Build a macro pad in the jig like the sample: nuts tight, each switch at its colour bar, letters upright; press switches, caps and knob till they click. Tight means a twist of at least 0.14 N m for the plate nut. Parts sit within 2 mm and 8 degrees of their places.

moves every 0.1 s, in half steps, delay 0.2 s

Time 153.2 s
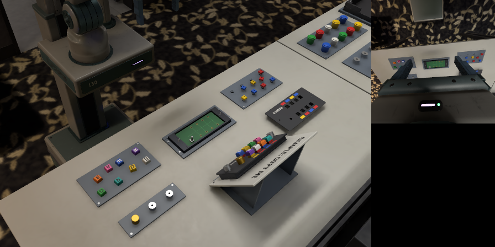C547 R489630472501600500575499566110e422569529

hold
B505500500
B518500500
B534500500
B545500500
B549500500
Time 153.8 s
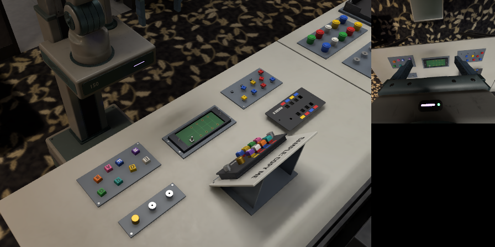C547 R492629469501600500575499566110e424569527

B546500500
B535500500
B519500500
hold
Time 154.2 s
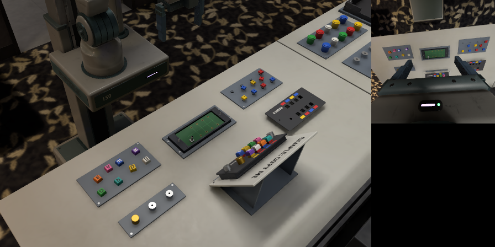C547 R506630453500600500575499566110e437569511

hold
hold
hold
hold
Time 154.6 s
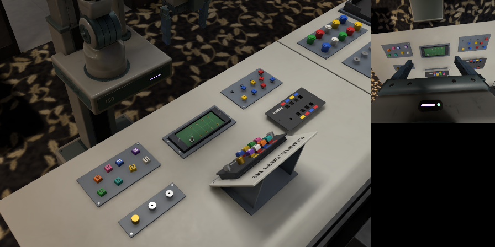C547 R507630451501600500575499566110e441569508

hold
hold
R500502500500498500500
R501510498500492500500
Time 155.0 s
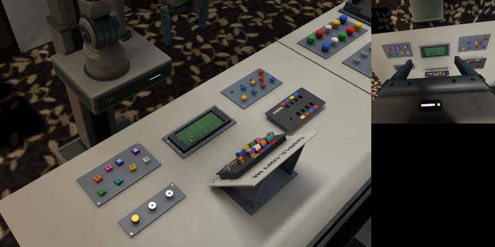C547 R507630451501600500575499566110e441569508

R503520495500484500500
R510542490500466500500
R513562485500450500500
R518582481500432500500
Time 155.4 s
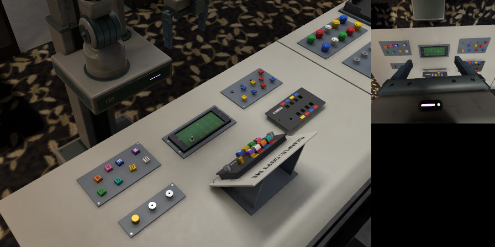C547 R508633450501600500568500573110e441569507

R519598479500420500500
R520602478500414500500
R519596476500412500500
R516586480498416499500
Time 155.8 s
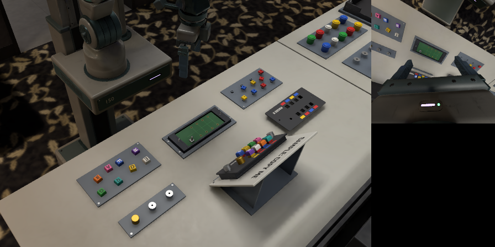C547 R512652446500600501521499598110e446570501

R514576483498422499500
R512570486500440500500
R514570487500458500500
R516578484498468499500
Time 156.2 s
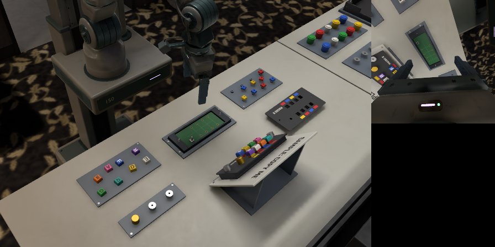C547 R516671442500600500461500592110e454572492

R514584483498474499500
R513574485500478500500
R511558488500482500500
R507538493500488500500
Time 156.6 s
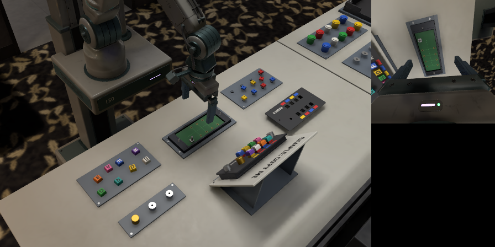C547 R519688438500600500441500581110e462576483

R503522495500494500500
R501510498
hold
hold
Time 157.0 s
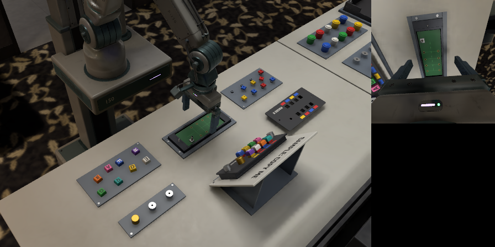C547 R520696437500600500434500576110e467580477

hold
R498500499500498500500
hold
R500500500
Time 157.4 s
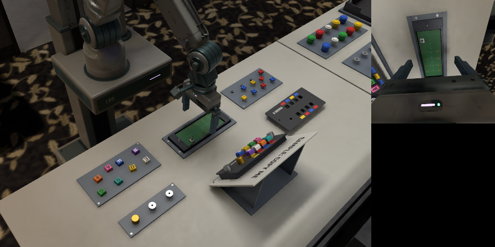C547 R520696437500600500434500576110e467580477

hold
hold
hold
R500490500
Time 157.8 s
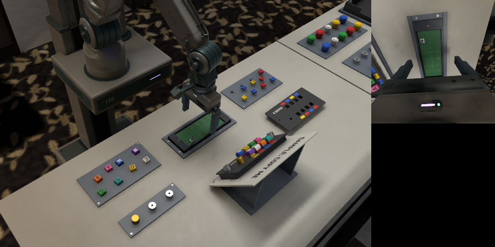C547 R520696437500600500434500575110e467580476

R503482499
R511484502
R523492506
R544498513
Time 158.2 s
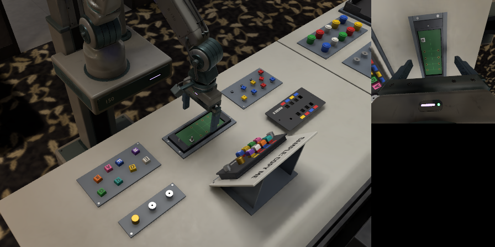C547 R521693437500600500434500575110e466579477

R567500519
R589500525
R606500529
R614500532
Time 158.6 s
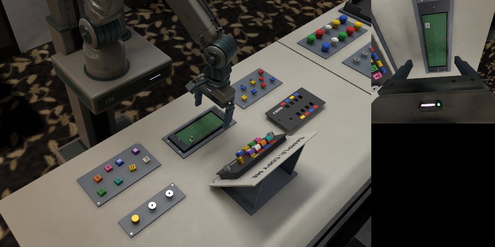C547 R532693440499600500434500575110e471581477

R615500533
R615500533
R617502532
R617502532
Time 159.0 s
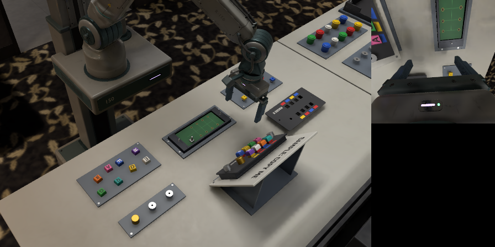C547 R557693447499600500434499575110e485588475

R615500533
R609500532498498499500
R600502528
R582502522
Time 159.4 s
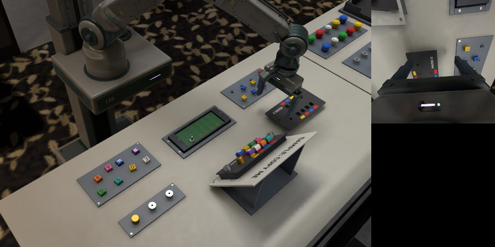C547 R582693455499600500434499575110e501601476

R565500518499500497500
R547504513
R530512509
R515516503
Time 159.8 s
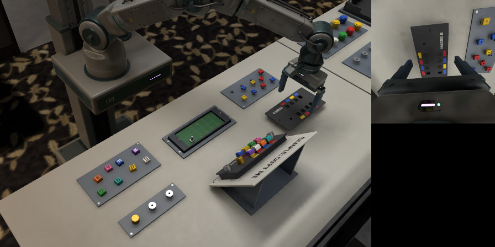C547 R599693460500600500433500574110e514616478

R504514501
R500510500
hold
hold
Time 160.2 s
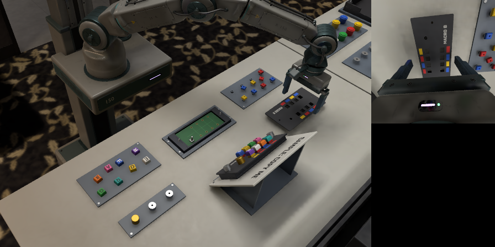C547 R602696460500600500433500574110e518621479

hold
hold
hold
hold
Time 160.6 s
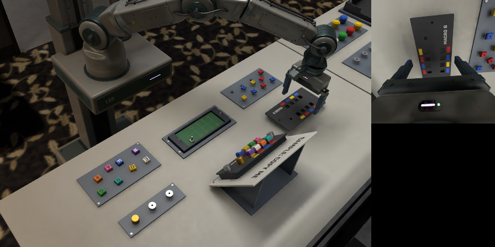C547 R602696460500600500433500574110e518621479

R497506501
R496514502501500498500
R496522502
R494524501
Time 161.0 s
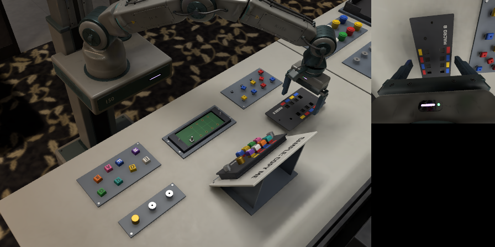C547 R602697460500600500433500574110e518621479

R497522501
R498514499
R500506500
R500502500
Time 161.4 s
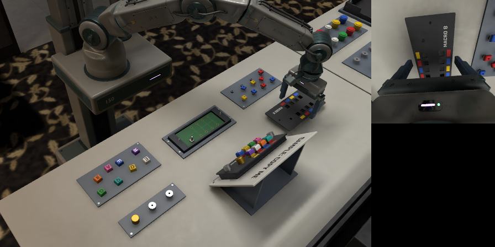C547 R601702461501600500433500574110e518621478

R500500500500500500479
hold
hold
hold
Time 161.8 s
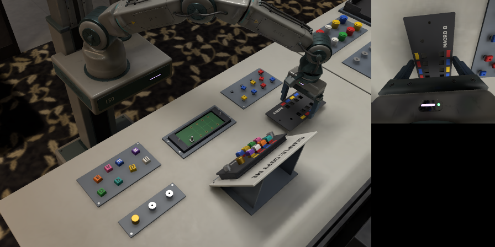C547 R601702461501600500433500574088e518621478

hold
hold
hold
hold
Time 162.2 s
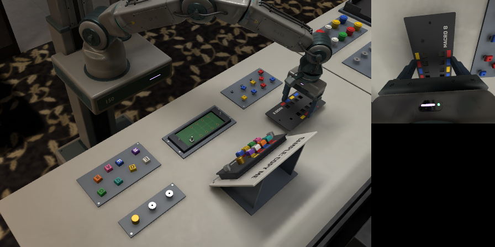C547 R601703461501600500433500574089e518621478

hold
hold
hold
R500488500
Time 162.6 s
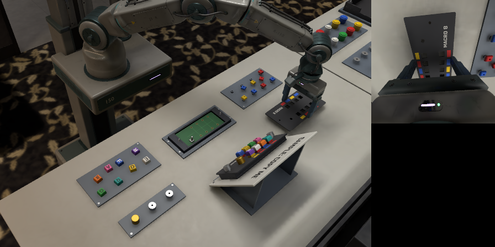C547 R601703461501600500433500574089e518621478

R500474500500500500521
R500458500
R500454500
R500468500
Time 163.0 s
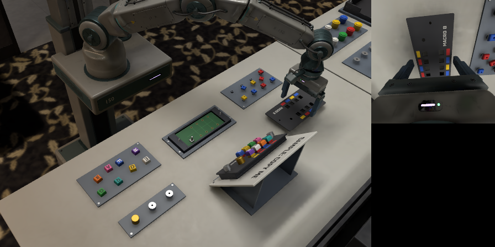C547 R601699461501600500433500574110e517620479

R502490501
R502508501
R500516500
R500512500
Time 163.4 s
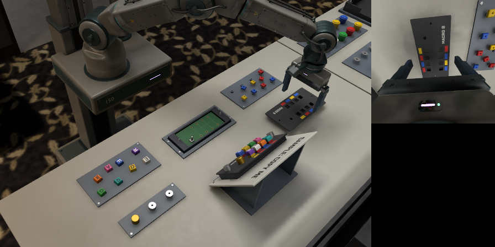C547 R601694461501600500433500574110e517619479

hold
hold
hold
hold
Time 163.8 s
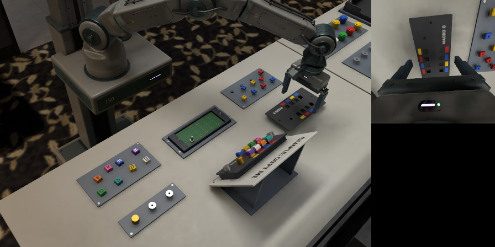C547 R602696461501600500433500574110e517619479

hold
hold
R498508499502500501500
R497520501
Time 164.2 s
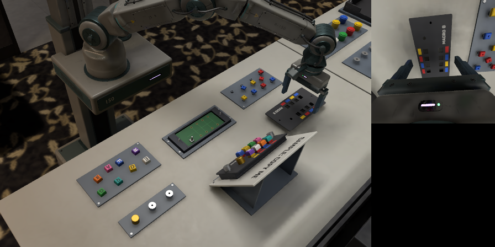C547 R601696461501600500433500574110e517619479

R497530501
R496534502
R499528502
R500520500
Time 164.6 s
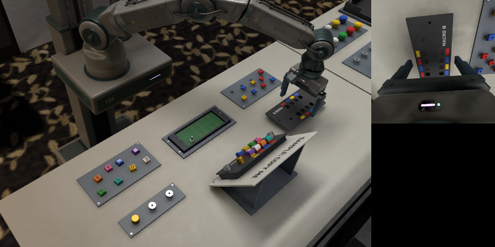C547 R601700461500600501433499574110e517621479

hold
hold
R500500500500500500479
hold
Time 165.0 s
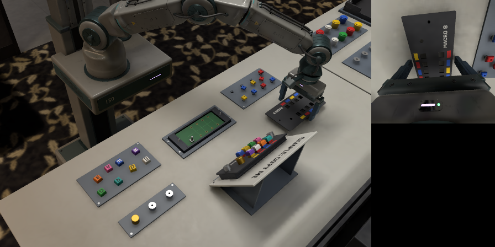C547 R601704461500600501433499574110e518622478

hold
hold
hold
hold
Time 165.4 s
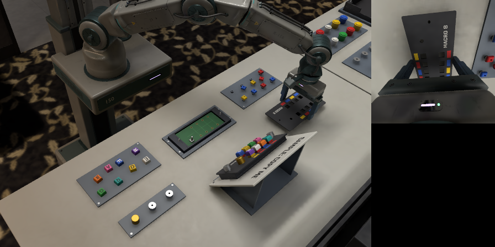C547 R601704461500600501433499574099e518622478

R498488499
R498476499
R494460498
R486454495
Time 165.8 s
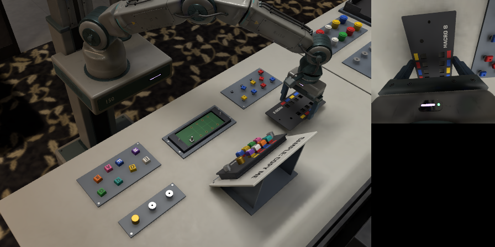C547 R601703461500600501433499574099e518622478

R466466489
R446482483
R419492476
R401496471
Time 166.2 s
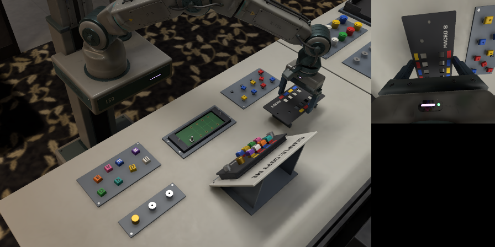C547 R596695459500600501433499574099e514615478

R389496467
R383498465
R383498465
R382498463
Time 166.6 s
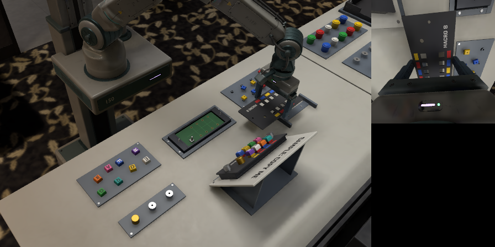C547 R574695453501600501433500574099e500600475

R384498464500500500500
R383498465
R389498467
R400500470
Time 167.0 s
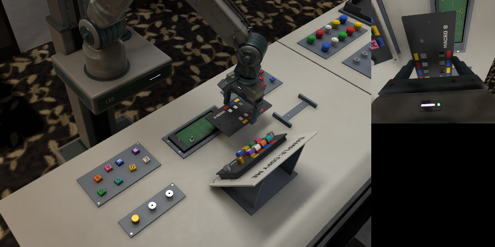C547 R548695445501600501433500574099e483588474

R416500474
R432500480
R451506486
R468512490
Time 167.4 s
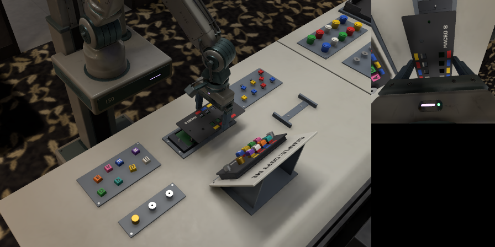C547 R528695438501600501433500574099e471582475

R485516494
R496516499
hold
hold
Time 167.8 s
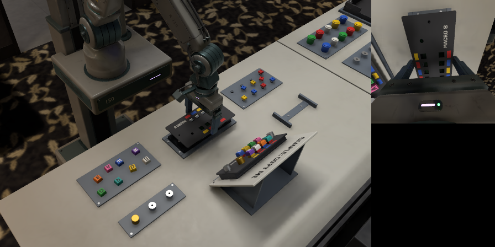C547 R522698436501600501433500574099e468581474

R500498500
hold
hold
hold
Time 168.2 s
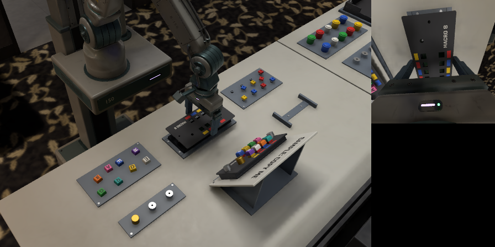C547 R522699437501600501433500574099e468581474

hold
R500504500
R500510500
R500514500
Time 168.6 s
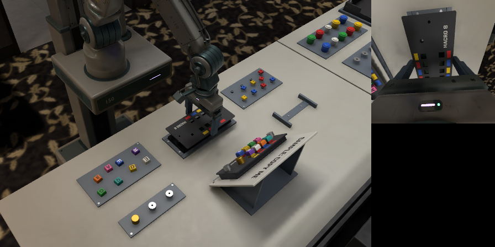C547 R522699437501600501433500574099e468581473

R500516500
R500516500
R500512500498500499500
R500506500
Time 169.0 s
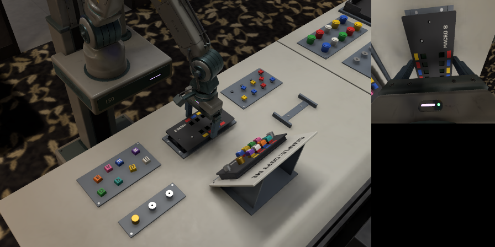C547 R522702437501600501433500574099e469582472

hold
hold
hold
R500500500500500500510
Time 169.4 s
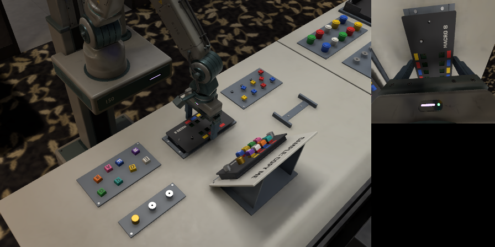C547 R522704437501600500433501574099e470583472

hold
hold
hold
R500492500
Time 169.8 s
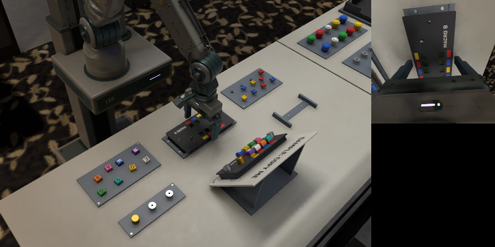C547 R522704437501600500433501575109e470583472

R500482500
R498466496
R495450489
R491450477500496500460e483486517
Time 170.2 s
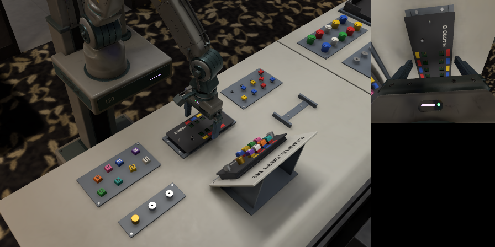C547 R522701437501600500433501574109e469582472

R487464467500486500460
R481482446500476500460
R471494419501468503462
R463500399501462503500
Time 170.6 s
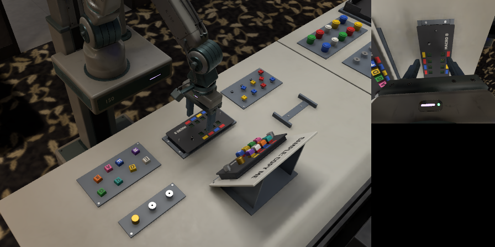C547 R520692431501600500428501569070e466579475

R459502387500458500500
R457500383500456500500
R455500382500454500500
R458502391500458500500
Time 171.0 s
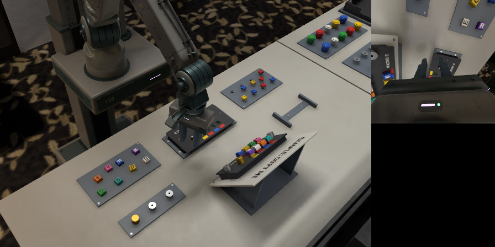C547 R512691408500600500411500545031e463584464

R464502405498464499500
R473500423498470499500
R479500442500474500500
R485508458500482500500
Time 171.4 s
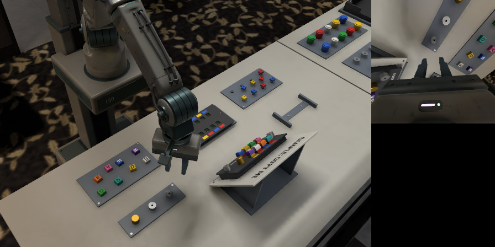C547 R503692385500600500401500517031e459592450

R490520472500490500500
R494524484
R497522493
R498516499
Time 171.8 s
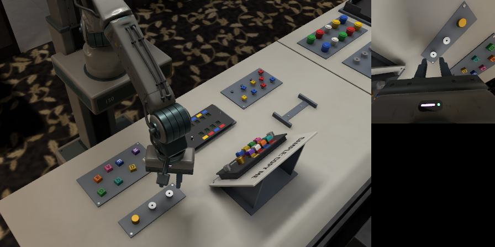C547 R501694377500600501400500505031e457597443

R500508500
hold
hold
hold
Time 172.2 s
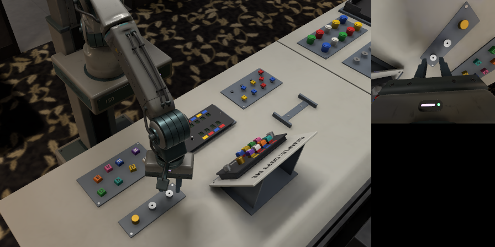C547 R500697376500600501400500505031e457599442

hold
hold
hold
R500508500
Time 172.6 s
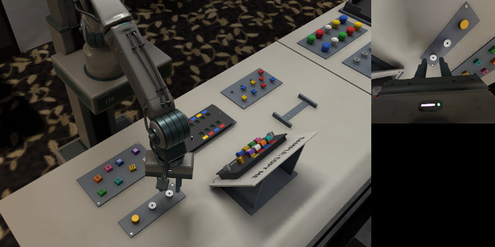C547 R500697377500600501400500505031e457599442

R500518500498500499500
R499528502
R499532502
R500528500
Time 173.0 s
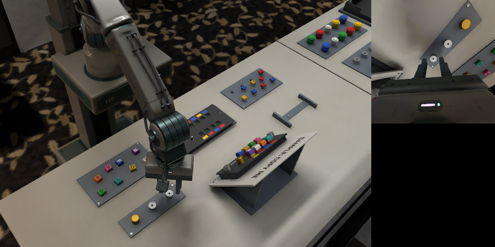C547 R500700376501600500400501505031e457600441

R500518500
R500508500
hold
hold
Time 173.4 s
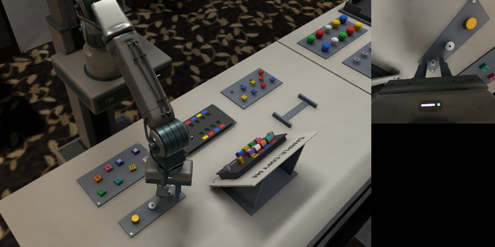C547 R500705377501600500400501505031e458602440

hold
R500498500499500502469
hold
hold
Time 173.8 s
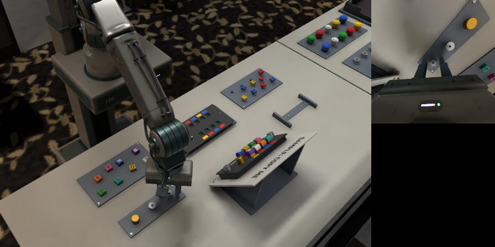C547 R500705377501600500400501505031e458602439

hold
R502498501
R502488501
R502474501
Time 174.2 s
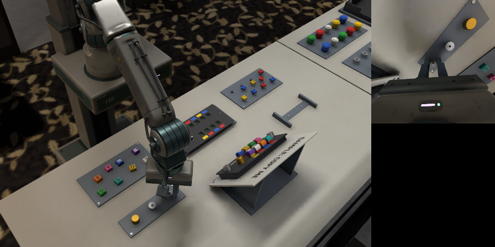C547 R500705376500600500400500505019e458602440

R501456506
R504444512
R510452521500494500500
R516470530500486500500
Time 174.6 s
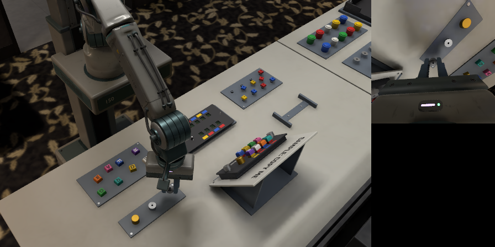C547 R501698377500600499400500505019e458599442

R524484546501470498500
R535492565501456498500
R545496587500446500500
R555498603500442500500
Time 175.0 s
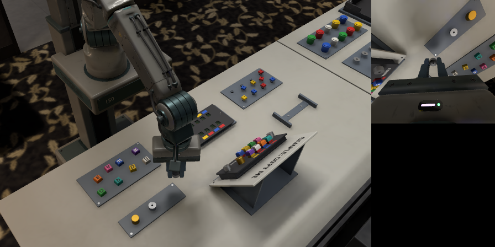C547 R505692386501600500401501489019e457594447

R558498613500438500500
R558500613502436501500
R558500613503438499500
R558500610501438498500e505490521
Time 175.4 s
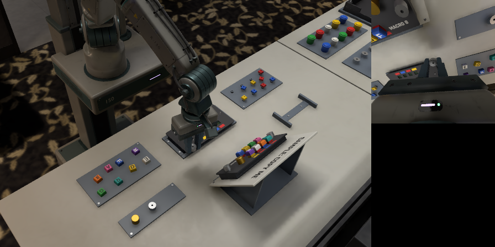C547 R517691409501600499416500446019e458588456

R556500609500438500500e497502498
R553498602500442500500e491512477
R546498588501450498500e494518469
R538500572501458498500e500522468
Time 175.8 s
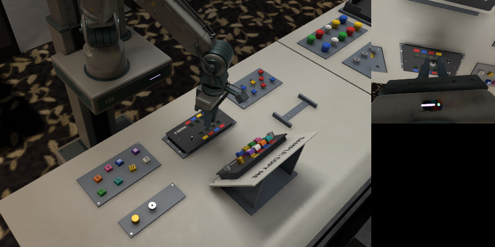C547 R529691433501600499450500414019e459586459

R529502556501466498500e503522471
R520504541500474500500e503522471
R515512527500484500500e506526470
R510520517e508526471
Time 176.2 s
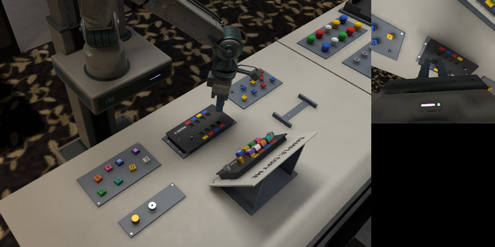C547 R537691448502600500478500402019e459590453

R506522509e508520478
R502520504e507510490
R499512502
hold
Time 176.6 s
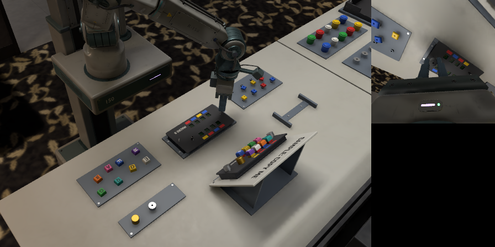C547 R539695451501600500482500402019e460595447

hold
hold
hold
hold
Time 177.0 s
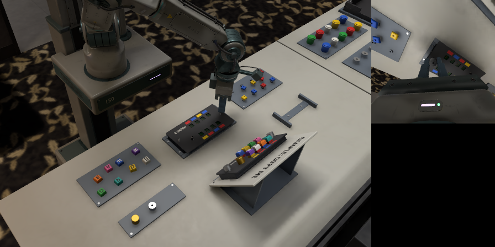C547 R538696451501600500482500402019e461595447

hold
R498510499500498500500
R498518499
R498516499
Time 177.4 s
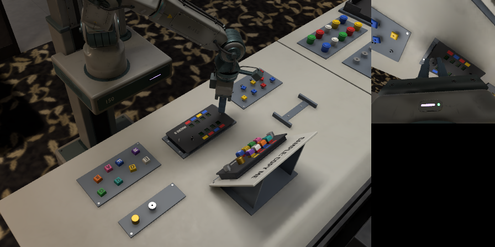C547 R538697451501600500482500402019e461595447

R500510500499500502500
R500510500
R500512500
R500508500
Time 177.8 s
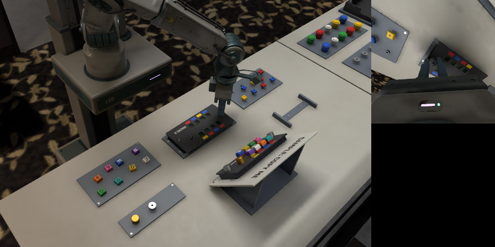C547 R538700451500600500483500401019e462596446

hold
hold
R500504500500528500500
R500504500503560499500
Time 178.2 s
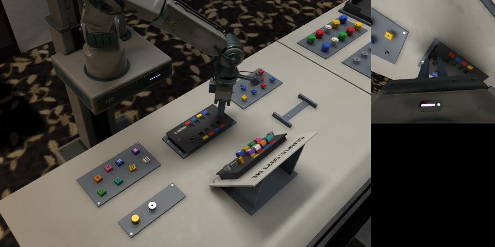C547 R538701451501600500483500401019e463597446

R500504500503586499500
R500504500500604500500
R500504500500612500500
R500504500500614500500
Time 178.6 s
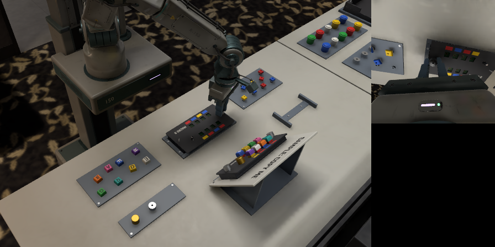C547 R538701451501600500439501421019e464594450

R500504500502614501500
R500504500502614501500
R500504500500614500500
R500504500500614500500
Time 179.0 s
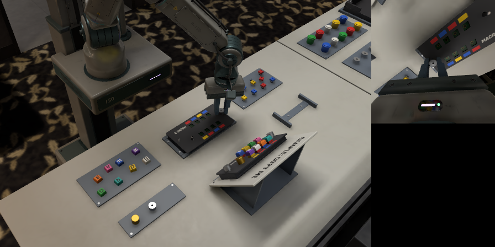C547 R538701451501600500400501494019e468589458

R500504500500614500500
R500504500500614500500
R500504500501614498500
R500504500501614498500
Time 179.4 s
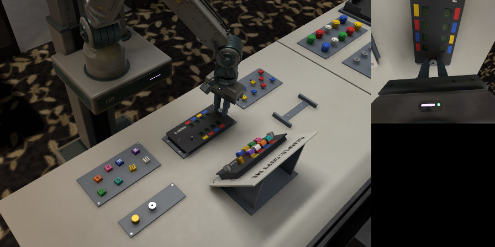C547 R538701451501600500430501571019e472586466

R500504500502614501500
R500504500502614501500
R503504499500614500500
R503504499500614500500
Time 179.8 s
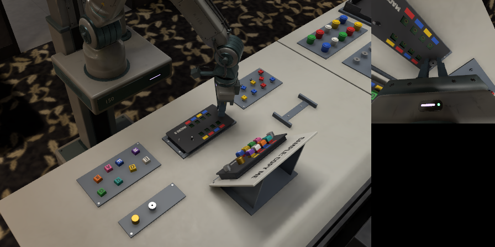C547 R538701451501600500507500600019e475584473

R503504499501614498500
R501504498501614498500
R501502498500614500500
R501502498500614500500
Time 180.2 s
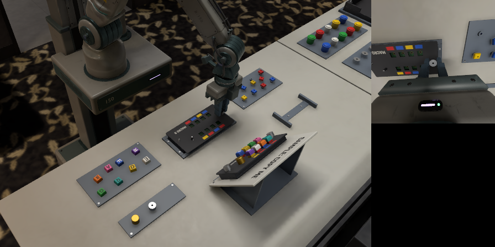C547 R538701451501600500580499560019e479584479

R501502498500614500500
R501502498500614500500
R501502498500614500500
R501502498500614500500
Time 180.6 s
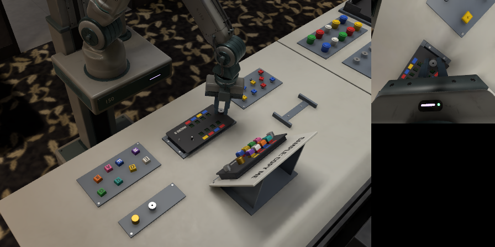C547 R538701451501600500598499479019e482583485

R502502497498614499500e514502519
R502502497498614499500
R502502497501614498500
R502502497498612499500
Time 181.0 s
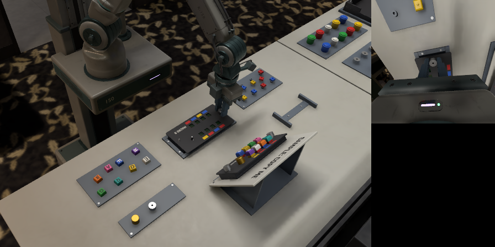C547 R538701451500600500549500413019e486584490

R501502498498612499500
R501502498498610499500
R501502498500594500500e525512537
R501502498500574500500e533518547
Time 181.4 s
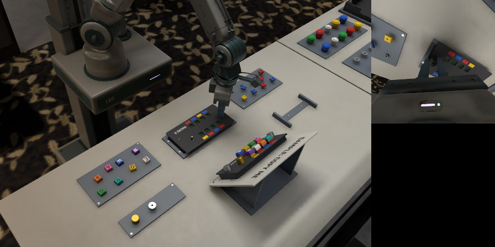C547 R538701451501600500467500406019e489585495

R499502497500564500500e545530565
R499502497500562500500e565550589
R498502499499556502500e579574603
R498502499499550502500e586602611
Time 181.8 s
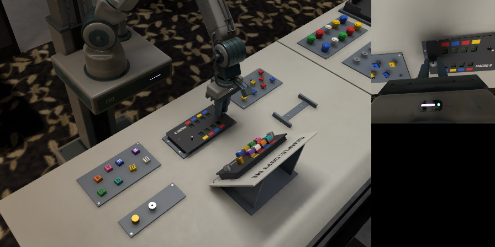C547 R538701451501600501421501438019e496589506

R501500498497534501500e565590581
R503498499497514501500
R501500498
hold
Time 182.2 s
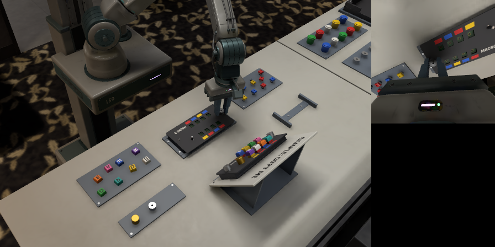C547 R538702451500600500406500465019e512606526

R501500498500500500510
R501498498500500500508
hold
R499500502500480500500
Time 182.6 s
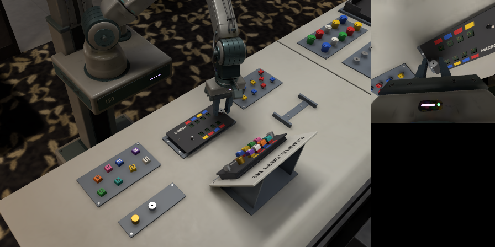C547 R539701451500600500406500465029e512607527

R499502502500450500500e491486492
R498500499500422500500
R498500499500402500500
R500500500500392500500
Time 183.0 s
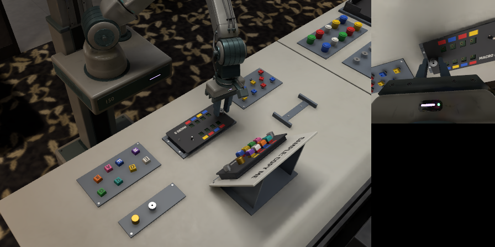C547 R539702451500600500418500443027e511606526

R500500500500388500500e474468470
R500500500500386500500
R500500500500388500500
R500498500500388500500
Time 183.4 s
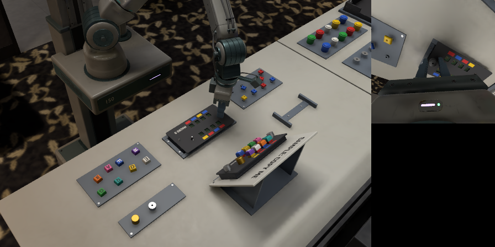C547 R539702451500600500486500401027e506598520

R499498502500388500500
R499500502500388500500e477478470
R500500500500388500500
R500500500500388500500
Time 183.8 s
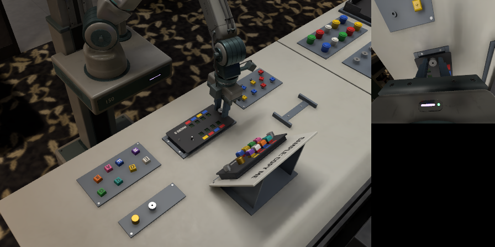C547 R538701451501600500565499424027e500592512

R498500499500388500500
R498500499499388502500
R500498500499388502500
R500498500500388500500e482490473
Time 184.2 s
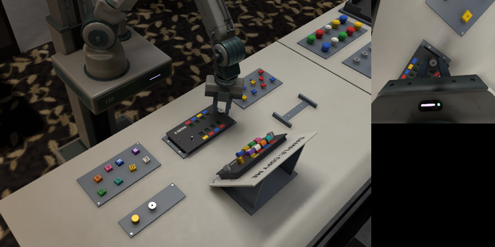C547 R538701451501600500600499499027e494588504

R500500500500388500500
R499502502500388500500
R498500499500388500500
R498498499499388502500
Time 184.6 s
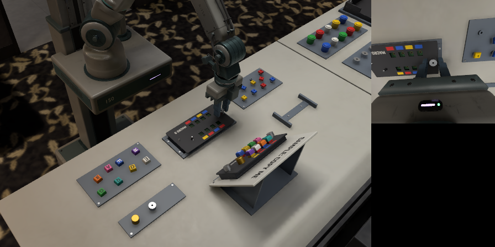C547 R538701451501600500566499575027e490585498

R500500500499388502500
R500500500500388500500
R498500499500390500500e486498478
R500500500500390500500
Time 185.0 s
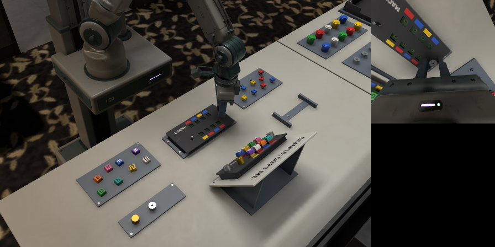C547 R538701451501600500487500599027e486584491

R502500501500388500500
R498498499500388500500
R498500499499388502500
R500500500499388502500
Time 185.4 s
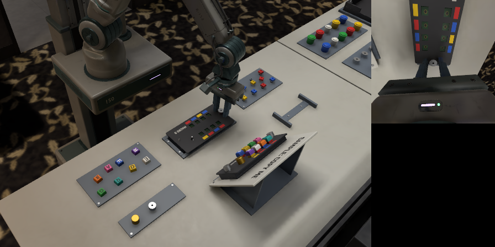C547 R538701451501600500417501556027e483583486

R500500500500388500500e489502480
R500500500500388500500
R502500501500388500500
R500500500500388500500
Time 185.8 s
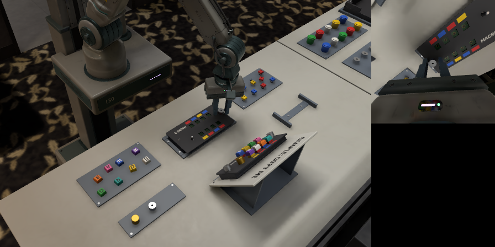C547 R538701451500600500403500474027e480584480

R498500499500388500500e474506453
R499500502500404500500e465514435
R500502500500426500500e455526413
R500500500501450498473e457530414
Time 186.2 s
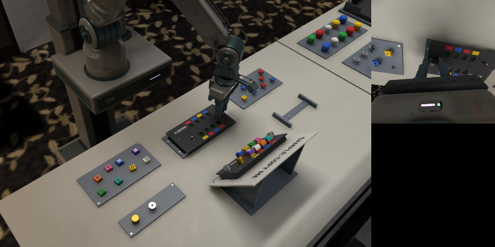C547 R538701451500600500455500411027e476584473

R503498499501478498500e473520447
hold
R502498501500500500500
hold
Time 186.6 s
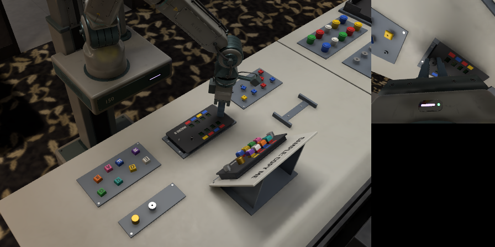C547 R538701451500600500483500401018e468589458

hold
R502500501500530500500e497506491
R500502500500560500500
R500502500501586498500
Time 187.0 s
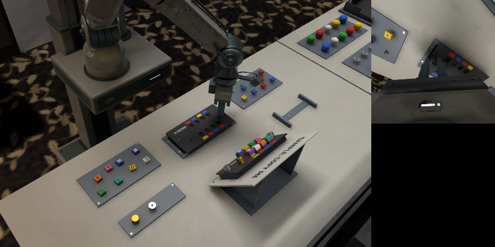C547 R538701451500600500481500402018e468590458

R500502500501604498500
R500502500500612500500
R500502500500612500500e522486542
R500502500500612500500
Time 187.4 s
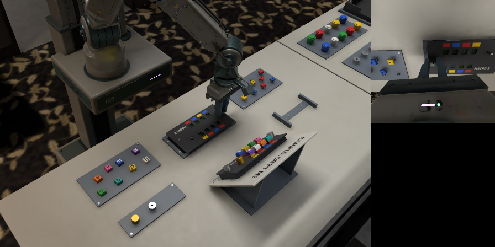C547 R538701451501600500423501436018e469588461

R500502500502612501500
R500502500502612501500
R500502500500612500500
R500502500500612500500
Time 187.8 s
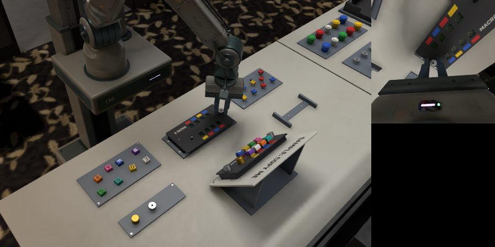C547 R538701451501600501401501516018e473586469

R500502500500612500500
R500502500500612500500
R500502500500612500500
R500502500500612500500
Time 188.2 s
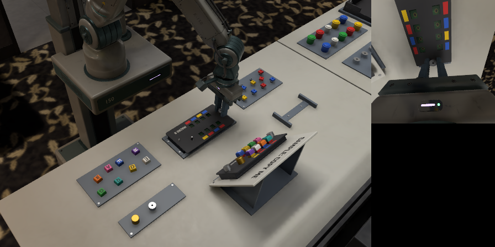C547 R538701451501600500447500585018e477584475

R500502500500612500500
R500502500501612498500
R500502500501612498500
R500502500500612500500
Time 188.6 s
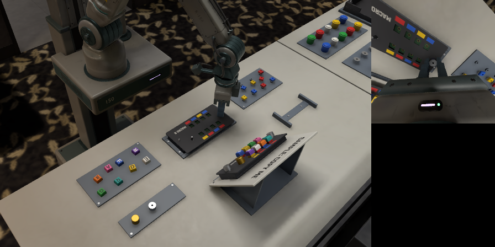C547 R538701451501600500529500596018e480584481

R500502500500612500500
R502502501501612498500
R502502501501612498500
R502502501501612498500
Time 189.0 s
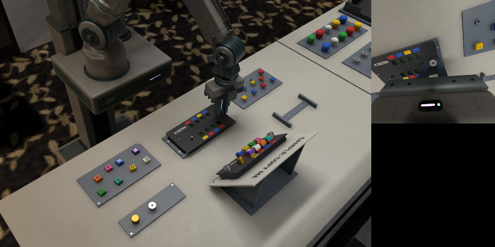C547 R538701451501600499591499541018e483584486

R502502501501612498500
R502502501500612500500
R503502499500612500500
R503502499501612498500
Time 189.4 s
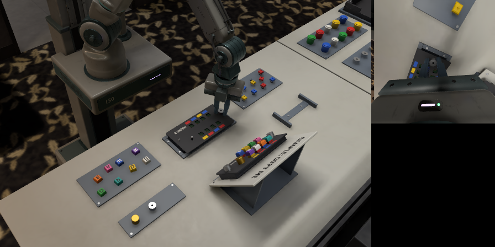C547 R538702451501600500591499458018e487584492

R503502499501612498500
R503502499500612500500
R503502499500612500500
R503500499498612499500
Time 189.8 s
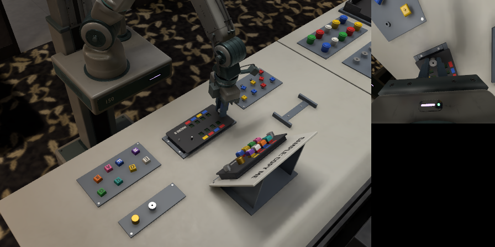C547 R538702451500600500528500404018e490586498

R503500499498612499500
R501502498500612500500e533522544
R501502498500608500500e551540567
R501502498500586500500e559554580
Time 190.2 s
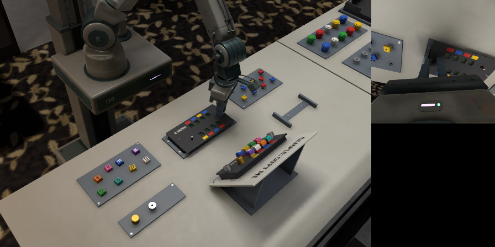C547 R538702451500600501447501415018e495588504

R498502499499562502500e571580590
R501500498497544501500e571592588
R503500499497522501500e541562553
hold
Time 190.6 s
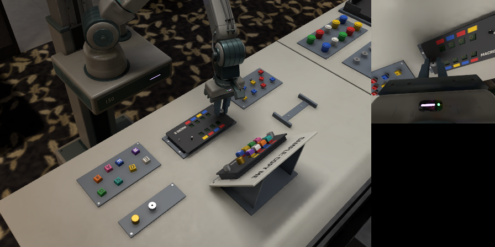C547 R538702451501600501408501460018e507600520

hold
hold
R501500498500500500510
R501500498500500500509
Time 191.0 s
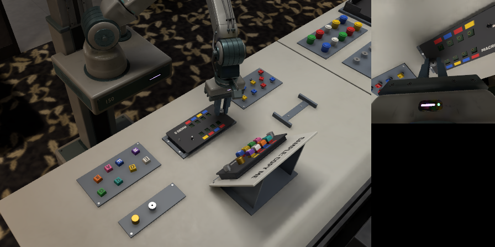C547 R538702451501600500406501466018e512608527

R499500497500498500500
R498500499
R497500501500488500500
R499500502500464500500
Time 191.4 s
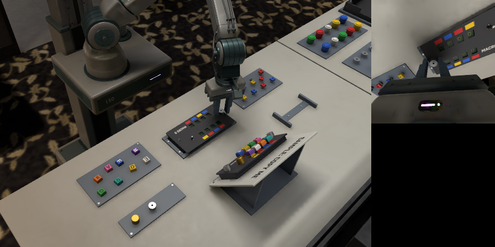C547 R539702451501600500406501465027e512608527

R499500502500434500500
R500500500500408500500e482472480
R500500500500394500500
R500500500499390502500
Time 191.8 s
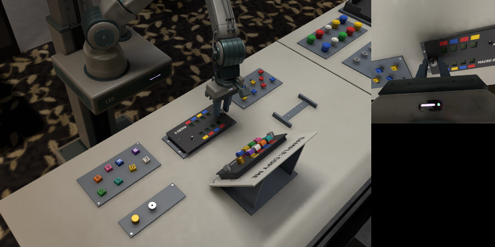C547 R539702451501600500425501434027e510604525

R498500499499388502500
R500500500500388500500
R500500500500388500500
R500498500500388500500e476476469
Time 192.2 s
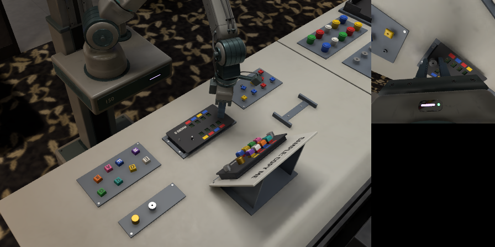C547 R539702451500600500499500400027e505597519

R500498500500388500500
R500500500500388500500
R497500501500388500500
R499500502500388500500
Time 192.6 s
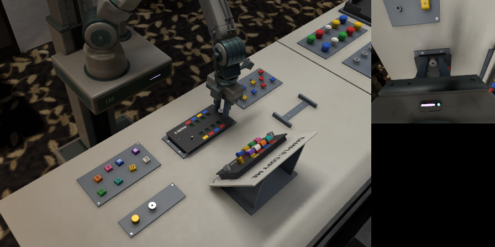C547 R539702451501600499574499433027e499591511

R500500500499388502500
R498500499499388502500e483490471
R500500500502388501500
R500498500502388501500
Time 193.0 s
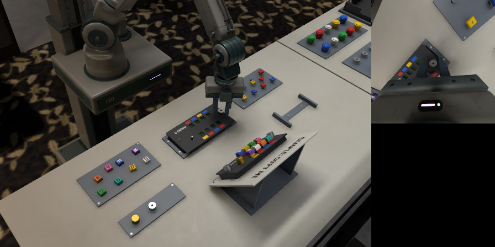C547 R538702451501600499599499512027e494587503

R498500499500388500500
R500500500500388500500
R500500500500388500500
R498500499500388500500e486496478
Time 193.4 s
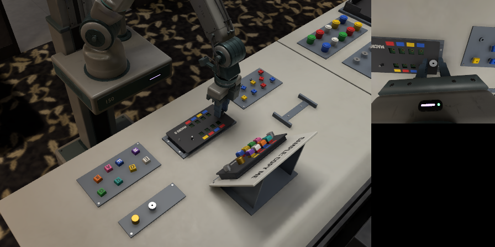C547 R538702451501600500556499583027e489585496

R498498499500388500500
R500498500500388500500
R500500500500388500500
R500500500500388500500
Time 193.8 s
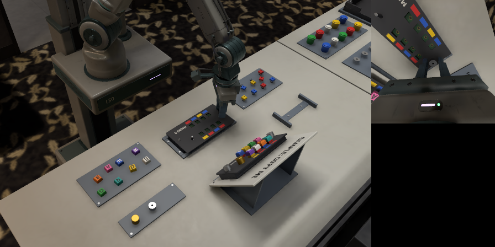C547 R538702451501600501475500597027e486584491

R500500500500388500500
R498500499500388500500
R500500500500388500500e488500479
R500500500498390499500
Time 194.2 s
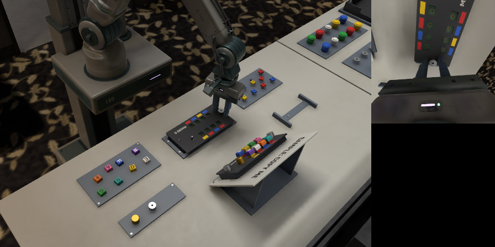C547 R538702451501600501410500544027e482584484

R500500500500388500500
R498500499500388500500
R500500500500388500500
R502500501500388500500
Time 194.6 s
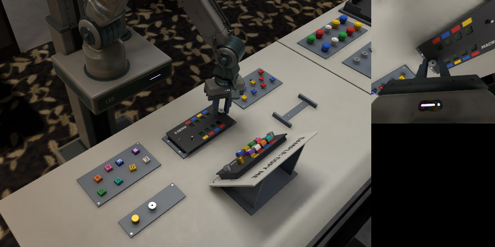C547 R538701451500600500408500462027e479584479

R500500500500396500500e473510447
R500502500500418500500e460520421
R498500499501440498473e453530409
R503498499501466498500e465526435
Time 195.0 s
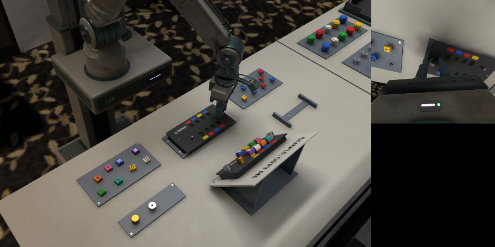C547 R538702451500600500463500407027e475585471

hold
Re497504491
hold
hold
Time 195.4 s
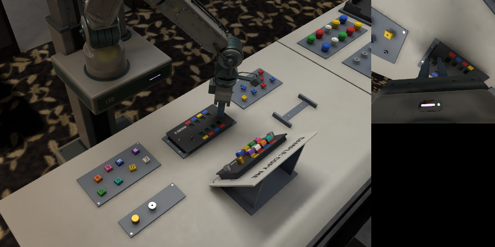C547 R538702451500600500484500401018e468590458

hold
R503500499500530500500e498504496
R503502499500562500500
R500502500500588500500
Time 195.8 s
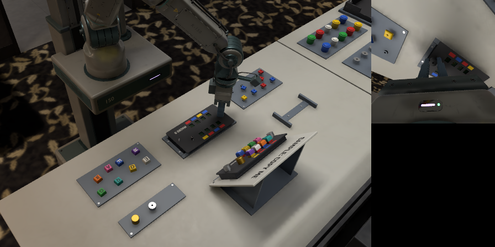C547 R538702451500600500481500402018e468590457

R500502500500604500500
R500502500500612500500
R498502499500614500500
R498502499500614500500
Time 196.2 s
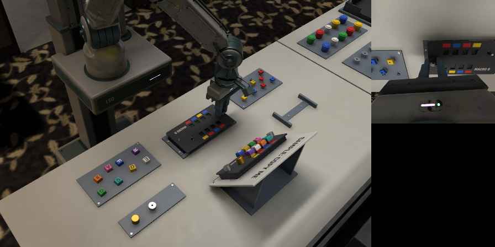C547 R538702451501600501423501436018e470589461

R498502499500612500500
R498502499500612500500
R498502499500612500500
R498502499502612501500
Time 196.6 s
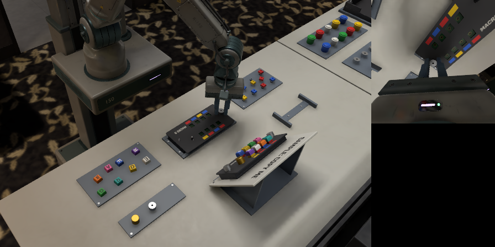C547 R538702451501600500401501516018e473586468

R498502499502612501500
R498502499500612500500
R500502500500612500500
R500502500500614500500
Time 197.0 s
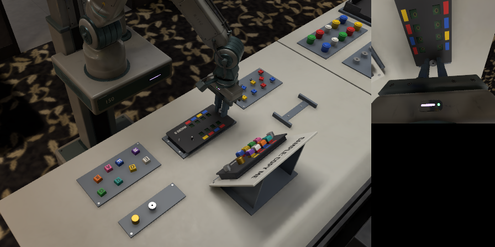C547 R538702451501600501447500585018e476585474

R500502500500614500500
R500502500500612500500
R500502500502612501500
R500502500502612501500
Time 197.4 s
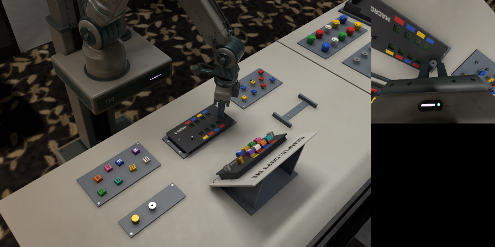C547 R538702451501600500529500596018e480584480

R500502500500612500500
R500502500500612500500
R500502500500612500500e522502532
R500502500500612500500
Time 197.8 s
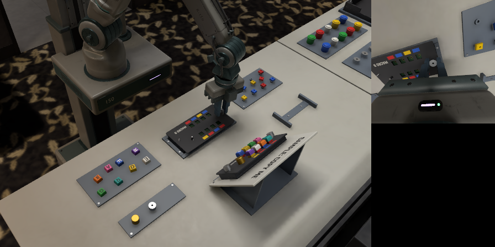C547 R538702451501600500591499541018e483584486

R500502500500612500500
R502502501500612500500
R502502501500612500500
R502502501500612500500
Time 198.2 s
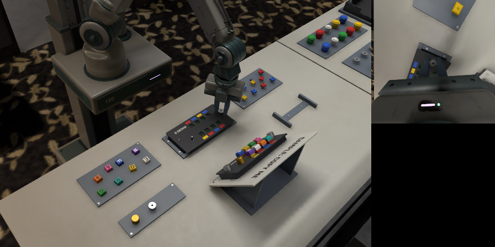C547 R538702451501600500591499458018e487584492

R502502501498612499500
R501502498498612499500
R501500498500612500500
R501500498500612500500
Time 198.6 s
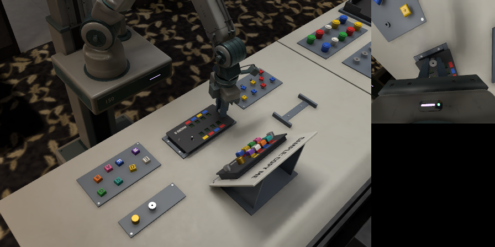C547 R538702451500600500528500404018e491586498

R503500499498612499500
R500502500498612499500e529522542
R500502500500608500500e547540566
R500502500500586500500e557554576
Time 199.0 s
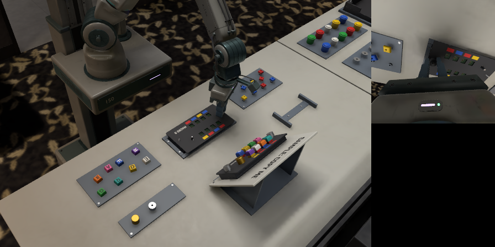C547 R538702451500600500447501415018e496589505

R498502499499562502500e569578587
R500500500499544502500e569590584
R503500499498522499500e541562550
hold
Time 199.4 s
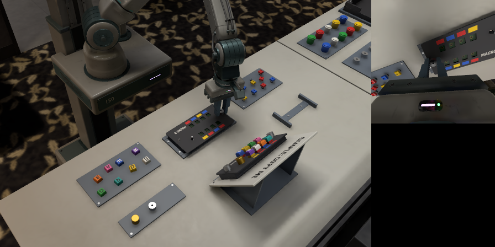C547 R538702451501600501408501460018e507600521

hold
hold
R500500500500500500510
R500500500500500500509
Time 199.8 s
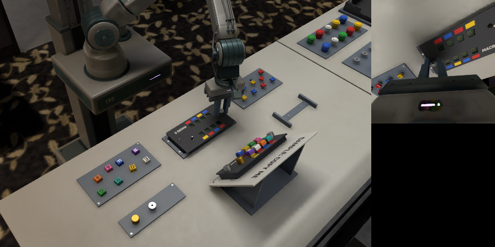C547 R539702451501600501406501466018e513608527

hold
hold
R500500500500488500500
R500500500500462500500
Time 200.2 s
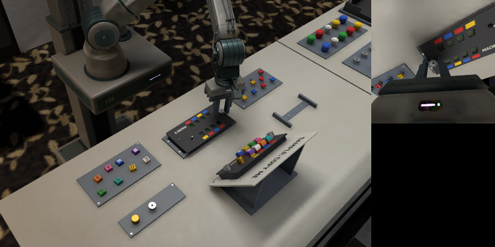C547 R539702451501600500406501466027e513608527

R498500499499434502500
R499500497500410500500
R500498500500394500500
R500498500500388500500e475466473
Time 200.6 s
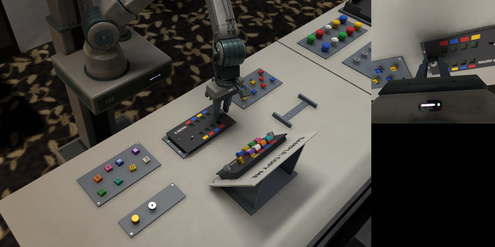C547 R539702451500600500424500435027e511605525

R500500500500388500500
R500500500500388500500
R500498500500388500500
R500498500500388500500
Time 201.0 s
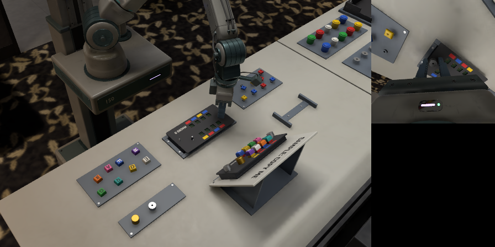C547 R539702451501600500498500400027e505598518

R500500500500388500500e476478469
R500500500500388500500
R499500502500388500500
R498498499500388500500
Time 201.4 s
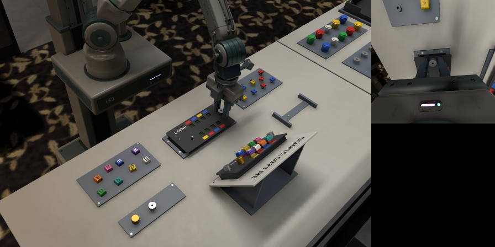C547 R539702451501600500574499433027e499592511

R498498499500388500500
R500500500500388500500
R499500502499388502500e484490474
R500500500500388500500
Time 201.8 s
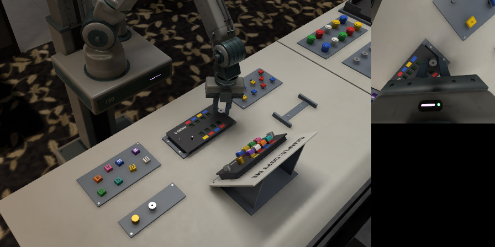C547 R538702451501600500599499512027e494587503

R500500500500388500500
R498500499500388500500
R498498499500388500500
R498500499500388500500e486496478
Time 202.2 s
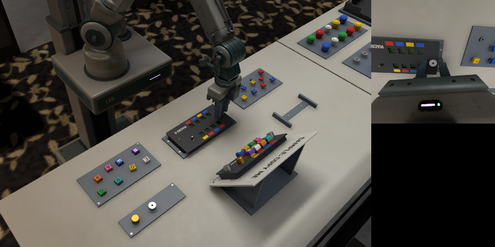C547 R538702451501600500556499583027e490585496

R498500499500388500500
R500500500499388502500
R500498500500388500500
R500498500500388500500
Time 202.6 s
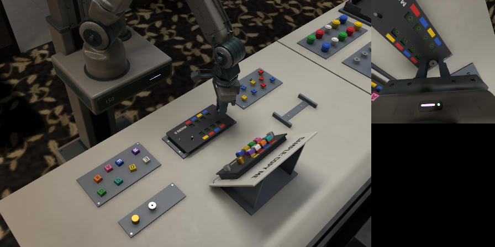C547 R538702451501600500475500597027e486584491

R500500500500388500500
R500500500500388500500
R500500500500388500500
R498500499500390500500e489500480
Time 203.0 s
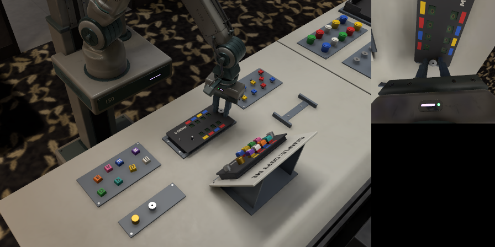C547 R538702451501600501410500544027e482584484

R500500500500390500500
R502500501500388500500
R501500498500388500500
R498500499500388500500e477504462
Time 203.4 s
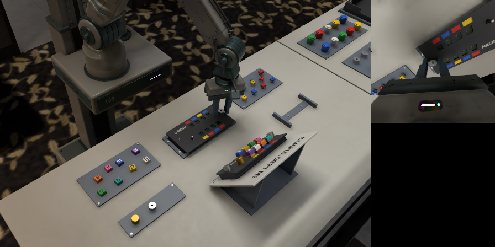C547 R538702451500600500407500462027e480584479

R500500500500396500500e469510447
R499500502501418498500e461518427
R500500500501438498473e454530412
R501498498501466498500e466526433
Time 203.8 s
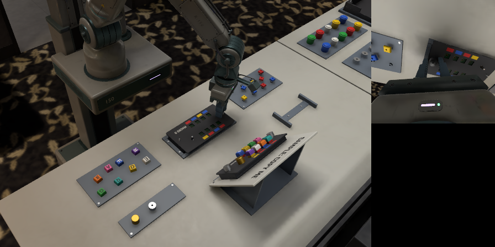C547 R538702451500600500463500407027e475585471

Re486514468
hold
hold
hold
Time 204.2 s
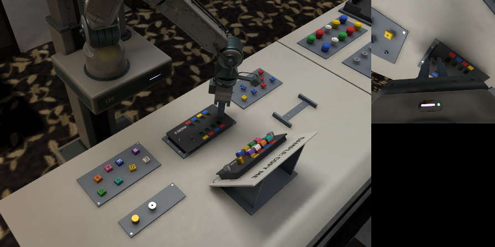C547 R538702451500600500484501401019e468590457

R503500499500528500500e497504493
R503502499500560500500
R501502498500586500500
R501502498500602500500
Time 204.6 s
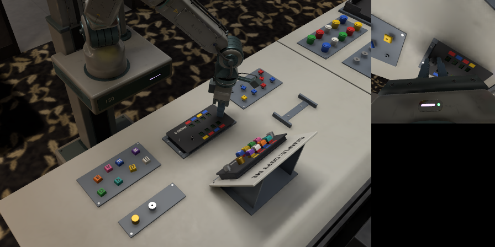C547 R538702451500600501470501405018e468590456

R500502500500610500500
R500502500500612500500
R500502500500612500500
R500502500500610500500
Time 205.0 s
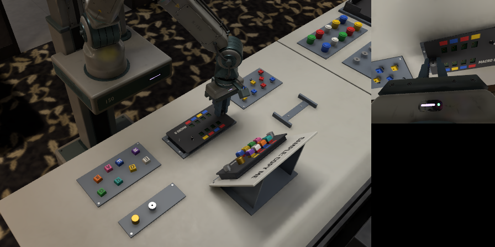C547 R538702451501600501413501451018e470588462

R498502499500610500500
R498502499502610501500
R500502500502610501500
R500502500500610500500
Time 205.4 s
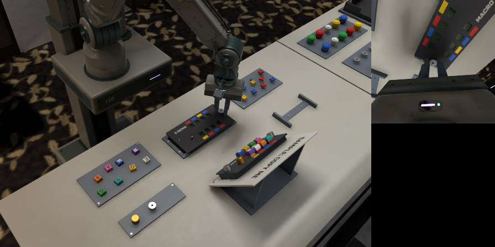C547 R538702451501600500405501532018e474585469

R500502500500610500500
R500502500500610500500
R500502500500610500500
R500502500502610501500
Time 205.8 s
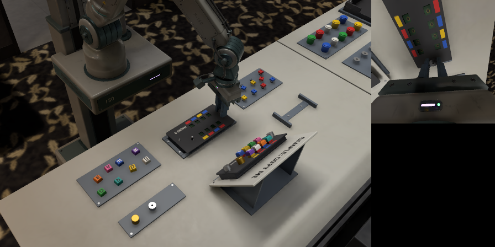C547 R538702451501600500460500592018e477584475

R500502500502610501500
R500502500500610500500
R500502500500610500500
R500502500500610500500
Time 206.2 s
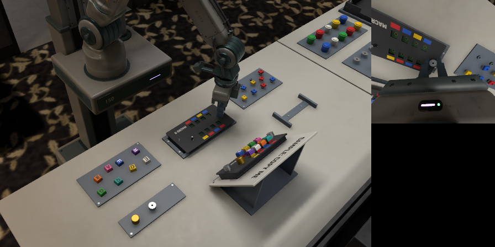C547 R538702451501600500541499591018e480584481

R500504500500610500500
R500504500500612500500
R502504501500612500500
R502504501501612498500
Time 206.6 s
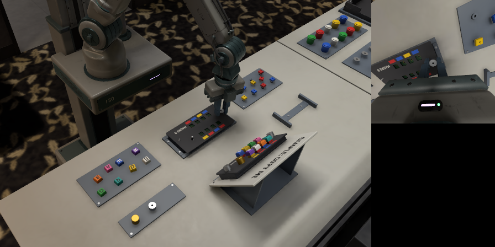C547 R538702451501600500595499532018e484584487

R502502501501612498500
R503502499500608500500
R503500499500592500500
R503500499500570500500
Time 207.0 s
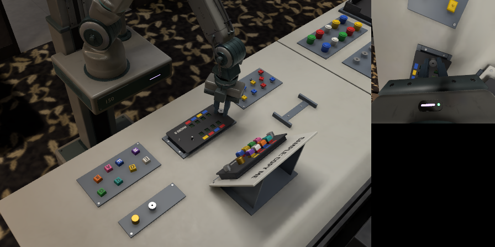C547 R538702451501600500587499450018e487585492

R501500498498540499500
R501500498498514499500
hold
hold
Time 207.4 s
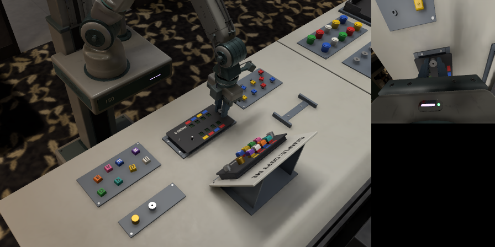C547 R538702451500600500558500419019e490585496

hold
R503502499501516498500
R503502499501530498500
R503502499500534500500
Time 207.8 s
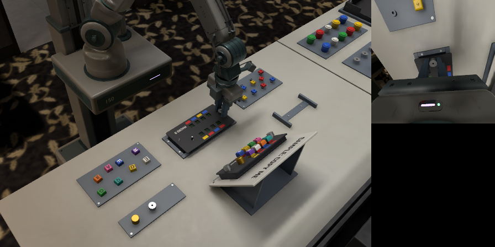C547 R538702451500600500557500418019e490585496

R501502498500532500500
R501502498498520499500
hold
hold
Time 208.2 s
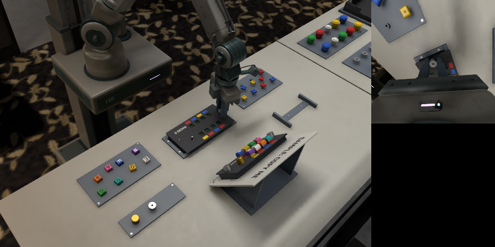C547 R539702451501600500536500407018e491586497

R501502498500500500500
hold
hold
R501502498500500500510
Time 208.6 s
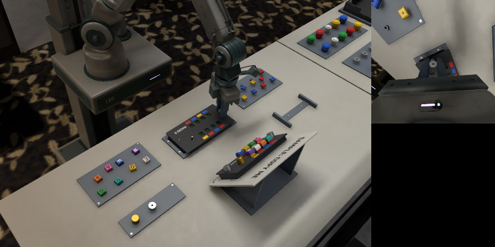C547 R539702451501600500534500406018e491586498

R501502498500498500509
hold
R497500501500500500500
R497492501
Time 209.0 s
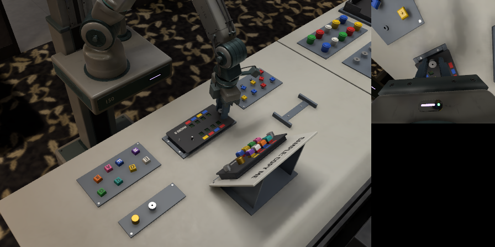C547 R539703451501600500535500406027e492586498

R500482500
R499468497
R496456492
R492458487500494500504
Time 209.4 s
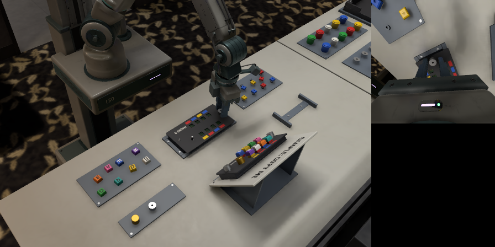C547 R539700451501600500535500406027e490585498

R490472483500484500500
R484488474500466500500
R478496461500446500500
R469498447500430500500
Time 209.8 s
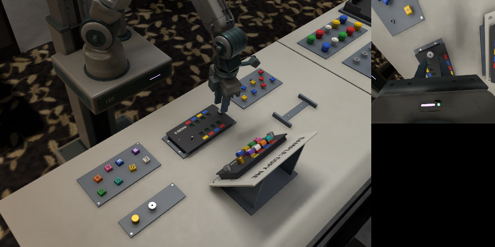C547 R537693448501600500543500410031e486583498

R461498434500418500500
R456500426500412500500
R455500425499410502500
R456500426499410502500
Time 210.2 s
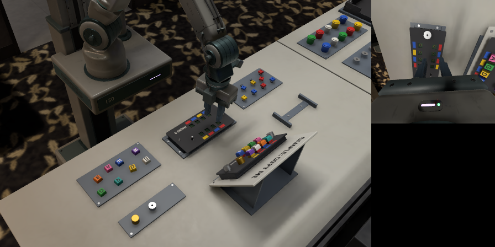C547 R530692435501600500584499446031e482582490

R456500426500410500500
R455502425502410501500
R455502425502408501500
R456500426500408500500
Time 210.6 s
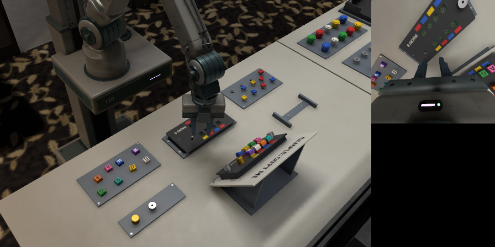C547 R520692419501600500599499511031e478583479

R456500426500410500500
R455500425500410500500
R456502423500410500500
R455500425498410499500
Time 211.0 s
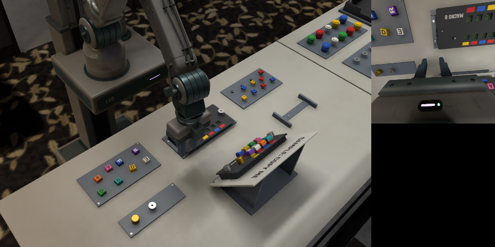C547 R510692402500600501570499572031e472586467

R456500426498410499500
R456500426500410500500
R458502427500412500500
R461502434500420500500
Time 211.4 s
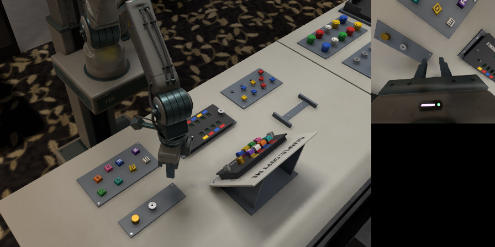C547 R501692386501600500508500600031e465590455

R467500443500430500500
R476500457500442500500
R484502474498454499500
R490510483498470499500
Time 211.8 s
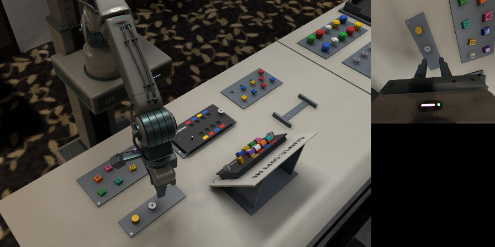C547 R493692372500600501453499588031e458597445

R490522483500486500500
R493528485
R497524493
R500514500
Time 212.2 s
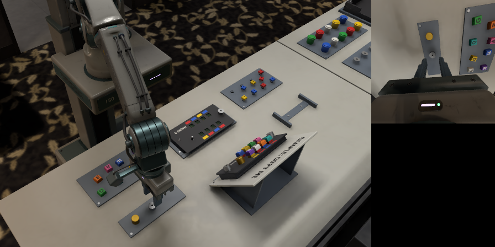C547 R490696368500600501437500577031e456600440

hold
R500502500
hold
hold
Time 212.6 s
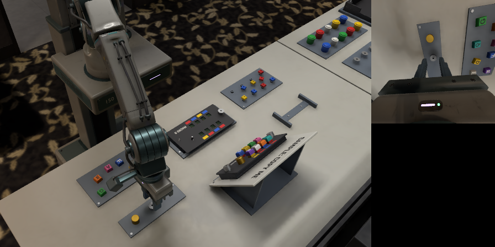C547 R490698367501600501437500578031e456602439

hold
hold
hold
R499506502
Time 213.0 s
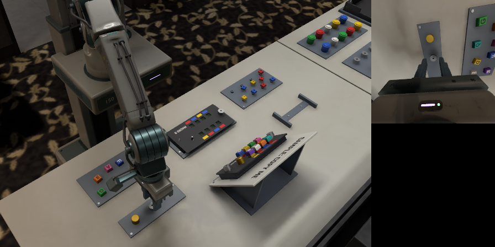C547 R490699367501600501437500578031e456602439

R499514502
R500524500497500501500
R500528500
R500522500
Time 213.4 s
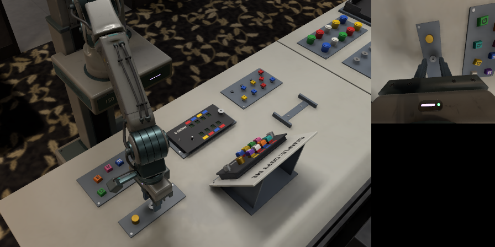C547 R490701367501600500437500578031e456602438

R499514502
R499506502
R500502500
hold
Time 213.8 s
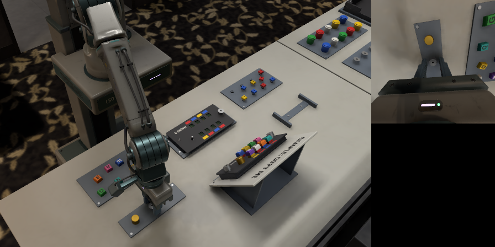C547 R490705368500600500437500578031e457604437

hold
R500498500500500500469
hold
hold
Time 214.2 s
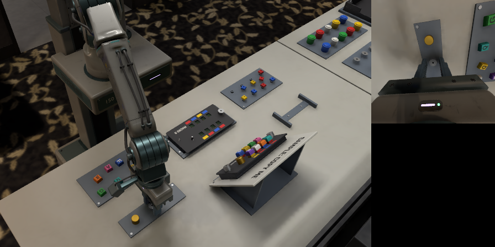C547 R490705368500600500437501578030e457604437

hold
R500498500
R500490500
R500478500
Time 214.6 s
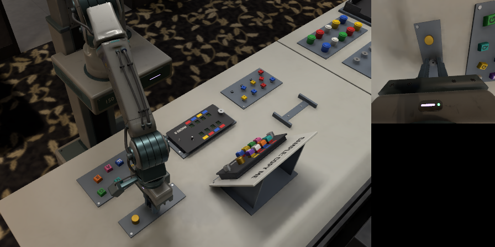C547 R490705367500600500437501578019e457604437

R499460504
R502450511
R504456515500496500500
R507470522502488501500
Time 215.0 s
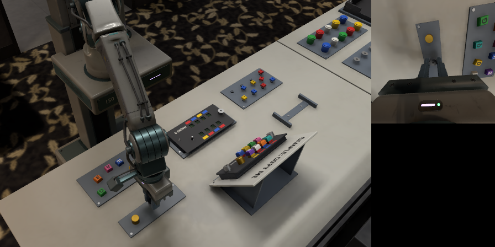C547 R490699368500600499437501578019e456602439

R508482530502466501500e497478522
R512488542501444498500e493476524
R517492560501430498500
R521498575500420500500
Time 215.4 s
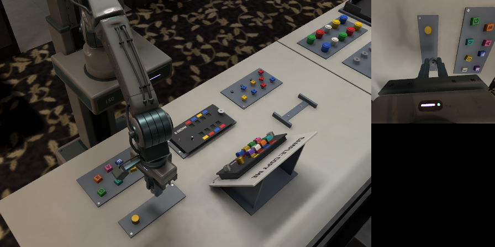C547 R491693374500600500424500565019e455597444

R525500583500416500500
R526498586500416500500
R526498586500414500500
R526500586501414498500
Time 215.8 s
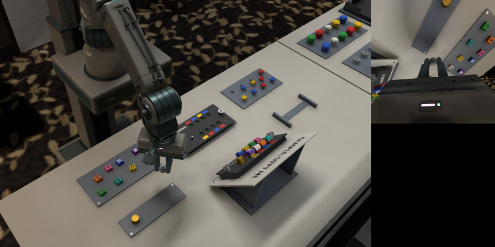C547 R496692390500600500400501510019e452590451

R524500585503418499500
R522500578502422501500e484484523
R519500567500432500500e476492510
R516500555501442498500e469498496
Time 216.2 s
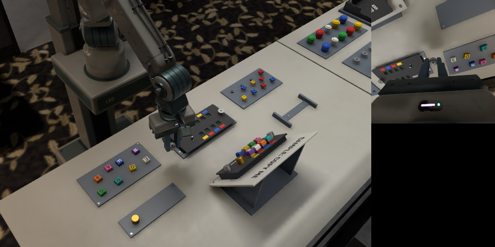C547 R502692409501600500414500448019e449584459

R510502538501454498500e462510478
R507506525500466500500e457520463
R507516517500480500500e470524462
R506526516e486522468
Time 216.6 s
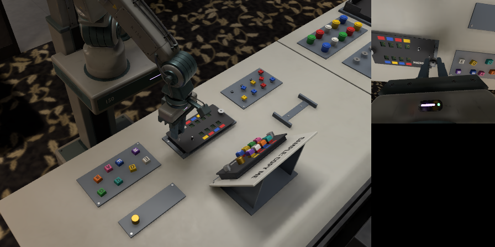C547 R504692420501600500442500418019e443584458

R502528511e493518475
R501520503e494514481
R500510500
hold
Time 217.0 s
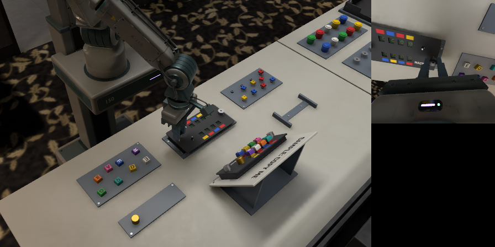C547 R505697422501600500447500415019e438588451

hold
hold
hold
hold
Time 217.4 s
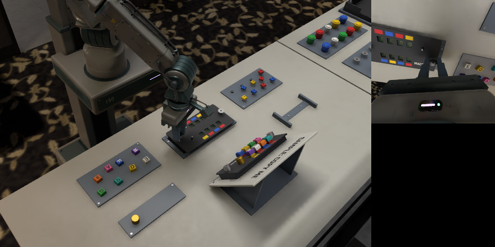C547 R505698422501600500447500415019e438589450

hold
R501502498
R502504497502502501500e493512485
R502504497e491514482
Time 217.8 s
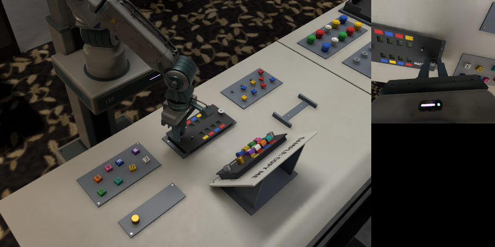C547 R505698422501600500447500415019e438589450

R501504498e490510486
R500506500
R500508500
R500510500
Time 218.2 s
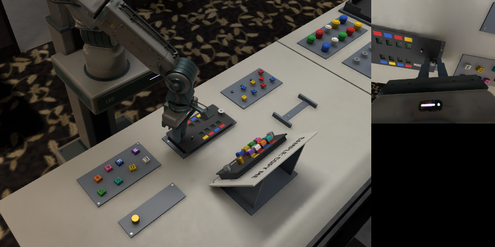C547 R506699422500600501446501416019e437592447

R500512500
hold
hold
hold
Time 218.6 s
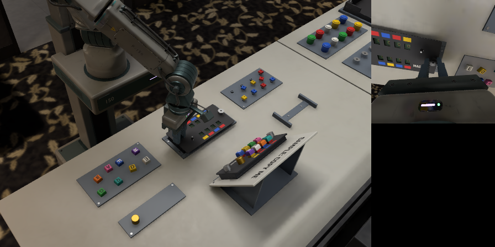C547 R506701422500600501446501416019e437593446

R500504500498528499500
R500506500498560499500
R500506500500586500500
R502506501502604501500
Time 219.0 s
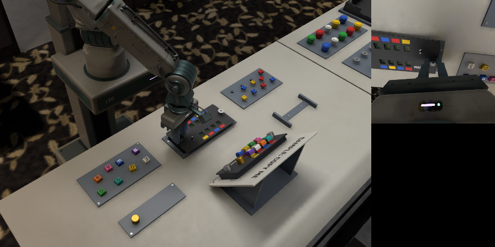C547 R506701422501600500435500424019e438592447

R502506501500612500500
R502506501500614500500
R502506501500614500500
R502506501500614500500
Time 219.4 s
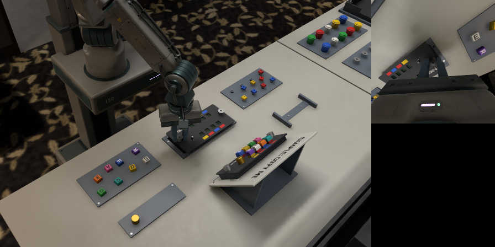C547 R506701422501600500400501491019e444587453

R502508501500614500500
R503508499500614500500
R503508499501614498500
R503508499501614498500
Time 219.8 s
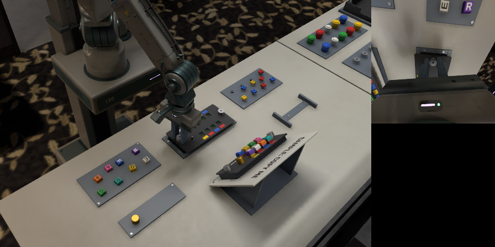C547 R506701422500600499428501569019e451584459

R503508499500614500500
R503508499500614500500
R503508499500612500500
R503508499500612500500
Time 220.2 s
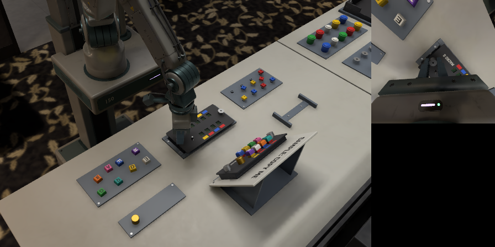C547 R506701422500600499505501600019e457583464

R502508501500614500500
R502508501500614500500
R502508501500614500500
R502508501500614500500e519502508
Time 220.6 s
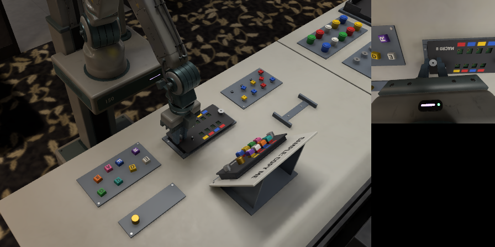C547 R506701422500600500578501562019e463582468

R502508501500614500500
R502510501500614500500
R502510501500614500500
R502510501500614500500
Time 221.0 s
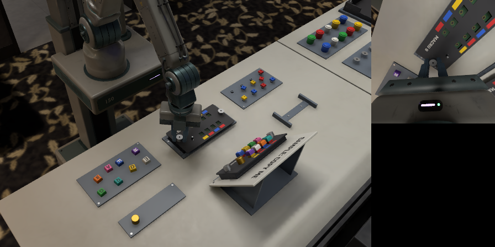C547 R506701422500600500598500482019e467582471

R502510501500614500500
R502510501500614500500
R502510501500614500500
R503510502500614500500
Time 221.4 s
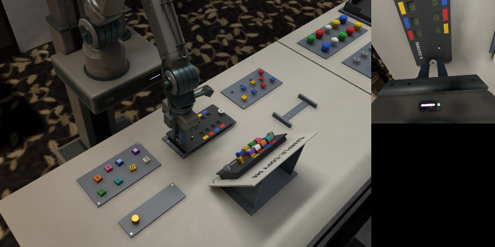C547 R506701422500600501551501414019e472582474

R503510502500614500500
R503510502500614500500
R503510502500614500500
R503510502500610500500
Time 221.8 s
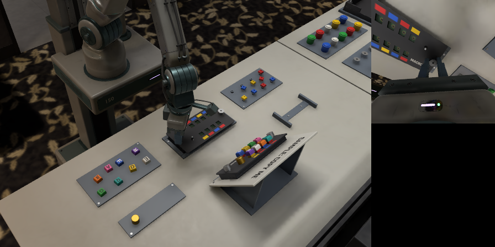C547 R506702422501600500469501405019e477583479

R503510502500594500500e538514522
R503510502500576500500e552522531
R502510501502568501500e569532540
R501510503502566501500e593552555
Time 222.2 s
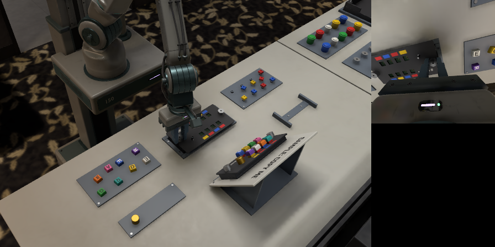C547 R506702422501600500412501452019e483584483

R501510503502560501500e618580569
R503508502499550502500e622602570
R504506501499528502500e579574545
R503504499
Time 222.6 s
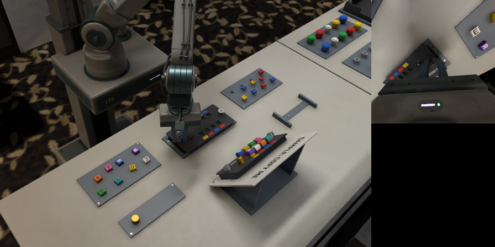C547 R506702422501600501400501496019e502595495

R503504499500502500500
hold
hold
R502504501500500500510
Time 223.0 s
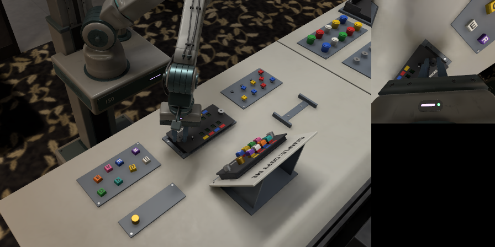C547 R506702422500600500400500504018e511604500

R502504501500500500509
hold
hold
R500498500500494500500
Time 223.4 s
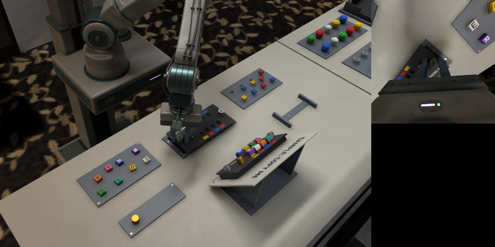C547 R507703422500600500400500504026e512604500

R500498500500468500500
R498498499501440498500
R497500498501414498500
R498500499500396500500e468468480
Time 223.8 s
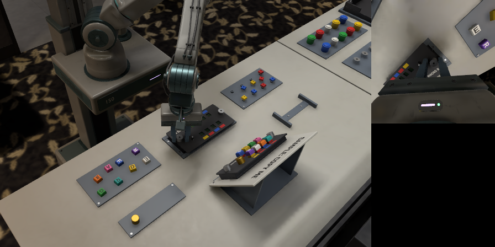C547 R507703422500600500401500488027e510603500

R498500499500390500500
R500500500500388500500
R498498499500388500500
R498498499500388500500
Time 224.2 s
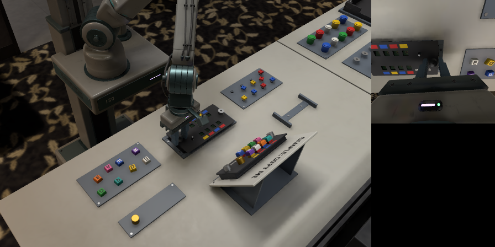C547 R506703422501600501438501422027e503596495

R500500500500388500500
R501500498502388501500e467482477
R501498498502388501500
R500498500501388498500
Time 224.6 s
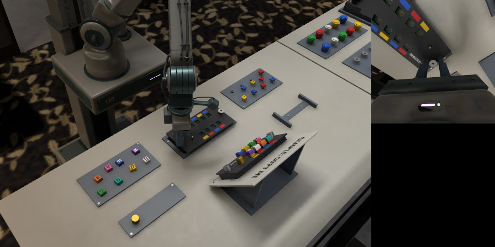C547 R506703422500600500518500402027e494590490

R500498500501388498500
R500500500500388500500
R501500498500388500500e476490481
R500500500502388501500
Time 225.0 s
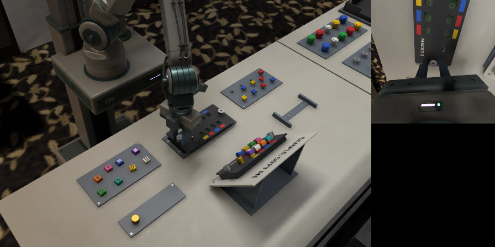C547 R506702422500600500586500449027e486586485

R500500500500388500500
R500500500500388500500
R500498500500388500500
R500500500500388500500
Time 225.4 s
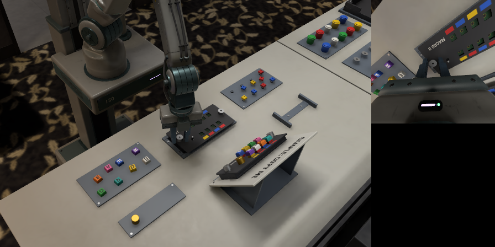C547 R506702422500600500595500531027e481584481

R500500500502388501500
R499498502502388501500
R500498500500388500500e479498488
R500500500500388500500
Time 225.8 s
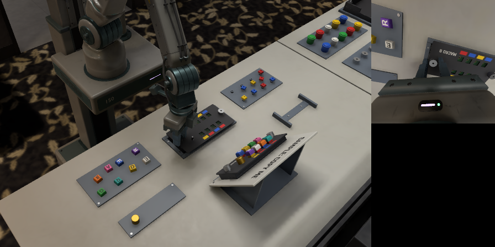C547 R506702422500600500539500592027e475582477

R501500503500388500500
R499500502501390498500
R499500502500390500500
R500500500500388500500
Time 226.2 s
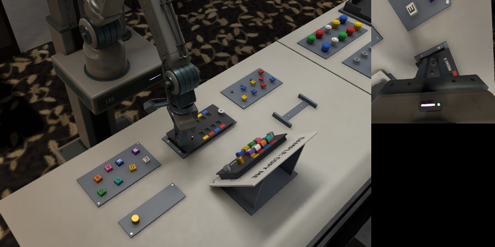C547 R506702422501600499456501590027e470582474

R500498500500388500500
R498498499500388500500
R498500499500388500500e481502485
R500500500500388500500
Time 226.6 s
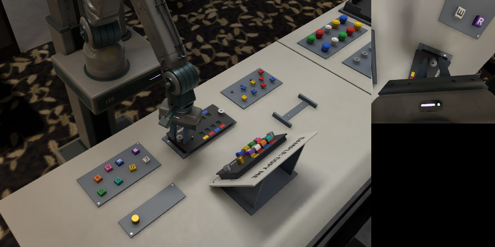C547 R506702422501600500404501527027e464582470

R499500502502388501500
R497500501502392501500e456508462
R500502500501412498500e439516448
R499500497501434498473e425526436
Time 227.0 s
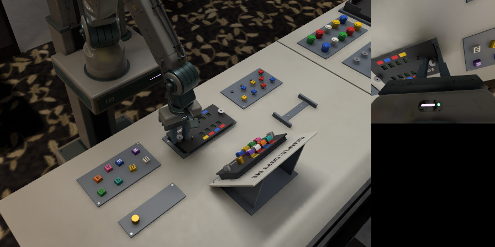C547 R506702422500600500416500445027e460582466

R501498498500462500500e440526449
R501498498498486499500
Re490504490
hold
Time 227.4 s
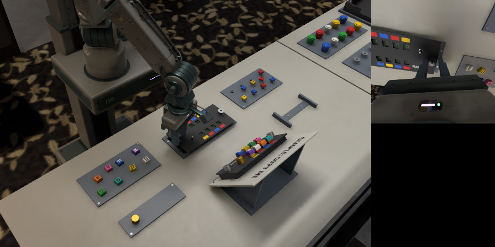C547 R505701422500600500446500416027e446587454

hold
hold
hold
R500502500500530500500e496504495
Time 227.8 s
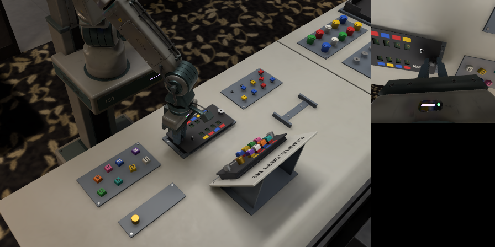C547 R506701422501600500447500415019e445587453

R500502500500560500500
R500504500500586500500
R500504500500604500500
R500504500500612500500
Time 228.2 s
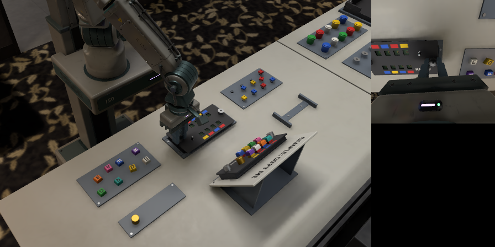C547 R506701422501600500424501435019e445587453

R500504500500614500500e536488529
R500504500500614500500
R500504500500614500500
R500504500500614500500
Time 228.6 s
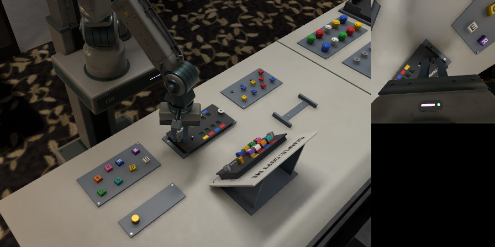C547 R506702422501600500401501513019e451584459

R500504500500614500500
R500504500500614500500
R500504500500614500500
R500506500500614500500
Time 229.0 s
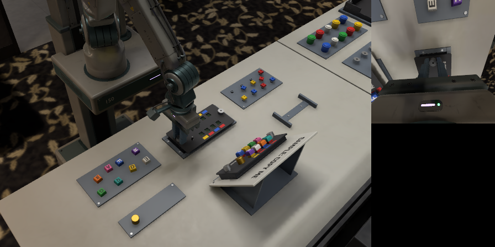C547 R506702422501600499444501583019e457583464

R500506500500614500500
R500506500500614500500
R500504500500614500500
R500504500500614500500
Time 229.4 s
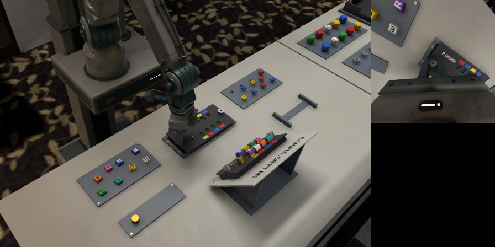C547 R506702422500600499526501597018e463582468

R500504500500614500500
R500504500500614500500
R500506500500614500500
R500506500500614500500
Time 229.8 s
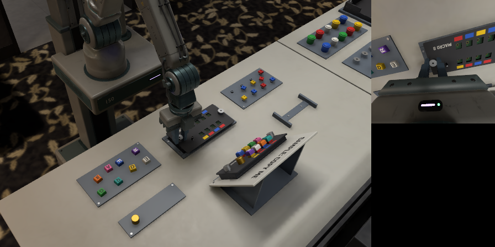C547 R506702422500600500590500544018e468582472

R500506500500614500500
R500506500500614500500
R500506500500614500500
R500506500500614500500
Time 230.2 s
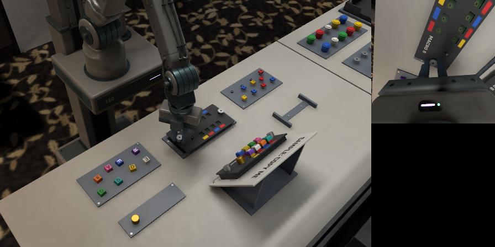C547 R506702422500600500592500461018e473582475

R500506500500614500500
R500506500500614500500
R500506500499614502500
R502506501499612502500
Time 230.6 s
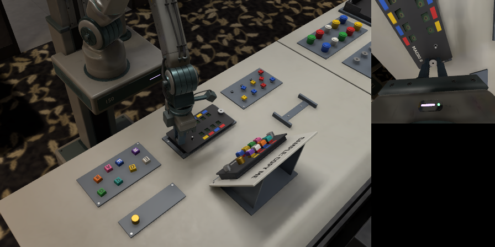C547 R506702422501600501532501405018e478583479

R502506501500614500500
R502506501500614500500
R502506501500614500500
R502508501500614500500
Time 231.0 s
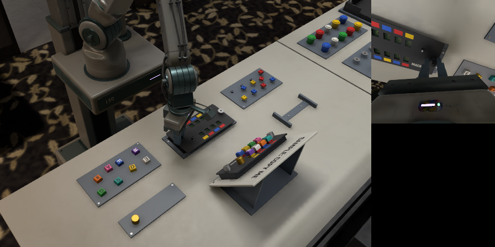C547 R506702422501600501449501414018e484585483

R500508500499610502500e569536540
R500508500499590502500e593556555
R499508502501568503500e614586564
R500506500499544502500e601590555
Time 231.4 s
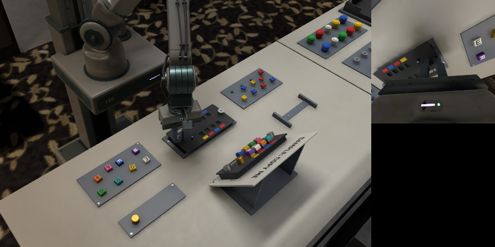C547 R506702422501600501402501478018e493589489

R503506499497520501500e556556531
hold
R501506498500500500500
hold
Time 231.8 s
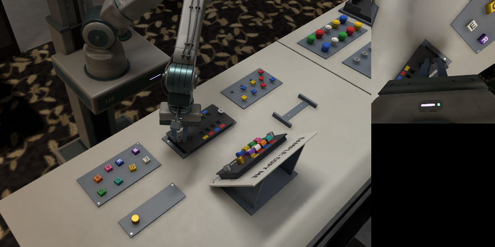C547 R506702422501600500400501504018e511603500

hold
R501506498500500500510
R501506498500500500509
hold
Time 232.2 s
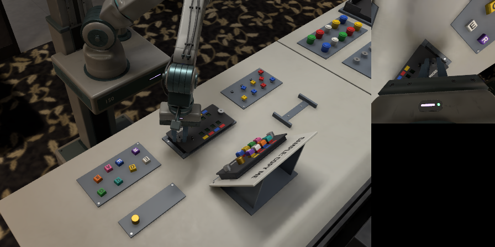C547 R506702422501600500400501504018e511604500

hold
R501498503500484500500
R500496500500458500500
R498496499500430500500
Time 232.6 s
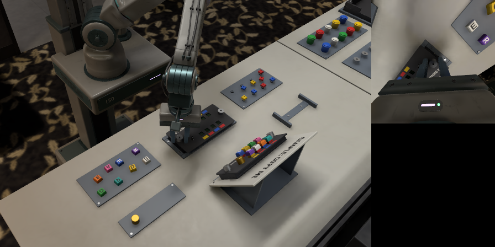C547 R506703422501600500400501503027e511604500

R498498499500406500500
R498500499500392500500
R498500499500388500500
R498500499500388500500e464472478
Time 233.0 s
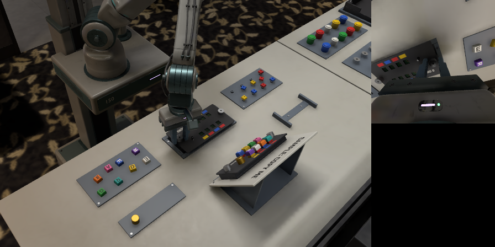C547 R506703422501600500415501447027e506599497

R500500500502388501500
R500500500502388501500
R501498498501388498500
R500498500501388498500
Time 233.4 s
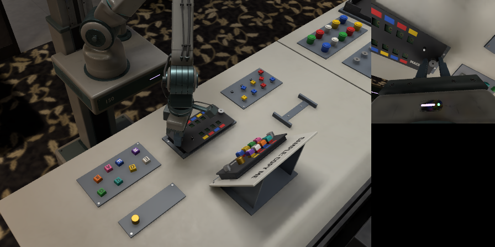C547 R506703422500600501484501401027e498592492

R500500500500388500500
R500500500500388500500
R500500500500388500500
R501498498500388500500e474490482
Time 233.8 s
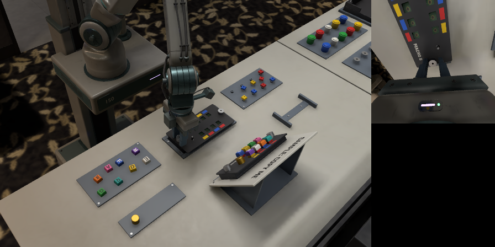C547 R506703422500600500564500423027e489587487

R500500500502388501500
R500500500502388501500
R500500500500388500500
R500498500500388500500
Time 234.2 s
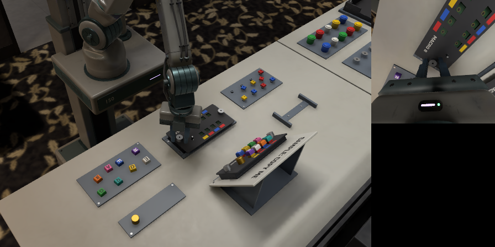C547 R506702422500600500600500498027e483585482

R500498500500388500500
R500500500500388500500
R500500500502388501500
R502500501502388501500e480498486
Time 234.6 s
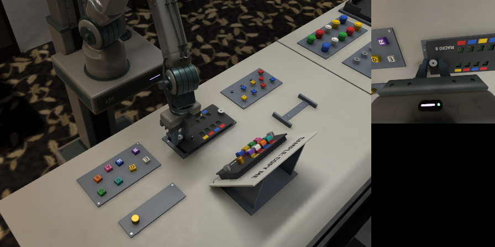C547 R506702422500600499567501574027e476583478

R500500500501388498500
R499500502500388500500
R497500501500388500500
R499500502500388500500
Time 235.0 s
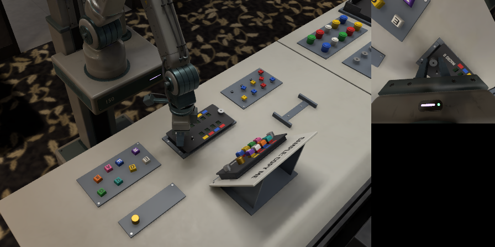C547 R506702422501600500489500599027e471582474

R500500500500388500500
R500500500500388500500
R500500500500388500500e483500486
R499500502500388500500
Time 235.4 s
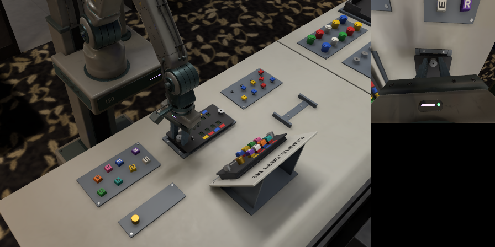C547 R506702422501600499418501557027e466582471

R499500502500388500500
R498500499500388500500
R498500499502388501500e463508469
R500500500502400501500e449512458
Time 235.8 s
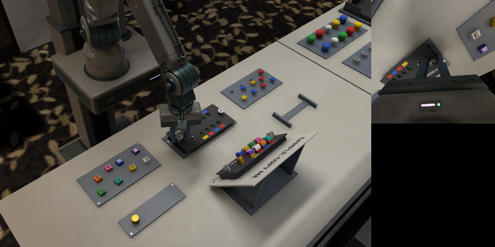C547 R506702422501600500403501475027e462582467

R500500500501422498500e435520446
R500500500501444498473e433526442
R501498498501472498500e454520461
hold
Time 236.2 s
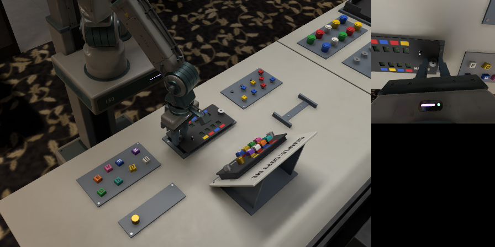C547 R506702422500600501440501420027e451585458

hold
hold
hold
R503500499500530500500e493504493
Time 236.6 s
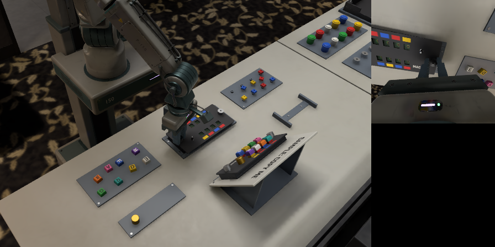C547 R506702422501600501447501415019e445587453

R502502501500560500500
R500502500500586500500
R501502503500604500500
R501502503500610500500
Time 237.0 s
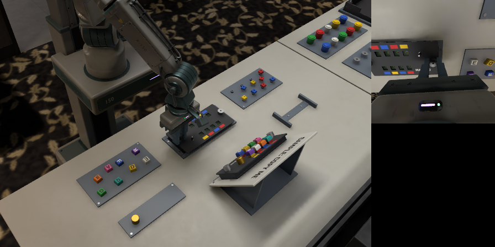C547 R506702422501600501424501435018e445587453

R502502501500612500500
R502502501500612500500
R502502501500612500500
R502502501500612500500
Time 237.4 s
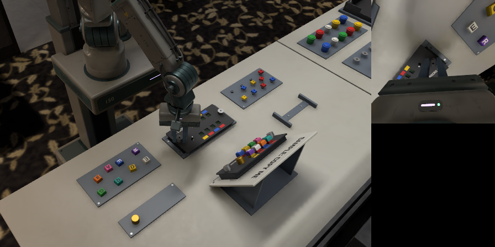C547 R506702422501600500401501513018e452584459

R502502501500612500500
R502502501500612500500
R502502501500612500500
R503502499500612500500
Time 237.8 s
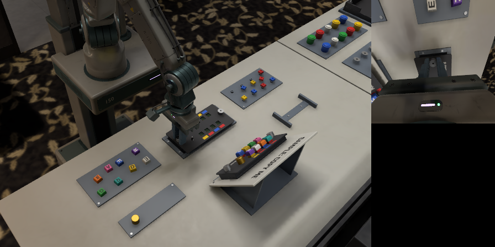C547 R506702422501600499445501583018e457583464

R503504499500612500500
R503504499500612500500
R503504499500612500500
R503504499500612500500
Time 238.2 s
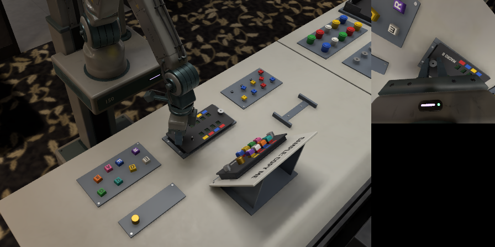C547 R506702422500600499526501597018e463582468

R503504499500612500500
R503504499500612500500
R501504498500612500500
R501504498500612500500
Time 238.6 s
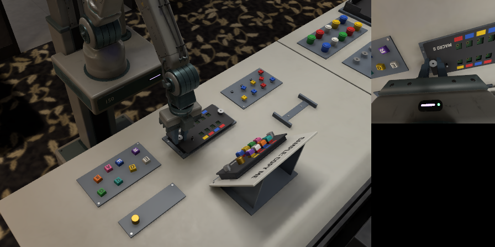C547 R506702422500600500590500544018e468582471

R501504498500614500500
R501504498500614500500
R501504498499612502500
R501504498499612502500
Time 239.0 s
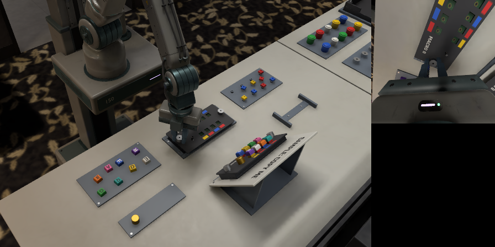C547 R506702422500600501592500461018e473582475

R500504500499612502500
R500504500498612499500
R500504500498612499500
R500504500500612500500
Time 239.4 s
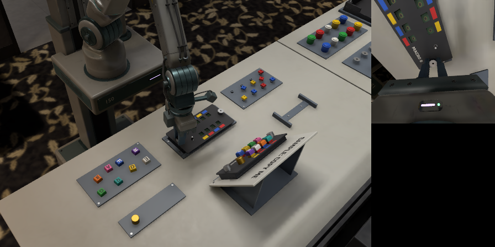C547 R506702422500600501531501405018e478583479

R500504500499612502500
R500504500499612502500
R502504501500612500500
R501504503500612500500e545520526
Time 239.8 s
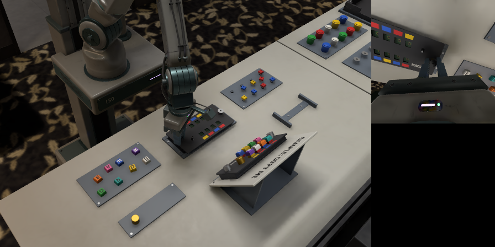C547 R506702422501600500449501414018e484585483

R501506503502608501500e570538543
R501506503502588501500e586554552
R499506502501566503500e606582561
R502504501499544502500e598586555
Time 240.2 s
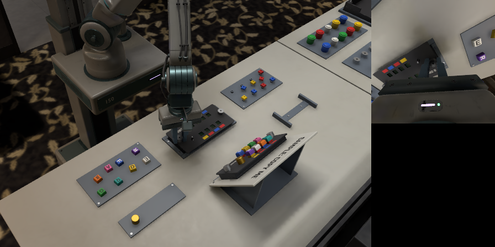C547 R506703422501600500402501478018e494590490

R502502501499520502500
Re518518510
hold
hold
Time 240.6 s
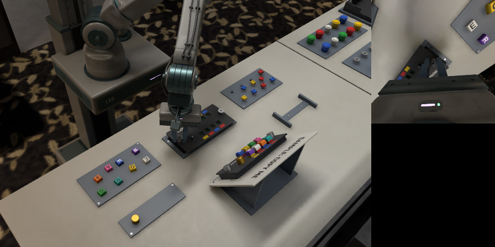C547 R506703422501600500400501505018e511603500

R502502501500498500510
R502502501500498500509
R500502500
hold
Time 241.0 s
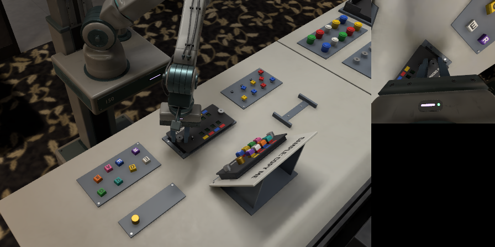C547 R507703422501600500400501504027e511604500

R498500499500486500500
R500500500500458500500
R498500499500428500500
R498498499500404500500
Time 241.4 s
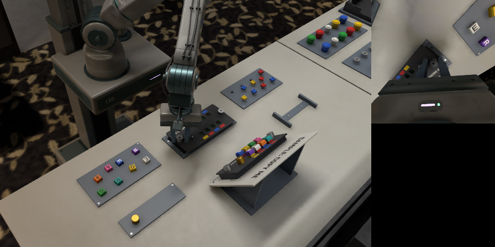C547 R507703422501600500400501496027e511603500

R498498499500392500500
R498500499502388501500
R499500497502388501500e467474477
R501500498500388500500
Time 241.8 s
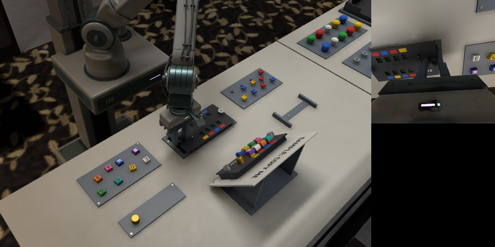C547 R506703422501600500429501430027e504597496

R500498500500388500500
R500498500501388498500
R501500498501388498500
R500500500500388500500
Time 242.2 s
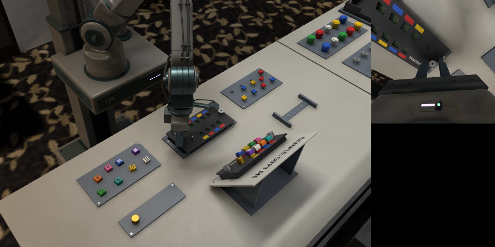C547 R506703422500600500506500400027e496591491

R500498500500388500500
R500498500502388501500e474488482
R499500497500390500500
R500500500500388500500
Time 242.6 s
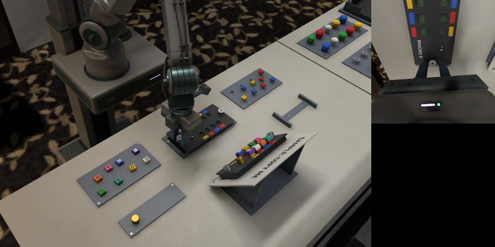C547 R506702422500600500579500439027e487586485

R499500502500388500500
R500500500500388500500
R502500501502388501500
R500498500502388501500
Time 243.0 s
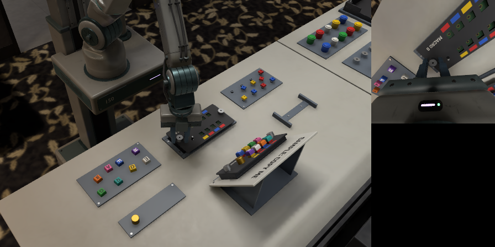C547 R506703422500600500598500519027e481584481

R500500500500388500500
R500500500500388500500e480496486
R500500500500388500500
R501500503500388500500
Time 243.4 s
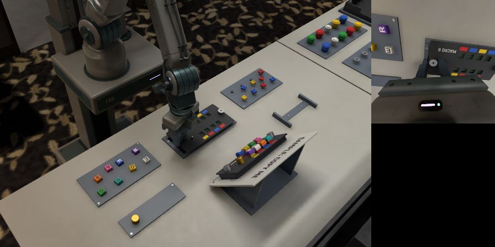C547 R506702422500600499550500587027e475583477

R499500502500388500500
R499498502502388501500
R500500500502388501500
R498500499500390500500
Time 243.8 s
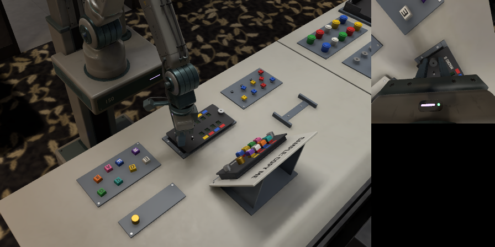C547 R506702422500600499468501595027e470582473

R498500499501390498500
R499498502501388498500e480500486
R499500502500388500500
R499500502500388500500
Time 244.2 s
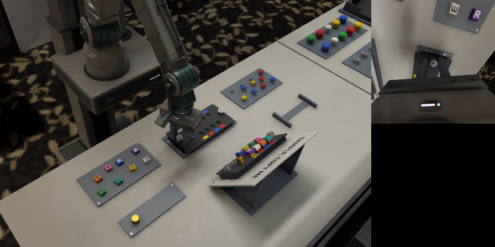C547 R506702422501600500408501539027e465582469

R498500499500388500500
R498500499500388500500e468506473
R502500501500398500500e454512461
R500502500501420498500e434522445
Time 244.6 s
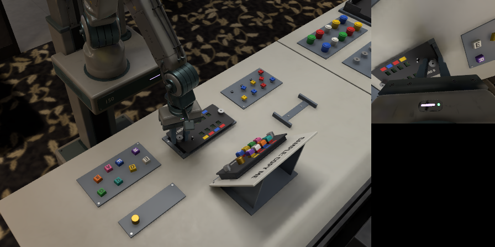C547 R506702422501600500410500456027e460582466

R498500499501444498473e430528440
R501498498500474500500e452520460
R503498499500494500500
hold
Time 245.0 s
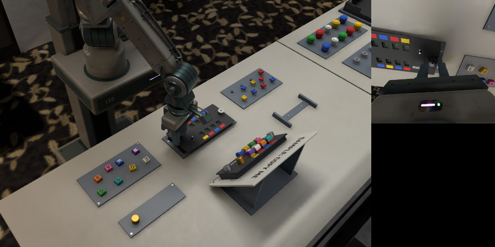C547 R506702422501600501446501416019e448586455

hold
hold
R503500499501528498500e495502494
R503502499501560498500
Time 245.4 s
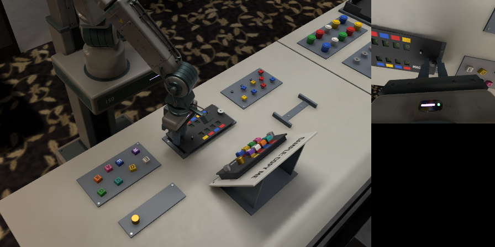C547 R506702422500600500447500415019e445588453

R502502501500586500500
R501502503499602502500
R501502503500608500500
R502502501500610500500
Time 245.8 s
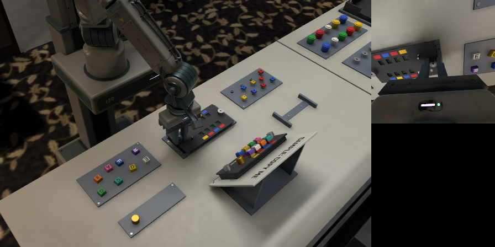C547 R506702422501600500413501451018e447587454

R503502502500610500500
R503502502500610500500
R503502502500610500500
R503502502500610500500
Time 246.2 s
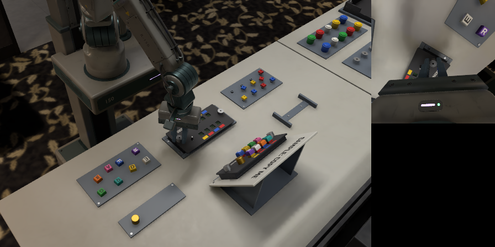C547 R506702422501600500405501531018e453584460

R503502502500610500500
R504502501500610500500
R504502501500608500500
R504502501500608500500
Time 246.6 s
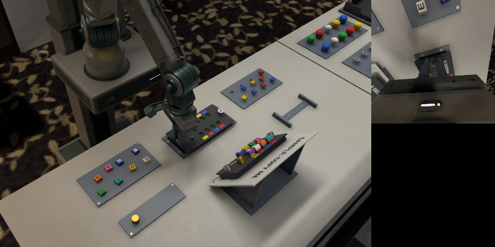C547 R506702422500600499459501591018e459583464

R504504501500610500500
R506504499500610500500
R504504498500610500500
R504504498498610499500
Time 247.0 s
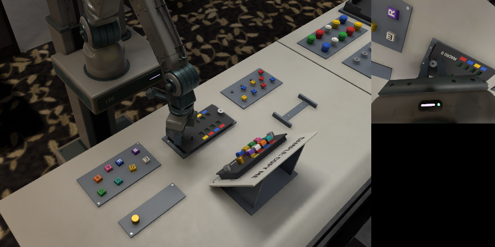C547 R506702422500600500540500592018e464582468

R504504498498610499500
R504504498498610499500
R504504498498610499500
R504504498498610499500
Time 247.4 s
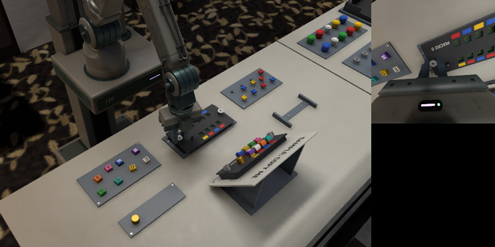C547 R506702422500600500595500532018e469582472

R504504498500610500500
R502504497500610500500
R501504498498610499500e520504514
R501504498497608501500
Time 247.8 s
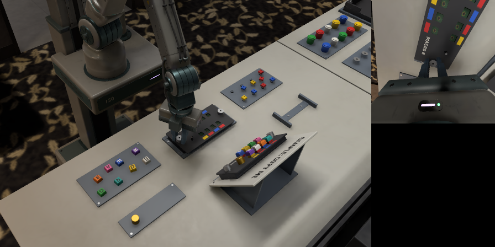C547 R506702422500600501588501452018e474583475

R501504498499594502500
R503504499500572500500
R501502498500542500500
R501502498
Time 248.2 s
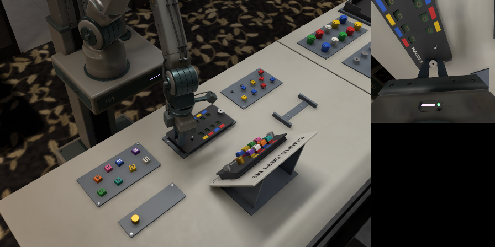C547 R506703422500600501533501406019e478583479

hold
hold
hold
R501504498498514499500
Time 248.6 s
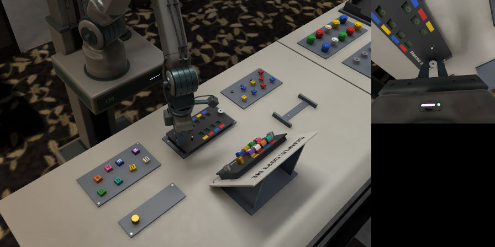C547 R506703422500600501521501402019e480584479

R503504499498528499500
R501504498500534500500
R500504500500532500500
R500504500500520500500
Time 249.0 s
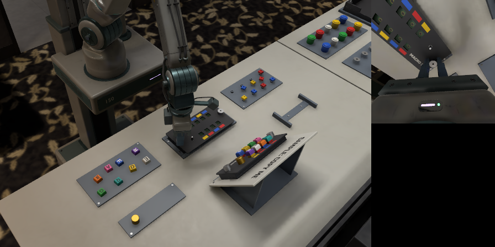C547 R506703422500600500508500400019e480584480

hold
R500502500
hold
hold
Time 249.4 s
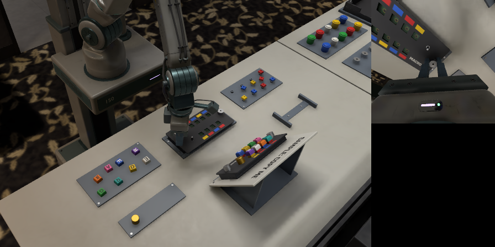C547 R506703422501600500495500400018e481584481

R500502500500498500510
R500502500500498500509
hold
hold
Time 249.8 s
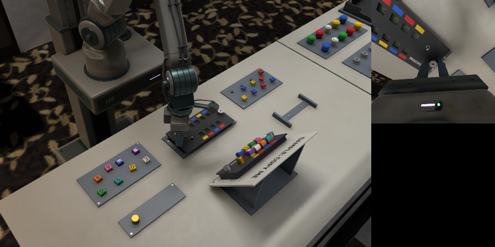C547 R506703422501600500495500400028e481584481

R500496500
R500486500
R503470502
R507456505
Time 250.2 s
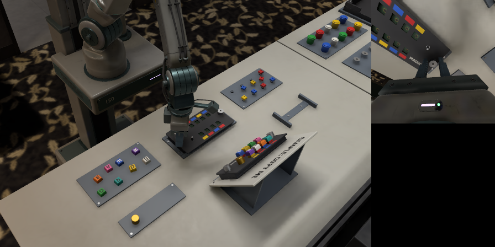C547 R506702422500600500495500400027e481584481

R514456512500496500497
R524468521500490500500
R540482537500486500500
R557492551500482500500
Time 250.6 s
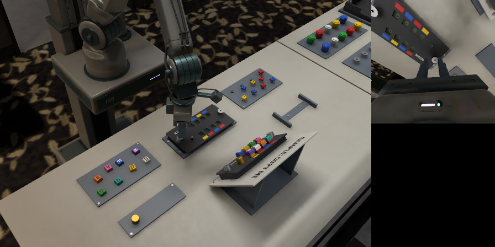C547 R508694424501600500498500400024e478581485

R571500563500478500500
R582502571500476500500
R588500577500474500500
R588498580500472500500
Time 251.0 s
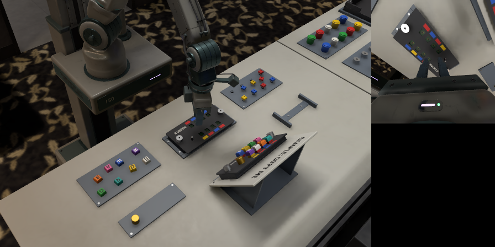C547 R522692436501600500512500401024e479580490

R588500580500472500500
R589500579500472500500
R589500579501472498500
R589500579501474498500
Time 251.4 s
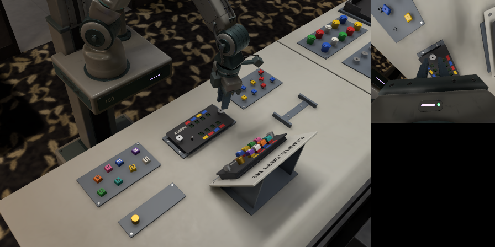C547 R541692453500600500533500406024e484582497

R588500577500474500500
R586500576500474500500
R579500572501476498500
R569500562501478498500
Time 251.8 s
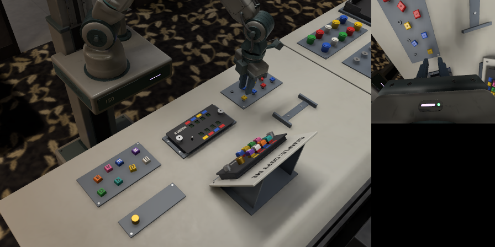C547 R560692471500600500551500414024e492586502

R556500549500482500500
R544500538500486500500
R531504529501490498500
R521512519501494498500
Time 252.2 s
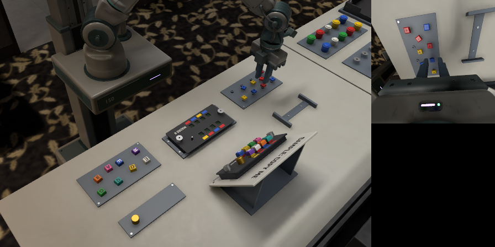C547 R575692483500600500564500423024e500592506

R512516511
R505518503500498500500
R500512500
hold
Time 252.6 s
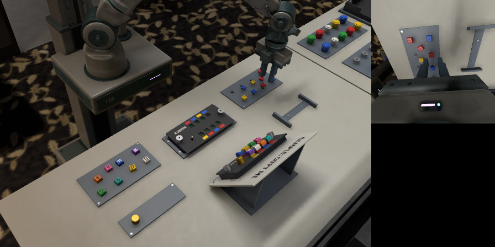C547 R579695487500600501567500426024e503595508

hold
R500500500
hold
hold
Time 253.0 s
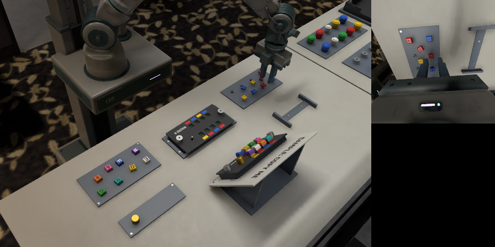C547 R579696487500600501567500426024e504596508

hold
hold
R497506501498500499489
R495514504
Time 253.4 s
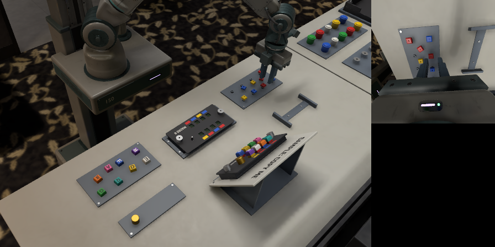C547 R579696487500600501567500426024e504596508

R494520505500502500500
R495524504
R496522502
R499514502
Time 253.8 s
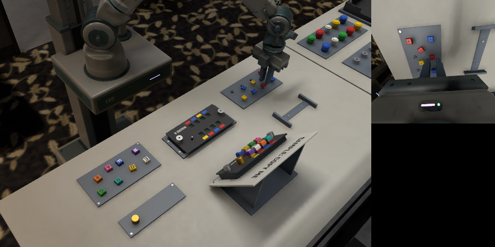C547 R578699488500600500567500425013e504596508

R500506500
hold
hold
R500500500500500500487
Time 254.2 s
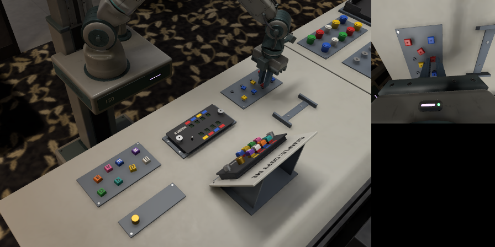C547 R578702488500600500567500425013e505597508

hold
hold
hold
R498498499
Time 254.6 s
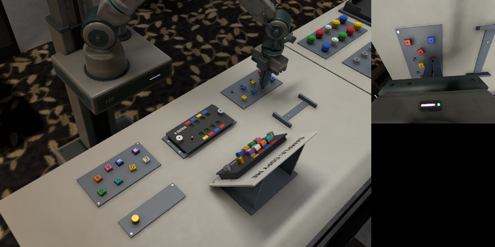C547 R578702488500600500567500425002e506597508

R498490499
R498478499
R497462498
R491454492
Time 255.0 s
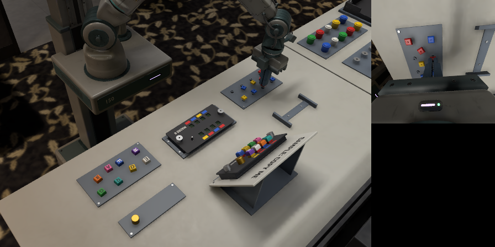C547 R577701488500600500567500425002e505596508

R480460479
R467476463
R451490444
R438496431
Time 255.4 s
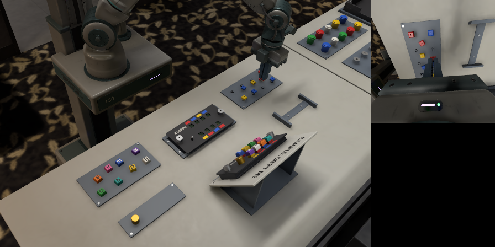C547 R574692485501600500567500426002e501592508

R428498421
R423500415
R421500414
R423500415500500500500
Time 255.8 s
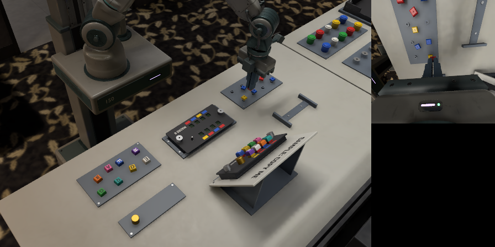C547 R560691469501600500567500425002e494587502

R426500420
R433500427
R446502441
R458504452500500500500
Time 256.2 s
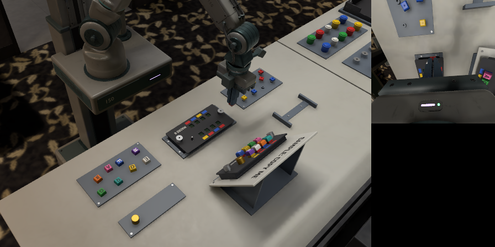C547 R544692451501600500567499425002e486583494

R471512468
R482522480
R491524492
R497518498
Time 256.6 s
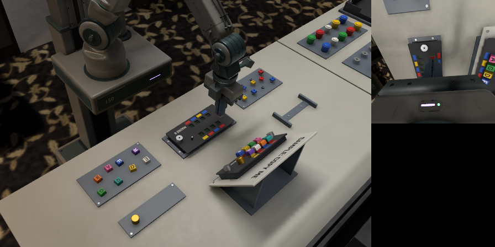C547 R536694442501600500567499425002e483582490

R500510500
hold
hold
hold
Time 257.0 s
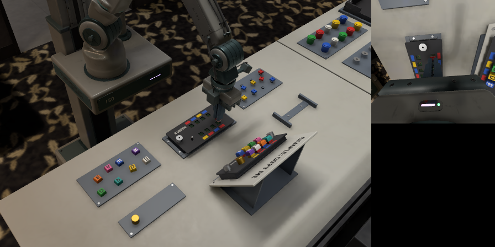C547 R535697441501600500567499425002e485584488

hold
hold
hold
R500508500501498503500
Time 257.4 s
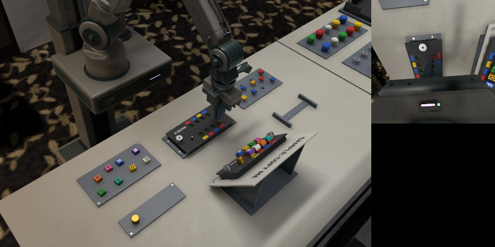C547 R535697441501600500567499425002e485584488

R502516501
R502516501
R499510502
R497508501
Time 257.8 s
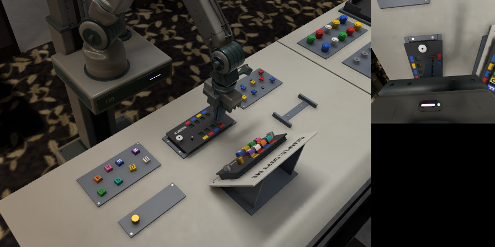C547 R536699441500600500567500426002e486585488

R500510500
R500514500
R500514500
R500514500
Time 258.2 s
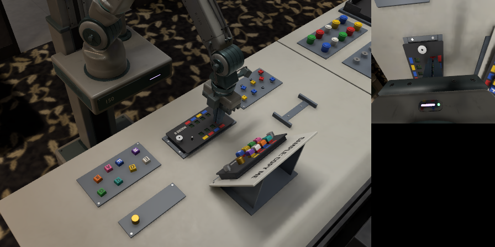C547 R535701441500600500567500426002e487585487

R500514500501500503500
hold
hold
hold
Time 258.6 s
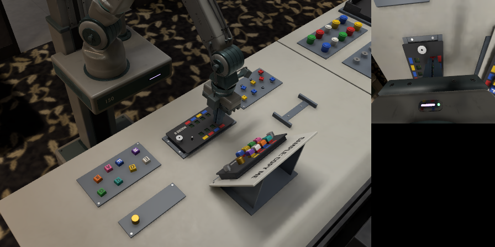C547 R535701441500600500567501426002e488586487

R500508500
R500504500
R500500500
R500498500
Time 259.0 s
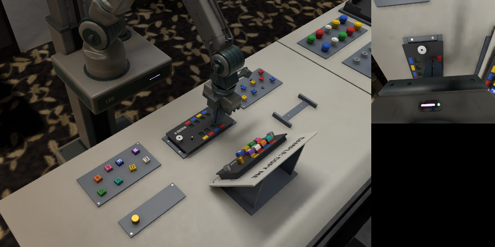C547 R535701441499600500567501426002e488586487

hold
hold
hold
R500496500500500500510
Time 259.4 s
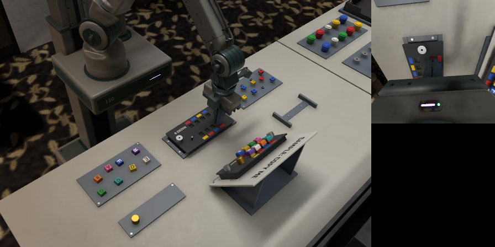C547 R535701441499600500567501426002e488586487

hold
hold
hold
R500496500
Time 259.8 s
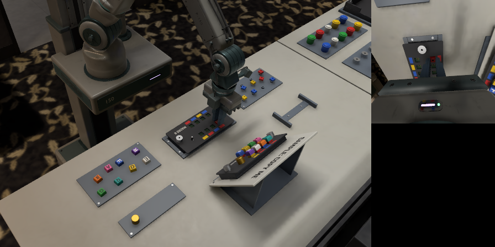C547 R535701441499600500567501426012e487586487

R500486500
R501472503
R504462505
R513466514500500500511
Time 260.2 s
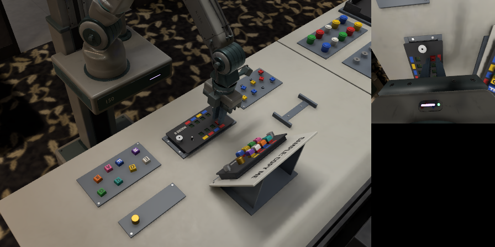C547 R535699441499600501567501426012e487585488

R524478529
R540490547
R555496565501500498500
R566500577
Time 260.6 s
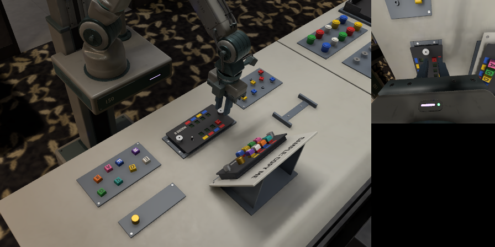C547 R539692446499600501567501426023e484583491

R573502584
R573500584498502499500
R568500578
R557500566
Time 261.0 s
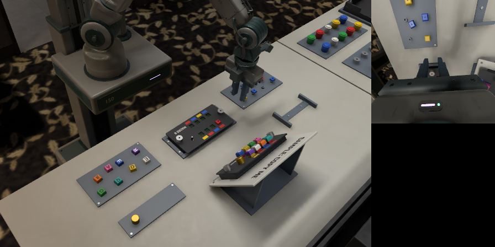C547 R554692463500600501567501426023e489585497

R547500555501500498500
R535506541
R522516528
R513524514
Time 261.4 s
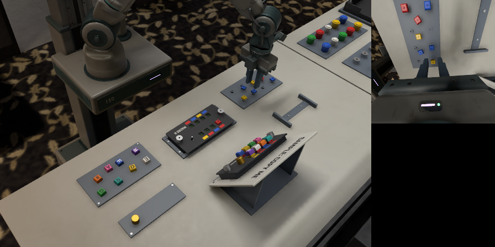C547 R566692477500600501567500426023e495588504

R505520503
R500514500
hold
hold
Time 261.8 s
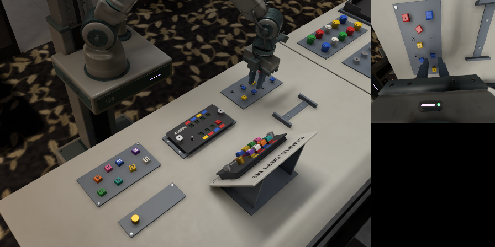C547 R568697480501600501567500426023e498590505

hold
hold
hold
hold
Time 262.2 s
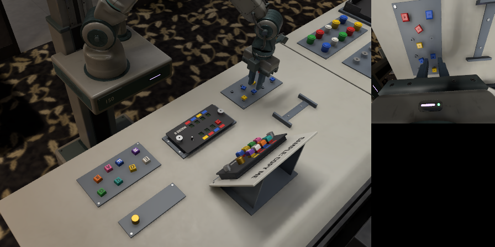C547 R568697480501600501567500426023e498591505

hold
R498510499500500500489
R498520499
R500524500
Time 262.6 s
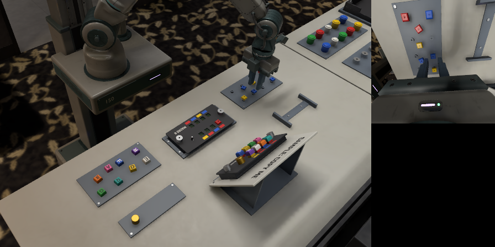C547 R568697480501600501567500426023e498591505

R500520500
R500512500
hold
hold
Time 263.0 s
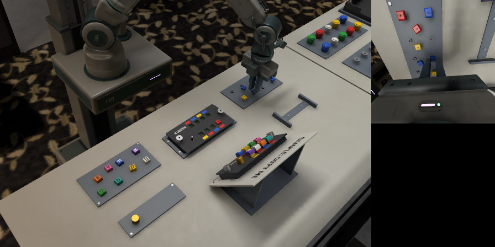C547 R568702480501600501567500426012e500592504

hold
R500500500500500500487
hold
hold
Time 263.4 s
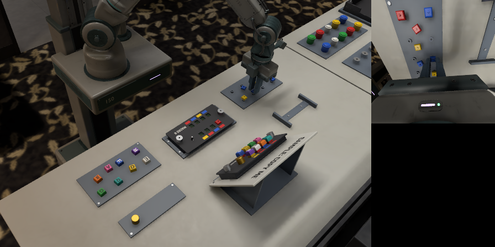C547 R568702480501600501567500426012e501593504

hold
R500492500
R500482500
R497470498
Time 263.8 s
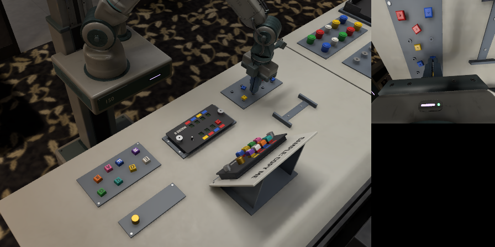C547 R568702480501600501567500426002e501593504

R491458492
R482458480
R469474464
R453490445
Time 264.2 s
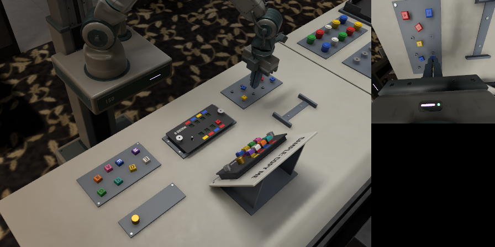C547 R567695478501600501567500426002e497590505

R437496430
R424498416
R419500410
R420500411
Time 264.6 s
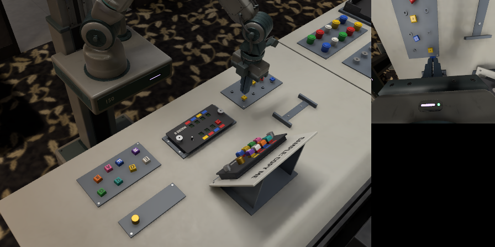C547 R555692465501600501567500426002e491586500

R425500415
R435500426
R447502439
R460510456
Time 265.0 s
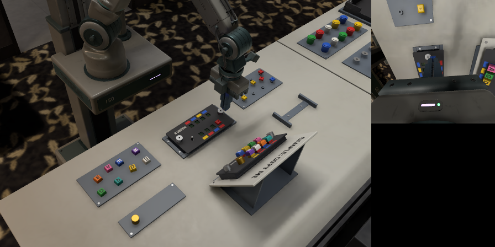C547 R539692446501600501567500425002e484583492

R473524472
R484528484
R495524494
R501516498
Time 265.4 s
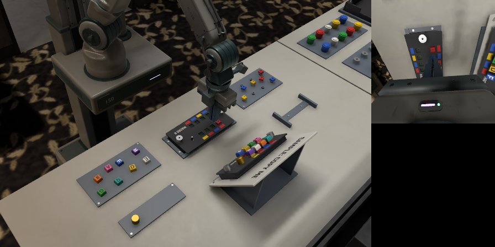C547 R531696438501600501567500426002e482583488

hold
R500500500
hold
hold
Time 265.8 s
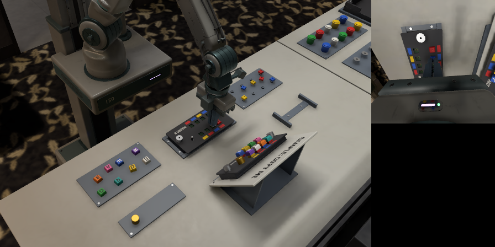C547 R531699437501600500567500426002e484584486

R500500500
hold
hold
R500502500500498500500
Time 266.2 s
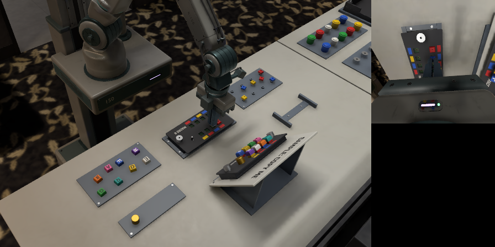C547 R531699437501600500567500426002e484584486

R501504498
R501506498
R500506500
R500508500
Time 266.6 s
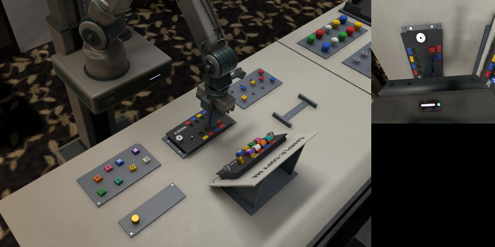C547 R531699437501600500567500426002e484584486

R500512500
R500514500
R500514500
R500514500
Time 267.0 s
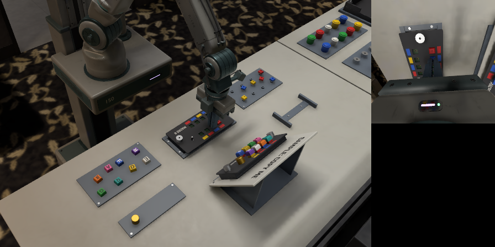C547 R531701437501600500567500426002e485585485

hold
hold
R500508500
R500504500
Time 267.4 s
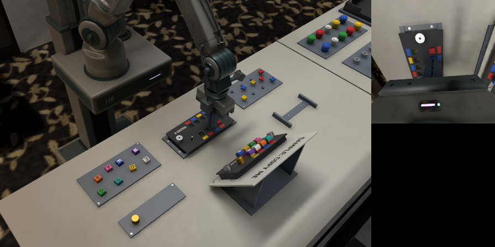C547 R531701437501600500567499426002e485585485

R500500500
R500498500
R500496500
hold
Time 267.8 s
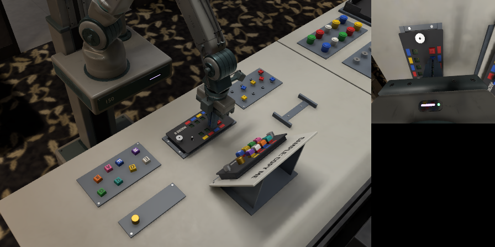C547 R531701437501600500567500426002e485585485

hold
R500496500500500500510
hold
hold
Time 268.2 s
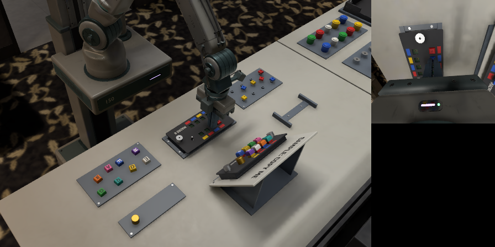C547 R531701437501600500567500426002e485585485

hold
hold
R500492500
R500480500
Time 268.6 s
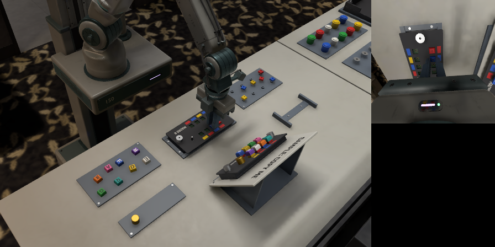C547 R531701437501600500567500426012e485585486

R502466504
R508460510500500500511
R517470524500496500500
R528486537500490500500
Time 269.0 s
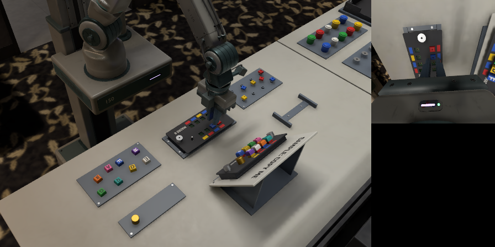C547 R531695438501600500567500426012e483583487

R545494555500486500500
R558498574500484500500
R566500587500480500500
R572500593500480500500
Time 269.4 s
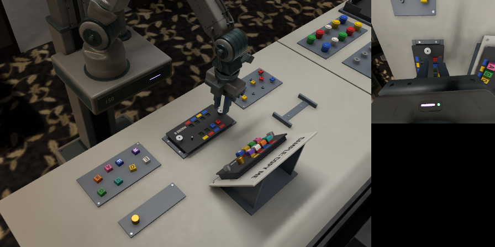C547 R539692447501600500573500432023e482582491

R573500594500480500500
R573500594500478500500
R573500594498478499500
R573500592498480499500
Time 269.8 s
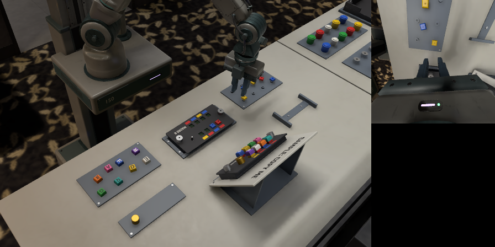C547 R555692468500600500583500444023e488584498

R566500584500482500500
R558500574500484500500
R546500561501486498500
R536502547501488498500
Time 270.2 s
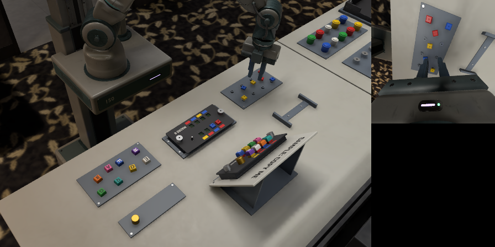C547 R570692487500600499590500457023e495588505

R524512531500492500500
R515522520
R509524511
R503520502
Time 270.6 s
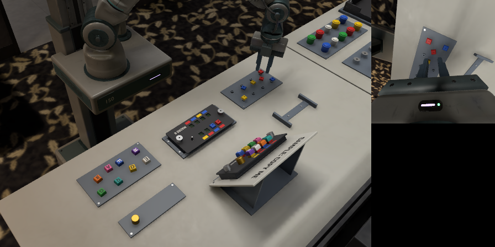C547 R577694497500600499593500464023e500592509

hold
hold
R498500499
hold
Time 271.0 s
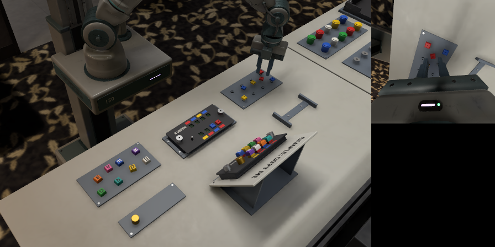C547 R577697497500600500593499464023e502594509

hold
hold
hold
R500510500501500498489
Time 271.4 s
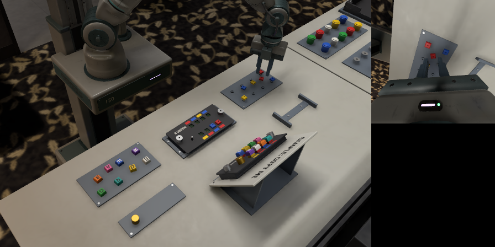C547 R577697497501600500593499463023e502594509

R501522498
R501526498502498501500
R500522500
R500512500
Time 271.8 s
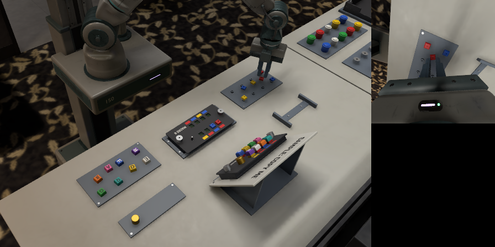C547 R577700497501600500593499464012e503594509

hold
hold
R499500502500500500487
hold
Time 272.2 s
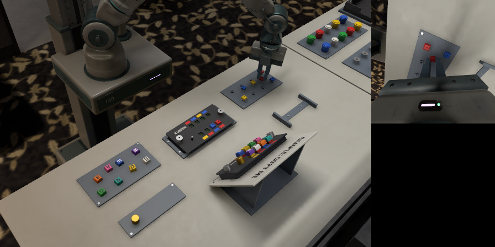C547 R578703497501600501593500464012e504596508

hold
hold
R498496499
R498488499
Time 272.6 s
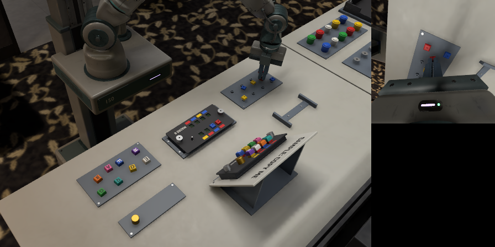C547 R577703497501600501593500464002e504596508

R499476497
R497462493
R489454488500502500500
R478464472500506500500
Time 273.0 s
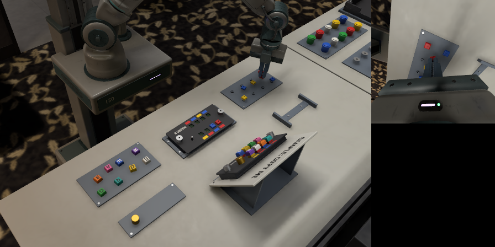C547 R577699497501600501593499464002e503595508

R465478456500510500500
R448492435500516500500
R435498419500518500500
R425500407500518500500
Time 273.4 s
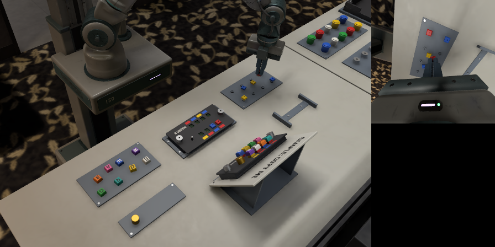C547 R571692490501600500591499459002e498590507

R423500403500520500500
R422500402502520501500
R422500402501520503500
R423500403499520502500
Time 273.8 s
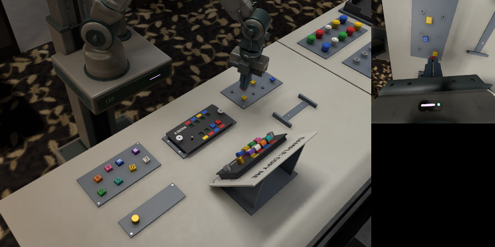C547 R555692469502600501584499446002e489585500

R424500406499520502500
R429500412500520500500
R436500420500518500500
R448502435500514500500
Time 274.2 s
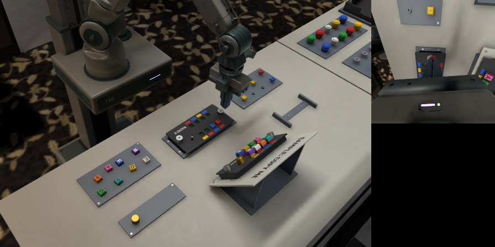C547 R539692448501600501575500434002e483582493

R459504450500512500500
R472516466499508502500
R481528478
R491528489
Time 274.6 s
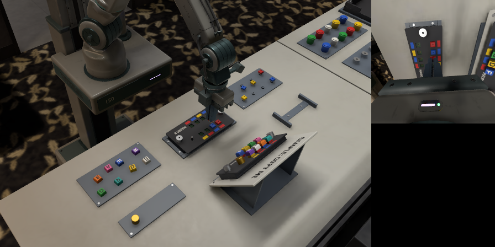C547 R528693435501600501567500426002e480582487

R498520496
R500510500
hold
hold
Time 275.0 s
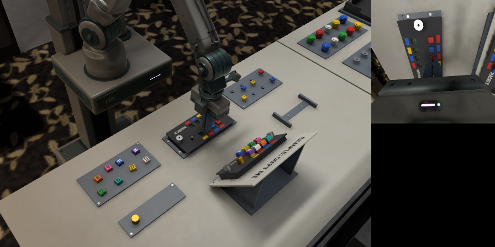C547 R526699433500600500567500426002e483584484

hold
hold
hold
hold
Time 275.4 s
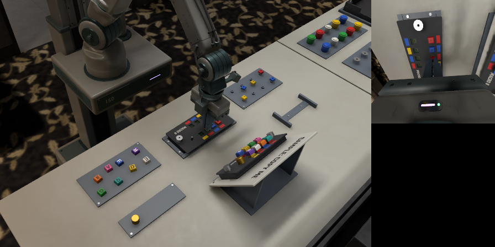C547 R527699433500600500567500426002e483584484

R501502503498502499500
R501504503
R500506500
R498508499
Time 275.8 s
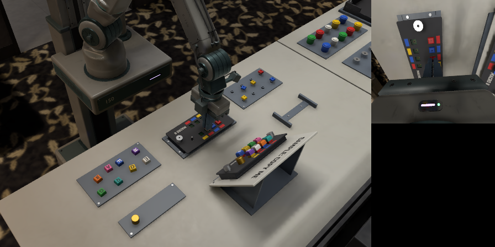C547 R527699433501600500566499425002e483584484

R500510500
R500510500
R500512500
R500514500
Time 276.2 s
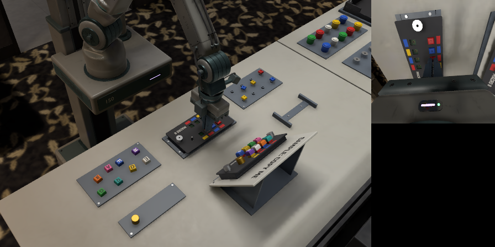C547 R527701433501600499566499425002e483584484

R500516500
R502514501
hold
hold
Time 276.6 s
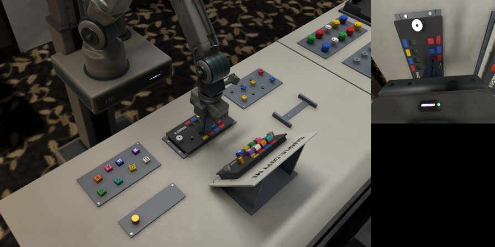C547 R526701433501600499566499425002e484584484

R502510501
R502504501
R502502501
R502498501
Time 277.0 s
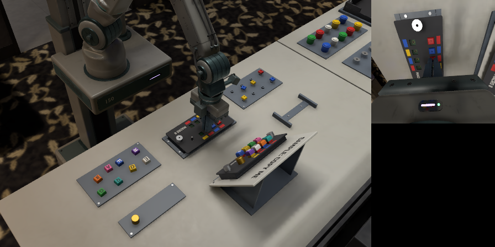C547 R526701433501600499566499425002e484585484

hold
hold
hold
R502498501500500500510
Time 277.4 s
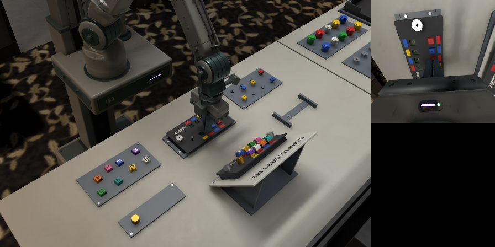C547 R526701433501600499566499425002e484585484

hold
R500498500
hold
R498494499
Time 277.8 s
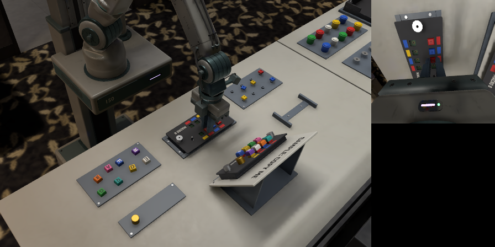C547 R527701433501600499566499425012e484584484

R500484500
R501472503
R504462505
R513466514500500500511
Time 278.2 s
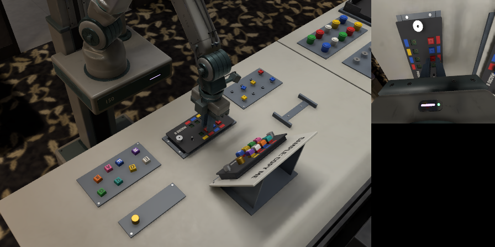C547 R527699433501600499566499425012e483584484

R524478529
R540490547
R555496565
R564500576
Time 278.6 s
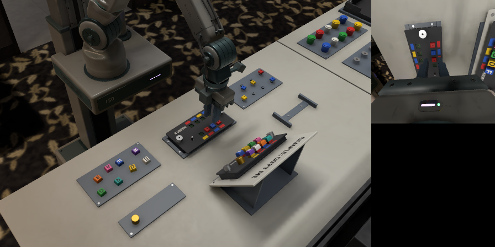C547 R530692438501600499566499425023e480582488

R571500583
R571500583
R568500578
R557500566501500498500
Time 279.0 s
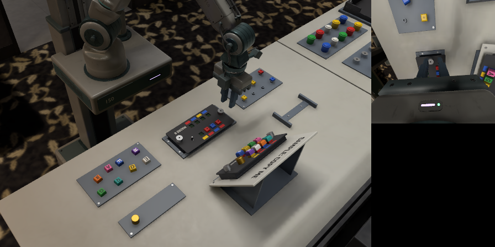C547 R545692455501600499566499425023e485582495

R546500553
R533506540
R522518528
R511522515
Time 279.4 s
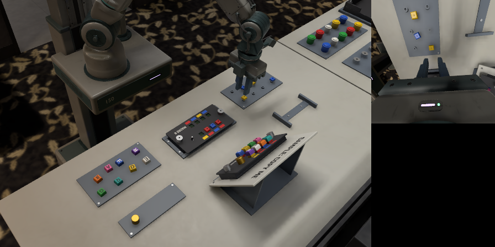C547 R556692468501600500566499425023e490585500

R504520505
R500514500
hold
hold
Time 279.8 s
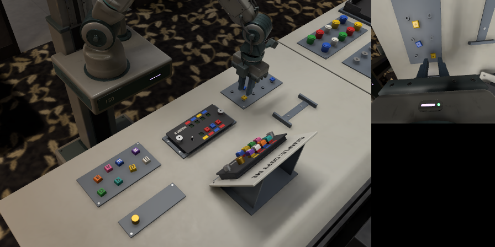C547 R559697471501600500566499425023e493587501

hold
hold
hold
hold
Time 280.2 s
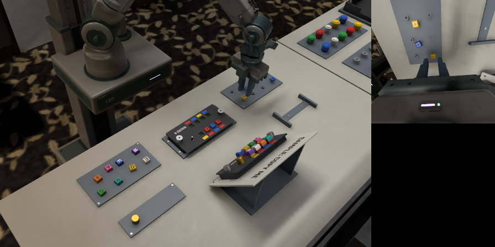C547 R559697471501600500566499425023e493587501

hold
R500510500502498501489
R500522500
R501524498
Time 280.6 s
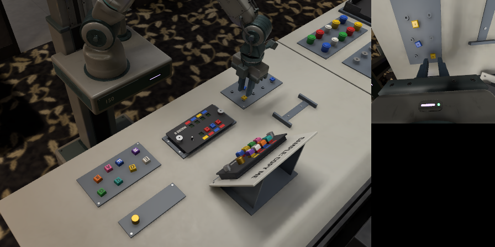C547 R559697471501600500567499425023e493587501

R500520500
hold
R500504500
hold
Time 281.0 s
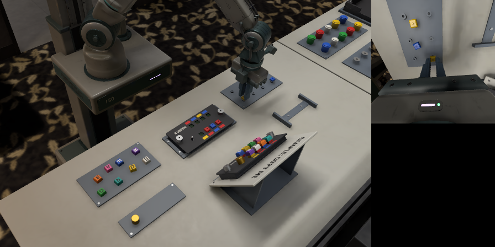C547 R559702471500600501567500426012e496589500

hold
R500498500500500500487
hold
R500500500
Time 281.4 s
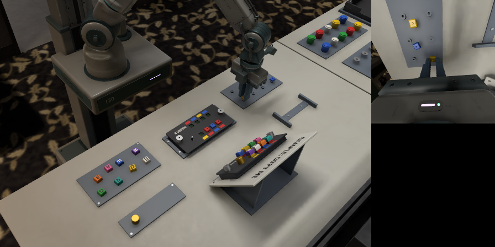C547 R559702471501600501567500426010e496589500

hold
R500498500
R500488500
R500476500
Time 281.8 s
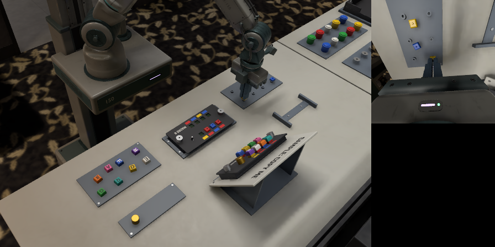C547 R559702471501600501567500426002e496589500

R495462497
R489456488
R476466471
R460484456
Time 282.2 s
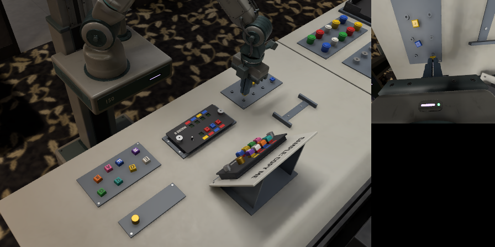C547 R558696471501600501567500426002e494587501

R444494437
R430498422
R422500412
R420500408
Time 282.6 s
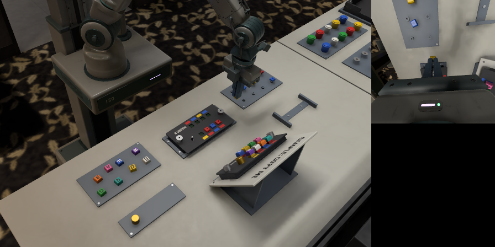C547 R549692459501600501567500426002e488584498

R424500413
R429500420
R439502434
R451506447
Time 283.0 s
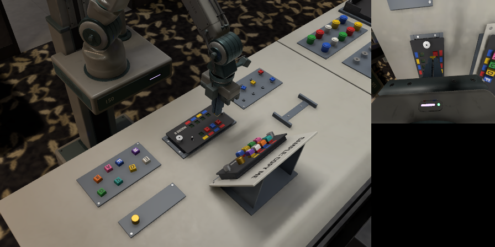C547 R532692440501600501567500426002e481582490

R467516463
R481528478
R492528490
R497520498
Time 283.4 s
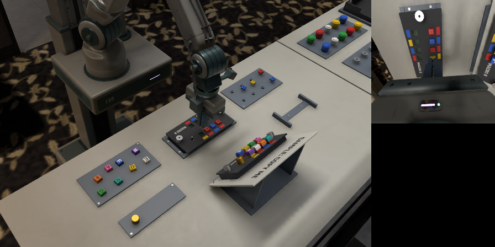C547 R522695430501600501567500426002e479582484

R499510502
R500504500
hold
hold
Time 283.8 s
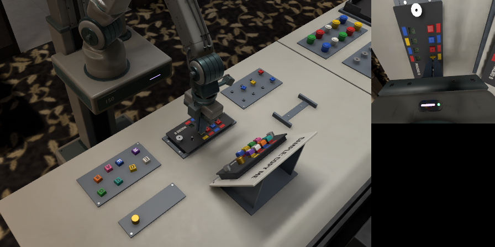C547 R522699429501600501567500426002e481583482

hold
hold
hold
R500502500
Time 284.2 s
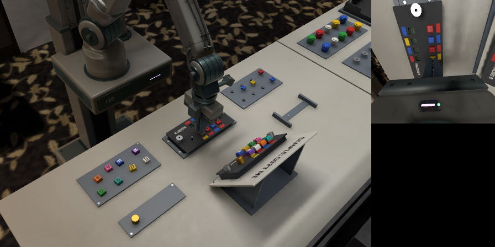C547 R522699429501600501567500426002e481584482

R500504500501500503500
R500506500
R500506500
R500508500
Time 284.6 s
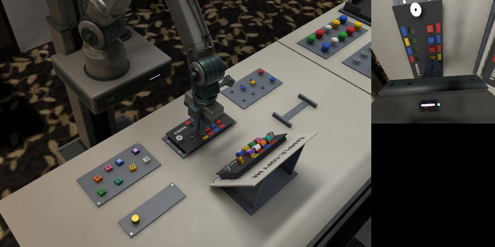C547 R522699429500600501567501426002e482584482

R500510500
R500514500
R500514500
R500516500
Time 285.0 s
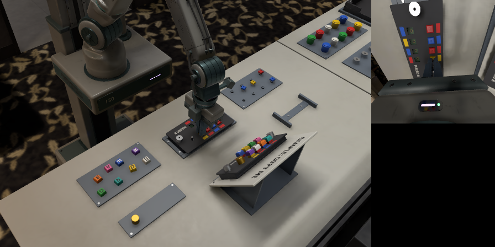C547 R522701429500600501567501426002e483585481

hold
hold
hold
R500508500
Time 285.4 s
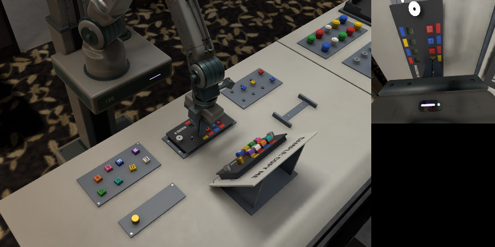C547 R522701429500600501567500426002e483585481

R500504500
R500500500
R500498500
R500496500
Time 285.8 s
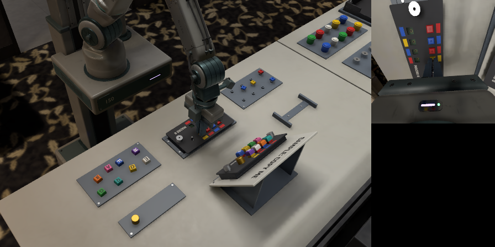C547 R522701429500600501567501426002e483585481

hold
hold
R500496500500498500510
hold
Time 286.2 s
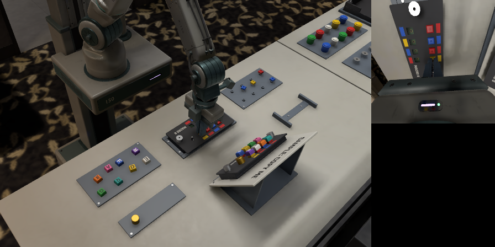C547 R522701429499600501567501426002e483585481

hold
hold
R500496500
R500484500
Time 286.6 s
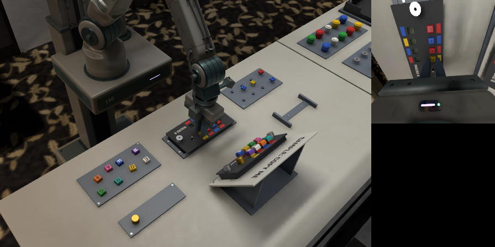C547 R522701429499600501568501426012e483585482

R501472503
R504462508
R514464519500498500511
R525478534500494500500
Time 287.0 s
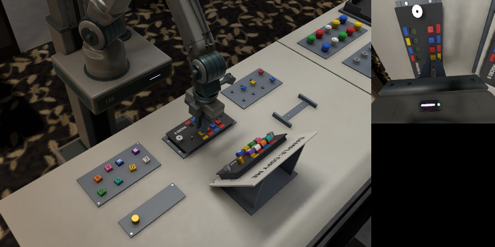C547 R522696429500600501568501426012e481583483

R539492556500490500500
R554498576500488500500
R562498589498486499500
R567500597499484497500
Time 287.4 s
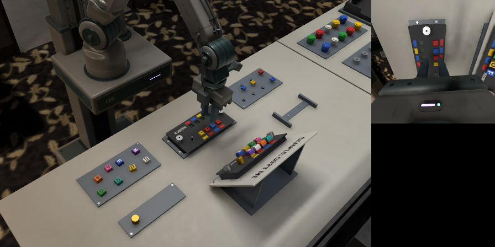C547 R529692439500600501571501430023e479581488

R570500599501484498500
R570500599500484500500
R566500594500484500500
R561500588500484500500
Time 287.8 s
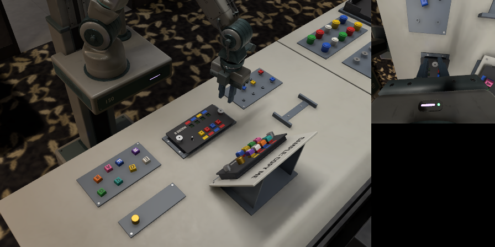C547 R544692460500600500579500439023e482581495

R553500575500486500500
R542500563501490498500
R531506546501492498500
R521518529
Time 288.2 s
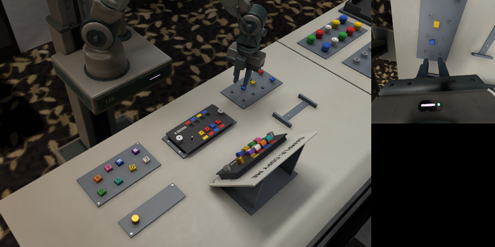C547 R556692478500600500585500448023e488583502

R511526515500498500500
R504522505
R499514502
R500506500
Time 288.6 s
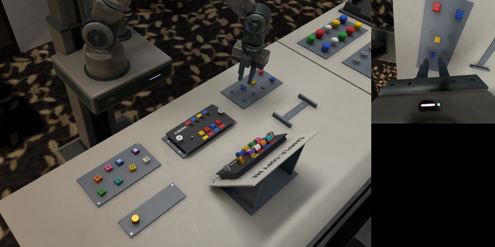C547 R560696484500600500587500451023e491585504

hold
hold
hold
hold
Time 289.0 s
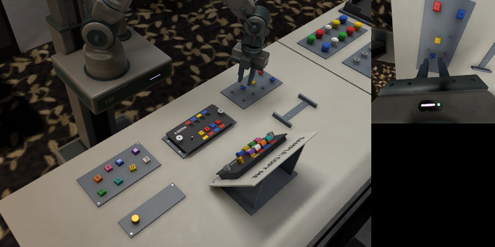C547 R560697484500600500587500451023e492586504

hold
hold
R497512501500500500489
R497522501
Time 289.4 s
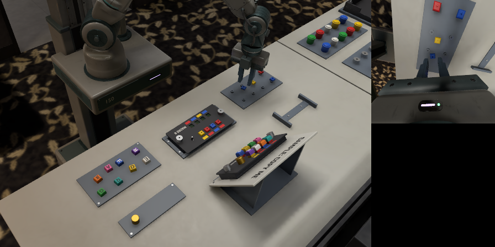C547 R560697484500600500587500451023e492586504

R500526500
R500522500
hold
R498502499
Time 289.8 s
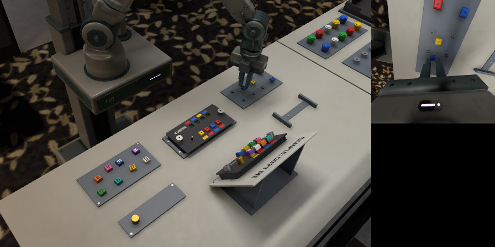C547 R560702484500600500587500450012e494587504

hold
hold
R501500498
R501500498501500498487
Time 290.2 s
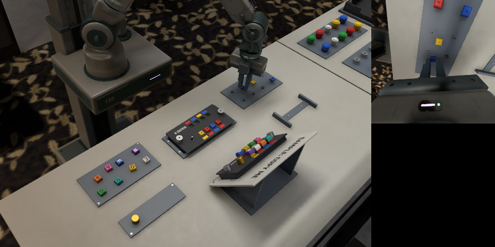C547 R560703484500600500587500450012e495588504

hold
hold
hold
R500498500
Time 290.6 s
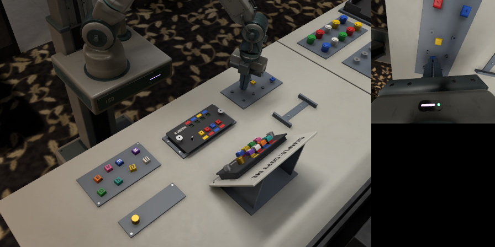C547 R560703484501600501587499450002e495588504

R500490500
R500478500
R496464495
R491454489
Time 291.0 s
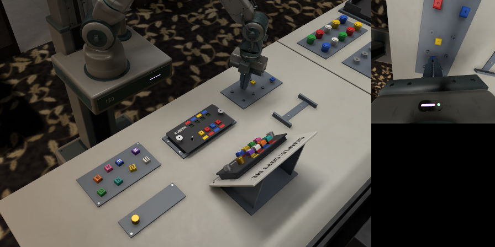C547 R560701484501600501587499450002e494588504

R480462479500504500500
R468476468499510502500
R452490450500516500500
R437498432502518501500
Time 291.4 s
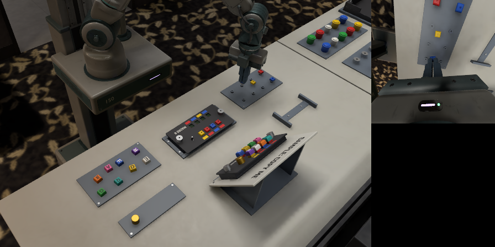C547 R557693481501600500586499449002e489584503

R428498421502520501500
R426500420500522500500
R429500427500520500500
R438500435499518502500
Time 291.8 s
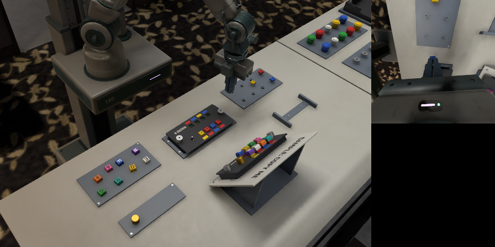C547 R543692466501600501578500437002e482581499

R451502447499516502500
R462506459500514500500
R473518472
R483528483
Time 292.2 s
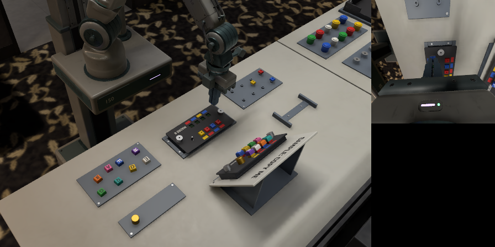C547 R531693452501600501568500427002e477579495

R493526493
R499518497
R500510500
hold
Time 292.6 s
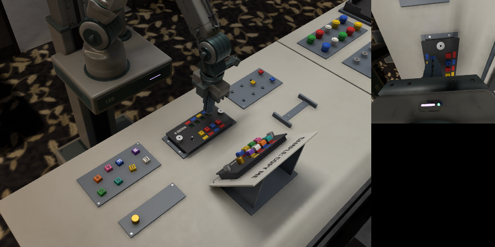C547 R528698449501600501567500426002e478580492

hold
hold
hold
hold
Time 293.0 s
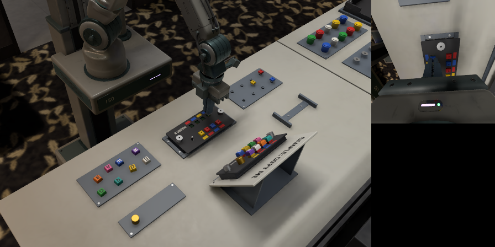C547 R528699449501600501567500426002e479580492

hold
R501502498497502501500
R503504499
R502506501497502501500
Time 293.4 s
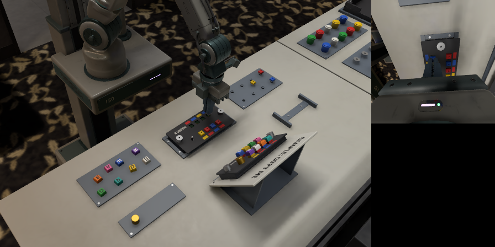C547 R528699449501600500567499426002e479580492

R500506500
R498508499
R498512499
R500514500
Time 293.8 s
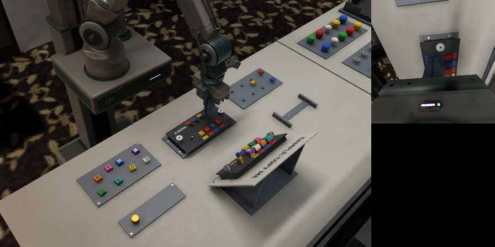C547 R528700449501600498566498425002e480580492

R500514500
hold
hold
hold
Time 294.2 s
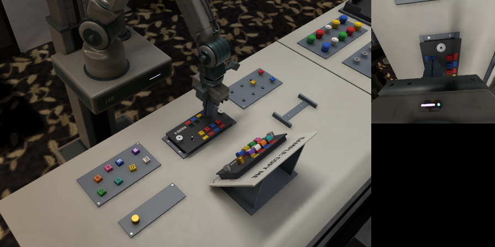C547 R528701449501600499566498425002e481581492

R500508500
R500504500
R502500501
R502498501
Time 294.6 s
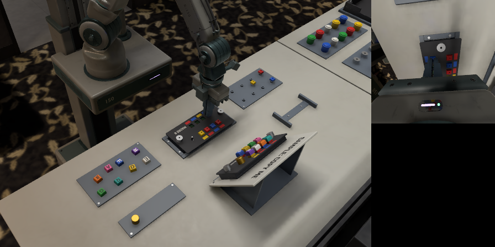C547 R528701449501600499566498425002e481581492

hold
R501496498
hold
R500498500
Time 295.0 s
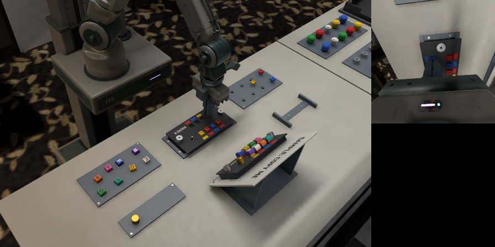C547 R528701449501600498566499425002e481581492

hold
hold
R500496500500500500510
hold
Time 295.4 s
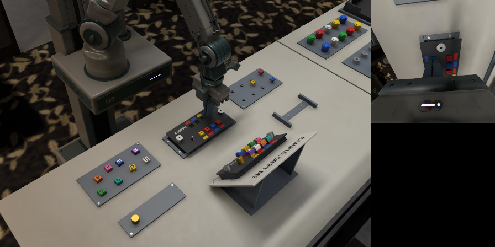C547 R528701449501600499566498425002e481581492

hold
hold
R500500500
R500490500
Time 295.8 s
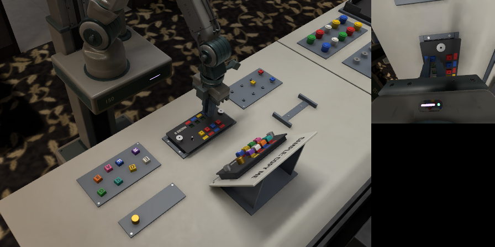C547 R528701449501600498566498425012e481581492

R500476500
R504464505
R511462512500498500511
R527472528
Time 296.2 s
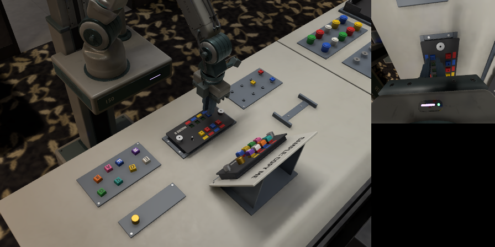C547 R528697449501600499566498425012e479580493

R543488544500498500500
R563496563500496500500
R578500578
R584500587503496499500
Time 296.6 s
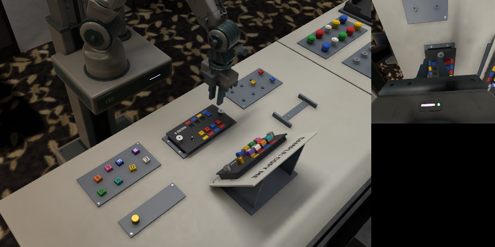C547 R535692457501600499567498426023e478579496

R585500588503496499500
R583500584501496498500
R578500581501496498500
R566500567500496500500
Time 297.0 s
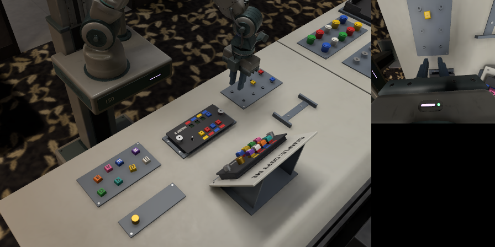C547 R554692476501600500569499428023e486582502

R553502554
R537512538501498498500
R523522523
R512522511
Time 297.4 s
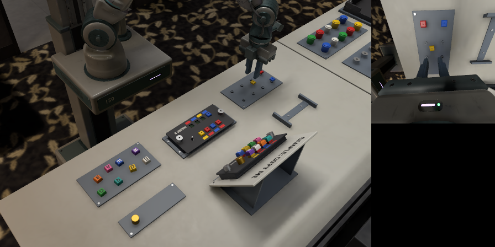C547 R567693490501600500571499430023e494587508

R504518505
R500510500
R498504499
hold
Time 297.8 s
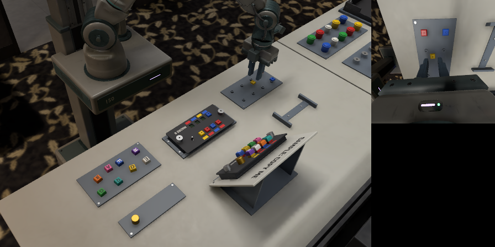C547 R569697492501600500571499430023e497590509

hold
hold
hold
hold
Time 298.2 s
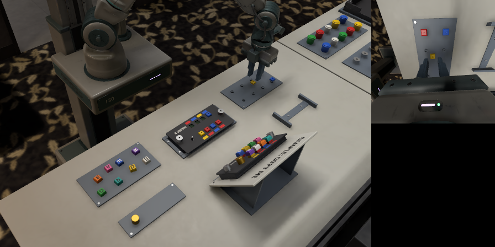C547 R569697492501600500571499430023e497590509

R498510499500500500489
R498522499
R500524500501498503500
R499520502
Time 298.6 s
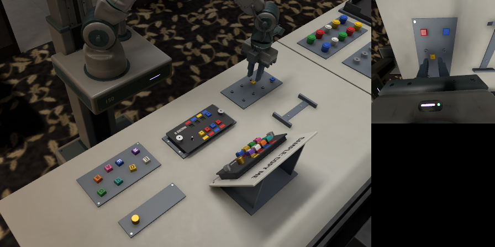C547 R569699492501600500571499430012e498590509

R500512500500500500500
hold
hold
R498500499500500500487
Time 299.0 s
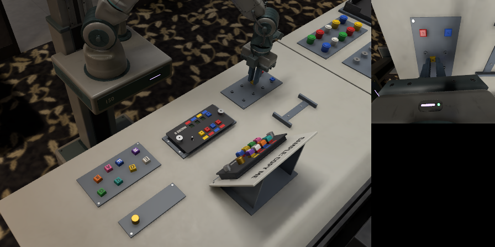C547 R569702492500600500572500430012e500592509

hold
hold
hold
R500498500
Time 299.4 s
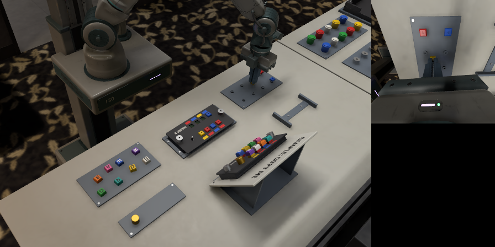C547 R569702492500600500572500430002e500592509

R500488500
R500476500
R495462497
R490456490
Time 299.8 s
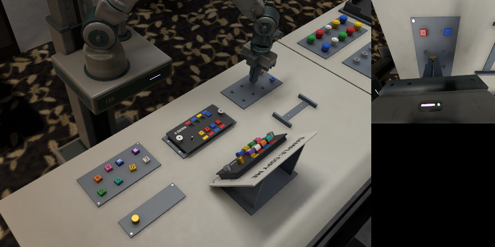C547 R569701492500600500572500430002e500591509

R479464478
R465478463500502500500
R445492445500504500500
R431498431
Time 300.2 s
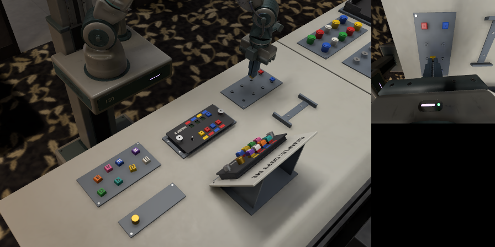C547 R566693488501600500572500430002e495588508

R422500419500504500500
R419500417
R417500416502504501500
R417500416
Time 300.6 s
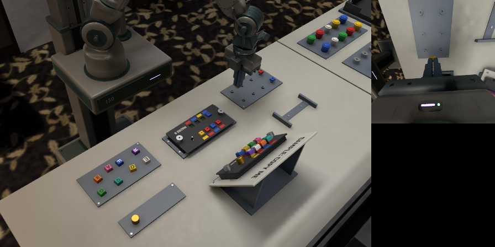C547 R550692473501600500570499428002e486582503

R421500421499502502500
R430500430499504502500
R442502440
R455506452500502500500
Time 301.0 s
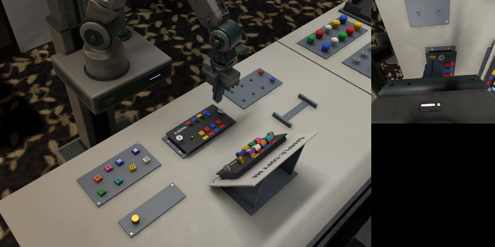C547 R533692455501600500568500427002e478579496

R468516468
R481528482
R491528492
R498520499
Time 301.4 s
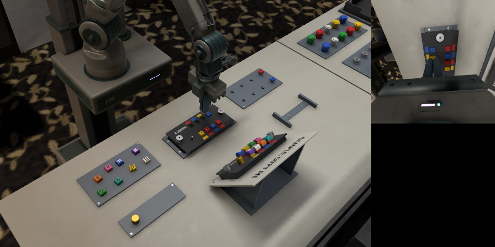C547 R524695446501600501567500426002e476579492

R500510500
hold
hold
hold
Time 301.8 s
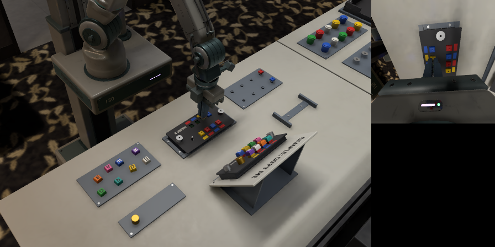C547 R524699445501600500567500426002e478580490

hold
hold
hold
R500500500498500499500
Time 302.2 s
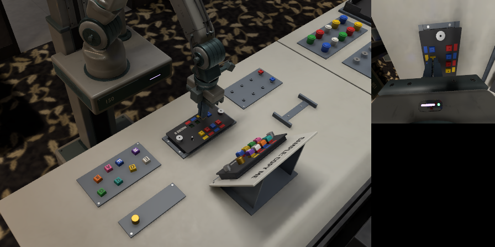C547 R524699445501600500567500426002e478580490

R500502500496502499500
R500504500
R500506500
R500508500
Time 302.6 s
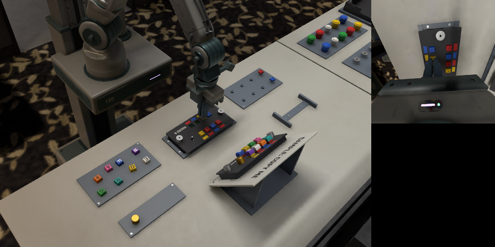C547 R524699445501600499566498425002e478580491

R500510500
R500514500
R500514500
R500514500
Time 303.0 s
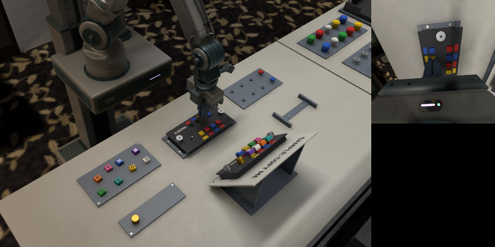C547 R524701445501600498566498425002e479580490

hold
hold
hold
R500508500
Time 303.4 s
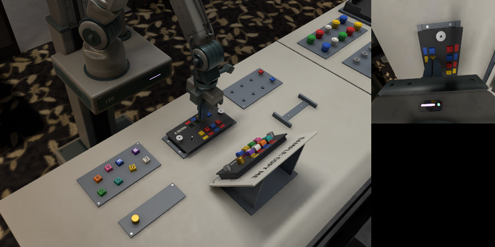C547 R524701445501600498566498425002e479580490

R500504500
R500500500
R500496500
hold
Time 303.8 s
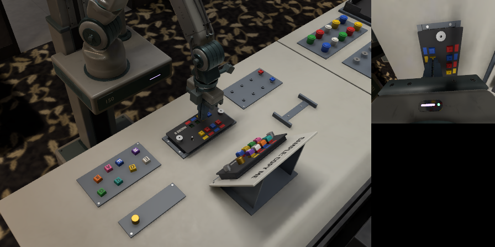C547 R524701445501600499566498425002e479581490

hold
hold
R500496500500500500510
hold
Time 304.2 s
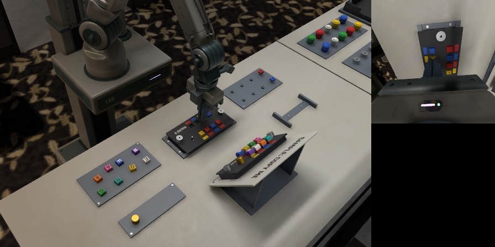C547 R524701445501600499566498425002e479581490

hold
hold
R500496500
R500484500
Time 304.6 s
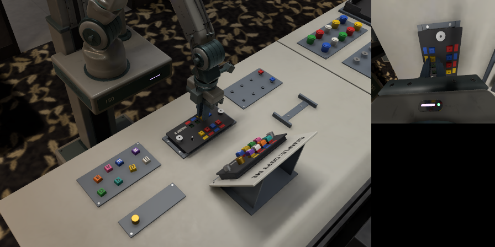C547 R524701445501600499566498425012e479580490

R502472501
R505462506
R517464514500500500511
R532478527
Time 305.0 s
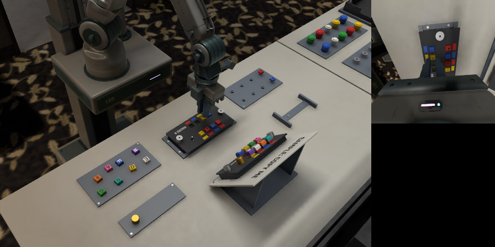C547 R524696445501600499566498425012e477579491

R554492542
R572498557
R586500569
R591500575
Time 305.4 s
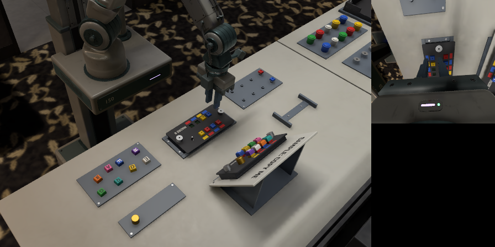C547 R533692452501600499566498425023e477579495

R594500575
R594500575501500498500
R593500576
R593500576
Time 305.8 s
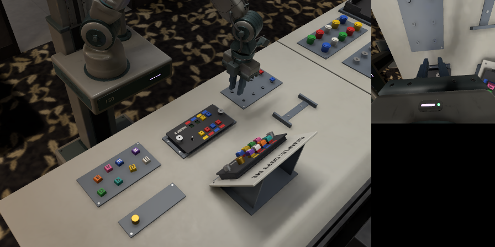C547 R553692469500600499566499425023e486583500

R591500572
R584500568
R573500560503500499500
R561500549
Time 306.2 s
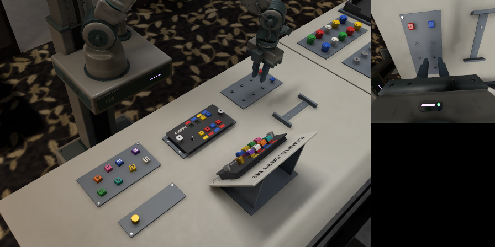C547 R573692485501600499566499425023e497590507

R545506536
R531518526
R515522513
R508520503
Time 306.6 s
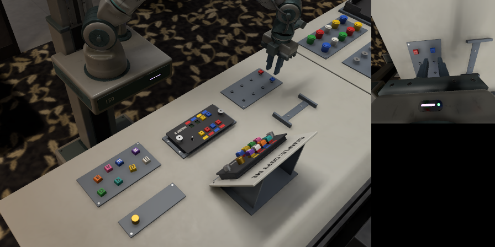C547 R585693495500600500566500425023e506597511

R500514500
hold
hold
R501500498
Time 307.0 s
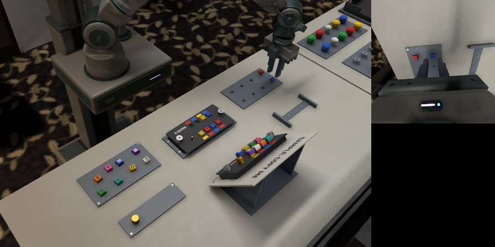C547 R586697496501600500566500425023e508600511

hold
hold
hold
hold
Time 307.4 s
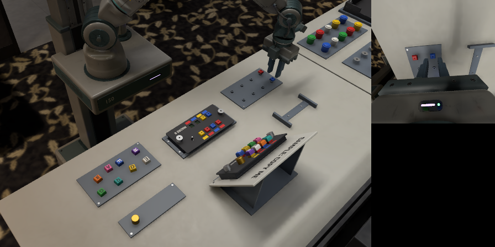C547 R587697496501600500566500425023e508600511

R500512500500498500489
R499522502
R500524500
R500520500
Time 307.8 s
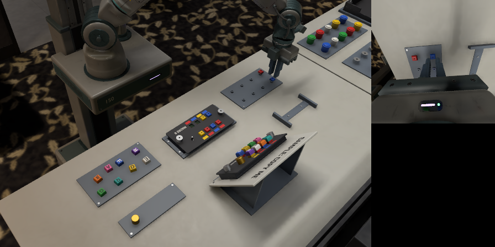C547 R587698496501600500567500426012e509600511

R500512500
hold
hold
R500500500500500500487
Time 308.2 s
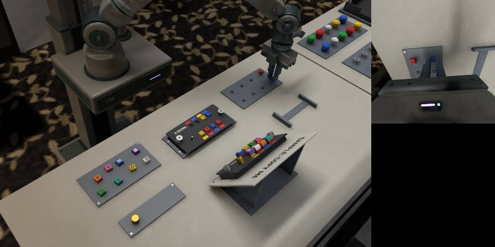C547 R587702496501600500567500426012e510602511

hold
hold
hold
R498498499
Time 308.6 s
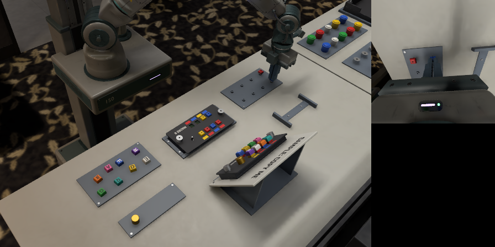C547 R587702496501600500567500426002e510602511

R498488499
R498474499
R493460495
R486456488
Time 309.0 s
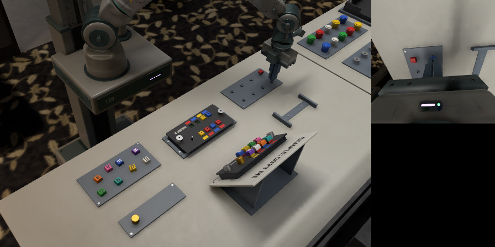C547 R586700496501600500567500426002e510601511

R471466475
R452482460
R429494444
R412498430
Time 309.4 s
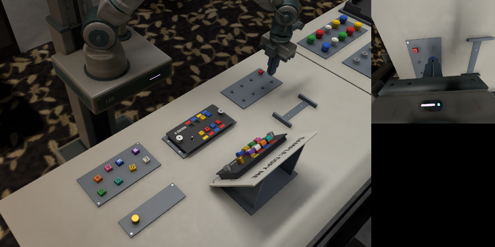C547 R582693492501600500567500426002e505597510

R405498422
R402500420
R401500422
R399500421
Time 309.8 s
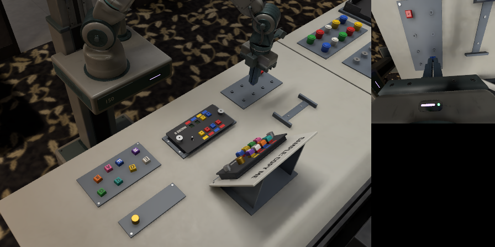C547 R563692477501600500567499426002e494588504

R400500419
R402500420
R406500425
R412500430
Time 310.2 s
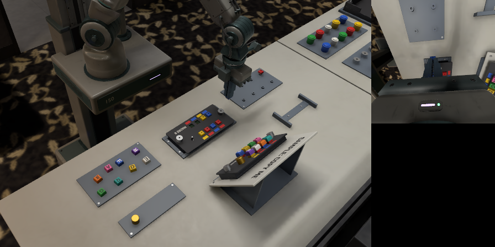C547 R541692459501600500567499426002e483581498

R427500440
R441504452
R459516467
R475528480
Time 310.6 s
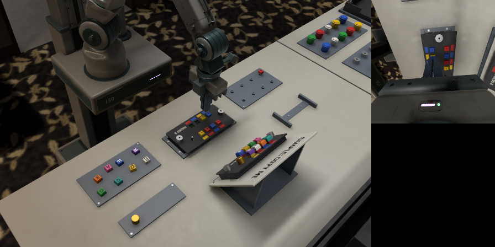C547 R524693445501600500567499426002e475578492

R488530489
R498522496
R500510500
hold
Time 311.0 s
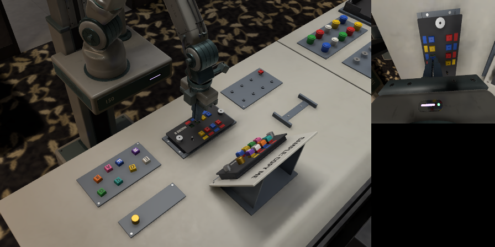C547 R519698441501600500567499426002e476579489

R500500500
hold
hold
hold
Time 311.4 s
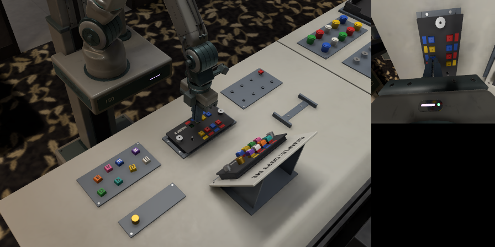C547 R519699441501600500567499426002e476579489

hold
R500502500
R502504501499500502500
R502504501
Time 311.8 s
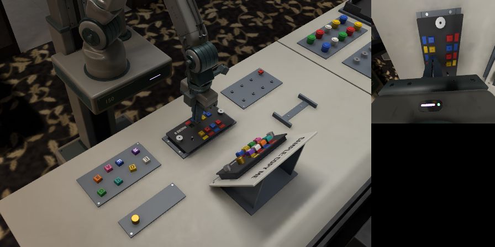C547 R519699441501600500567499426002e476579489

R500506500
R500508500
R500512500
R500514500
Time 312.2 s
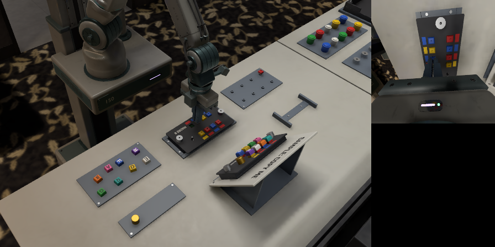C547 R519700441500600499567499426002e477580489

R500514500
R500514500
hold
hold
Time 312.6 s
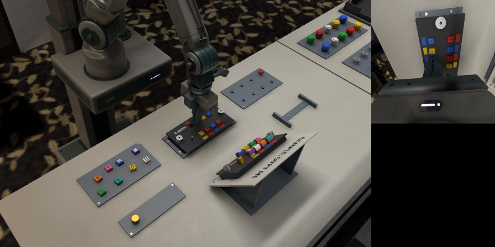C547 R519701441501600499567499426002e478580488

R500508500
R500504500
R500500500
R500496500
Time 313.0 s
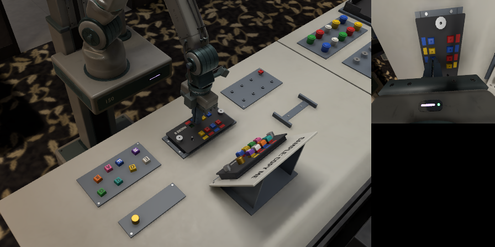C547 R519701441500600500567499426002e478580488

hold
hold
hold
R500496500500500500510
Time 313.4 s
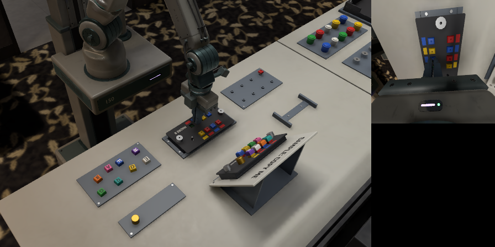C547 R519701441500600500567500426002e478580488

hold
hold
hold
R500494500
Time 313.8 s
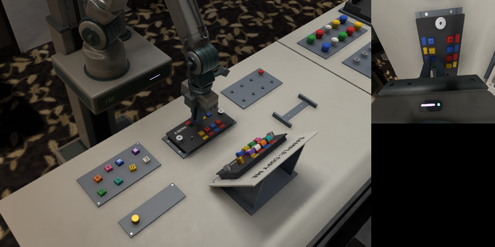C547 R519701441500600500567499426012e478580488

R498482499
R501470503
R507460507
R520464521500500500511
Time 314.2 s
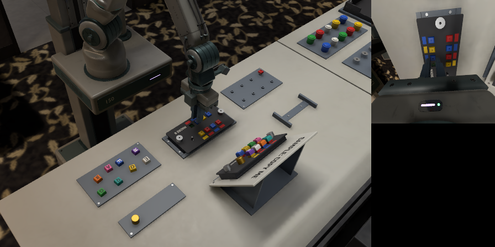C547 R519698441500600500567500426012e477580489

R534480538
R551494557
R568498574
R579500586
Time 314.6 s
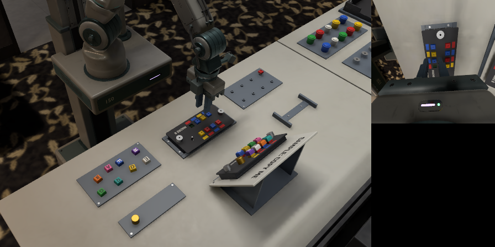C547 R525692447500600500567499425023e474578493

R582500593501500498500
R583500594
R583500594
R585500595
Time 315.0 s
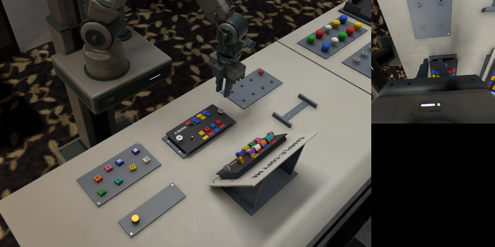C547 R542692466501600500567500426023e479579499

R586500593
R583500591
R578500588
R569500577
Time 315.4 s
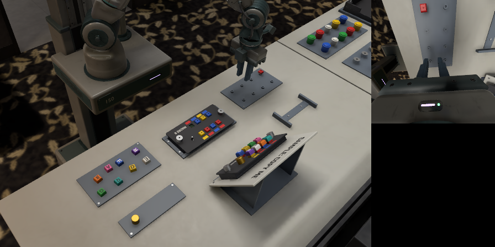C547 R560692487500600500567500426023e489584507

R558500564
R545506548
R529514532
R516522519
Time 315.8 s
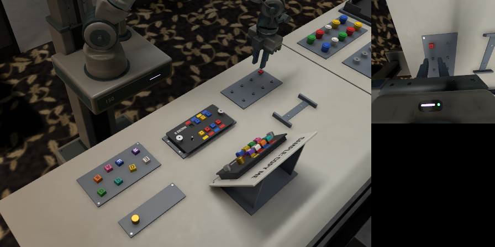C547 R574692503500600500567500426023e497590513

R507522507
R502516501
hold
hold
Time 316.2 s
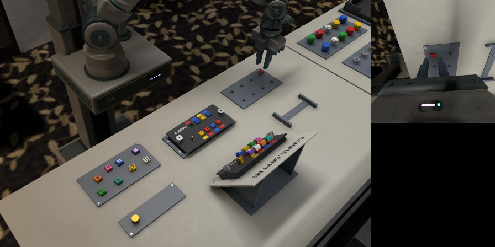C547 R578696507501600500567500426023e502594516

hold
hold
hold
hold
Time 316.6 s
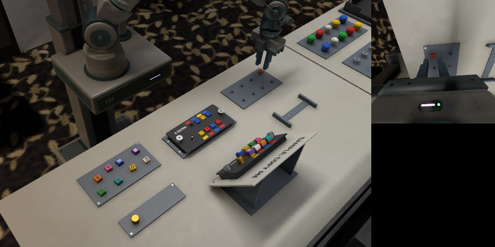C547 R577697507501600500567500426023e502594515

hold
R498510499500500500489
R498522499
R501526498
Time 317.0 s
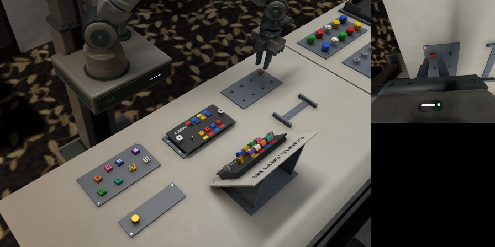C547 R577697507501600500567500426023e502594515

R501522498
R500512500
hold
hold
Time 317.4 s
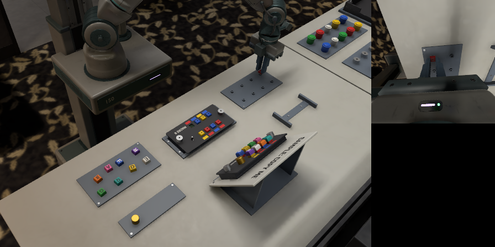C547 R578702506501600500567500426012e504596515

hold
hold
R498498499500500500487
hold
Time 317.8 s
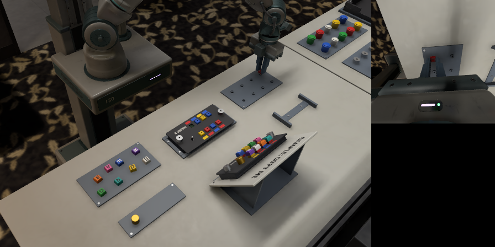C547 R578702506501600500567500426012e504596516

hold
R500500500
R500498500
R500488500
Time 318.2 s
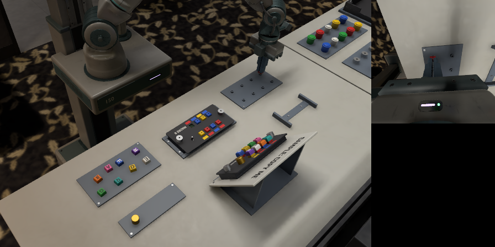C547 R577702506501600500567500426002e504596515

R498476499
R496464495
R491458489
R478468475
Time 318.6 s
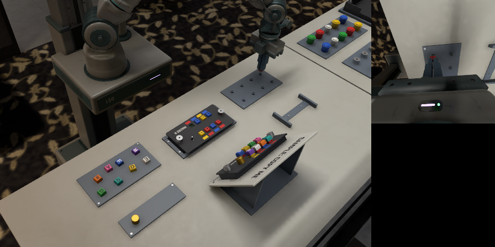C547 R577698506501600500567500426002e503595515

R461482461
R446492441
R432498426
R423500415
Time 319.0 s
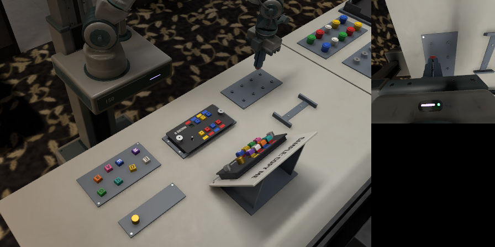C547 R571692500501600500567500426002e497590513

R420500411
R418500412
R418500412
R419500410
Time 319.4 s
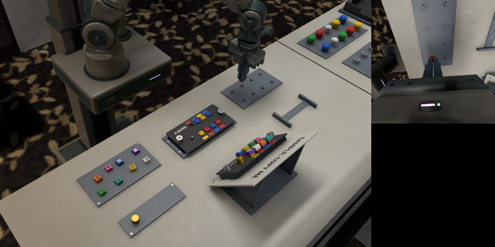C547 R555692481501600500567499426002e488583506

R419500410
R418500412
R419500413
R424500416
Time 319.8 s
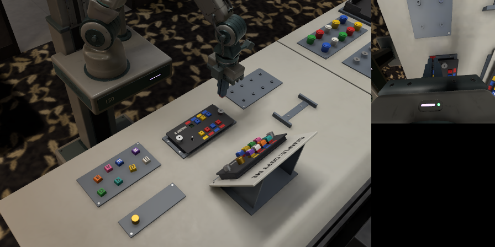C547 R537693461501600500567499426002e479579499

R431500423
R444502437
R454506451
R468518466
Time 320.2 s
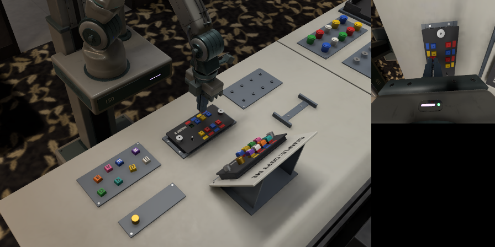C547 R521693443501600500567499426002e474578492

R480528479
R492526490
R498518499
R499510502
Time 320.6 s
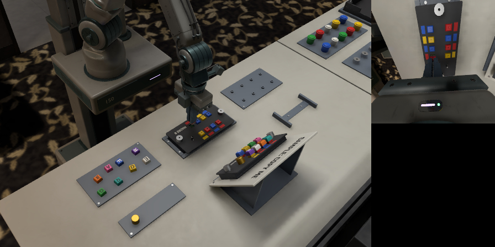C547 R515697437501600500567499426002e474579488

R500504500
hold
hold
hold
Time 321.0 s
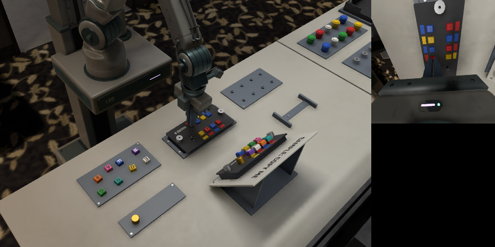C547 R515699437501600500567499426002e475579487

hold
hold
R500500500
hold
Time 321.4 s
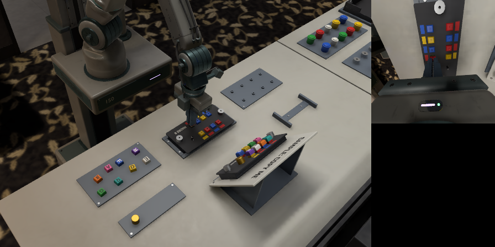C547 R515699437501600500567499426002e475579487

R500504500
R500508500
R500510500
R500510500
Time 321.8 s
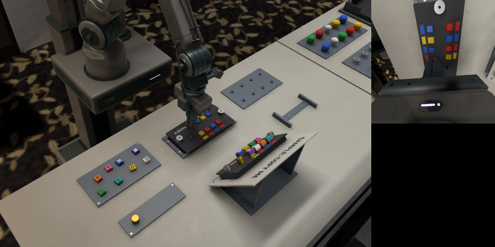C547 R515700437501600500567499426002e475580487

R500512500
R500514500
R500516500
hold
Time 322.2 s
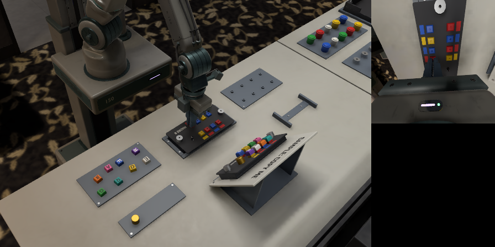C547 R515701437501600500567499426002e476580486

hold
hold
R500508500
R500504500
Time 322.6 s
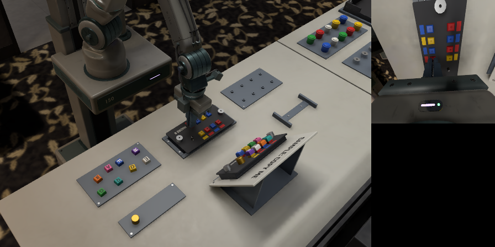C547 R515701437501600500567499426002e476580486

R500500500
R500496500
hold
hold
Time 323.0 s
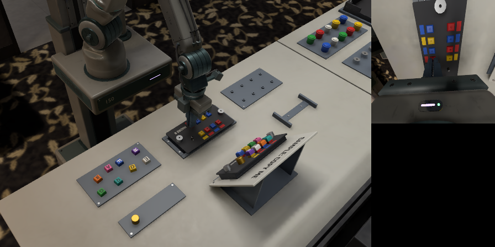C547 R515701437501600500567499426002e476580486

hold
R500496500500500500510
hold
R500498500
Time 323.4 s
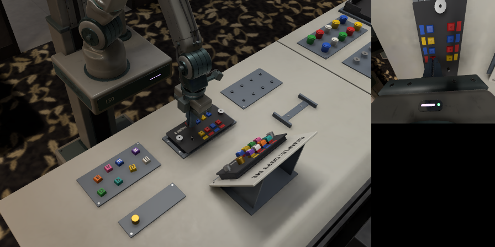C547 R515701437501600500567499426002e476580486

hold
R500494500
R500482500
R497470498
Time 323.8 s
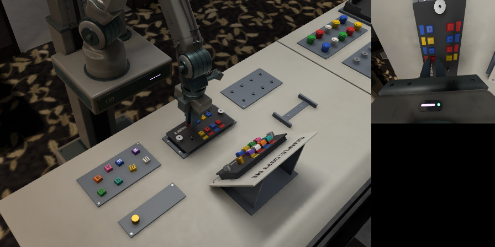C547 R515701437501600500567499426012e476580486

R491462492
R482466480500500500514
R468480466
R449492448500496500500
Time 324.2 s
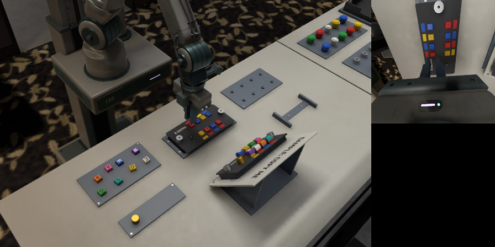C547 R513694436501600500567499426014e473578488

R431498428
R420500416502496501500
R416502410502494501500
R416502410500494500500
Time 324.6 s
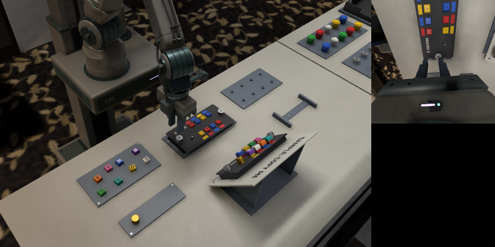C547 R501692423501600500568499427026e469578484

R413500411500494500500
R415500412499496502500
R421502417499496502500
R431502428500496500500
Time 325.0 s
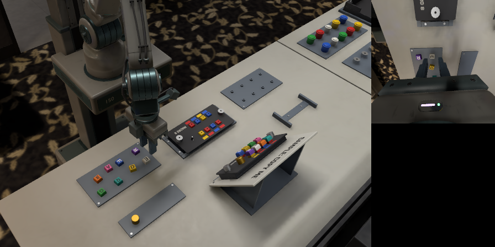C547 R482692403501600501572500430026e467581473

R442504440500496500500
R457514456499496502500
R475528473
R489532485
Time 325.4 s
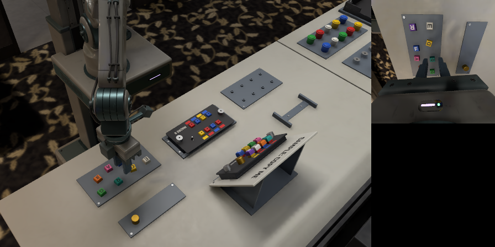C547 R468693388501600501574500432026e464586462

R495526494
R498516499
hold
R502502501
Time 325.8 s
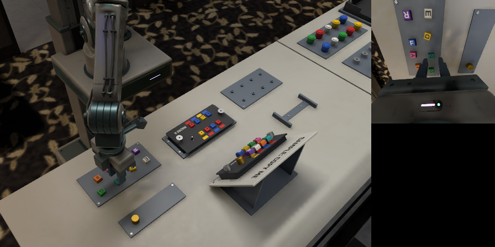C547 R466699385500600500574500433026e464589456

hold
hold
hold
hold
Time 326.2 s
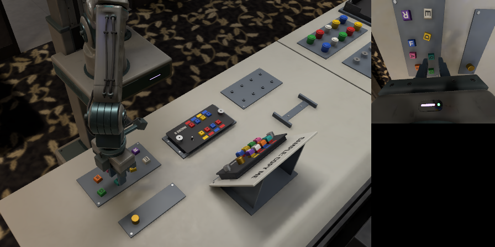C547 R466700385500600500574500433026e464589456

hold
R498506503
R498514506499502497500
R498522506
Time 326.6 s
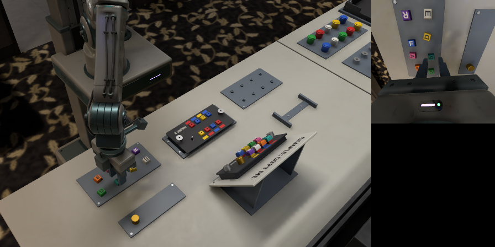C547 R466700385500600500574500433026e464589456

R498524506
R499522504
R499516502
hold
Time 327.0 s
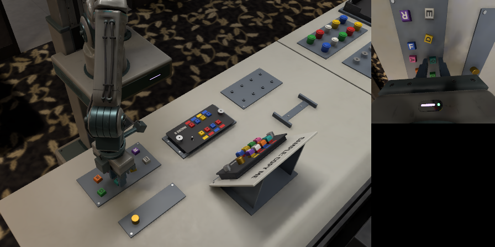C547 R466704386501600500573499432026e464590455

hold
hold
R500500500500500500473
hold
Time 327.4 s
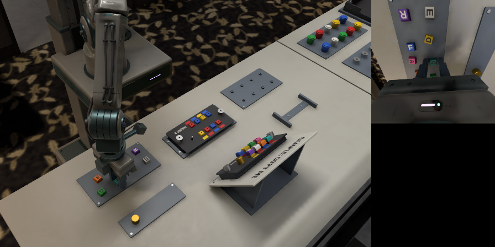C547 R465706386501600500573499432026e464591454

hold
hold
R500494500
R500484500
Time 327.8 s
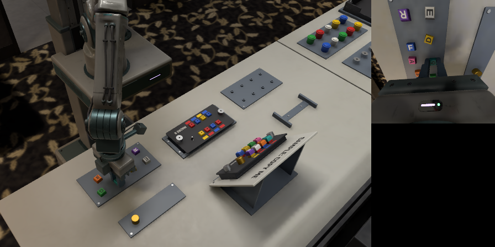C547 R465706386501600500573499432017e464591454

R502468501
R507450505
R516446511
R529454522500502500500
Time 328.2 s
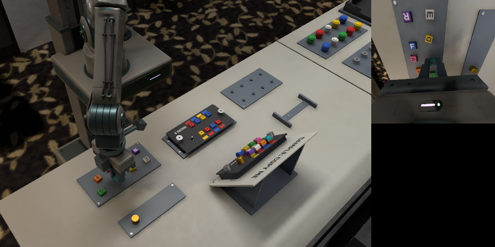C547 R466701387501600500573499432017e464589456

R545470536
R562486550500502500500
R580496560500504500500
R590500567
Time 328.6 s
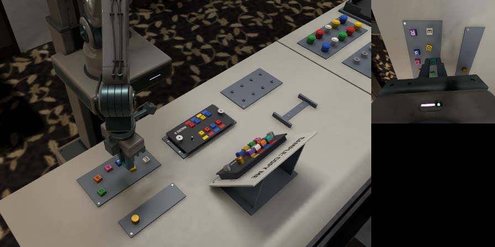C547 R473692393501600500573499431017e464584464

R592500571502504501500
R593498574
R594500572501504498500
R594500572
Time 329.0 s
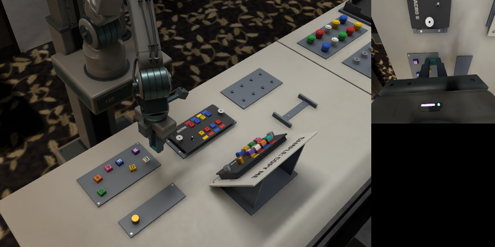C547 R493692408501600500571500429017e469581473

R594500572500502500500
R594498572500504500500
R589500569
R582500564500502500500
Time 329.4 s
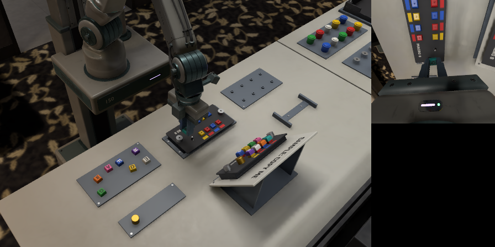C547 R514692424501600500569500428017e474580482

R571500556500504500500
R559502545
R543510532
R527524521
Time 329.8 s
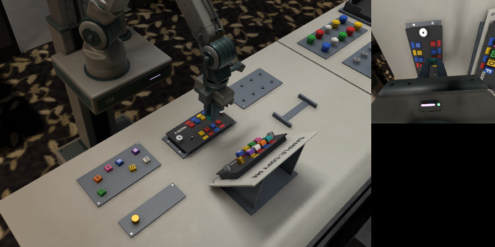C547 R530692437500600500567500426017e480581488

R515528510
R505524503
R500514500
hold
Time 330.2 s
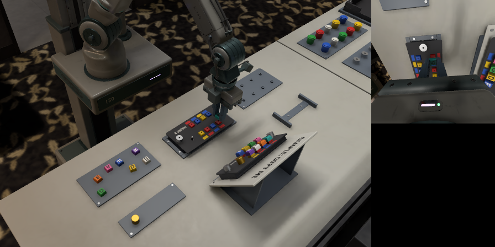C547 R536697441501600500567500426017e485584489

hold
R500500500
hold
hold
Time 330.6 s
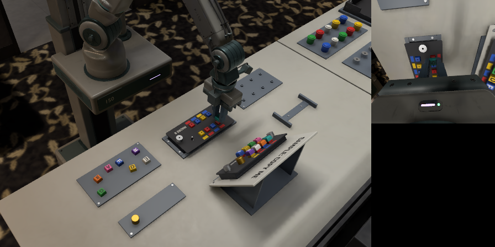C547 R536698441501600500567500426017e486584488

hold
hold
R499504502502500501500
R501510503502500504500
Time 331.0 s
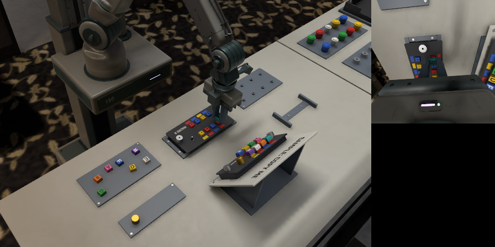C547 R536698441501600500567500426017e486584488

R502510501
R501508498
R498508499
R500508500
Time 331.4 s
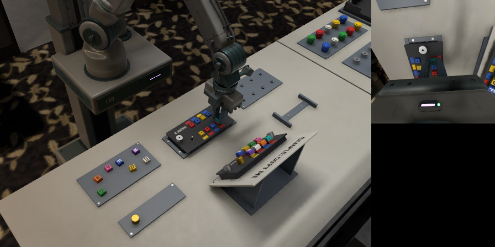C547 R536700442499600501567502426017e487585488

R500510500
R500514500
hold
hold
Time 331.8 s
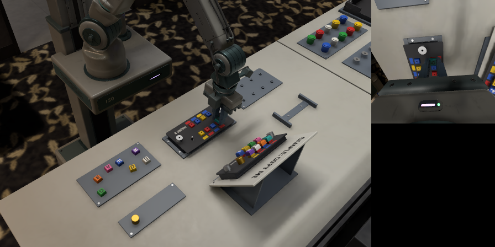C547 R536701442499600501567501426017e488586487

hold
R500508500
R500504500
R500500500
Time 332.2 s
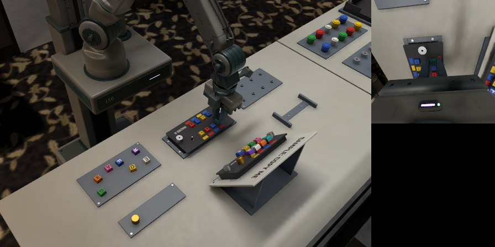C547 R536701442499600501567501426017e488586487

R500498500
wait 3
R500498500500500500510
hold
hold
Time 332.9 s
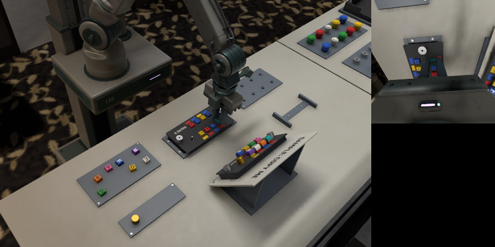C547 R536701442499600501567502426017e488586487

hold
R500492500
R500480500
R497470498
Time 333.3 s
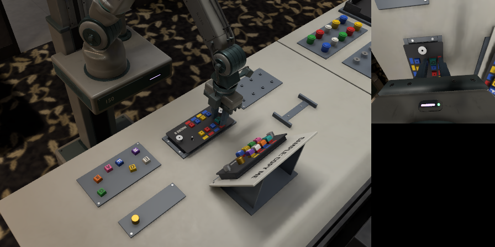C547 R536700442499600501567502426027e488586487

R489464495
R481470489500496500500
R473482483500484500500
R458494473502472501500
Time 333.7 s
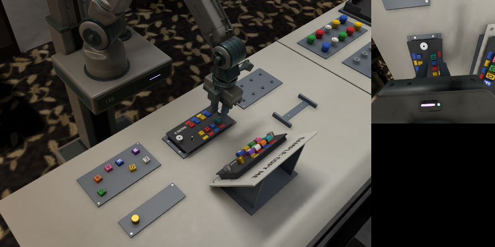C547 R535694441499600501567501426027e484583489

R438500460502462501500
R417502448500450500500
R401500439501442498500
R393500433501438498500
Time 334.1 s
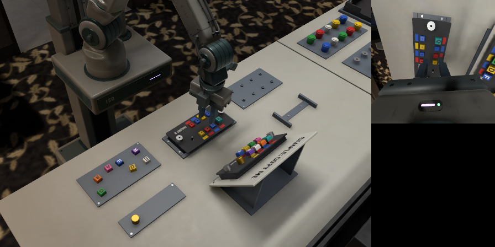C547 R524693434499600501583502444027e479581486

R390500431500438500500
R391500432500438500500
R391500432500436500500
R390502431500436500500
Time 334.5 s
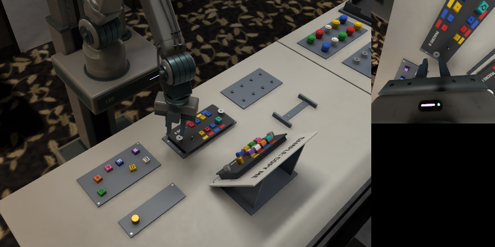C547 R500692419500600501599501487027e468579479

R391502432500436500500
R395500435500438500500
R399500435500440500500
R409500442500446500500
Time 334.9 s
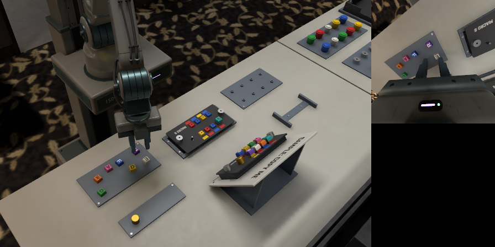C547 R476693404500600500594500535027e459579471

R424500452500454500500
R442502465500464500500
R459504474500470500500
R471514482500478500500
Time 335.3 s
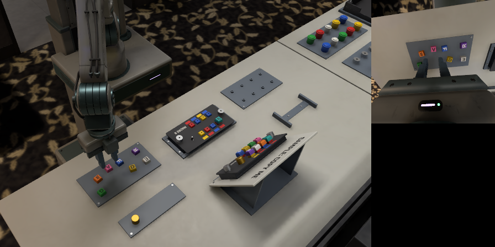C547 R458693392500600501574499567027e451582463

R479526485
R487532491
R493528495497500501500
R499516502
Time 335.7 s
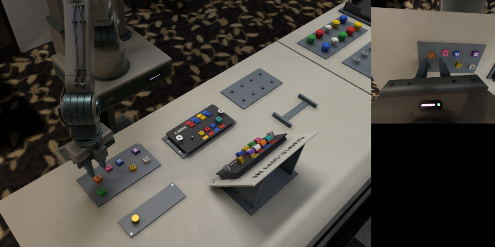C547 R452697388500600501565499576027e447584458

R500506500500500500500
hold
R500500500
hold
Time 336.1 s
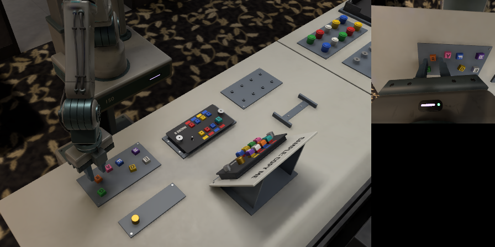C547 R451700388500600500565500576027e447586456

hold
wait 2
R500506500
R500514500
R502522501
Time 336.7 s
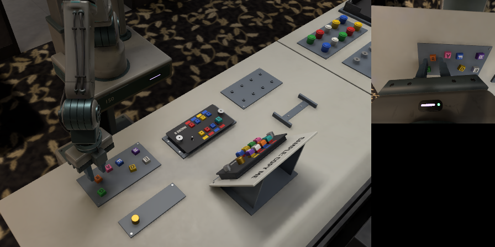C547 R451700388500600500565500576027e447586456

R502524501
R500520500
R500514500
hold
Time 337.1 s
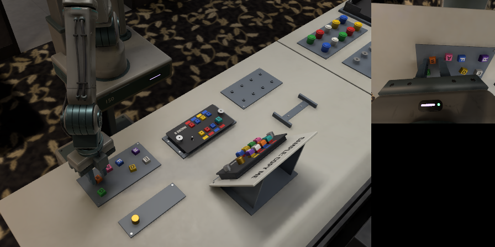C547 R452705388500600500565500576027e448587454

R500502500
hold
hold
R500500500499500502473
hold
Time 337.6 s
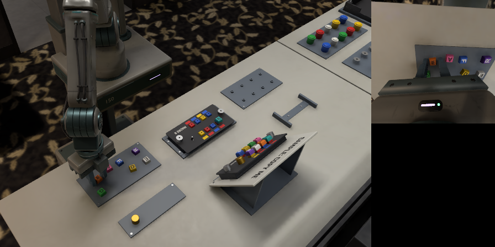C547 R451706388500600500565500576027e448588452

hold
hold
R500500500
R500490500
R500476500
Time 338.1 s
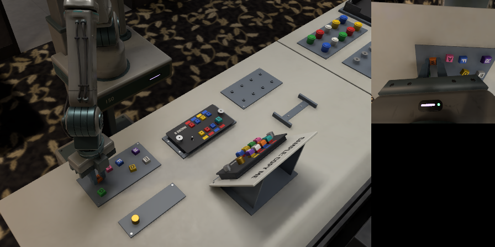C547 R452706388500600500565501576017e448588453

R505454503
R512444508500502500500
R519452511500508500500
R527468517501514498500
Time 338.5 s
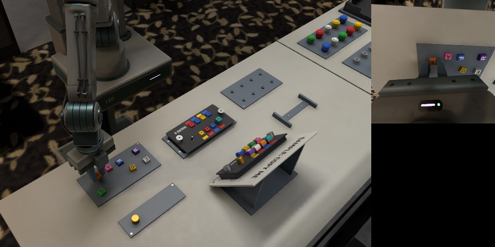C547 R452700388500600500565500576017e448586456

R543484525501528498500
R558492535500542500500
R581496548500554500500
R596498559500560500500
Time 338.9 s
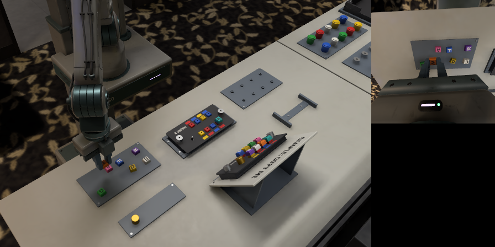C547 R458693392501600500574500567017e450582462

R604500564500562500500
R607500567500564500500
R607498567501566498500
R607498564501566498500
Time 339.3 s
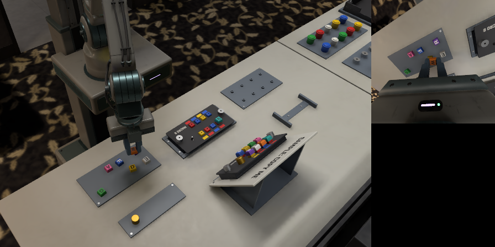C547 R478692404500600500595500530017e458579471

R607500564501566498500
R605500565500566500500
R602500563498564499500
R594500558499558497500
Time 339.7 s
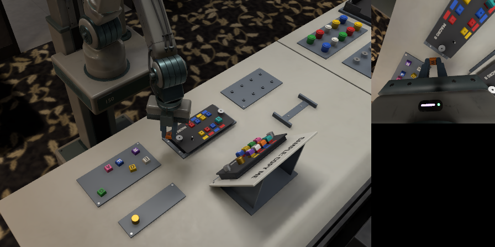C547 R501692419500600500598500481017e467579479

R581500548501550498500
R566500541501542498500
R548500529500534500500
R531504519500528500500
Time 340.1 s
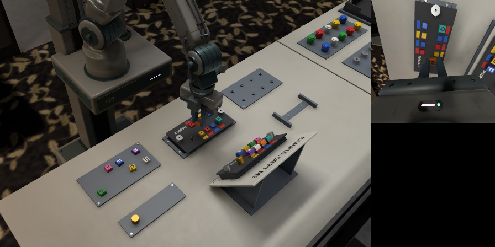C547 R522692432501600500581499441017e476580485

R523516513501516498500
R516526511
R510526507
R503520502498500499500
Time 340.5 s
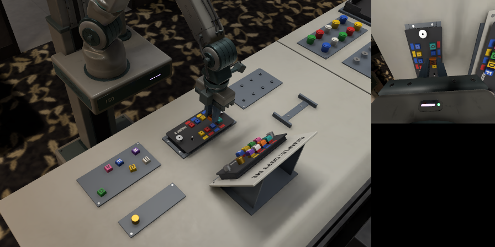C547 R530694437501600500567500426017e481582487

R500512500
hold
hold
hold
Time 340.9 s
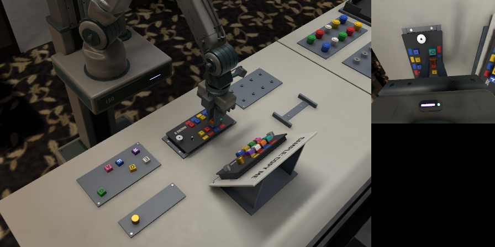C547 R531698438501600500567499426017e484584486

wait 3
R498502499503498507500
R499504497508498510500
R501504498507500507500
R500504500
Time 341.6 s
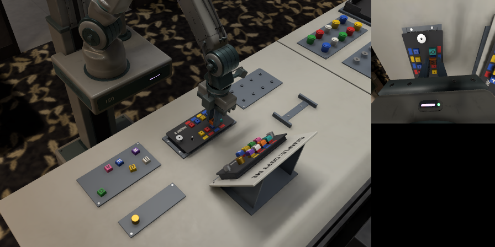C547 R531698437499600501567502426017e484584486

R499504502
R500506500
R498508499
R498508499
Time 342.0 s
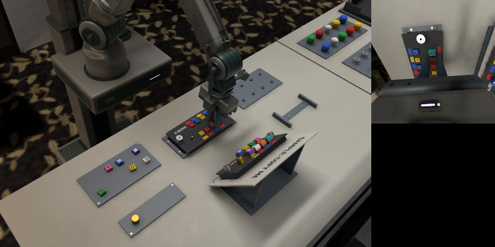C547 R532699437497600504567505426017e486586485

R500510500
R500514500
hold
hold
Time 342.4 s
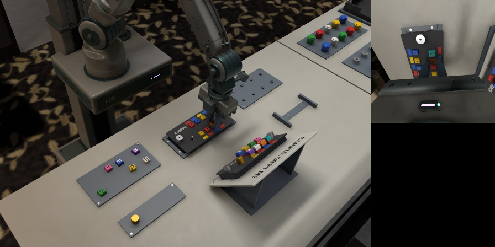C547 R531701437497600504567505426017e487586484

hold
R501508498
R501504498
R501500498
R501496498
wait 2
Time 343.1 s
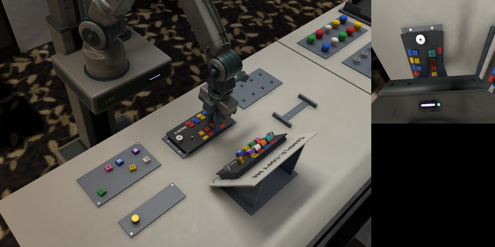C547 R531701437496600504567506426017e487586484

hold
R500496500500498500510
hold
R498498499
hold
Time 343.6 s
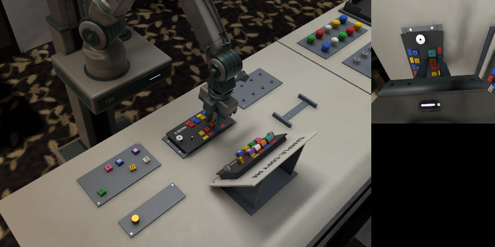C547 R532700437496600504568505427027e487586484

R500494500
R500482500
R497472498
R490464493
R476468486498502499500
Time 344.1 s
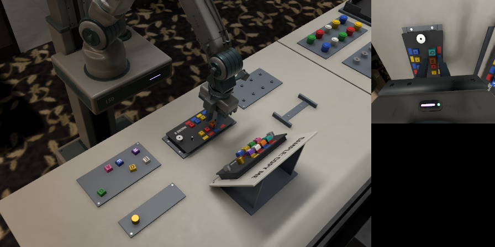C547 R532698437496600504568505427027e486585485

R458482473
R437494457
R418500443498502499500
R403500436
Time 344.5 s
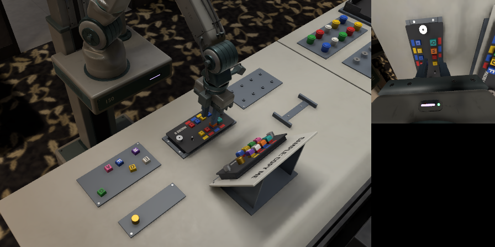C547 R526692434497600503567504426027e481582485

R397500434498500499500
R398500432497502498500
R403500436
R415502444498502499500
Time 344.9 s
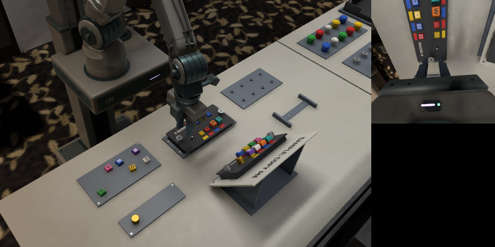C547 R506692420498600502567503426027e474581480

R431506452498500499500
R449514465498500499500
R469526478
R484532489
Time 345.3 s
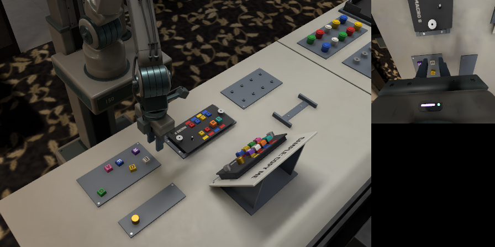C547 R488693408500600501566501425027e468581474

R493528495
R497518501
hold
hold
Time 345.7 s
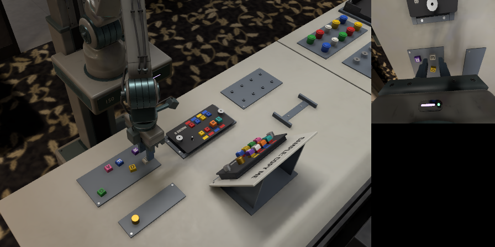C547 R483699404500600500566500425027e468583469

hold
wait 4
R500506500
R500514500501500498500
R500522500499502497500
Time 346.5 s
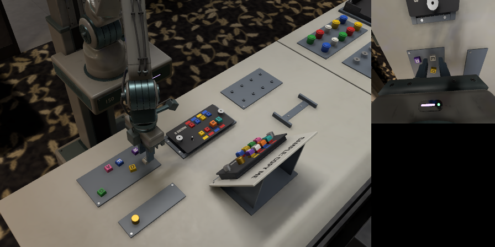C547 R483700405500600500566500425027e469583469

R500526500
R502520501
R500514500
hold
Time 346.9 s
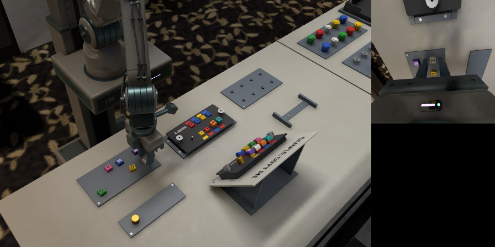C547 R483704405501600500565499424027e470585467

R500502500
hold
hold
R500500500500500500473
hold
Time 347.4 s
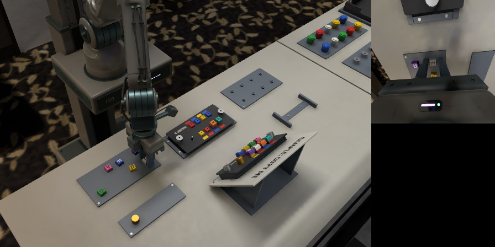C547 R483706405501600500565499424027e470585466

hold
hold
R500498500
R500488500
R500476500
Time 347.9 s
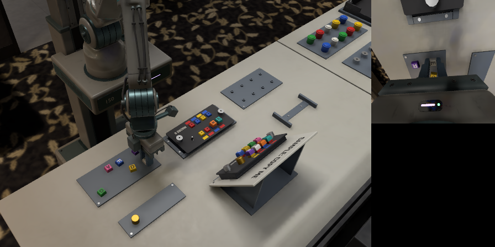C547 R483706405501600500565499424017e470585466

R503458502
R510444507
R525448517
R542464527
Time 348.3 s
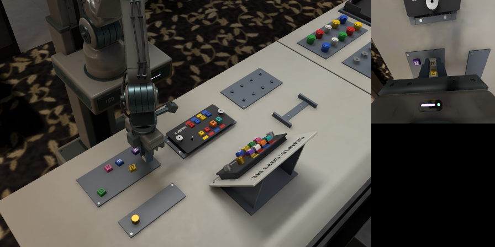C547 R483701405501600500565499424017e469583469

R564482541502498501500
R581492551
R593498559
R599500564500498500500
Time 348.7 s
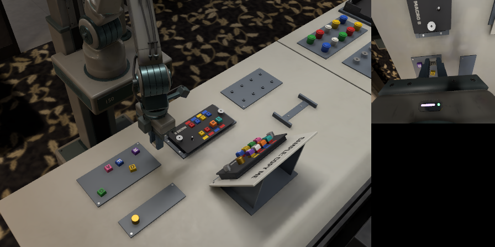C547 R492692411501600500566499424017e468580476

R595500563
R585500556
R572502547
R559504538
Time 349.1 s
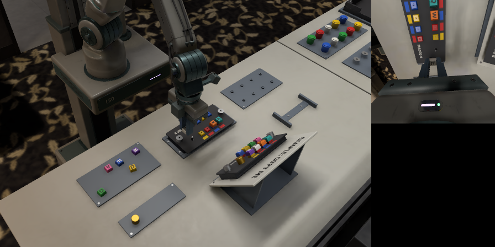C547 R513692424500600500566500425017e475580483

R539516524498498499500
R523526513
R510528507
R503520502
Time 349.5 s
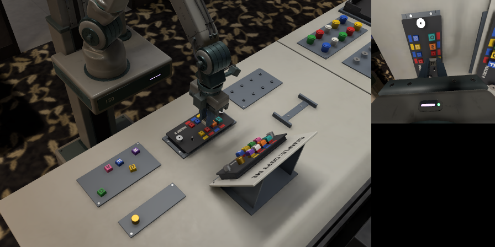C547 R526694433501600500567499426017e480582486

R500510500
hold
hold
hold
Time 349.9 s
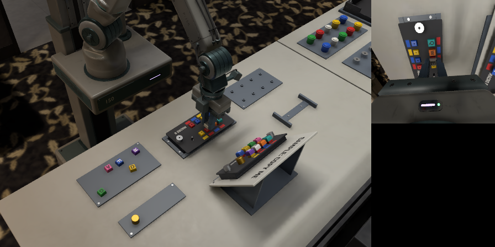C547 R527698434501600500567499426017e482583485

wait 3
R498504499
R498508499
R498508499
R499508502
R499508502
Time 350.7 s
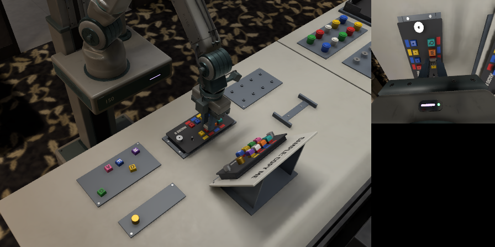C547 R527699433501600500567499426017e483584484

R500508500
R500510500
R498512499
R498514499
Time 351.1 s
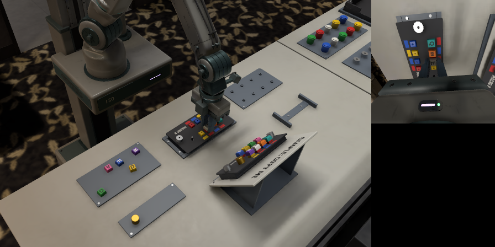C547 R527701433501600500567499426017e483584484

hold
hold
R498508499501502503500
R498504499
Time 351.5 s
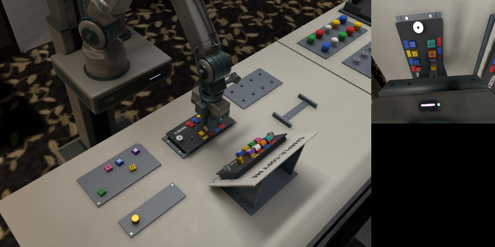C547 R527701433501600500567499426017e484584484

R498500499
R498496499
hold
hold
R500496500
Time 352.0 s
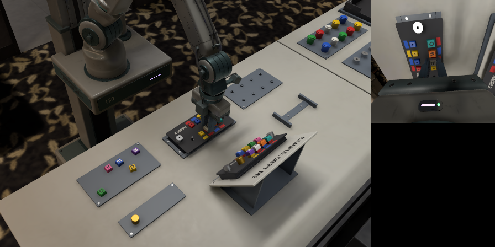C547 R527701433500600500566500425017e484585484

hold
hold
R500496500500500500510
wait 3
R500494500
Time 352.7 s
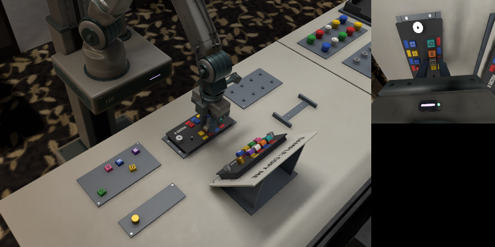C547 R527700433500600500566500425027e483584484

R500484500
R496474499
R492464497
R487468494500506500500
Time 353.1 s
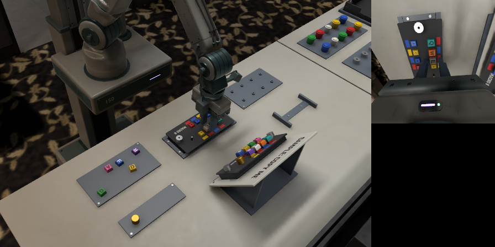C547 R527698433500600500566500425027e483584484

R481480492500516500500
R467492487500530500500
R450496480500544500500
R429500473500558500500
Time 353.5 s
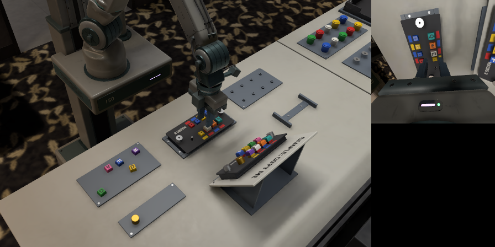C547 R524692432500600500560500420027e479581486

R412500466500572500500
R400500462500580500500
R395500459500582500500
R400502462500580500500
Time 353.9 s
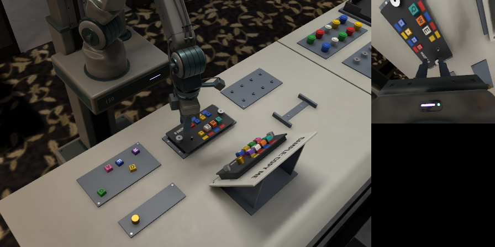C547 R507692426501600500516500401027e475579486

R407500465500574500500
R421500470501564503500
R437500476501554503500
R452504481500542500500
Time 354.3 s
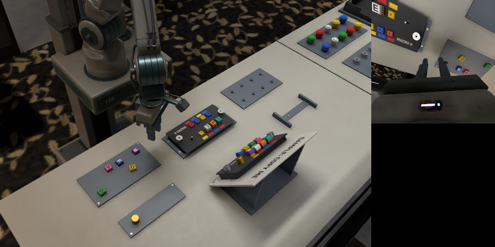C547 R486692417501600500459500409027e470578484

R467506487500532500500
R480514491500522500500
R483528493499510502500
R486532495
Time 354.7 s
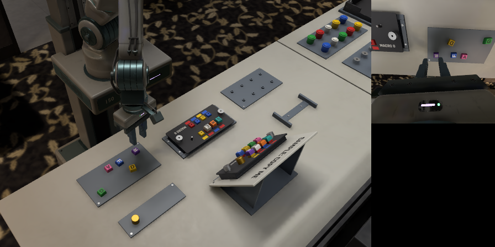C547 R477693414501600500434501425027e470579481

R494526498
R500514500
hold
hold
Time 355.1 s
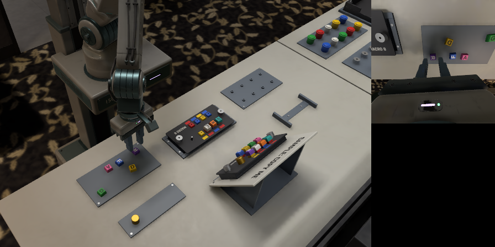C547 R474699413500600500432500427027e473581478

R500500500
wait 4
R500508500
R500516500501500498500
R500522500
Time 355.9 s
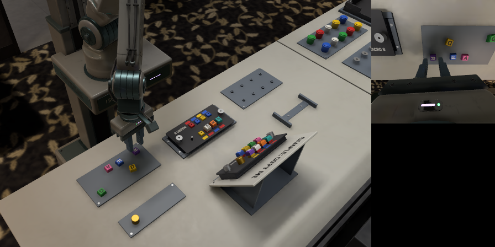C547 R474700413500600500432500427027e473581477

R500526500
R500522500
R500514500
hold
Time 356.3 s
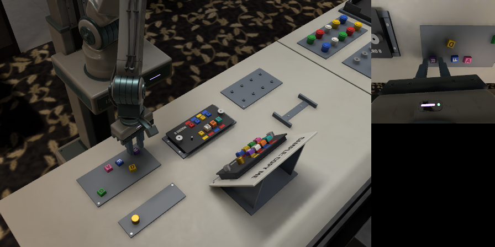C547 R474704413501600501432501427027e474583474

R500502500
hold
hold
R500500500500500500473
hold
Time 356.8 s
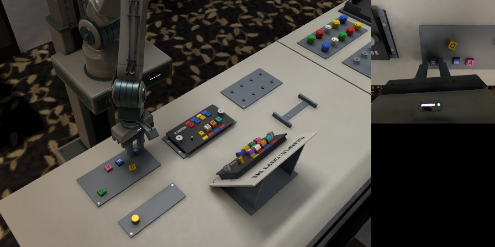C547 R475706413501600501432501427027e475584473

hold
hold
R500498500
R500490500
R500478500
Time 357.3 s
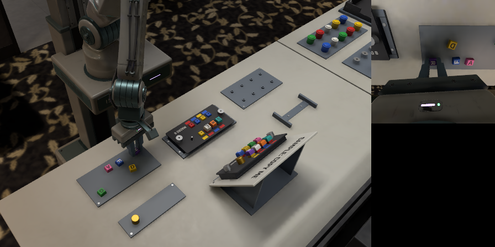C547 R475706413501600500432501427017e475584473

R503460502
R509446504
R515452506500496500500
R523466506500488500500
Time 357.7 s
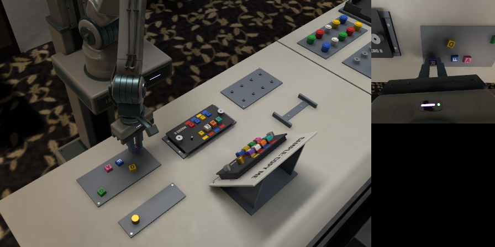C547 R475701413501600500432501427017e473582476

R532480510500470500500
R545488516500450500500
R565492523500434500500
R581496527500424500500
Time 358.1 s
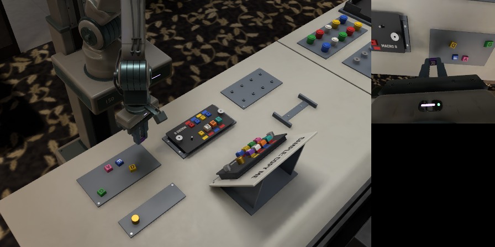C547 R480693414501600500441501420017e471579482

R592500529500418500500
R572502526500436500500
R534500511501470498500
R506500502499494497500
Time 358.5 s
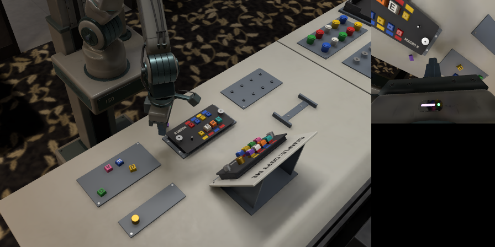C547 R496692420500600500492500400000e472579484

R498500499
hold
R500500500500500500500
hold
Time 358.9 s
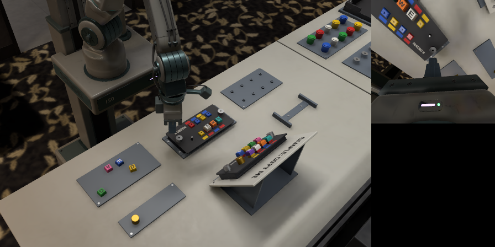C547 R501692422501600500506500400000e472579485

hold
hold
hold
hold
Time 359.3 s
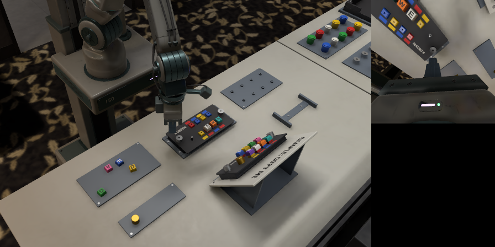C547 R501692422501600500506500400000e472579485

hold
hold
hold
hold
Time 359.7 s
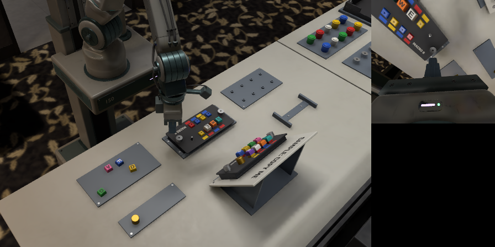C547 R501692422501600500506500400000e472579485

R500490500500500500527
R500476500
R497458498
R494448498500502500500
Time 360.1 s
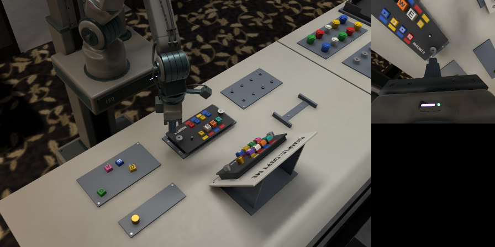C547 R501691422501600500506500400005e472579485

R491454496500510500500
R489464495500522500500
R482464490500544500500
R475454487502564501500
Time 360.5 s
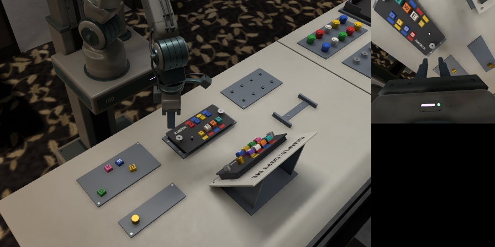C547 R499682421501600500502500400027e467576488

R469448486502572501500
R467448484499574502500
R470454487499564502500
R475464490502550501500
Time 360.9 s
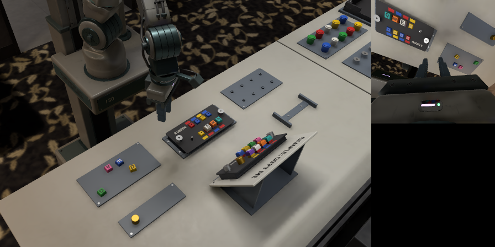C547 R494672419501600500461500408027e463574491

R486474493500534500500
R491484496500520500500
R496494499500510500500
hold
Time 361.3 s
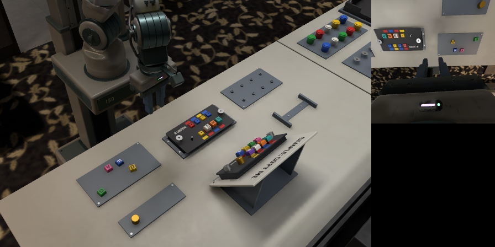C547 R489664416500600500428500430027e460573493

hold
hold
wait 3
R500488500
R498476499
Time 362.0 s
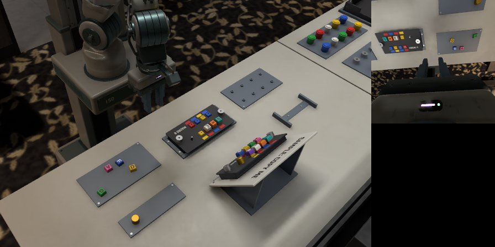C547 R489663416500600500425500434027e459573493

R495466494
R486462488
R474474477
R462494467
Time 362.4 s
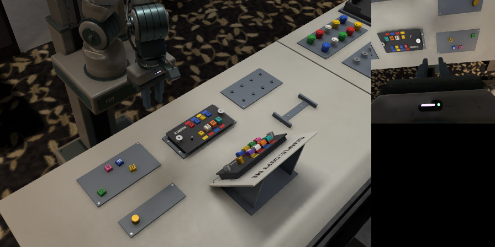C547 R488659416500600500425500433027e458572494

R448512452
R435522443
R432526441
R437524444
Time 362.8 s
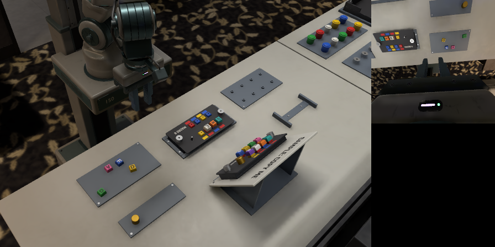C547 R480656409500600500425500433027e459573490

R447520454
R459516464499500502500
R473510476
R484506484
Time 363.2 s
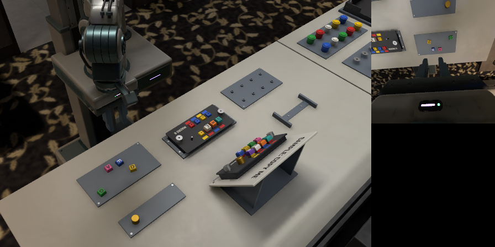C547 R467661397501600500425501433027e463577480

hold
R498500499
hold
hold
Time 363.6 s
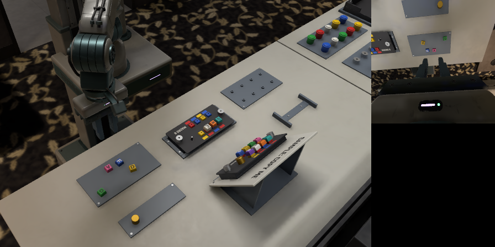C547 R462663393500600500425500433027e464578477

hold
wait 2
R500490500
R502478501
R505466506
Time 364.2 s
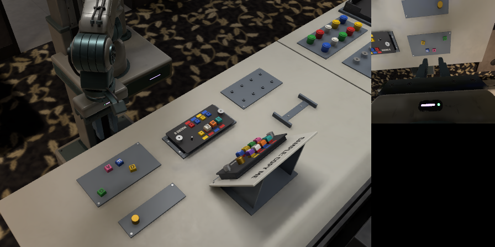C547 R462663393500600500425500433027e464578477

R512460511
R526468523
R539486534
R556500549
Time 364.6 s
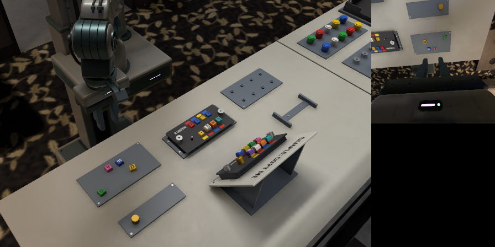C547 R464655395500600499425500433027e462577480

R568510559
R573514567
R577514568
R577514568
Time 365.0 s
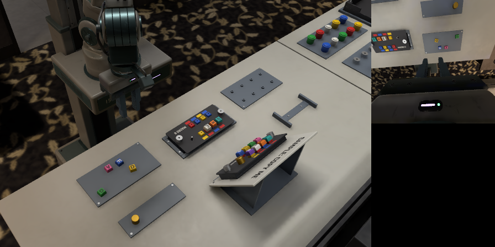C547 R477656406500600500425500433027e460574488

R577516568
R579516569
R576514567
R562510555
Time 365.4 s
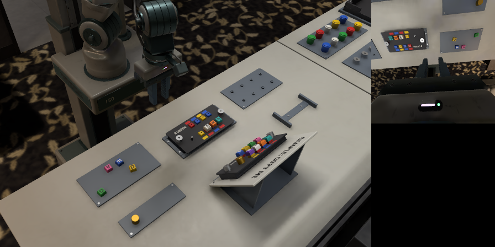C547 R494659421500600500425500434027e457572495

R548508543e520502521
R543508537e533504530
R543508537e537506535
R536506532e533508533
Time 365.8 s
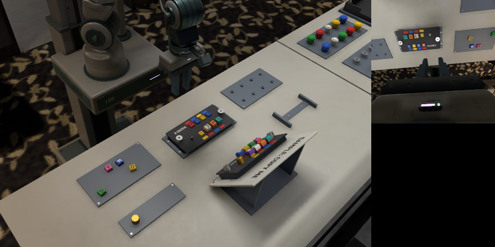C547 R507662433500600500425500434027e459572499

R526504523e523506523
R517502514e514502515
R507502507e507500507
hold
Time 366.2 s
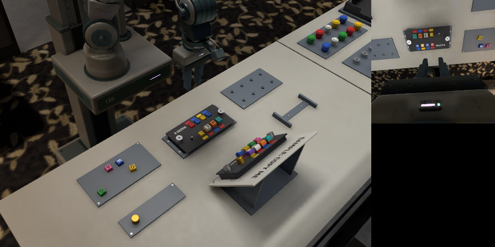C547 R514663439500600500425500433027e466573505

hold
hold
hold
hold
hold
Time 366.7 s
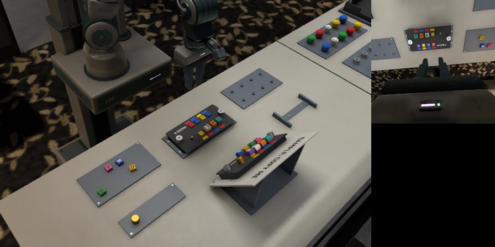C547 R515663440500600500425500433027e467573506

R503498509500492500500
R506496523500482500500
R509494543500468500500
R513494562500454500500
R517490585500440500500
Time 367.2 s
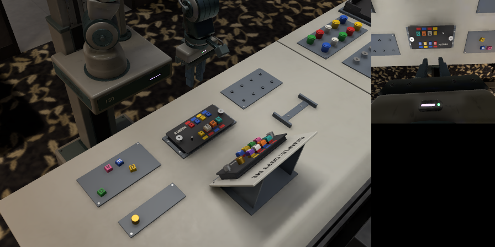C547 R515663443500600500432500427027e464573507

R521488600500428500500
R525488605502424501500
R524488606502422501500
R524486606502422501500
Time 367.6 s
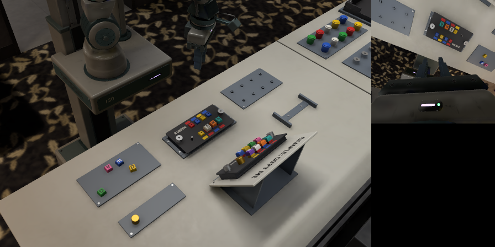C547 R519660462500600499474499403027e451570505

R521486604502424501500
R522490595503432499500
R520492584503440499500
R514492568500450500500
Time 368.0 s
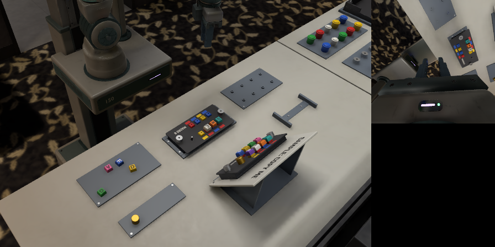C547 R524657485500600499532500405027e444569504

R511494554500460500500
R508496537502474501500
R505496521502484501500
R503498509
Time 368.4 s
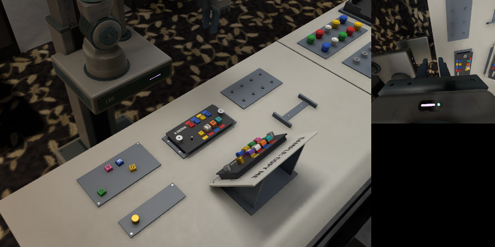C547 R527656499500600500562500422027e444569505

hold
hold
hold
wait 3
B497500500
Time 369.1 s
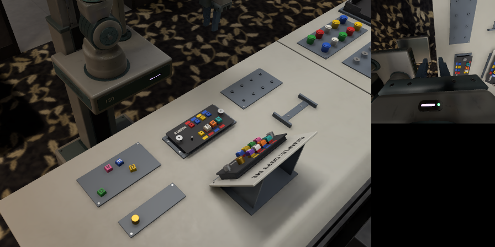C547 R528656501500600500566500425027e445569506

B487500500
B474500500
B461500501
B451500501
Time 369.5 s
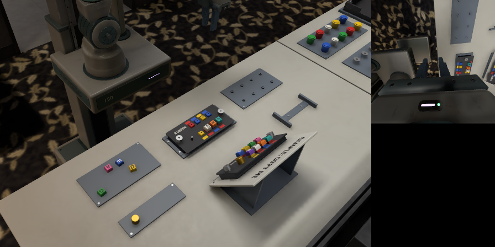C547 R526656503499600500566501425027e443569507

B443500501
B439500501
B439500501
B442500501
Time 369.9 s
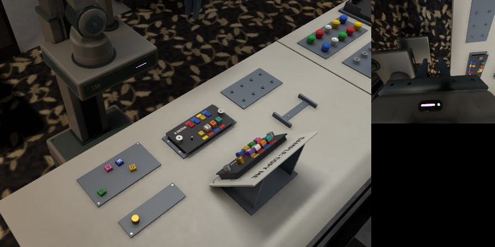C547 R511656520499600500566500425027e430569523

B448500501
B457500500
B468500500
B482500500
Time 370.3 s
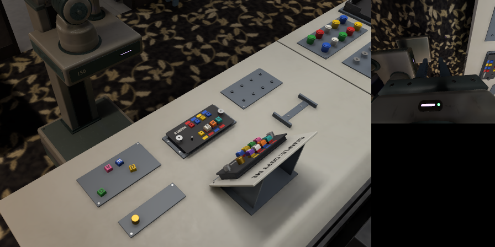C547 R495656539500600500566500425027e413569542

hold
hold
hold
hold
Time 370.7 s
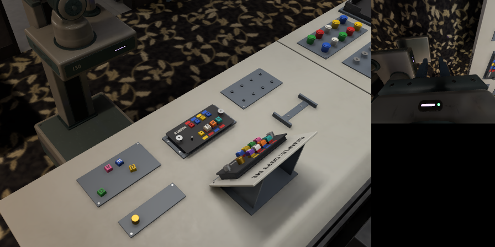C547 R490656544500600500566500425027e407569549

hold
hold
hold
R500504500
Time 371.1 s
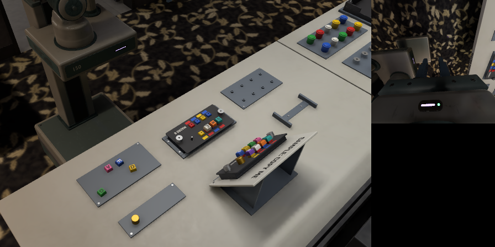C547 R490656544500600500566500425027e407569548

R500512500e500512500
R500518500e498522499
R500524500e498528499
R500528500e500530500
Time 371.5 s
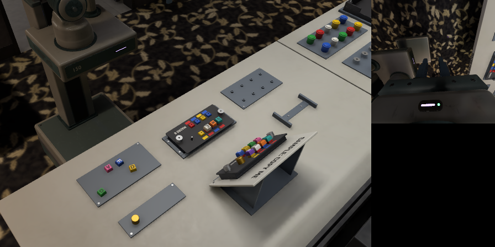C547 R490658544499600500566500425027e408570548

R500536500e500536500
R500542500e500540500
R500548500e502542501
R500552500e503542502
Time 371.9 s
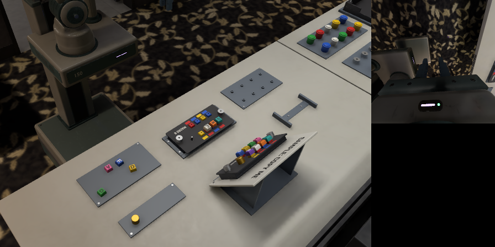C547 R490665544500600500566500425027e407577548

R500548500e502542501
R498540499e500542500
R498540499e500542500
R500542500e500542500
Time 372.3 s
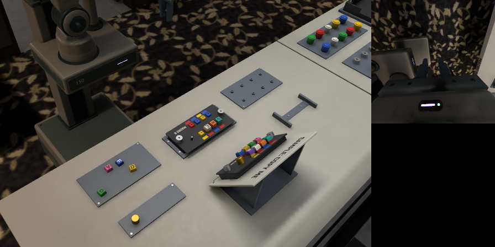C547 R491676544500600500566500425027e408586549

R499542502e500542500
R500542500e500542500
R500542500e500542500
R500540500e500542500
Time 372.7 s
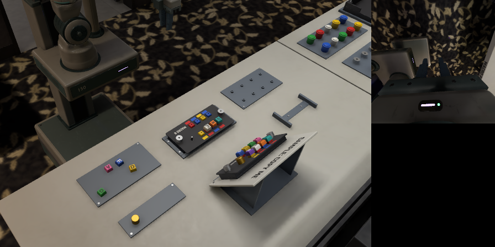C547 R490685544500600500566500425027e408596549

R498540499e500542500
R500540500e498542499
R500544500e500542500
R500542500e500542500
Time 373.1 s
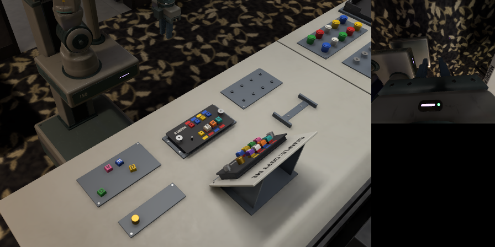C547 R490694544500600500566500425027e408605549

R500540500e498542499
R500542500e500542500
R500542500e500542500
R500542500e500542500
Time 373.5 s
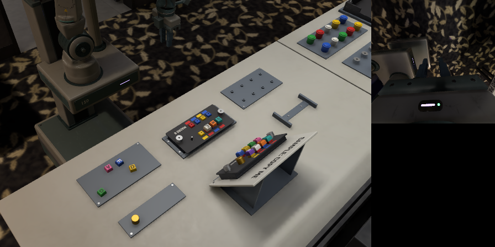C547 R490703544500600500566500425027e408614549

R500540500e500542500
R498540499e498542499
R498542499e500542500
R500542500e500542500
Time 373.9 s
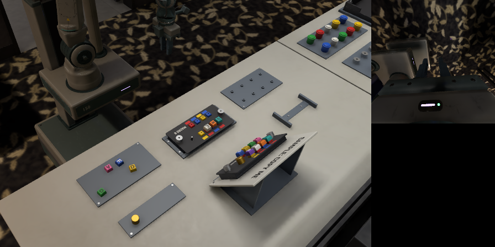C547 R490712544500600500566500425027e408623549

R500542500e500542500
R500540500e500542500
R500540500e500542500
R500542500e500542500
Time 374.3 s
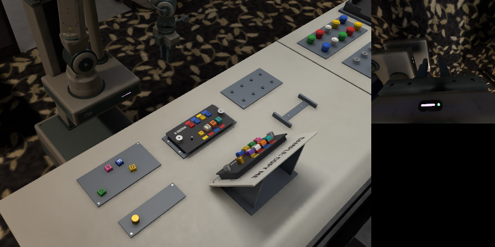C547 R490722544500600500566500425027e408633549

R500542500e500542500
R500542500e500542500
R500542500e500542500
R500540500e500542500
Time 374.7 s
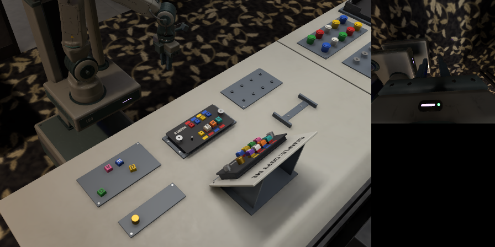C547 R490731544500600500566500425027e408642549

R500540500e500542500
R500542500e500542500
R500544500e500542500
R500542500e500542500
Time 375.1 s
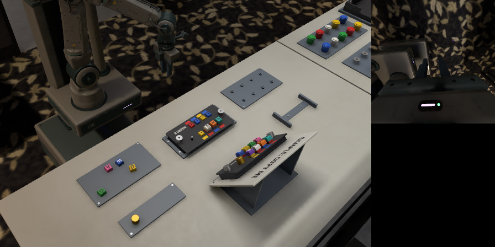C547 R490740544500600500566500425027e408651549

R500540500e498542499
R500538500e498542499
R500534500e497542498
R498528499e495538497
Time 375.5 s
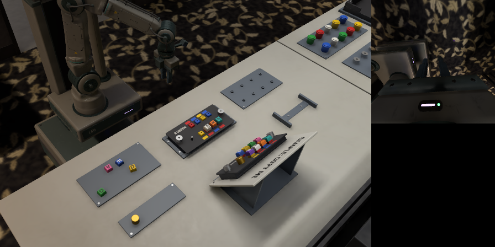C547 R490749544500600500566500425027e408660549

R500522500e497528498
R500516500e500518500
R500510500e502508501
hold
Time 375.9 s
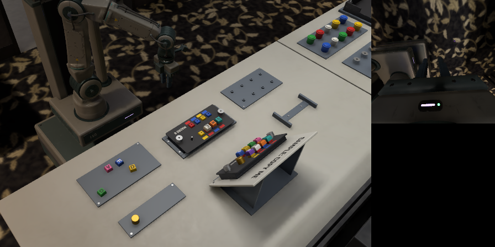C547 R490755544500600500566500425027e407668548

hold
R502512494501500498500
R504528488
R505548479505498496500
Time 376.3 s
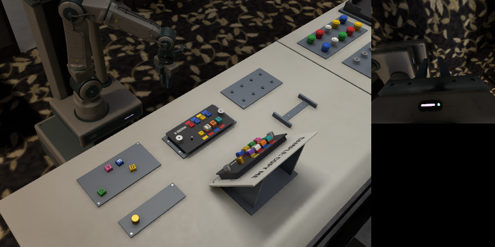C547 R490756544500600500566500425027e407669548

R506566470507496493500
R510586458508498491500
R513602453508498491500
R514610449510496490500
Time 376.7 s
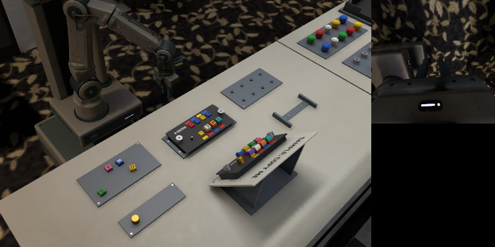C547 R492768538503600504567501426027e411670550

R512612448511496488500
R512612448511496488500
R514612449510496490500
R513610450510496490500
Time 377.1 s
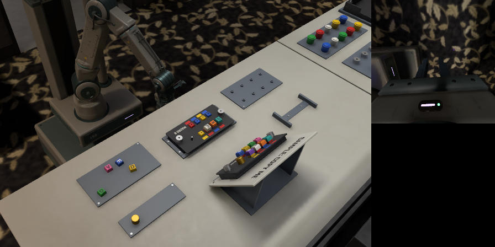C547 R495792527510599512569502428027e430674555

R513610450511496488500e597560431
R514610449511496488500e590568416
R514612449511496488500e579576404
R514610449511496488500e566584397
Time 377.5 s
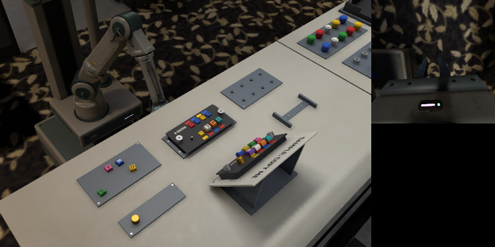C547 R498816516517596520571502430027e453685544

R515610450511496488500e555592397
R515610450511496488500e545600397
R515610450512496486500e534606402
R517610451512496486500
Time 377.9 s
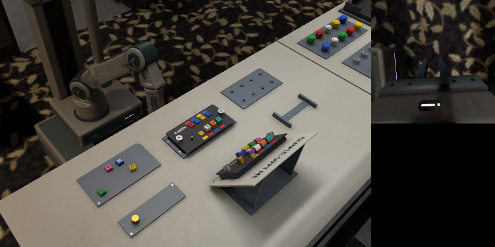C547 R500841504524593528573502432027e469703523

R517610451511496488500
R515608450511498488500
R516604453511498488500
R514594459511496488500
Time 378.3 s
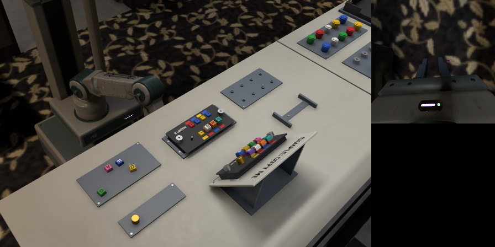C547 R503865493530588536575501434027e475728503

R515582464511496488500
R514572469507498493500e492592473
R514566473
R515564474
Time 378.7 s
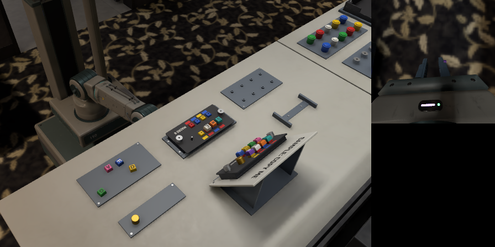C547 R506885484536582544577500436027e473753490

R516564477
R516560480
R515552481
R512538486
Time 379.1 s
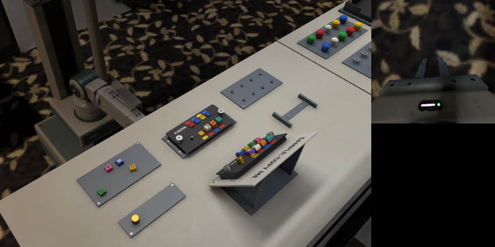C547 R509899479536582545577501436027e472770488

R507524493
R502510497
hold
hold
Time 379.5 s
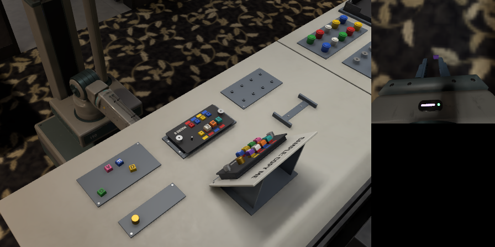C547 R512907477536582544577500436027e471781488

hold
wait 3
R506512499
R511524498
R512532501
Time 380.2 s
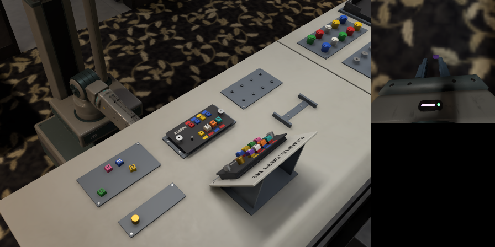C547 R512907476537582544577500436027e471781488

R513534502
R513530506
R510524510
R510520510e503522514
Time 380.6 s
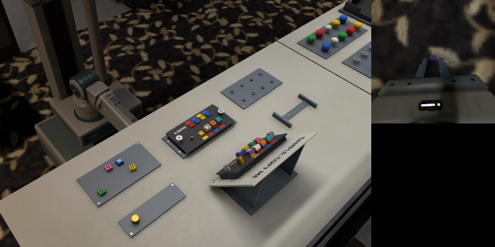C547 R514914477536582545577501436027e469790490

R509516508e502518511
R504508505e501510506
hold
hold
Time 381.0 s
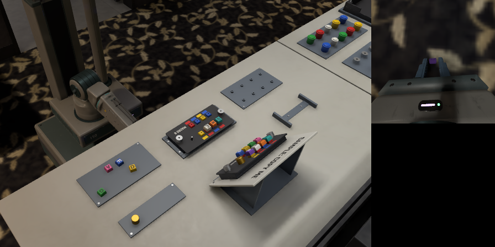C547 R516918479536582544577500436027e469795492

hold
hold
R500502500
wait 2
R497500501498500499495
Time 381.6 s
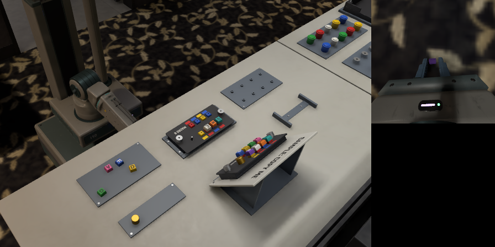C547 R516918479537582544577500436027e469796492

hold
R500500500500500500495
hold
R500500500500500500495
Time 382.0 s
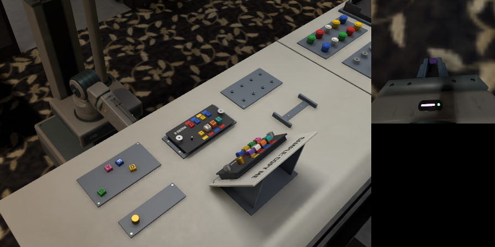C547 R516918479537582544577499436018e469795492

hold
R500498500501500498495
hold
R500500500
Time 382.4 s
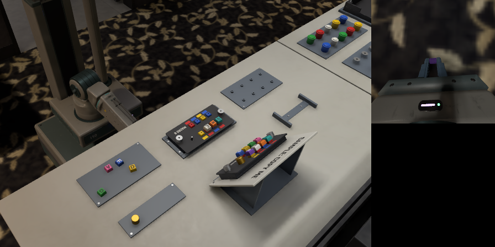C547 R516918479537582544577500436017e469795492

hold
hold
R500488500
R500476500
R502466501
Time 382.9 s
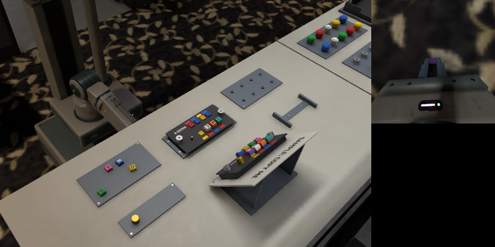C547 R516918479537582544577499436017e469795492

R501460503
R501456506
R500456510499500502500
R499452516497500505500
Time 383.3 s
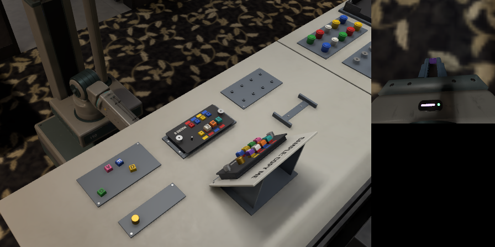C547 R516911479538582544577499436017e471787491

R497442522493502510500e531422522
R496426531490504510500e537398535
R497410539488504511500
R496402544489504512500
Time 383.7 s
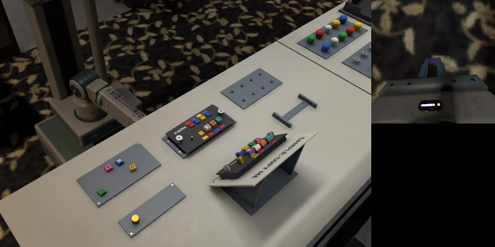C547 R516900482535584541576500435017e476772493

R497400547488504514500
R497400547488504514500
R496398548488504514500
R495398545488504514500e503398590
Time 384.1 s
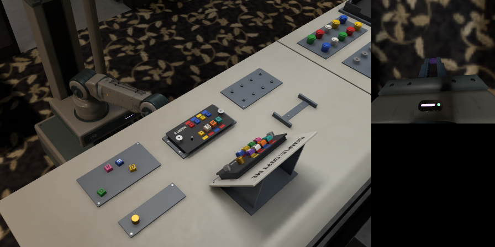C547 R515880492529590532574500433017e481746503

R495398545488504514500e497404600
R497400547488504514500e488410601
R497398547486504513500e480416606
R496398544485504514500e474424611
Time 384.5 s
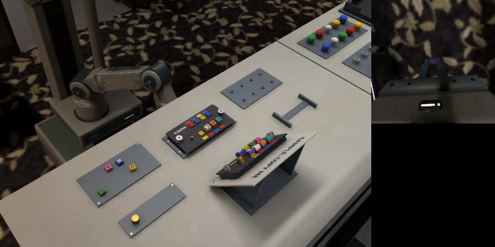C547 R514858502521595523572501430017e482723522

R496398544487506515500e467432614
R498396542488506514500e460440606
R498394542490504510500e449444594
R499394540492502509500
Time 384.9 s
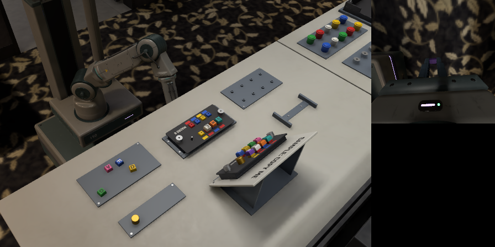C547 R512835512512598513569501428017e475705545

R499394540493502507500
R498392538494502505500
R499392536495502507500
R499400533494502508500
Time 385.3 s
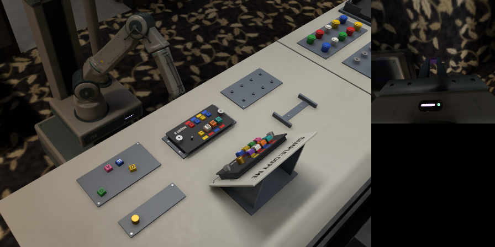C547 R512812521506600506567500426017e463693563

R499410529493502507500
R500424524
R501440520498502503500
R501460513498502503500
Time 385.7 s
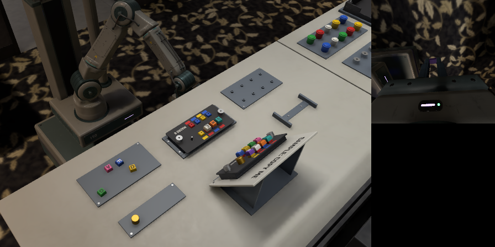C547 R511791529502600502566500425017e449684570

R500476507498500503500
hold
hold
hold
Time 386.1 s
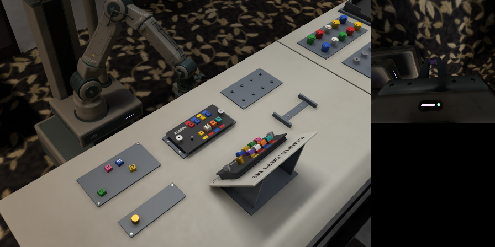C547 R511781532500600500566500425017e443682571

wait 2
R500498500e503500507
R500492500e503496507
R500486500e501488503
R500480500e500480500
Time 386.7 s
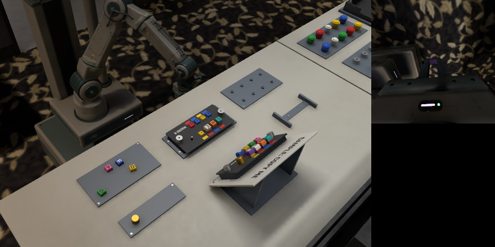C547 R511781532500600500566500425017e444682572

R500476500e500474500
R500470500e500468500
R500462500e500462500
R500456500e498458499
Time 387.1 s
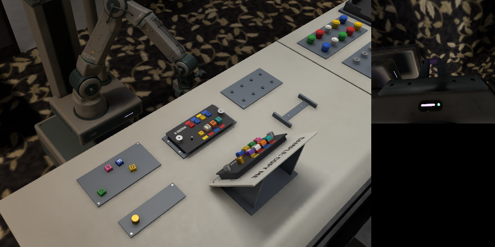C547 R511776532500600500566500425017e444678572

R500452500e496456499
R500450500e496456499
R500452500e497458501
R500458500e500460500
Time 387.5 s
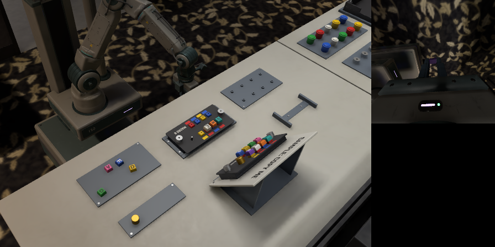C547 R511767532500600500566500425017e443669572

R500462500e500460500
R498462499e500460500
R498460499e500460500
R500460500e502460501
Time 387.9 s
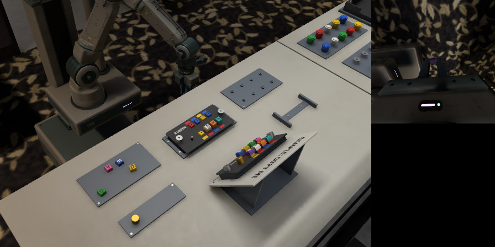C547 R511757532500600500566500425017e443660572

R500460500e502460501
R500462500e500460500
R500460500e498460499
R500458500e498460499
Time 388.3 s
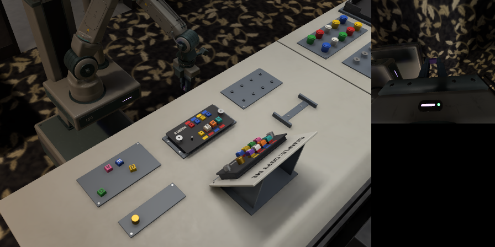C547 R511748532500600500566500425017e443651572

R500460500e500460500
R500462500e502460501
R500462500e502460501
R500460500e500460500
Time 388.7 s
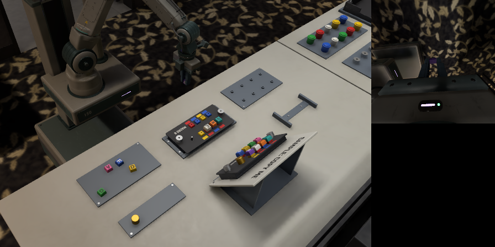C547 R511740532500600500566500425017e443642572

R500460500e500460500
R500458500e500458500
R500458500e500458500
R500460500e500460500
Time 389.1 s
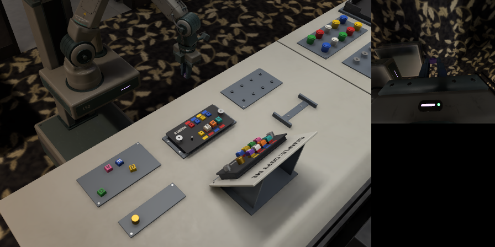C547 R511731532500600500566500425017e443633572

R498462499e500460500
R498458499e500458500
R500458500e500458500
R500458500e500458500
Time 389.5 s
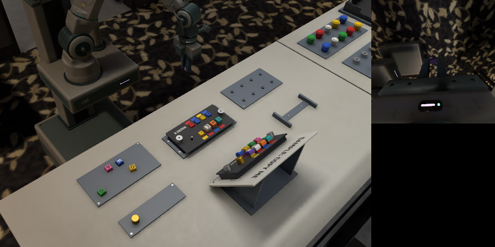C547 R511722532500600500566500425017e443624572

R501456498e500458500
R500458500e500458500
R500460500e500460500
R500460500e499460502
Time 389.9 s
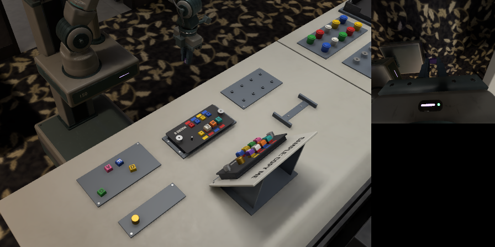C547 R511713532500600500566500425017e443615572

R500460500e499460502
R500460500e500460500
R500462500e500460500
R498460499e500460500
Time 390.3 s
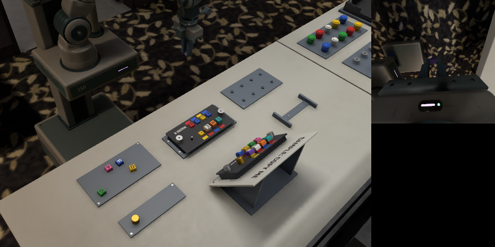C547 R511704532500600500566500425017e443606572

R498460499e500460500
R500460500e500460500
R500460500e500460500
R500460500e500460500
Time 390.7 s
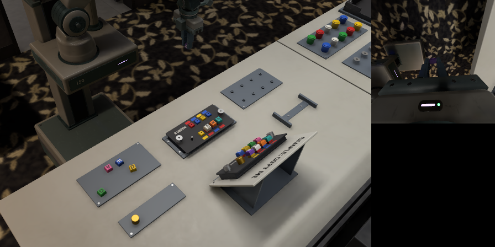C547 R511695532500600500566500425017e443597572

R500462500e500460500
R500466500e502462501
R500470500e505464503
R500476500e503470502
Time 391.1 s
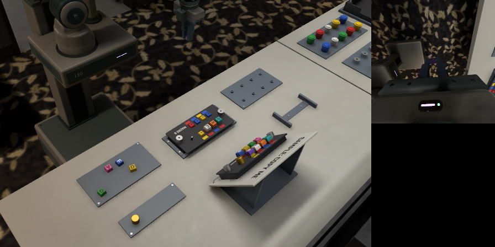C547 R511686532500600500566500425017e443589572

R500484500e502480501
R500490500e500490500
R500494500
hold
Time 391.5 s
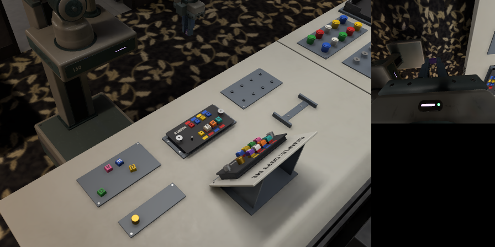C547 R511681532500600500566500425017e444582572

hold
hold
B505500500
B515500500
B529500500
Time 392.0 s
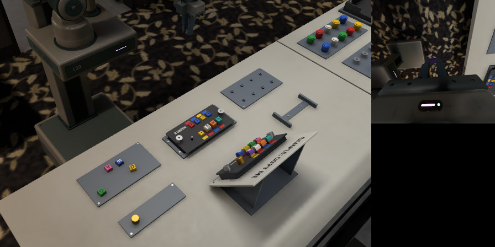C547 R511681532500600500566500425017e444582572

B541500499
B551500499
B558500499
B561500499
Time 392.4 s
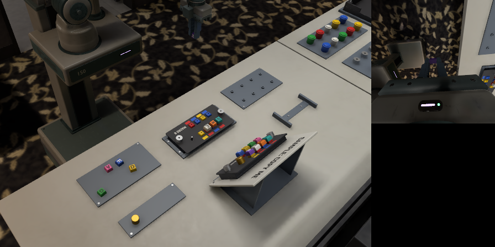C547 R518681524500600500566500425017e451582564

B561500498
B558500498
B552500499
B542500499
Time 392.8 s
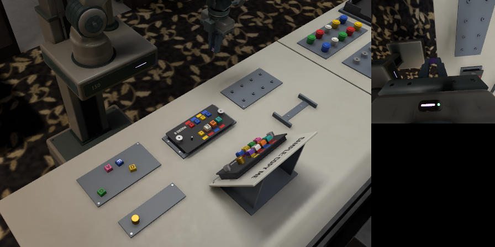C547 R536681504500600500566500424017e468582544

B530500500
B517500500
hold
hold
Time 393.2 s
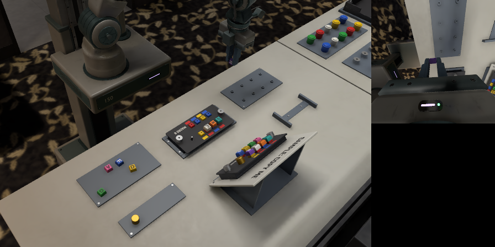C547 R548681489500600500565500424017e481582530

hold
hold
hold
hold
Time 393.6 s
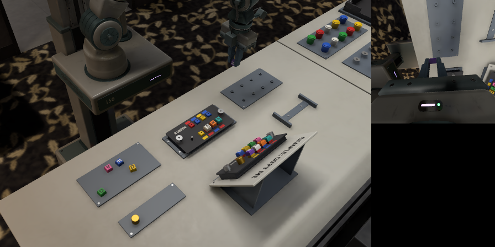C547 R549681488500600500565500424017e482582529

R503506495493500507500
R510516490483500518500
R520530485469500535500
R527538478456498550500
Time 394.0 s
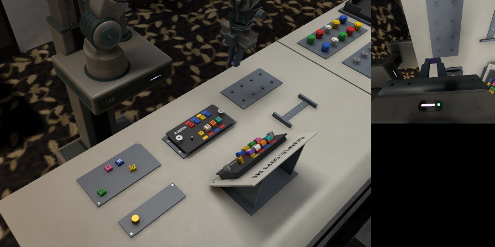C547 R549681488498600498565500424017e483583530

R533542474451498554500
R529538476452500552500
R518528481462500542500
R511522488472498530500
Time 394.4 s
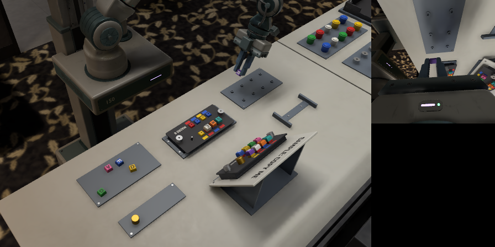C547 R555689484466589470566499425017e504604542

R507528493486500517500
R508540496
R505536496500500500500
R501524498
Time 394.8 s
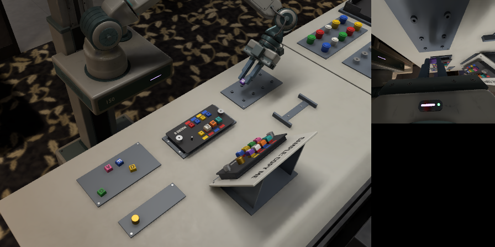C547 R558695481447570452566499425017e516623546

R500512500
hold
hold
hold
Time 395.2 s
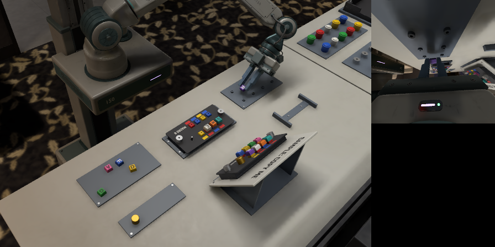C547 R559701480447570452566499425017e518627546

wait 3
R498508499
R498518499
R500518500
R500512500
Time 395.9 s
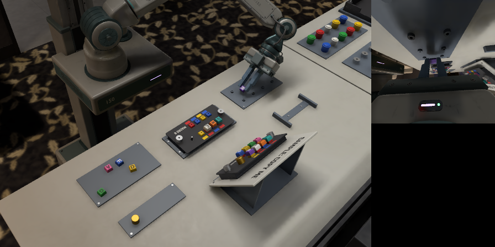C547 R558702480447570452566499425017e518627546

R500506500
hold
hold
R500500500500500500510
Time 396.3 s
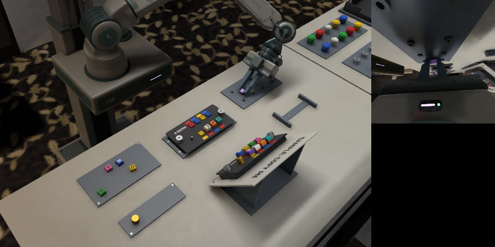C547 R558705480447570452566499425017e519629546

R500500500500500500509
hold
hold
hold
hold
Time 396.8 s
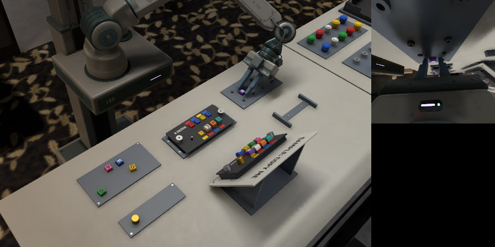C547 R559705480447570452566499425026e519629546

R503492502
R505482506
R509468508
R509460508
R505468503503500495500
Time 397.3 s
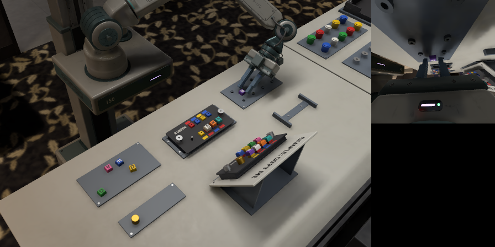C547 R559703481447570452566499425026e518628546

R498484499511500488500
R495498497525500474500
R493506495539500457500e457408468
R493508493549500446500e443392449
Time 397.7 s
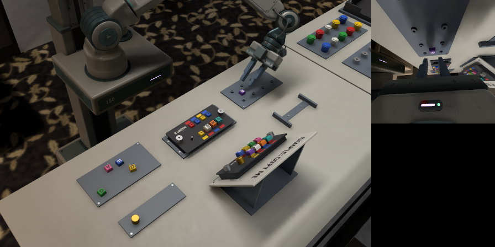C547 R560697482450574455566499425026e516622545

R493506495551498443500
R497504498543500452500
R498502499532500464500
R500504500519500479500
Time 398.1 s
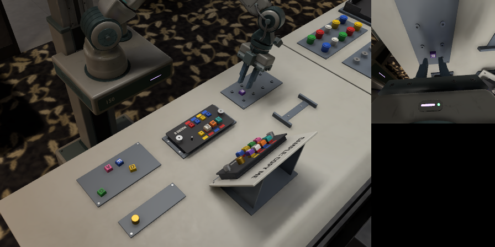C547 R559698481482597484567500425026e505601534

R498506499
R498506499501500498500
hold
hold
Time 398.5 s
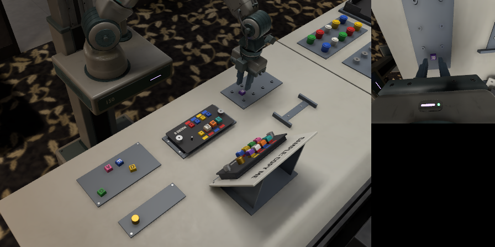C547 R559699481500600500566500425026e499593525

hold
hold
R500500500
hold
hold
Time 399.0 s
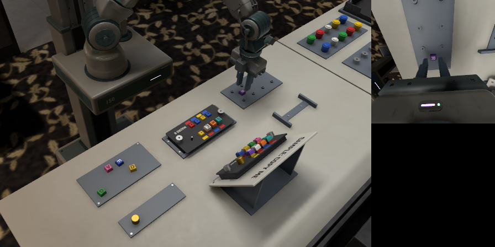C547 R559699481500600500566500425026e499593525

R500508500
R500516500501500498500
R500524500
R500526500503500499500
R500522500
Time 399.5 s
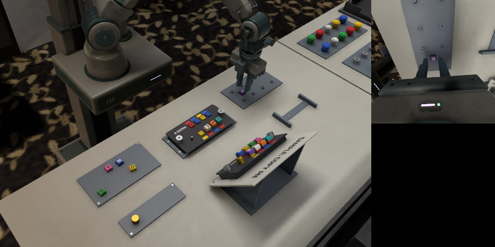C547 R559701481500600500566500425026e500593525

R501516498
hold
hold
hold
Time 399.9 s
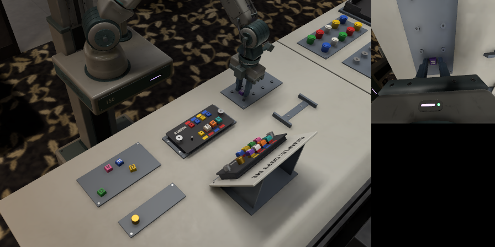C547 R559706480500600501566501425026e503595524

R498500499500500500474
hold
R500500500
hold
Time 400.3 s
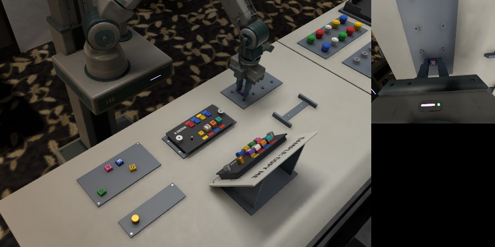C547 R559706480501600501566501425017e503595523

R500498500
R500490500
R498476499
R497458498
R492446490
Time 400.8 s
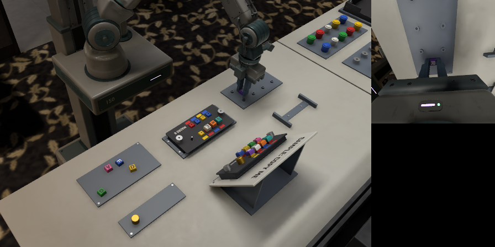C547 R559705480500600501566501425017e502595524

R484450477
R473462465
R459478443
R447490425
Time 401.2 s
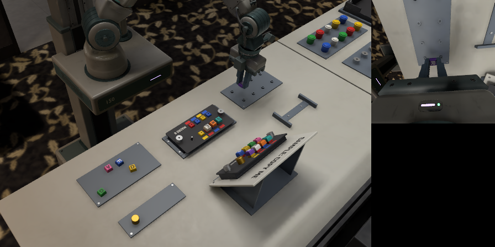C547 R556694477501600501567500425017e497590522

R439498412e492488463
R432500408497500501500e493492461
R432500405e493492454
R432500405e495496451
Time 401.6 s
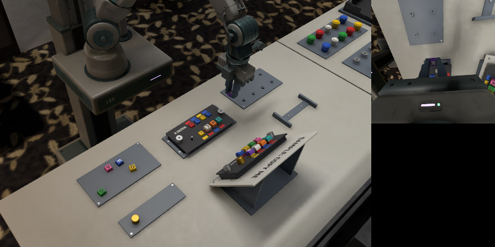C547 R545692460501600501566500425017e494587515

R437500411e497498452
R442500422e499500456
R453500434e499502463
R463504448e502504470
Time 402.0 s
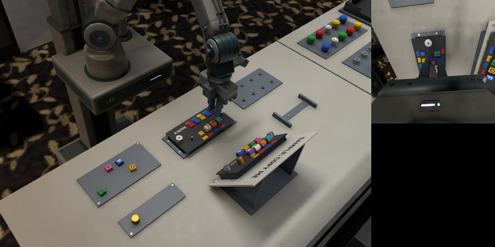C547 R531692440501600500566500425017e492586505

R473512465e507508476
R483522479
R492524490
R499520497
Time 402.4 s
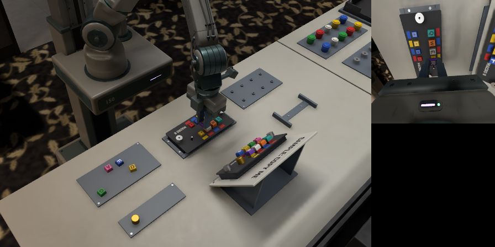C547 R523694430501600500566500425017e493586497

R500510500
hold
hold
hold
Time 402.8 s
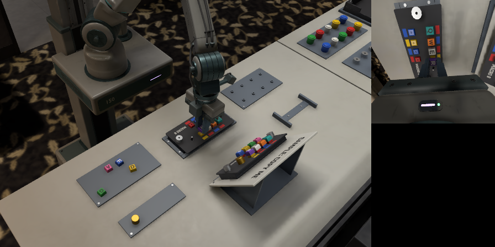C547 R523698429500600500566499425017e495588496

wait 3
R500506500
R502512501
R502512501
R500508500
R499508502
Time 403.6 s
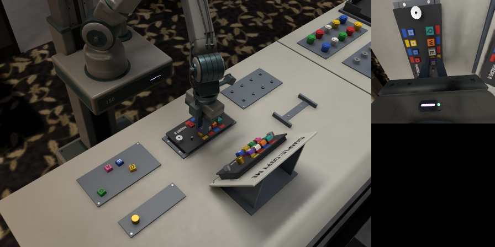C547 R523699429501600500566499425017e495589495

R500508500
R500510500
R500512500
R500512500
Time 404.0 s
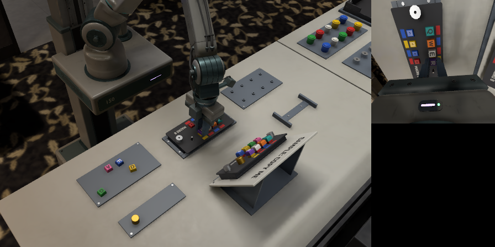C547 R523701429501600500566499425017e496589495

hold
hold
R500506500
R500502500
R500500500
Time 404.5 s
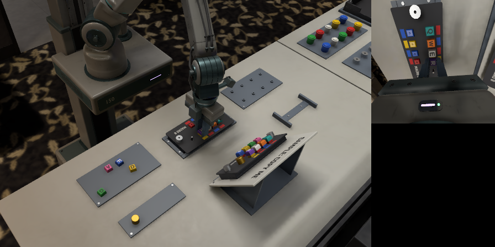C547 R523701429501600500566499425017e496589494

R500496500
hold
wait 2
R501496498500500500510
hold
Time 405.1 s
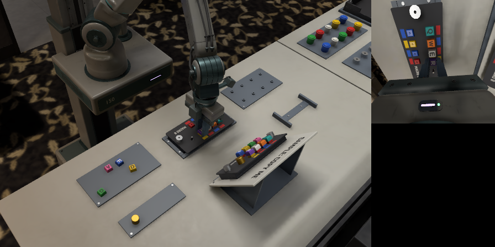C547 R523701429501600500566499425017e496589495

R500498500
hold
R500494500
R500482500
R496470499
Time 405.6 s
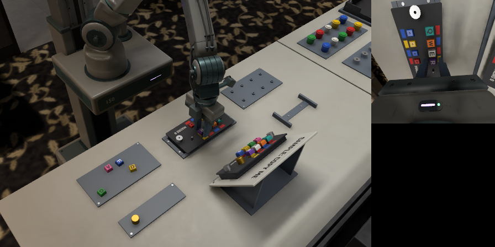C547 R523700429501600500566499425027e496589495

R489464495
R475468487
R454482478
R429494466
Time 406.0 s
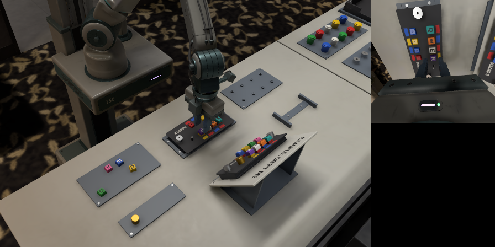C547 R522695429501600500566499425027e493587496

R408498454
R395500448502502501500
R389500446e477498460
R386502446e478500458
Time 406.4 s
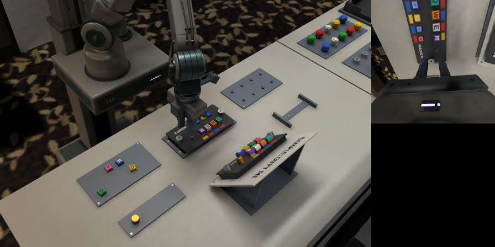C547 R507692422501600500566499425027e487584491

R385500445500502500500
R388500445
R395500448499502502500
R410500455
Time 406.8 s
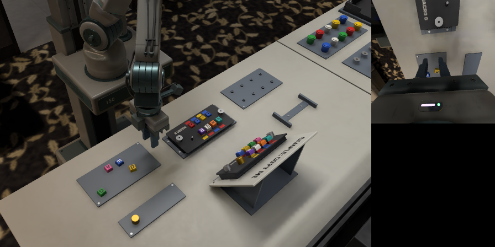C547 R483692409501600500565500424027e481583481

R424502462
R442512472
R464526482
R482532490
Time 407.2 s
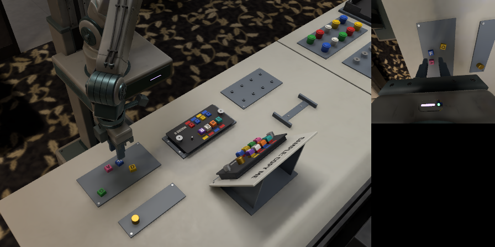C547 R462693399500600500565500424027e476585471

R493528495
R497518501
hold
hold
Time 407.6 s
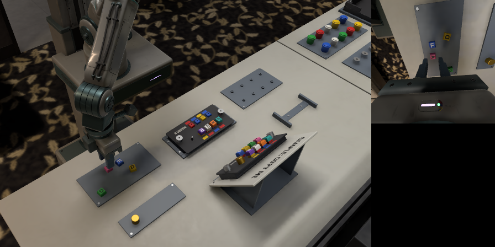C547 R457698396500600500565500424027e476588465

hold
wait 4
R500508500
R501516498501500498500
R501524498
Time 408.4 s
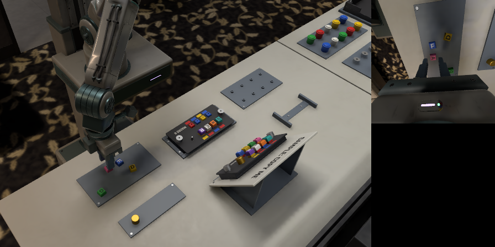C547 R457699397500600500565500424027e476588465

R500528500
R502522501
R502514501
R499508502
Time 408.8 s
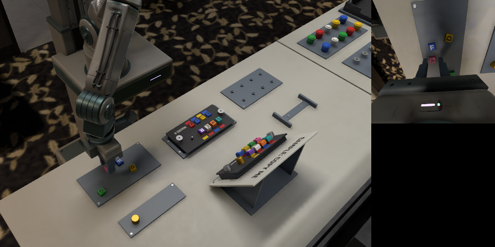C547 R457704397501600500565500424027e476590462

hold
R500500500
hold
R500500500498500499473
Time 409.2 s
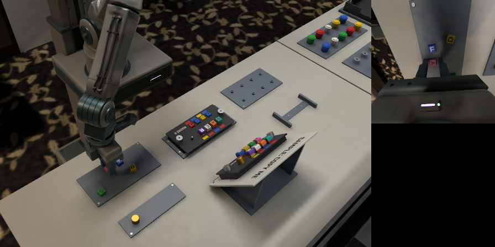C547 R457706397501600500565500424027e477591461

hold
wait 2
R500498500
R500486500
R502472501e504492515
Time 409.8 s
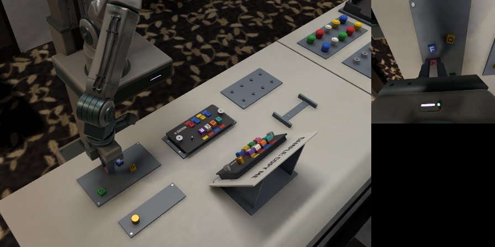C547 R457706397501600499565499424017e476590461

R507454505
R515444510
R529450522
R548466536
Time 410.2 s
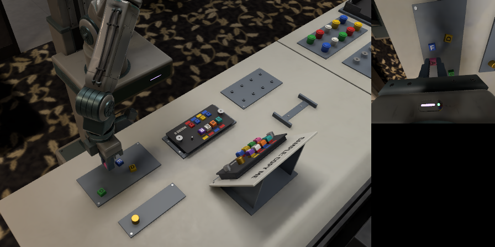C547 R458700397501600499565499424017e476588465

R571484551
R588496565
R598500572
R603500576500498500500
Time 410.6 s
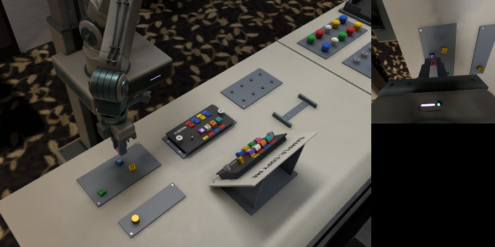C547 R468692405501600499565499424017e476583476

R603500576
R603500576
R604500574e521502554
R603500576501498498500
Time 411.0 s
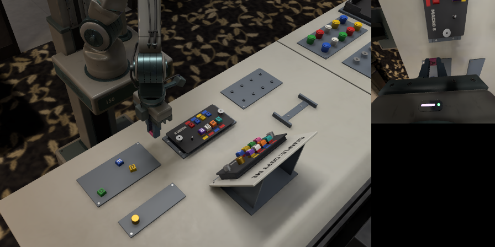C547 R490692421501600499565499424017e479580490

R600500573
R592500568500498500500
R580500557
R565504547
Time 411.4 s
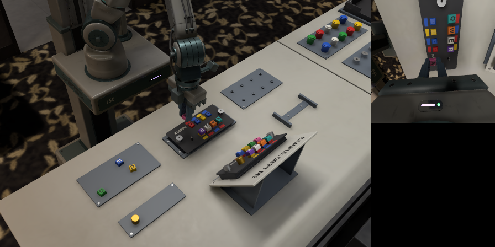C547 R513692438501600499566499425017e483580501

R545516531
R527528521
R513528509
R503522502
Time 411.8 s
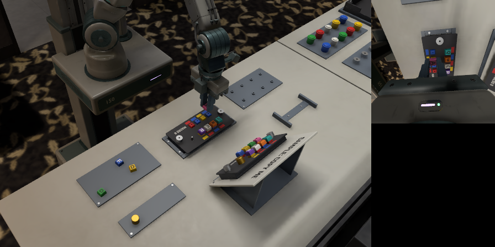C547 R527694448500600499566499425017e488583507

hold
hold
hold
R498500499
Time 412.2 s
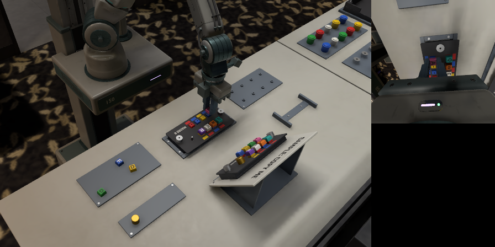C547 R529699449501600500566499425017e491585507

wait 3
R499502502498498499500
R497504501495498497500
R497504501
R500504500
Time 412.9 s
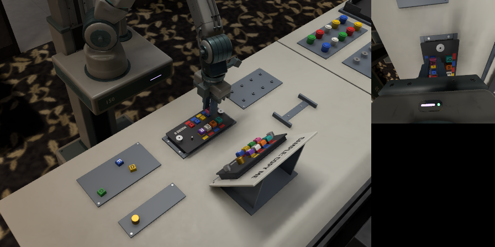C547 R529699449501600499567499426017e491584507

R501506498
R501506498
R500506500
R500508500
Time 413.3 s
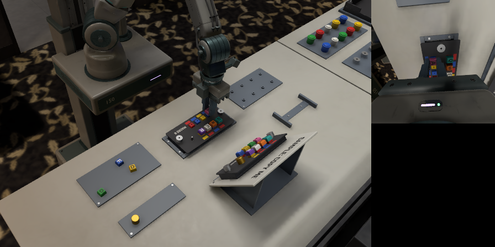C547 R528700450502600497567497426017e490584507

R500510500
R498514499
hold
hold
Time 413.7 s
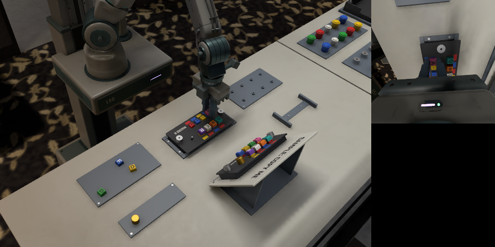C547 R529701450502600497567496426017e491585507

hold
R498508499
R500504500
R500500500
R498498499
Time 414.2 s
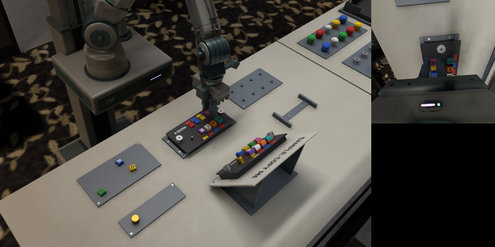C547 R529701450503600497567496426017e491585507

hold
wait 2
R498498499500500500510
hold
hold
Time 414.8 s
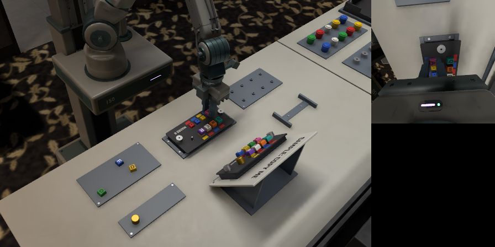C547 R529701450503600498567496426017e491585507

hold
R502494501
R500482500
R497470498
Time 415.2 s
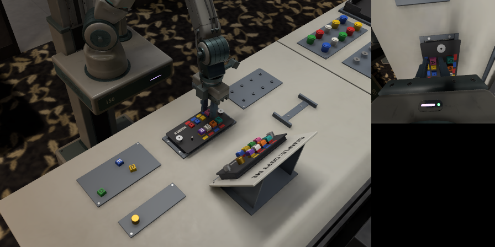C547 R528701449503600498567497426027e491584506

R491462492
R480468479e480490501
R464482463500498500500e486494488
R442494446
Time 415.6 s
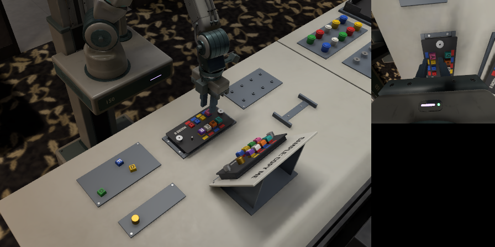C547 R527694448503600497567496426027e487582507

R424498426502498501500
R414500417502496501500
R410502412502496501500
R409500411501496503500
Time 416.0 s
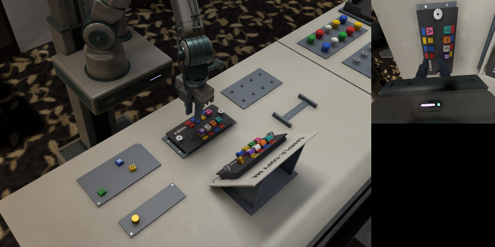C547 R514692435502600498568497427027e484581501

R409500411499496502500
R410500412500496500500
R409500411502496501500e499518431
R409500411502496501500e498522428
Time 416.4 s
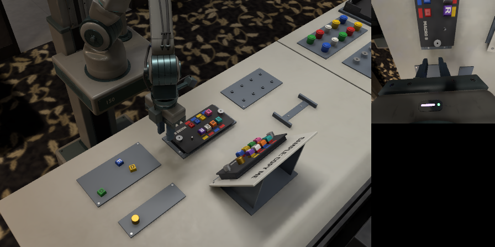C547 R494693415502600499571498429027e482582488

R410500412500496500500e492524427
R409500413499496502500
R414500417499496502500
R424502426
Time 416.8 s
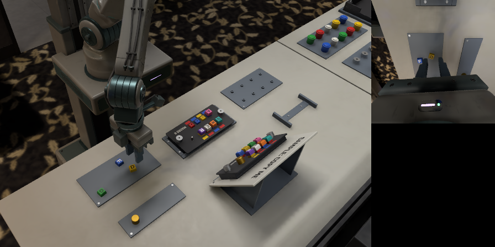C547 R474692395502600499573498432027e480586472

R437504440502498501500
R455512457
R472526471500498500500
R486532485
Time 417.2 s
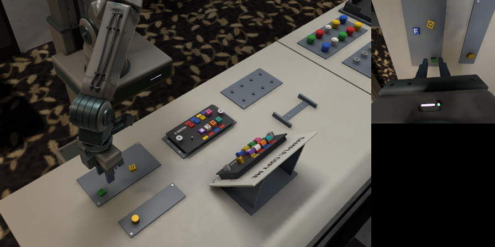C547 R458693380501600500574500433027e476593457

R495528494
R498516499
hold
hold
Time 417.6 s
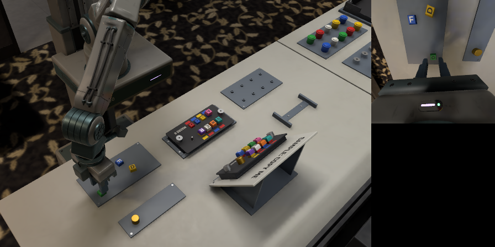C547 R455699377501600500575499434027e475597451

R500500500
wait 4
R502508501
R502516501
R501522498
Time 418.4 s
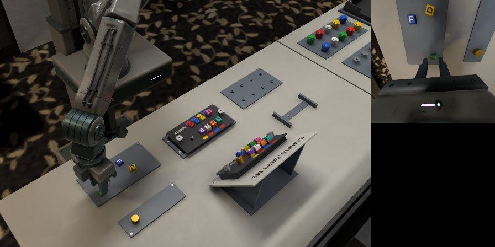C547 R455700377501600500575499434027e475597451

R501524498
R500522500
R499516502
hold
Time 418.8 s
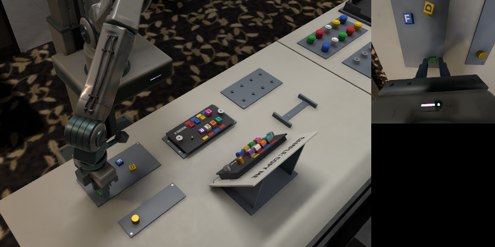C547 R456705377501600500575499434027e475599449

R502502501
hold
hold
R500500500498500499473
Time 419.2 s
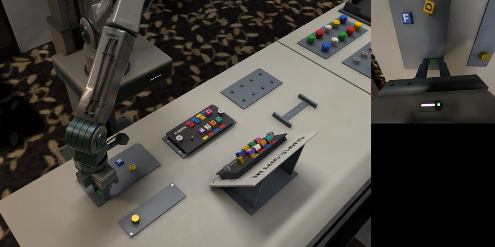C547 R456706377501600500575499434027e476600448

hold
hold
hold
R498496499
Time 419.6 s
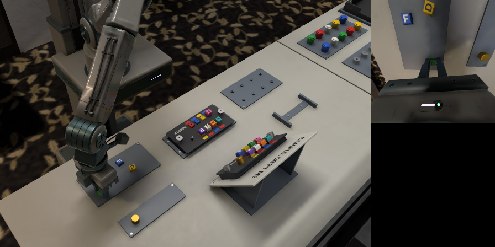C547 R456706377502600499575499434017e475599448

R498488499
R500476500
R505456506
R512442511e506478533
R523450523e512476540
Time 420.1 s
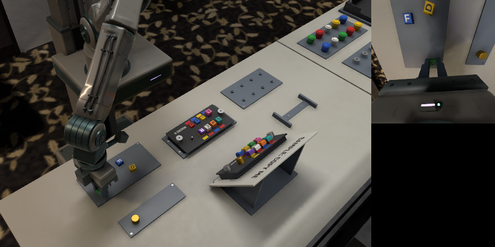C547 R456704377502600499575498434017e475598449

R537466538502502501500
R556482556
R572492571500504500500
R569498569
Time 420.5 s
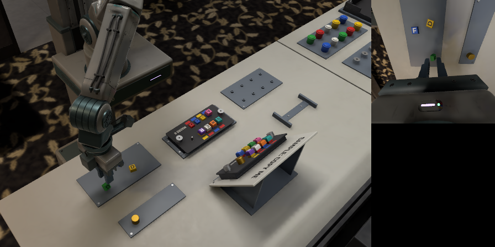C547 R461693382501600500575499433010e477593458

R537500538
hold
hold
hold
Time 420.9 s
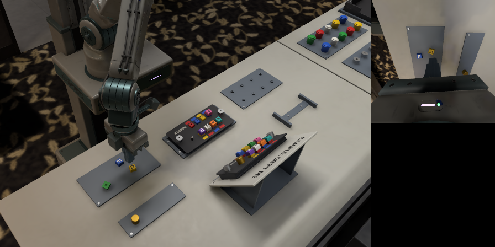C547 R473692395501600499573499432000e480587470

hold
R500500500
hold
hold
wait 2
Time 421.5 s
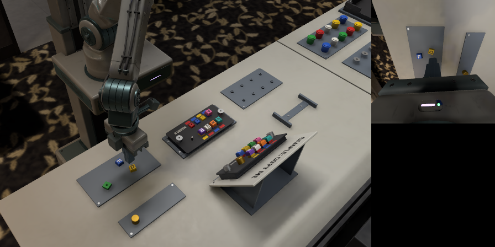C547 R473692395501600500573499432000e480587469

R500488500500500500527
R498474499
R496458499
R491450499500498500500
R492456497500486500500
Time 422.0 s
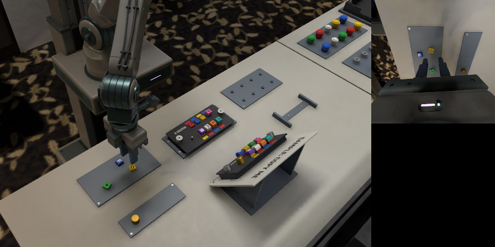C547 R473689395501600500573499432027e479586470

R491468496500468500500
R486472495502444501500
R482468495502424501500
R477462494500412500500
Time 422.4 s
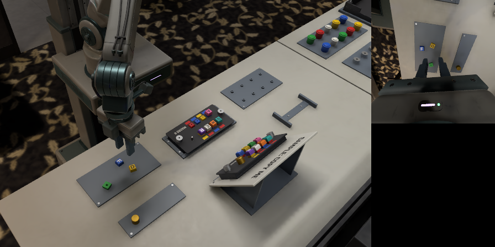C547 R471680394501600500584499446027e475583473

R473460494500410500500
R472460491500410500500
R474462492502412501500
R476466493501422503500e481494504
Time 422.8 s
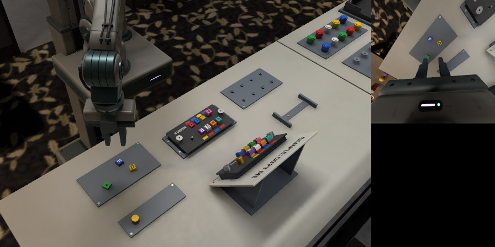C547 R466671393501600500600499509027e466580474

R480470494499434502500
R486480495500452500500
R491488496500472500500
R497494498500488500500
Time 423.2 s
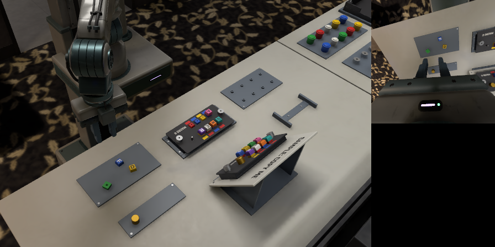C547 R461664391500600500580500560027e460578475

R500498500500496500500
hold
hold
hold
hold
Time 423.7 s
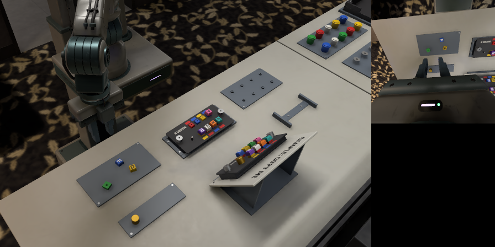C547 R460663391500600500574500567027e459578475

hold
R503506502500492500500
R507516505500480500500
R514532507500462500500
R520544509500444500500
R526556511500430500500
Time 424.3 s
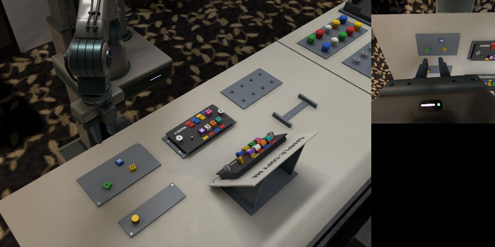C547 R461666392500600500567500575027e459578474

R529564515500422500500
R530566516500418500500
R529562515501420498500
R525554513501430498500
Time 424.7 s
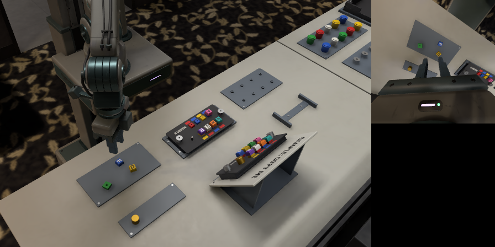C547 R467679394500600500518500598027e460579472

R520546509498440499500
R514536507498454499500
R509528504500470500500
R505534503500484500500
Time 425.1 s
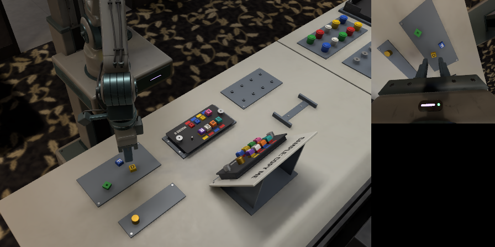C547 R472690397501600500468501595027e460580468

R505540503e516512484
R503532502
R502520501
R498510499
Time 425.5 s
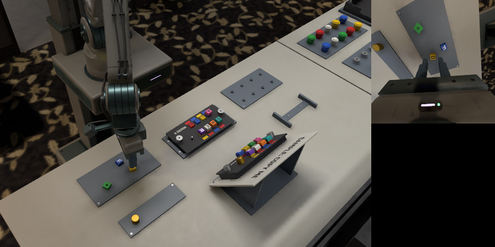C547 R474698398501600500458500591027e462583465

hold
hold
hold
hold
hold
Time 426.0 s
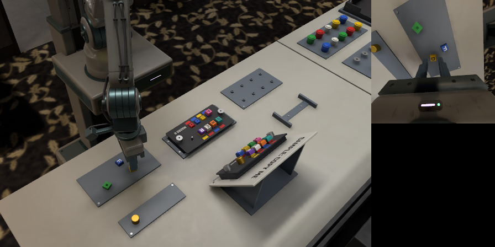C547 R474700397501600500459501591027e463584463

hold
R502506501
R502514501
R502522501
R500526500
R500522500
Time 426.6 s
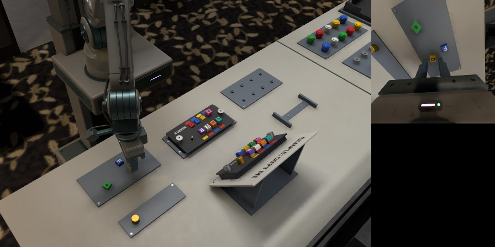C547 R474702398501600500459501591027e463584463

R500514500
hold
hold
hold
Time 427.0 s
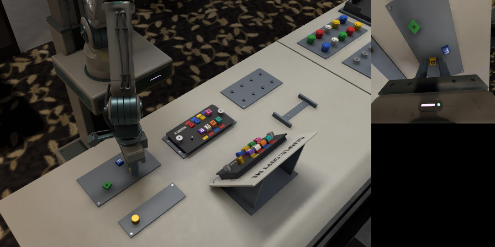C547 R474706398501600500459501591027e464586460

R500500500500500500473
hold
hold
hold
R500494500
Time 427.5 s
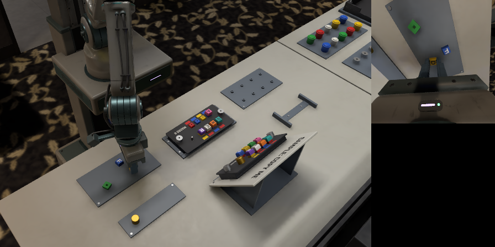C547 R474706398501600500459501591017e464586460

R500482500
R503466502
R507450505
R510450510499504502500
R514464515500512500500
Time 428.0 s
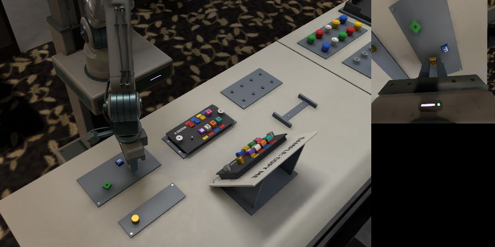C547 R474702398501600500459501591017e463584462

R519478518502530501500
R524486521502554501500
R533492530500572500500
R541496540500584500500
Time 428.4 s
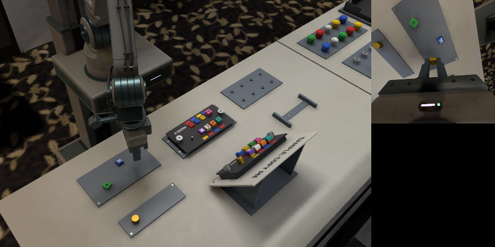C547 R477694401500600500470500595017e463581469

R546500546500588500500
R549500546500588500500e530496538
R550500547500590500500e531496540
R549500548501590498500e527496538
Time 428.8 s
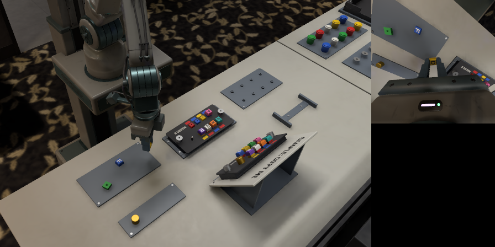C547 R486692409500600500529500596017e467579476

R548500547501588498500e523498537
R550500547500588500500
R550500547500590500500
R549500548500590500500
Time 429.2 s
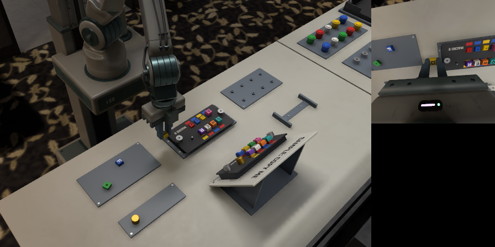C547 R496692419501600500582499557017e473579484

R548500547500590500500
R550500547501590498500
R549500546501586498500
R542500541500578500500
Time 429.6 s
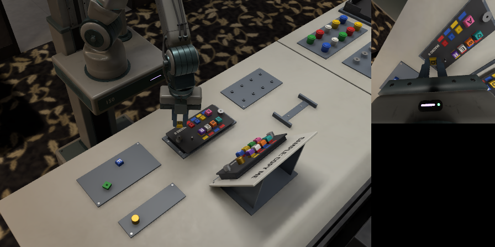C547 R507692430500600500600500492016e479579492

R533500533500566500500e526508537
R522502520500554500500
R514512512500536500500
R512522511500516500500
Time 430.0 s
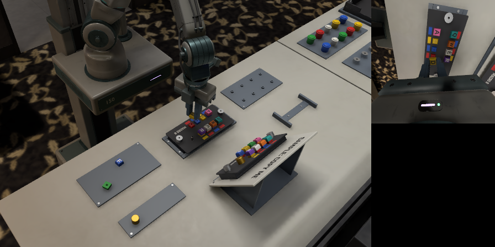C547 R516692439501600500579500438016e484581501

R509528508
R504524505
R501516503
R500506500
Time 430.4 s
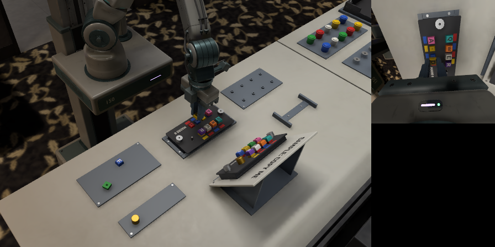C547 R519697441500600500567500426016e488583502

hold
hold
hold
hold
hold
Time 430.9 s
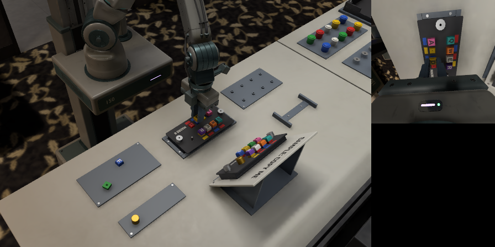C547 R519699441500600500567500426016e490584502

R500500500500502500500
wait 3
R500500500497502501500
R500502500
R500506500
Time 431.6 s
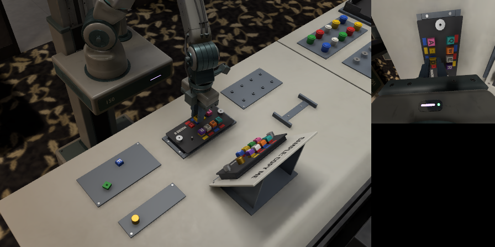C547 R520699441500600500567500425016e490584502

R498508499
R498508499
R500510500
R500514500
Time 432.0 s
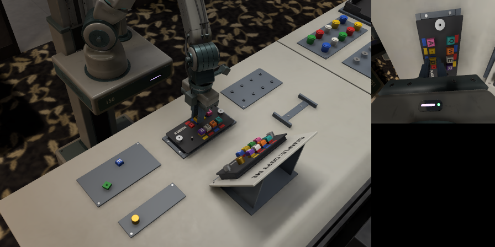C547 R520700441500600499566499425016e490584502

hold
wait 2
R500508500
R500504500
R500500500
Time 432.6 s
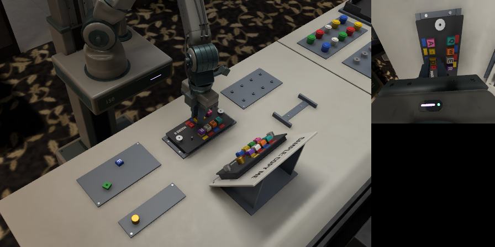C547 R520700441500600499566499425016e491585502

R500498500
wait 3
R498496499500500500510
hold
hold
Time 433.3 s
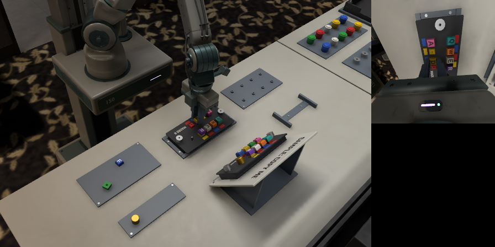C547 R520700441500600499566499425016e491585502

hold
R502494501
R500482500
R497472498
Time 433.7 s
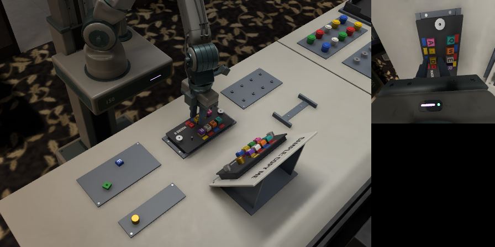C547 R519700441500600499566499425026e490584502

R492468494
R485472490500492500500
R479484485502478501500
R462496474502462501500
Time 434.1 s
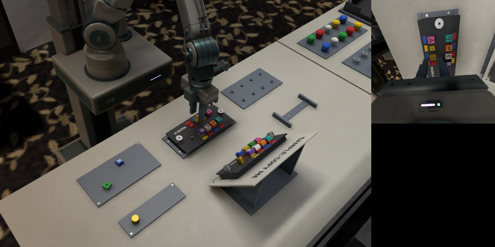C547 R519695441500600499566499425026e487582503

R445500460500448500500
R422500447500434500500
R406498436502422501500
R398500430502414501500
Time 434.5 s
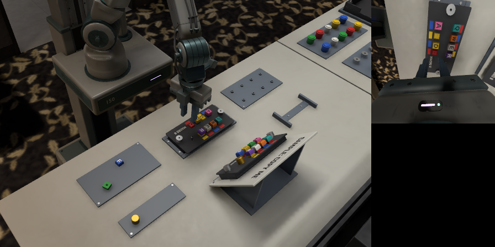C547 R511693435500600500584500445026e481580498

R396500429500410500500e466498447
R399500431500414500500
R407500434500420500500
R418500443500428500500
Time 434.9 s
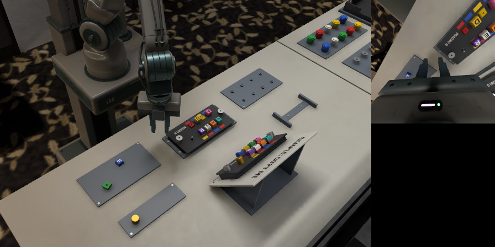C547 R489692420501600500600499505026e473578486

R431500452499440502500
R447500464499450502500
R465504476500458500500
R477512484500472500500
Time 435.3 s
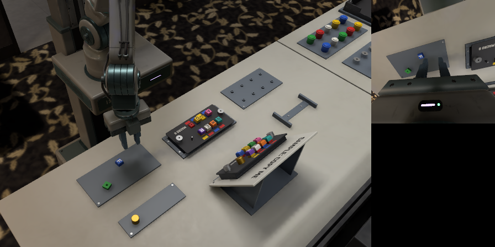C547 R471692407501600500583499555026e466579476

R480526486
R487532491
R493528495500500500500
R498516499
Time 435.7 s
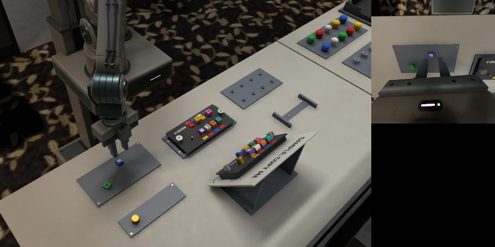C547 R465695403501600500569500572026e464581471

hold
hold
hold
R500500500
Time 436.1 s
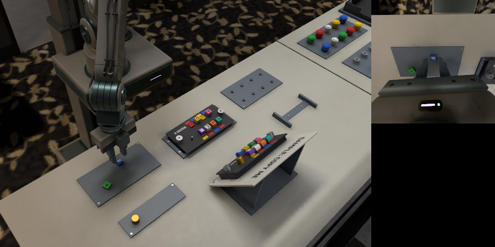C547 R464699402501600500569500572026e465582468

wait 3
R500508500
R500516500
R501524498
R501528498
R500522500
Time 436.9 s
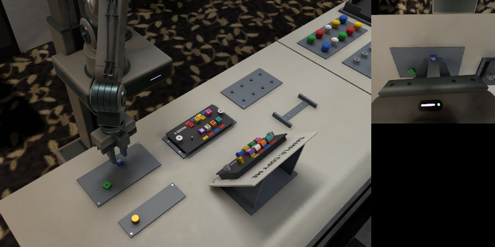C547 R464701402501600500569500572026e466583467

R500514500
hold
hold
R500500500
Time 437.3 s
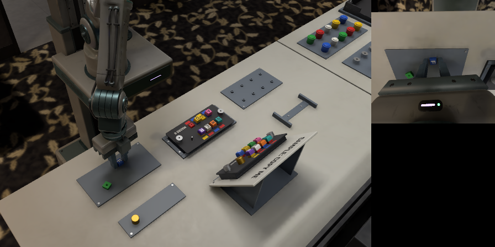C547 R464706402501600500569500572026e467585464

hold
R500500500502500501474
hold
hold
hold
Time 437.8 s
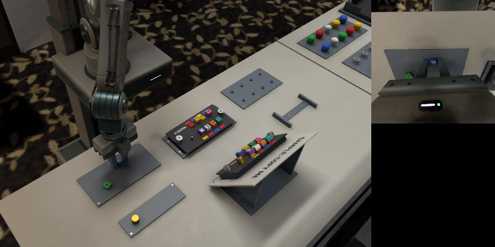C547 R464706402500600501569499572017e467585464

R500498500
R500488500
R502474501
R505458503
R510446507
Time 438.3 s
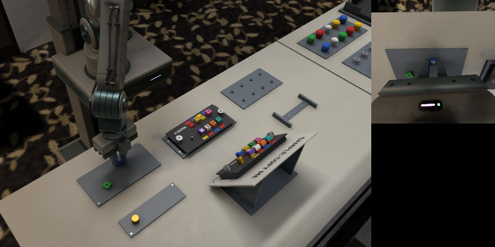C547 R464704402500600501569499572017e467585464

R515454510500506500500
R521470515500518500500
R536482525500538500500e518492534
R551490535499558502500
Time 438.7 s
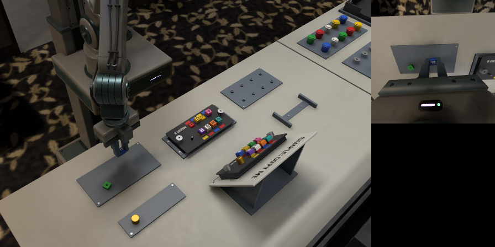C547 R467694404500600500572500570017e465580471

R571494549499572502500
R586498559500582500500
R594500564499588497500
R597500567498590499500
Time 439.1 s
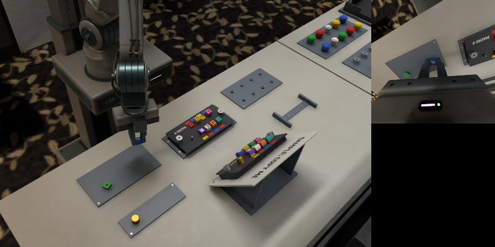C547 R480692413500600500595500530017e470579479

R594500564500588500500
R587500560501582498500
R575500549501572498500
R559500541500560500500e533510540
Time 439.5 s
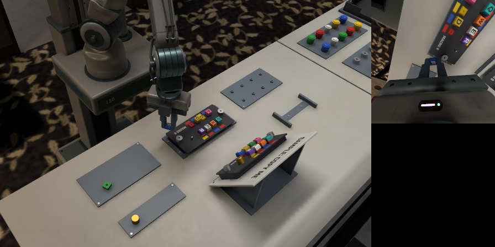C547 R500692427500600500594500465017e477579491

R543502529500548500500e529510532
R530506520499538497500
R520516514501522498500
R515526510500506500500
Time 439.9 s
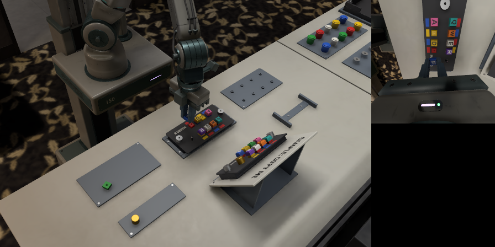C547 R512693436500600500571500429017e484581499

R510528507
R502522501
R498512499
hold
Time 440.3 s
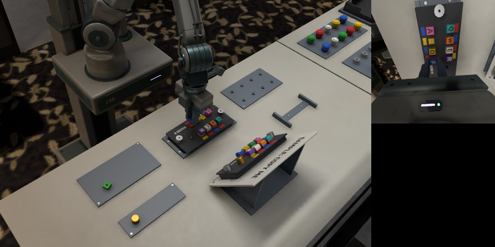C547 R515698438500600500566500425017e488583500

hold
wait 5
R500502500
R500506500
R500508500
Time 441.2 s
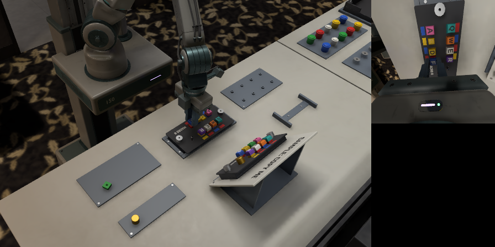C547 R515699437501600500567500425017e489584500

R501508498
R500508500
R500508500
R500512500
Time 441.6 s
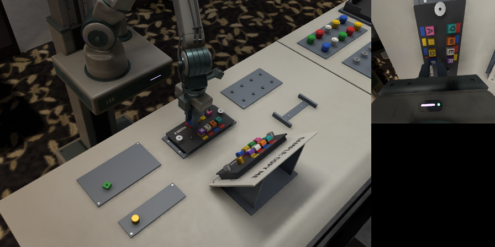C547 R515700437500600500567500425017e490584499

hold
hold
hold
R500506500
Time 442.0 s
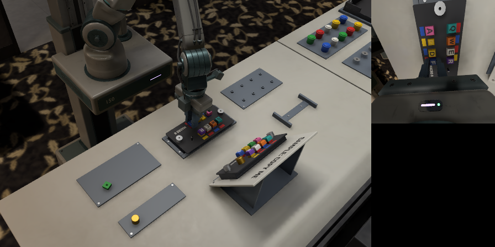C547 R515701437501600500567499425017e490585499

R500502500
R500500500
R500496500
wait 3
R500496500500500500510
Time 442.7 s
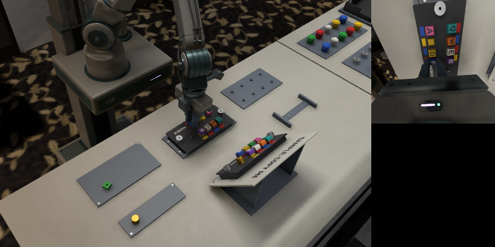C547 R515701437501600500567500425017e490584499

hold
hold
hold
R500494500
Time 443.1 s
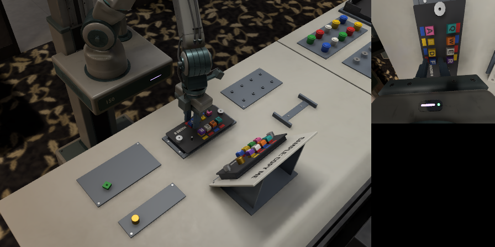C547 R515700437501600500567500425027e490584499

R500482500
R497470498
R490464493
R484470489499504497500
R478482483498514489500
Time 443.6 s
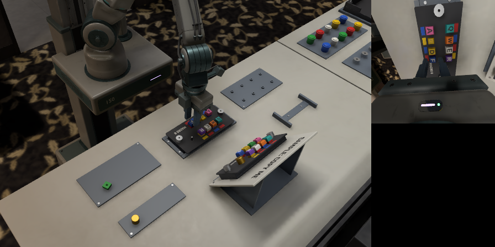C547 R515697437501600500567500425027e488583500

R467494470498524479500
R447498454496530471500
R428498439495538465500
R416498428494546459500e436484451
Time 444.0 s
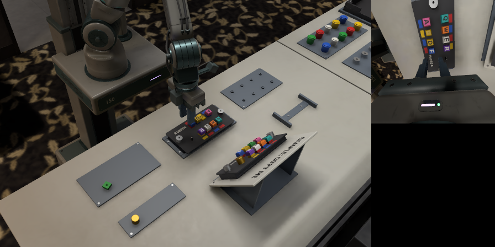C547 R510692433509600498559493419027e480579498

R409496421494550455500e444492447
R405496420496548453500e457500439
R405494420501546450500e475514423
R407494419507542447500
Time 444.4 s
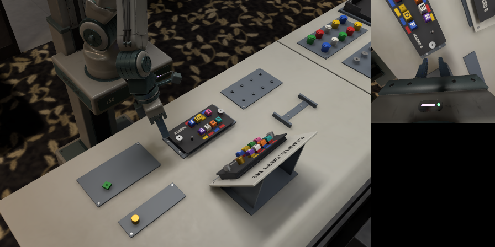C547 R493692418536592487525477406027e467576488

R409492421512538447500
R414492427512534450500
R425494439510530454500
R439498451509528458500
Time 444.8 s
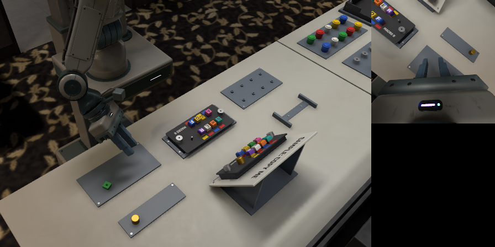C547 R472690400562574475485481403027e463582467

R454504461508522467500
R467512470506516477500
R476526479503510488500
R481544485e493542454
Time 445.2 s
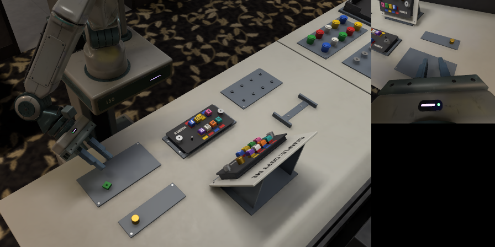C547 R458690388577555466462496408027e454591449

R488546492e498540460
R495534497500500500500e499528473
R499518502
hold
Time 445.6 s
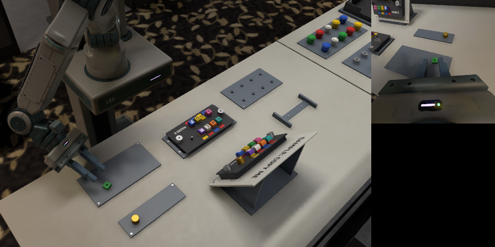C547 R454698385578551463458500409027e452599439

hold
hold
R500500500
hold
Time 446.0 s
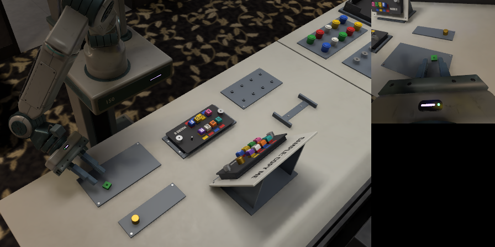C547 R454700385578551463457500409027e452601438

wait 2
R506504495
R511510491498500499500
R517514490
R520514489
R517510490
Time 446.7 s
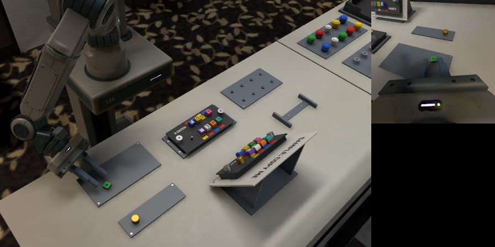C547 R455702384578550463457500409027e453602437

R512508493
R505504496
hold
hold
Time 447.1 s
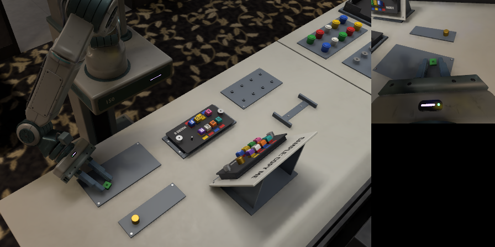C547 R459704382578550463458500409027e454604436

R500500500500500500473
hold
hold
hold
hold
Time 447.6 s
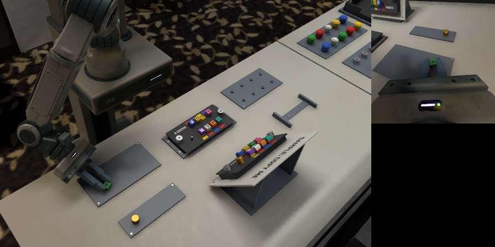C547 R459704382578550463458500409017e454604436

hold
R500490500
R500482500502500501500
R502484501505500511500
R503492499511498522500
R504498501521498544500
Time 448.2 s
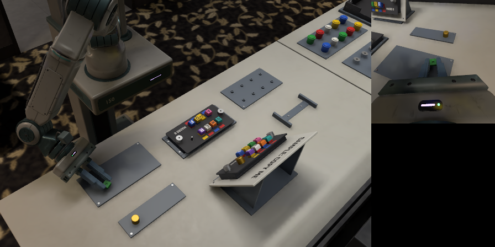C547 R459702382578551463457500410017e454602437

R503500499529500564500e582468564
R503500499532500573500
R503500499535500577500e610512551
R499500497534502577500
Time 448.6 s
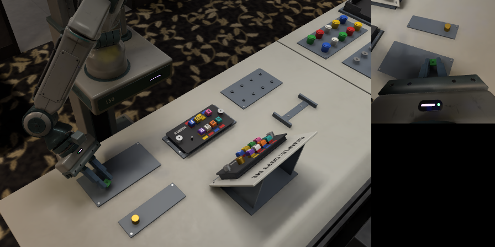C547 R459701382559576474458501409017e465596447

R501500498533502579500
R500502500535500577500e622600506
R500502500534500574500
R500502500529500564500
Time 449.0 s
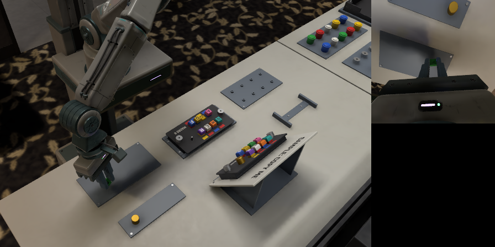C547 R460701382508600497457500409017e489604454

R499500502522500549500
R499504502514500529500
R502508501
R500506500
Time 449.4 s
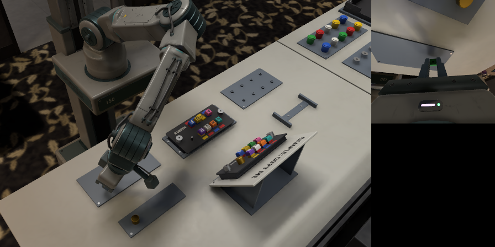C547 R460701382462591517458500409017e506625453

hold
R500502500
hold
hold
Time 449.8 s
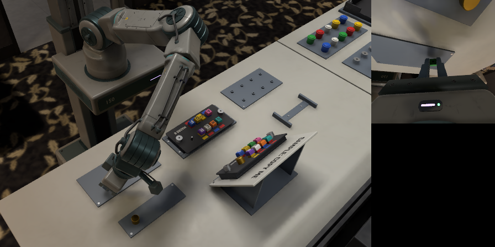C547 R460702382458589520458500409017e507628452

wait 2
R499504502
R499510502
R500512500498500499500
R500510500
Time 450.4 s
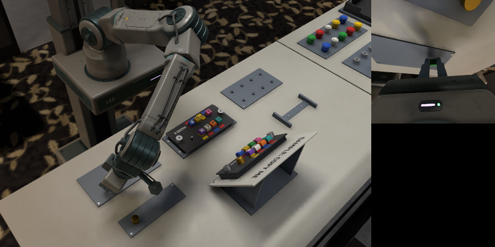C547 R460703382458589520458500409017e507628452

R499506502
hold
hold
hold
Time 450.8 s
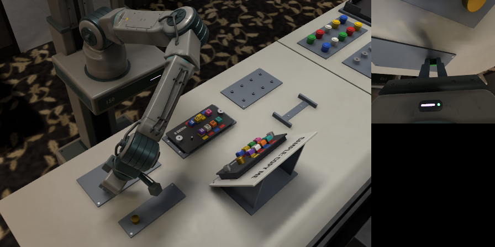C547 R460705382458589519458499409017e507628452

R500500500500500500510
R500500500500500500509
hold
hold
R501494498
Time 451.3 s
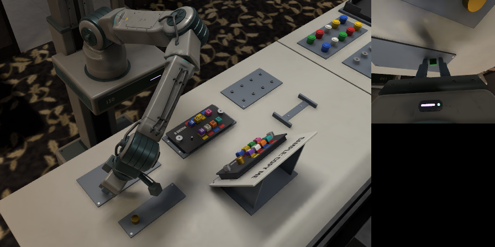C547 R460705382458589519458499409026e507628452

R504484498
R507474497
R508462496
R504464498498500496500
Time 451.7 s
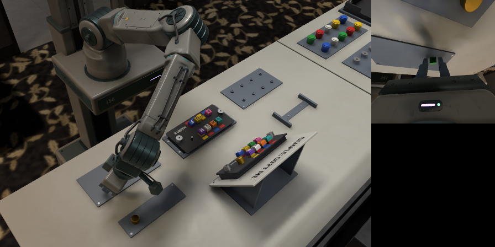C547 R460703382458589519458499409026e507628452

R500476500495500489500
R496492502489500473500
R492500504480500455500e458426512
R489502505476500450500
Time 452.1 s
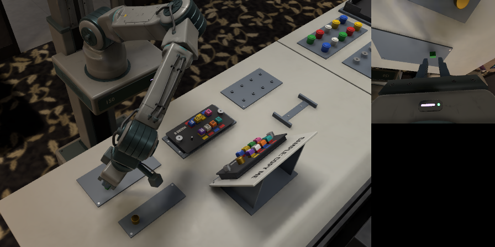C547 R461697381464592516458499409026e506623454

R495502504479500456500
R499506502487500469500
R497510501495500487500
R497510501
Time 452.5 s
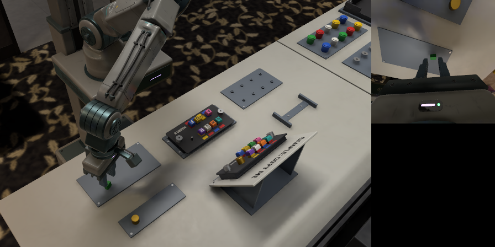C547 R460697382497600501457500409026e495607456

hold
R500500500
R500500500
hold
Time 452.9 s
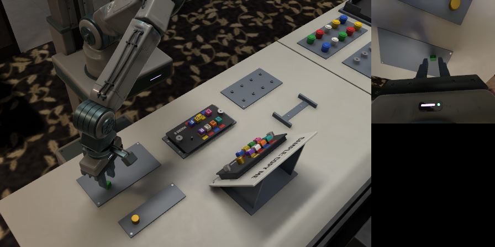C547 R459699382500600500458500409026e493605456

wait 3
R500510500
R500520500
R500526500
R500528500498500499500
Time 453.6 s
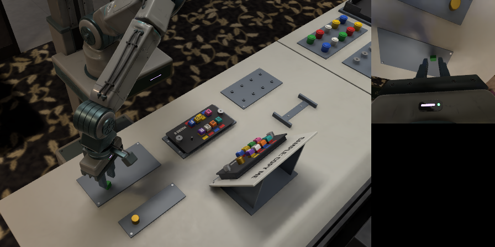C547 R460700382500600500458500409026e493606455

R502524501
R500518500
hold
R500502500
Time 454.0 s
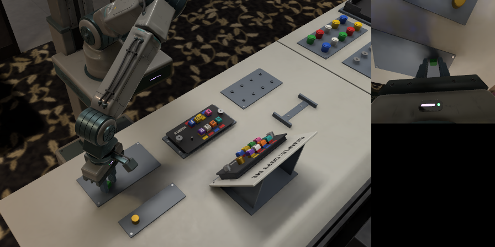C547 R460705382500600500458500409026e493607454

R500500500500500500474
hold
hold
hold
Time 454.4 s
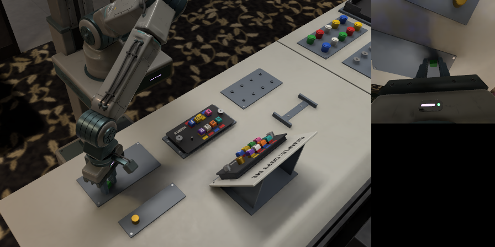C547 R460706382500600500458500409017e493608453

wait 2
R500490500
R502482501500498500500
R503482502500486500500
R505488506500472500500
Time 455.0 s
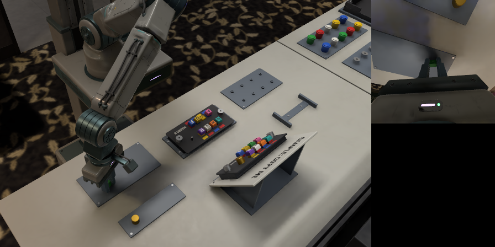C547 R460705382500600500458500409017e493608453

R510492510502450501500e492484512
R514494515502434501500e490480515
R514498512500436500500e488480511
R509502508500448500500
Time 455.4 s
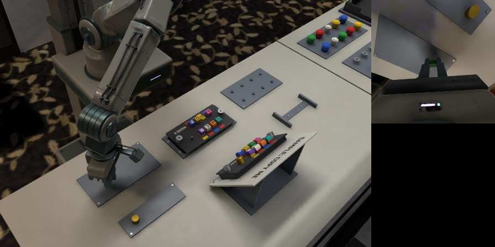C547 R461703384500600500485500401017e492604456

R505506506503468499500
R504508505500486500500
R501504503500496500500
hold
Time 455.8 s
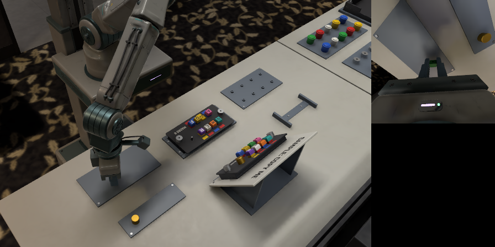C547 R463703386500600500518500402017e489601457

R500500500
hold
hold
hold
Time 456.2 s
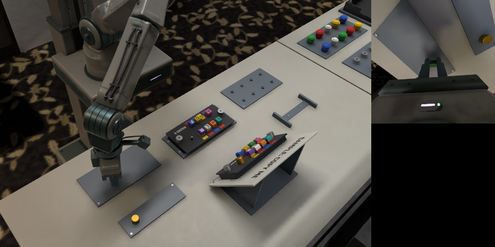C547 R463704386500600500519500402017e489601457

hold
R498502499496500517500
R497506498493500534500
R498510499491500552500
R494508498488500564500
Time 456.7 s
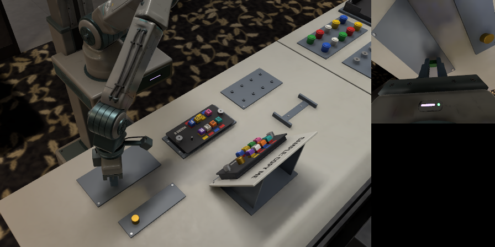C547 R463704386492600499519500402017e491602458

R495506497485498572500
R497504498484498574500
R499502497485500572500e595664556
R498504499486500566500
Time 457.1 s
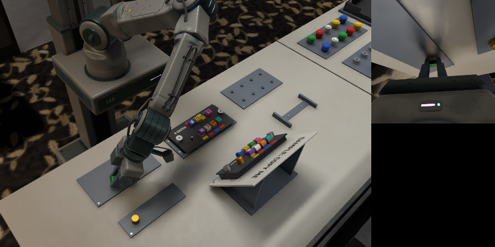C547 R462706386447584490519500402017e513620468

R498506499489500551500
R497508498493500532500
R497508498497500515500
hold
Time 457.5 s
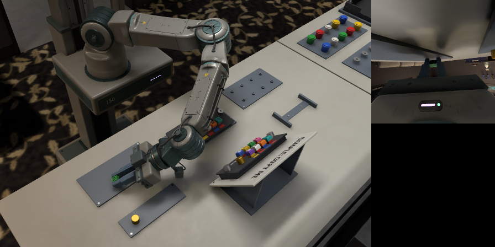C547 R462705386416552484519500402017e529651478

hold
hold
R496508499501500503510
R496508499501500503509
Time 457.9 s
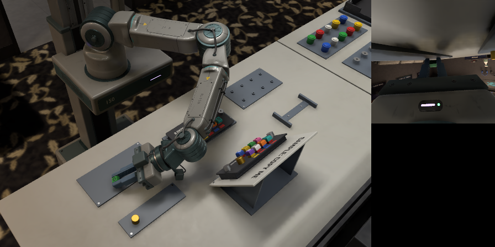C547 R462705385415549483519499402017e529655479

hold
hold
R498504503
R504496505
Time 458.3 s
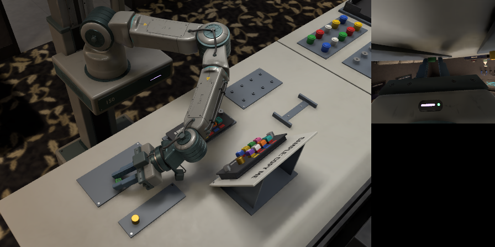C547 R462705385415549483520499402025e529655479

R510482507
R514460505
R509454501
R500460500
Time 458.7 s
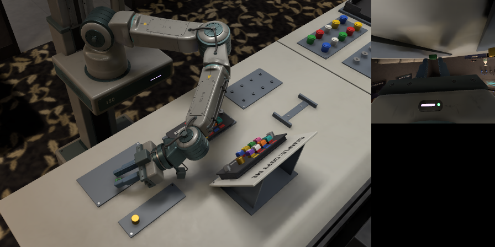C547 R464702386414549483519500402026e530655480

R496476499502500489500
R496490499507500466500
R494502498511500442500
R493512500515502425500
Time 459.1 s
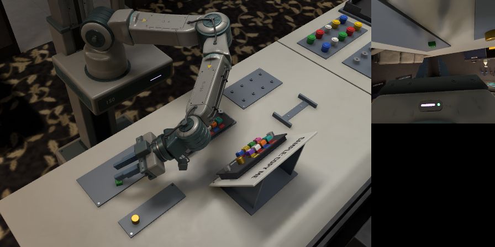C547 R465695386418555483520500402026e529648481

R493516500517502419500e397346441
R496512499518500418500e376362437
R500508500516500424500e374390440
R500504500512500436500e390424449
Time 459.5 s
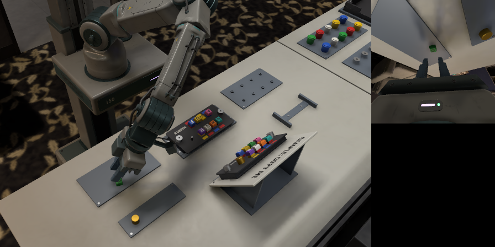C547 R463697386459591492519500402026e513617471

R503502499508500457500
R502506501503500478500
R502508501
hold
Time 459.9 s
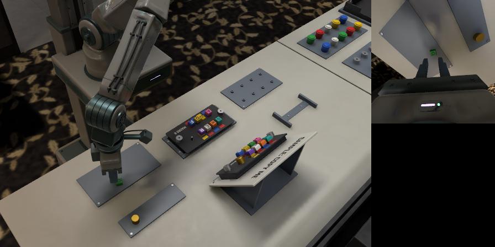C547 R463698386498600500519500402026e491600460

hold
R497500501
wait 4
R500490500
R502480501500498500500
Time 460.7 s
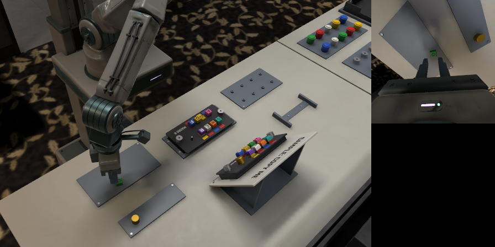C547 R463699386500600500519500402026e489599459

R507480500501490498500
R511490498499482497500
R510504500498482499500
R507516500500488500500
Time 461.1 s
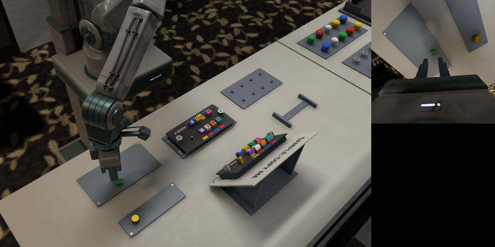C547 R464696386500600500522500402026e488598461

R504522501500494500500
R501520498
R500512500
hold
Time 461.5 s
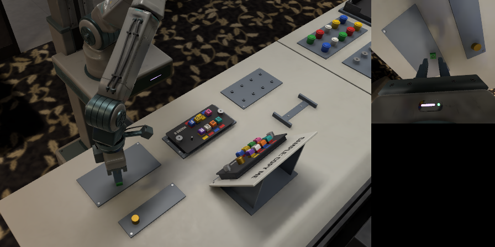C547 R466698386501600500531499405026e488598460

hold
hold
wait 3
R500506500
R500514500
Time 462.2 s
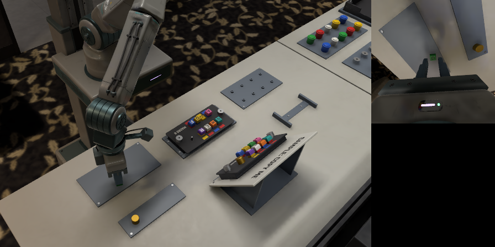C547 R466700386501600499531499405026e488599459

R502522501
R502526501
R502522501
R500516500
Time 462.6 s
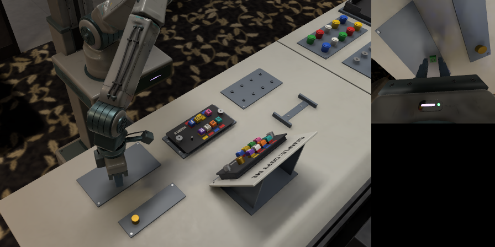C547 R466703386501600499531499405026e489600458

R500506500501500498500
hold
R500500500
hold
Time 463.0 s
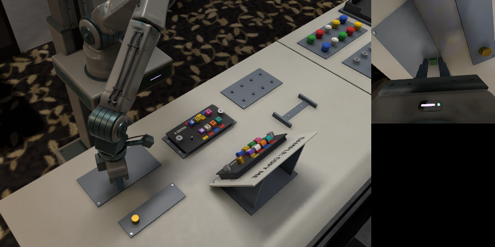C547 R466706386501600500531500405026e489601457

R500500500500500500474
hold
hold
hold
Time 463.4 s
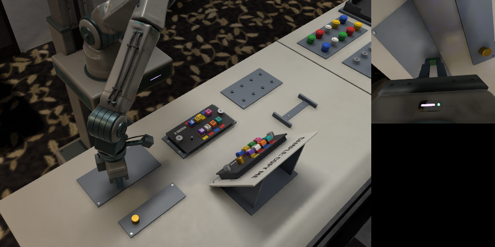C547 R466706386502600500531500405016e489601457

R500498500
R500488500
R500474500
R504454505
R509442511e501476534
R524450526500496500500
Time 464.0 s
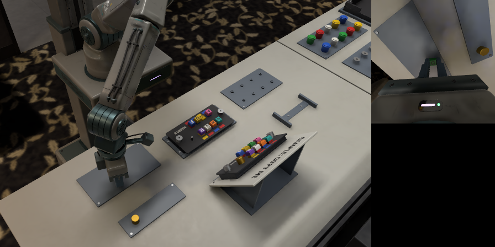C547 R466703386502600500531499405017e488600458

R538466540502490501500
R557482558501486503500
R573494574500484500500
R583498584500484500500
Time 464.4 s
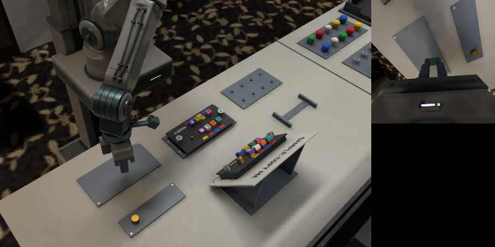C547 R471693391501600500535499406017e489594467

R585500588500482500500e511478580
R589500590500482500500
R589500590500482500500
R587500589500482500500
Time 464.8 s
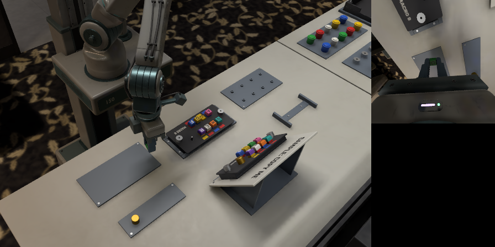C547 R488692409501600500546499411017e491588484

R585500588502484501500
R582500583502484501500
R573500574501484498500
R560500561501486498500e503500541
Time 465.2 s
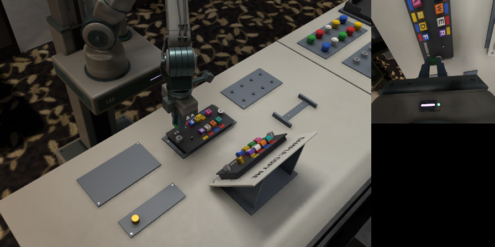C547 R508692429500600499558499418017e490585500

R548504550500488500500
R535516534
R520528521
R509528508
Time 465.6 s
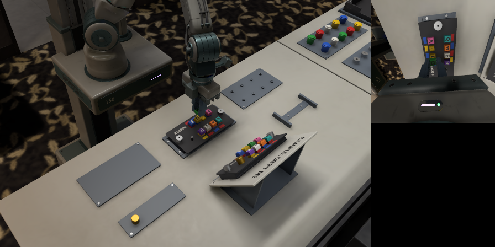C547 R521693443500600500566499425017e491584509

R503520502
R500510500
R498504499500498500500
hold
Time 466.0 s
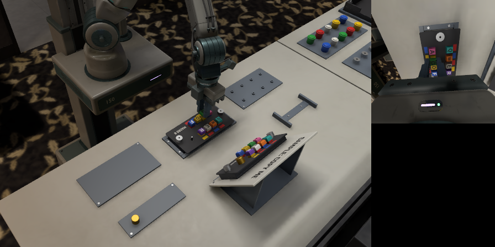C547 R524698446500600500566500425017e494587510

hold
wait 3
R502502501
R503506499501502498500
R501508498
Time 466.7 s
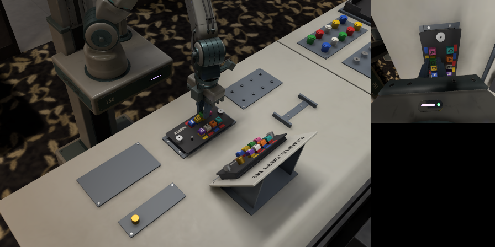C547 R524699446500600500567500426017e494587509

R500508500
R499508502
R500508500
R500510500
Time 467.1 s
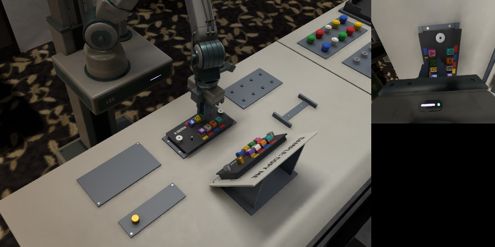C547 R524700446501600500566499425017e495587509

R500512500
hold
hold
hold
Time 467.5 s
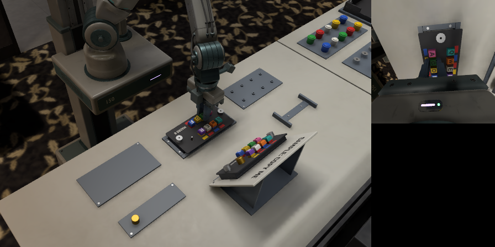C547 R524701446501600500566499425017e496588508

R500506500
R500502500
R500500500
R500496500
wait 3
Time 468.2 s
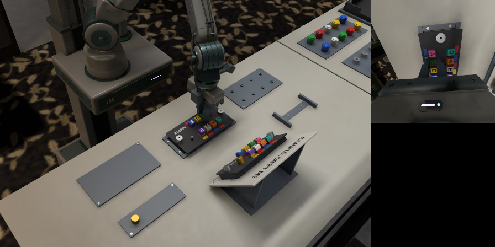C547 R524701446501600500566500425017e495588508

R500496500500500500510
hold
R500498500
hold
R500494500
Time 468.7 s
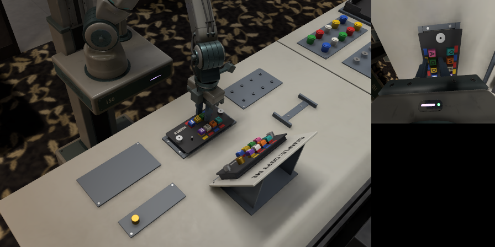C547 R524700446501600500566500425027e495587508

R500482500
R498472496
R494464491
R487468477500500500503
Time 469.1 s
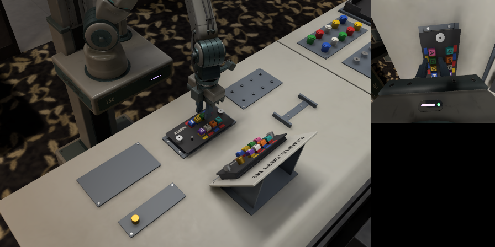C547 R524698445501600500566500425027e494587509

R478480458
R466494436
R457498415
R448500399e520520436
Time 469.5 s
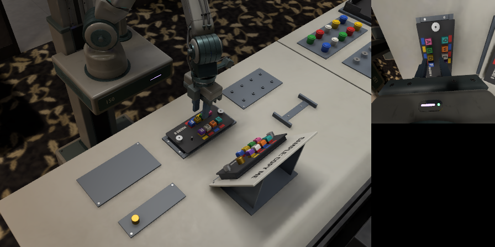C547 R521692439501600500567499425030e491585507

R444500391
R445500389499500502500
R442500390
R442500390
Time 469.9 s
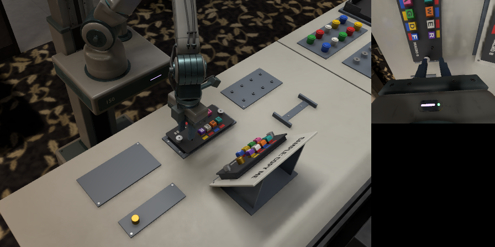C547 R509692416501600500566500425030e495588493

R443500388500500500500
R444500391
R444500391e491546411
R444500394
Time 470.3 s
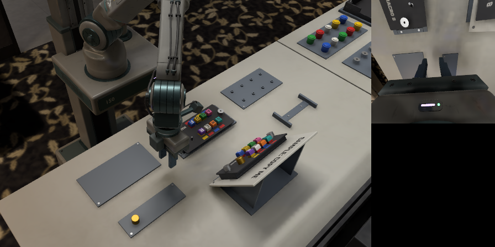C547 R497692392500600501567500425030e495595474

R448502399
R455500411
R463502426
R471508446
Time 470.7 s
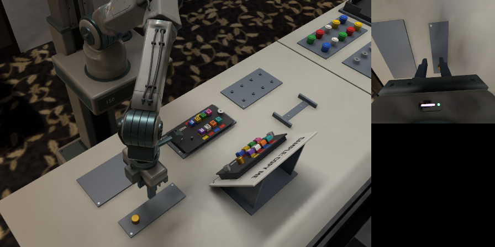C547 R485692369500600501567500425030e491605454

R480520465
R491526482
R497524493
R501516498
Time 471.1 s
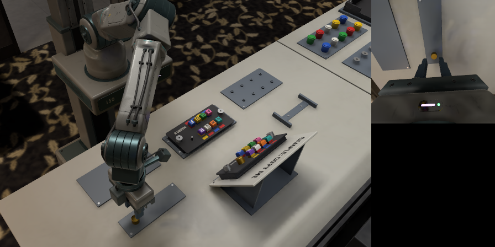C547 R480695358500600500567500425030e486613443

hold
hold
hold
hold
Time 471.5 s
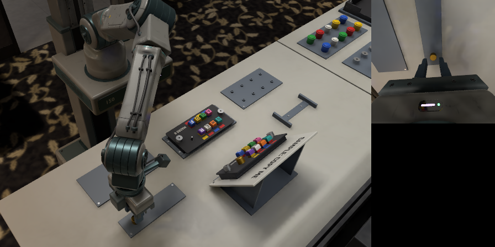C547 R480698358501600500567500425030e486615442

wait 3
R500508500
R500520500
R502528501
R502530501
R500526500
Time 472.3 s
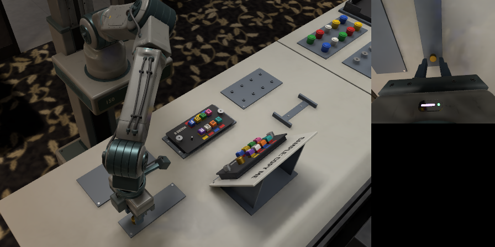C547 R480701358501600500567500425030e487615441

R500518500e507510497
R500508500e507508500
hold
hold
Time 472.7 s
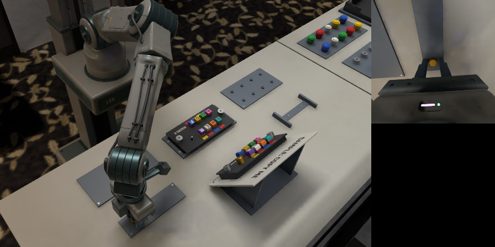C547 R480706358501600500566500425030e488618440

R500500500
R500500500500500500470
hold
hold
hold
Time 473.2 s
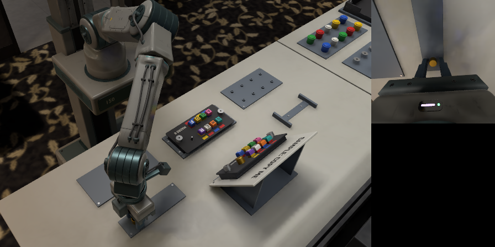C547 R480706358501600500567500425019e488618440

R500498500
R500488500
R501474503
R504454508
R509442516
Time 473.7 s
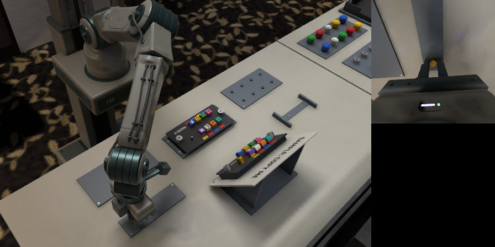C547 R480705358501600500566500425019e488618441

R517450531
R527466552
R542482577
R553494597
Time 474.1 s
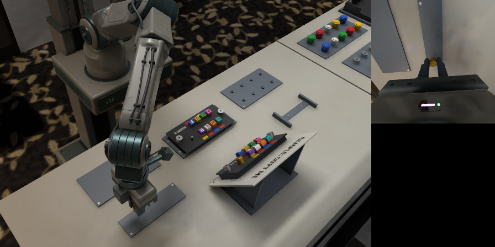C547 R482695362501600500567499425019e488611446

R557500607e533456590
R560500611
R563500613
R561498612
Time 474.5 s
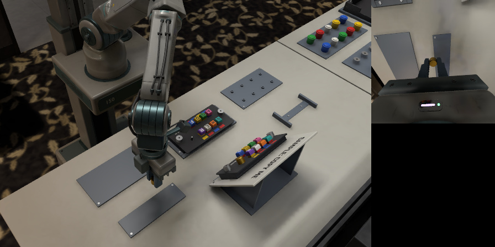C547 R493692381501600500567499425019e494601463

R557498607
R553500599
R548500586e500482568
R539502570e501488554
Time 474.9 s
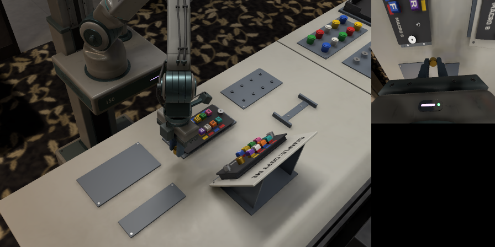C547 R506692406500600500566500425019e496592483

R527512550e503496534
R516524530
R507526515
R502520504
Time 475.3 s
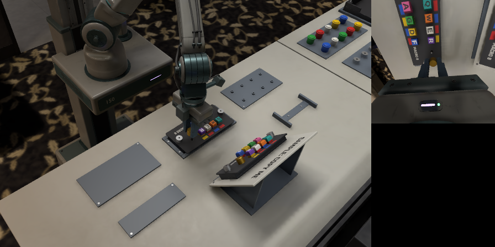C547 R514693422500600500566500425019e496589495

R500512500
hold
hold
hold
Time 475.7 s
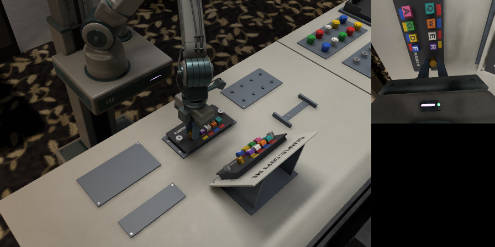C547 R515698424500600500566500425019e497591494

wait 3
R501502498498498499500
R502504497
R501504498
R500504500
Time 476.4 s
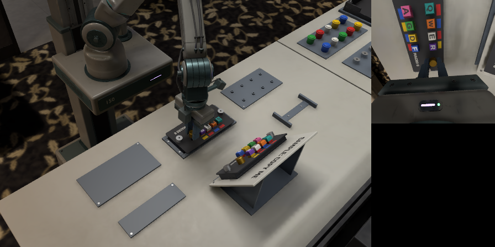C547 R515698424501600500567499426019e497590494

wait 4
R500500500
R501502498
R501504498
R500504500
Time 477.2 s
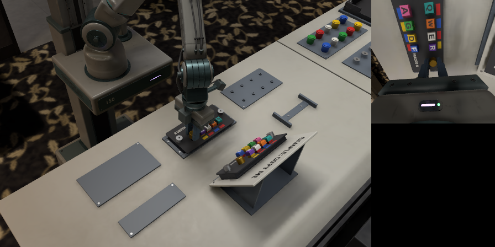C547 R515699423501600500567499426019e498591494

R499504502
R499508502
R499512502
R499516502
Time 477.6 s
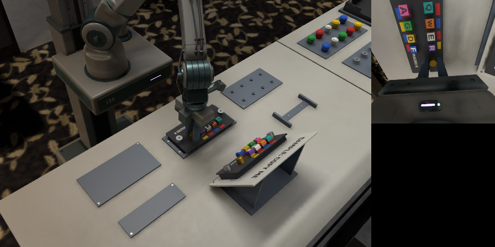C547 R516700423501600499567499426019e498591494

R499518502
R499516502
R499516502
hold
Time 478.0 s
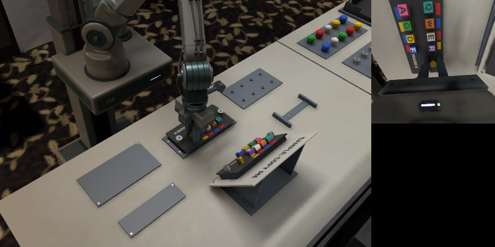C547 R516700423501600499567499426020e498591493

hold
hold
R497500501
R497490501
R500482500
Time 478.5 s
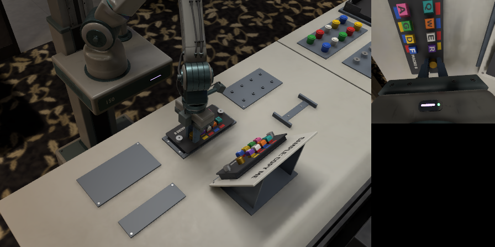C547 R516701423501600499567499426019e499592493

R500480500
R500488500
hold
hold
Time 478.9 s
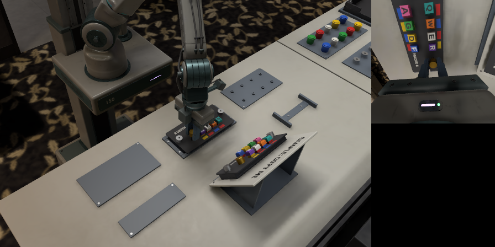C547 R515698423501600500567499426019e497590494

hold
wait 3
R500510500
R500518500
R500516500
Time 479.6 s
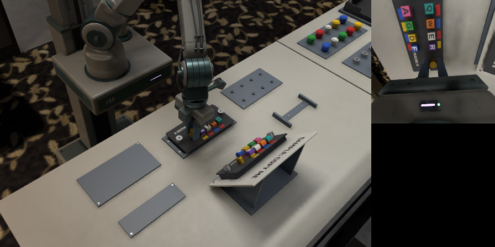C547 R516698423501600500567499426019e497590494

R500508500
hold
hold
hold
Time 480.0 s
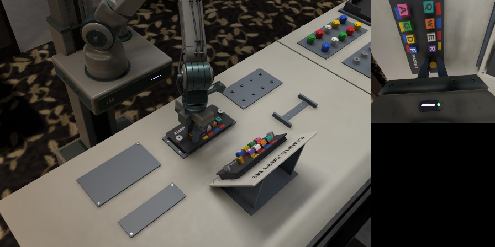C547 R516701423501600500567499426019e498591493

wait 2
R498500499
R498502499
R500504500
R500506500
R500508500
R500512500
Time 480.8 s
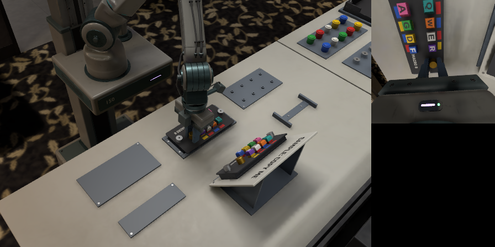C547 R515701423501600500567499426019e498592493

R500516500
R500520500
R502518501
R502514501
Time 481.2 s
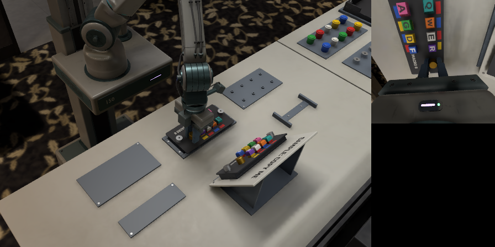C547 R515702423501600500567499426019e499592493

hold
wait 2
R502510501500500500511
hold
hold
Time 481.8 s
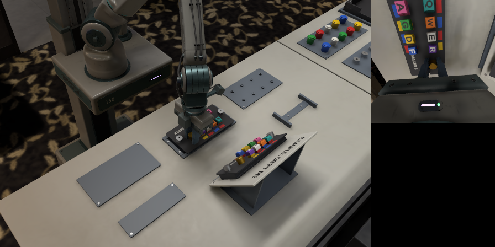C547 R515703423501600500567499426019e499592492

hold
R499506502
R499498502
R499488502
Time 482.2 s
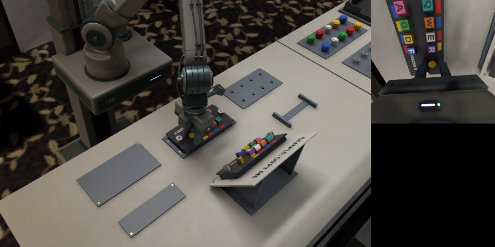C547 R516703423501600500567499426029e499593492

R499474502
R500472500
R500480500
R500488500
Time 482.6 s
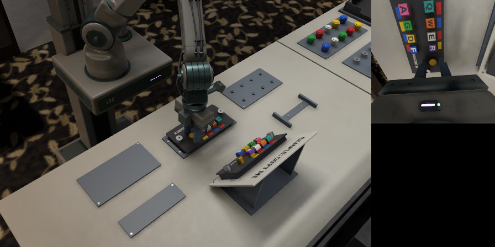C547 R515700423501600500567499426030e498591493

hold
hold
R501500498500500500470
hold
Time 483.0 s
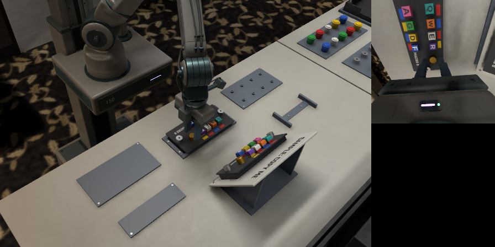C547 R515697423501600500567499426030e497590494

hold
hold
R500502500
R500508500
R500514500e514510500
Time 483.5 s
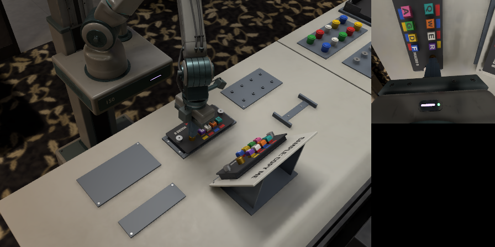C547 R516697423501600500567499426000e497590494

R500518500e514510500
R499522502
hold
hold
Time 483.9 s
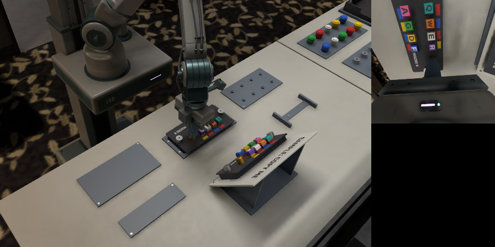C547 R516699423501600500567499426000e498591494

R500520500501500503500
hold
hold
R499514502
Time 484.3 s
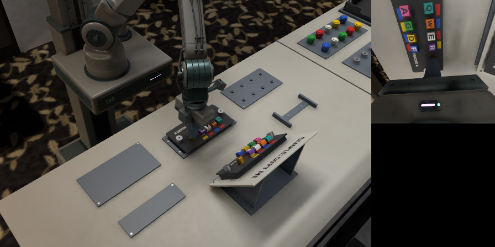C547 R516699423501600500567499426000e498591494

R499506502
R499500502
R500496500500500500530
R500494500
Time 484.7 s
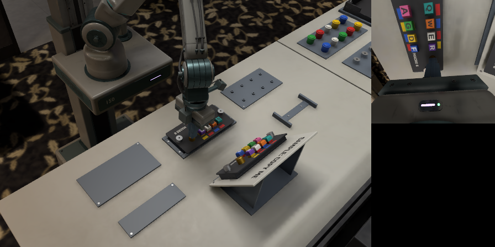C547 R516699423500600500567500426000e498591494

hold
hold
R500502500
R500512500
R500524500
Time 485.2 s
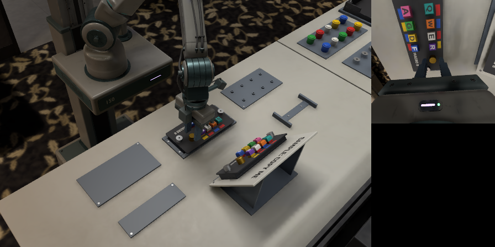C547 R516698423500600500567500426030e498591495

R500528500
R498524499
R498514499
hold
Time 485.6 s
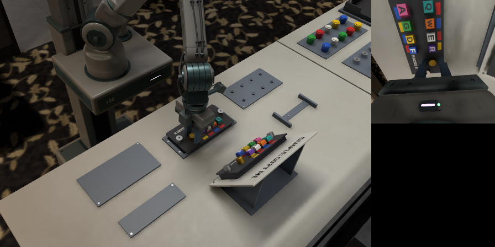C547 R516702423500600500567500426030e499592493

hold
R500504500500500500470
hold
hold
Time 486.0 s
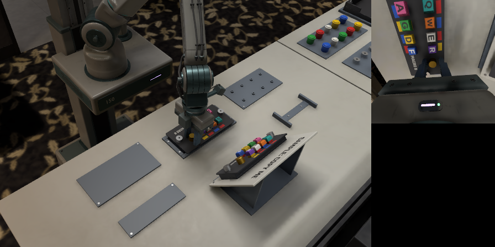C547 R516703423500600500567500426030e500593493

hold
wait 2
R501500498
R501498498
hold
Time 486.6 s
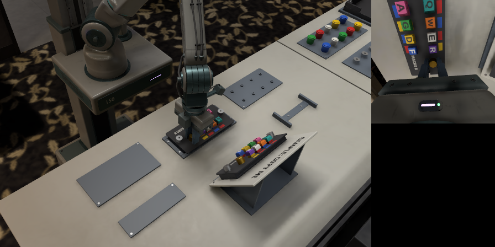C547 R515703423500600500567500426019e500593493

hold
hold
R501496498500500500511
hold
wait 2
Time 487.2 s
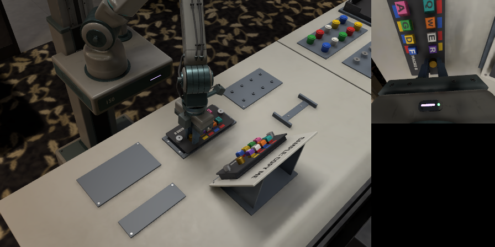C547 R515703423500600500567500426019e500593493

R500496500
R499488502
R501470503
R501450503
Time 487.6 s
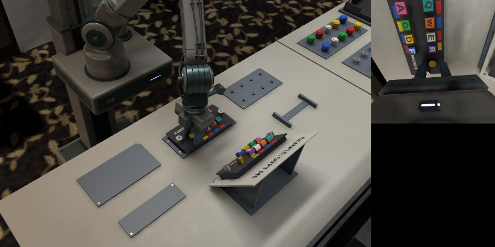C547 R516702423500600500567500426030e500592493

R502434508500500500540
R502426518500500500540
R502424528500500500540
R502428536500500500540
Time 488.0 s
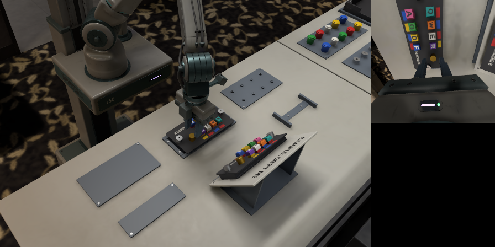C547 R516692424500600500567500426047e495588496

R505438535e462476537
R504450529
R502464521
R501476513
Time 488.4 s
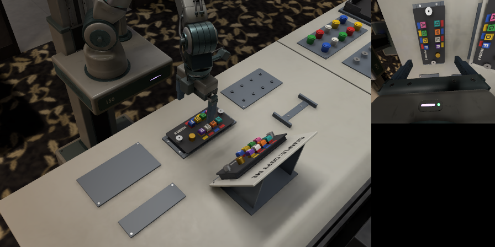C547 R516677431501600500567499426110e485581505

R502488508
hold
hold
hold
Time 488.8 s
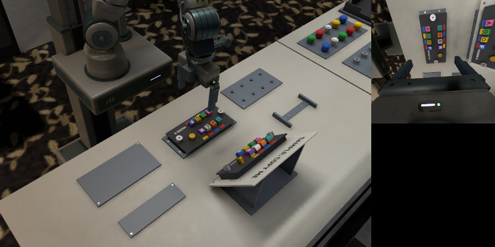C547 R517671435501600500567500426110e480579508

hold
hold
hold
hold
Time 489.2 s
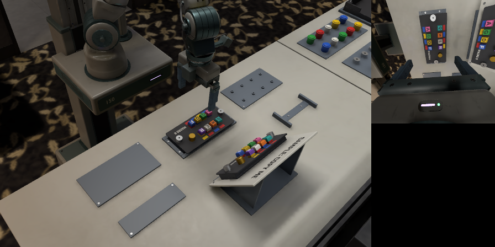C547 R517671435501600500567500426110e481579508

hold
hold
hold
hold
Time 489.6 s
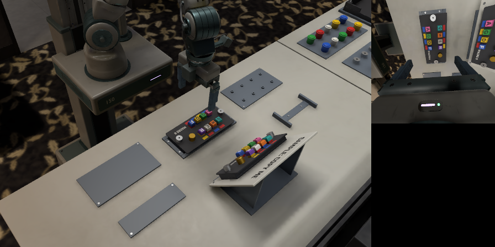C547 R517671435501600500567500426110e481579508

done
